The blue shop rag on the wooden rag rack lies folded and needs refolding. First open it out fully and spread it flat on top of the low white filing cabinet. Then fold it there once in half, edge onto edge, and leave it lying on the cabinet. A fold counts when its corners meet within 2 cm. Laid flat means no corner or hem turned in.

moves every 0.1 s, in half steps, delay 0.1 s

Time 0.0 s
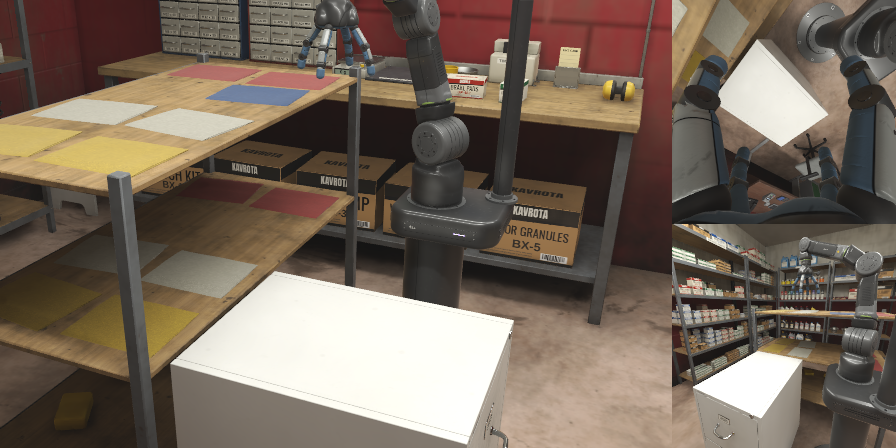C523 R497578664500600500592500462150t500414647i586500647m500586647r414500647e548557727

hold
Ri503500499r497500499
Ri511500495r489500495
Ri517500491r483500491
Ri521500487r479500487
Ri516500489r484500489
Ri511500492r489500492
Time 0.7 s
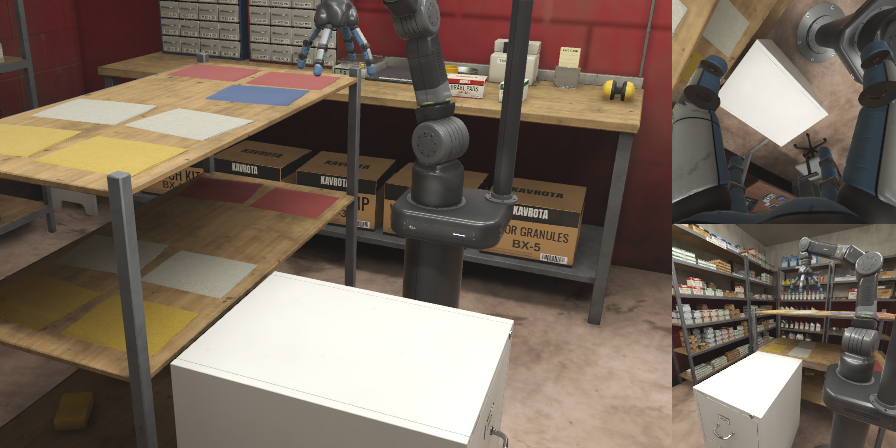C523 R497578664500600500592500462150t500414647i604500637m500586647r396500637e548557727

Ri507500495r493500495
hold
Ri502500498r498500498
Ri501500499r499500499
hold
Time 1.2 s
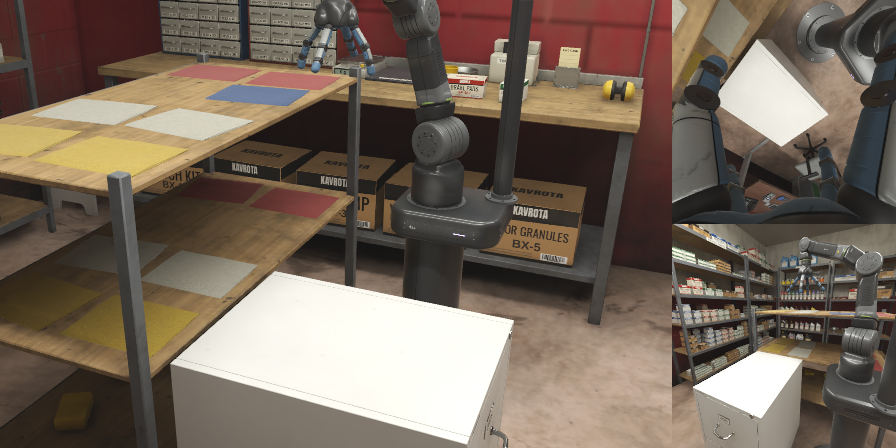C523 R497578664500600500592500462150t500414647i613500631m500586647r387500631e548557727

R499498503i503500497r497500497
hold
R499496506499500503500
R499494506
R497494507499500503500e510498501
R498492508499500503500e511498498
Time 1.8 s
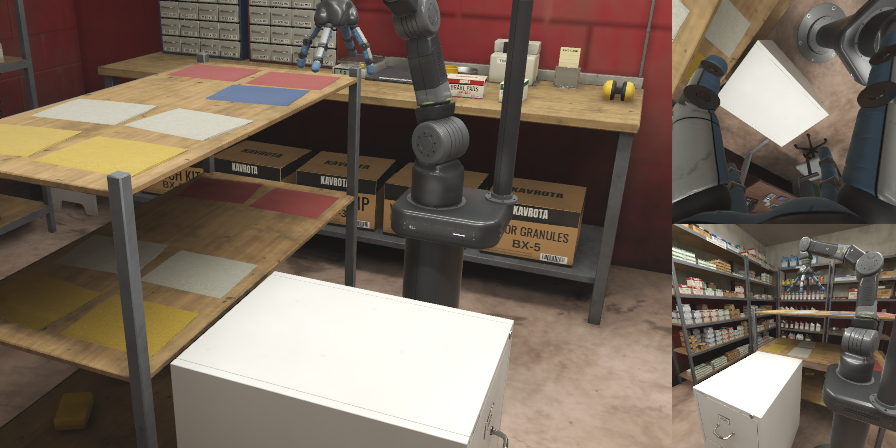C523 R497577665499600500592501462150t500414647i612500631m500586647r388500631e549557728

R498492508500500504500e513496499
R498490511e513498501
R498490511500500504500e513498501
R497490514500500504500e513498501
R497488514500500504500e516498502
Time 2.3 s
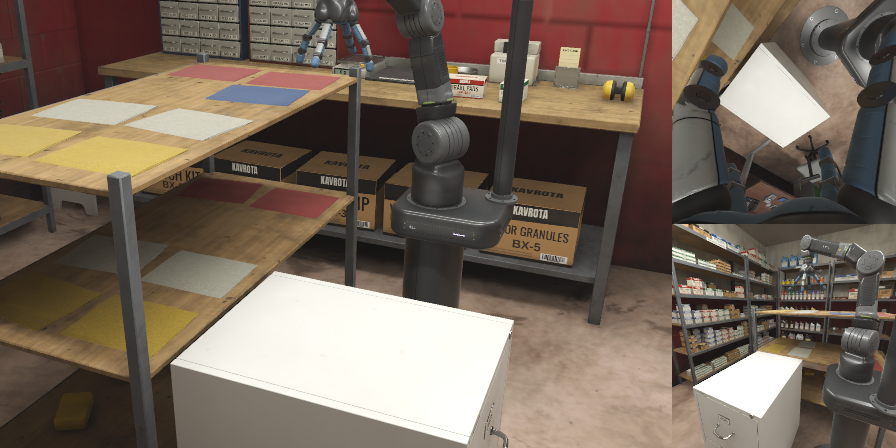C523 R496575667497600500592503462150t500414647i612500631m500586647r388500631e551557728

R497488514502500506500e514496500
R497488514500500507500e516496499
R497488514502500506500e516496499
R495488515502500506500e518496498
R495488515502500506500e517496496
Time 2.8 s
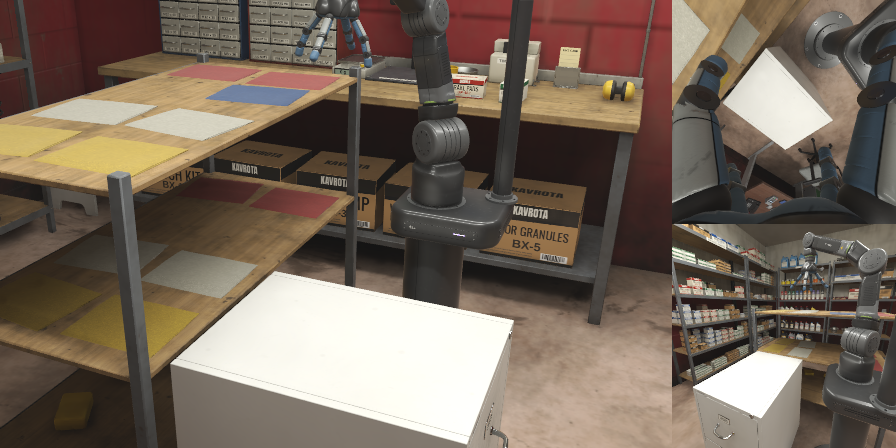C523 R496573670492600500592507462150t500414647i612500631m500586647r388500631e554556728

R494488516503500508500e518496495
R494488516504500507500e519496493
R494488516504500507500e518496491
R494488516504500507500e518498491
R492490517504500507500e518498491
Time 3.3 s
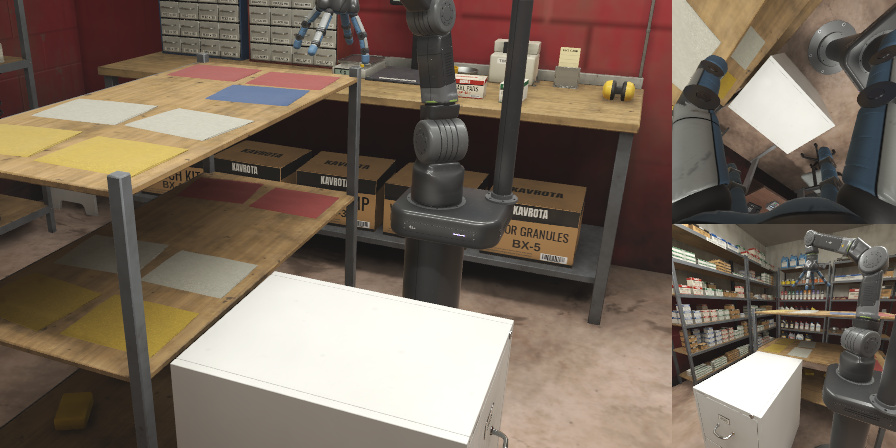C523 R494570673488599502592512462150t500414647i612500631m500586647r388500631e558555727

R491492515506500506500e516498488
R491494515506500506500e515498486
R490494514506500506500e512498485
R488496515508498505500e512498485
R485498514508498505500e510498482
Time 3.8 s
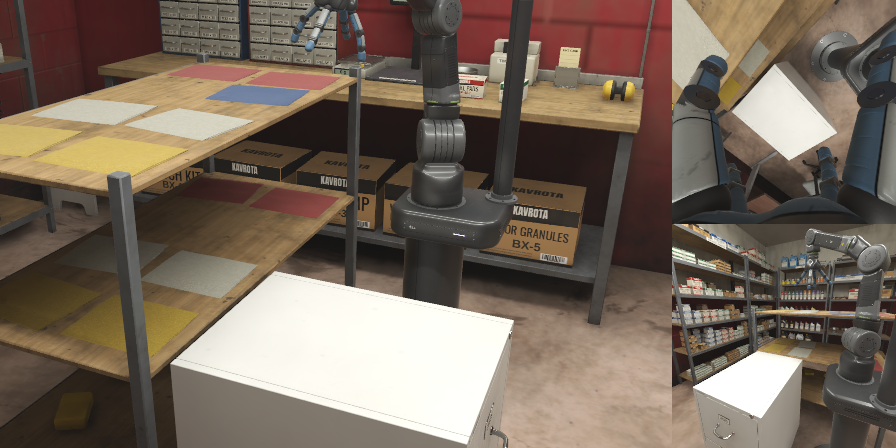C523 R492568677483598506591518463150t500414647i612500631m500586647r388500631e561555725

R484500515509498503500e507498481
R482500516509500503500e507500481
R481502515508500502500e501500480
R479504518510500501500e501500480
R476506518509500499500e497500481
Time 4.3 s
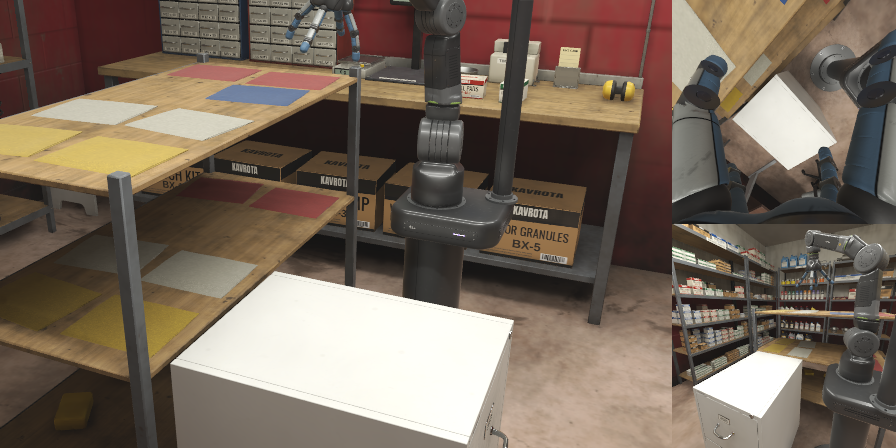C523 R489568680480597512591523465150t500414647i612500631m500586647r388500631e563554721

R474510519509500499500e495500482
R472510520509498499500e494500483
R472512523509498499500
R470514524509498496500
R470514527508500495500
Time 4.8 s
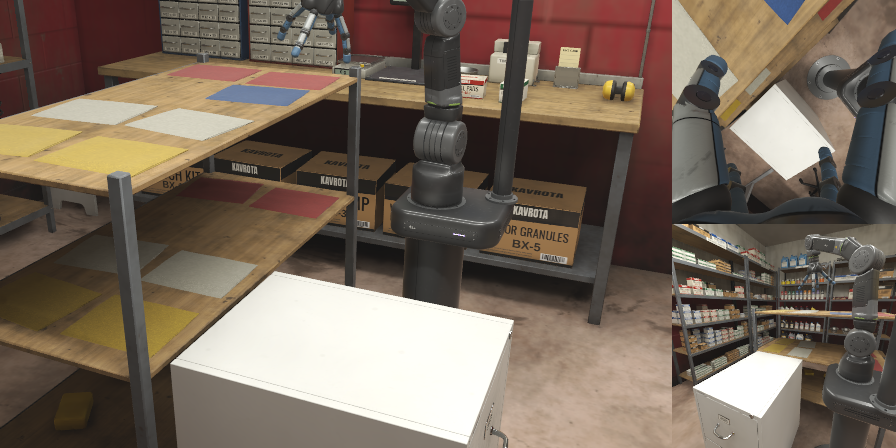C523 R484570685481596519591524467150t500414647i612500631m500586647r388500631e562555717

R468516528508500495500
R466518532507500493500
R465520534506498494500e480502494
R464522537505498492500e477504498
R465522542505498492500e476504503
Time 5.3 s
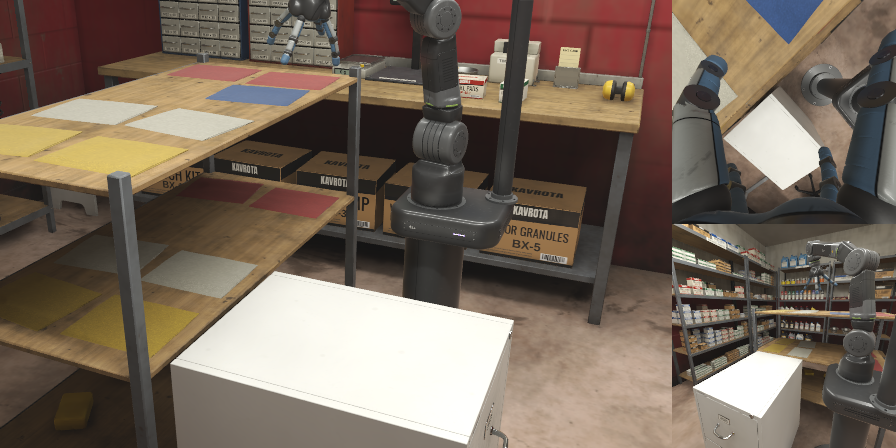C523 R477573691485596524592522469150t500414647i612500631m500586647r388500631e558555713

R460526549503500491500e472504504
R461526554503500491500e470504505
R464524552501500490500e474504507
R469522551501498490500e473504510
R470522553499498491500e474504512
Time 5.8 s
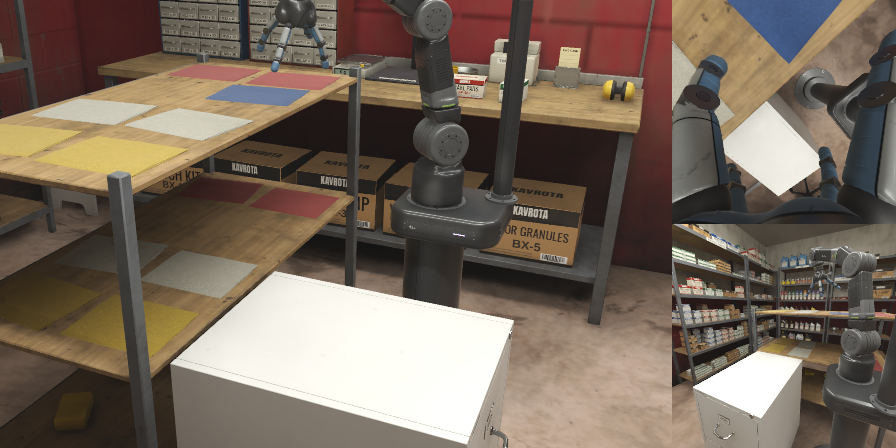C523 R470578700491596526594517470150t500414647i612500631m500586647r388500631e553556714

R472522556499500491500e476504515
R473522558497500492500e476504518
R476522558497500492500e477506520
R477520560496500493500e479504523
R480520561496500493500e480506525
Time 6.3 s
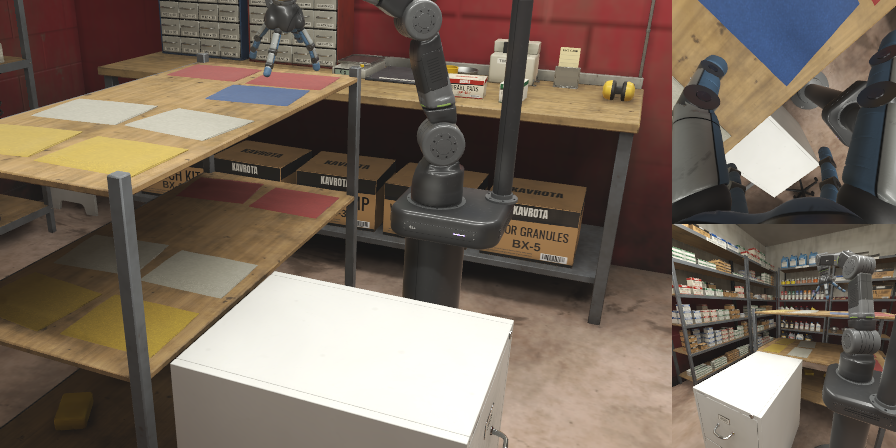C523 R465582711497597525595511470150t500414647i612500631m500586647r388500631e548557717

R482518561493500493500e481506526
R485516562493498493500e485506529
R488516562492498495500e486506530
R489514561492500495500e491504530
R492512562493500497500e492504531
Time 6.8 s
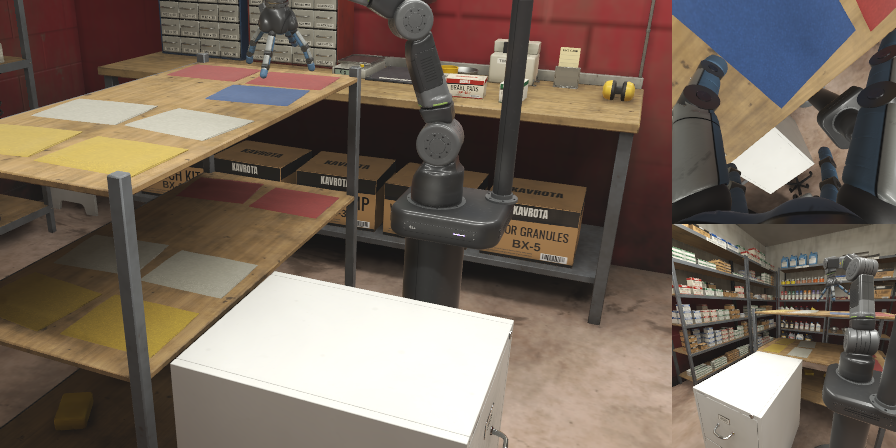C523 R461587725502598520596504471150t500414647i612500631m500586647r388500631e544558723

R494512561493500497500e492506531
R498508560492500498500e496504531
R500508559492500498500e496504531
R501508557492500498500e499504532
R502506556493500500500e501504531
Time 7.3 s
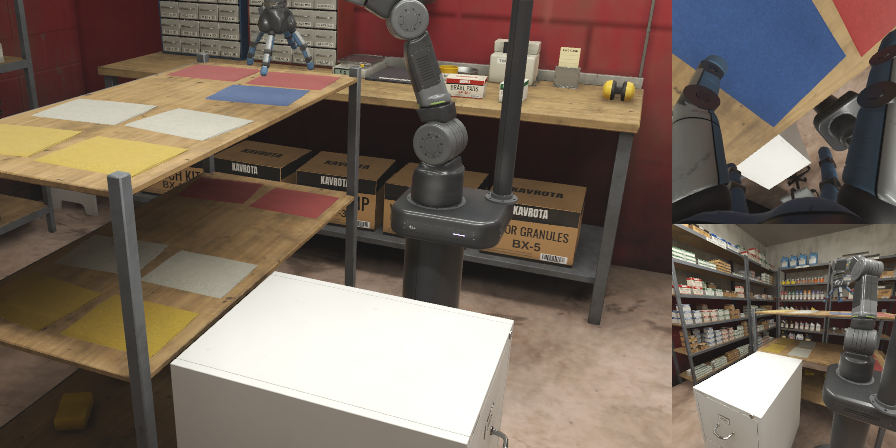C523 R460589738504599514596500471150t500414647i612500631m500586647r388500631e543559730

R504506554493500500500e502504529
R506504553491500501500e504504528
R506504551e506504527
R507502548494500502500e507504526
R508500545494500502500e507504526
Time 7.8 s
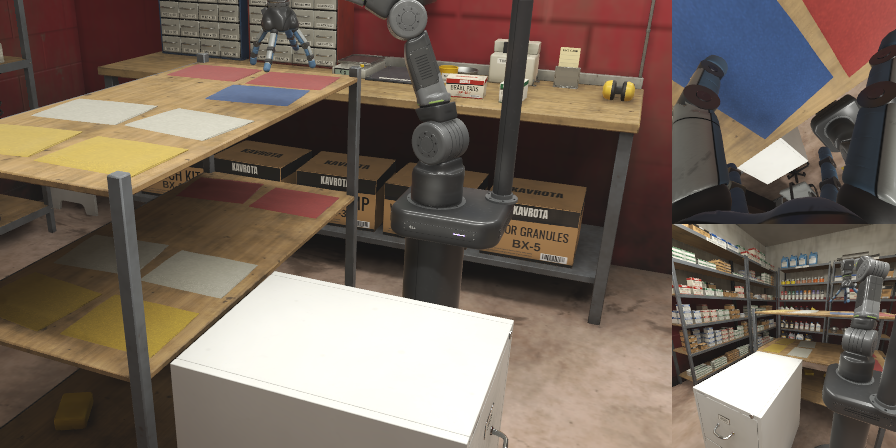C523 R461590749504600509596498471150t500414647i612500631m500586647r388500631e543560736

R508500542492500503500e508504523
R509500540e510502522
R509500537495500503500e510502520
R510498534497502502500e509502518
R511498531495502503500e508502516
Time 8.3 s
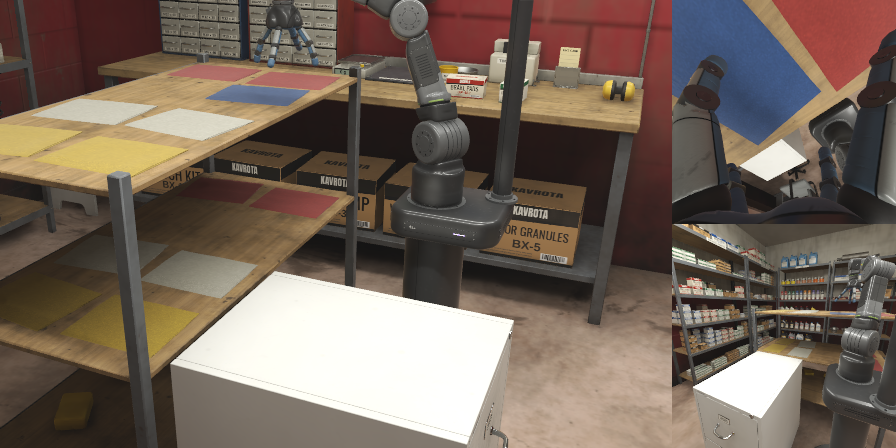C523 R462590757503600505596498471150t500414647i612500631m500586647r388500631e545561741

R508498528e508502516
R509500525497500502500
R507500522497500502500
R507498519
R505498516
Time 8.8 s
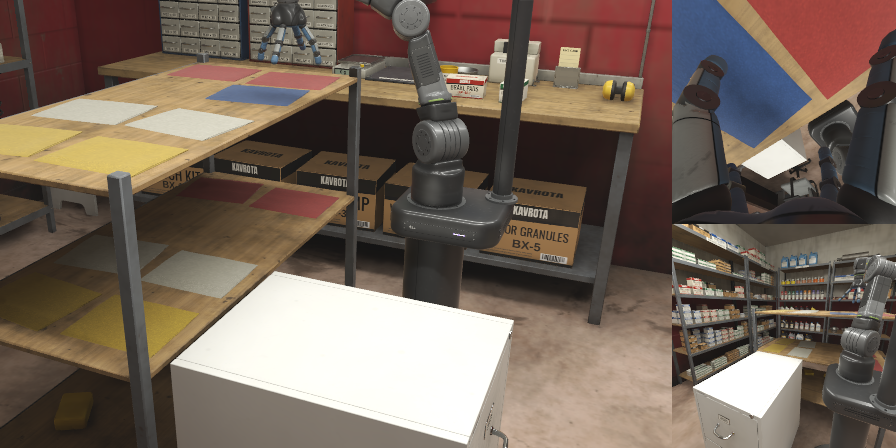C523 R464590763501600502595499470150t500414647i612500631m500586647r388500631e547561744

R506498513498500501500
R505500511
Re504502509
hold
hold
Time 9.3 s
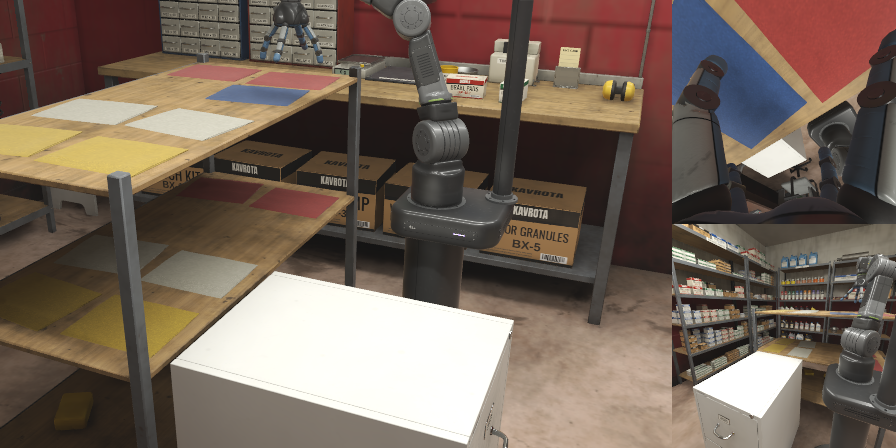C523 R465590766500600500595500470150t500414647i612500631m500586647r388500631e548561745

hold
Rt500501500i502500498r498500498
R500504500t500506500m500494500
R500510500t500512500m500489500
R501514502t500511500i503500497m500489500r497500497
R501516502t500509500m500490500
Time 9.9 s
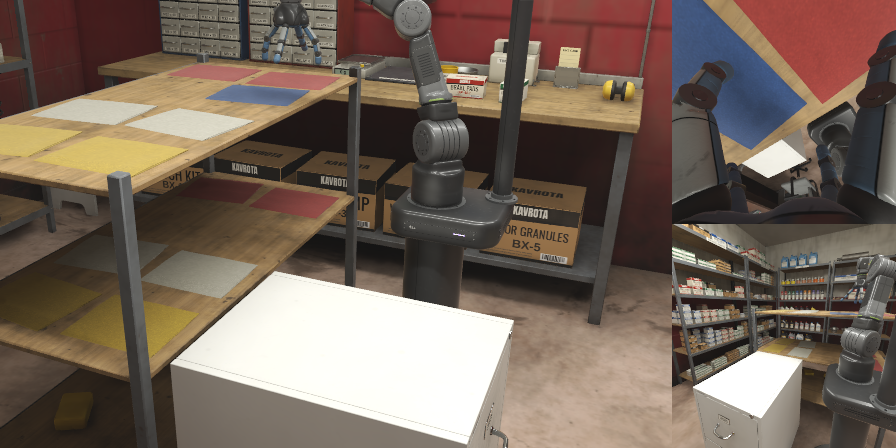C523 R465591767500600500595500470138t500423647i611500632m500577647r389500632e548561746

R501514502t500506500m500489500
R501514502t500505500m500489500
R500516500t500505500m500489500
R500516500t500506500m500489500
R500516500t500507500m500489500
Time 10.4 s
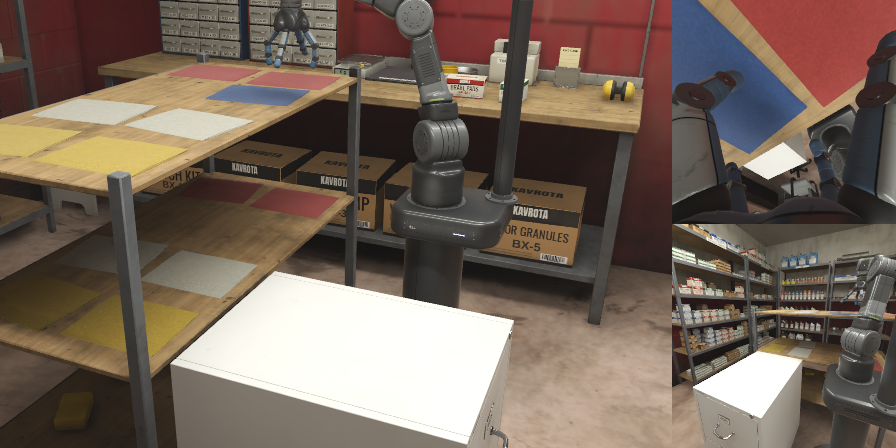C523 R466594767500600500595500470115t500433647i611500632m500563647r389500632e549561745

R501514502t500508500m500489500
R501514502t500508500m500489500
R503516501t500508500m500489500
R500516500t500508500m500495500e507500503
R500516500t500508500m500495500e508500505
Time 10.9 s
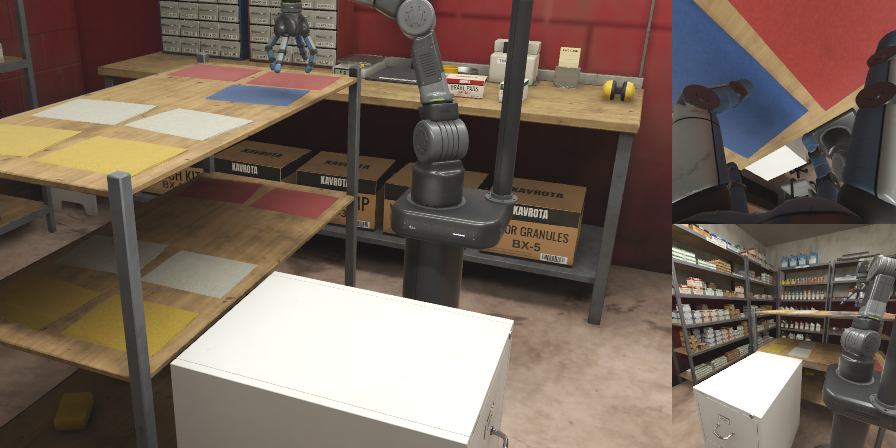C523 R466597767500600500595500470084t500446647i611500632m500545647r389500632e550560744

R500516500t500511500e506500506
R501516502t500503499i503500497m500493498r497500497e507500503
R500514500t500509498i501500499m500484496r499500499
R501514502t500501500i504500497m500499500r496500497
R502514499t500503500i503500498m500505501r497500498
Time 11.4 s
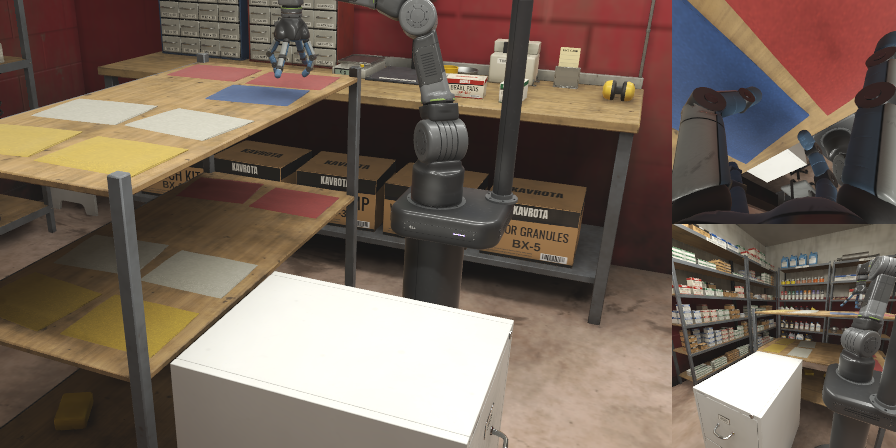C523 R466601767500600500595500470061t500457646i610500633m500534645r390500633e552560745

R500514500t500500501i504500496r496500496
R500516500
R500516500i503500497r497500497
R501516502e506500506
R500516500i504500496r496500496
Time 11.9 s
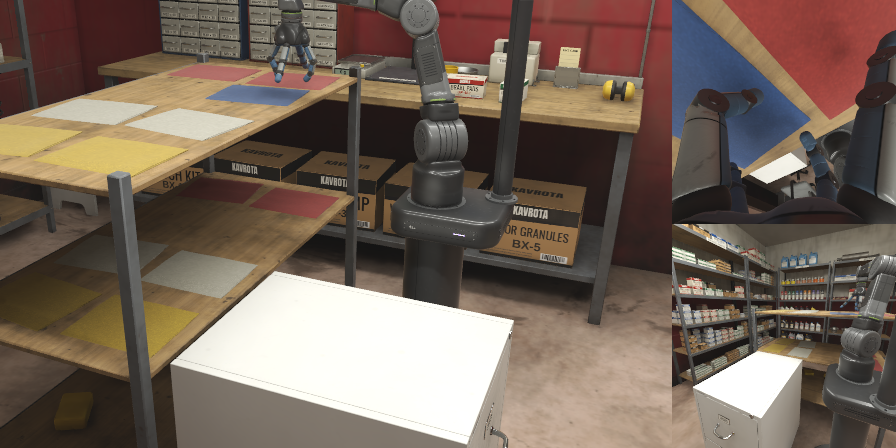C523 R466604767500600500595500470068t500458647i611500632m500541646r389500632e553560744

R501516502i504500496r496500496
R500516500
R500518500
R500522500
R500520500
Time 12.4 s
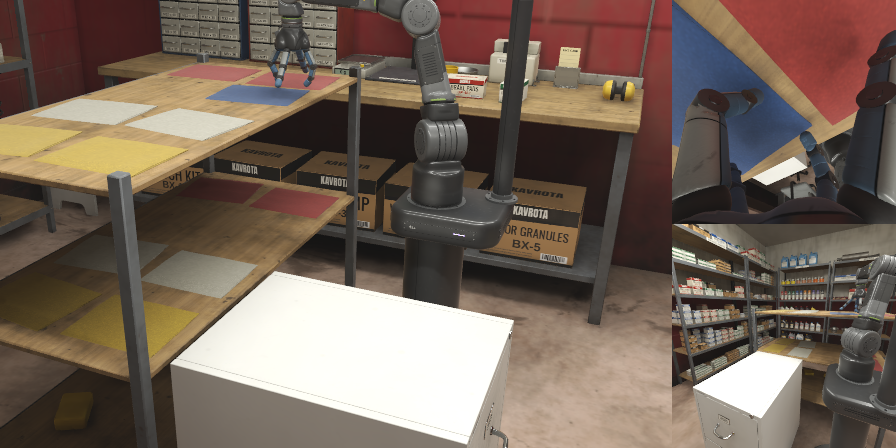C523 R466607767500600500595500470068t500458647i612500632m500542646r388500632e553560745

R500518500
R500514500
R500510500
R500506500
R500506500
hold
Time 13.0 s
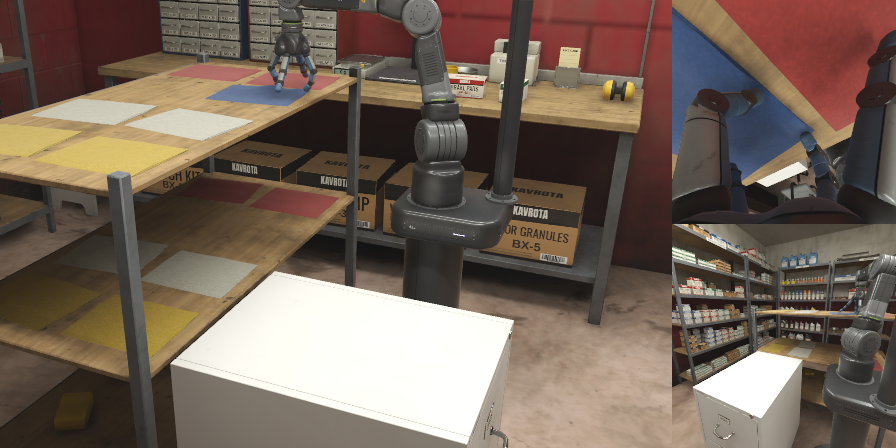C523 R466610767500600500595500470068t500458647i612500632m500542646r388500632e554559745

hold
Rt500505500i503500497m500496501r497500497e504502507
hold
R500506500500502500500t500505500m500495500
Rt500505500m500495500
Rt500505500m500495500
Rt500505500m500495500
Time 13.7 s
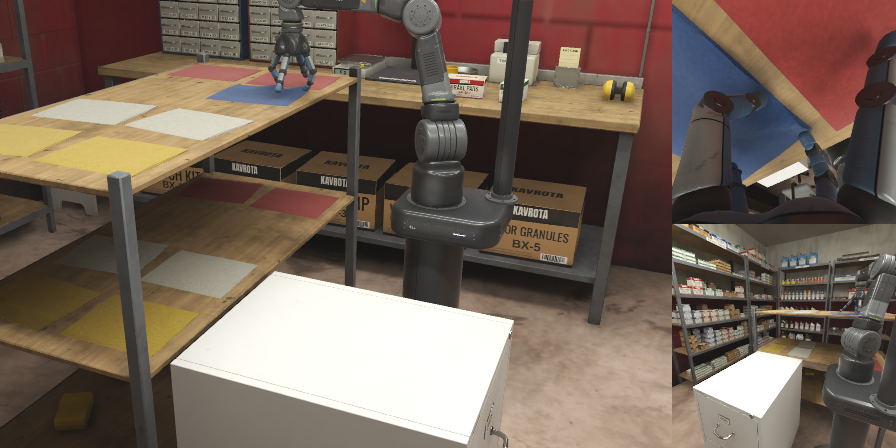C523 R466610767500600500595500469058t500464647i611500632m500538646r389500632e554560745

Rt500505500m500495500
Rt500505500
Rt500506500m500496500
Rt500506499m500496500
Rt500506499m500495500
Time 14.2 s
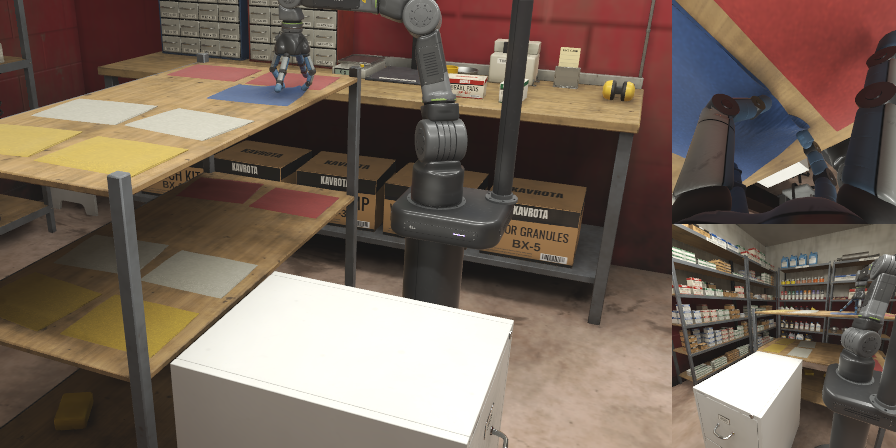C523 R466610767500600501595501469048t500470647i611500632m500534646r389500632e554560745

Rt500506500
Rm500496500
Rt500505500m500496500
Rt500501500m500495500
hold
Rt500502499m500499499
Rt500510496i502500498m500488496r498500498
Rt500518492i499500501m500476490r501500501
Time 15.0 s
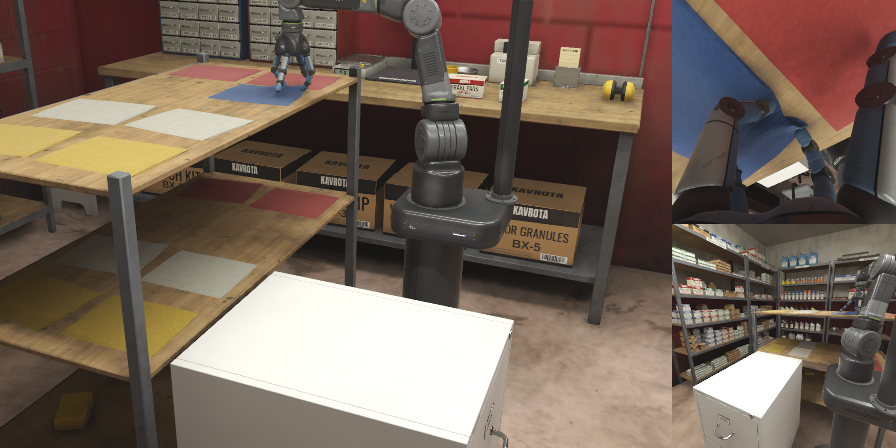C523 R466610767500600501595500469040t500475647i611500632m500531647r389500632e554560745

Rt500522488i496500503m500470485r504500503
Rt500516492i495500504m500478489r505500504
Ri494500504m500488495r506500504
Ri494500504r506500504
Rt500509496i495500503m500488494r505500503
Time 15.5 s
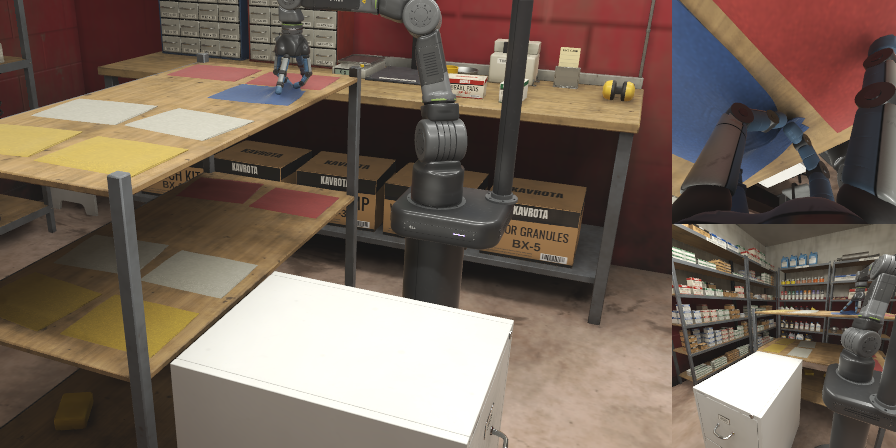C523 R466611767500600500595500469000t500493640i605500637m500510638r394500637e554560745

Rt500513494i494500504m500486493r506500504
Rt500514494i494500504m500485493r506500504
Rt500514493i495500503m500484492r506500503
R500500500t500515492i498500501m500482490r502500501
R496480498t500515491m500481489r501500501
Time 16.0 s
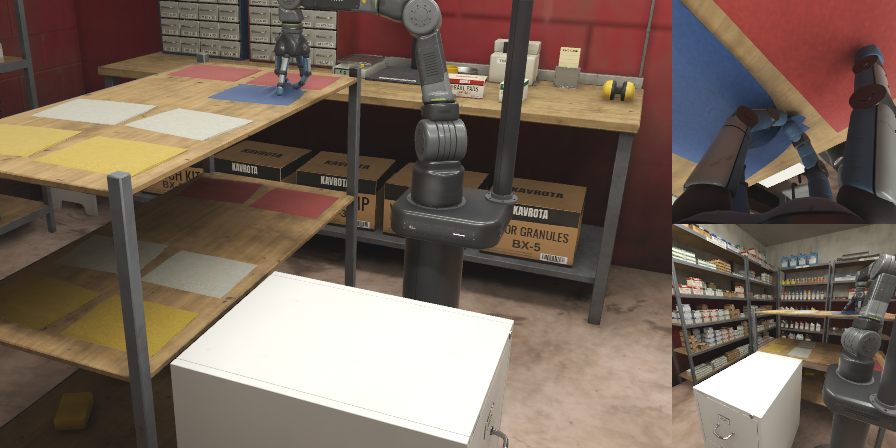C523 R466611767500600500595500469000t500494643i598500642m500509641r402500642e554560745

R490456492t500515490i499500500r503500501
R485432488t500515490i498500501m500480487r501500500
R482424487t500516490i498500501m500479487r499500499
R482422487i497500501r502500501
R482424487
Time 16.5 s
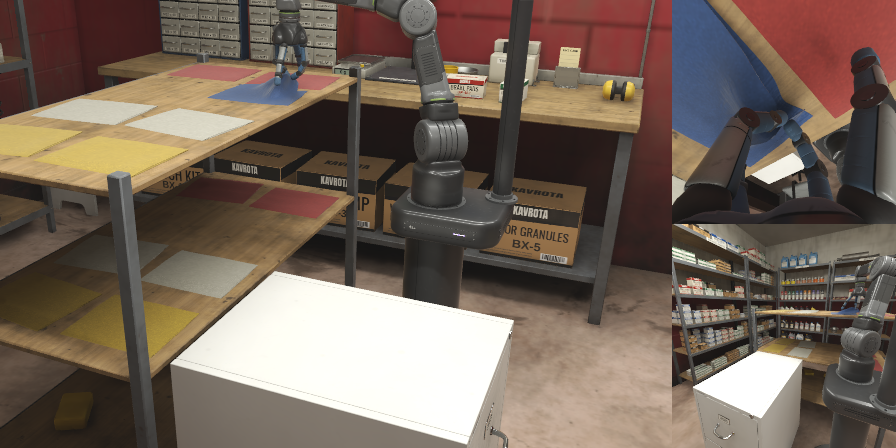C523 R464603766500600500595500469000t500495644i595500643m500510642r406500643e551561747

R488442489t500516489i498500501m500478486
Ri497500501
hold
hold
hold
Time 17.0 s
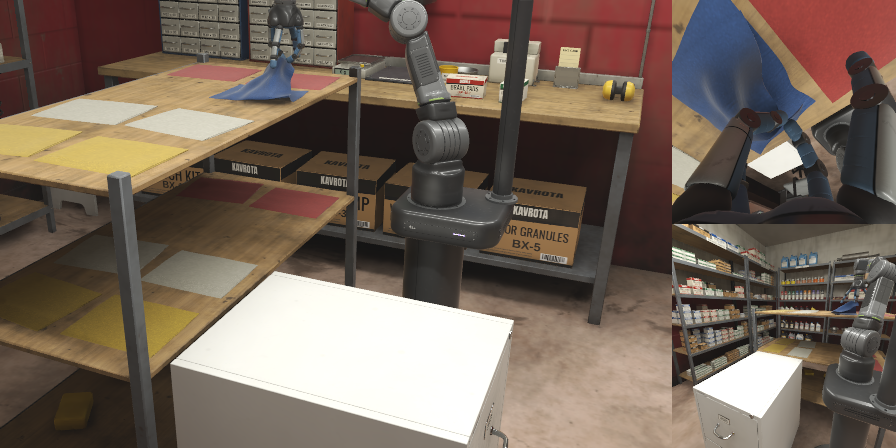C523 R462591764500600500595500469000t500495644i590500645m500510643r408500645e545563748

hold
hold
hold
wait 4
R506482458500488504500
R514464418500476512500
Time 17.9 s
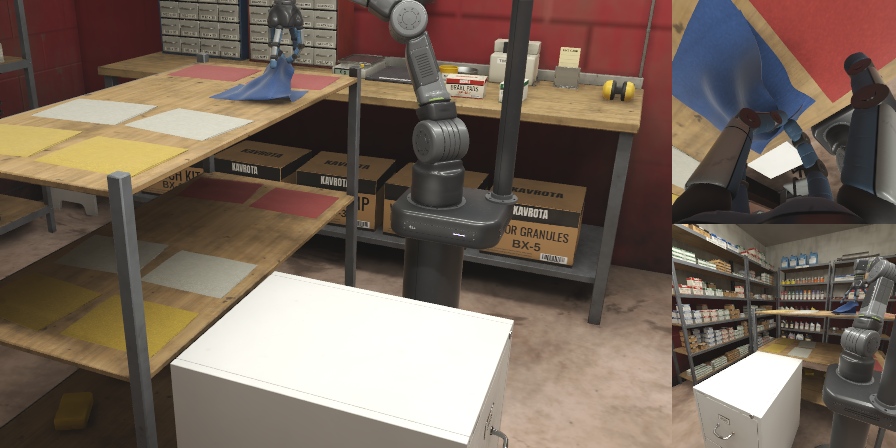C523 R462591764500600500595500469000t500495644i589500645m500510643r408500645e545563748

R520448380502468518500e556466443
R523448376502468518500e558474453
R522448374504468517500e549482473
R523450373504466517500e538492492
R526452374504464517500e528500518
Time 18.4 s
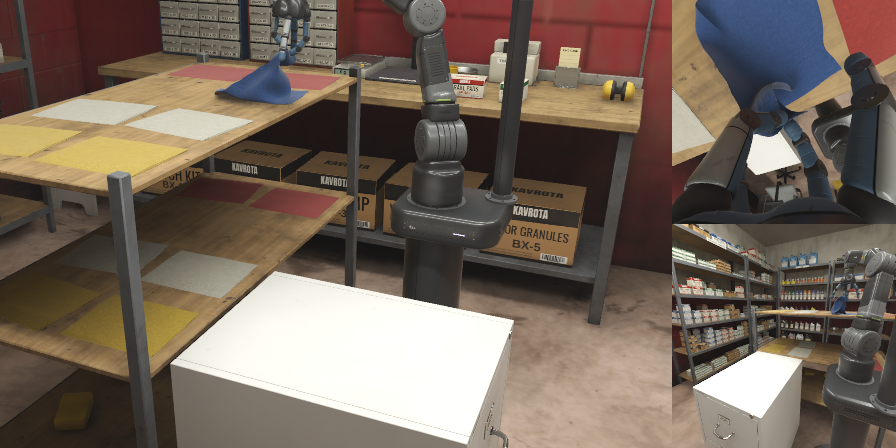C523 R465581740488599501599512491000t500495644i589500645m500510643r408500645e555558739

R532458372500464514500e512508540
R543470375499462510500e495516555
R553484376500460504500e478522559
R560498378500458500500e465524553
R563504379501458497500e457524540
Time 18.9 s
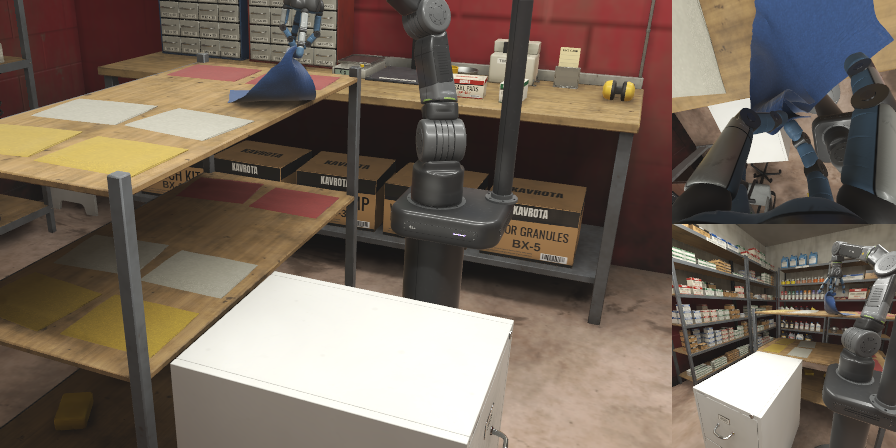C523 R473574713480598498596520519000t500495644i589500645m501510643r408500645e557559746

R565508380500458496500e456518521
R568508380501458497500
R571512385500458496500
R575516388501458494500
R581524396503458493500e490494478
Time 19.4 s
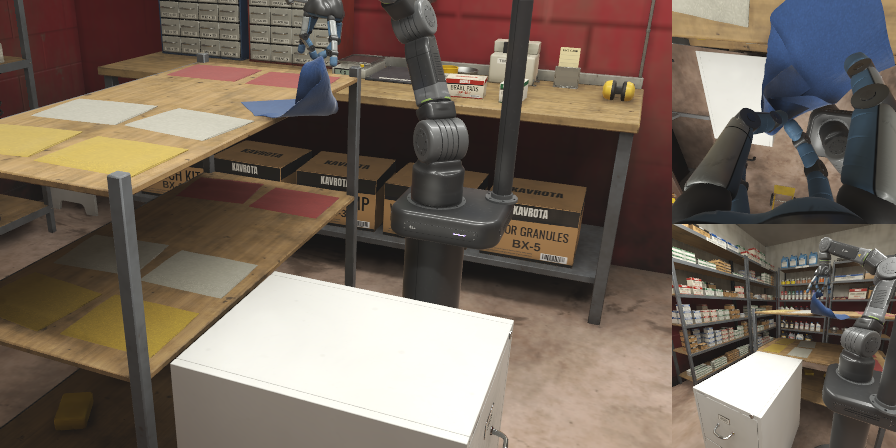C523 R486576690483598494588518545000t500495644i589500645m501510643r408500645e549563750

R588532401505456492500e493494478
R591536408505456492500
R595540411506454491500e469502482
R596544420506454491500
R596552431507454493500
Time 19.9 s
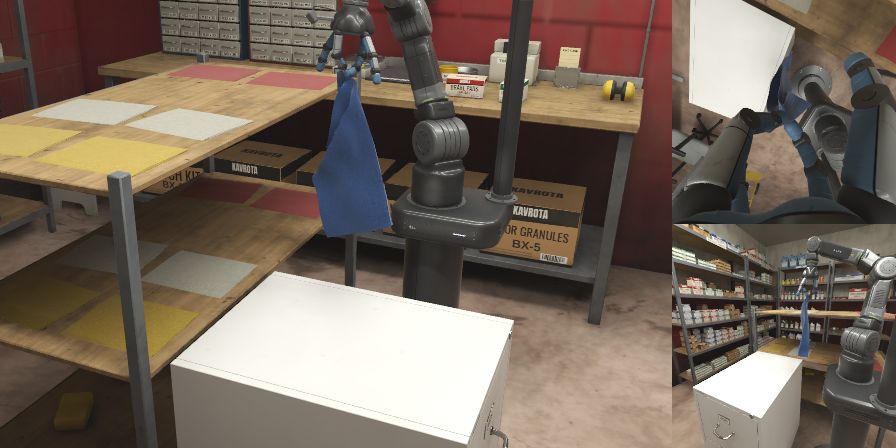C523 R506583667491599493567511573000t500495644i589500645m501510643r408500645e547562746

R595560451506456494500e456516498
R594568466506454494500e453520504
R592574477506454494500e439528506
R592578481508454495500e441526497
R585588484507456496500e432532491
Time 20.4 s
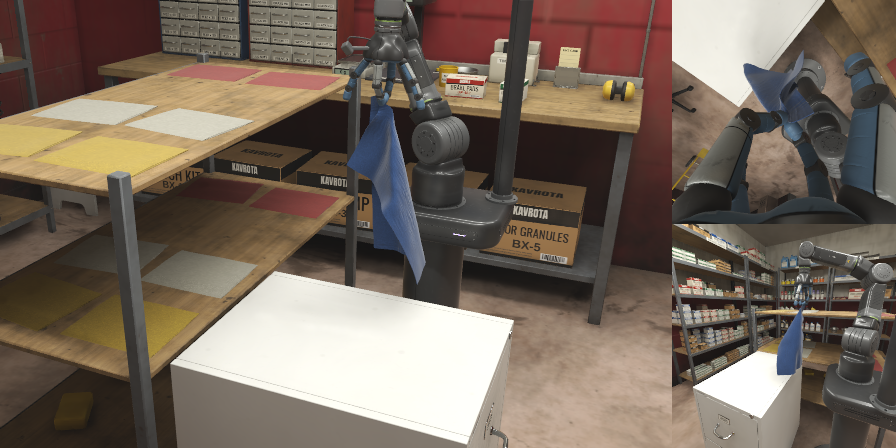C523 R524595658497600496542505590000t500495644i589500645m501510643r408500645e537565745

R574600486507460496500e429536486
R551614491504468495500e419546488
R527626494502478496500e429546493
R511634498501484497500e447540503
R503636501500488500500e467528507
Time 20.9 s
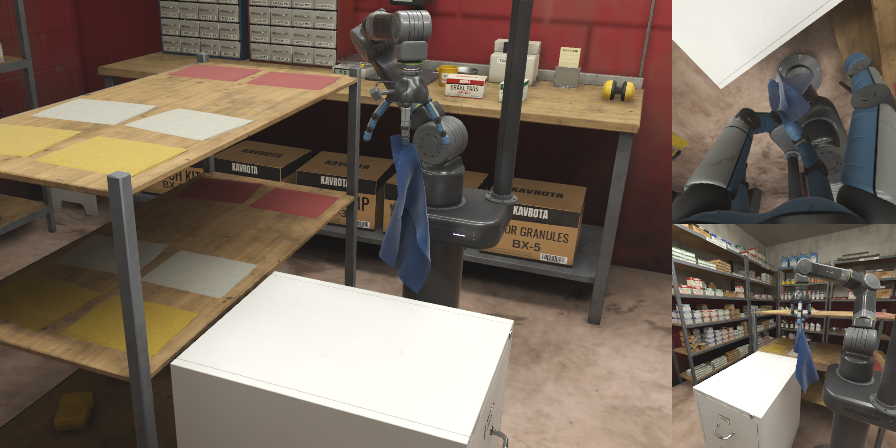C523 R539620655500600500515500599000t500495644i589500645m501510643r408500645e522573743

R501636502500488500500e477520505
R500636500498488501500e481516500
R500636500500490500500e484512494
R500636500500490500500e486508485
R500636500e488502477
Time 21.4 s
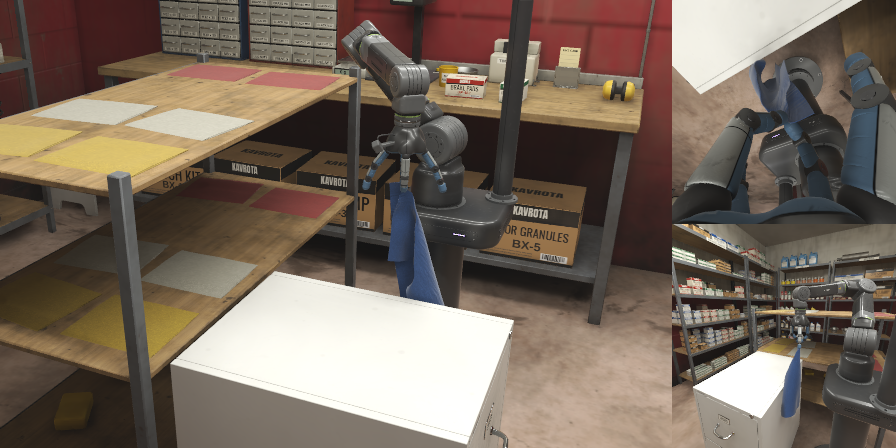C523 R539646655500600500507500600000t500495644i589500645m502510643r408500645e516577743

R500636500e491496468
R500636500e495492458
R500634500
R498634494
R495630484e494492406
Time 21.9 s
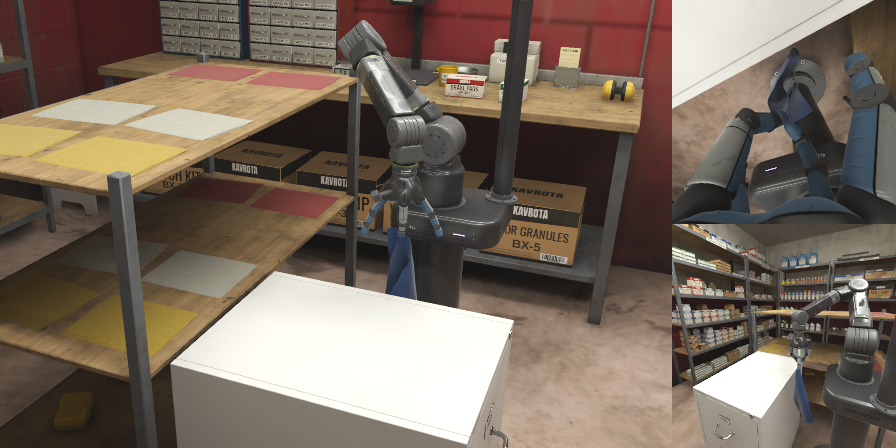C523 R539676655500600501505499600000t500495644i589500645m502510643r408500645e514576735

R482612454497500499500e485508391
R471590426e471530385
R460564397498502501500e460550390
R456544383498504501500
R455524374498506501500
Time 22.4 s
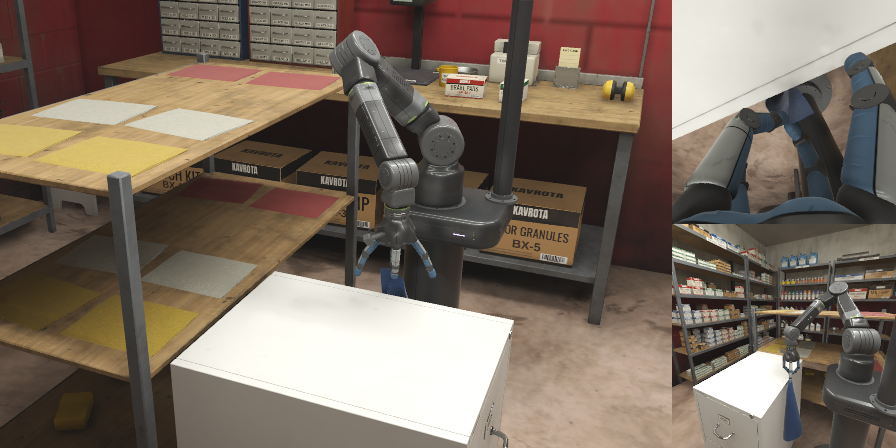C523 R535698644501600500505500600000t500495644i589500645m502510643r408500645e509580712

R456512372498506501500
R459504369500508500500
R459502369500508500500
R459500369498508501500
R459500369498508501500
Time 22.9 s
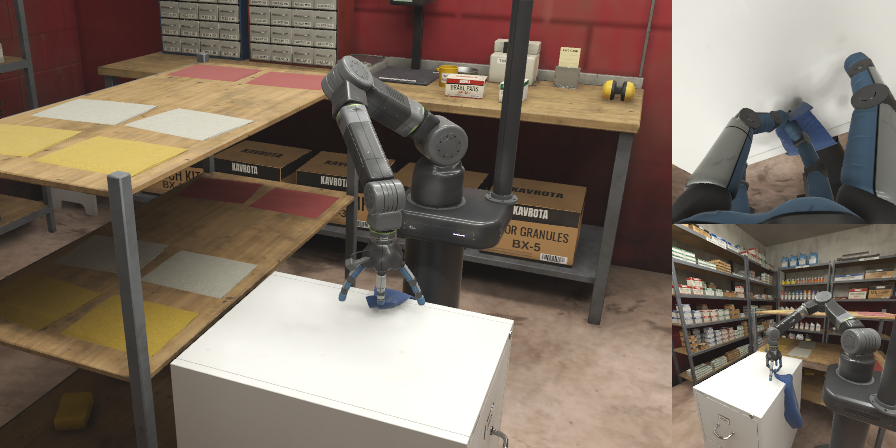C523 R524702614501600501510499599000t500495644i589500645m501510643r408500645e504593693

R458498368497510502500e511566414
R458500368498510501500
R459500369498510501500
R459500369495508503500
R459500369484508505500
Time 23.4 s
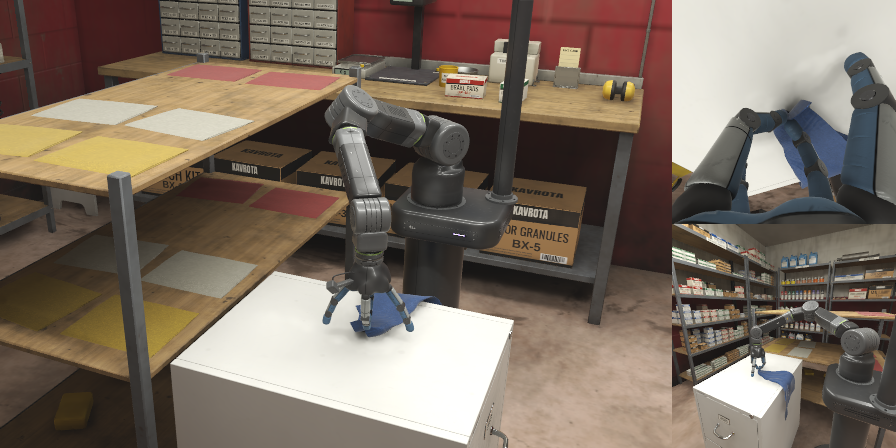C523 R515702586500600500517500599000t500495644i589500645m502510643r408500645e507607674

R460500371475508509500
R459500374464510511500
R461500380459508514500
R466498398461508513500
R473498417467506512500
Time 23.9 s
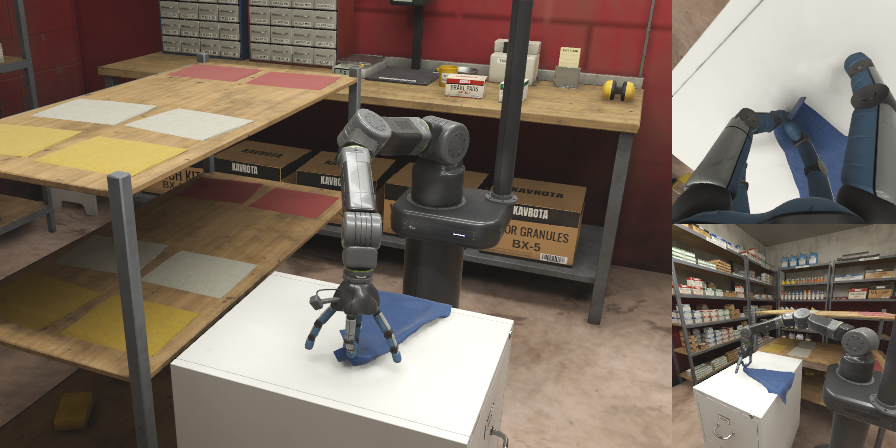C523 R507702560493598481522520596000t500495644i589500645m501510643r408500645e515618661

R481498441477504508500
R487500461484502505500t500517489
R493500478491502504500
hold
hold
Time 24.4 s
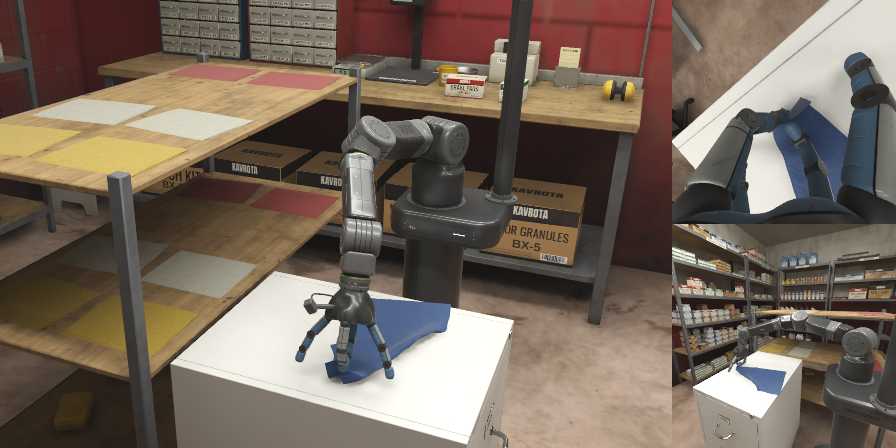C523 R503702549488594468523534591000t500495645i589500645m501510643r408500645e517621658

hold
hold
Rt500516489i501500500
Rt500508494i508500496m499486492r493500496
Rt500495499i517500491m499500499r487500492
Rt500486502i518500489m498509503r481500487
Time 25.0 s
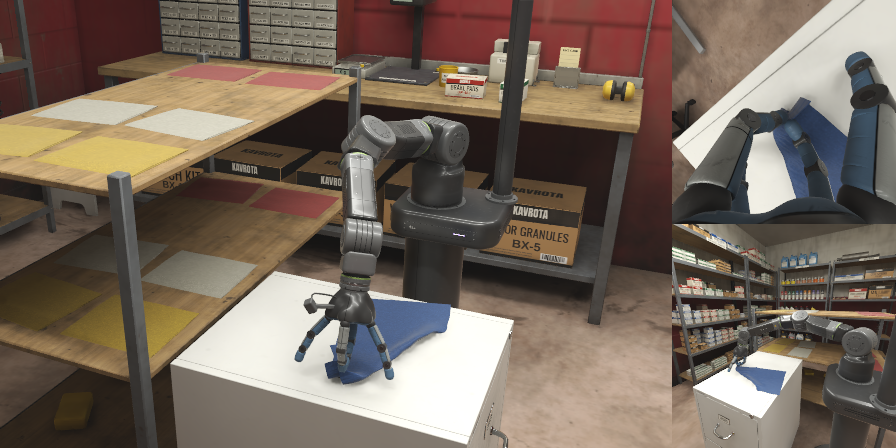C523 R503702548488594467523535591000t500495645i591500644m502510643r407500644e517621658

Rt500486502i516500489m498511504r484500488
Ri510500492r489500491
Rt500497501i507500494
hold
hold
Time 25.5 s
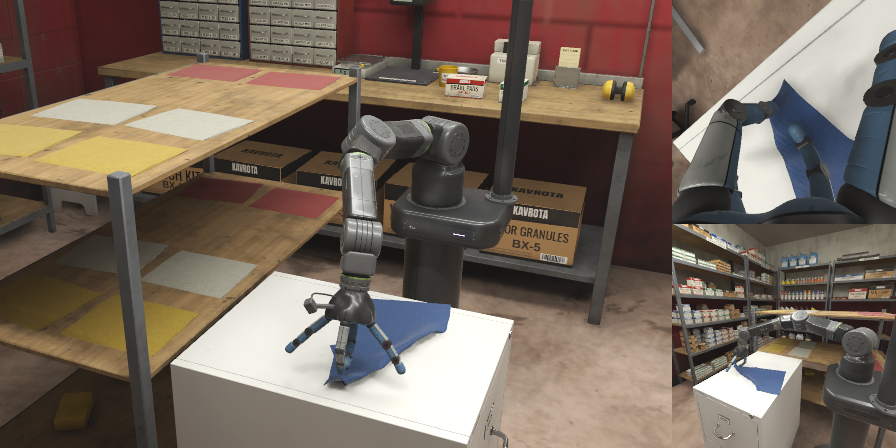C523 R503702548488594467523535591024t500480646i612500631m500519646r387500630e517621658

hold
R507460519t500499500m500501500
R518424539500502500500t500493500m500507500
R528406558501512497500t500487500m500512500
R533428567504524495500t500484500m500516500
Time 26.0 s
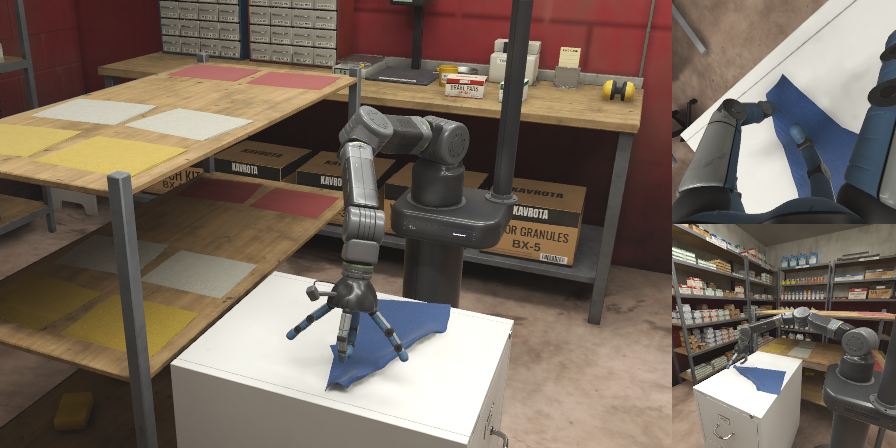C523 R505694552487594467523535591032t500476647i615500629m500523647r386500629e516616660

R534458568506536491500t500483500m500518500
R533478567507542488500t500483500m500519500
R531492563507544488500t500482500m500519500
R531496563507544488500t500482500m500519500
R531496563507544488500t500482500m500519500
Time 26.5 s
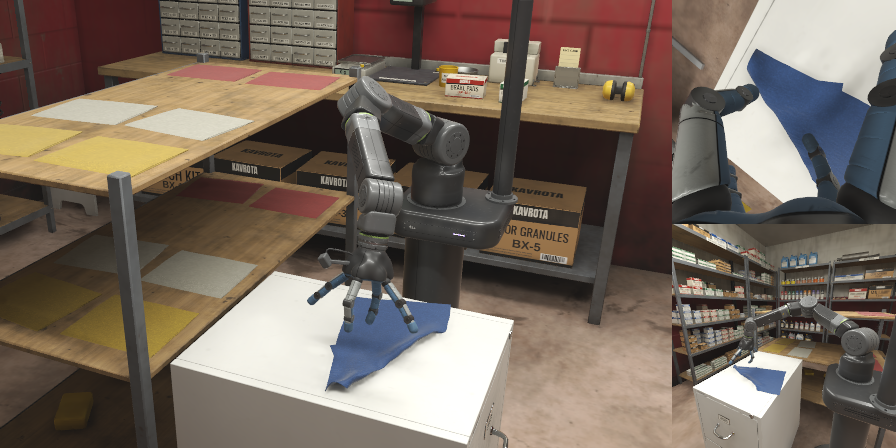C523 R512686566485595474549530582085t500449647i615500629m500550647r386500629e515600669

R531496563507546488500t500482500m500519500
R530496562507546488500t500481499m500519499
R530496562507546488500t500485500m500519500
R530496562507544488500t500488500m500516499e505470526
R531494563507544488500m500509500
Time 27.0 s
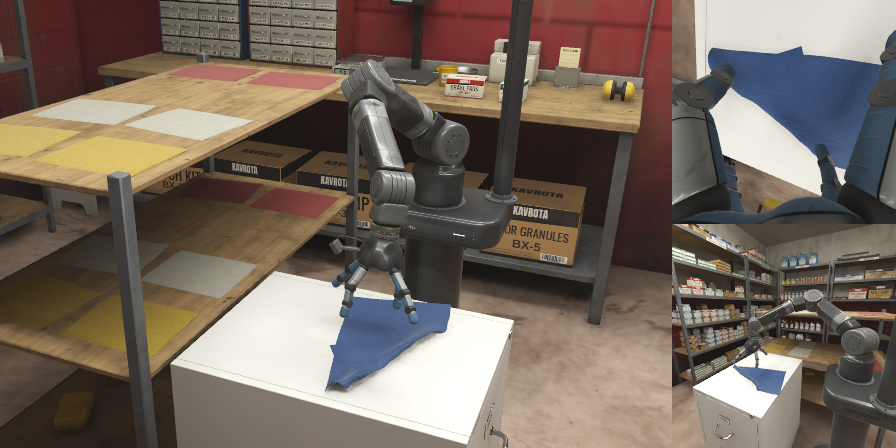C523 R519686580486598483576522562144t500421647i615500629m500580647r386500629e517591675

R528494563507544488500t500493499
R531496563507544488500t500497499
R528496563507546488500
R531496563507544488500
R531496563507544488500
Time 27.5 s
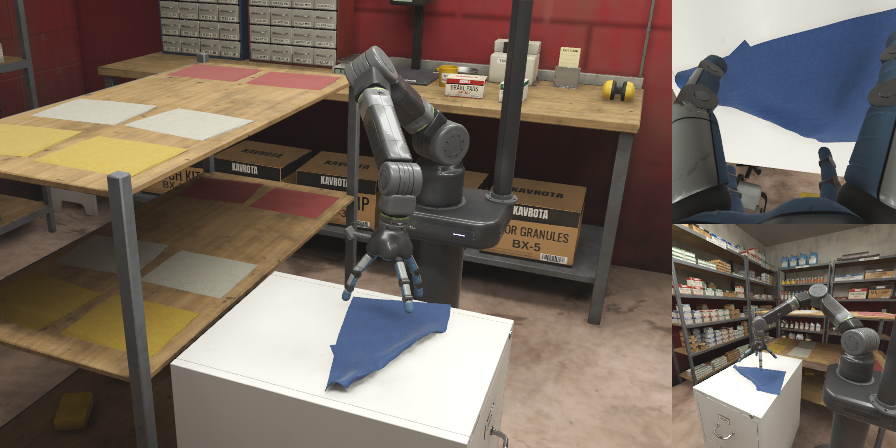C523 R525685593490599491593512534150t500414646i615500629m500586647r386500629e518584681

R529496564507544488500
R528496563507546488500
R528496563507546488500
R530496562507544488500
R529496560506542491500
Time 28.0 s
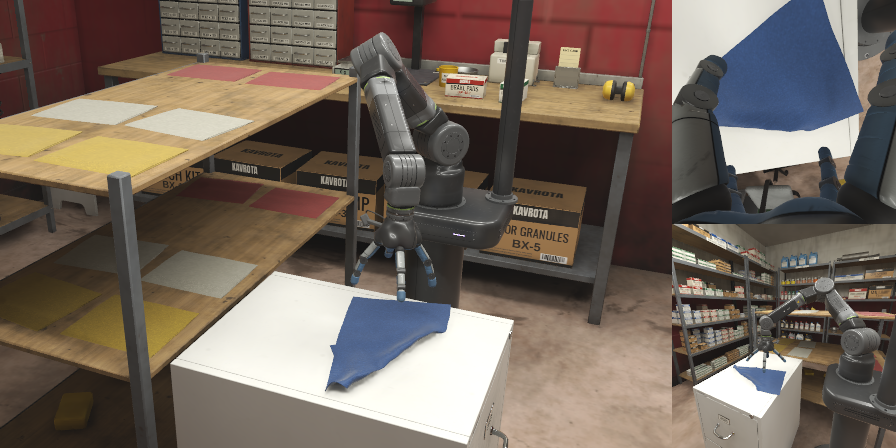C523 R532684607496600497600504502150t500414646i615500629m500586647r386500629e522577687

R520496542505530492500
hold
R503500505
hold
hold
hold
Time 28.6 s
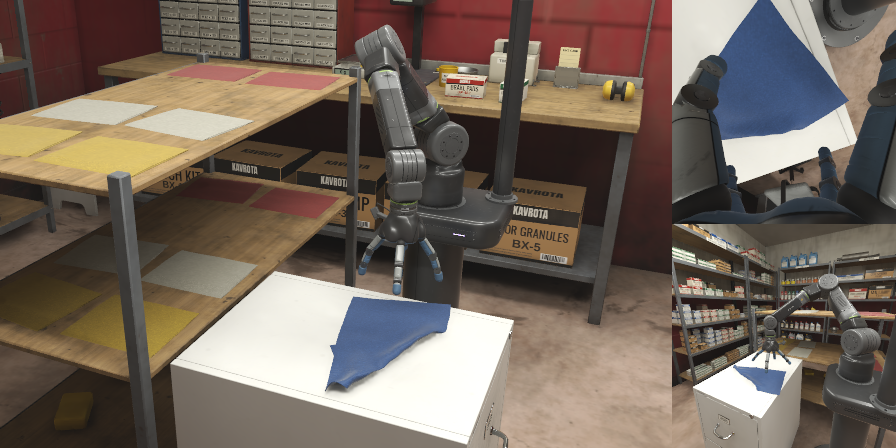C523 R535683614500600500599500485150t500414646i615500629m500586647r386500629e524573691

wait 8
R501540494e484522479
R501582487e475542457
R502616484e468560440
R503618486e476560437
R502594492e484548453
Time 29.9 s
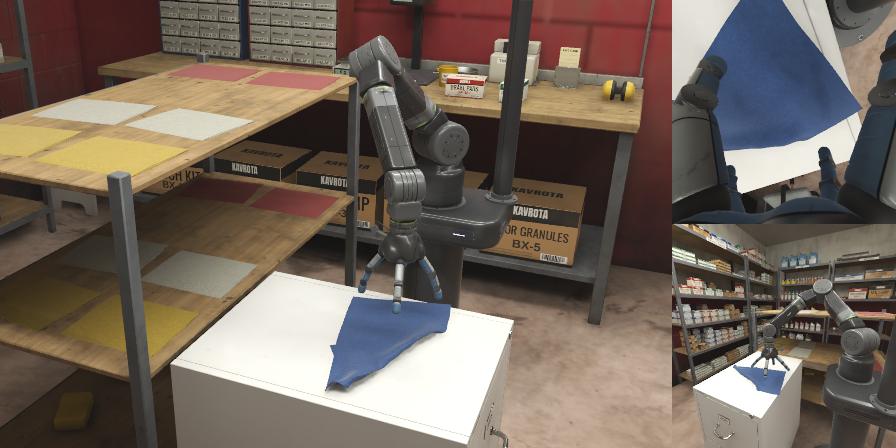C523 R535697612500600500599500485150t500414646i615500629m500586647r386500629e521579686

R501564497
R499536498
R500522500
R500512500
hold
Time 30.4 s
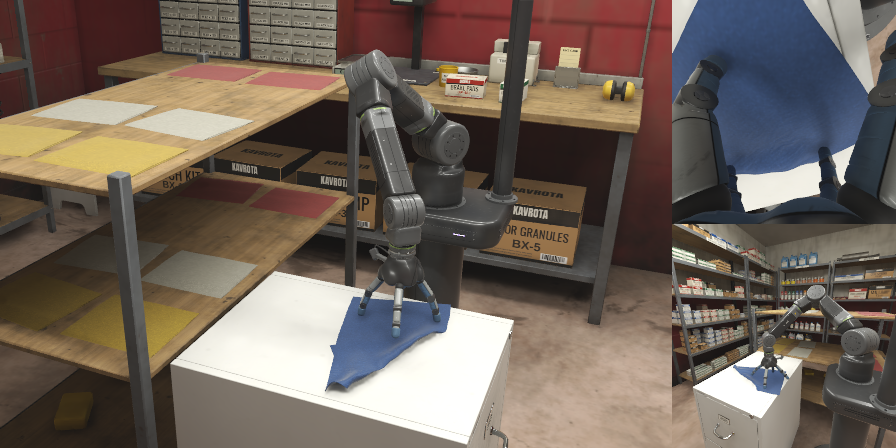C523 R536708611500600500599500485150t500414646i615500629m500586647r386500629e518586679

hold
R500502500500498500500
R499504491500484500500t500501501
R499504484500468500500
R498504478500456500500m501500500
R498504475500452500500
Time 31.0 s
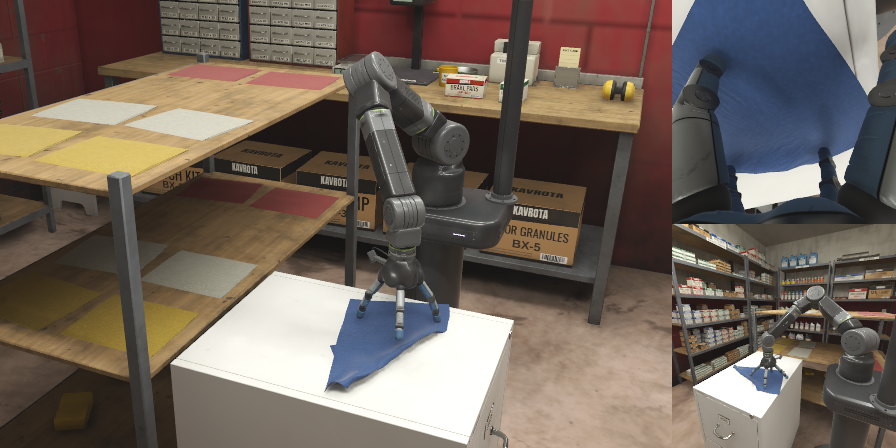C523 R535708609500600500600500496150t500413646i615500629m499587647r386500629e518587678

R497504473500452500500
R497504473500452500500t500502501m502498500
R497504473500450500500
R498504475500450500500t500503501
R501506476502450499500m501497501
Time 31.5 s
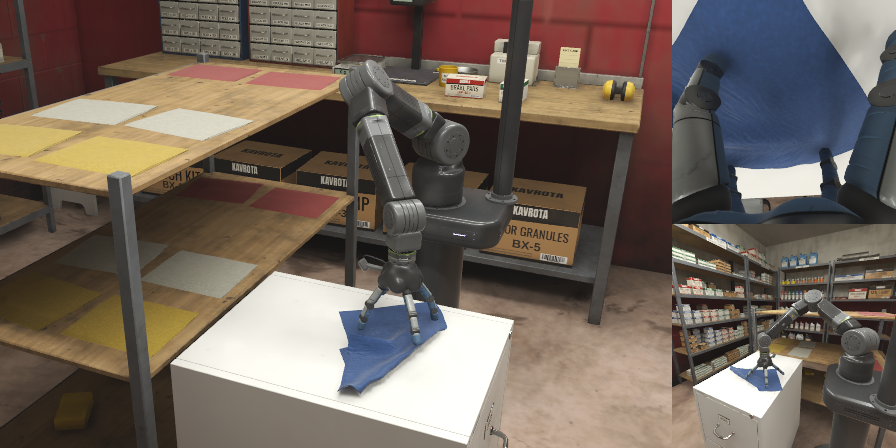C523 R535708604499600500596501526150t500413646i615500629m500587646r386500629e515592676

R505504475502450499500
R514504474501450497500
R523504473499450498500m501497502
R530506473499450498500
R533506474500450500500
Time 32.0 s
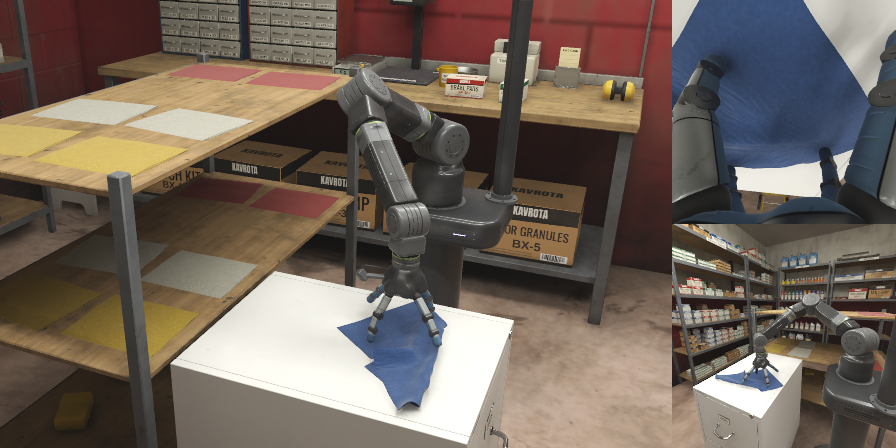C523 R537708598500600500579501561150t500414647i615500629m501586646r386500629e514597673

R536506475502450499500
R536504475500452500500m499497501
R536506475500452500500
R539506472500452500500m498497501
R558504465500460500500
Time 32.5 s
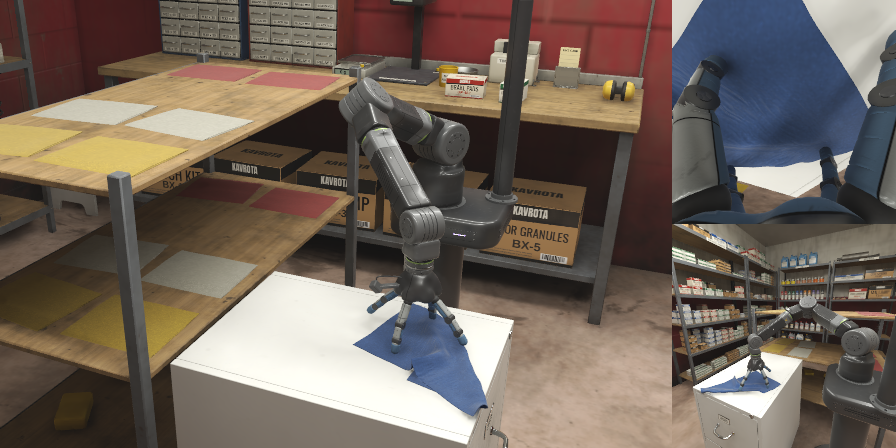C523 R543708593500600500556500583150t500414647i615500629m502586646r386500629e515601668

R585504458500470500500
R606504454500482500500
R617504453m498497502
R620506454
R618506455
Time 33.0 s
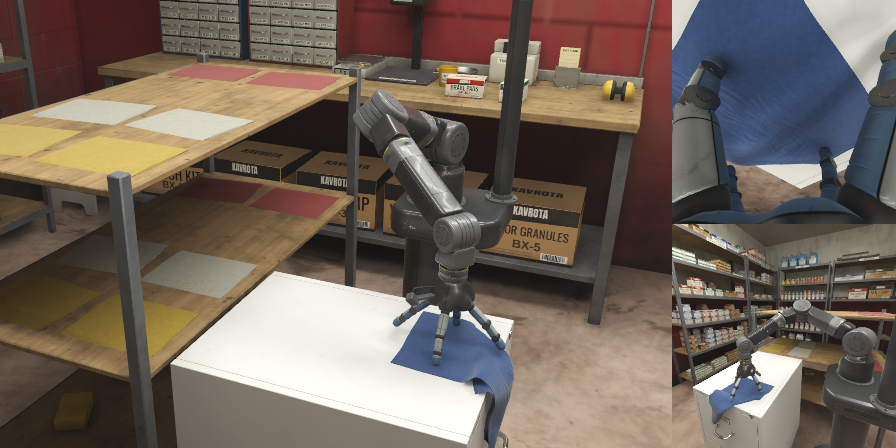C523 R562708583499600500538500593150t500414647i615500629m501587647r386500629e524605658

R599506462m498496501
R575506473
R549504483m497496501
R530504491m497496501
R516504495
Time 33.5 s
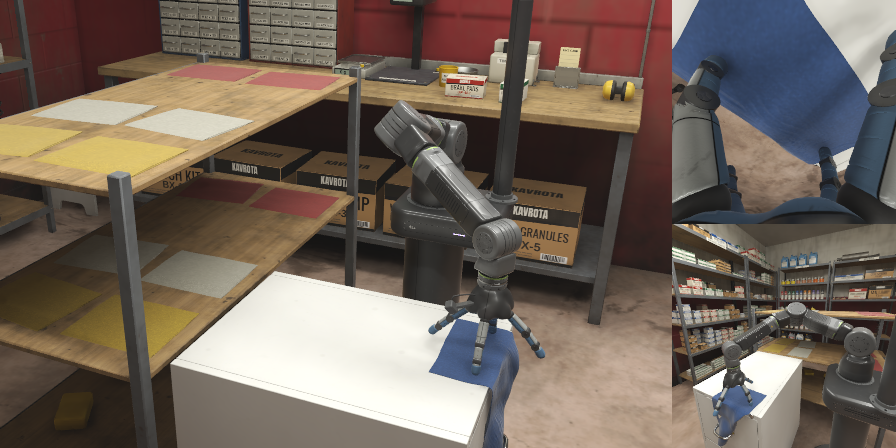C523 R579708577499600500538500593150t500414647i615500629m500586647r386500629e536610649

hold
hold
Rt500501500m499498501
hold
Rm500498501
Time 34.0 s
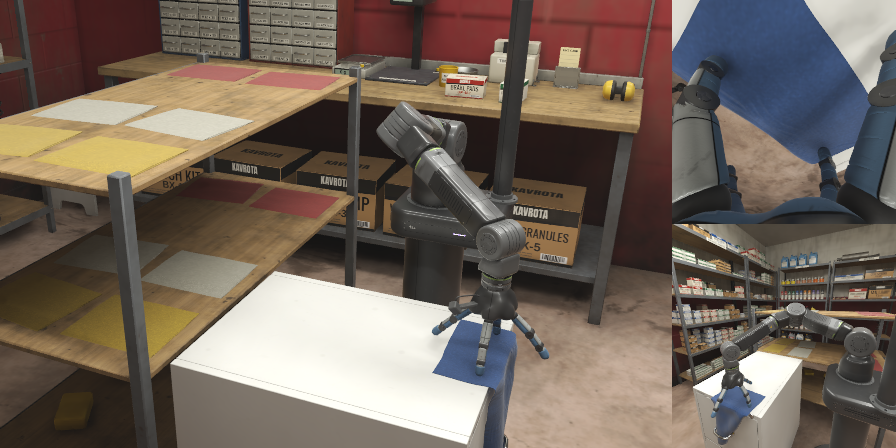C523 R580708576499600500538500593150t500415647i615500629m499585647r386500629e537610649

R488504508
R456506521
R422506534
R398504541
R390504544m503498502
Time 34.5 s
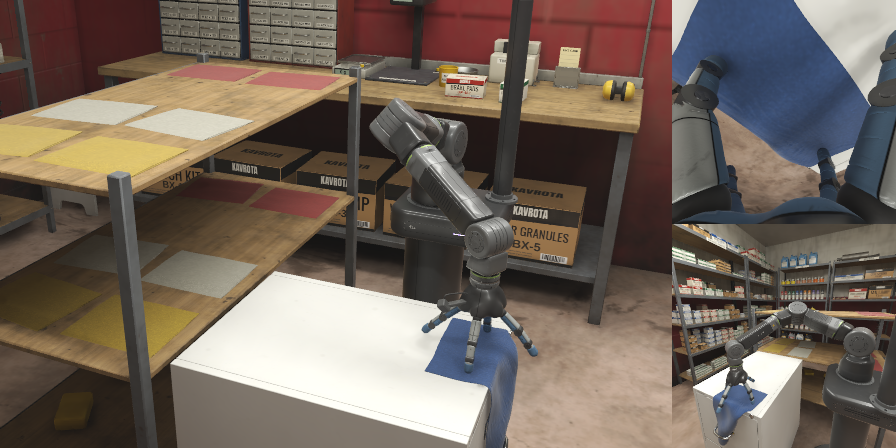C523 R573708579500600500538500593150t500414646i615500629m496586646r386500629e533609651

R387504546
R389506545m504497502
R390506547m504495502
R390506547500500500500m505495502
R390504547
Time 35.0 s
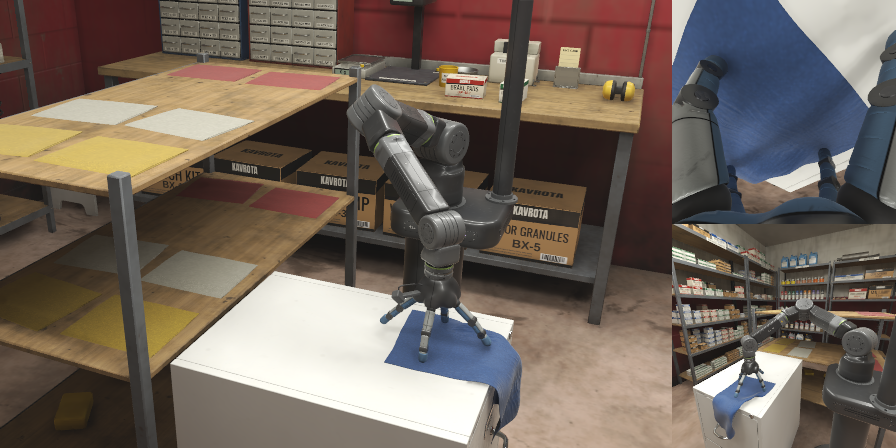C523 R551708588500600500538500593150t500414646i615500629m499588647r386500629e520604662

R389506545m504495501
R390506547
R389506545t500500501m502495501
R388504548
R389504545t500501501
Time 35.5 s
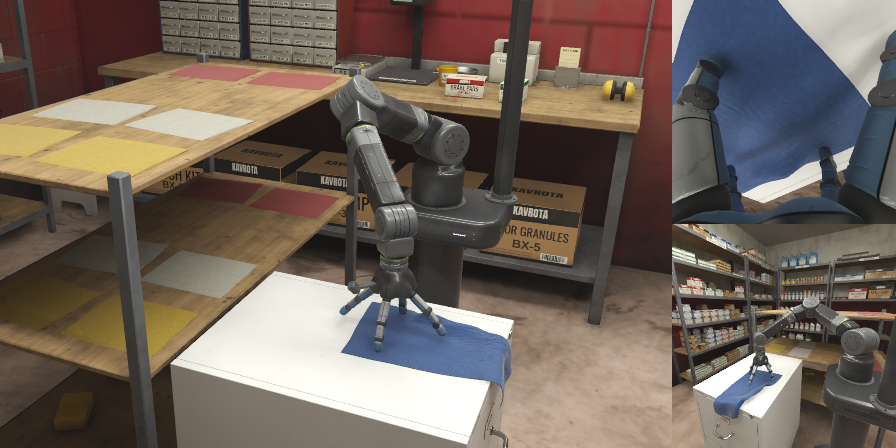C523 R530708597500600500538500593150t500414646i615500629m501586647r386500629e510601674

R388504548
R397506543
R414506536t500502500
R436506527m501498501
R460504519
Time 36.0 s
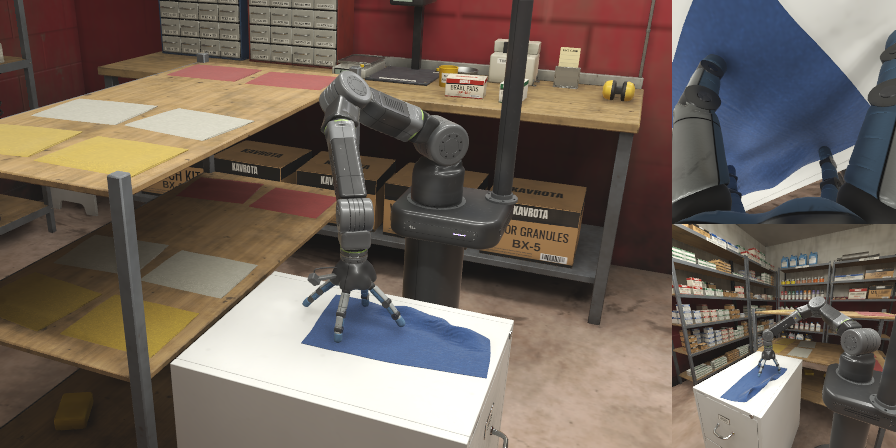C523 R508708606500600500538500593150t500413646i615500629m501585647r386500629e503600685

R474504512
R488504508
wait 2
Rt500502501m501498501
hold
R497504507500496500500t500503501m500498501
R496506517500482500500t500503501
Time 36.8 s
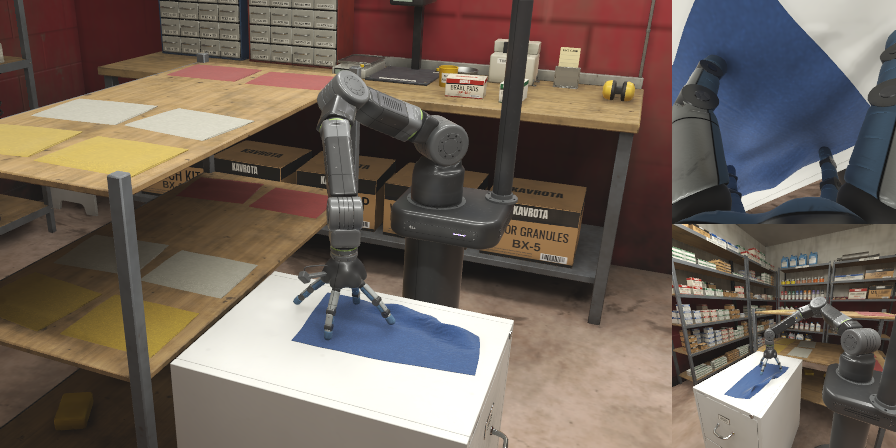C523 R503708608500600500538500593150t500414646i615500629m501586647r386500629e502600688

R493506526500470500500
R493506533500462500500
R492506536500458500500
R493506538500458500500t500504502m502498501
R497506540500458500500
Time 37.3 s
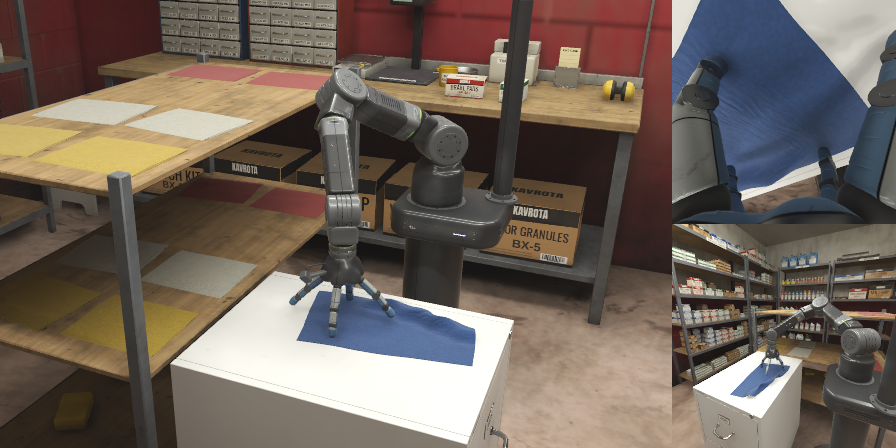C523 R502708612500600500520500598150t500414646i615500629m499586647r386500629e501600692

R500506545500458500500
R504506550500458500500m503498501
R506506553500456500500
R506506551500460500500
R505506542500468500500t500503501
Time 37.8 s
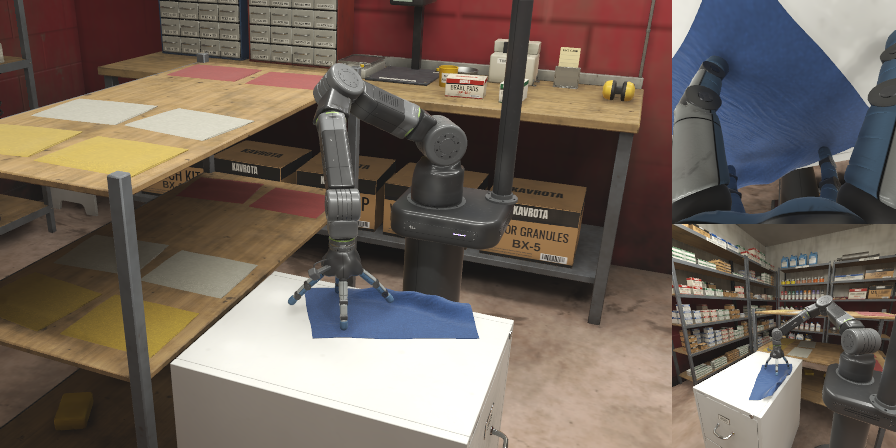C523 R502708621500600500490500599150t500415647i615500629m500585647r386500629e499598699

R504506528500478500500m501499501
R503504519500486500500t500502501
hold
Rm500498500
R499506506t500501500m499499500
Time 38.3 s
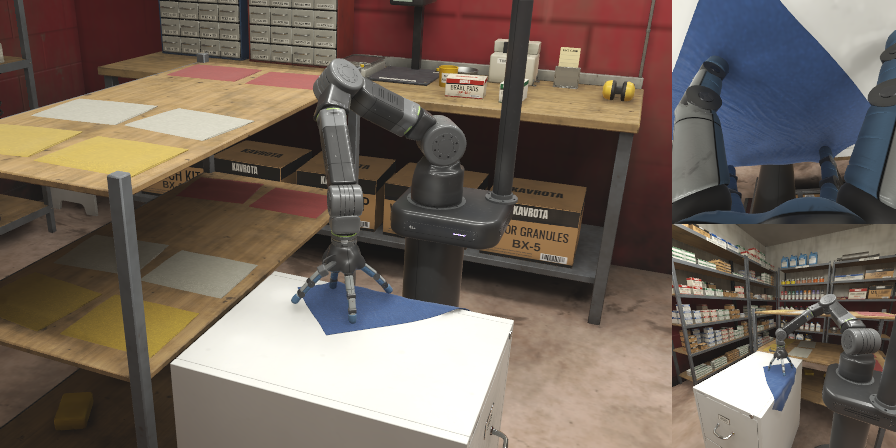C523 R503708627500600500474500597150t500415647i615500629m502586647r386500629e499596704

hold
R499504503t500501500
hold
Rm499499500
hold
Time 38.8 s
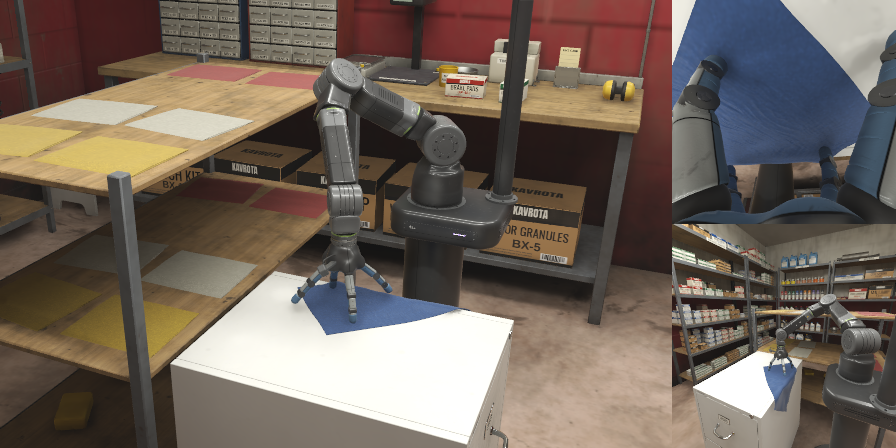C523 R503708627500600500473500596150t500414647i615500629m501586647r386500629e499596704

hold
Rm498499501
R489504486
R472504461500504500500
R456504435500506500500
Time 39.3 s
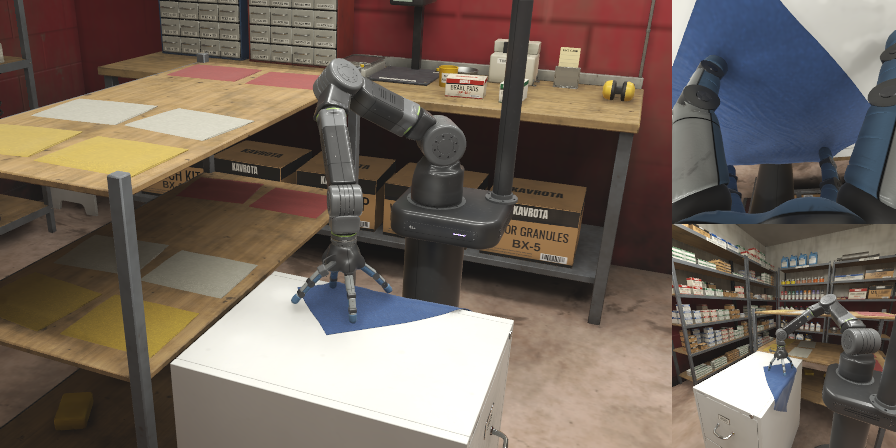C523 R503708627500600500473500596150t500414647i615500629m500587646r386500629e499596704

R448504422500508500500
R445504419500508500500m501496502
R445504419500508500500
R456504428500514500500m502495502
R472504445500522500500
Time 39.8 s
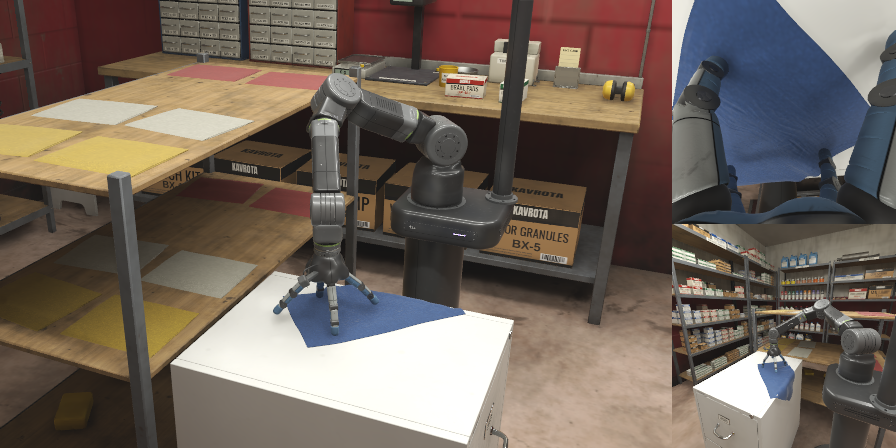C523 R493708612500600500478500598150t500415647i615500629m498588646r386500629e497605694

R491504463500530500500m502495502
R502506477500534500500m502495501
R509504485500536500500
R514504489500536500500m500495501
R518504495500536500500m498496502
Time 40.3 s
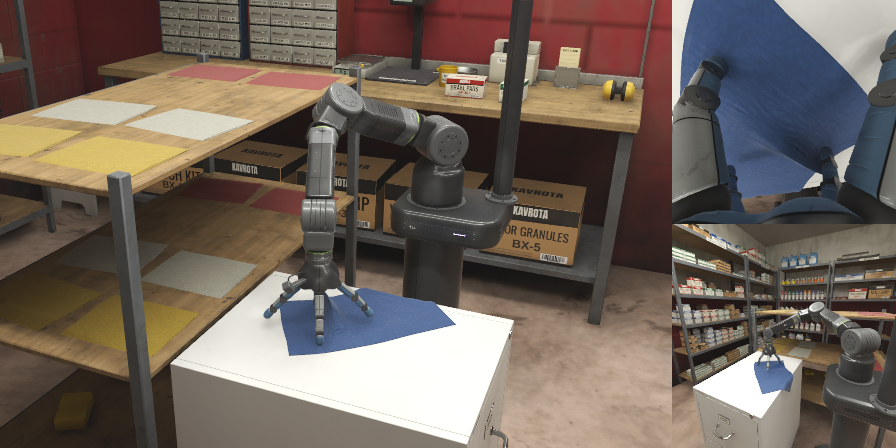C523 R490708604500600500497500600150t500415647i615500629m502586646r386500629e499608687

R522506500500536500500
R525506505500536500500
R526506507500536500500m497497501
R523504509500534500500t500502501m496496501
R520504509500526500500
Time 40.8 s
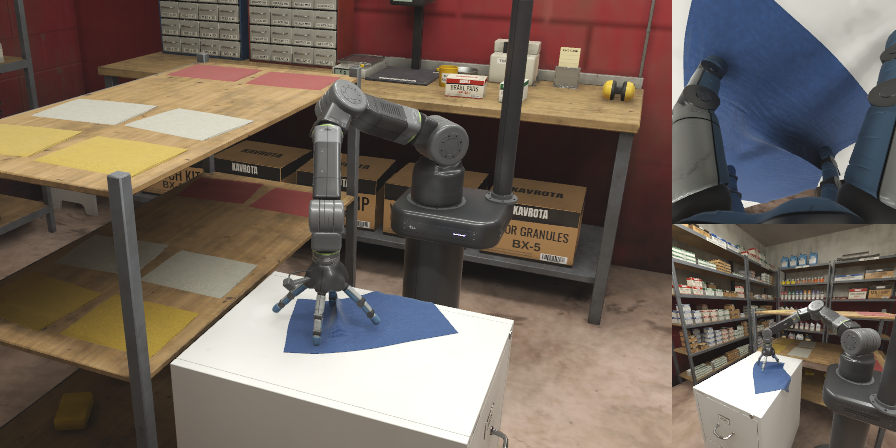C523 R494708603500600500520500598150t500414647i615500629m502586647r386500629e501605685

R513506506500518500500m496497501
R509506503500512500500m497498501
hold
Rm498499501
hold
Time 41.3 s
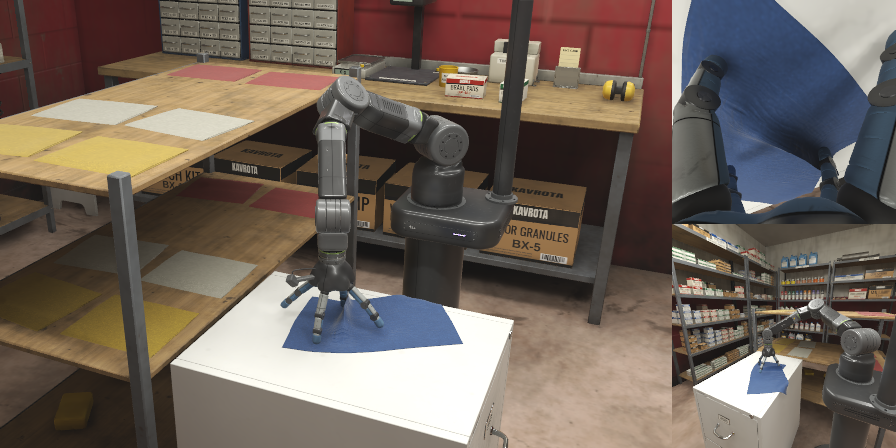C523 R497708604499600500535500594150t500414647i615500629m500585647r386500629e502603685

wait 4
Rt500502501m499499501
R498506504499498498500
R489506505499486498500m499499500
R479506504500474500500t500501500
R471506507500466500500m501499500
R467506504500462500500m502498501
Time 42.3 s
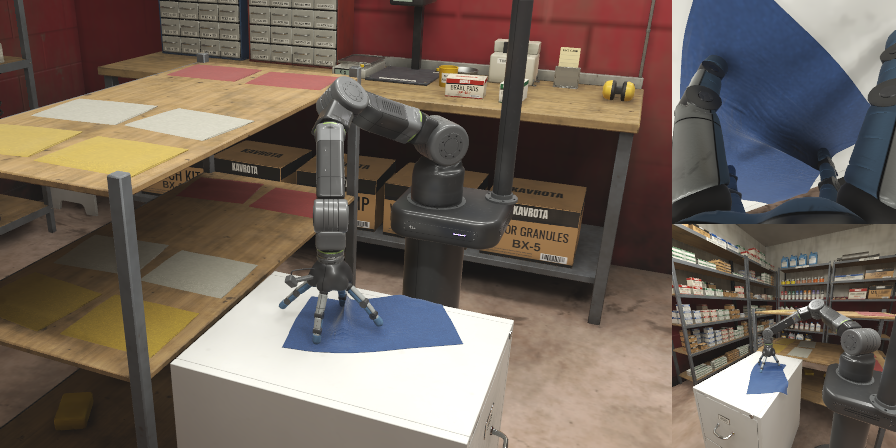C523 R496708604500600500530500595150t500414647i615500629m497586646r386500629e501604686

R464504504500462500500m503498501
R462504500500462500500
R458504498500462500500m503497501
R450506489500466500500m503497501
R442506473500476500500m503497501
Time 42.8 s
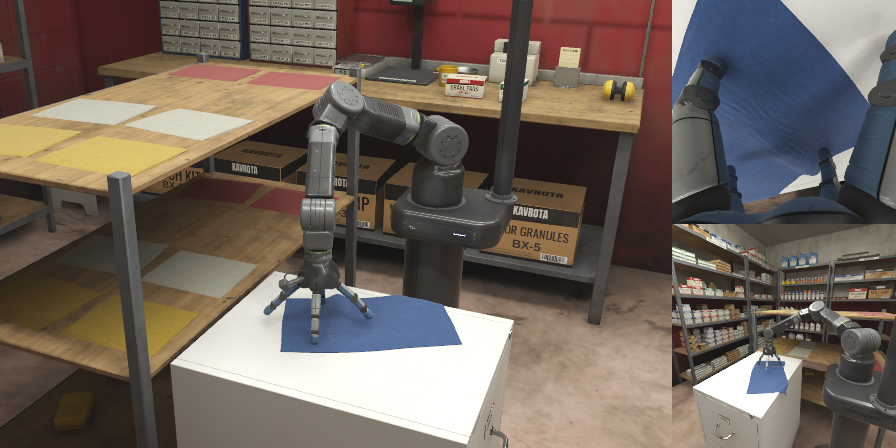C523 R488708605500600500503500600150t500414647i615500629m499587646r386500629e499607687

R437504457m503496502
R436506448
R440506448500498500500t500501501
R450506456m501495502
R462506467t500502501
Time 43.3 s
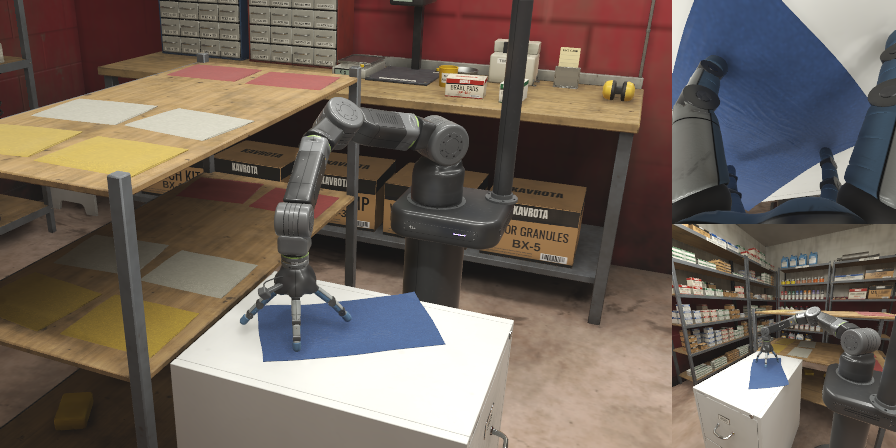C523 R477708598500600500493500600150t500414647i615500629m501588646r386500629e499617680

R474506478m501494502
R484506486
R491506494t500501500
Rm500495502
Rt500499500
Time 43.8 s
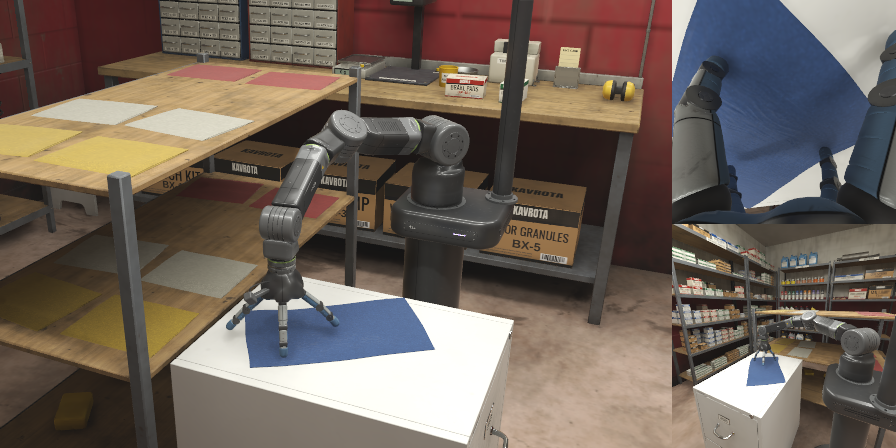C523 R471708592500600500492500600150t500415647i615500629m501586647r386500629e501622675

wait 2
R500506504500502500500
R505506518500512500500
R507506533500524500500t500501500
R511506547500532500500t500501500
R515506550500536500500
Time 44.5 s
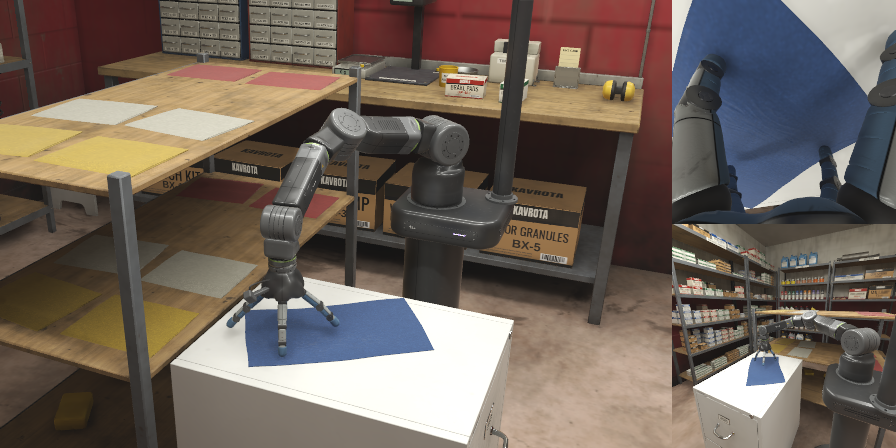C523 R471708594500600500497500600150t500413646i615500629m502584647r386500629e501620676

R521506548499536498500m498498500
R530506543499536498500
R538506540499536498500m497499500
R540504536499534498500t500502501m497500501
R534504531499530498500m497500501
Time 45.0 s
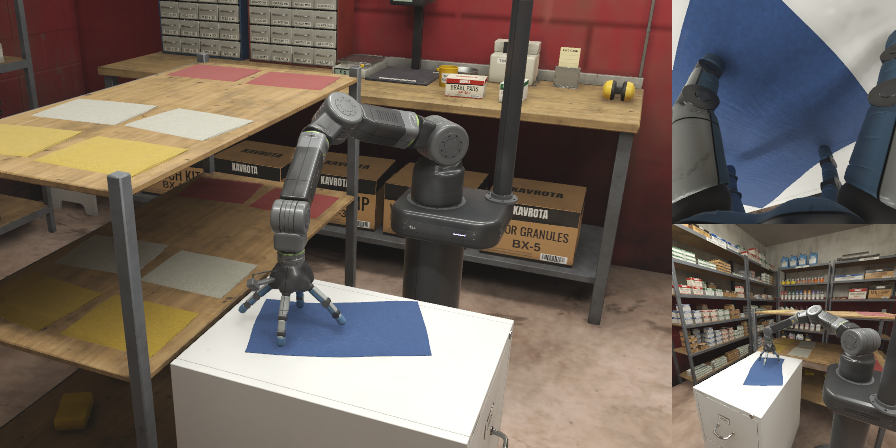C523 R475708603500600501523500597150t500412646i615500629m501584647r386500629e498612685

R526506522499522498500t500503501m497500501
R519506514500514500500
R513506509500508500500
hold
R505506504m499498500
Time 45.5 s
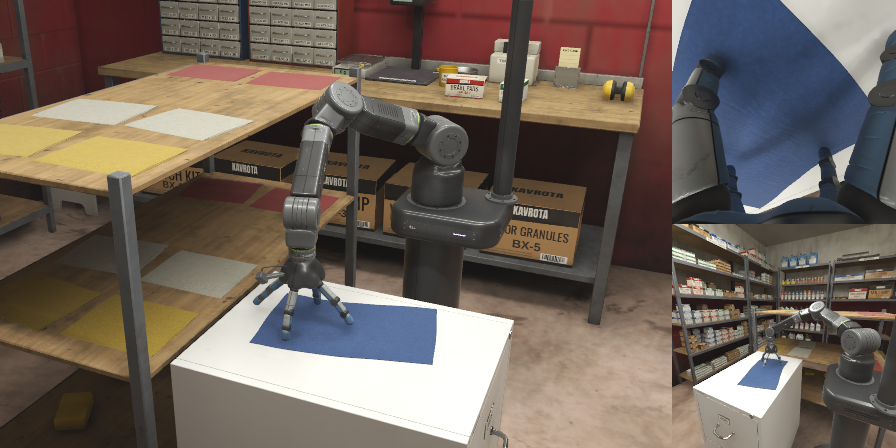C523 R480708607500600500537500593150t500413646i615500629m499587647r386500629e499607688

hold
hold
Rt500503501m499498501
R501494502t500506501m500495500
R501456502500496500500t500511501m500490501
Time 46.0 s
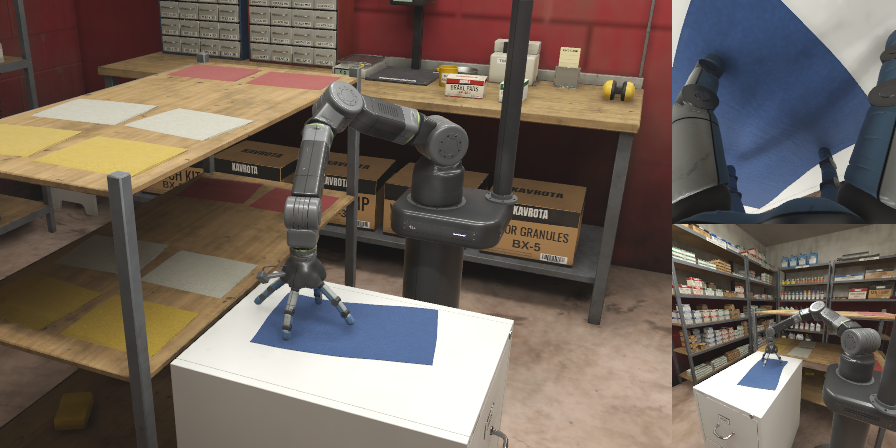C523 R481709607500600500538500593150t500413646i615500629m500586646r386500629e499607688

R500422500500490500500t500513500m500487500
R497418499500476500500t500510500m500488500
R497446502500464500500t500507500m500489500
R495472503499456498500t500506500m500489500
R497480502499452498500t500505500m500488500
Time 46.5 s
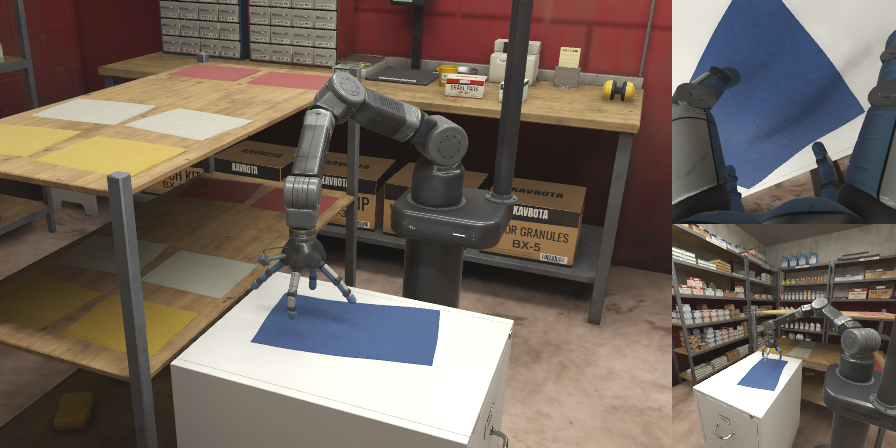C523 R481697608500600500524500597123t500429647i615500629m500568647r386500629e500602691

R494484502500452500500t500506500m500489500
R496484500500452500500t500507500m500488500
R494484502500452500500t500508500m500495500
R494484502500452500500t500508500m500495500
R494484502500452500500t500508500m500496500
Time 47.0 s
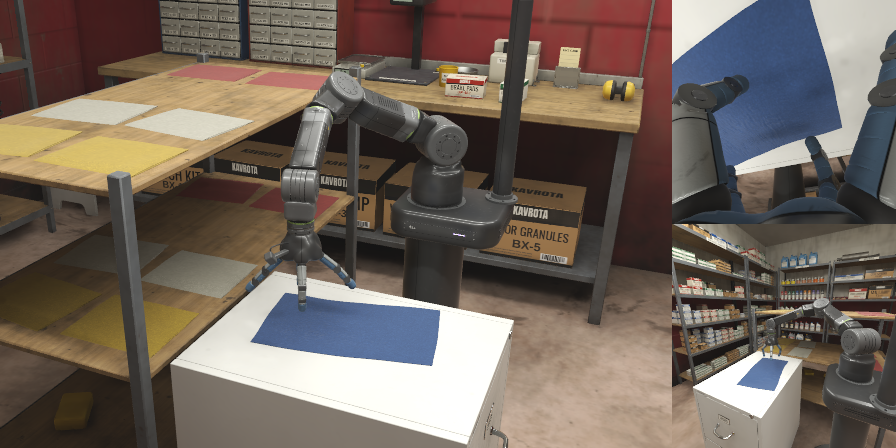C523 R480693608500600500488500599098t500440647i615500629m500554647r386500629e499602693

R497484502500452500500t500508500
R497484502500452500500t500501500i499500501m500493499
R497484502500452500500t500511498i495500504m500479496r502500502
R494484502500454500500t500501500i500500501m500499500r499500500
R496484500500454500500t500502500i501500499m500506501r499500500
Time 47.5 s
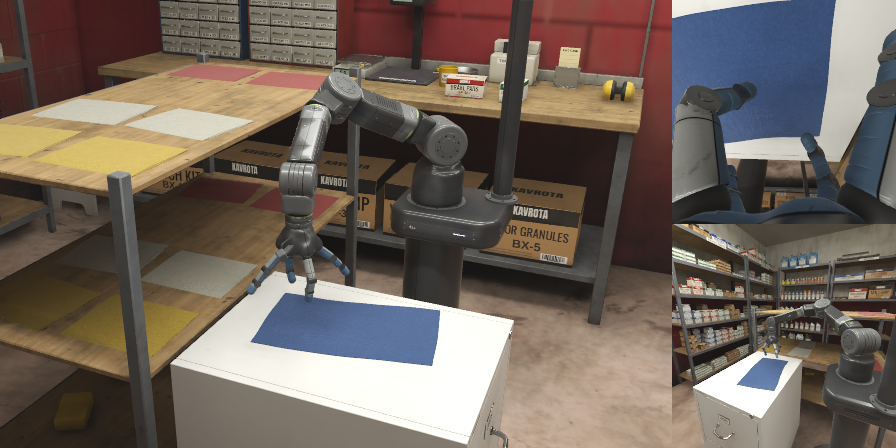C523 R479690608500600500457500590080t500448647i613500630m500544646r386500629e498603695

R494484502500454500500
R496484500500452500500
R494484502500452500500
R495484503500452500500
R495484503500452500500
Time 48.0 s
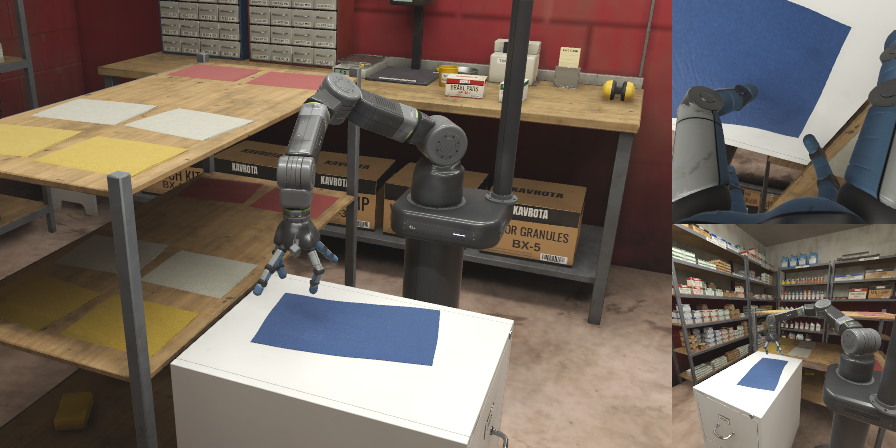C523 R478686609500600500429500570083t500450647i614500629m500549647r385500629e497603696

R497484502500452500500
R496484500500452500500
R496484500500452500500
R494484502500452500500
R495486503500456500500
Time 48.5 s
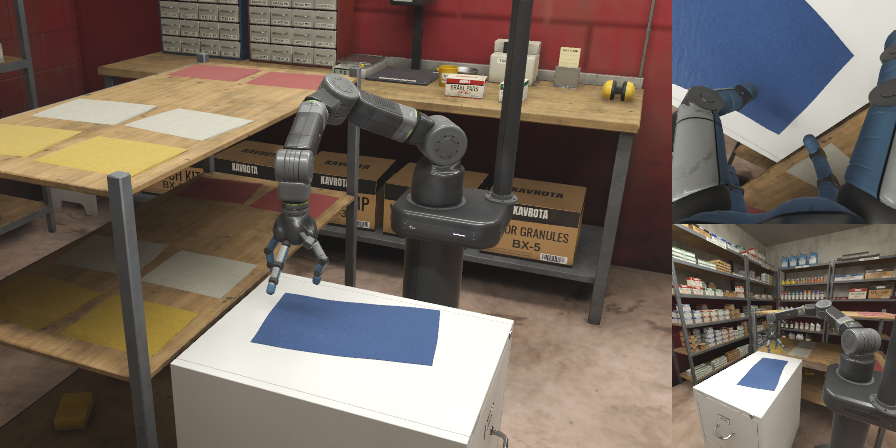C523 R477683609500600500409500541083t500450647i614500629m500549647r385500629e496604697

R496490500500470500500
hold
hold
hold
R496546500
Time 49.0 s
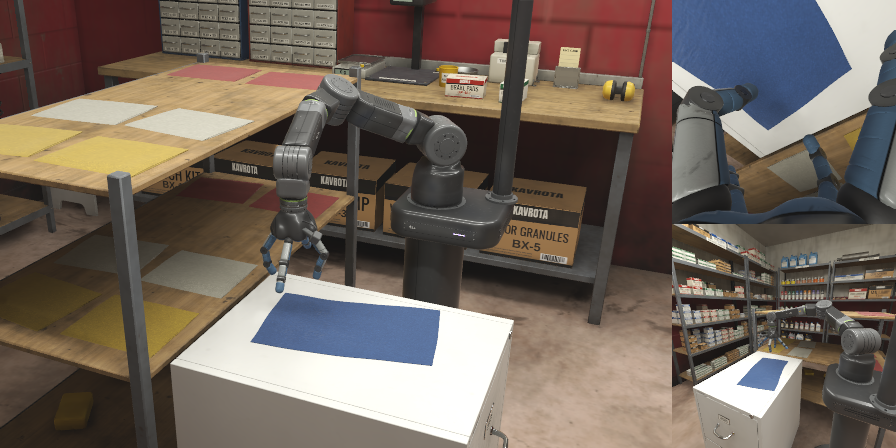C523 R476681609500600500402500521083t500450647i614500629m500549647r385500629e496605697

R490590499
R488630500500502500500
R489630498
R494602499
R497566499
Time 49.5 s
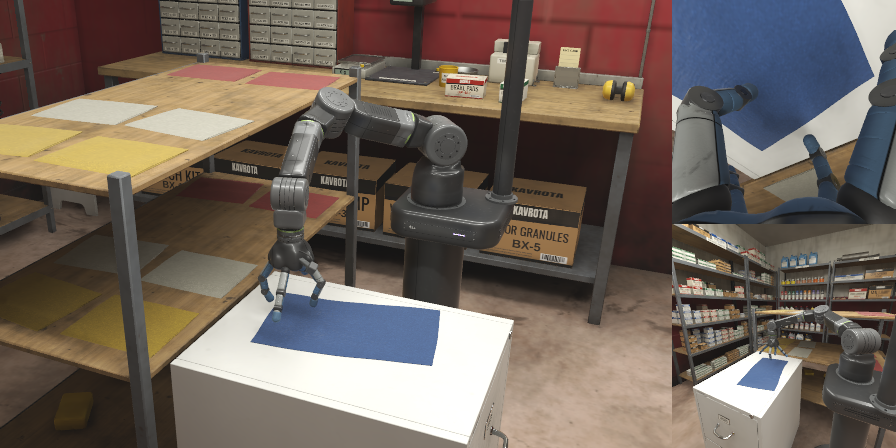C523 R474698609500600500402500522083t500450647i614500629m500549647r385500629e494612695

R498534501
R500520500
R500512500
R500510500
hold
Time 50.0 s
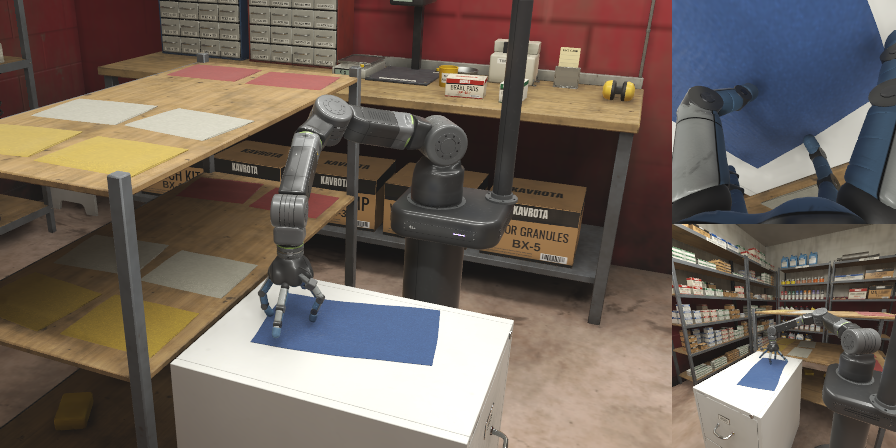C523 R474708609500600500402500522083t500450647i614500629m500549647r385500629e493617694

Rm501501500
hold
hold
R501504502500500500500t500505500m501496501
hold
Rt500505500m501495501e497508502
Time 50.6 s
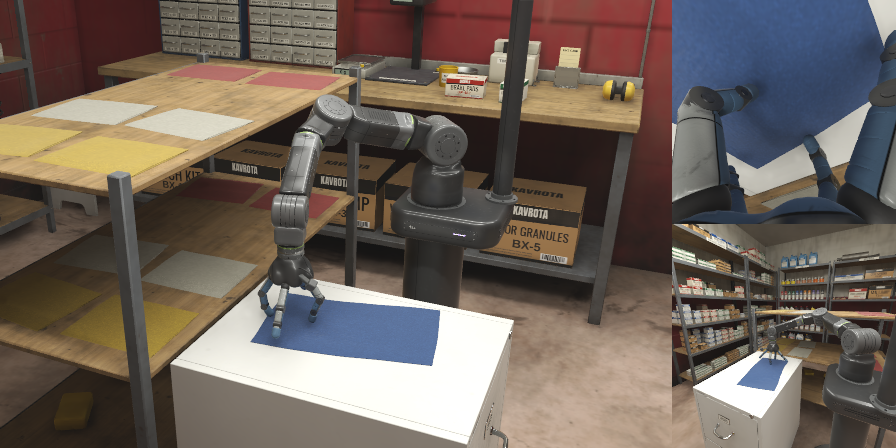C523 R474708609499600500403499522081t500452647i614500629m499549646r385500629e493617694

R500506500t500505500m500495500
Rt500505500m500495500
Rt500505500m500495500
Rt500505500m500495500
Rt500505500m500495500
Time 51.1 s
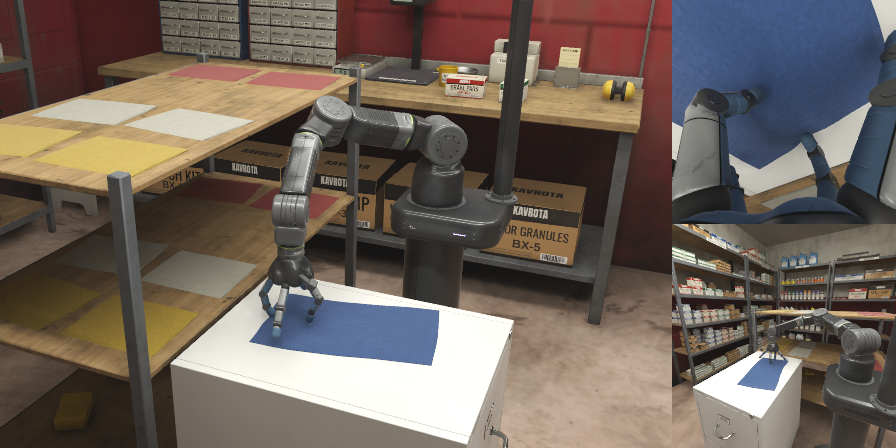C523 R474708609499600500402499522070t500458647i614500629m500544646r385500629e493618694

Rt500505500m500495500
Rt500505500
Rt500505500m500495500
Rt500505500
Rt500506500m500495500
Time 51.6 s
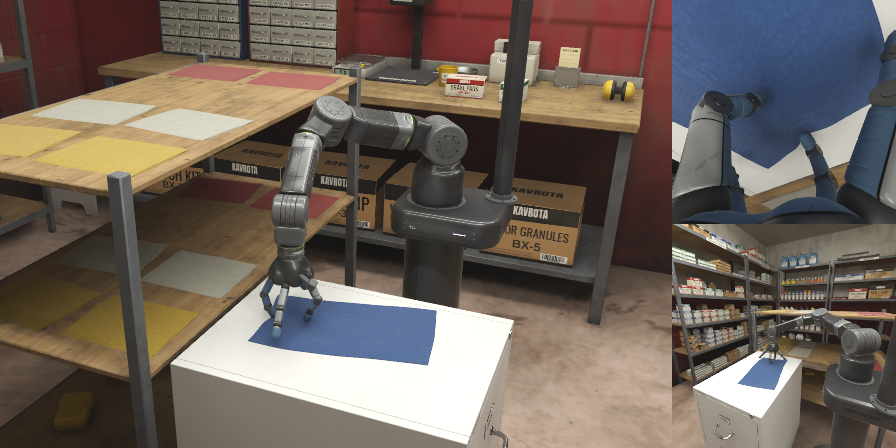C523 R474708609499600500402499522060t500464647i614500629m499540646r385500629e493618694

Rt500506500
Rt500506499m501496500
Rt500506499m501495500
Rt500506500
hold
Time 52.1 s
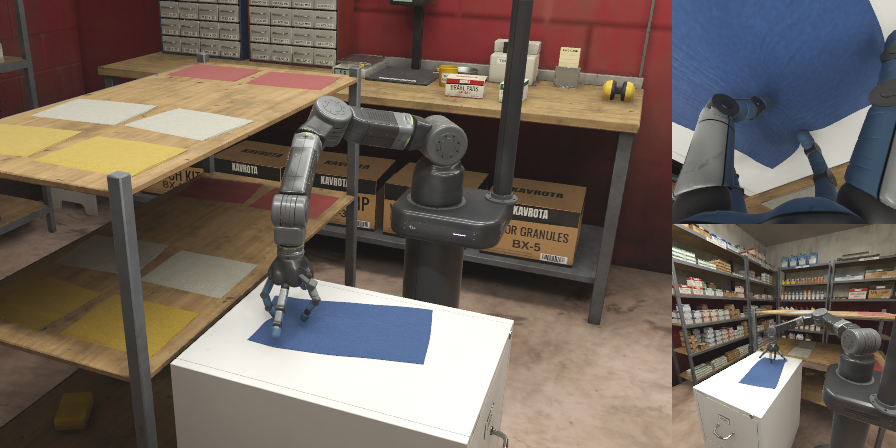C523 R474708609499600500403499522049t500471646i614500629m500536646r385500629e493618694

Rt500505500m500496500
Rt500505500m500495500
Rt500506500
Rt500506500m500495500
Rt500506500m500495500
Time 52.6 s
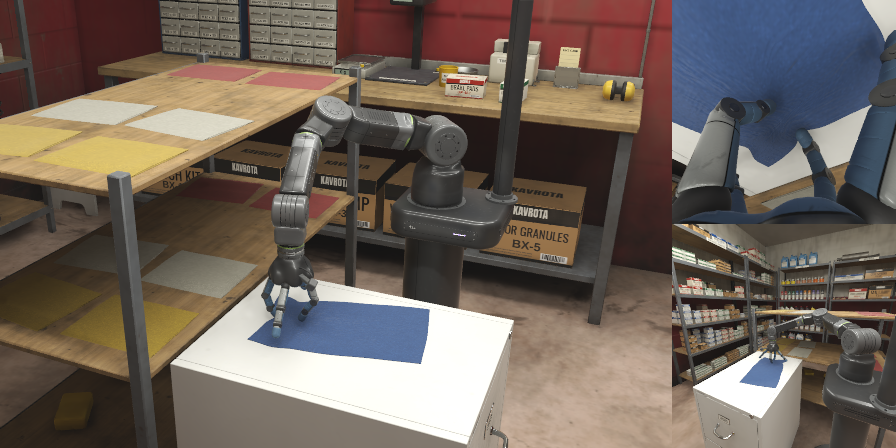C523 R474708609499600500402499522041t500476647i614500629m500533647r385500629e493618694

Rt500506500m500495500
Rt500500499m500495500
Rm500494500
Rm500494500
Rt500505498m500495498
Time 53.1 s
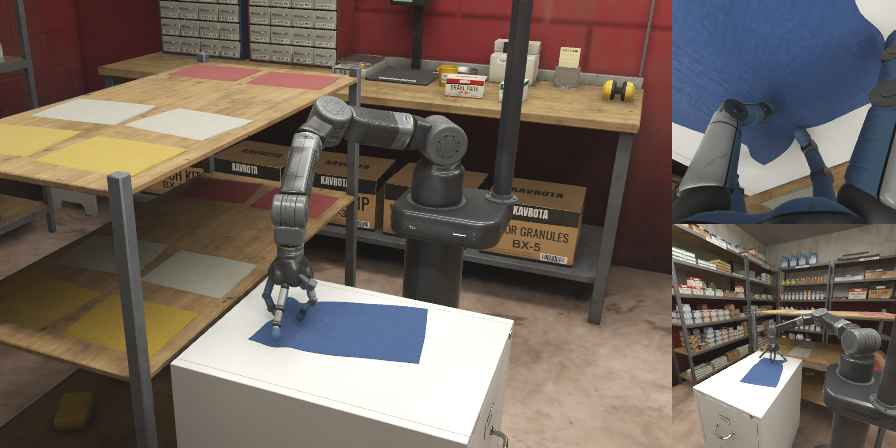C523 R473708609499600500403499522033t500479646i614500629m500528647r385500629e493618694

Rt500513494i496500504m500485493r503500502
Rt500520490i494500505m500475487r506500505
Rt500518490i494500505m500475486r506500505
Rt500511495i494500505m500484492r506500505
Ri494500505r506500505
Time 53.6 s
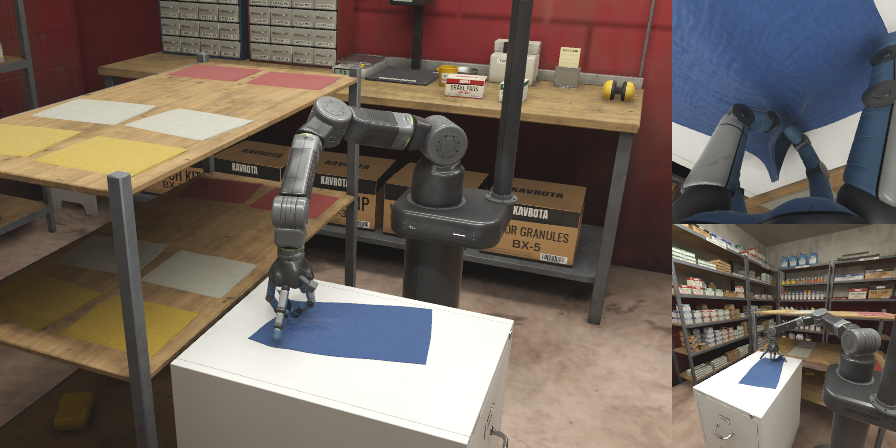C523 R474709609499600500403499522000t500495639i609500634m500511639r391500634e493618694

Rt500509496i493500505m500487494r507500505
Rt500510494m500486492r507500505
Rt500512494m500484492
Rt500513493i496500503m500484491r504500503
Ri495500503m500483491
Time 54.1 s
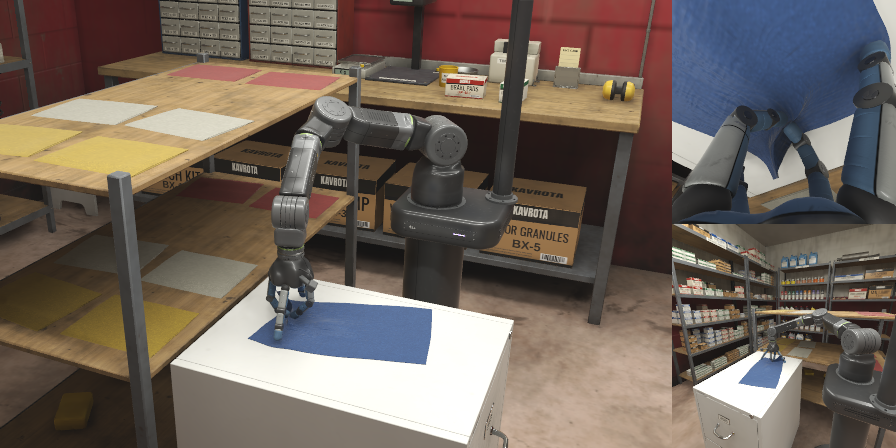C523 R474709609499600500403499522000t500495642i601500640m500511641r399500640e493618694

Rt500513492i496500502m500482490r501500500
Rt500513492i500500499m500481489r499500499
Rt500514491i499500500
Ri496500502
Ri494500503
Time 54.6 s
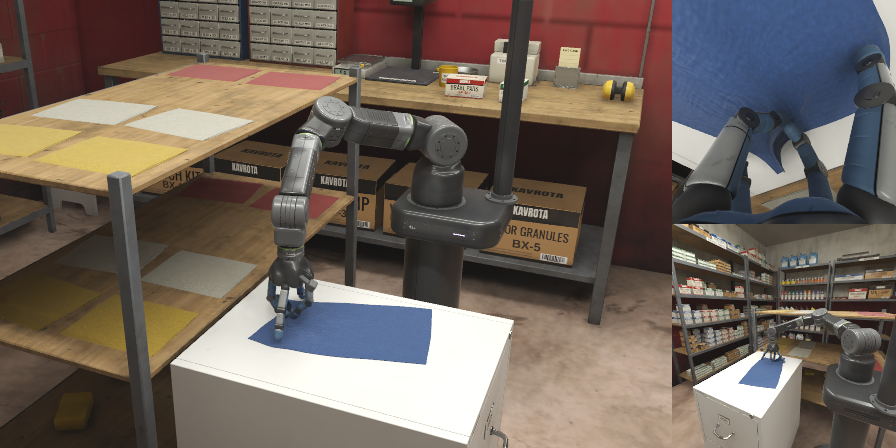C523 R474709609499600500403499522000t500496643i597500642m500511642r404500643e493618694

R504492500
R519466497t500514491i496500502
R533438493i497500501m500480488
R547418489501500502500
R555416489500500504500m500480487
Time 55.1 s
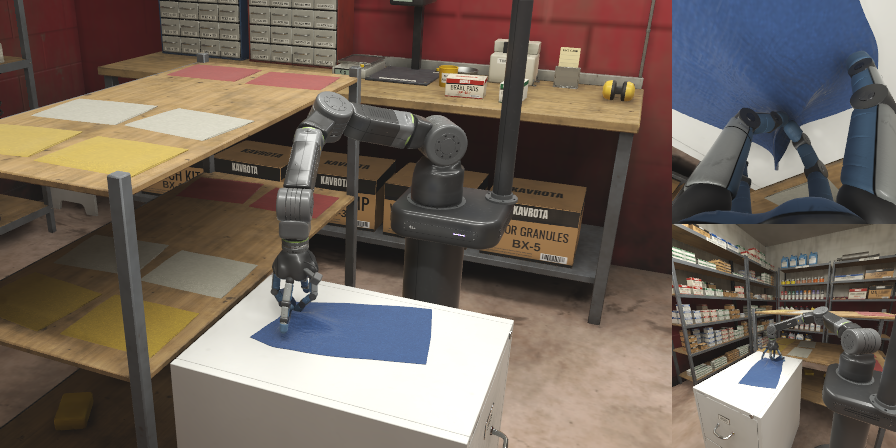C523 R477702608499600500403499522000t500496643i590500645m500511643r404500643e493615695

R563420488503500508500t500515490m500479487
R570428486503500512500
R577438484505500518500
R586448483505500523500
R592458481506500527500
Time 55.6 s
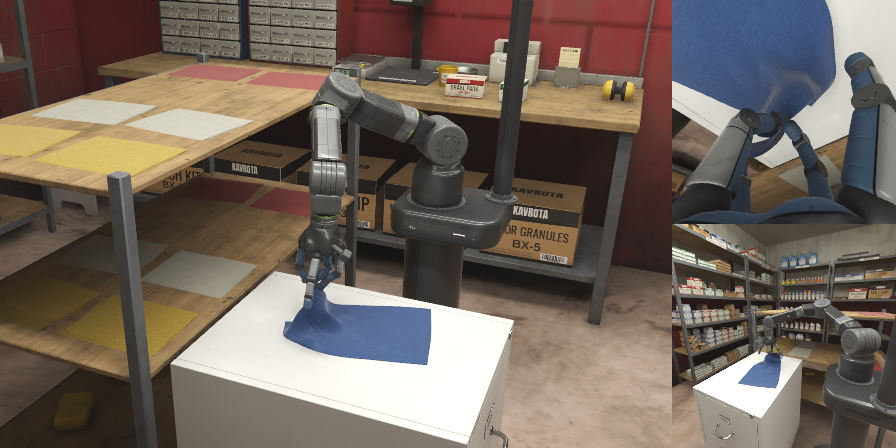C523 R491687605491600502403491522000t500496643i589500645m500511643r404500643e498603693

R586468483506500527500
R559480488505500518500
R527492494
R506500498501500502500
hold
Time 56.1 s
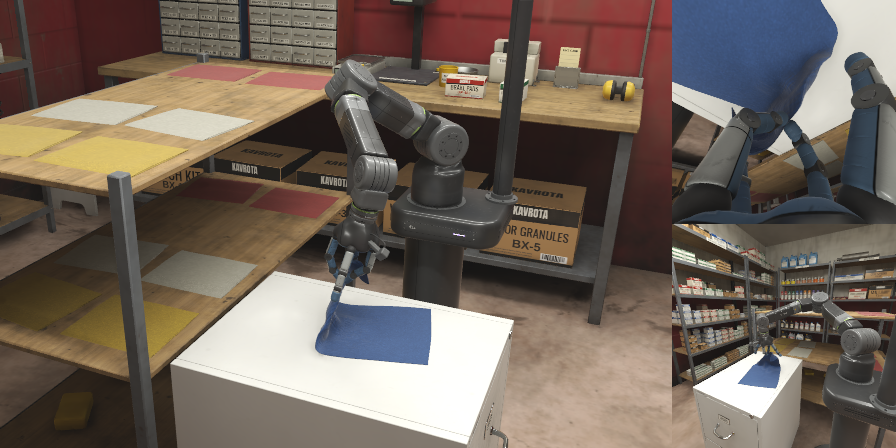C523 R504681603477597505405476522000t500496644i589500645m500511643r404500643e507594686

hold
hold
hold
hold
hold
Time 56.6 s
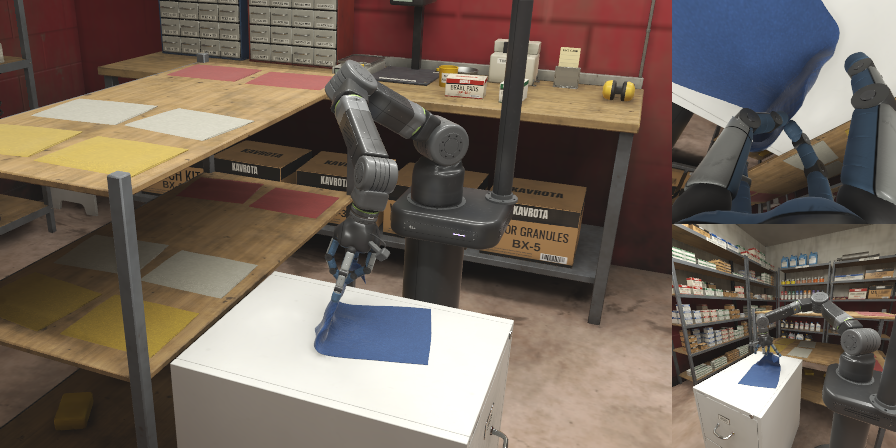C523 R504681603477597505405476522000t500496644i589500645m500511643r404500643e507594686

hold
hold
hold
hold
hold
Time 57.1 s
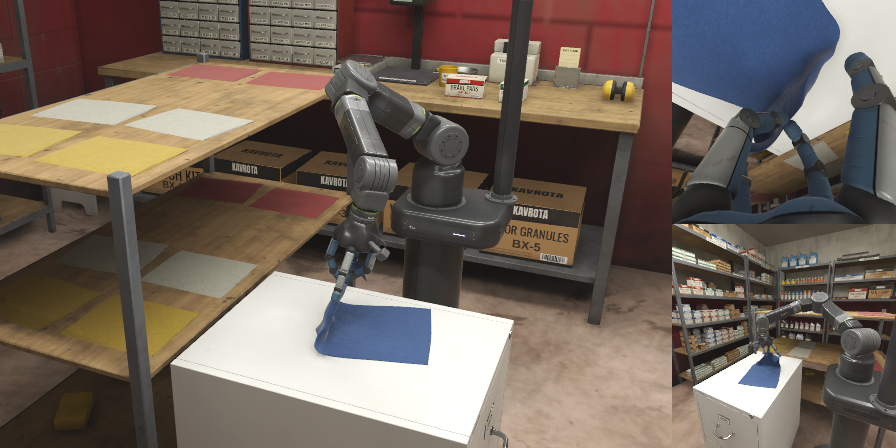C523 R504682603477597505405476522000t500496644i589500645m500511643r404500643e507594686

hold
hold
hold
hold
hold
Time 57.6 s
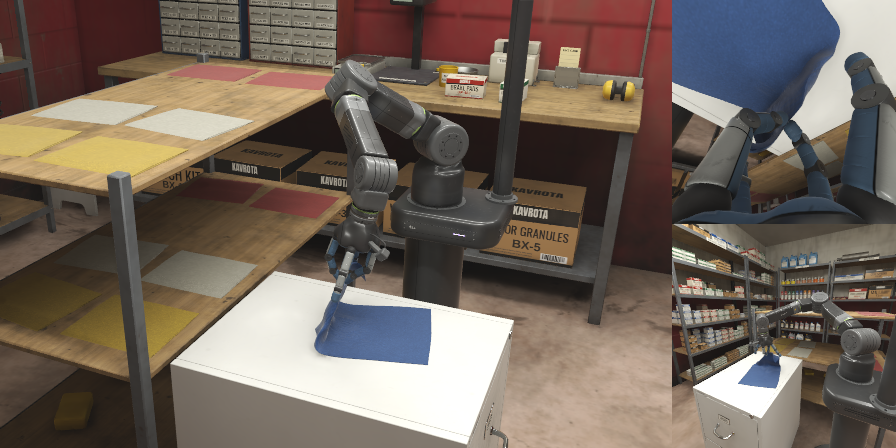C523 R504682603477597505405476522000t500496644i589500645m500511643r404500643e507594686

hold
R532506494501500509500e511500481
R563514488504500517500
R591522482505500523500
R591530482505500523500
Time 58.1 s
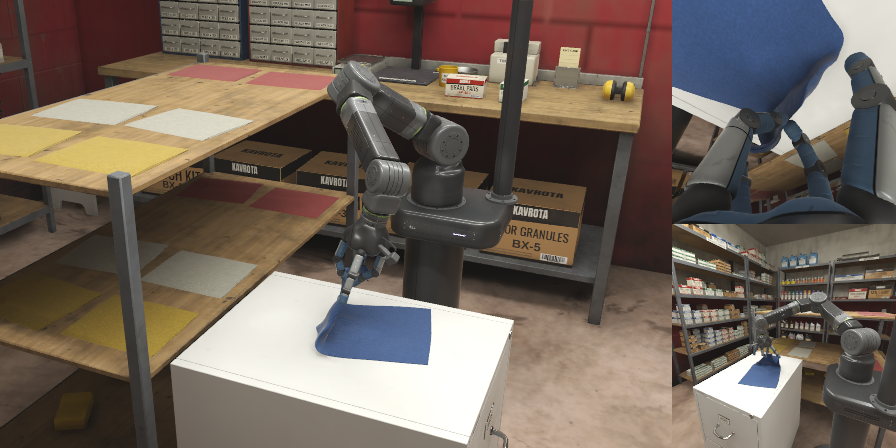C523 R508682602473596506406473521000t500496644i589500645m500511643r404500643e508594684

R588540482505500523500
R582552483504500521500
R574564486503500519500
R563570488504500517500
R548566490503500512500e529544446
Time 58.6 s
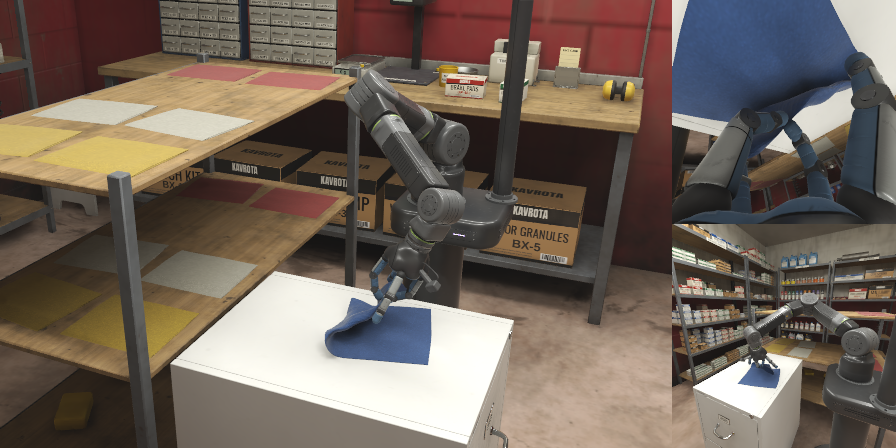C523 R526691598458590509412457520000t500496644i589500645m500511643r404500643e519596668

R533556493502500511500
R518542495
R512530497
R506518498
R504508500500500500500
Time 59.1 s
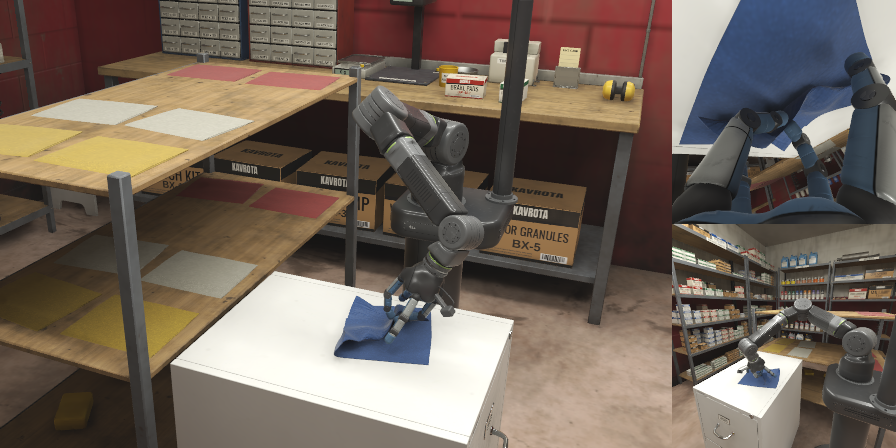C523 R533702597451587511416450520000t500496644i589500645m500511643r404500643e523604659

hold
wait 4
Rt500512492i503500499m500482489
Rt500501498i512500494m500493497r490500493
Rt500488502i521500487m500505503r484500488
Rt500485503m500509504r485500489
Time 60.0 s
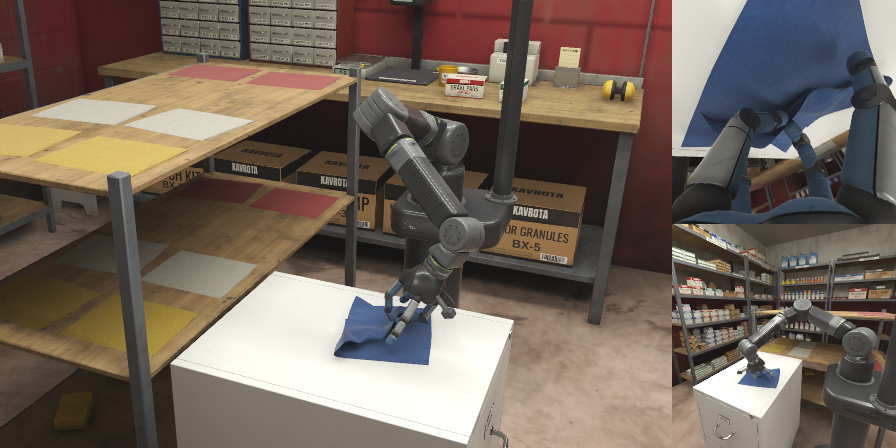C523 R533703596451587511416450520000t500495644i593500644m500511643r403500642e524604659

Rt500486503i513500491m501512505
Rt500494501i508500494m501507502r494500495
Rr496500497
Rr496500496
hold
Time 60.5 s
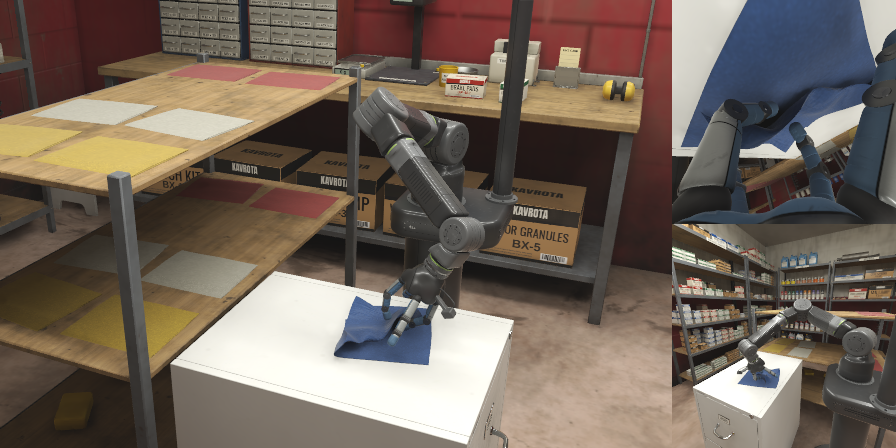C523 R533703596451587511416450520025t500480647i614500630m500520647r390500633e524604659

Rr497500497
hold
hold
R520464494503488491500t500497500m500503500
R535430492507478481500t500491500m500509500
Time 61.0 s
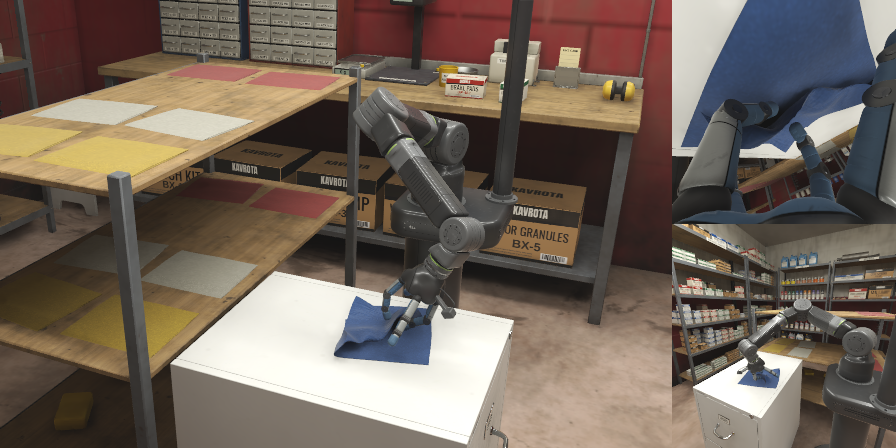C523 R533703596451587511415450520025t500480646i615500629m500520647r386500629e524604659

R531416499507468474500t500486500m500514500
R508434512507466474500t500483500m500517500
R483456525506464472500t500483500m500518500
R467470530504462473500t500488500
R458478534504462473500e436490579
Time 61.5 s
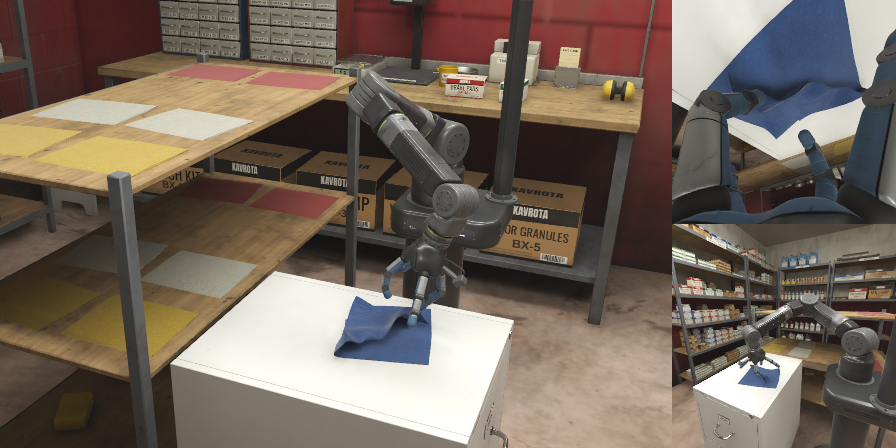C523 R537690598466594505406466497067t500458647i615500629m500541647r386500629e519597668

R454480536503462475500e439496579
R453480535504462476500e441504578
R453480535503462475500
R456482535503462475500
R456482535503462475500
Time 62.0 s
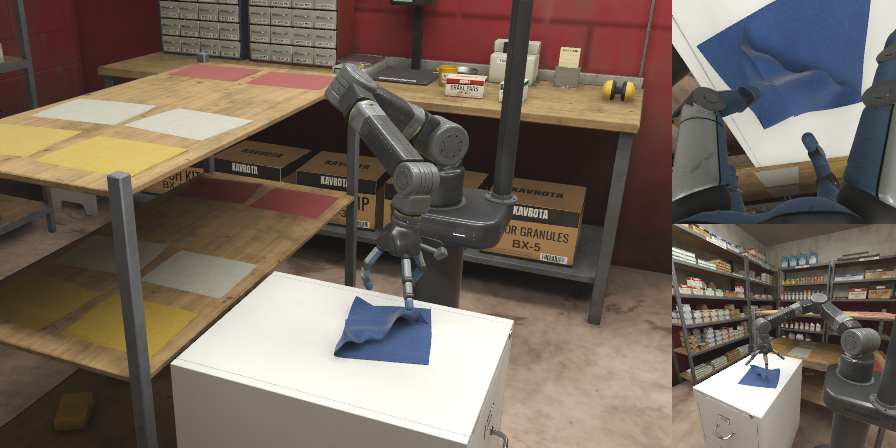C523 R529686605481598500406482471076t500454647i615500629m500545647r386500629e507596684

R456482535504462476500
R457482533504464476500
R469486522504476483500
R484492512
R495498503501496497500
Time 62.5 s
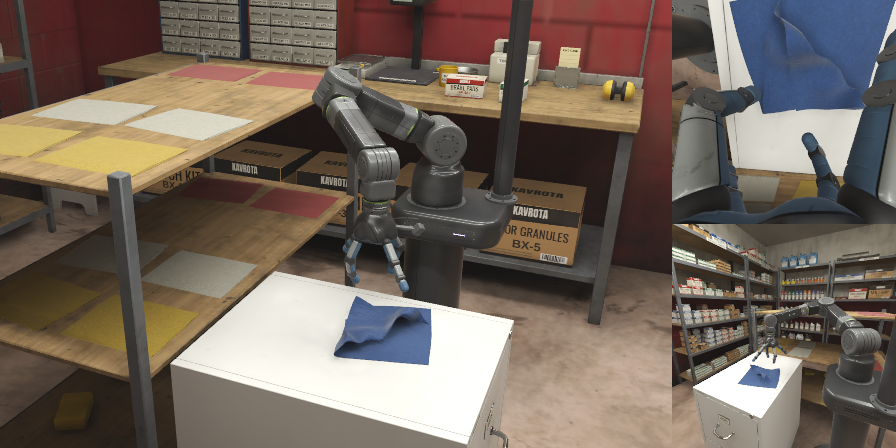C523 R520682612500600500415500447076t500454647i615500629m500545647r386500629e498600698

hold
hold
hold
R497508492501492502500t500498500m500503500
R493516485501482502500t500492500m500509500
R490522480500474500500t500487500m500514500
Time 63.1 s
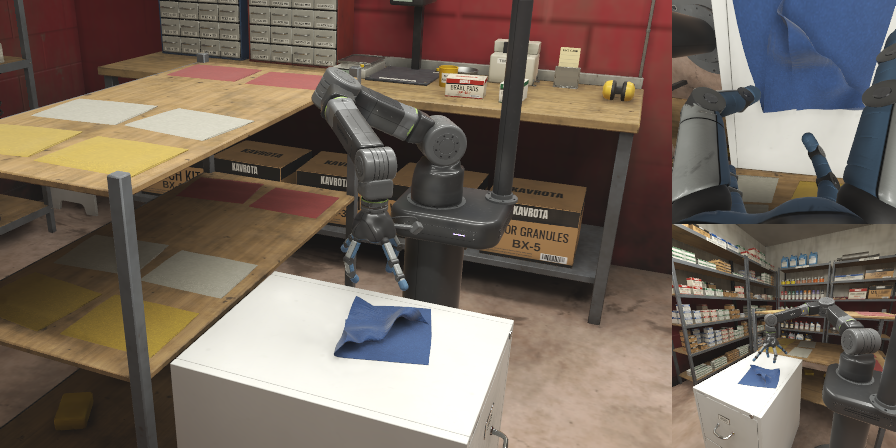C523 R519682612500600500416500445076t500454647i615500629m500546647r386500629e498600699

R489522479500472500500t500483500m500517500
R489522479500472500500t500483500m500518500
R490522478500472500500t500484500m500518500
R489522479500472500500t500483500m500518500
R488522477498472501500
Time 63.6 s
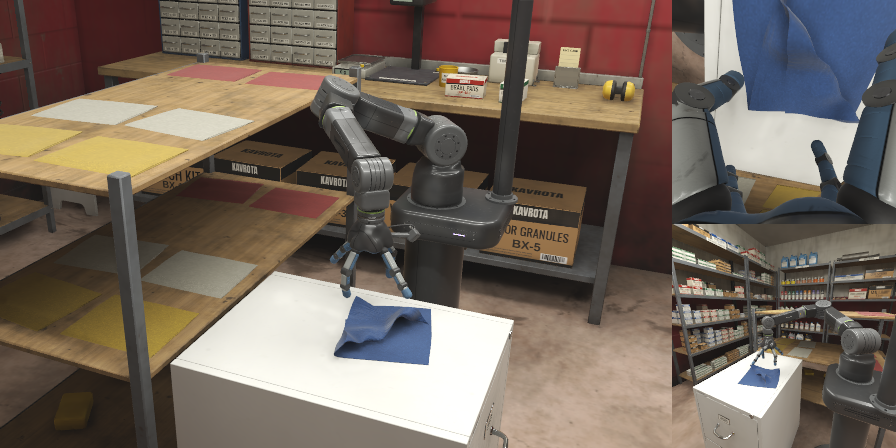C523 R517687607500600500429500430123t500430647i615500629m500569647r386500629e497605694

R488522477498472501500
R490522478500470500500
R489522479500472500500t500499500
R489522479500472500500
R489522479500472500500
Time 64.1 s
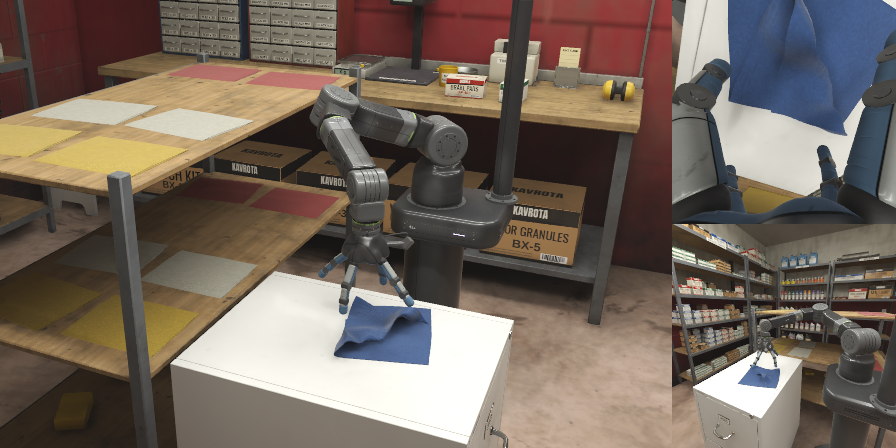C523 R515692603500600500445500416148t500418647i615500629m500582647r386500629e497610690

R489522479500472500500
R490524480500474500500
R491526482498478501500
R492528488498484501500
R494532494500490500500
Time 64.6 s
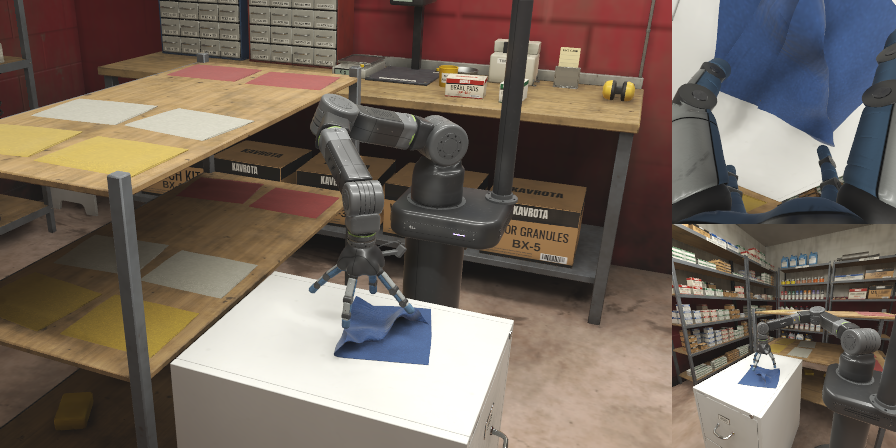C523 R513696599500600500461501408149t500418647i615500629m500582647r386500629e497614686

R494534499500492500500
R494534502500492500500
R492532503500492500500
R492530503500492500500
R491526501500492500500
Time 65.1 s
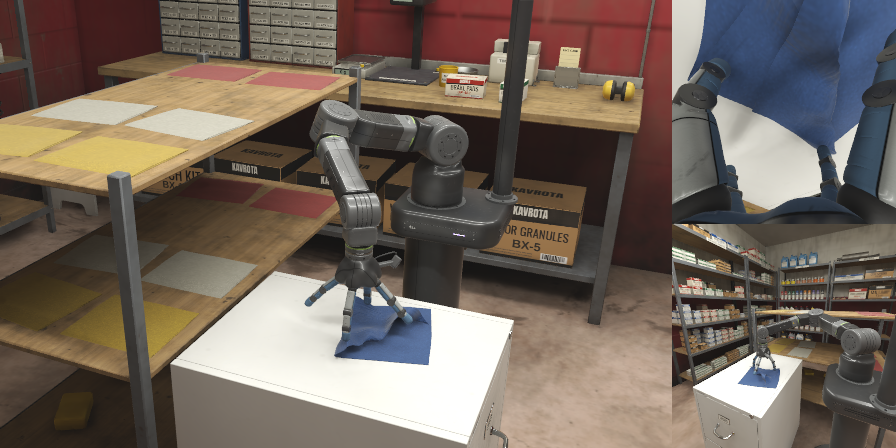C523 R511703598500600500470500405149t500418647i615500629m500582647r386500629e496618685

R494524502500492500500
R496518500500494500500
R498514501
R498508501
R498506501t500501500
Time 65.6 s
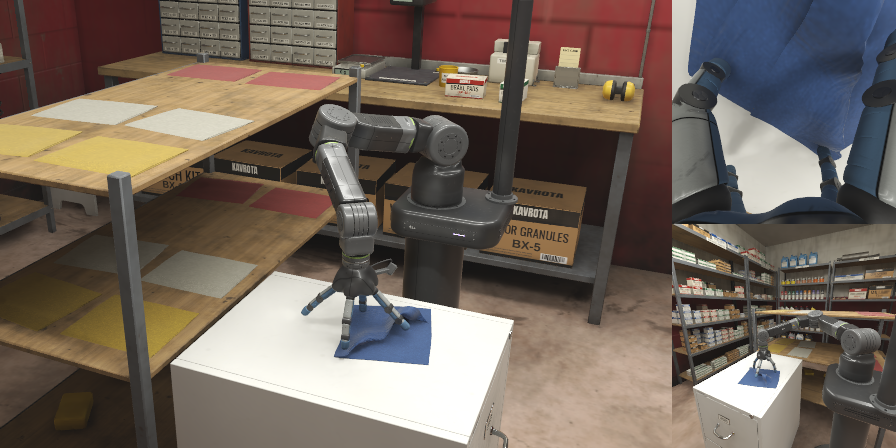C523 R510708598500600500474500403149t500417647i615500629m500582647r386500629e496621685

hold
Rm499500499
hold
R506504498t500502500
R536504489500502500500m499500500
R571506478500504500500
R602506470500508500500t500502501
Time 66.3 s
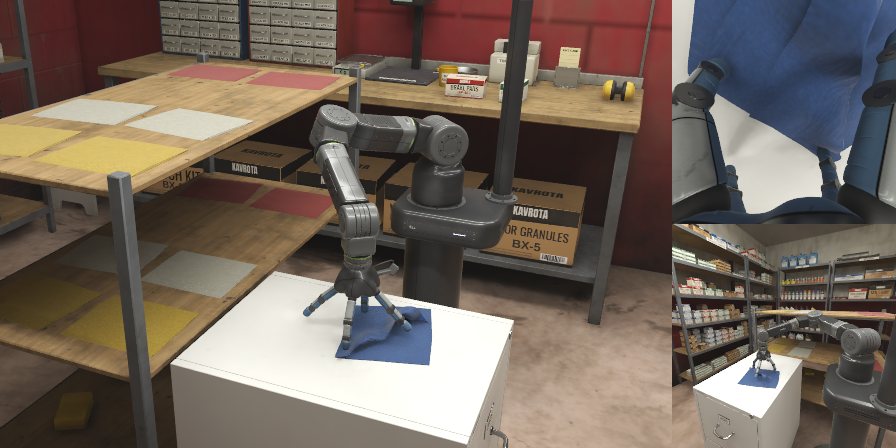C523 R512708597500600500474500404149t500418646i615500629m499583646r386500629e496621684

R613506468500508500500m501499501
R615506469500510500500
R614506467500508500500m502498501
R615506464499508498500m502497502
R614506463499506498500
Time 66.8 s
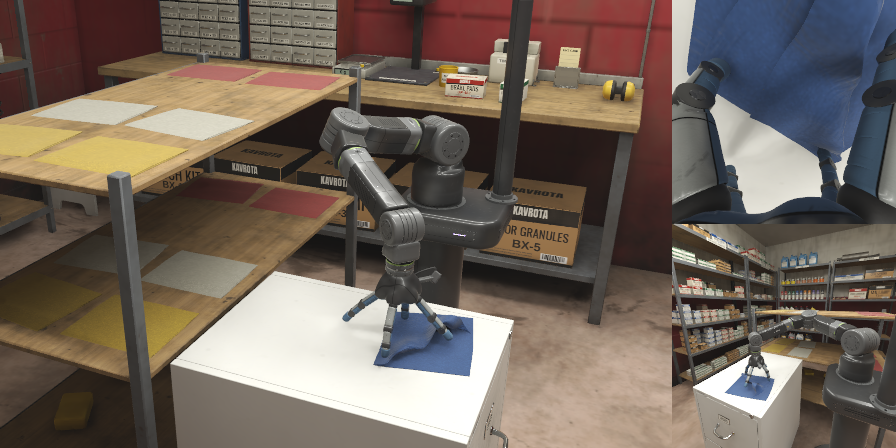C523 R532708591500600501469500405150t500417646i615500629m499584646r386500629e503620673

R613506461499506498500m502496502
R613508461500504500500t500503501m503495501
R613508461500504500500m503495501
R614508460500504500500
R613508458
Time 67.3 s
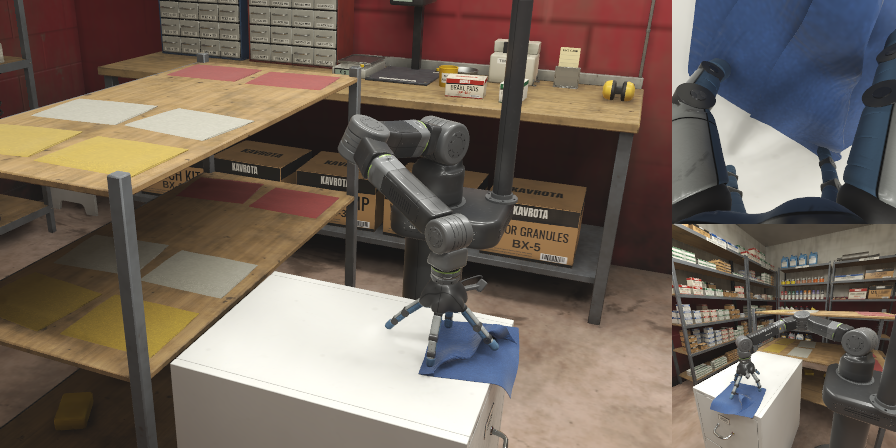C523 R555708583500600500465500406149t500418646i615500629m500582646r386500629e514620660

R610508460500504500500
R596508465
R580506473500504500500
R556506480t500502501
R539508487
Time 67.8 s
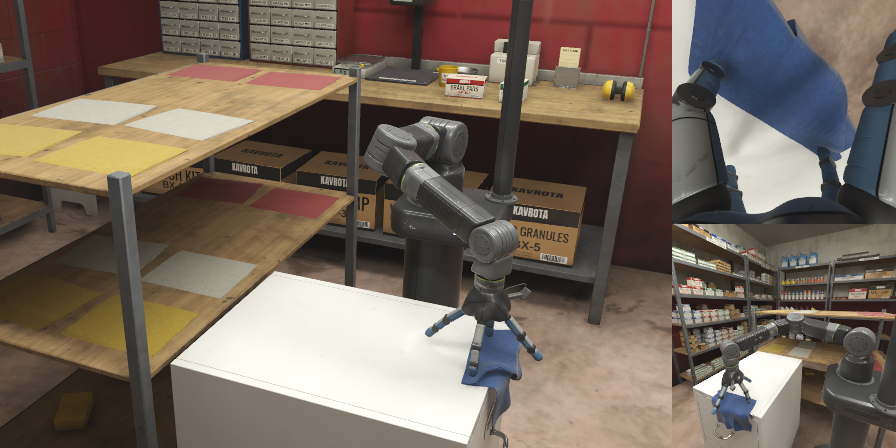C523 R576708574499600500463500407148t500418646i615500629m500582646r386500629e529623649

hold
R511508498t500502501
hold
Rm501497502
hold
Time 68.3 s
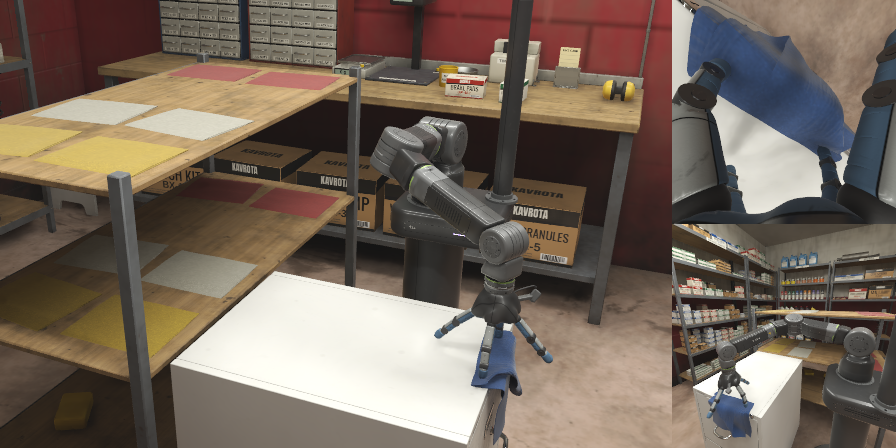C523 R581708572500600500462500408148t500418647i615500629m500582646r386500629e533624647

hold
hold
hold
hold
Rm502498501
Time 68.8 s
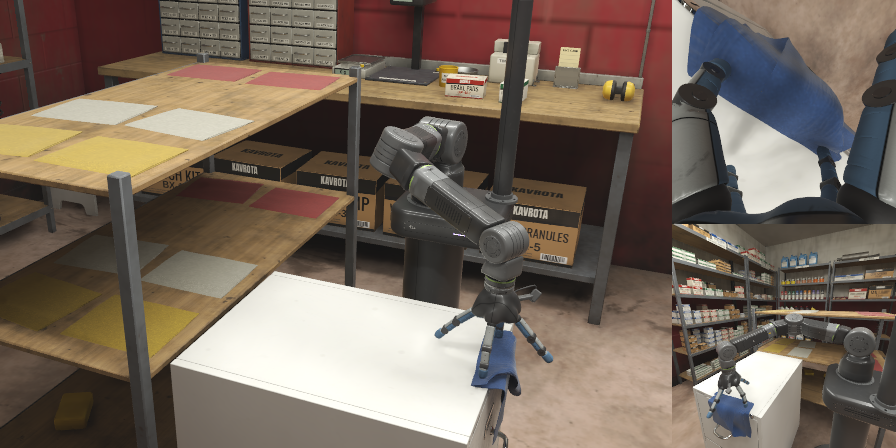C523 R581708572500600500462500408148t500418647i615500629m500582647r386500629e533624647

R497508502
R492506505m502498500
R485506507
R479506511m500498500
R461506518
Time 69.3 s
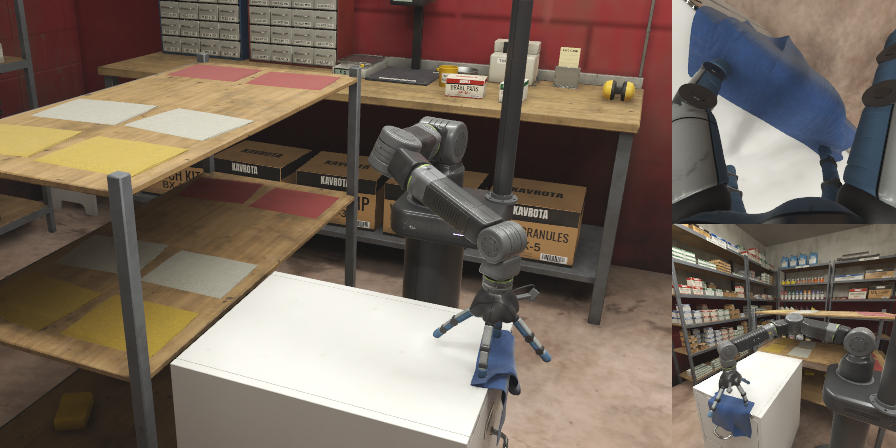C523 R580708573500600500462500408148t500418647i615500629m503582647r386500629e532623647

R440506524500500500500m498498500
R422508531m497498500
R416506532
R416506535t500502500
R416506535m497500501
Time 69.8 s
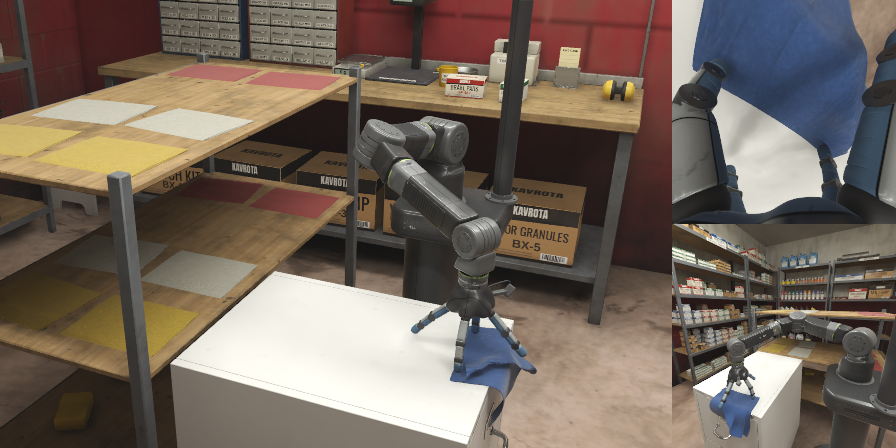C523 R569708578500600500462500408147t500418647i615500629m501581646r386500629e523621653

R416506535
R416506535
R416506535
R416506535t500501501m498498501
R416506535
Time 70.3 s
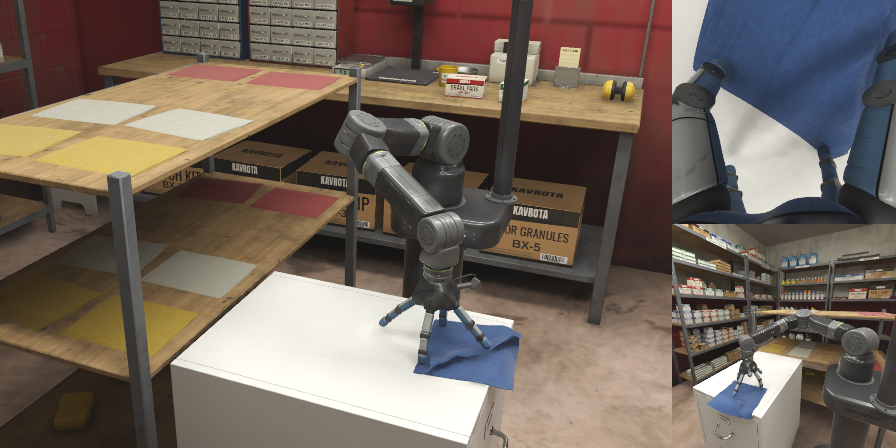C523 R552708585500600500462500407148t500419646i615500629m500583646r386500629e512618663

R417508534
R428508529t500501500
R441508523m499497501
R459506517
R471506514t500502501
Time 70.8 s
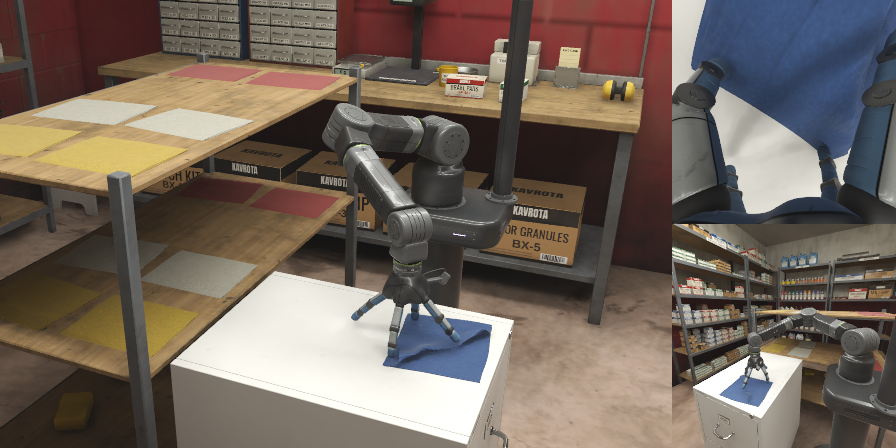C523 R536708591500600500462500407150t500417646i615500629m500583646r386500629e505617672

hold
Rm498497501
hold
Rm498496501
hold
R497504502500502500500t500504500m500495500
R497482502500510500500t500509500m500491500
R497458502500520500500t500512500m501487500
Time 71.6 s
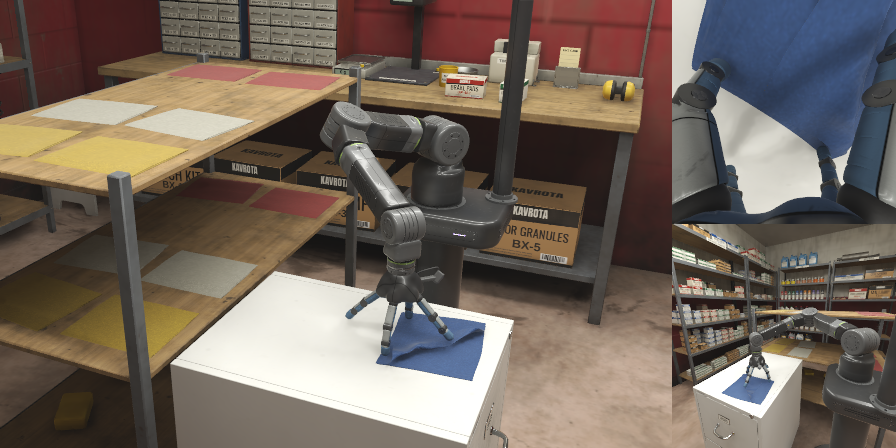C523 R533708592500600500462500408148t500418646i615500629m499582646r386500629e503616674

R500436500500530500500t500511500m500487500
R502432499500536500500t500507500m500488500
R505444497500542500500t500505500m500487500
R506462498500544500500t500504500m500487500
R508476497500546500500t500506500m500487500
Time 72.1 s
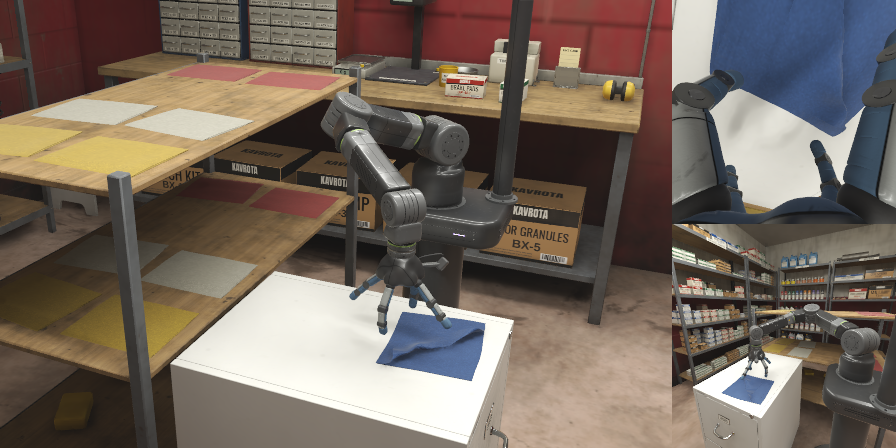C523 R533697592500600500444500417114t500433647i615500629m500563646r386500629e504610676

R509482496500544500500t500508500m500488500
R509486496500544500500t500509500m500488500
R509486496500544500500t500509500m500495500
R508486497500546500500t500508500m500495500
R507486496500546500500t500508500m500496500
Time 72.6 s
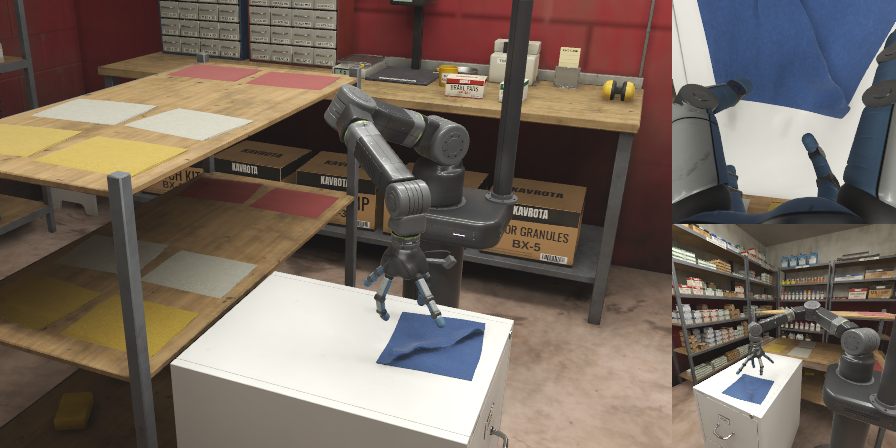C523 R535694592500600500422500438088t500443647i615500629m500546646r386500629e507606675

R507486496502546499500t500511500
R509484496502544499500t500508499i499500501m500488498r502500502
R509484496500544500500t500501500i500500499m500499500r499500500
R509484496500544500500t500501500m500501500
R509486496500546500500t500502500m500505501e508490497
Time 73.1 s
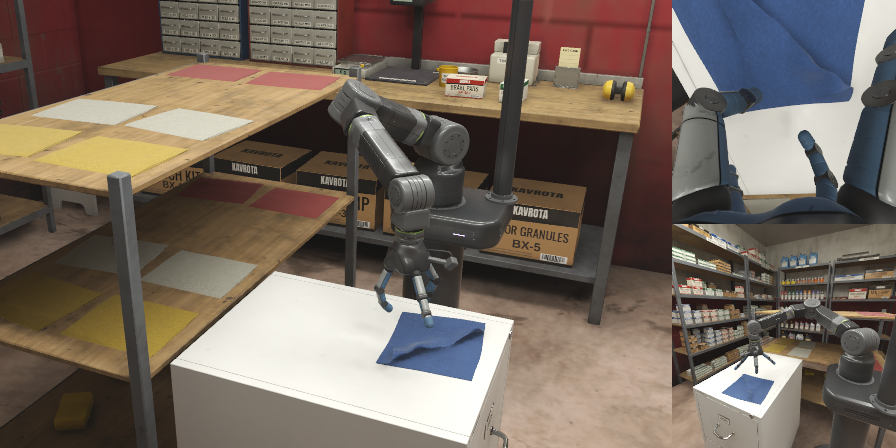C523 R537690591500600500406500467066t500456646i614500630m500538646r386500630e509602674

R508486495500546500500t500503500i502500498
R509486496500546500500i502500498
R509486496500544500500
R508486497500544500500r498500498
R508486497500544500500i502500498
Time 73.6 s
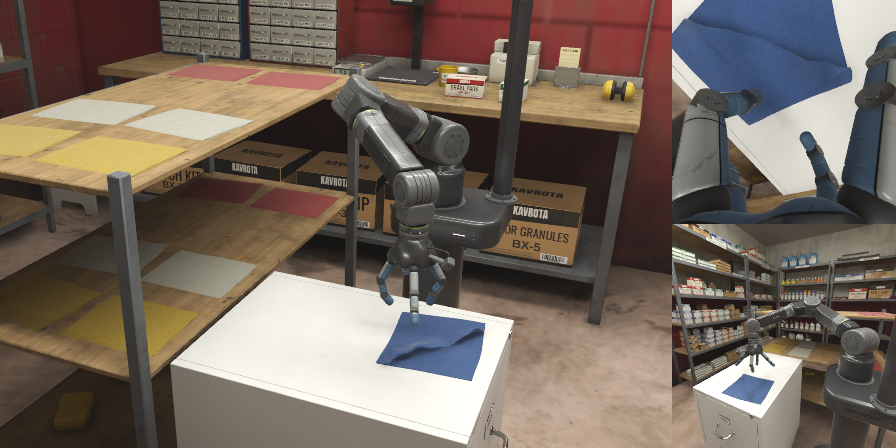C523 R539687590500600500400500504068t500458646i610500633m500542647r387500631e511600674

R508484497500546500500
R509484496500546500500i505500495
R509484496500546500500
R509486496500544500500i506500495
R508486495500544500500
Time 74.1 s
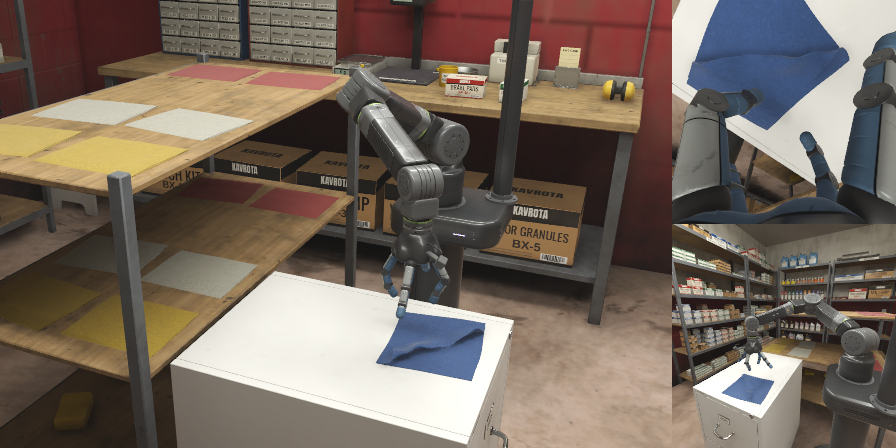C523 R541684589500600500407500537068t500458646i609500634m500542647r387500631e514596673

R508486495500544500500i503500497
R508486495500544500500i502500498
R508486497500542500500
R506490498500530500500
hold
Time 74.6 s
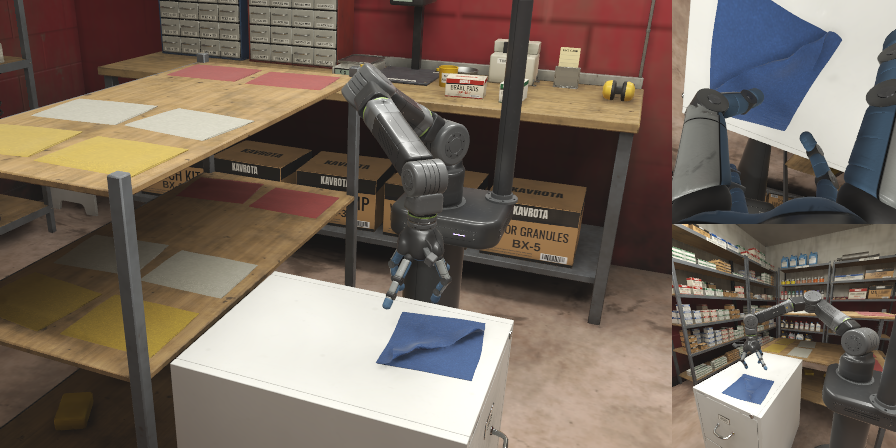C523 R543681588500600500424500565068t500458646i614500630m500542647r387500631e517593673

hold
hold
R504516507502488499500
R509534513500474500500
R513548520500464500500
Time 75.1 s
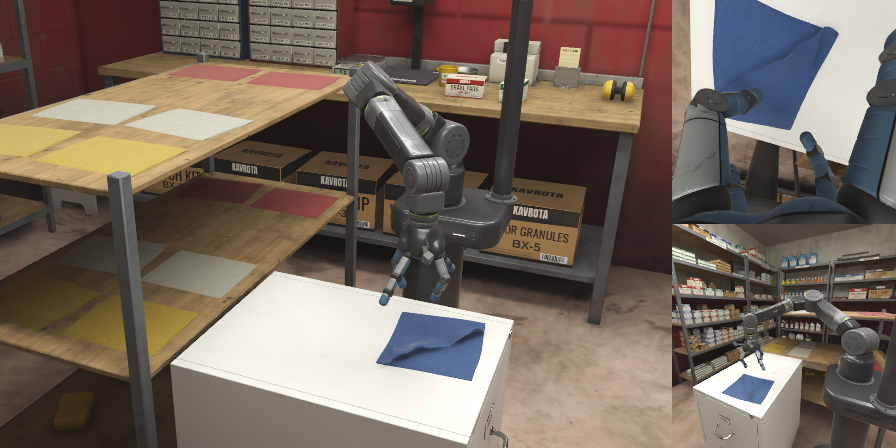C523 R543680588500600500428500570068t500458646i614500629m500542647r387500631e518592673

R514552522500460500500
R516552521500460500500
R516552521500460500500
R515552519500460500500
R515552519500462500500
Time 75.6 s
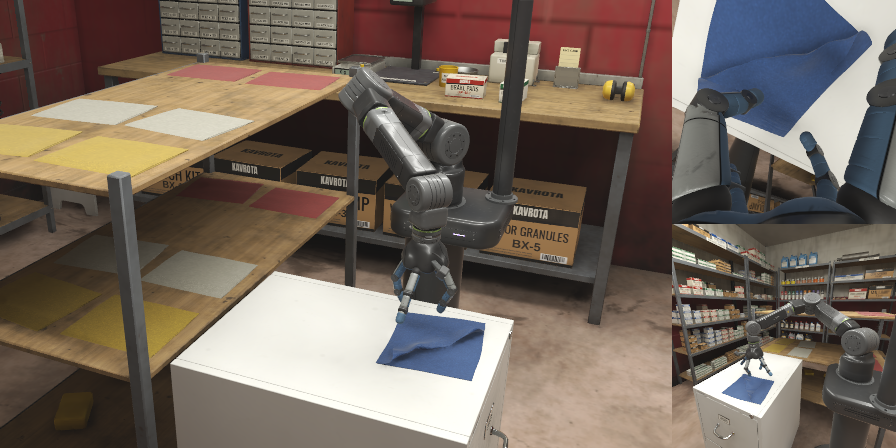C523 R546690592500600500413500549068t500458646i614500629m500542647r387500631e515596672

R514562517500464500500
R512568516500470500500
R508560512500480500500
R504544507
R501526502
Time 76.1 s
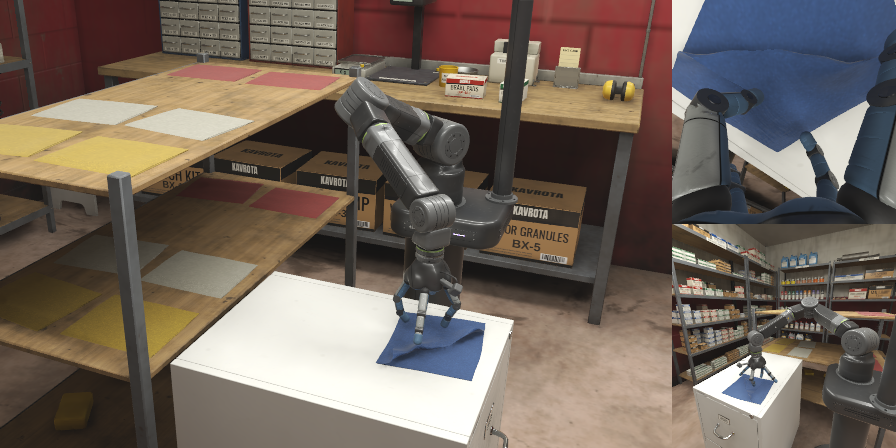C523 R549703596500600500403500525068t500458646i614500629m500542647r387500631e513602670

R500520500
R499514498
R499510498
hold
hold
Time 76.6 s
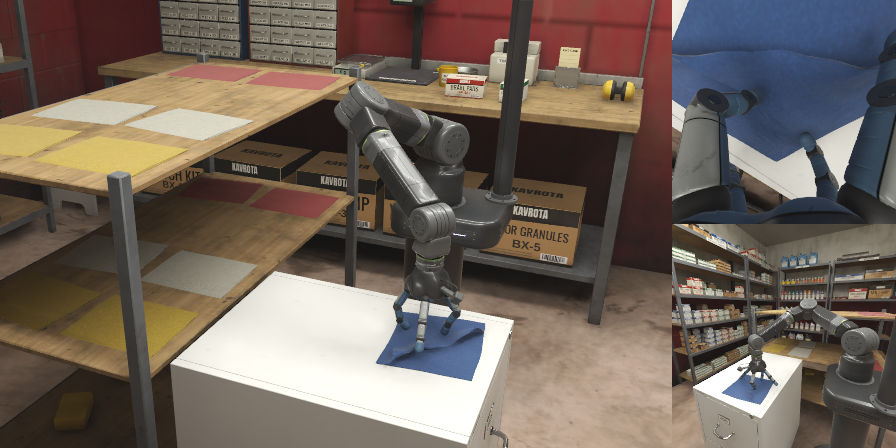C523 R549708596500600500402500522068t500458646i614500629m499542646r387500631e513603669

Rt500502500m501498500r498500498
R500504500t500504500m501496500
hold
Rt500504500
Rt500504500m501496500
Rt500504500
Rt500504500
Rt500504500m500496500
Rt500504500
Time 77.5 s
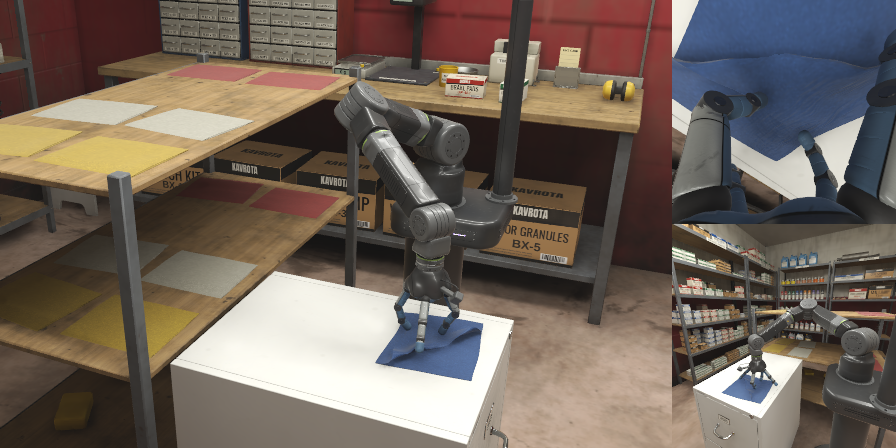C523 R549708596500600500402500522058t500464646i614500629m500538646r388500631e513603669

Rt500504500
Rt500505500m500496500
hold
Rt500505500
Rt500505500m500496501
Rt500501500
Rm500496500
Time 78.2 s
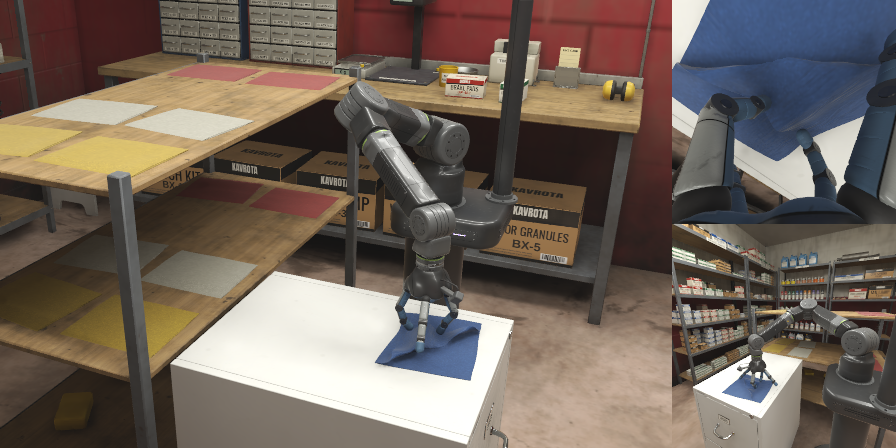C523 R549708596500600500402500522050t500469647i614500629m500534646r388500631e513603669

Rm500494500
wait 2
Rt500506498m501493497r498500498
Rt500514495i495500504m501481493r501500501
Rt500521491i494500505m500472487r504500503
Rt500519491i494500505m500475487r506500505
Rt500513494i494500505m500483491r507500505
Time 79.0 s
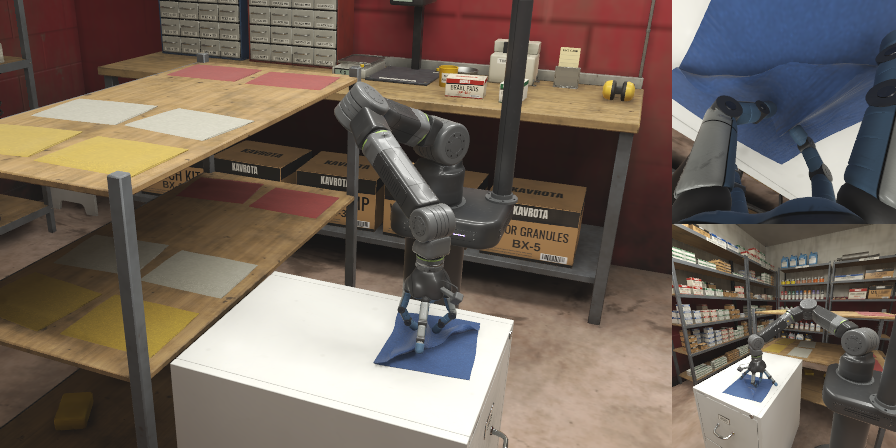C523 R549708596500600500403500522018t500481642i611500632m500515641r389500633e513604669

Rt500507498i494500505m500492497r506500505
Ri493500505m500493498r506500504
Rt500508497i493500504m500491496r506500504
Rt500512495i496500503m500488495
Rt500514495i495500503m500487495r504500503
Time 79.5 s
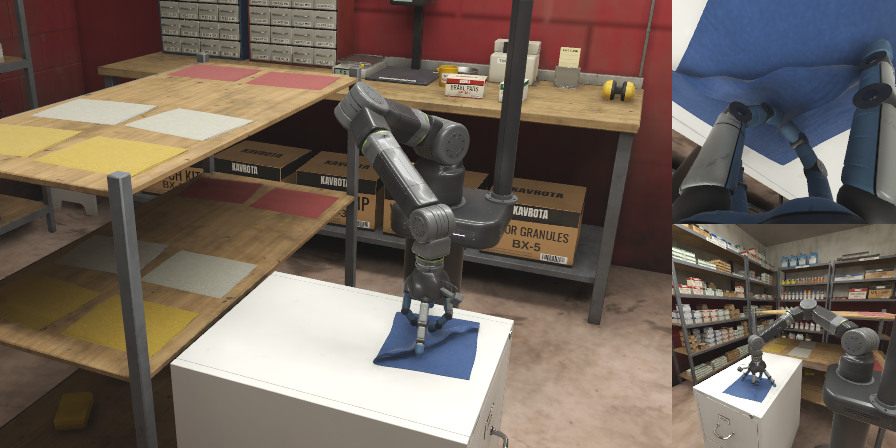C523 R549708596500600500403500522000t500489641i603500639m500504636r398500639e513604669

Rt500515494i495500503m500485494r503500502
Rt500516492i498500501m500483491r501500501
Rt500517490i498500501m500481489r498500499
Rt500518490i498500501
Rm500480487
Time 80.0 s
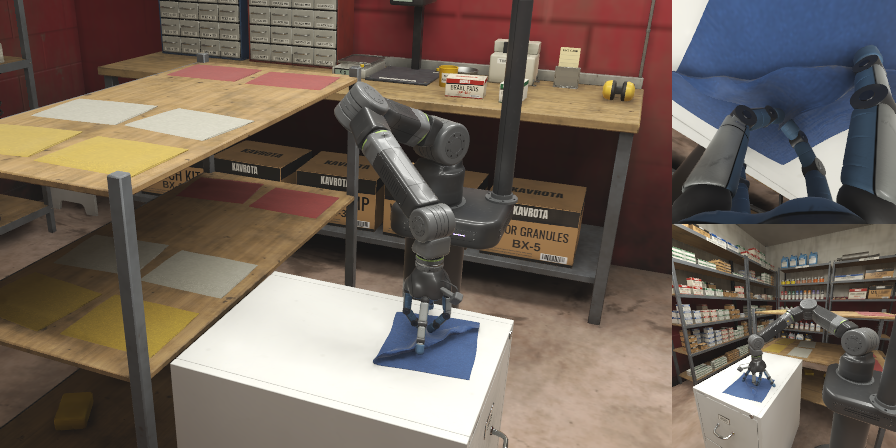C523 R549708596500600500403500522000t500491644i597500642m500505641r401500641e513603669

Rt500517489i498500501
Rt500517488m500479485
R500490500500502500500i498500501
R504468495500508500500t500517489
R509446487501516502500
R515436479503526505500
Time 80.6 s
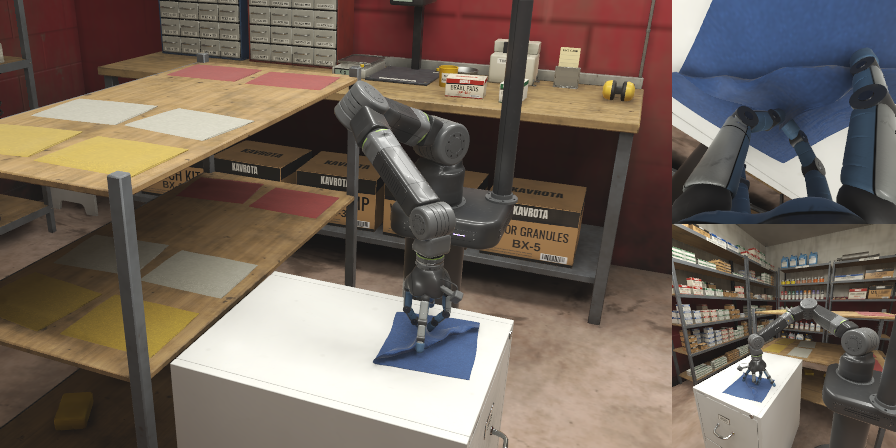C523 R549706596500600500403500524000t500492645i594500644m500505642r400500641e513603670

R519444474505534508500i499500500
R523454469508540512500
R525466465509542513500i499500500
R526470462509544513500i498500501
R524472463507544515500i497500501
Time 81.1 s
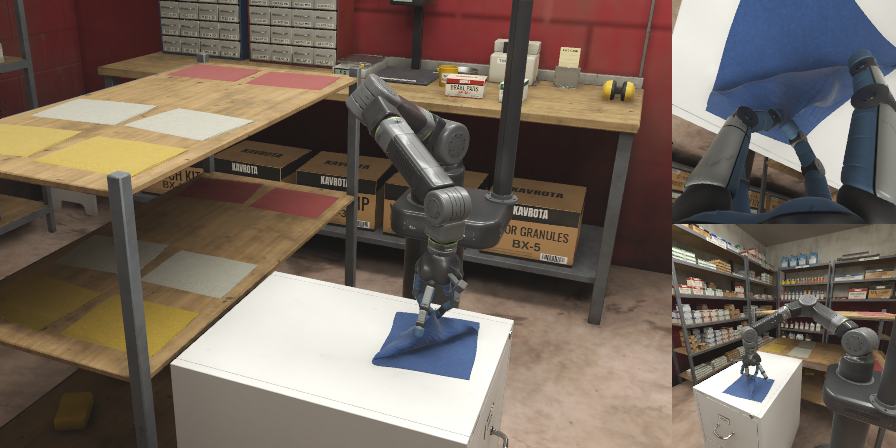C523 R553695591495600504412493546000t500492645i592500644m500505642r400500641e521598665

R524470463507546515500
R521476470506538513500
R514484481
hold
hold
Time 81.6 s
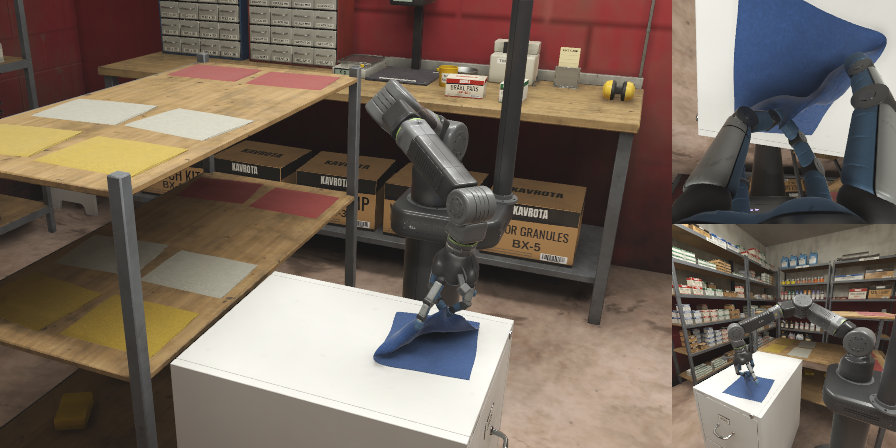C523 R557690584488599512430483569000t500492645i589500645m499505642r400500641e531599657

hold
hold
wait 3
R504508476497504502500
R510516453494508506500
R514524434493512507500
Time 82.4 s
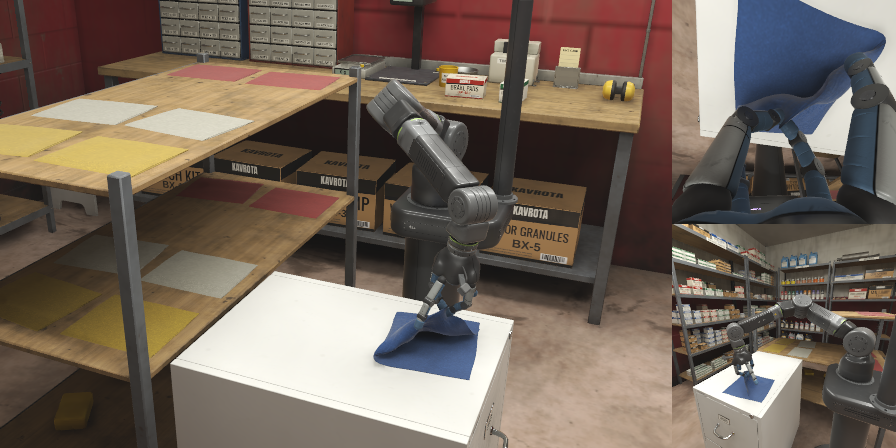C523 R557689583487599512430483570000t500492645i589500645m499505642r400500641e532599656

R518526432493512507500
R516528433493512507500
R514534436493512507500
R512544440494510506500
R510550446495510503500
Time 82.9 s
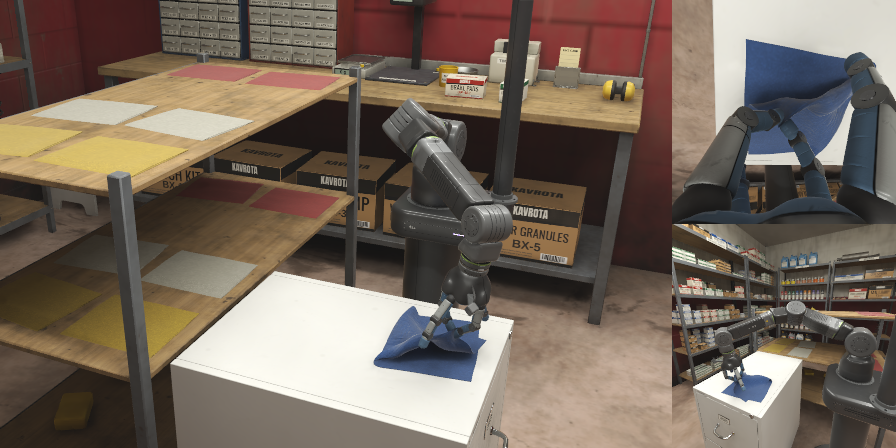C523 R560695569483598508438483576000t500492645i589500645m499505642r400500641e541609647

R510548456497508502500
R506538465498506501500
R505528475498504501500
R503520482
hold
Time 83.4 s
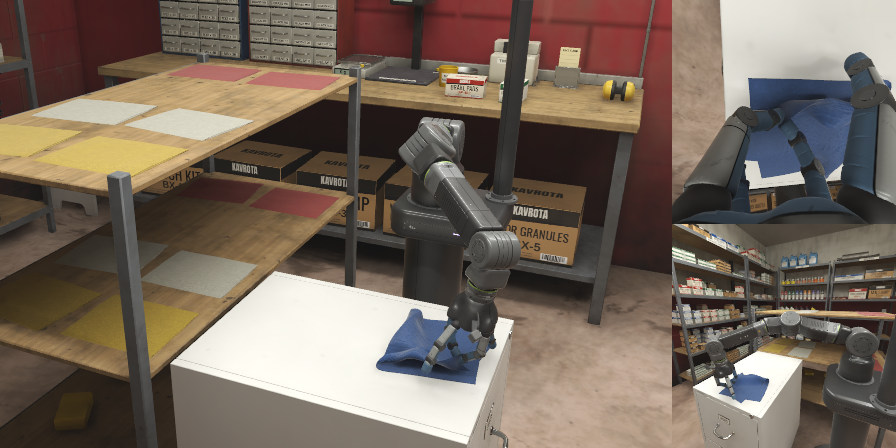C523 R562704560482598508442483580000t500492645i589500645m498505642r400500641e550621641

hold
hold
R500500500500502500500
hold
hold
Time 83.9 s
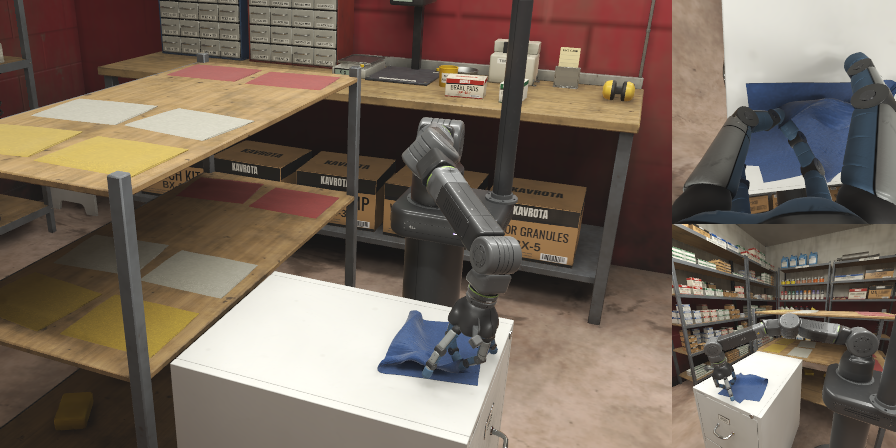C523 R562705559482598507443484581000t500492645i589500645m498505642r400500641e552623641

R496500517500494496500
R493500533498486489500
R488500548497482488500
R490500551496480486500
R490500554497480488500
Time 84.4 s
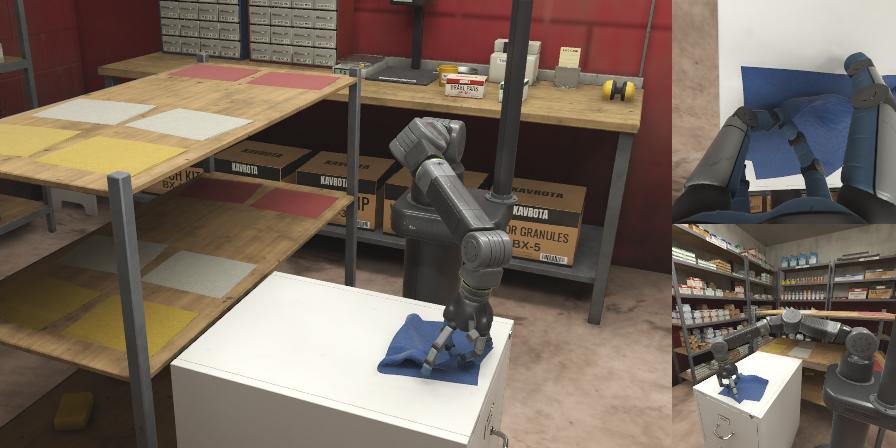C523 R561706564486599505437487577000t500492645i589500645m499505642r400500641e545618643

R489500553499480487500
R491500546500484488500
R492500536500488488500
R496500524500492493500
R498500511
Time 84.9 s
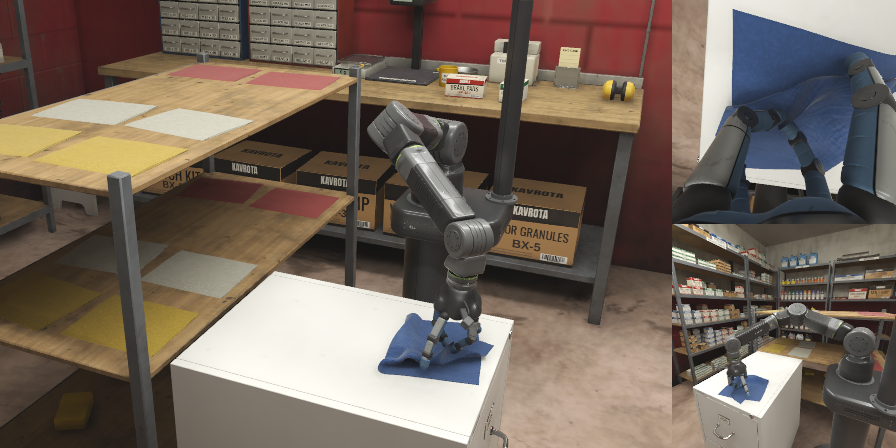C523 R560706573494600502428494569000t500492645i589500645m499505642r400500641e532610651

R499500503500498500500
hold
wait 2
R501480487498514497500
R503460475497530492500
R504450462495542492500
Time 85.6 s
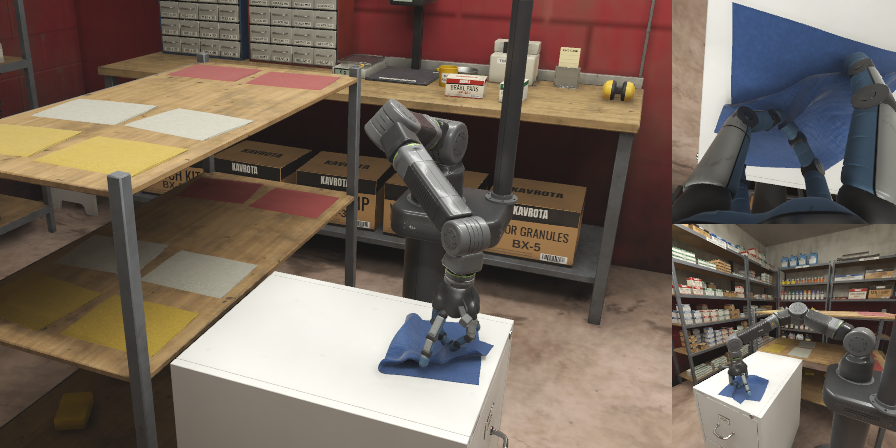C523 R559705574495600502427495568000t500492645i589500645m499505642r400500641e530610652

R505460459496546493500
R505482456498548497500
R505502456499548498500
R506524458500546500500
R505538463500544500500
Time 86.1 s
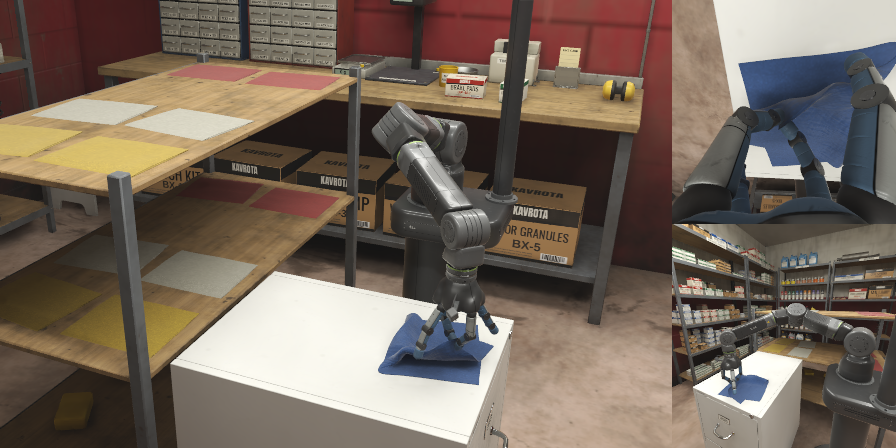C523 R560698565500600500453500588000t500492645i589500645m498505642r400500641e535611650

R503540475500536500500
R502534484500526500500
R500522493
hold
hold
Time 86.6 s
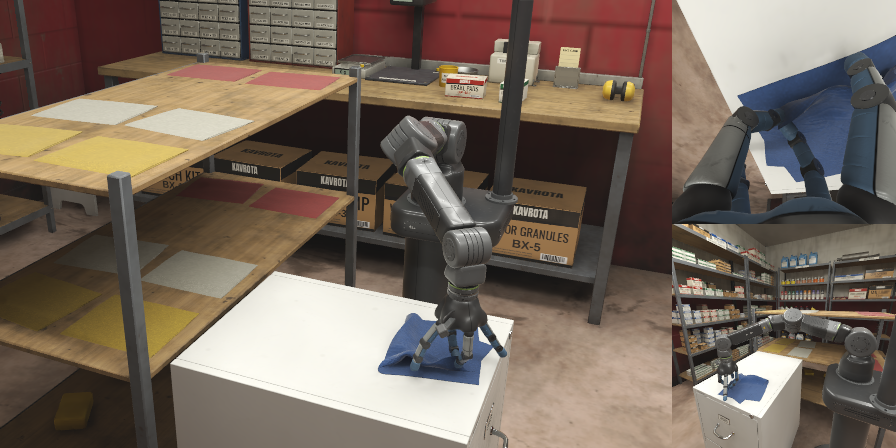C523 R561706560500600500476500597000t500492645i589500645m497505642r400500641e540618645

hold
Ri501500500r499500499
Rt500510493i507500497m503487491r496500497
Rt500498499i514500492m503502500r489500491
Rt500489502i518500490m503513504r488500492
Rt500488502i516500489m503515505r490500492
Ri513500490m501514504r495500496
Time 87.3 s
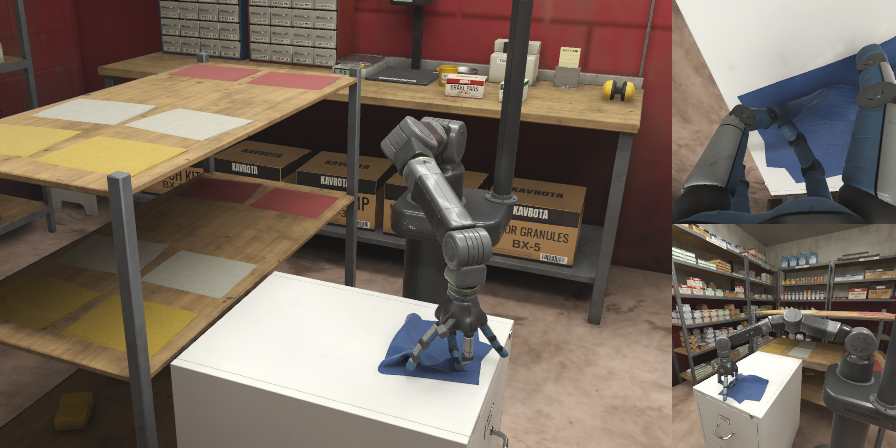C523 R561706560500600500476500597004t500488645i601500639m499508643r395500638e540618645

Rt500496500m500506501r493500494
hold
Rt500501500
hold
hold
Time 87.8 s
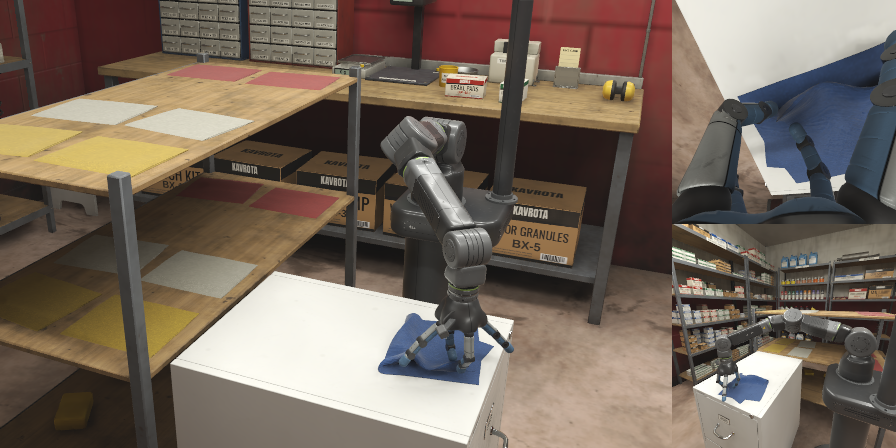C523 R561706560500600500476500597025t500479646i614500629m500520646r386500630e540618645

R501454497500494500500t500494500m500506500
R503414498500486500500t500488500m500511500
R509398513500472500500t500484500m500516501
R512424537500462500500t500484500m500517501
R516452559500454500500t500489500
R518468565500452500500m500507500
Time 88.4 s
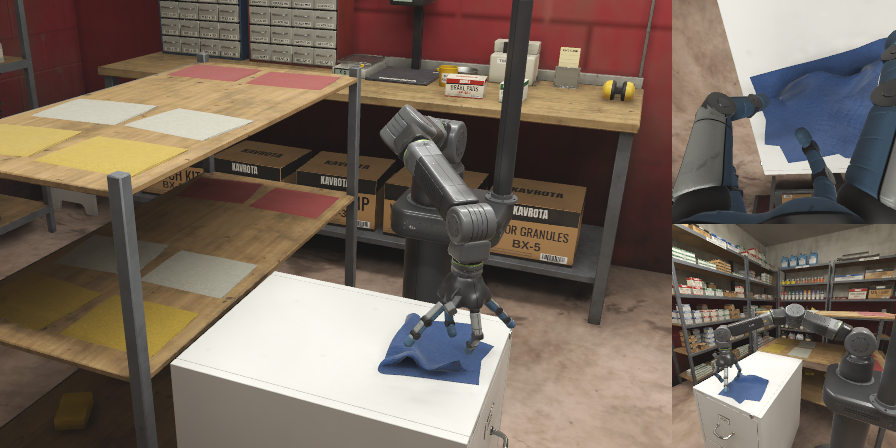C523 R562694561500600500467500594050t500466647i614500629m500532647r386500629e538610648

R519476566500452500500
R519478566500454500500
R520478568500454500500
R520478568502452499500
R520478568502452499500
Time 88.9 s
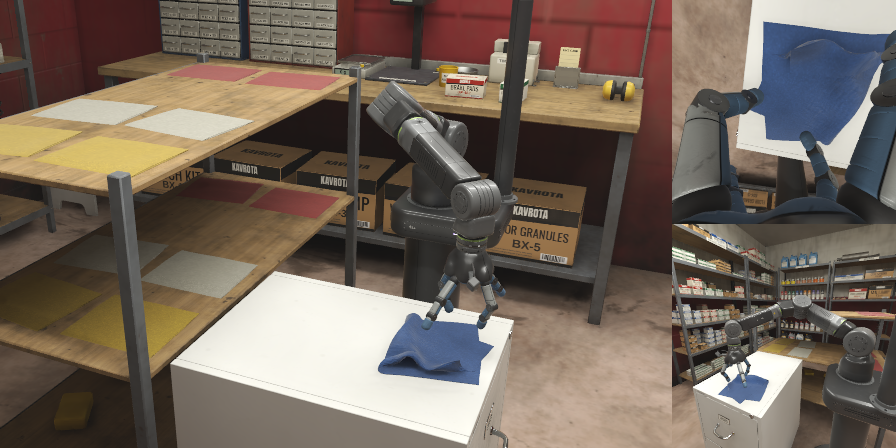C523 R566686576500600499434500575068t500458647i614500629m500542647r386500629e531599657

R517478563502456499500
R512484545500468500500
R506492525
hold
hold
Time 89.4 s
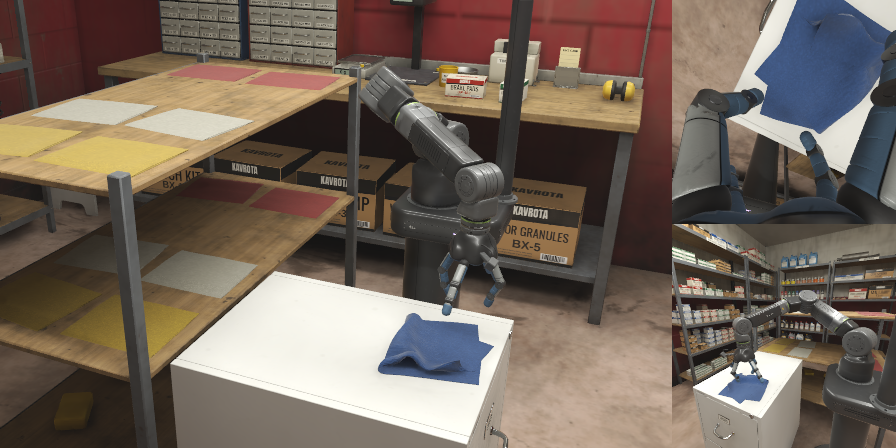C523 R570682587500600499416500554068t500458647i614500629m500542647r386500629e527593664

hold
R488542510t500501500m500499500e484518498
R476586522
R467624530502498499500
R473624529
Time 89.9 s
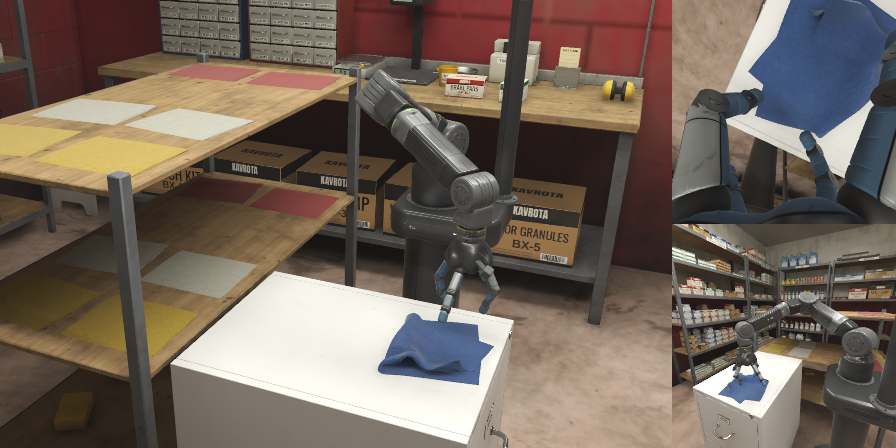C523 R567691590500600500415500553067t500459647i614500629m500541647r386500629e525595664

R481596519500498500500
R492562510
R497532502
R498520501
R499512498
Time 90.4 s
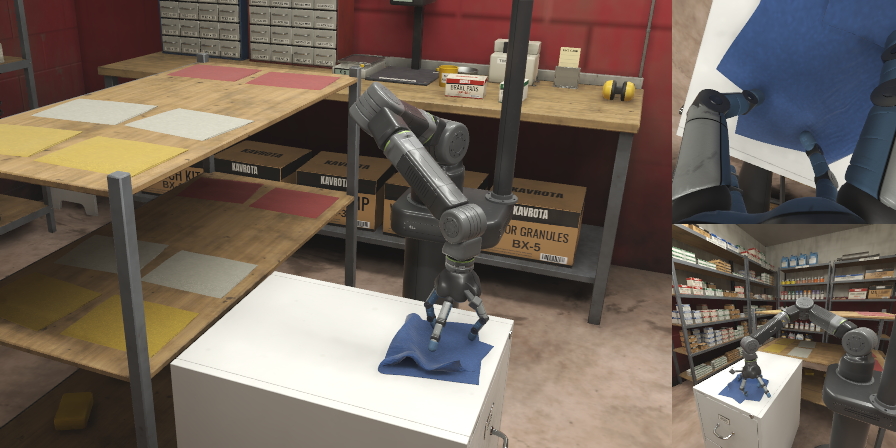C523 R564707593500600500415500552066t500459647i614500629m500541647r386500629e522602662

R500510500
hold
R500508500
Rm501500500
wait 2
R498506501t500505500m501495500
R495506503
R493504504t500505500
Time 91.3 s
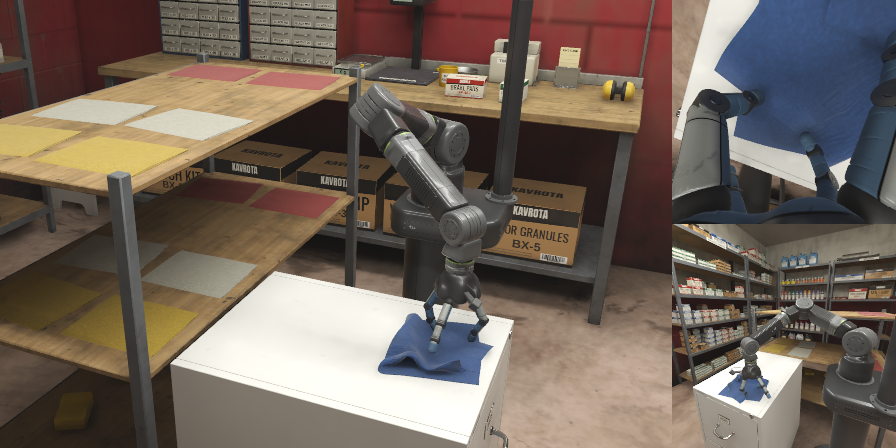C523 R564708593500600500415500552065t500460647i614500629m500541646r386500629e522603661

R493504504t500505500m500496500
R493504504t500505500m500496500
R493506504t500505500m500496501
R492506505t500505500
R493506507t500505500m500496501
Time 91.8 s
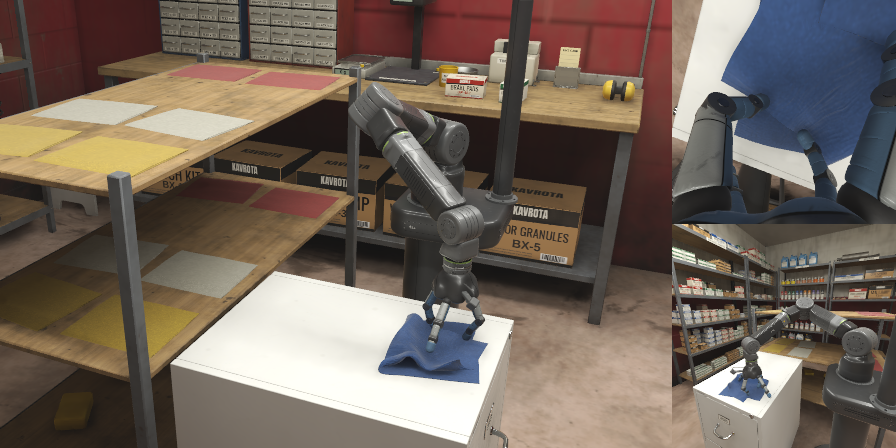C523 R563708593500600500415500552053t500467647i614500629m500535646r386500629e521602662

R493506507t500505500m500495500
R494506506t500505500m500495500
R493506504t500506500m500495500
R492506505m500496500
R492506505t500501499m500496500
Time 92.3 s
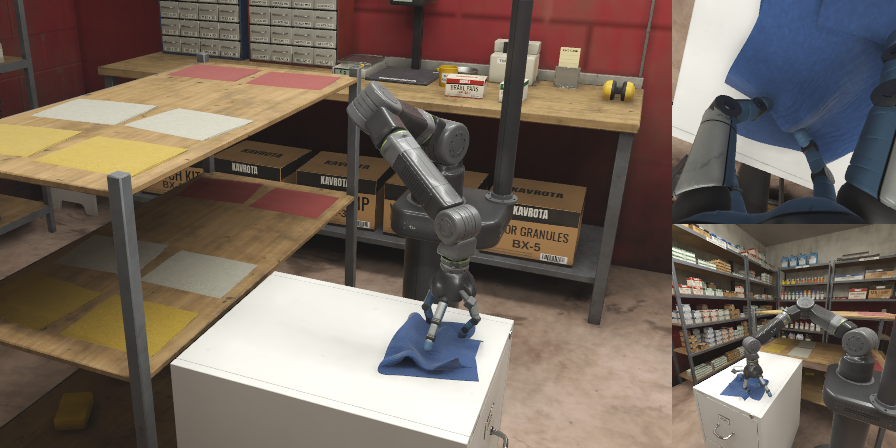C523 R562708594500600499415500552043t500472647i614500629m500530646r386500629e520602663

R493506507m500496500
R492506505m500496500
R492506505m500496501
R492504505t500500501m500496501
R492504505t500501500m500496501
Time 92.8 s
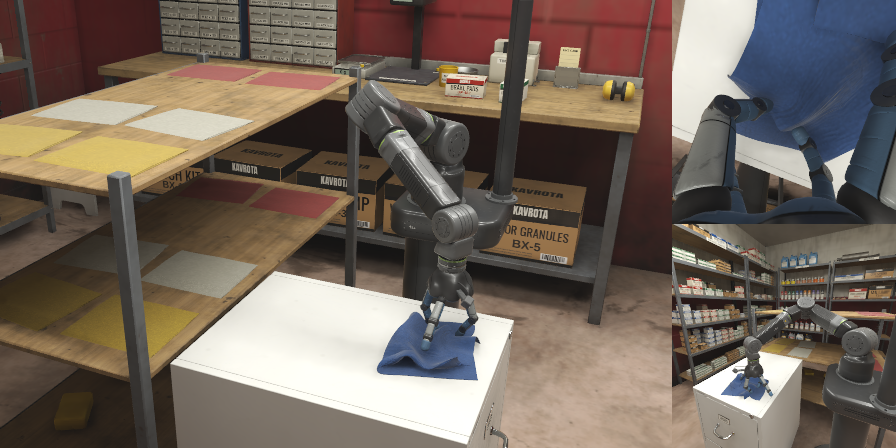C523 R561708595500600499415500552037t500472647i614500629m500524646r386500629e519601664

R493506507t500501500m500496501
R492506505m500495500
R492506505m500495500
R492506505m500495500
Rm500495500
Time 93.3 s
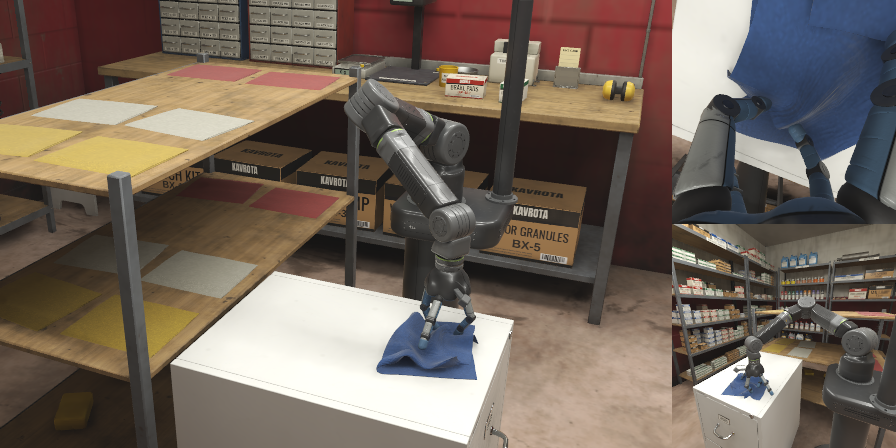C523 R559708595500600499415501552033t500470647i614500629m500518647r386500629e518601665

Rm500495500
Rm500495500
Rm500495500
Rm500499500
Rt500512496i498500502m500489494r502500502
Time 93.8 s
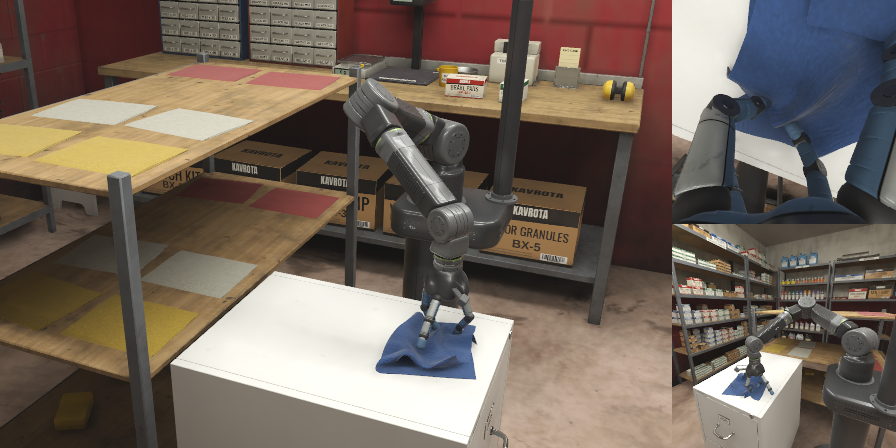C523 R559708596500600499415501552028t500469648i614500629m500512647r386500629e518601666

Rt500520492i496500504m500478486r506500505
Rt500524488i494500505m500473480
Rt500515492i494500505m500481486r506500505
Ri494500505m500484489r506500505
Ri493500505r507500505
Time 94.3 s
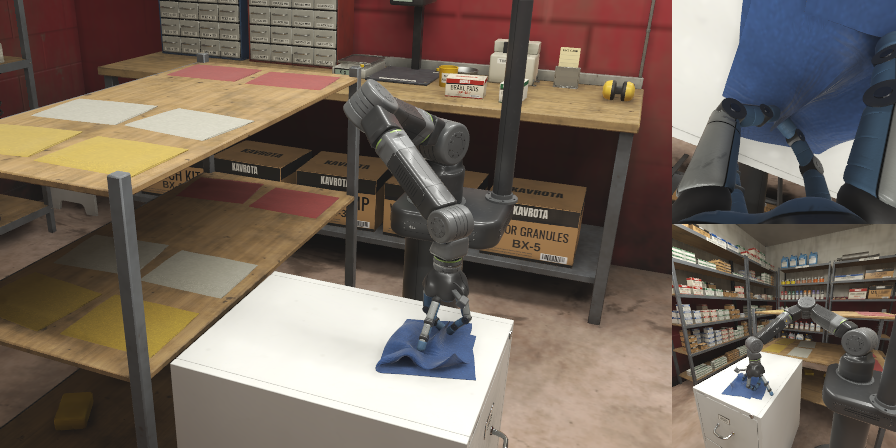C523 R559709596500600500415500552000t500484642i609500634m500499639r391500634e518601665

Ri493500505r506500505
Rt500513494i493500504
Ri493500504m500484488r503500502
R498494504500498500500i494500504r502500501
R492480510500494500500t500514493i493500504
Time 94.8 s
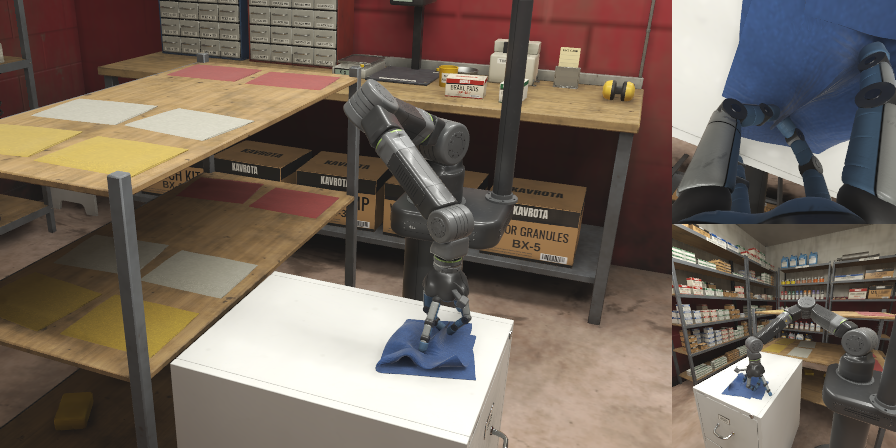C523 R559708596500600500415500552000t500483643i599500641m500498640r400500641e518601665

R486466516500488500500i495500502m500482487
R481458519500484500500i498500501
R477462524500480500500t500514492i498500501
R472472530500476500500t500515492i497500501
R467484533500474500500i498500501m500481486
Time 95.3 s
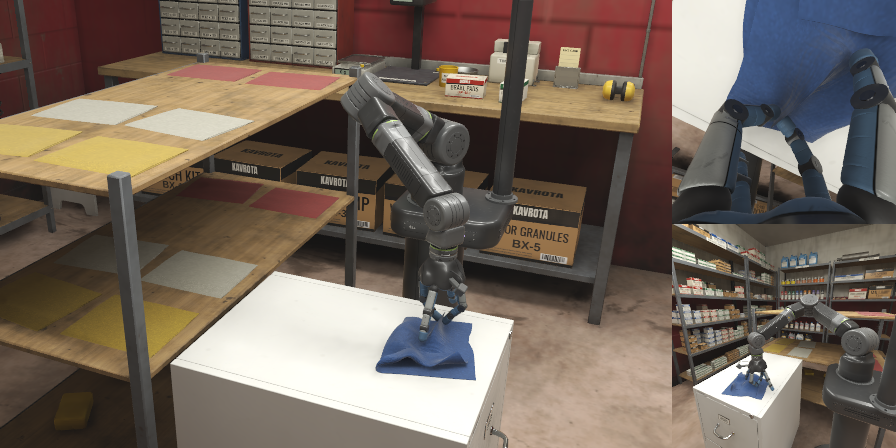C523 R556703599500600500411500547000t500483644i593500644m500498641r404500643e516597670

R463492535500470500500i498500500
R463500535500470500500i499500500
R470514531502472499500t500516491m500481485
R482524524502476499500
R494528513502484499500
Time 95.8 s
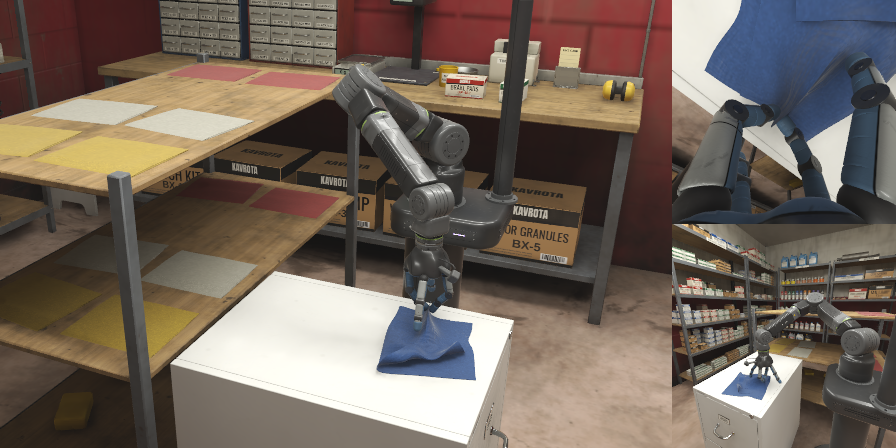C523 R549700606500600499404500527000t500483644i590500645m500498641r404500643e511595678

R500524507500490500500
hold
hold
hold
hold
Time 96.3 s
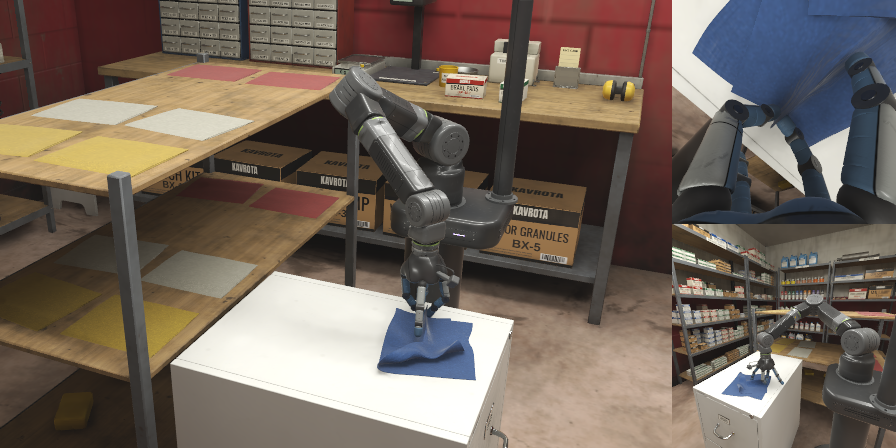C523 R548705608500600500402500518000t500483644i590500645m500498641r404500643e510597678

R496506500
R493514500500498500500
R488520500
R490520499
R493514500500498500500
hold
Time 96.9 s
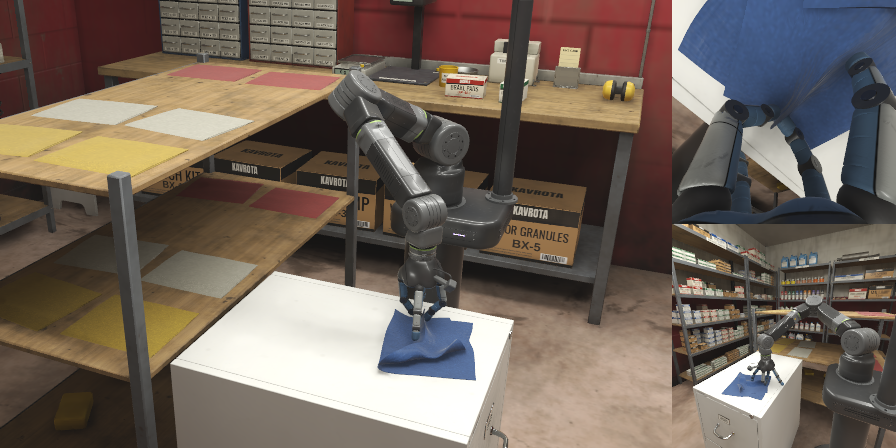C523 R546708608500600500401500517000t500483644i590500645m500498641r404500643e509598678

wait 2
R503502501t500514492i502500500m500484487r493500495
R507502500t500502497i510500495m500503498
R512502500t500488501i517500490m500527504r487500491
R513502499t500481503i518500488m499537506r481500485
R515502497t500481504i513500491m499535506r484500487
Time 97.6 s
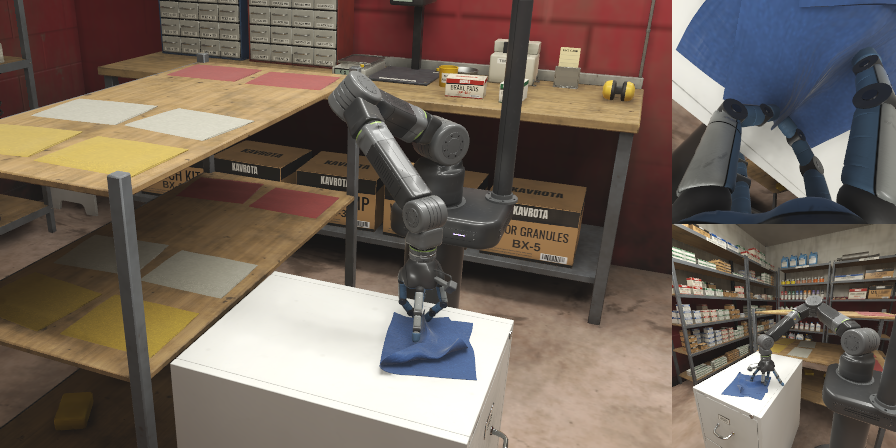C523 R547708608500600500401500516001t500483643i595500643m501500640r402500642e509599677

R515502497t500485503i510500493r491500492
R513504499t500489502i506500495m500516502r497500498
R513504499t500490502m500513502
R513504499m500512502r496500496
R513504499m500511502r497500497
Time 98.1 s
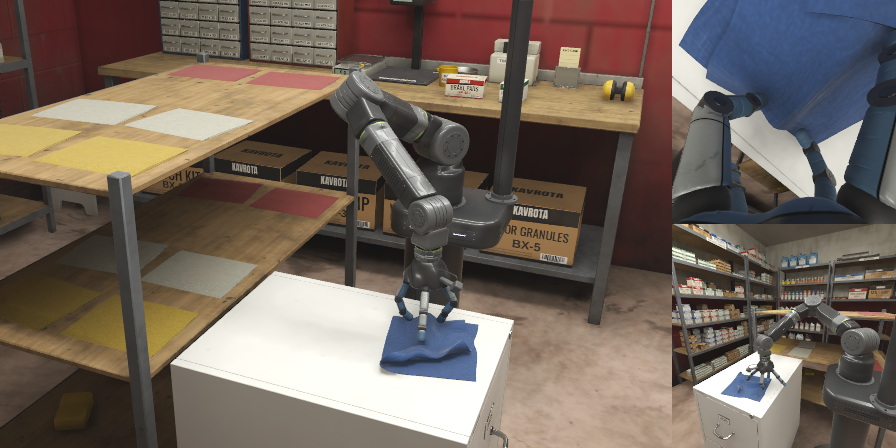C523 R550708608501600500401501516054t500464646i614500630m500534645r388500632e510599676

R513506499t500502499m500498500r498500499
R513506499t500510497i496500503m500485497r504500503
R514506500t500518494i494500505m500473491r506500505
R513504499500500500500t500520492i494500505m500470488r508500506
R513502499t500512496i494500505m500483494r505500504
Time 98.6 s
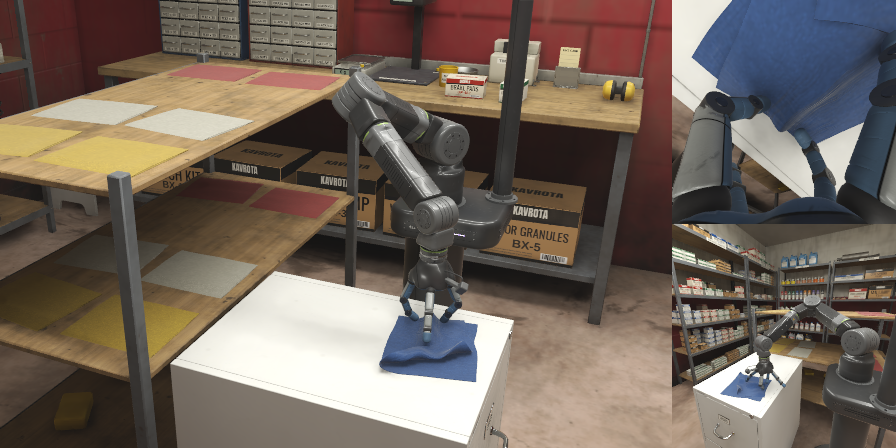C523 R553708607500600500401500516038t500472644i611500631m500526643r391500634e511599674

R512500497t500486506i505500496m500520508r490500492
R509500499
Rt500485505r491500492
Rt500489503m501512503
Rt500491502m501510502r497500497
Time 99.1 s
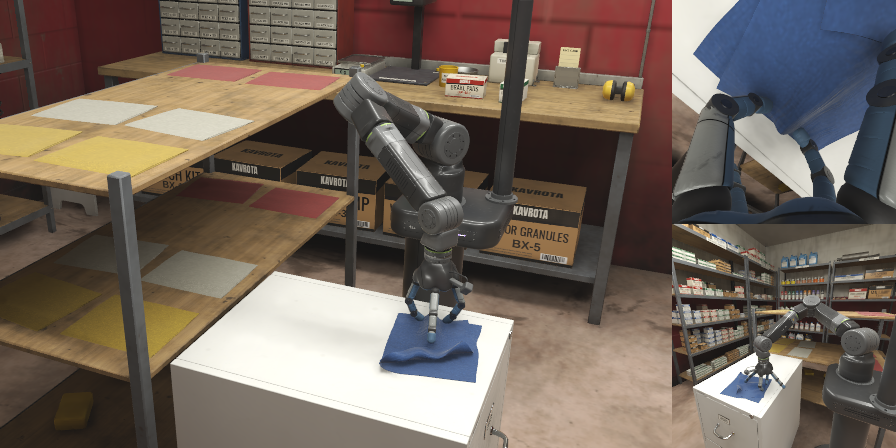C523 R555708607500600500401500516043t500470645i613500630m500529645r388500632e512599673

Rt500492501m501510502
Rm500510502r496500496
R500488500500494500500t500491500m500512502
R497454499500480500500t500487500m500519502r496500496e493488519
R492434495500466500500t500484500m500525501r496500496e490486525
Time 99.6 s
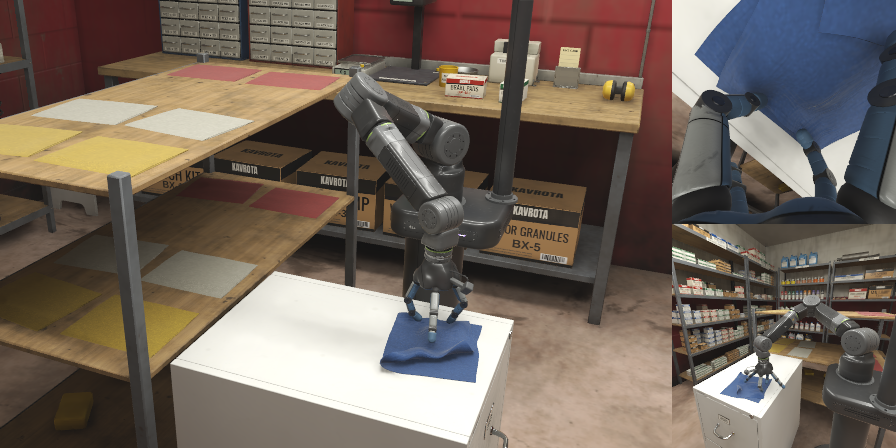C523 R555708607500600500401500516058t500462646i614500629m500536646r389500633e512599673

R487444487500456500500t500486500m500517499
R481474481500454500500t500487501m500512499
R479496478500454500500m500505500r496500496
R476500477500454500500t500496500m500502500
R476500477500454500500t500499500
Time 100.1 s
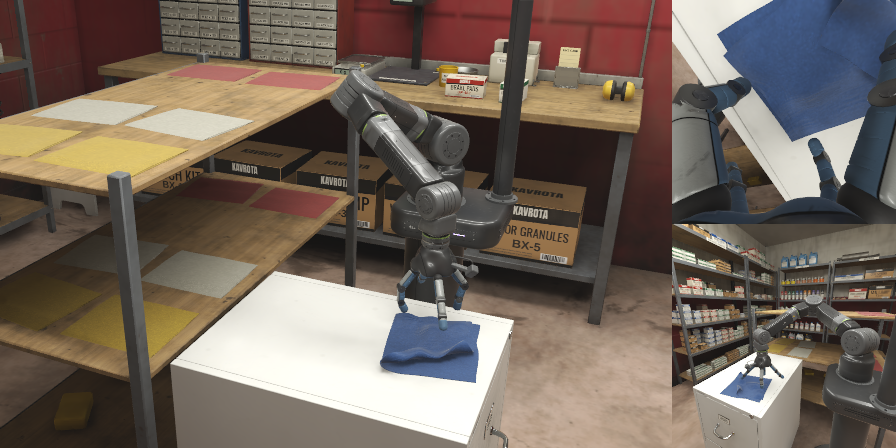C523 R552699604500600500401500487104t500440647i614500629m500561647r390500633e510598676

R476500477500454500500r496500496
R478502476500454500500
R478502476500454500500
R478500476500454500500
R477500479500454500500r496500496
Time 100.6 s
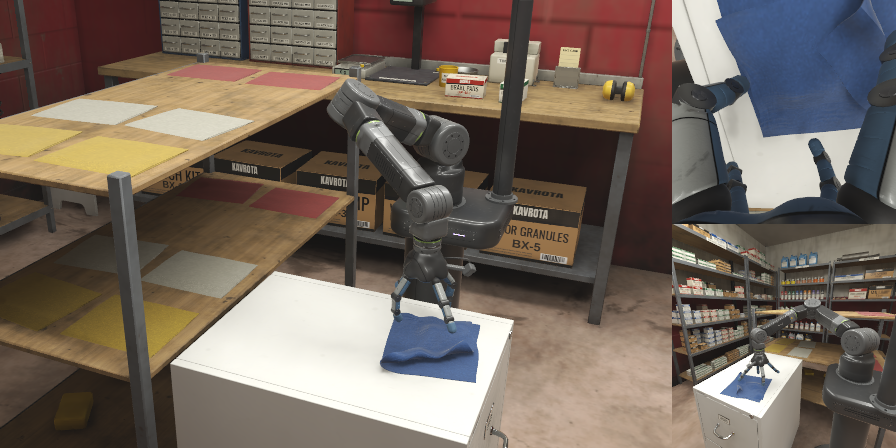C523 R547699599500600500411500454106t500439647i614500629m500561647r390500633e508603675

R476500477498454501500
R477502479498454501500
R476502477498454501500
R479510478500456500500r496500496
R478526481500458500500
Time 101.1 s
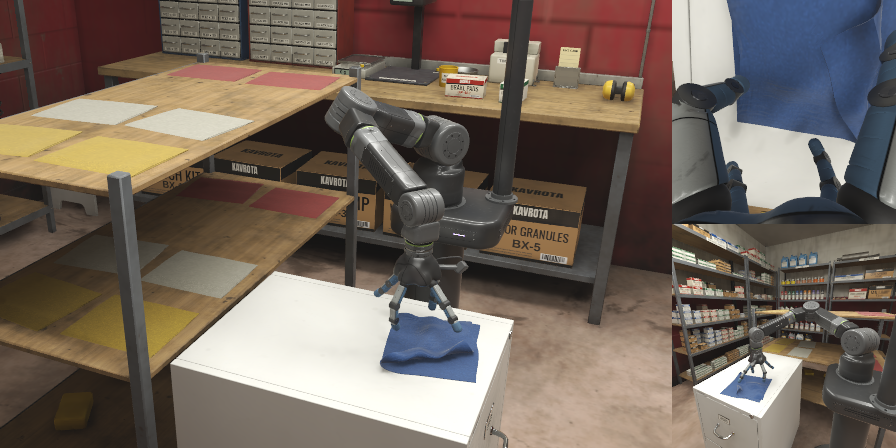C523 R542699595500600500432500427106t500439647i614500629m500561647r390500633e507607674

R482542487500464500500
R487544494500476500500
R494538499500488500500r496500496
R497528499
R500518500500498500500
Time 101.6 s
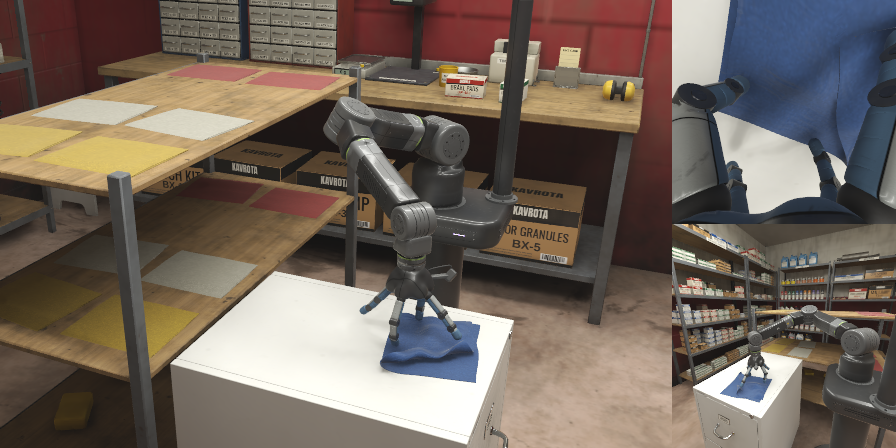C523 R539706592500600500450500413106t500439647i614500629m500561647r391500634e506613672

R500510500
Rr496500497
Rt500501500
hold
Rr496500496
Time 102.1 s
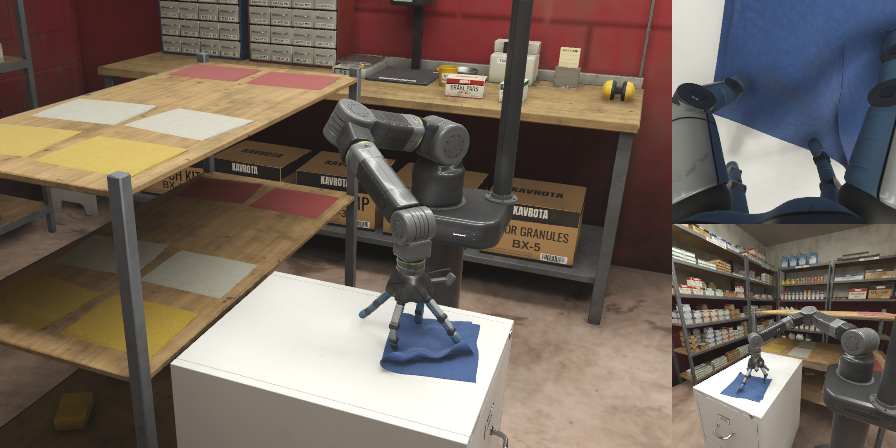C523 R539708592500600500451500413106t500439647i614500629m500560646r389500633e506614672

R517506496500498500500
R551506486500494500500r496500497
R586506475500490500500t500502500r497500498
R609506470500490500500m502500500r497500497
R613506468500490500500
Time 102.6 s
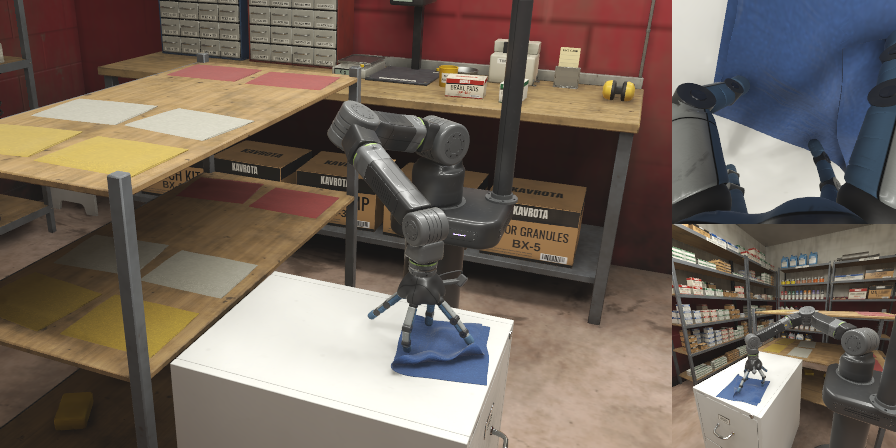C523 R547708589500600500455500411106t500440646i614500629m499561646r386500630e508614668

R614506467500490500500r498500498
R613506465500490500500m502499501
R614506463500492500500t500500501
R606506465500494500500m502498501
R592508469500494500500
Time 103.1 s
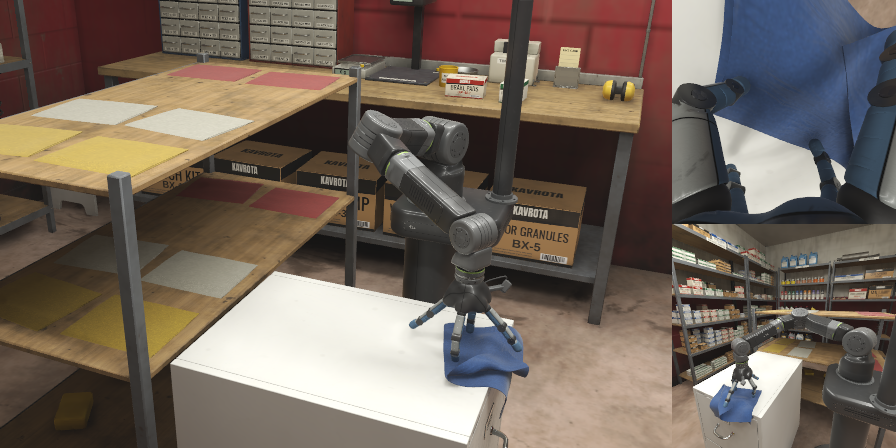C523 R570708582500600500461500408106t500440647i614500629m500562647r387500631e521617656

R570508476t500502500m500496500r499500499
R550508485t500506500i497500503m500491500r501500500
R531506492500498500500t500509499i494500505m500487499r504500504
R517506496t500507500m501491500r506500505
Rt500506500i494500505m501494500r505500504
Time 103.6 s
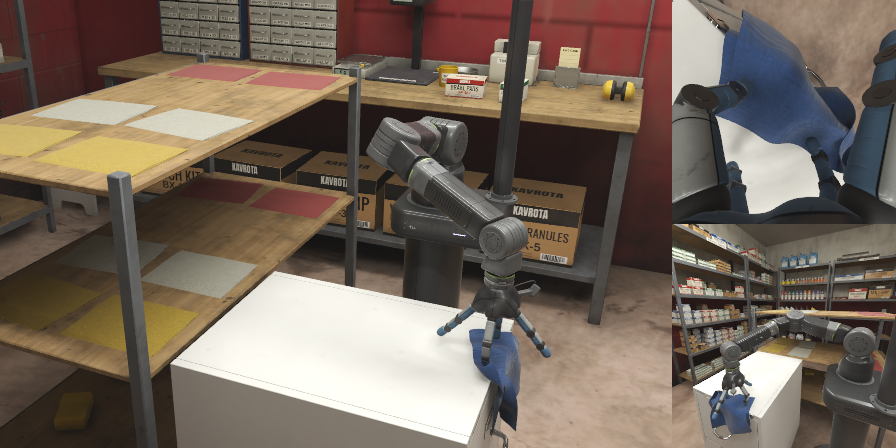C523 R582708577500600500463500407095t500444647i612500631m499555646r390500633e531619649

Rt500505500i494500505m501496500r503500502
Rr500500499
Ri501500499r497500498
Rt500503500i504500497r495500496
Ri505500496m500499500r493500495
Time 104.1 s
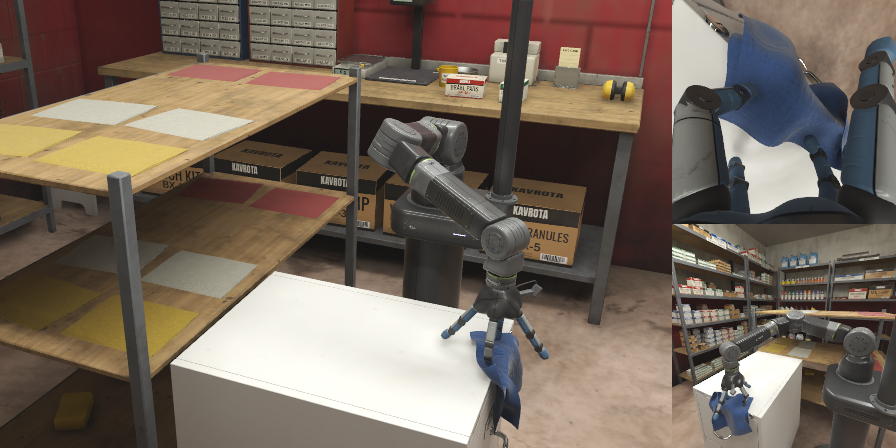C523 R583708577500600500464500407085t500449646i605500637m500550646r396500638e532619648

Ri505500496r494500495
Ri504500496
Rr495500496
Ri504500497
hold
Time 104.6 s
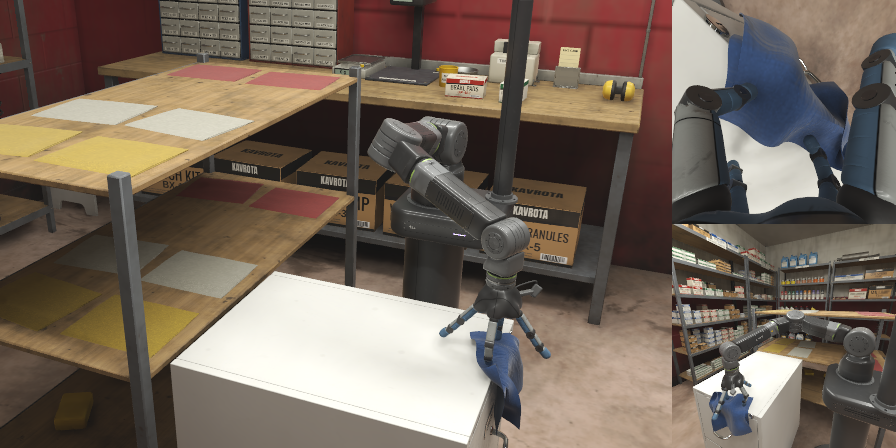C523 R583708577500600500464500407084t500450646i608500635m500550646r391500634e532619648

Ri505500496r497500497
Rm500500501
Rt500501500
hold
Ri501500499
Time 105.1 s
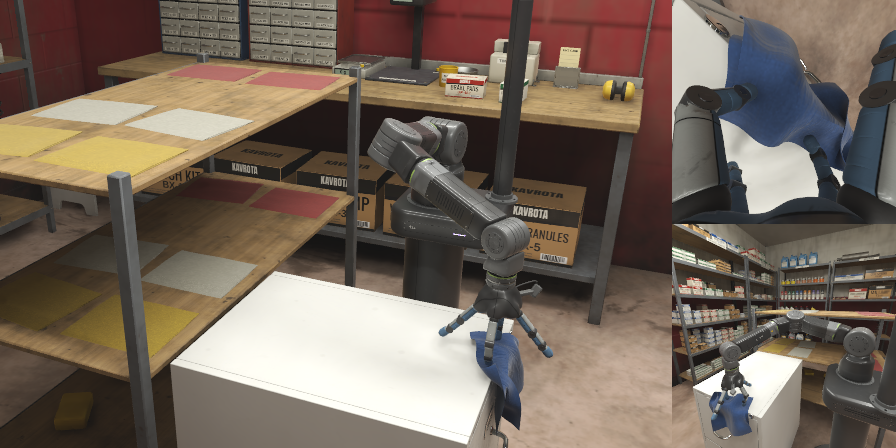C523 R583708577500600500464500407084t500450646i612500631m500550646r390500633e532619648

hold
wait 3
Ri503500498
R498506504500498500500t500499500m500503500
R496506505500494500500t500494500m500508500
R493506504500488500500t500490500i502500498m500511500r493500494
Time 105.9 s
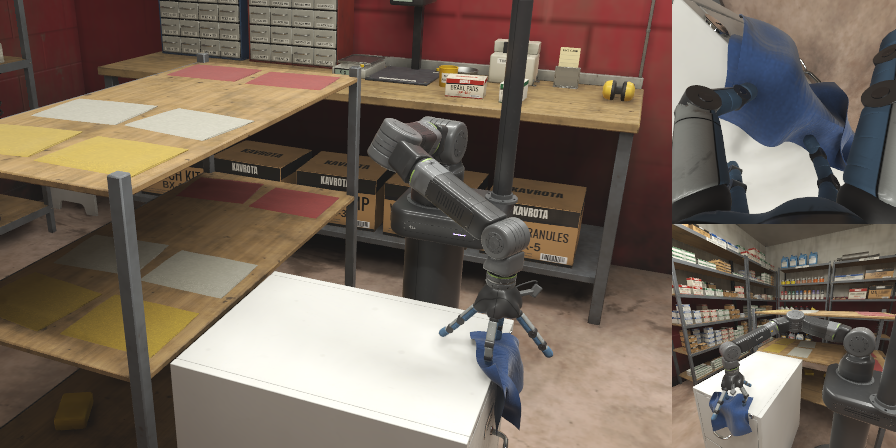C523 R583708577500600500464500407085t500449646i613500631m500550646r391500634e532619648

R491506504500482500500t500490500m500511500
R485506503500476500500t500491500m500509500r496500496
R482506502500470500500m501507500
R478506500500468500500t500496501
R477506498501466502500
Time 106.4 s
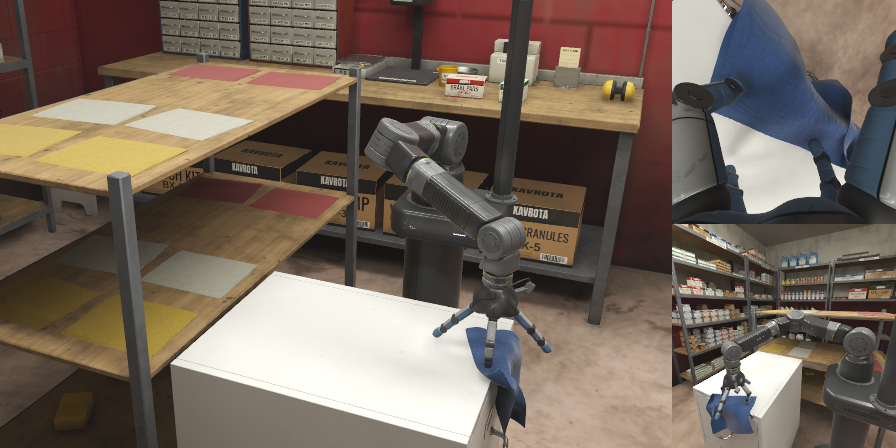C523 R581708578500600499477499403108t500437646i615500629m500561646r386500630e530619649

R475506495501466502500t500500501
R476506492501466502500m500503501
R477506491500470500500t500502501
R480506491500474500500m499503501
R483506492500480500500t500504500i499500501m499496500
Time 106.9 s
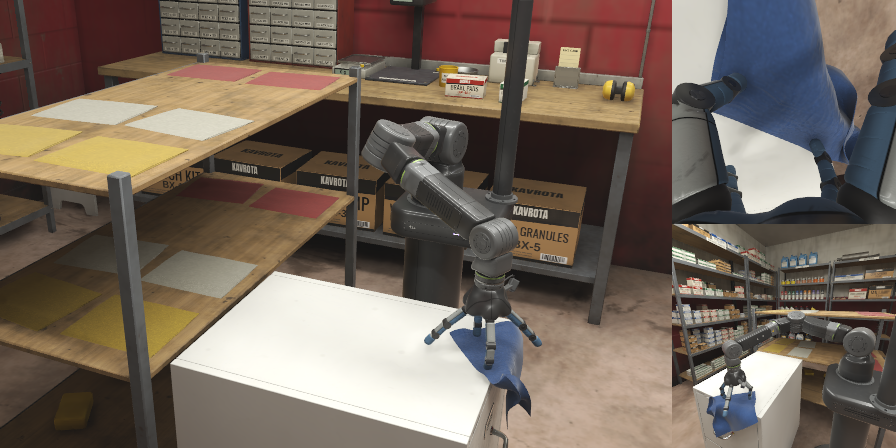C523 R577708577500600500499500400110t500436647i615500629m501562646r386500629e528621650

R487506494500486500500t500510500i496500504m499486500r503500503
R491506497500492500500t500516499i494500505m499477498r505500504
Rt500517498i494500505m499476497r506500505
Rt500511499i494500505m500486498r506500505
R500506500t500510499i494500505m500492499r506500505
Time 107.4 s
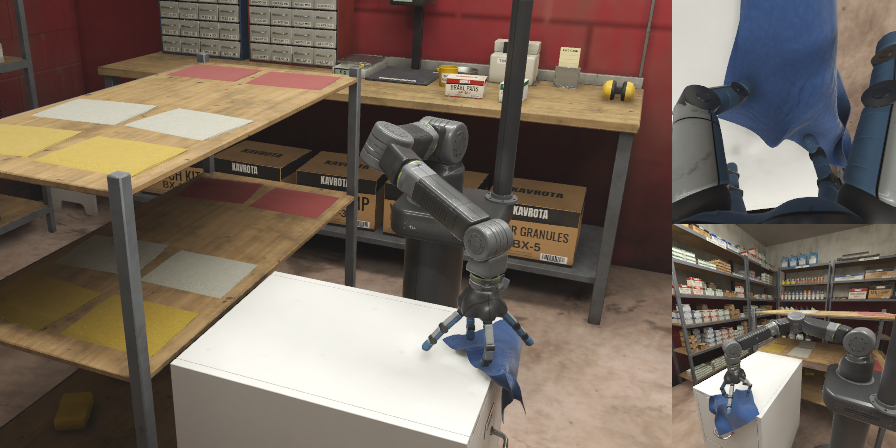C523 R574708575500600500511500401078t500449646i609500634m500543645r390500633e528622650

Rt500508500i493500505r507500505
Rt500506500i496500503m500499501r507500504
R500500500500500500500t500504500i499500500m500499501r506500504
Rt500504500m500498500r505500503
Ri502500499m500497500
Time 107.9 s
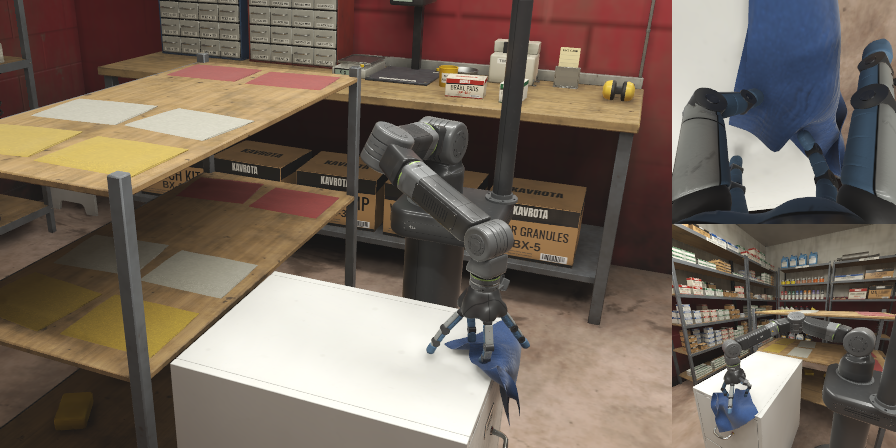C523 R575708575500600501512501401062t500458646i604500638m500537645r399500639e528622650

Rt500504500m500497500r501500501
Rt500501501m500499501r499500499
R500504500t500488503i508500494m500513503r494500496
R500504500498500501500t500471502i506500495m500531503r488500492
R498506501t500468500i511500491m500538500r487500491
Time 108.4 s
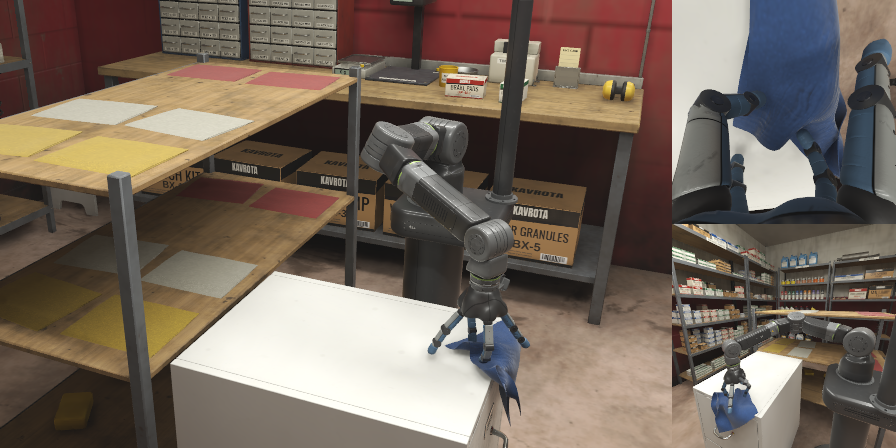C523 R575708575500600501512501401060t500460646i604500638m500536646r400500640e528622650

R498508501t500469498m500536498r489500491
Rt500479496m500529496
Rt500485496m500521495
Rt500490497m500515496r497500498
Rm500507497
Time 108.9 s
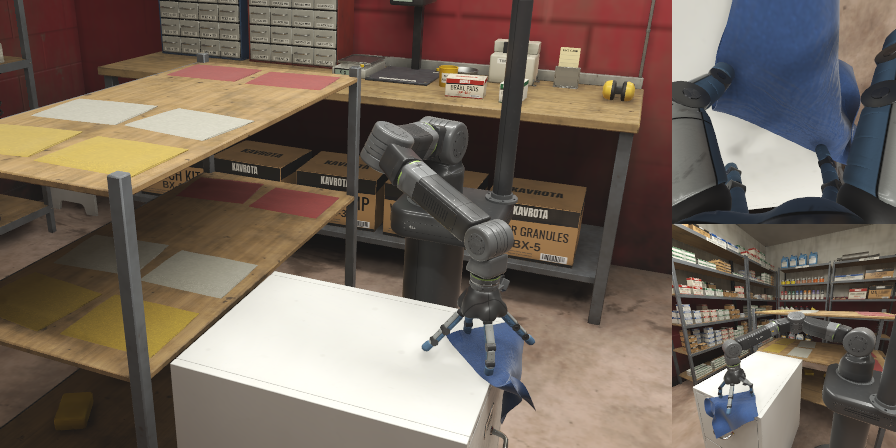C523 R574708575500600500512500401144t500420645i614500630m500580645r389500632e528622650

Rt500498500m500502500r497500497
Rt500503501m500499501
Rt500515504i499500501m500484505r501500501
Rt500525504i496500503m500470506r506500505
Rt500531503i493500506m500458504
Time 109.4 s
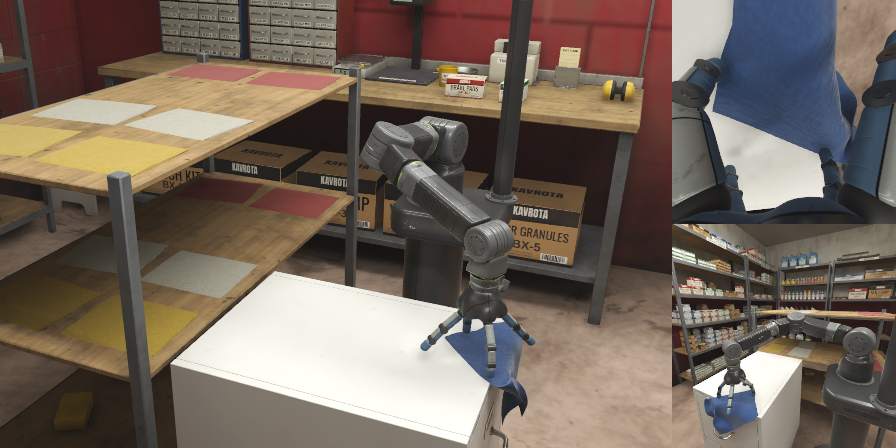C523 R574709575500600500512500401149t500419645i615500629m500584645r386500629e528622650

Rt500526501i494500505m500463501r506500505
Rt500514500i494500505m500475500r506500505
Rt500506498i494500505m500489498r507500505
Rt500506498i493500505m500494497r507500505
Rt500504498m500498497
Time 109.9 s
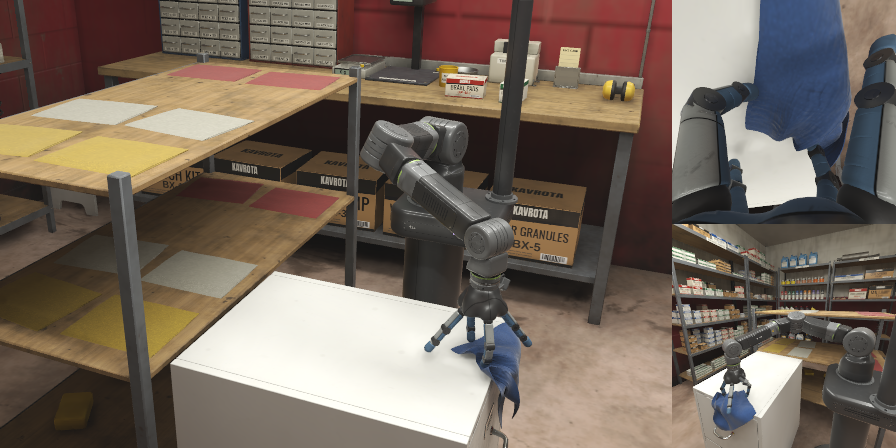C523 R575708575500600499512499401079t500451647i606500637m500546648r395500637e528621650

Rt500509499m499494498r505500503
Rt500507500m499497500r502500501
Rt500504500i501500499m500499500r499500499
Rt500502501i503500498m500499501
Ri504500497m500500501r497500497
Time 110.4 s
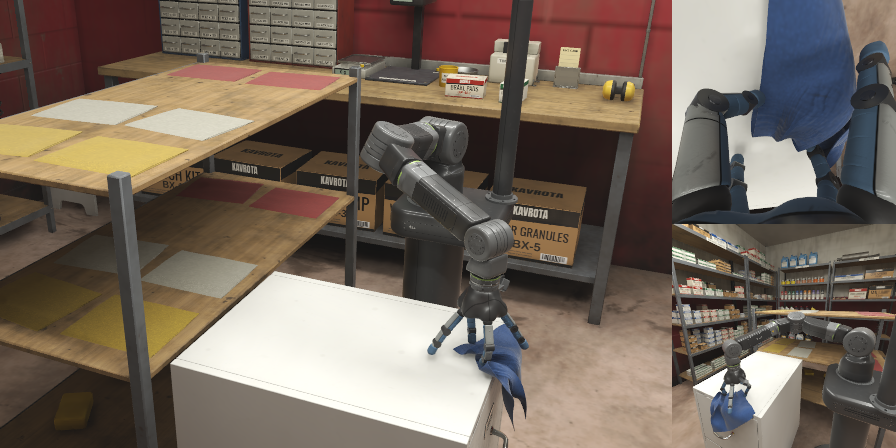C523 R574708575500600500512500401066t500460646i601500640m500542645r401500641e528621650

Ri504500497r495500497
Ri505500496m500499500r494500496
Rt500501500r494500496
Ri504500497r496500497
Ri503500498m500500501r496500497
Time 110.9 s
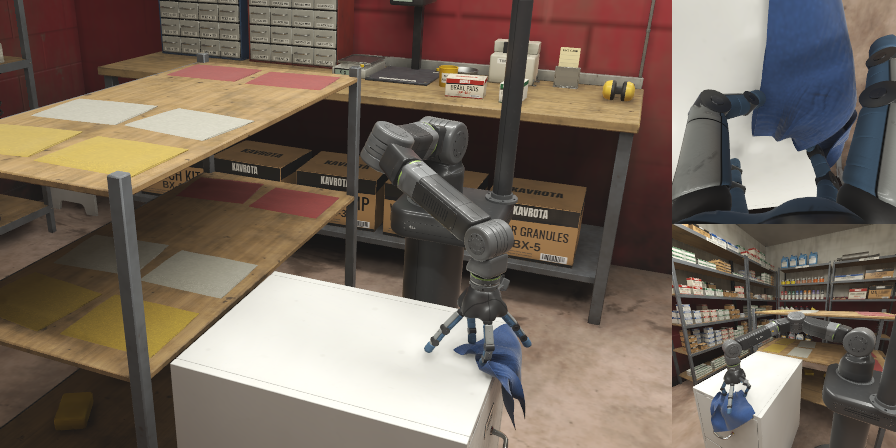C523 R574708575500600500512500401065t500461647i607500635m500542646r394500636e528621650

Ri503500498r497500497
Rr497500498
Ri502500498
Rt500501500i502500498
Rr499500499
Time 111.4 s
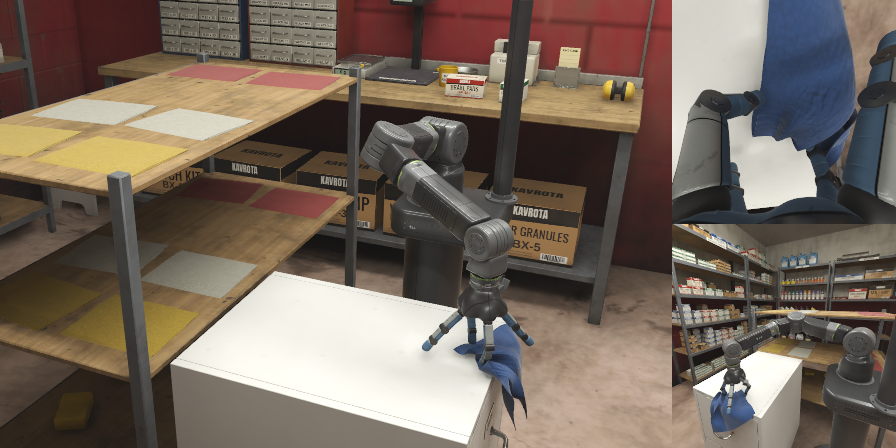C523 R574708575500600500512500401065t500461646i611500632m500542646r389500632e528621650

hold
hold
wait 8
R498508501t500506499m500493499
R499508503t500513496i501500499m500482495r505500504
Rt500521493i498500502m500471490r506500505
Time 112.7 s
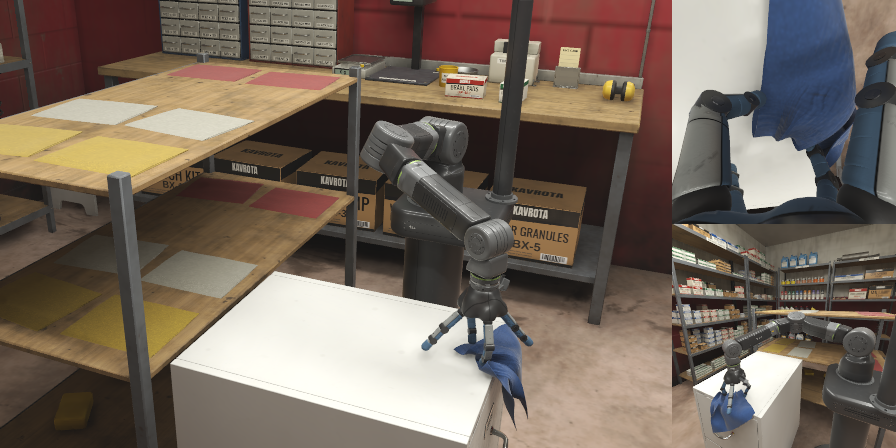C523 R574708575500600500512500401063t500463646i610500633m500541646r388500631e528621650

R500506504t500520492i495500504m500471489r506500505
Rt500515495i495500504m500479492r506500505
R499500503t500510497i495500504m500488496r507500505
R499498503t500508499i496500503m500492498
Rt500508498i497500502m500492498
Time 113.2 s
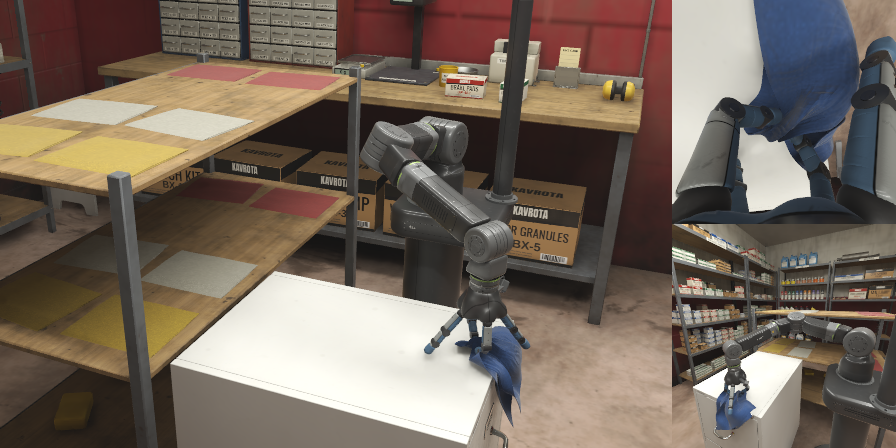C523 R574709576500600500512500401007t500487639i604500638m500510636r396500638e527622650

R500500504t500509497m500490496r503500502
Rt500512496m500486494r503500502
Rt500513495i498500501m500485493r503500502
R499502503t500514494m500483492
R499502506t500515493i498500501m500481490
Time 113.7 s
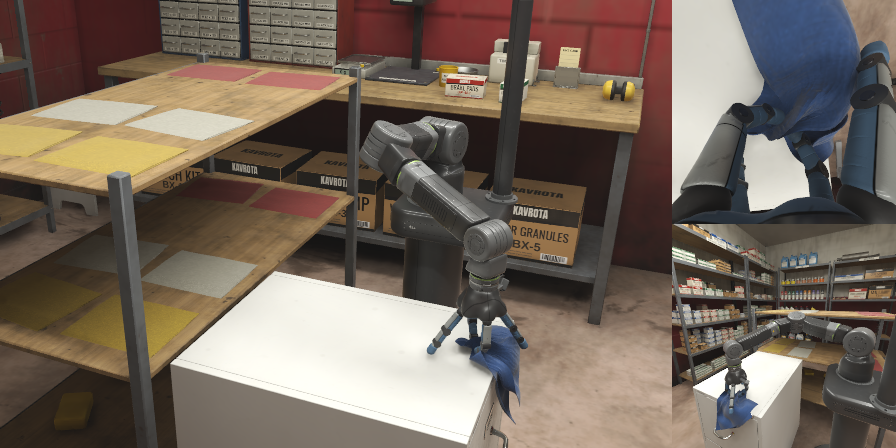C523 R574709576500600500512500401004t500490642i601500640m500509639r401500641e527621651

Ri497500502m500480489
R499504506i496500502r499500499
Rt500515491m500478487
Rr500500499
R498504504i498500501m500478486r502500501
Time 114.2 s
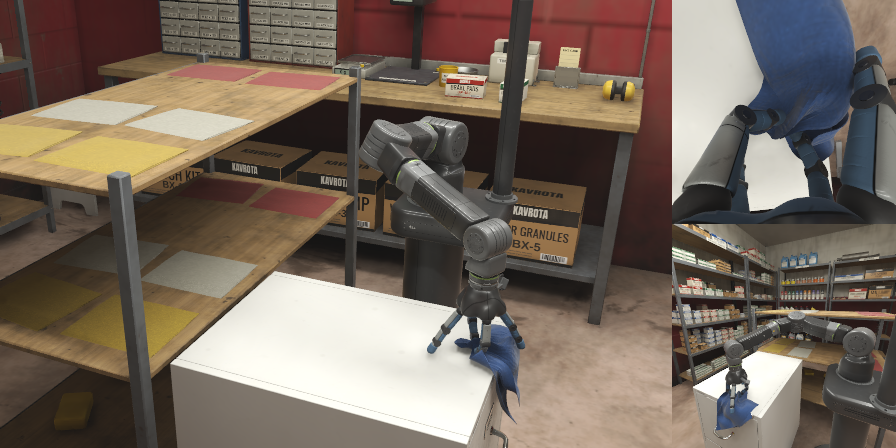C523 R574709577500600500512500401004t500492644i596500643m500511643r402500642e526621651

R499504506t500515490i497500501r504500502
Rr505500503
Ri497500501r504500502
Ri497500501
hold
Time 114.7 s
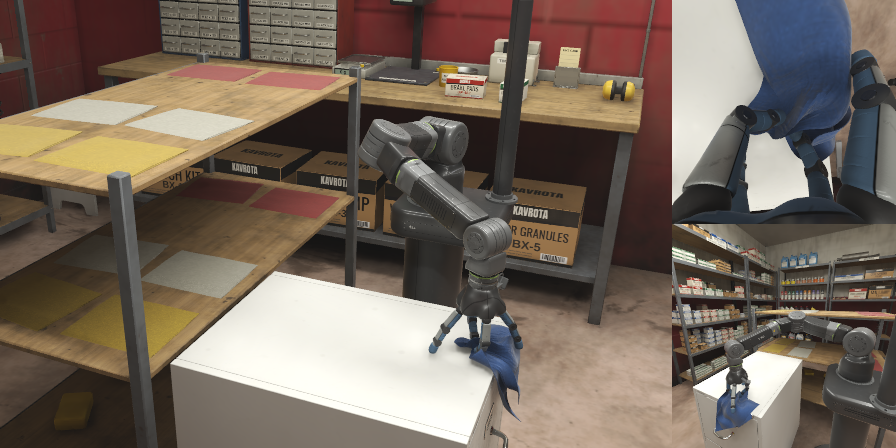C523 R574709578500600500512500401003t500492644i592500644m500511643r407500644e526621651

Rr502500500
hold
Rr502500501
hold
R484496505500502500500
R459484510500504500500
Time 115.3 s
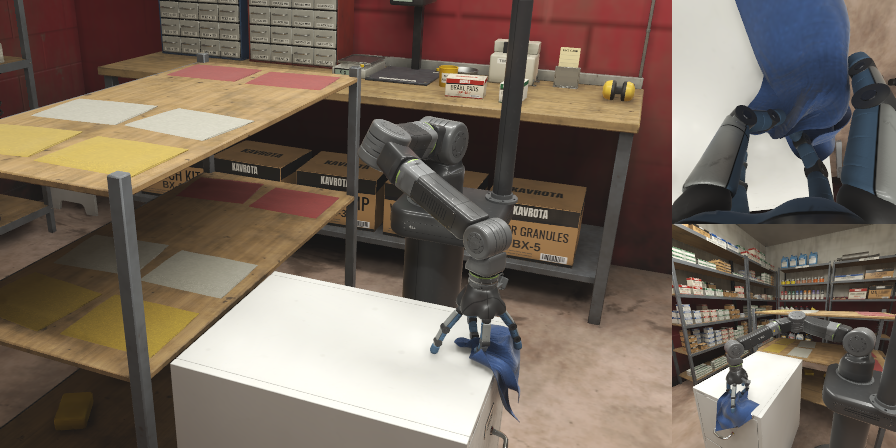C523 R574709578500600500512500401003t500492644i590500645m500511643r410500645e526621651

R430476517500510500500
R415480519500514500500
R408488519500520500500
R408496519500522500500
R405496518500524500500
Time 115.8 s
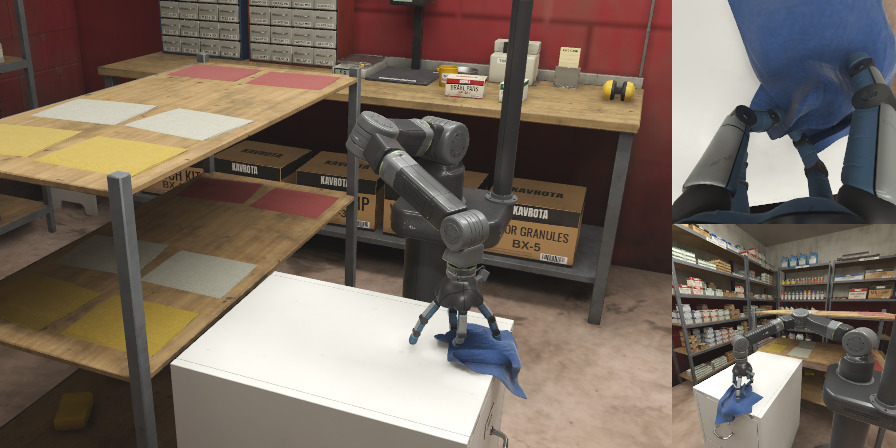C523 R561705581500600500504500400004t500492644i590500645m501511643r410500645e518617658

R406496520500522500500
R405496518500522500500
R405498518500522500500
R405498518500524500500
R406496520500524500500
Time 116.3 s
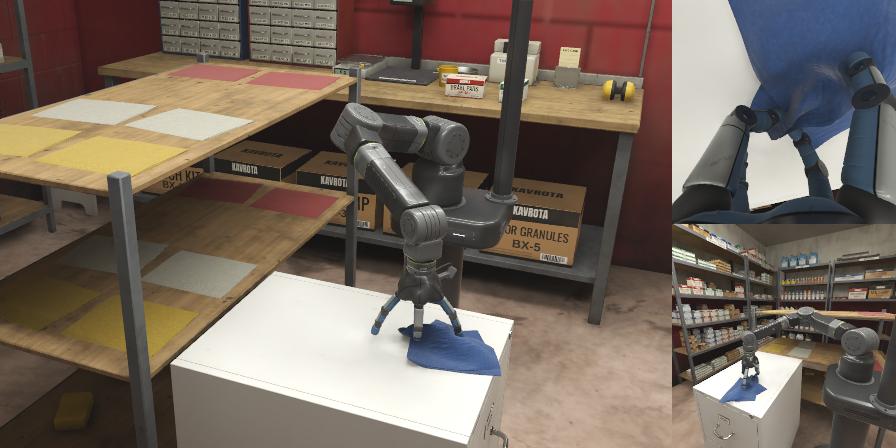C523 R543705585500600500489500401004t500492644i590500645m501511643r410500645e509615667

R414496517501522502500
R424496515501518502500
R443498511500514500500
R458498508500510500500
R474500505
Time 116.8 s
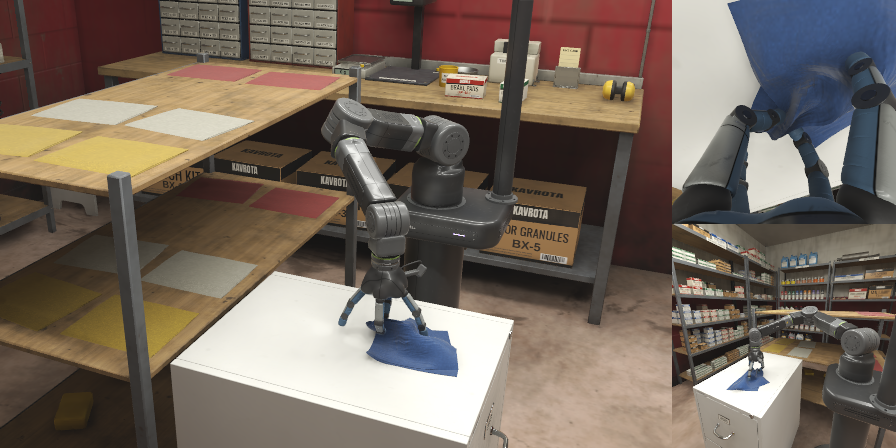C523 R523704589500600500473500404004t500492644i590500645m502511643r410500645e504614674

hold
hold
hold
hold
R500512500t500514491
R500522500t500498501i505500498m498494498r494500497
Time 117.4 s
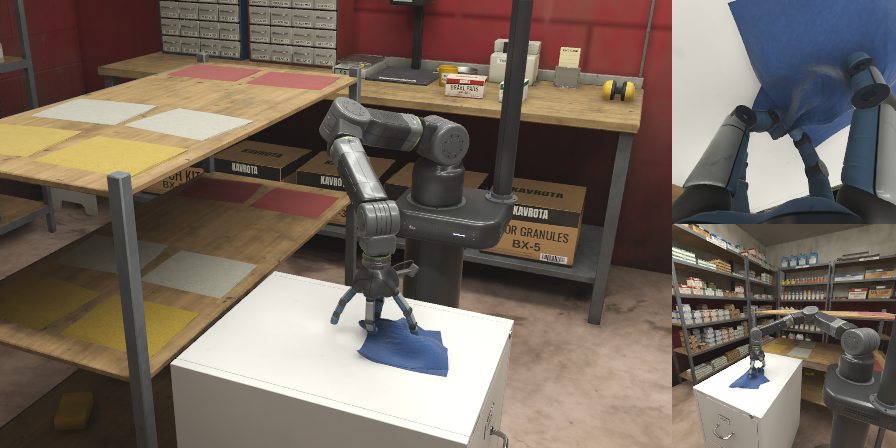C523 R520704589500600500470500404003t500492644i590500645m502511643r410500645e503614675

R500524500t500463509i516500491m498536510r486500492
Rt500435507i518500489m498568506r477500485
Rt500433500i519500487m500566502
R501500502t500447491m500550492r488500491
R501474502t500466487i507500494m500523493e495494508
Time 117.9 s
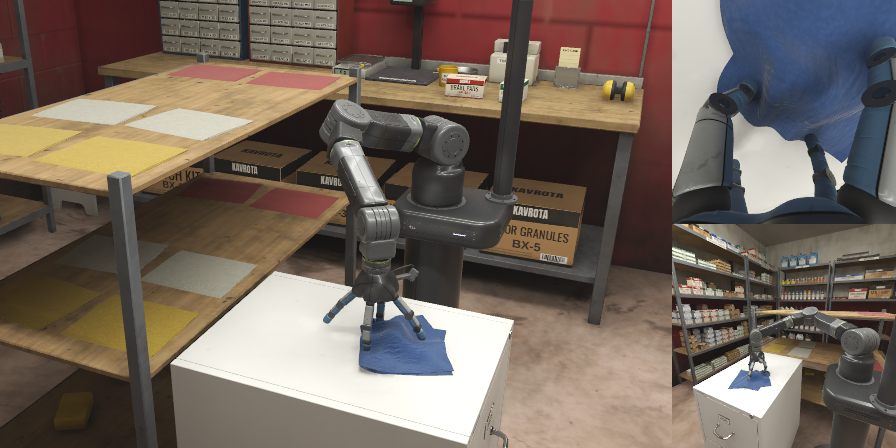C523 R520706589500600500470500404113t500435653i607500635m500565653r390500633e503615675

R500440500t500487495m500509497r498500498
R498414501t500502501
R502408499t500508504
R512410500t500507503
R525416498
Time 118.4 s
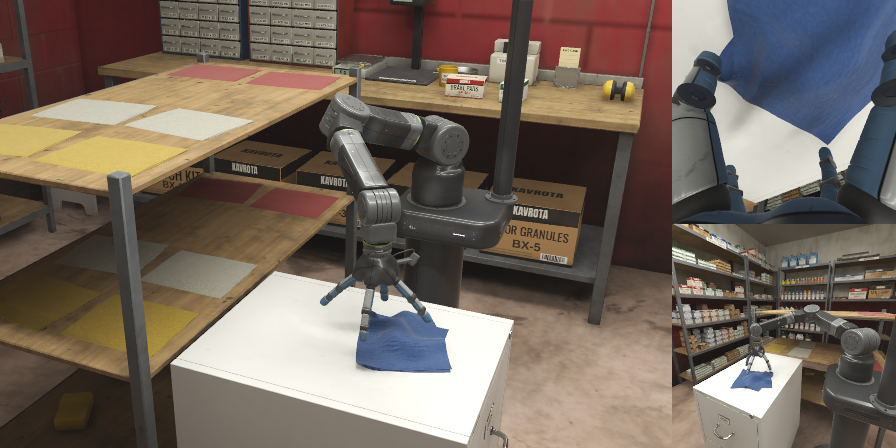C523 R520697589500600500470500404150t500409645i614500629m500586646r386500630e503611677

R544426498
R560438497
R573444499
R577450498
R579448497
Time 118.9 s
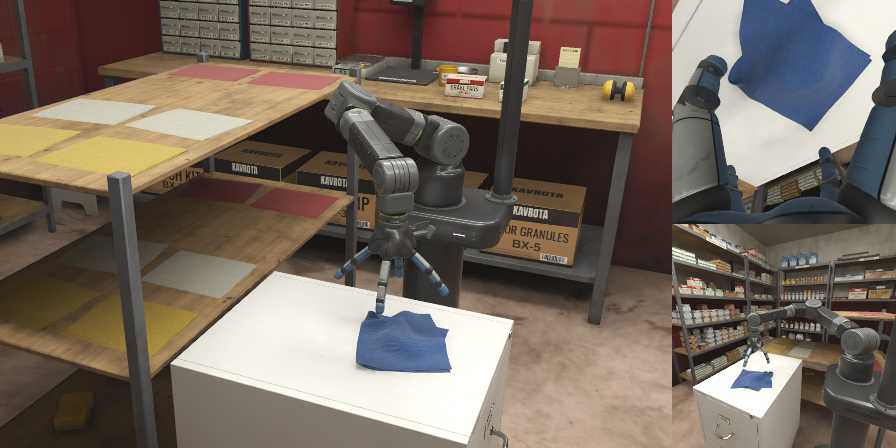C523 R529680589500600500470500404150t500414647i614500629m500586646r386500629e507603677

R573454496
R553466497
hold
hold
hold
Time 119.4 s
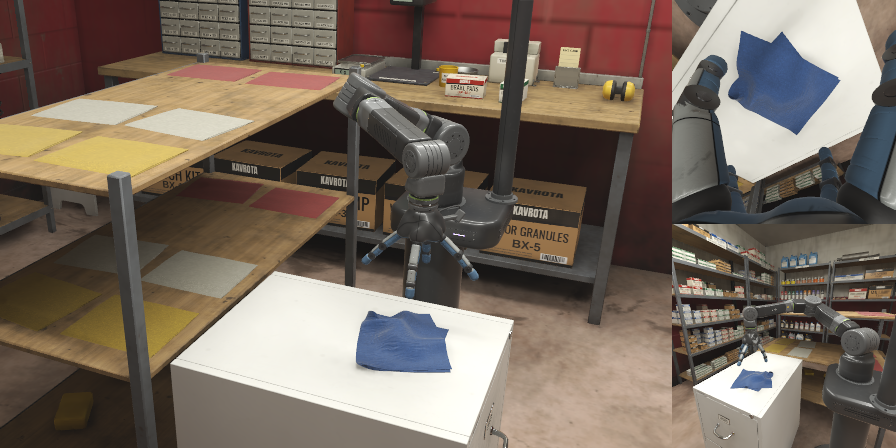C523 R543671588500600500470500404150t500414647i614500629m500586646r386500629e512598674

hold
R520504523
R539510546
R557514566
R560516571
R560514571
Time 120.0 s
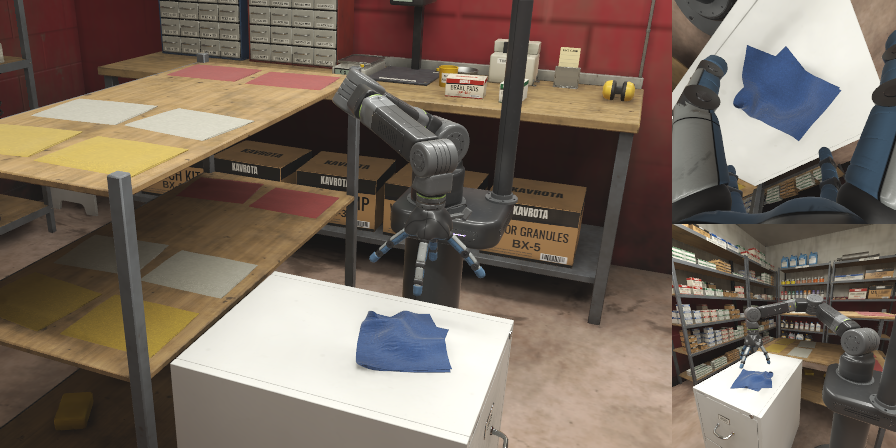C523 R547672593500600500470500404150t500414647i614500629m500586646r386500629e511596677

R556514569
R540508548
R521504525
hold
hold
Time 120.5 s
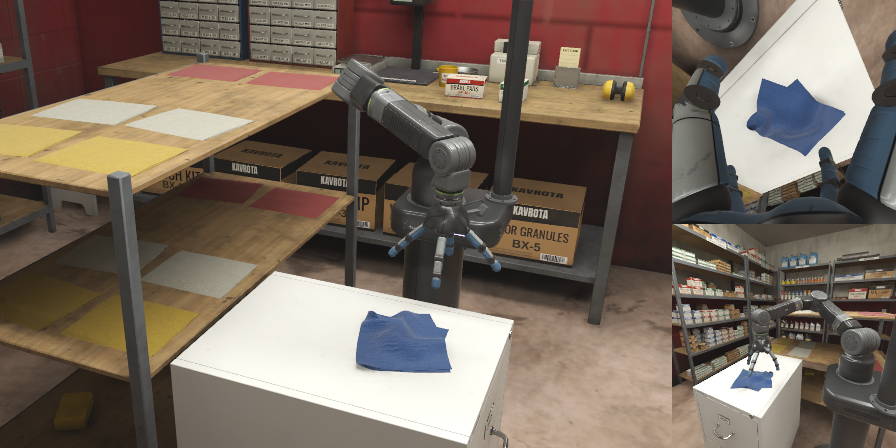C523 R558675606499600500470499404150t500414647i614500629m500586646r386500629e511592682

hold
Rt500506503i496500504m500497502r504500504
Rt500534510i481501515m500481507r522501516
Rt500566508i442503527m500458510r558502527
Rt500588491i420504524m499448508r578503523
Rt500582474i427503512m499452502r571502511
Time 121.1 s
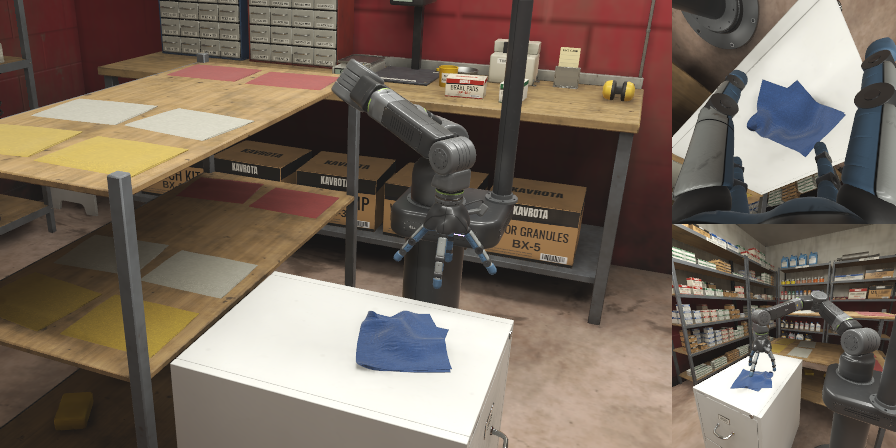C523 R558675606500600500470500404107t500447657i595501644m500569653r407501645e511592682

Rt500551475m499471499r545501501
Rt500522485
Rt500505496r509500498
Rt500497502i490499492m501486491r514499490
Rt500487508i494497475m501488475r506498476
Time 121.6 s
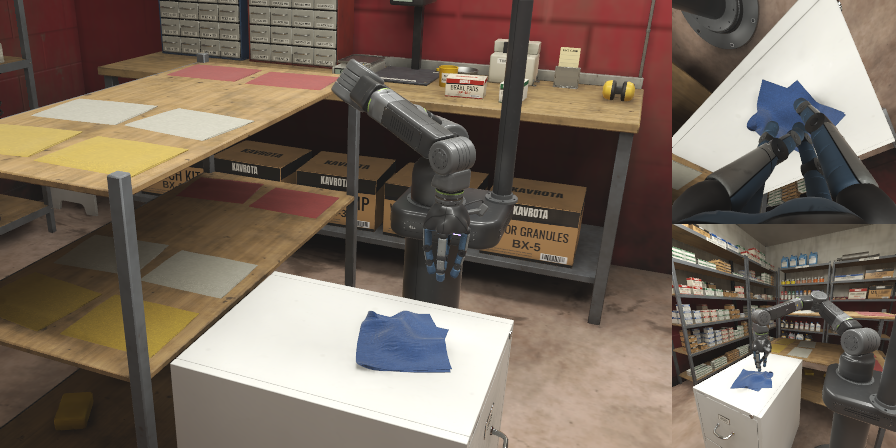C523 R558675606500600500470500404000t500523636i524504656m499529656r476503656e511592682

Rt500479511i498496460m501492459r497498460
Rt500482509i509497462m501499459r490498466
Rt500479510i511499477
Rt500492502m500503489r494500493
Rt500496501i504500497m500502496r496500497
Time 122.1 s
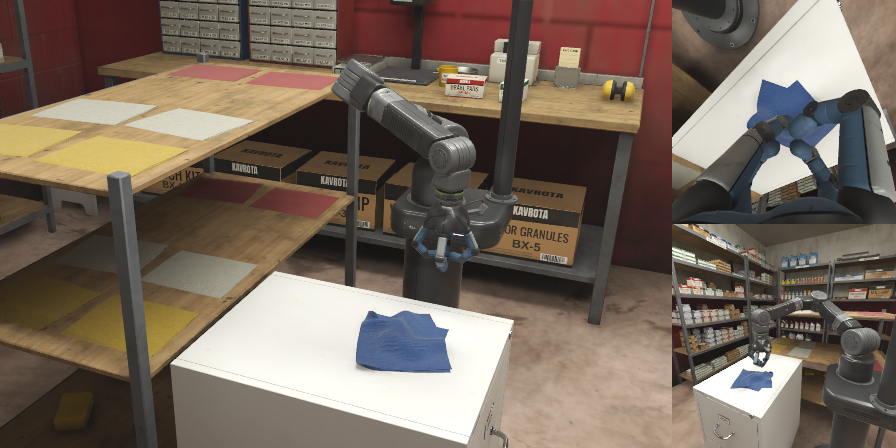C523 R558675606500600500470500404000t500506645i518500614m500521617r482500615e511592682

Rr498500496
R499506491500510500500r499500497
R495514477500524500500m500500499
R492522462500538500500
R489524453500544500500
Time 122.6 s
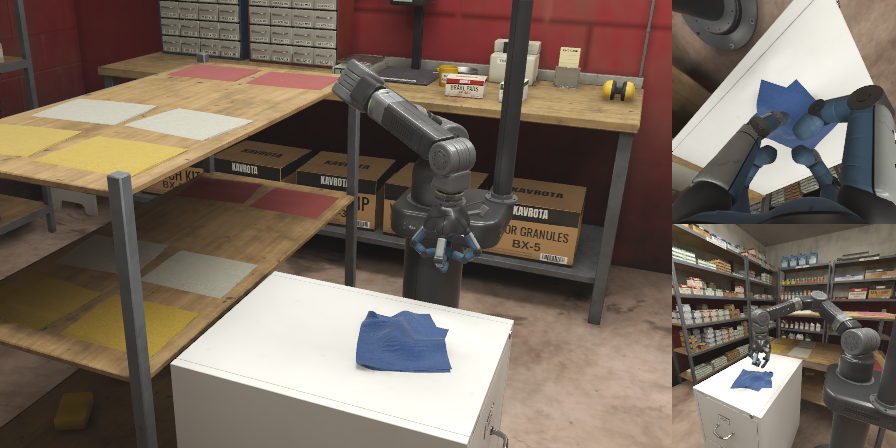C523 R558676605500600500466500406008t500500646i523500608m500524609r477500608e511592681

R489526450500546500500
R489526450500546500500
R490526452500546500500
R490526452500546500500
R489526453500548500500
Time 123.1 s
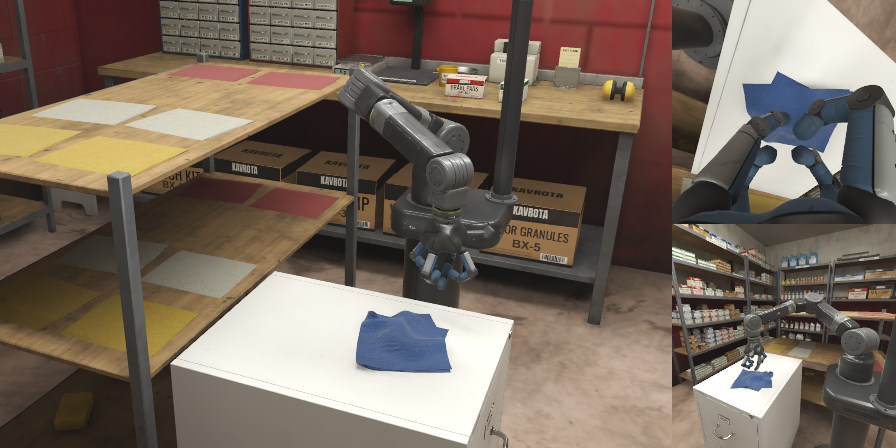C523 R556681595500600500437500422008t500500646i523500608m500523609r477500608e515595673

R489528453498548501500
R488526451498548501500
R489526450498546501500
R489526450500546500500
R490526452500546500500
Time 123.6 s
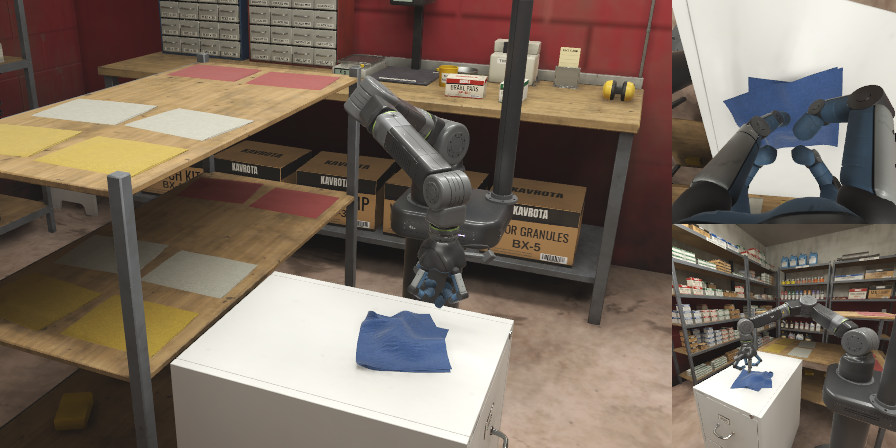C523 R553687584500600500414500449008t500500646i523500608m500523609r477500608e519600666

R490526452500546500500
R490526452498546501500
R490526452498546501500
R490526452498546501500
R491540456500542500500
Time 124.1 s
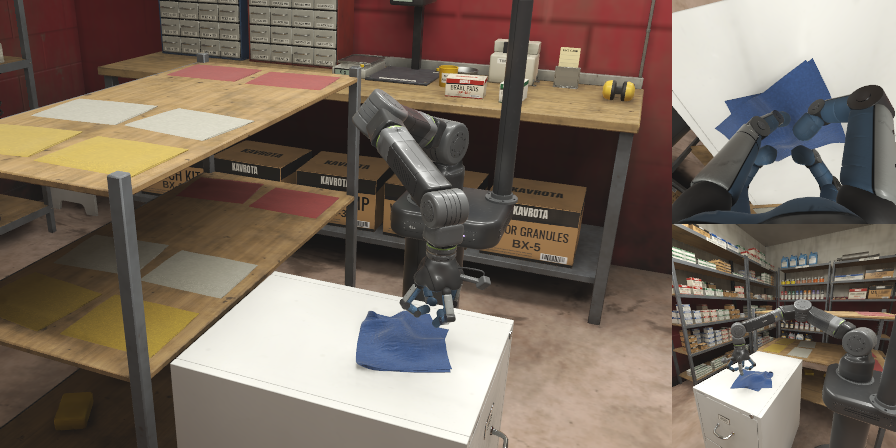C523 R551692575500600501403500477008t500500646i523500608m500523609r477500608e524606658

R492566465500534500500
R494578475500522500500
R497568488
R500544496497504499500
R500528500
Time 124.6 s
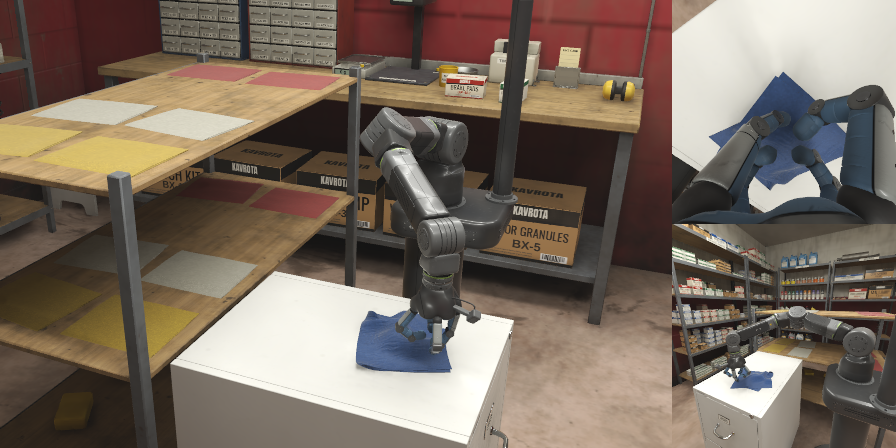C523 R549704567500600501400500504008t500500646i523500608m500523609r477500608e528615651

R498516501
R500512500500500500500
hold
hold
hold
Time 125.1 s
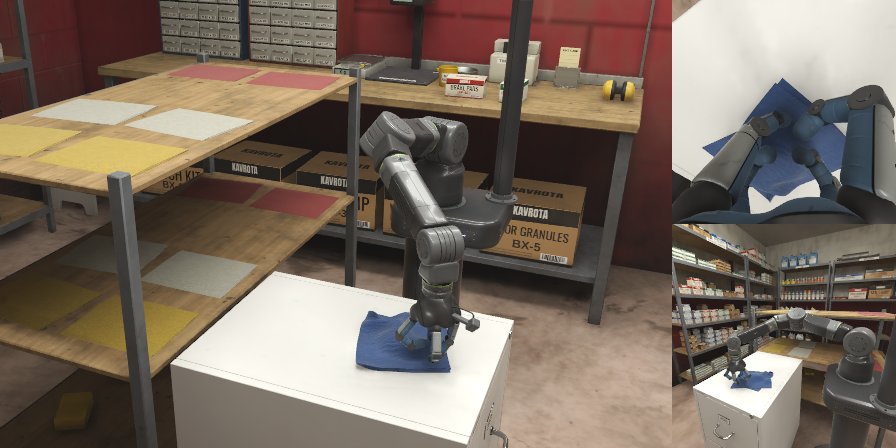C523 R550708567500600500400500504007t500501646i523500608m500523609r477500608e528617651

Rt500498502
R498506497
R496506491
R495506482498500501500
R496504472t500496502
R495504463494500502500
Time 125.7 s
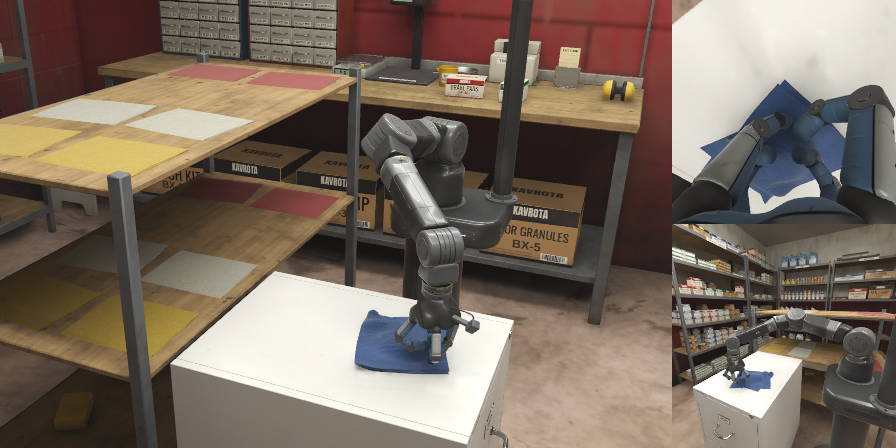C523 R549708565500600499400500504005t500503645i523500608m500523609r477500608e529618651

R495504456491500501500t500495503
R494504449489500502500t500495503
R496502446487500501500t500495503
R496502446485500503500
R497502447485498503500t500495503
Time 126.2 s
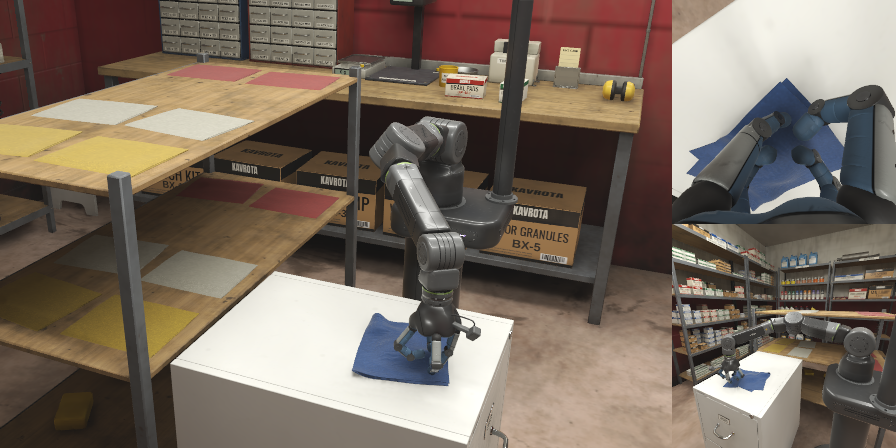C523 R548708555499600493400499505007t500501647i523500608m500523609r477500608e533622647

R498502452485498503500
R497502459487500501500
R498502468488500500500
R498502475491500501500t500497501
hold
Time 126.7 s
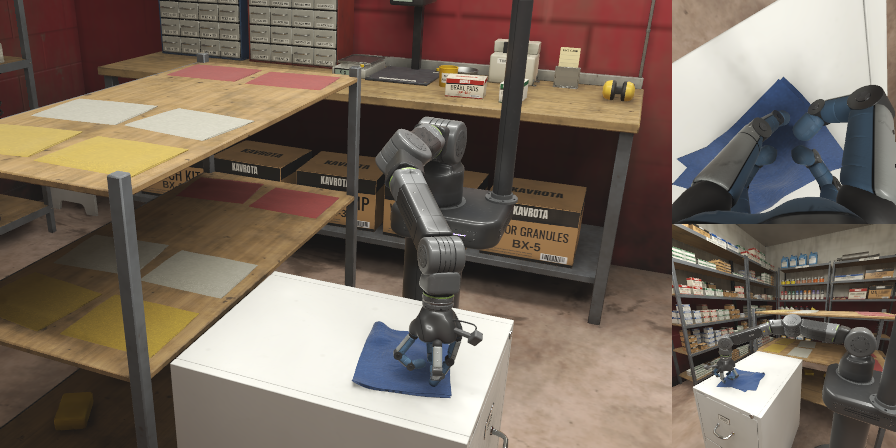C523 R547707546498599483400499505009t500499648i523500608m500523609r477500608e537625645

hold
R501502497498500501500t500498500
Rt500499500
hold
R500500500
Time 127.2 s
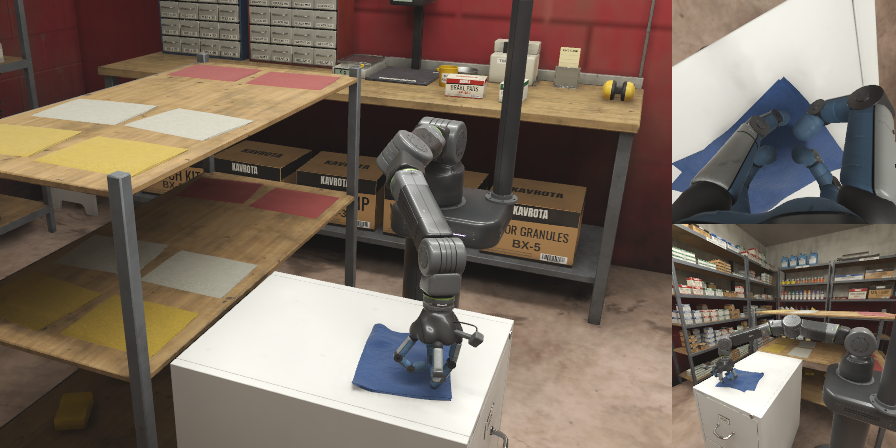C523 R547708544497598481400498505009t500498647i523500608m500523609r477500608e537626645

R504474507t500500501
R507436519502500499500
R522422545506500498500t500501500
R534442578513500499500t500502499
R547476603518500498500
R553496616519500497500
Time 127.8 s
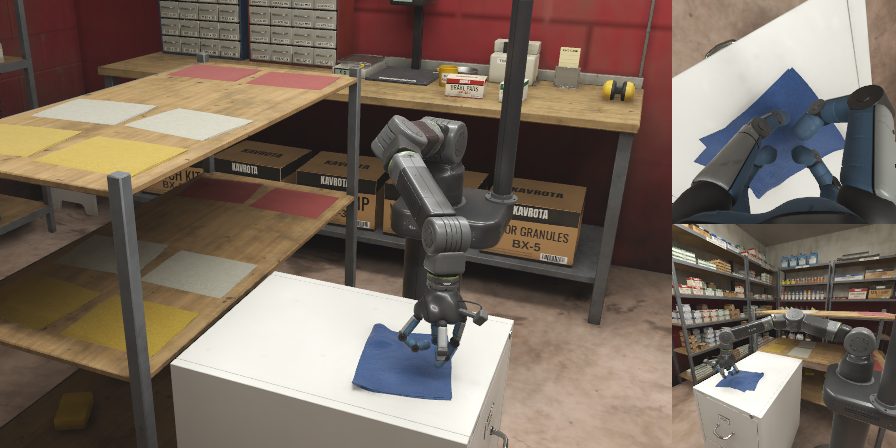C523 R550698551498599484400498505009t500499647i523500608m500523609r477500608e533616648

R554506617521500496500
R554512617521500496500
R542520594518500498500
R528526558
R511524524506500498500
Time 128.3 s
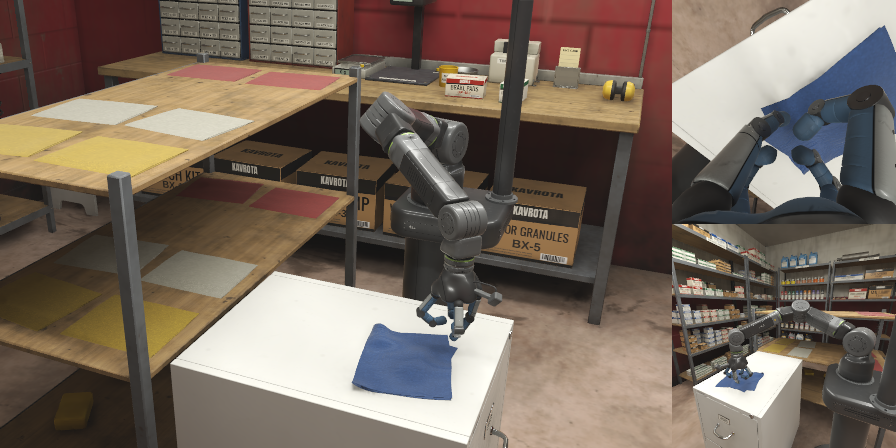C523 R560698573499600496400500504008t500500647i523500608m500523609r477500608e527606656

hold
R500506500
hold
hold
R500504500
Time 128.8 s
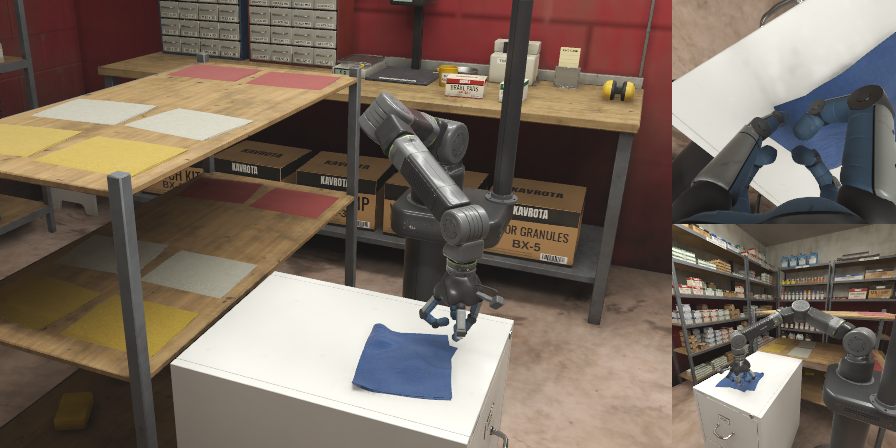C523 R563702578500600500400500504008t500500647i523500608m500523609r477500608e527606656

R499518506
R499532510
R499538510
R500534507
R501522502
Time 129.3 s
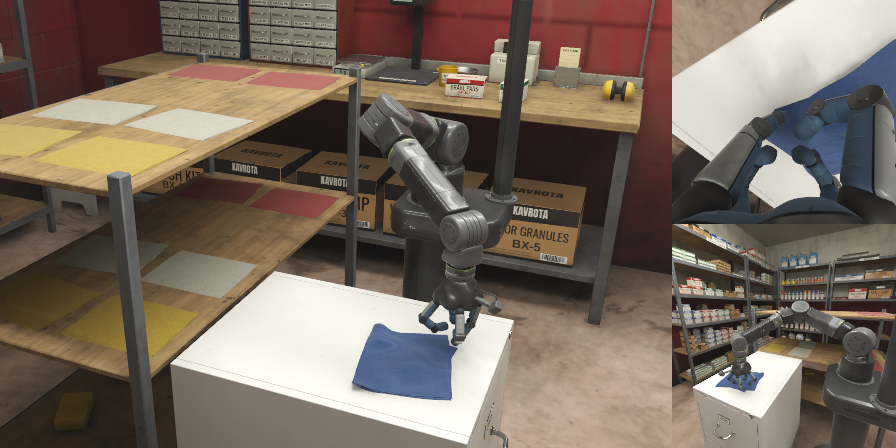C523 R562706579500600500400500504008t500500647i523500608m500523609r477500608e526608655

R500514500
hold
R498506501
R499504506t500498501
R499504510t500497501
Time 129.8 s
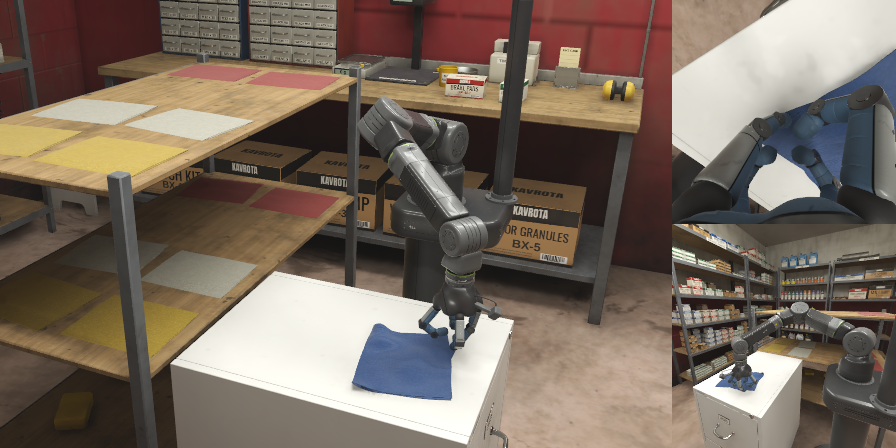C523 R563708579500600500400500504006t500502646i523500608m500523609r477500608e526609655

R500504519
R500504526t500496502
R500502533
R500502538t500496503
R503504541t500495503
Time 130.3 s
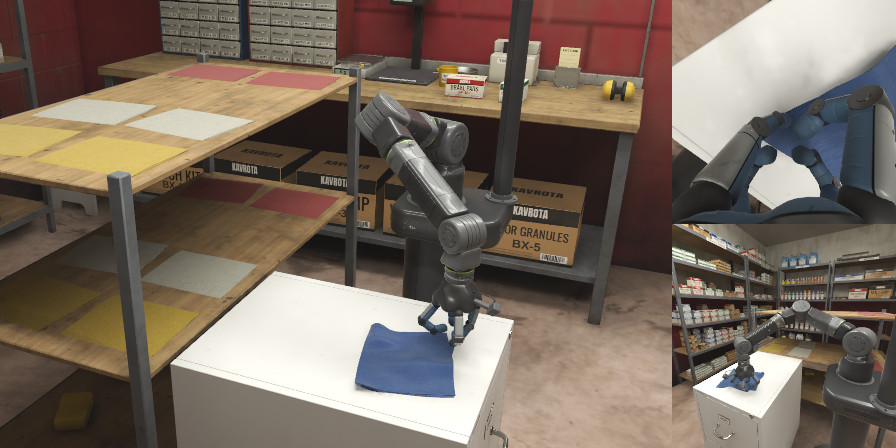C523 R563708584500600500400500504006t500501645i523500608m500523609r477500608e525607657

R503504541
R500504538t500495503
R501504531
R501504523
R502506518
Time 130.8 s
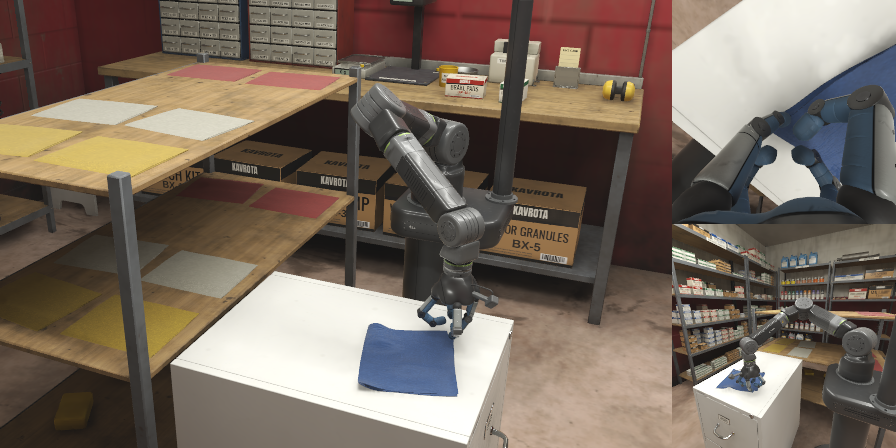C523 R563708590500600499400500504007t500501646i523500608m500523609r477500608e522603661

R500506512t500495503
hold
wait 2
R502506511
R502506518t500494503
R503504524
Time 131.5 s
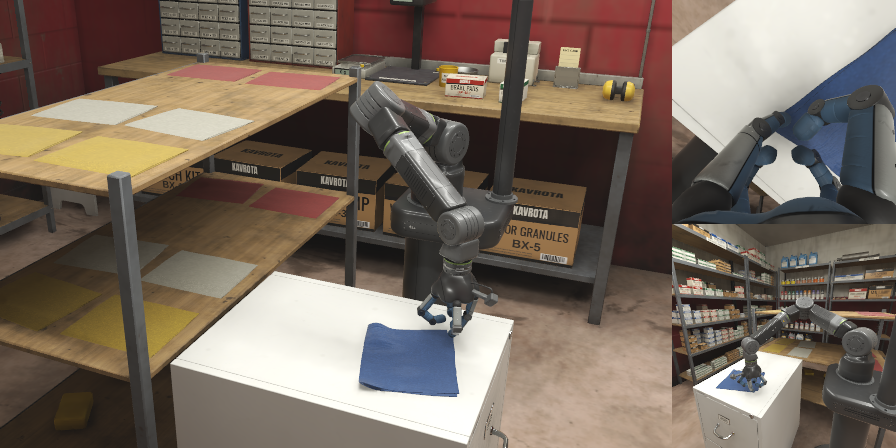C523 R563708592500600500400500504007t500501647i523500608m500523609r477500608e522602662

R503504527
R505506526
R504506521
R503506515
hold
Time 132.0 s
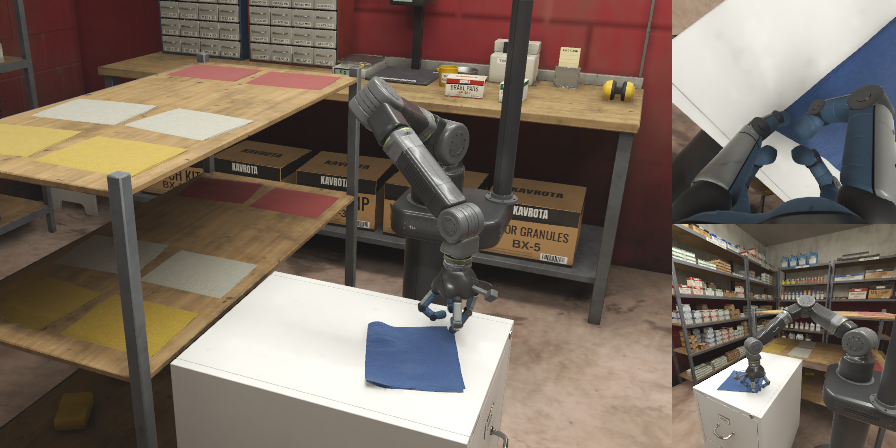C523 R564708597500600500400500504008t500500647i523500608m500523609r477500608e521599664

hold
hold
R499478503t500495502
R498452504
R493428504t500497501
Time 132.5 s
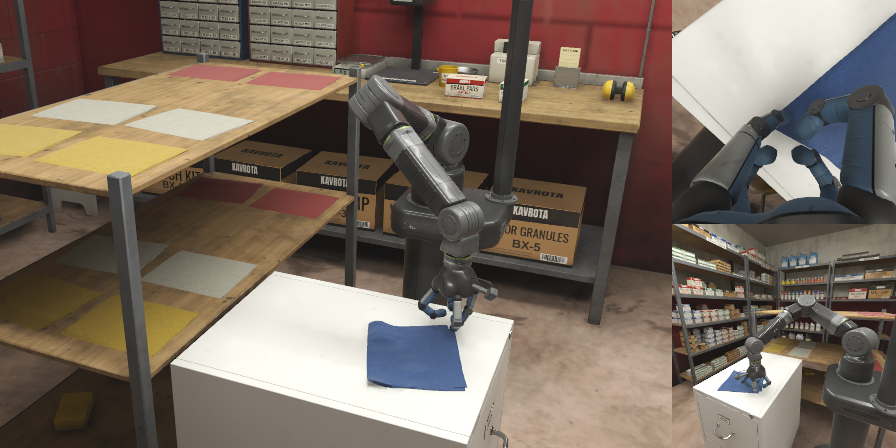C523 R564707598500600500400500504011t500497648i523500608m500523609r477500608e521599664

R487420506t500503499
R483420506t500504498
R481424507t500504498
R486448504
R492472503
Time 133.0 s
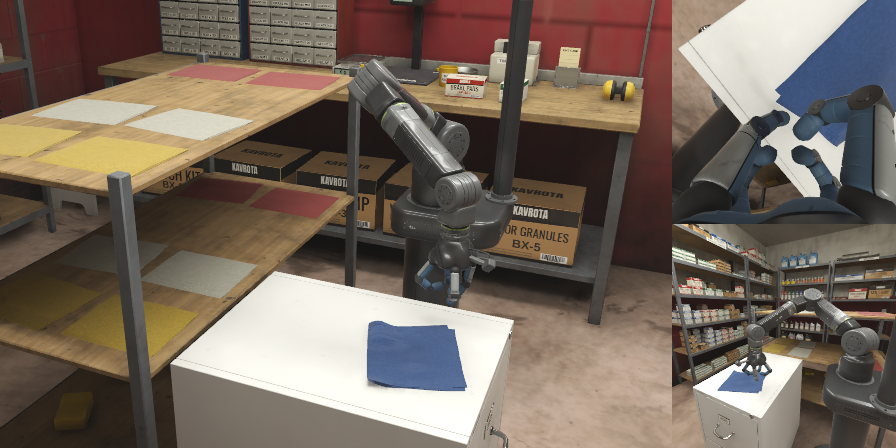C523 R561690600500600500400500504008t500499647i523500608m500523609r477500608e520591672

hold
hold
hold
R497522507
R495544515
R492562522
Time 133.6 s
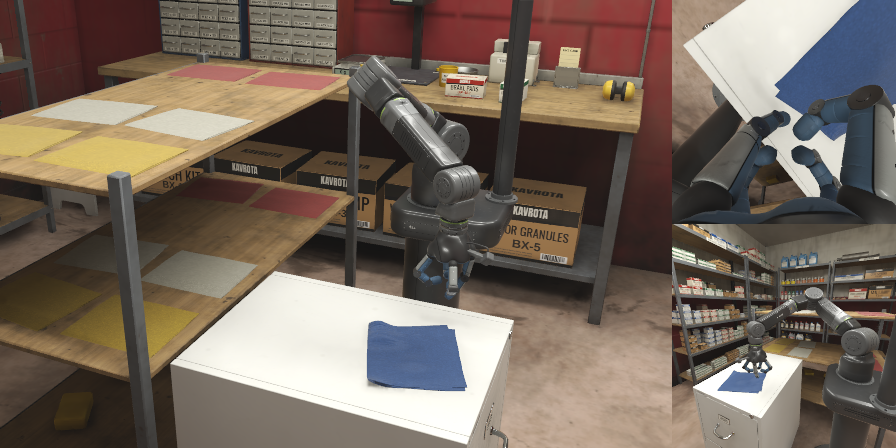C523 R561689600500600500400500504008t500500647i523500608m500523609r477500608e520589673

R493566519
R495566515
R497566509
R498554504
R498542501
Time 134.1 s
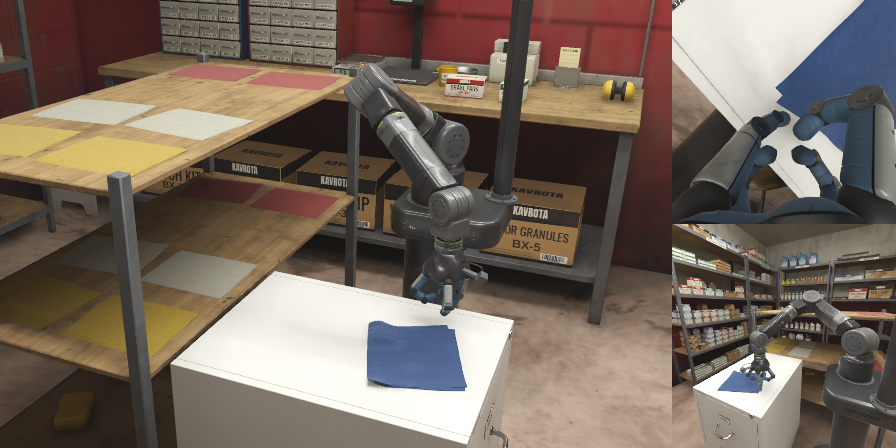C523 R559702603500600500400500504008t500500647i523500608m500523609r477500608e518594671

R499526498
R500516500
hold
R500502500
R503502498t500499501
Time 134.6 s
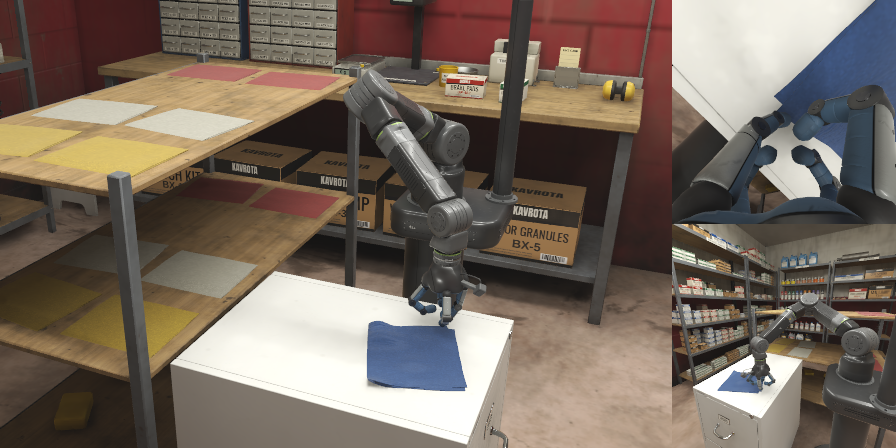C523 R559708603500600500400500504007t500501646i523500608m500523609r477500608e518596669

R507502496
R511502495
R515502493t500497502
R518502491
R518502491t500496502
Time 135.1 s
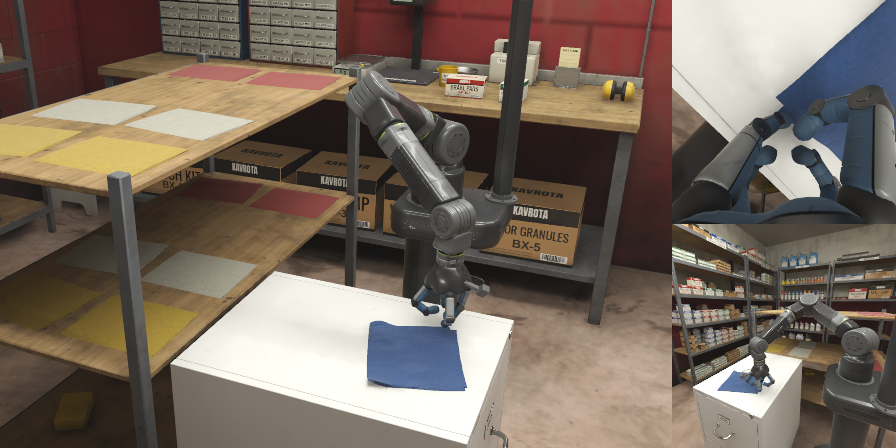C523 R561708603500600500400500504005t500502645i523500608m500523609r477500608e519597668

R516502492
R513502494t500495503
hold
Rt500495503
R502502499
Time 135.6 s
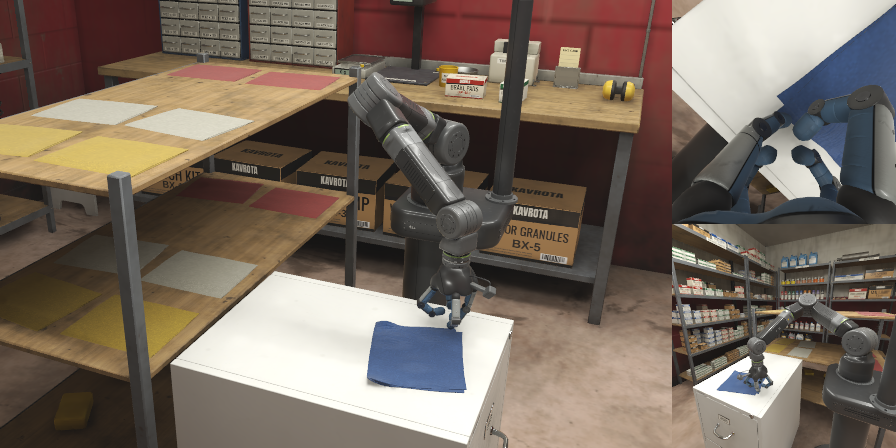C523 R564708601500600500400500504006t500501646i523500608m500523609r477500608e521597666

Rt500495503
Rt500494503
R508502497
R541504479
R574504460
R572504461
R544504476
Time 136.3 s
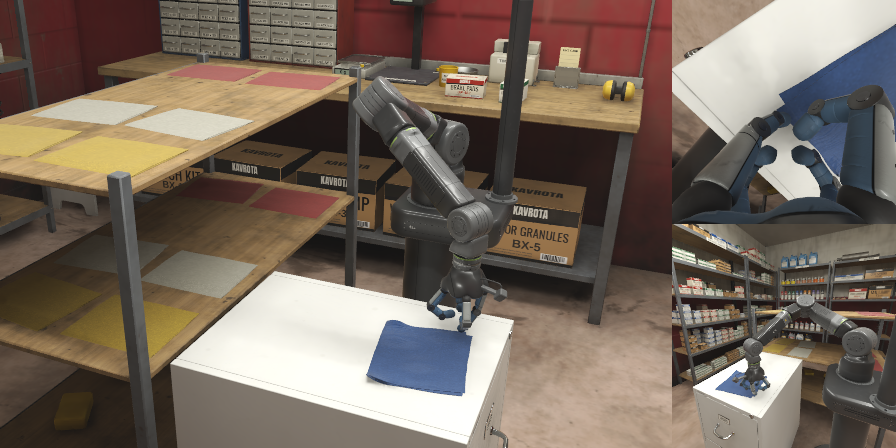C523 R569708598500600500400500504007t500501646i523500608m500523609r477500608e523599662

hold
Rt500494503
hold
R502500499
R500480500
R500458500
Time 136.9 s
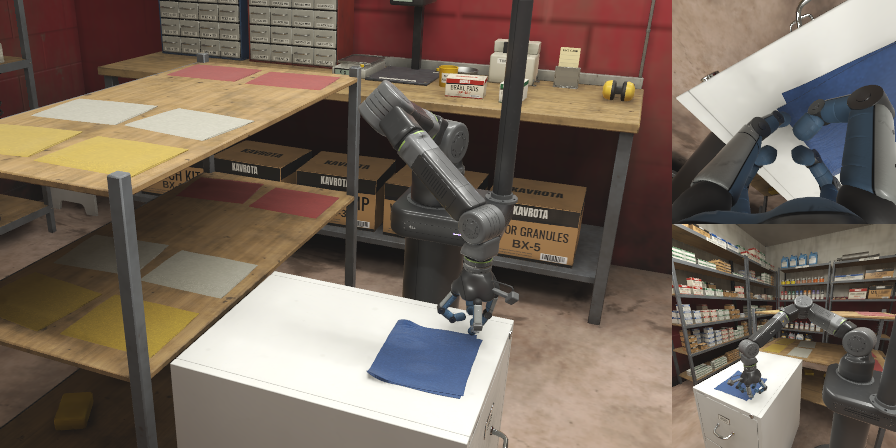C523 R574708595500600500400500504008t500500647i523500608m500523609r477500608e527600659

R500438500t500497501
R500434500t500503498
R500452500t500505498
hold
Rt500502499
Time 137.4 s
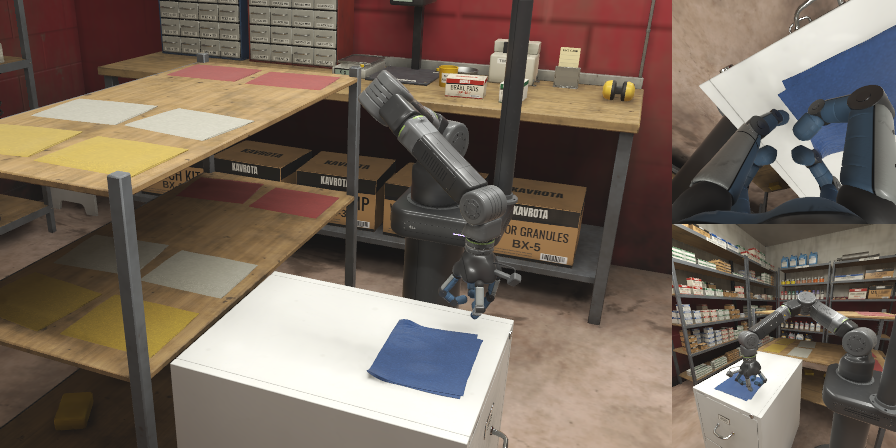C523 R574697595500600500400500504009t500499647i523500608m500523609r477500608e527595662

hold
R500500500
Ri500500501r500500501
Rt500488505i506500513m500503511r494500513
Rt500461509i533500533m500520530r467500533
Rt500434505i565500532m500546537r432500530
Rt500432496i576500511m500555525r422500509
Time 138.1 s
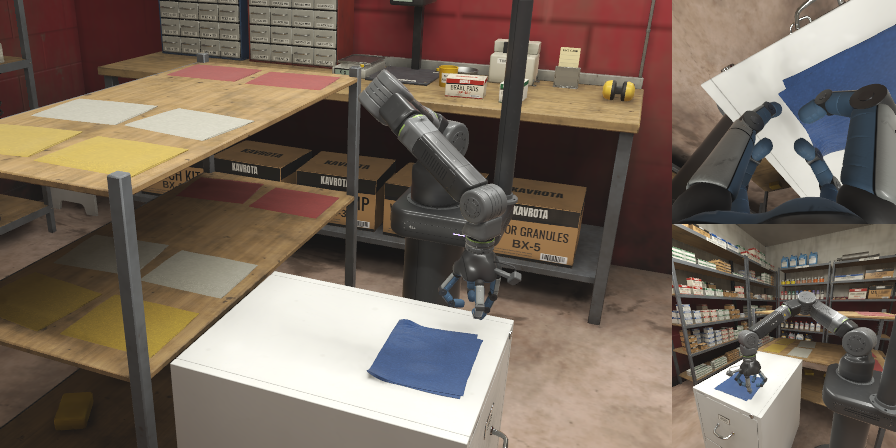C523 R574697595500600500400500504043t500475654i540500634m500534630r460500634e527595663

Ri558500490m500539509r441500490
Rt500476492i531500485m500522499r469500485
Rt500491496i514500490r488500492
Rr495500496
Rt500504500m500498500
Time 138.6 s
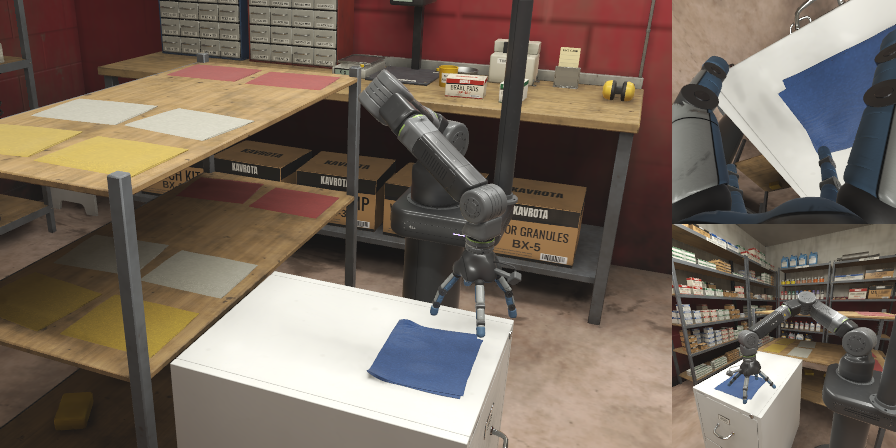C523 R574697595500600500400500504150t500415647i613500630m500585647r386500630e527595663

R502500499500506500500t500511500m500491500
R501502497500514500500t500513500m500489500
R500504496500522500500t500510500m500489500
R500504496500524500500t500507500m500490500
R502504496500524500500m500489500
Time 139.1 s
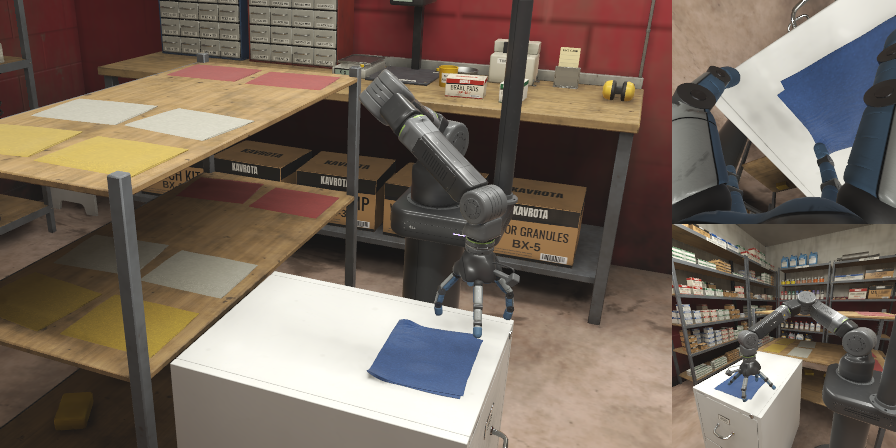C523 R574697594500600500401500513128t500429647i614500629m500573647r385500629e527595662

R502502496500522500500t500504500m500490500
R501504497500522500500t500505500m500490500
R500504496500524500500t500507500m500489500
R500504496500524500500t500508500m500489500
R500502496500524500500t500508500m500489500
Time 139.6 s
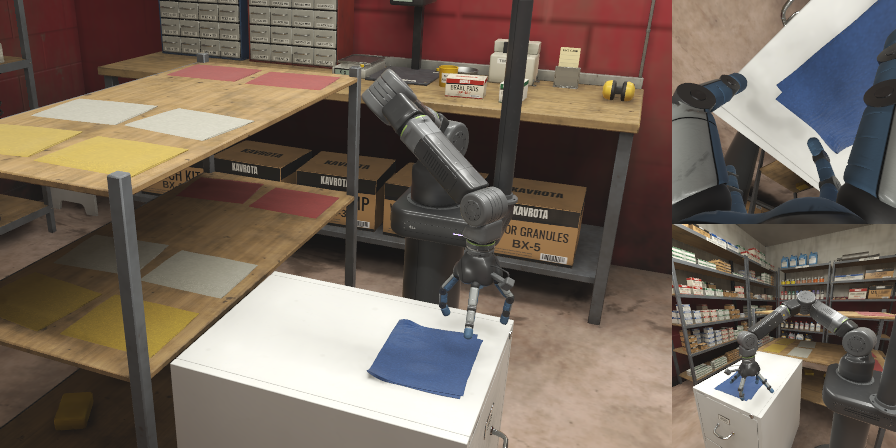C523 R575698594500600500405500530103t500438647i614500629m500557647r385500629e528594662

R501502497500522500500t500508500m500488500
R501504497500522500500t500507500m500488500
R501504497500522500500t500507500m500488500
R500504496500520500500t500509500m500487500
R500504496500520500500t500512499m500487499
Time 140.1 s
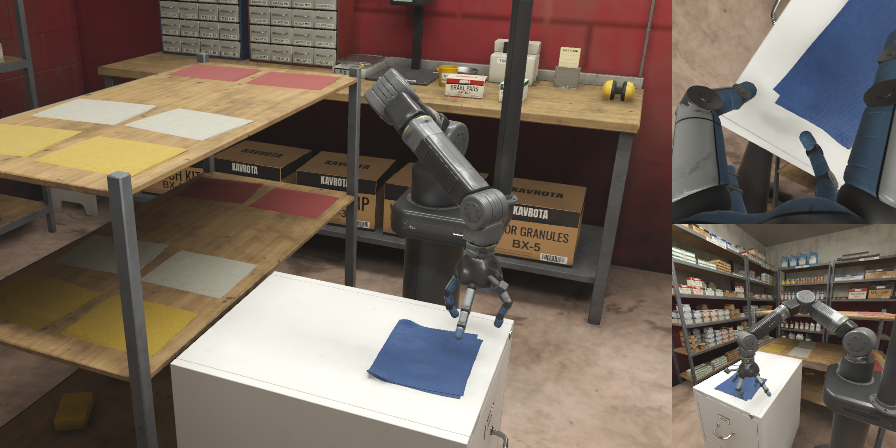C523 R575699593500600500411500545074t500449647i614500629m500540647r385500629e530594661

R501504497500518500500t500512499m500487499
R501506497500518500500t500512500m500488500
R501504497500516500500t500511500m500495500
R501506497500514500500t500511500m500495500
R501504497500512500500t500512500
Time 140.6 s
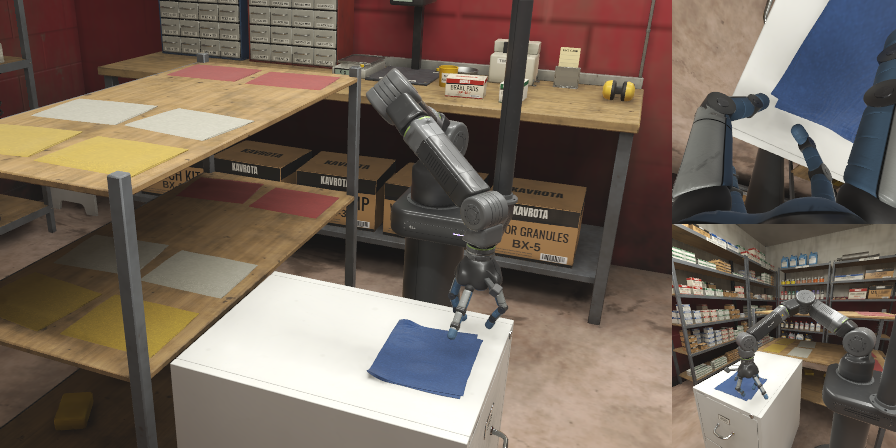C523 R575699592500600500418500557041t500468647i614500629m500524647r385500629e531594660

R502506499500510500500t500502499m500493498r501500501
R502506499500510500500t500507496i498500502m500484493r504500504
R500506500500508500500t500503500i500500499m500501500r500499500
R499506498500506500500t500506499i499500500m500495498r501500501
R499504498500504500500t500511496i497500502m500488494r502500502
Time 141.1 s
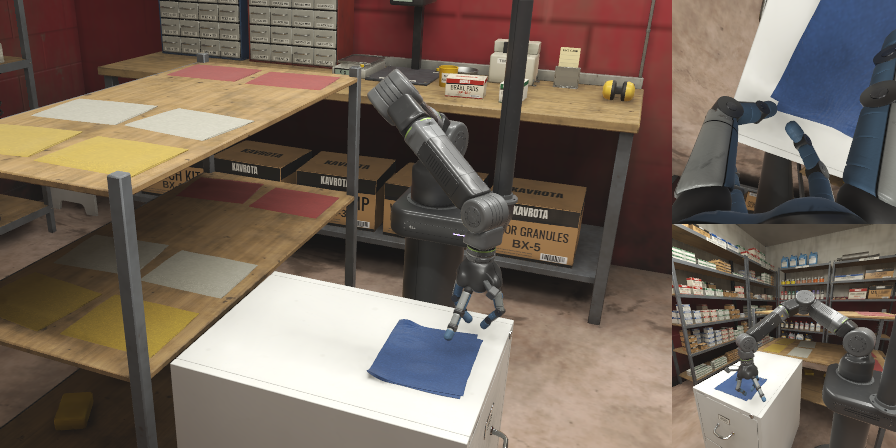C523 R575701592500600500422500563022t500478645i613500631m500515644r387500631e532594660

R500506500500504500500t500500501i503500497m500505502r499500499
R500504500r498500498
R500506500
R500504500r497500497
R500506500i502500498
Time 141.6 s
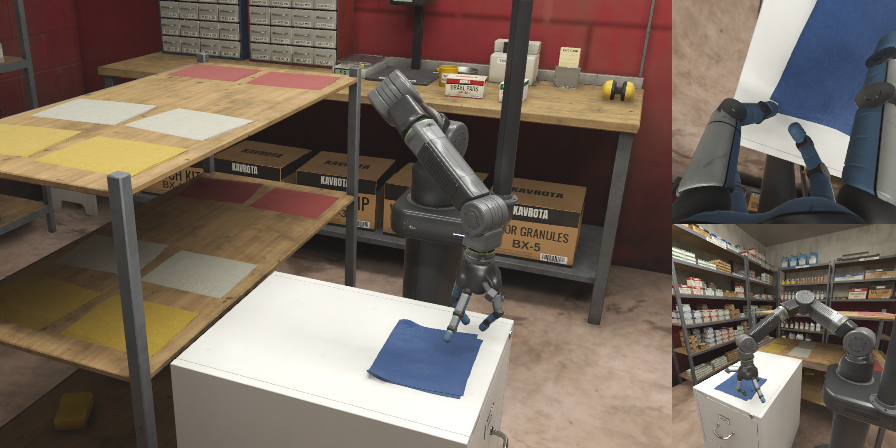C523 R575702592500600500423500564024t500479646i610500633m500519646r388500631e532594659

R500506500i502500498
R500506500
R500504500i505500496
R500504500
R500506500i504500496
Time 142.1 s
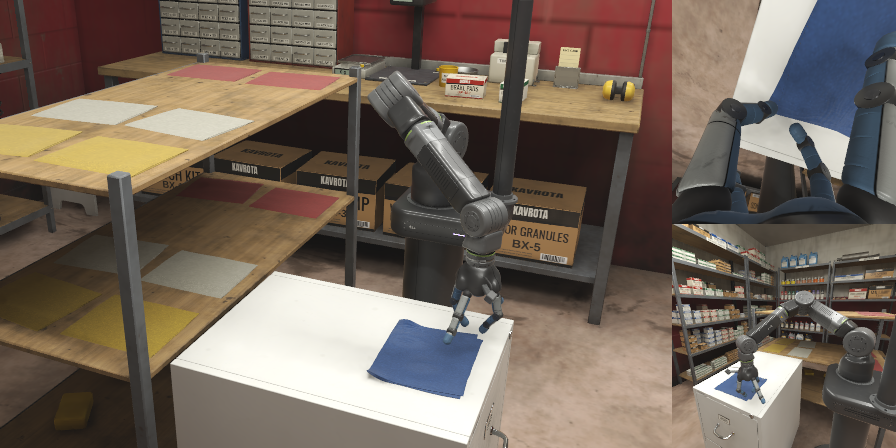C523 R575703592500600500423500564026t500479646i611500633m500521646r388500631e532595659

R500506500i503500497
R500506500i503500497
R500504500i503500498
R500506500
Ri503500497
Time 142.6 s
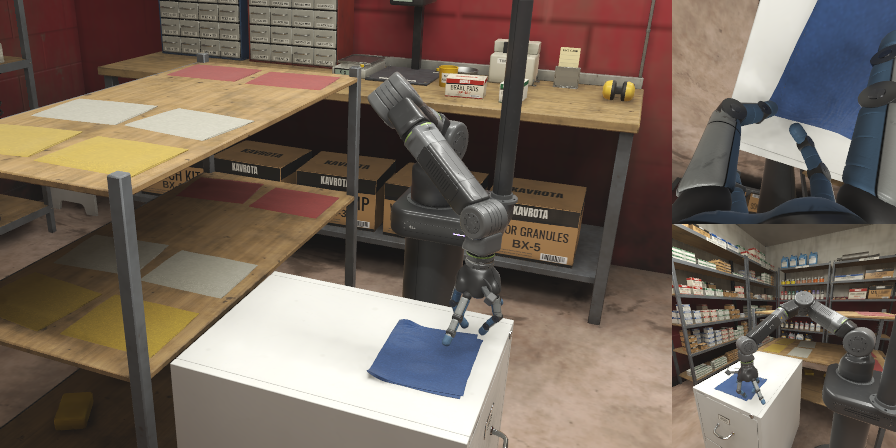C523 R575704592500600500423500564026t500479646i613500631m500521646r388500631e532596659

Ri502500498
hold
hold
R501510502500506500500
R501520502500510500500
R501524502500510500500
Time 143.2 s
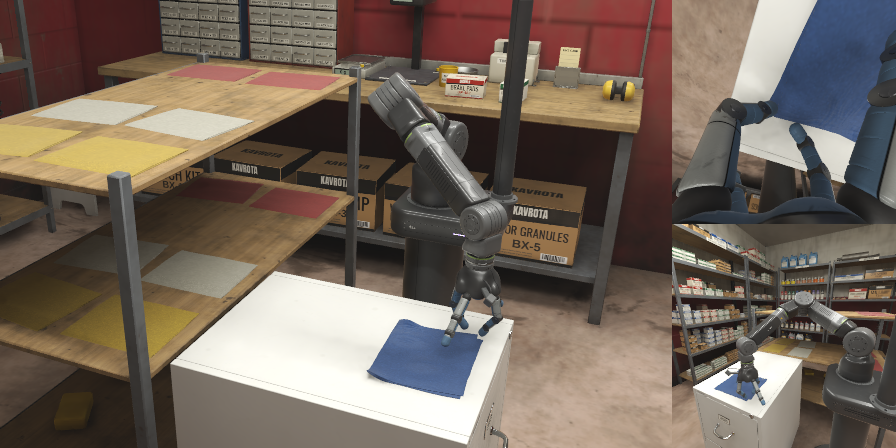C523 R575705592500600500424500565026t500479646i615500629m500521646r388500631e532596658

R500520500
hold
R500506500
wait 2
R500504500t500504501m500496501r498500498
hold
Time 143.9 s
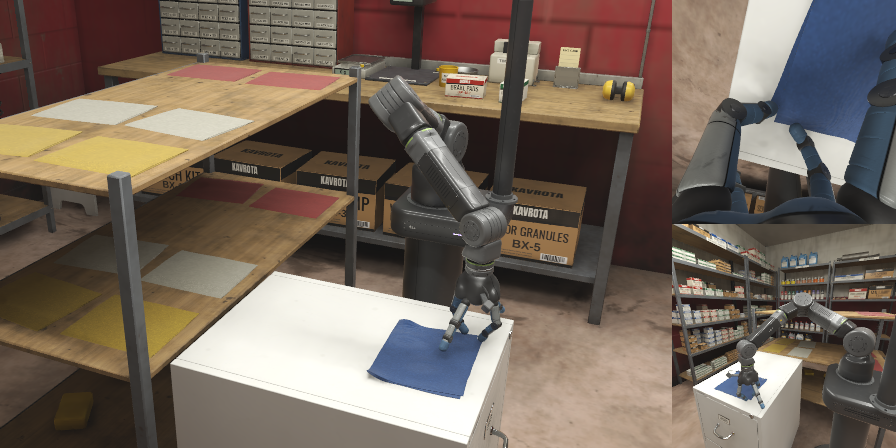C523 R575708592500600500427500568026t500479646i615500629m500521646r388500631e532597657

Rt500504500
Rt500505498i499500501m500493497
Rt500512494i494500505m500483491r501500500
Rt500516491m500477487r504500503
Rt500511494i494500505m500485491r506500505
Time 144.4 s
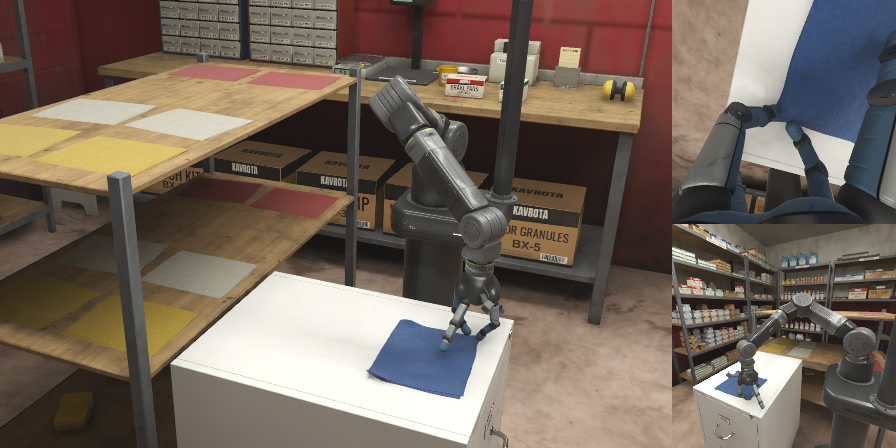C523 R575708592500600500427500568008t500487645i613500630m500511644r389500633e532597657

Rt500492505i504500497m500511507r497500497
R500492500m500512507r493500495
R500490500
Rt500495502m500507503r496500496
Rm500503501r495500495
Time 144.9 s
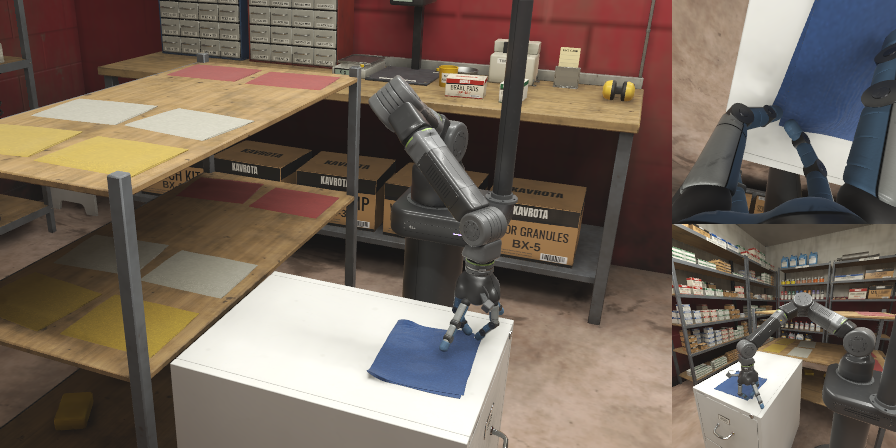C523 R575708592500600500427500568009t500487646i613500630m500512645r391500635e532597657

hold
hold
R500496500t500495500m500506500
R500490500t500489500m500511500
R500484500t500485500m500516500
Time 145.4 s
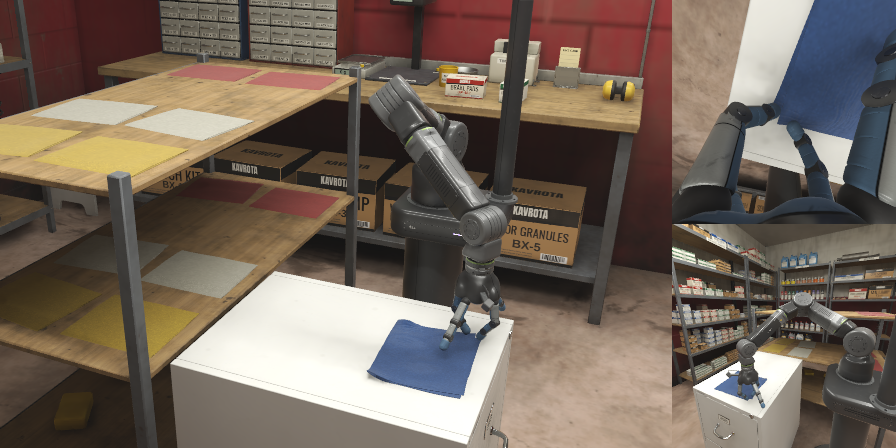C523 R575707592500600500427500568019t500483647i614500630m500517647r386500629e532597658

R500482500t500487500m500514500
R500482500
R498482501500498500500
R497482502500496500500
R493484504500490500500
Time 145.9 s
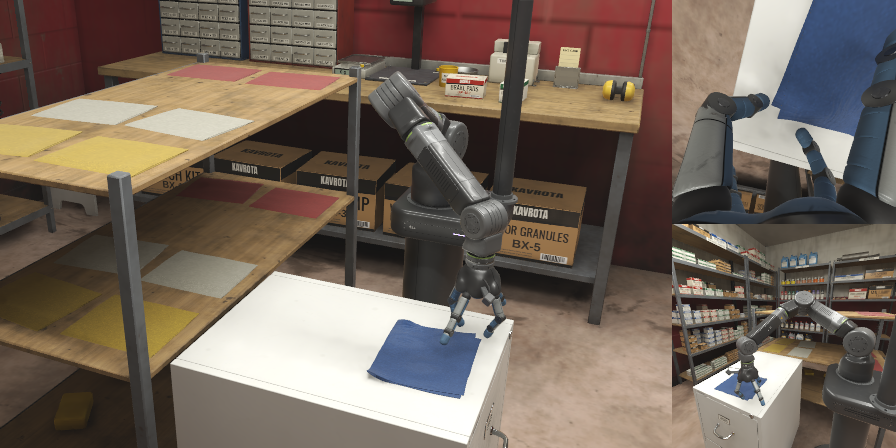C523 R575704592500600500426500568052t500466647i614500630m500533647r386500629e532595659

R489488505500486500500
R485492507500484500500
R484494508500482500500
R484494508500482500500
R487496506501486502500
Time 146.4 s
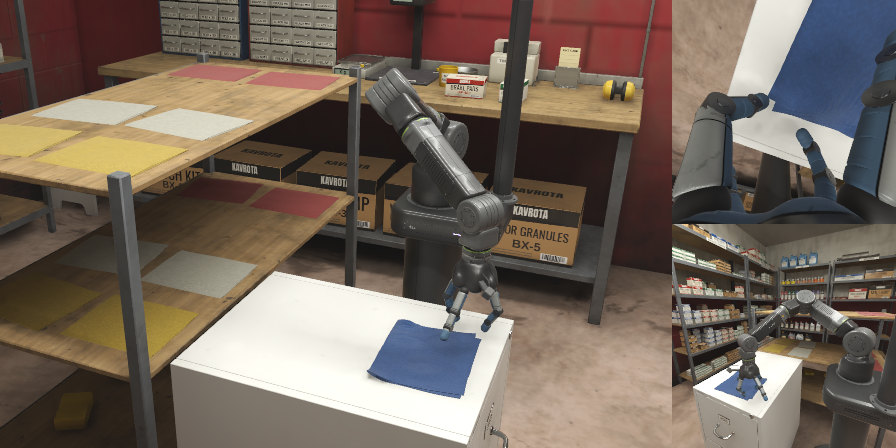C523 R573701593500600500420501561053t500466647i614500630m500534647r386500629e530594661

R492498505501492502500
hold
hold
hold
R499518498500494500500
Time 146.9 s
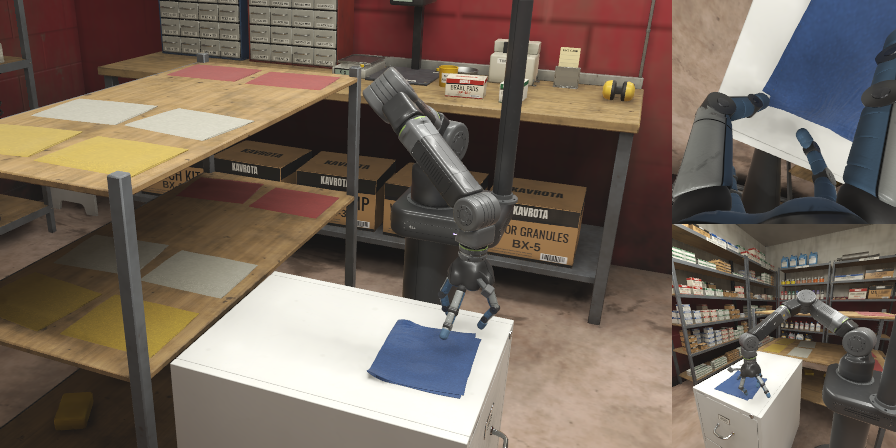C523 R571701594500600500417500555053t500466647i614500630m500534647r386500629e529593662

R497536499500490500500
R497544502500490500500
R498536501
R498526501
R500518500
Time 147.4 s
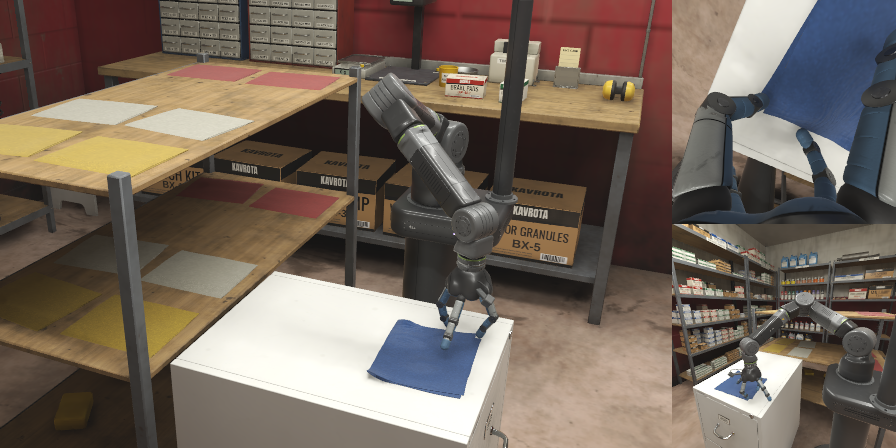C523 R571707594500600500414500551053t500466647i614500630m500534647r386500629e529596660

hold
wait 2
R502506499t500505500m500495500
R505506497m500490500
R508506495t500505500m500496500
R509506496t500505500m500496500
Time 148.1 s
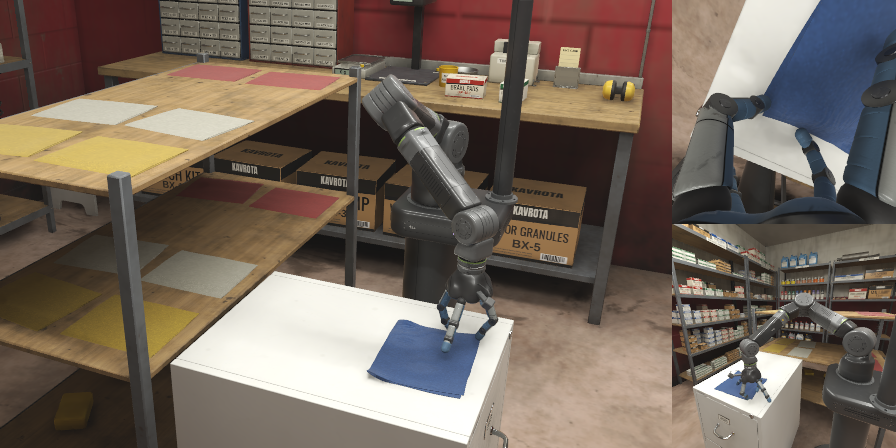C523 R571708594500600500414500551045t500470646i614500630m500530646r386500629e529597659

R508506497t500502500m500499500
R506506498t500506497i499500501m500489496r501500501
Rt500513494i496500503m500477490r503500503
Rt500518491i493500506m500471485r506500505
Ri494500505m500479489r506500505
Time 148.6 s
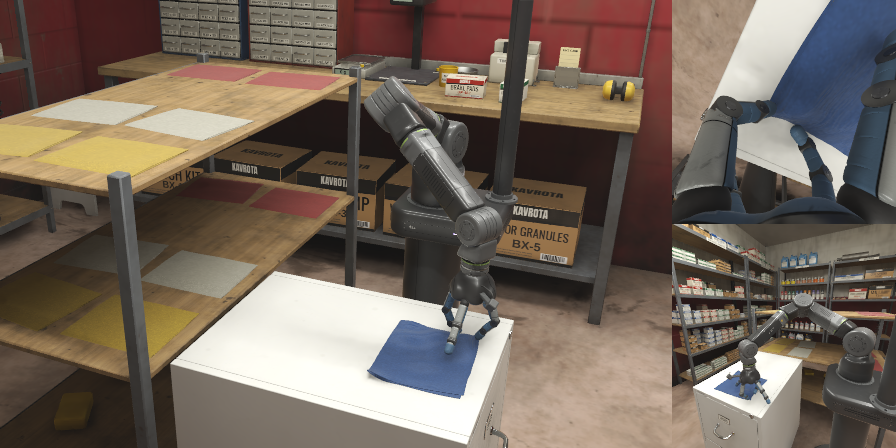C523 R573709593500600500414500551023t500479643i613500631m500518642r386500630e530598658

Rt500507498i494500505m500492497r506500505
Rt500499503i493500505m500504505r506500505
Rt500485508i505500496m500522512r494500495
R500482500t500486506i506500495
R500456500i507500494
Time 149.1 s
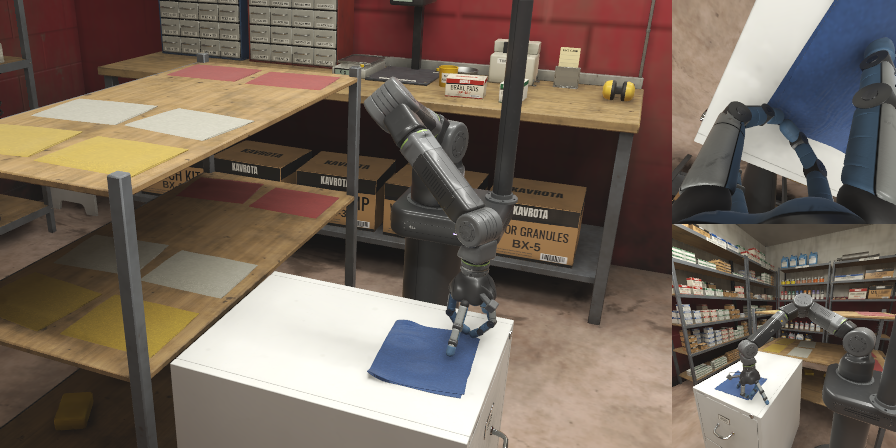C523 R573709593500600500414500551005t500487642i605500637m500508640r393500635e530598658

R500454500t500492502i506500495m500509503
Rt500498500m500504501
Rt500499500m500501500
hold
R500498500t500499500m500501500
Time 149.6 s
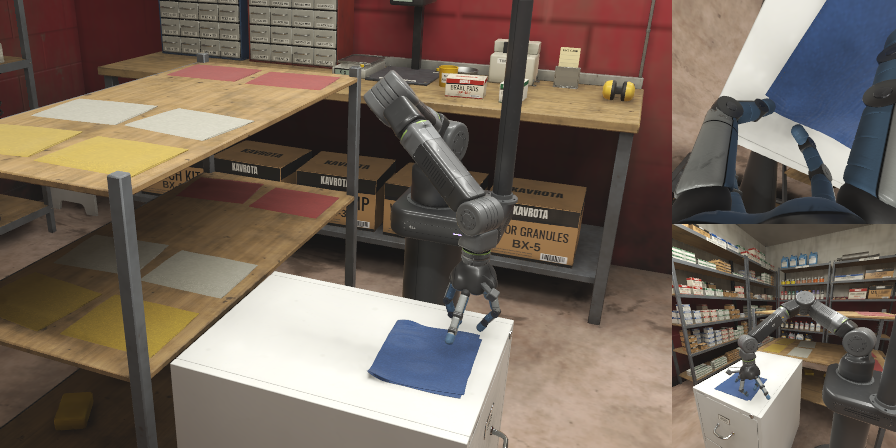C523 R572703593500600500414500551034t500475646i615500629m500525647r386500629e530595660

R499468498500498500500t500493500m500507500
R498424494500494500500t500488500m500513500
R495404482500482500500t500484500m500517500
R494416468500470500500t500483500m500518500
R492440458500458500500t500482500m500519500
R489454453500454500500t500482500m500519500
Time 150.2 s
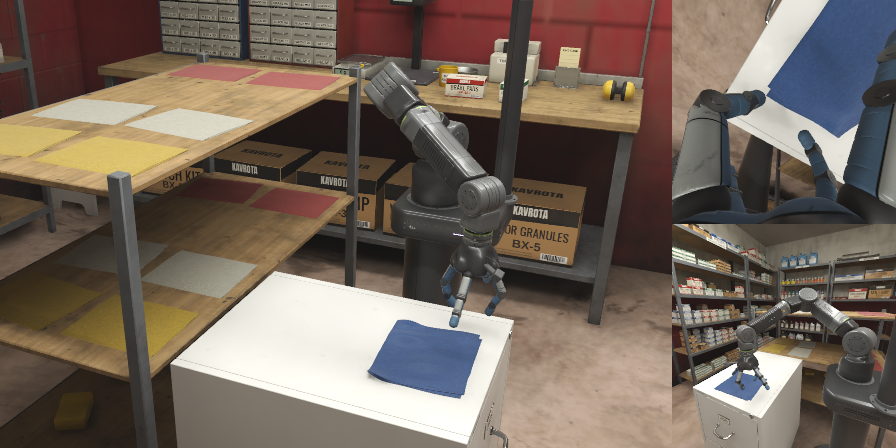C523 R572691592499600500411500546062t500461646i615500629m500538647r386500629e530591663

R488458451500452500500t500482500m500519500
R488458451500452500500t500483500m500519500
R490458452500452500500t500484500m500519499
R490456452500452500500t500482500m500518499
R490458452500452500500t500486500m500516499
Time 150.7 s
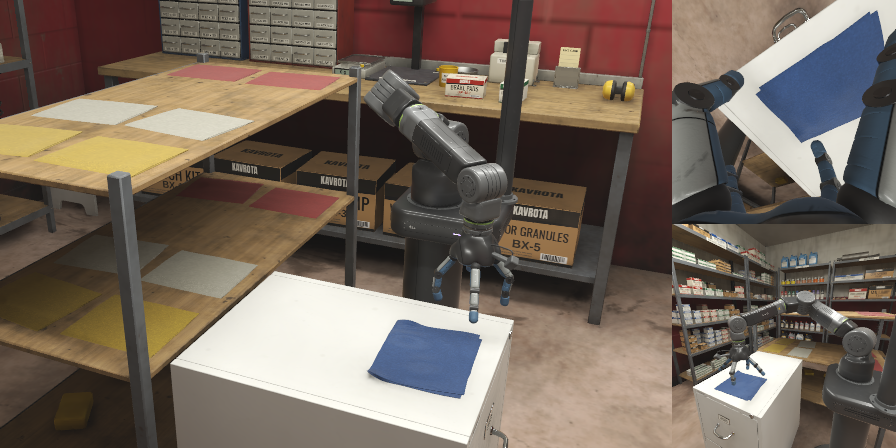C523 R570680581500600500401500510124t500430647i615500629m500570647r386500629e530595660

R490456452500452500500
R490458452500452500500t500494499m500505500
R489458453500454500500t500497500
R493468464500464500500t500499500
R496482479
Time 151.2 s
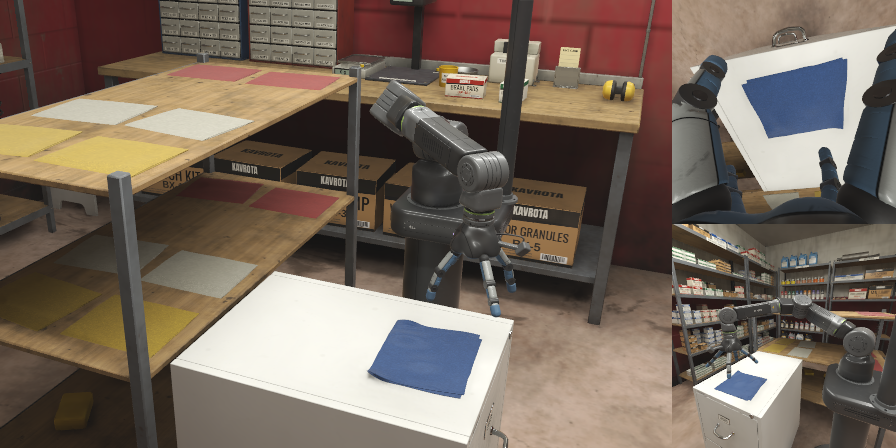C523 R567671570500600500403500475150t500413646i615500629m500586646r386500629e534600655

hold
hold
hold
hold
hold
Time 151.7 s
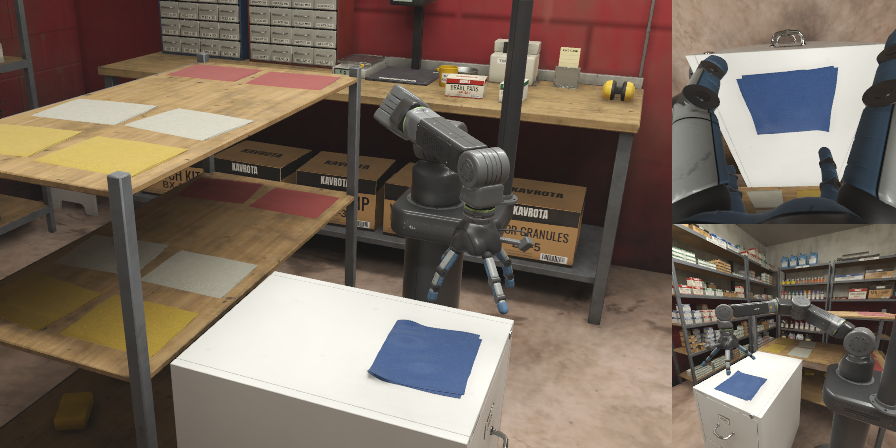C523 R567668568500600500406500466150t500414647i615500629m500586646r386500629e535601653

hold
hold
hold
hold
hold
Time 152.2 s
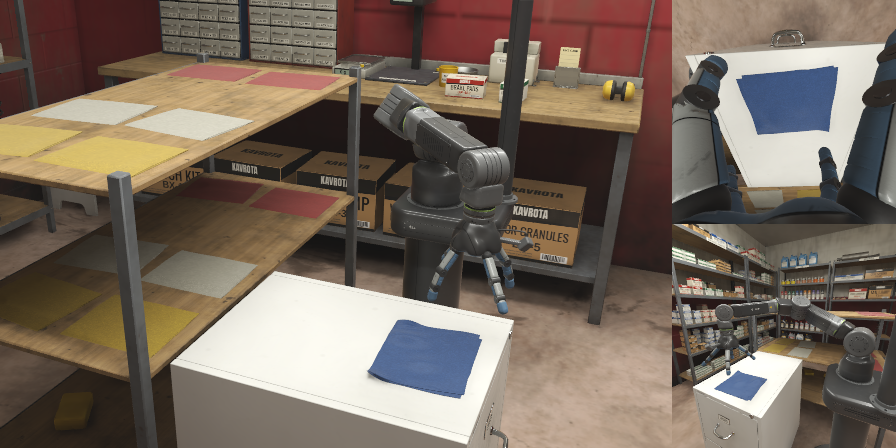C523 R567668568500600500406500467150t500414647i615500629m500586646r386500629e535601653

done
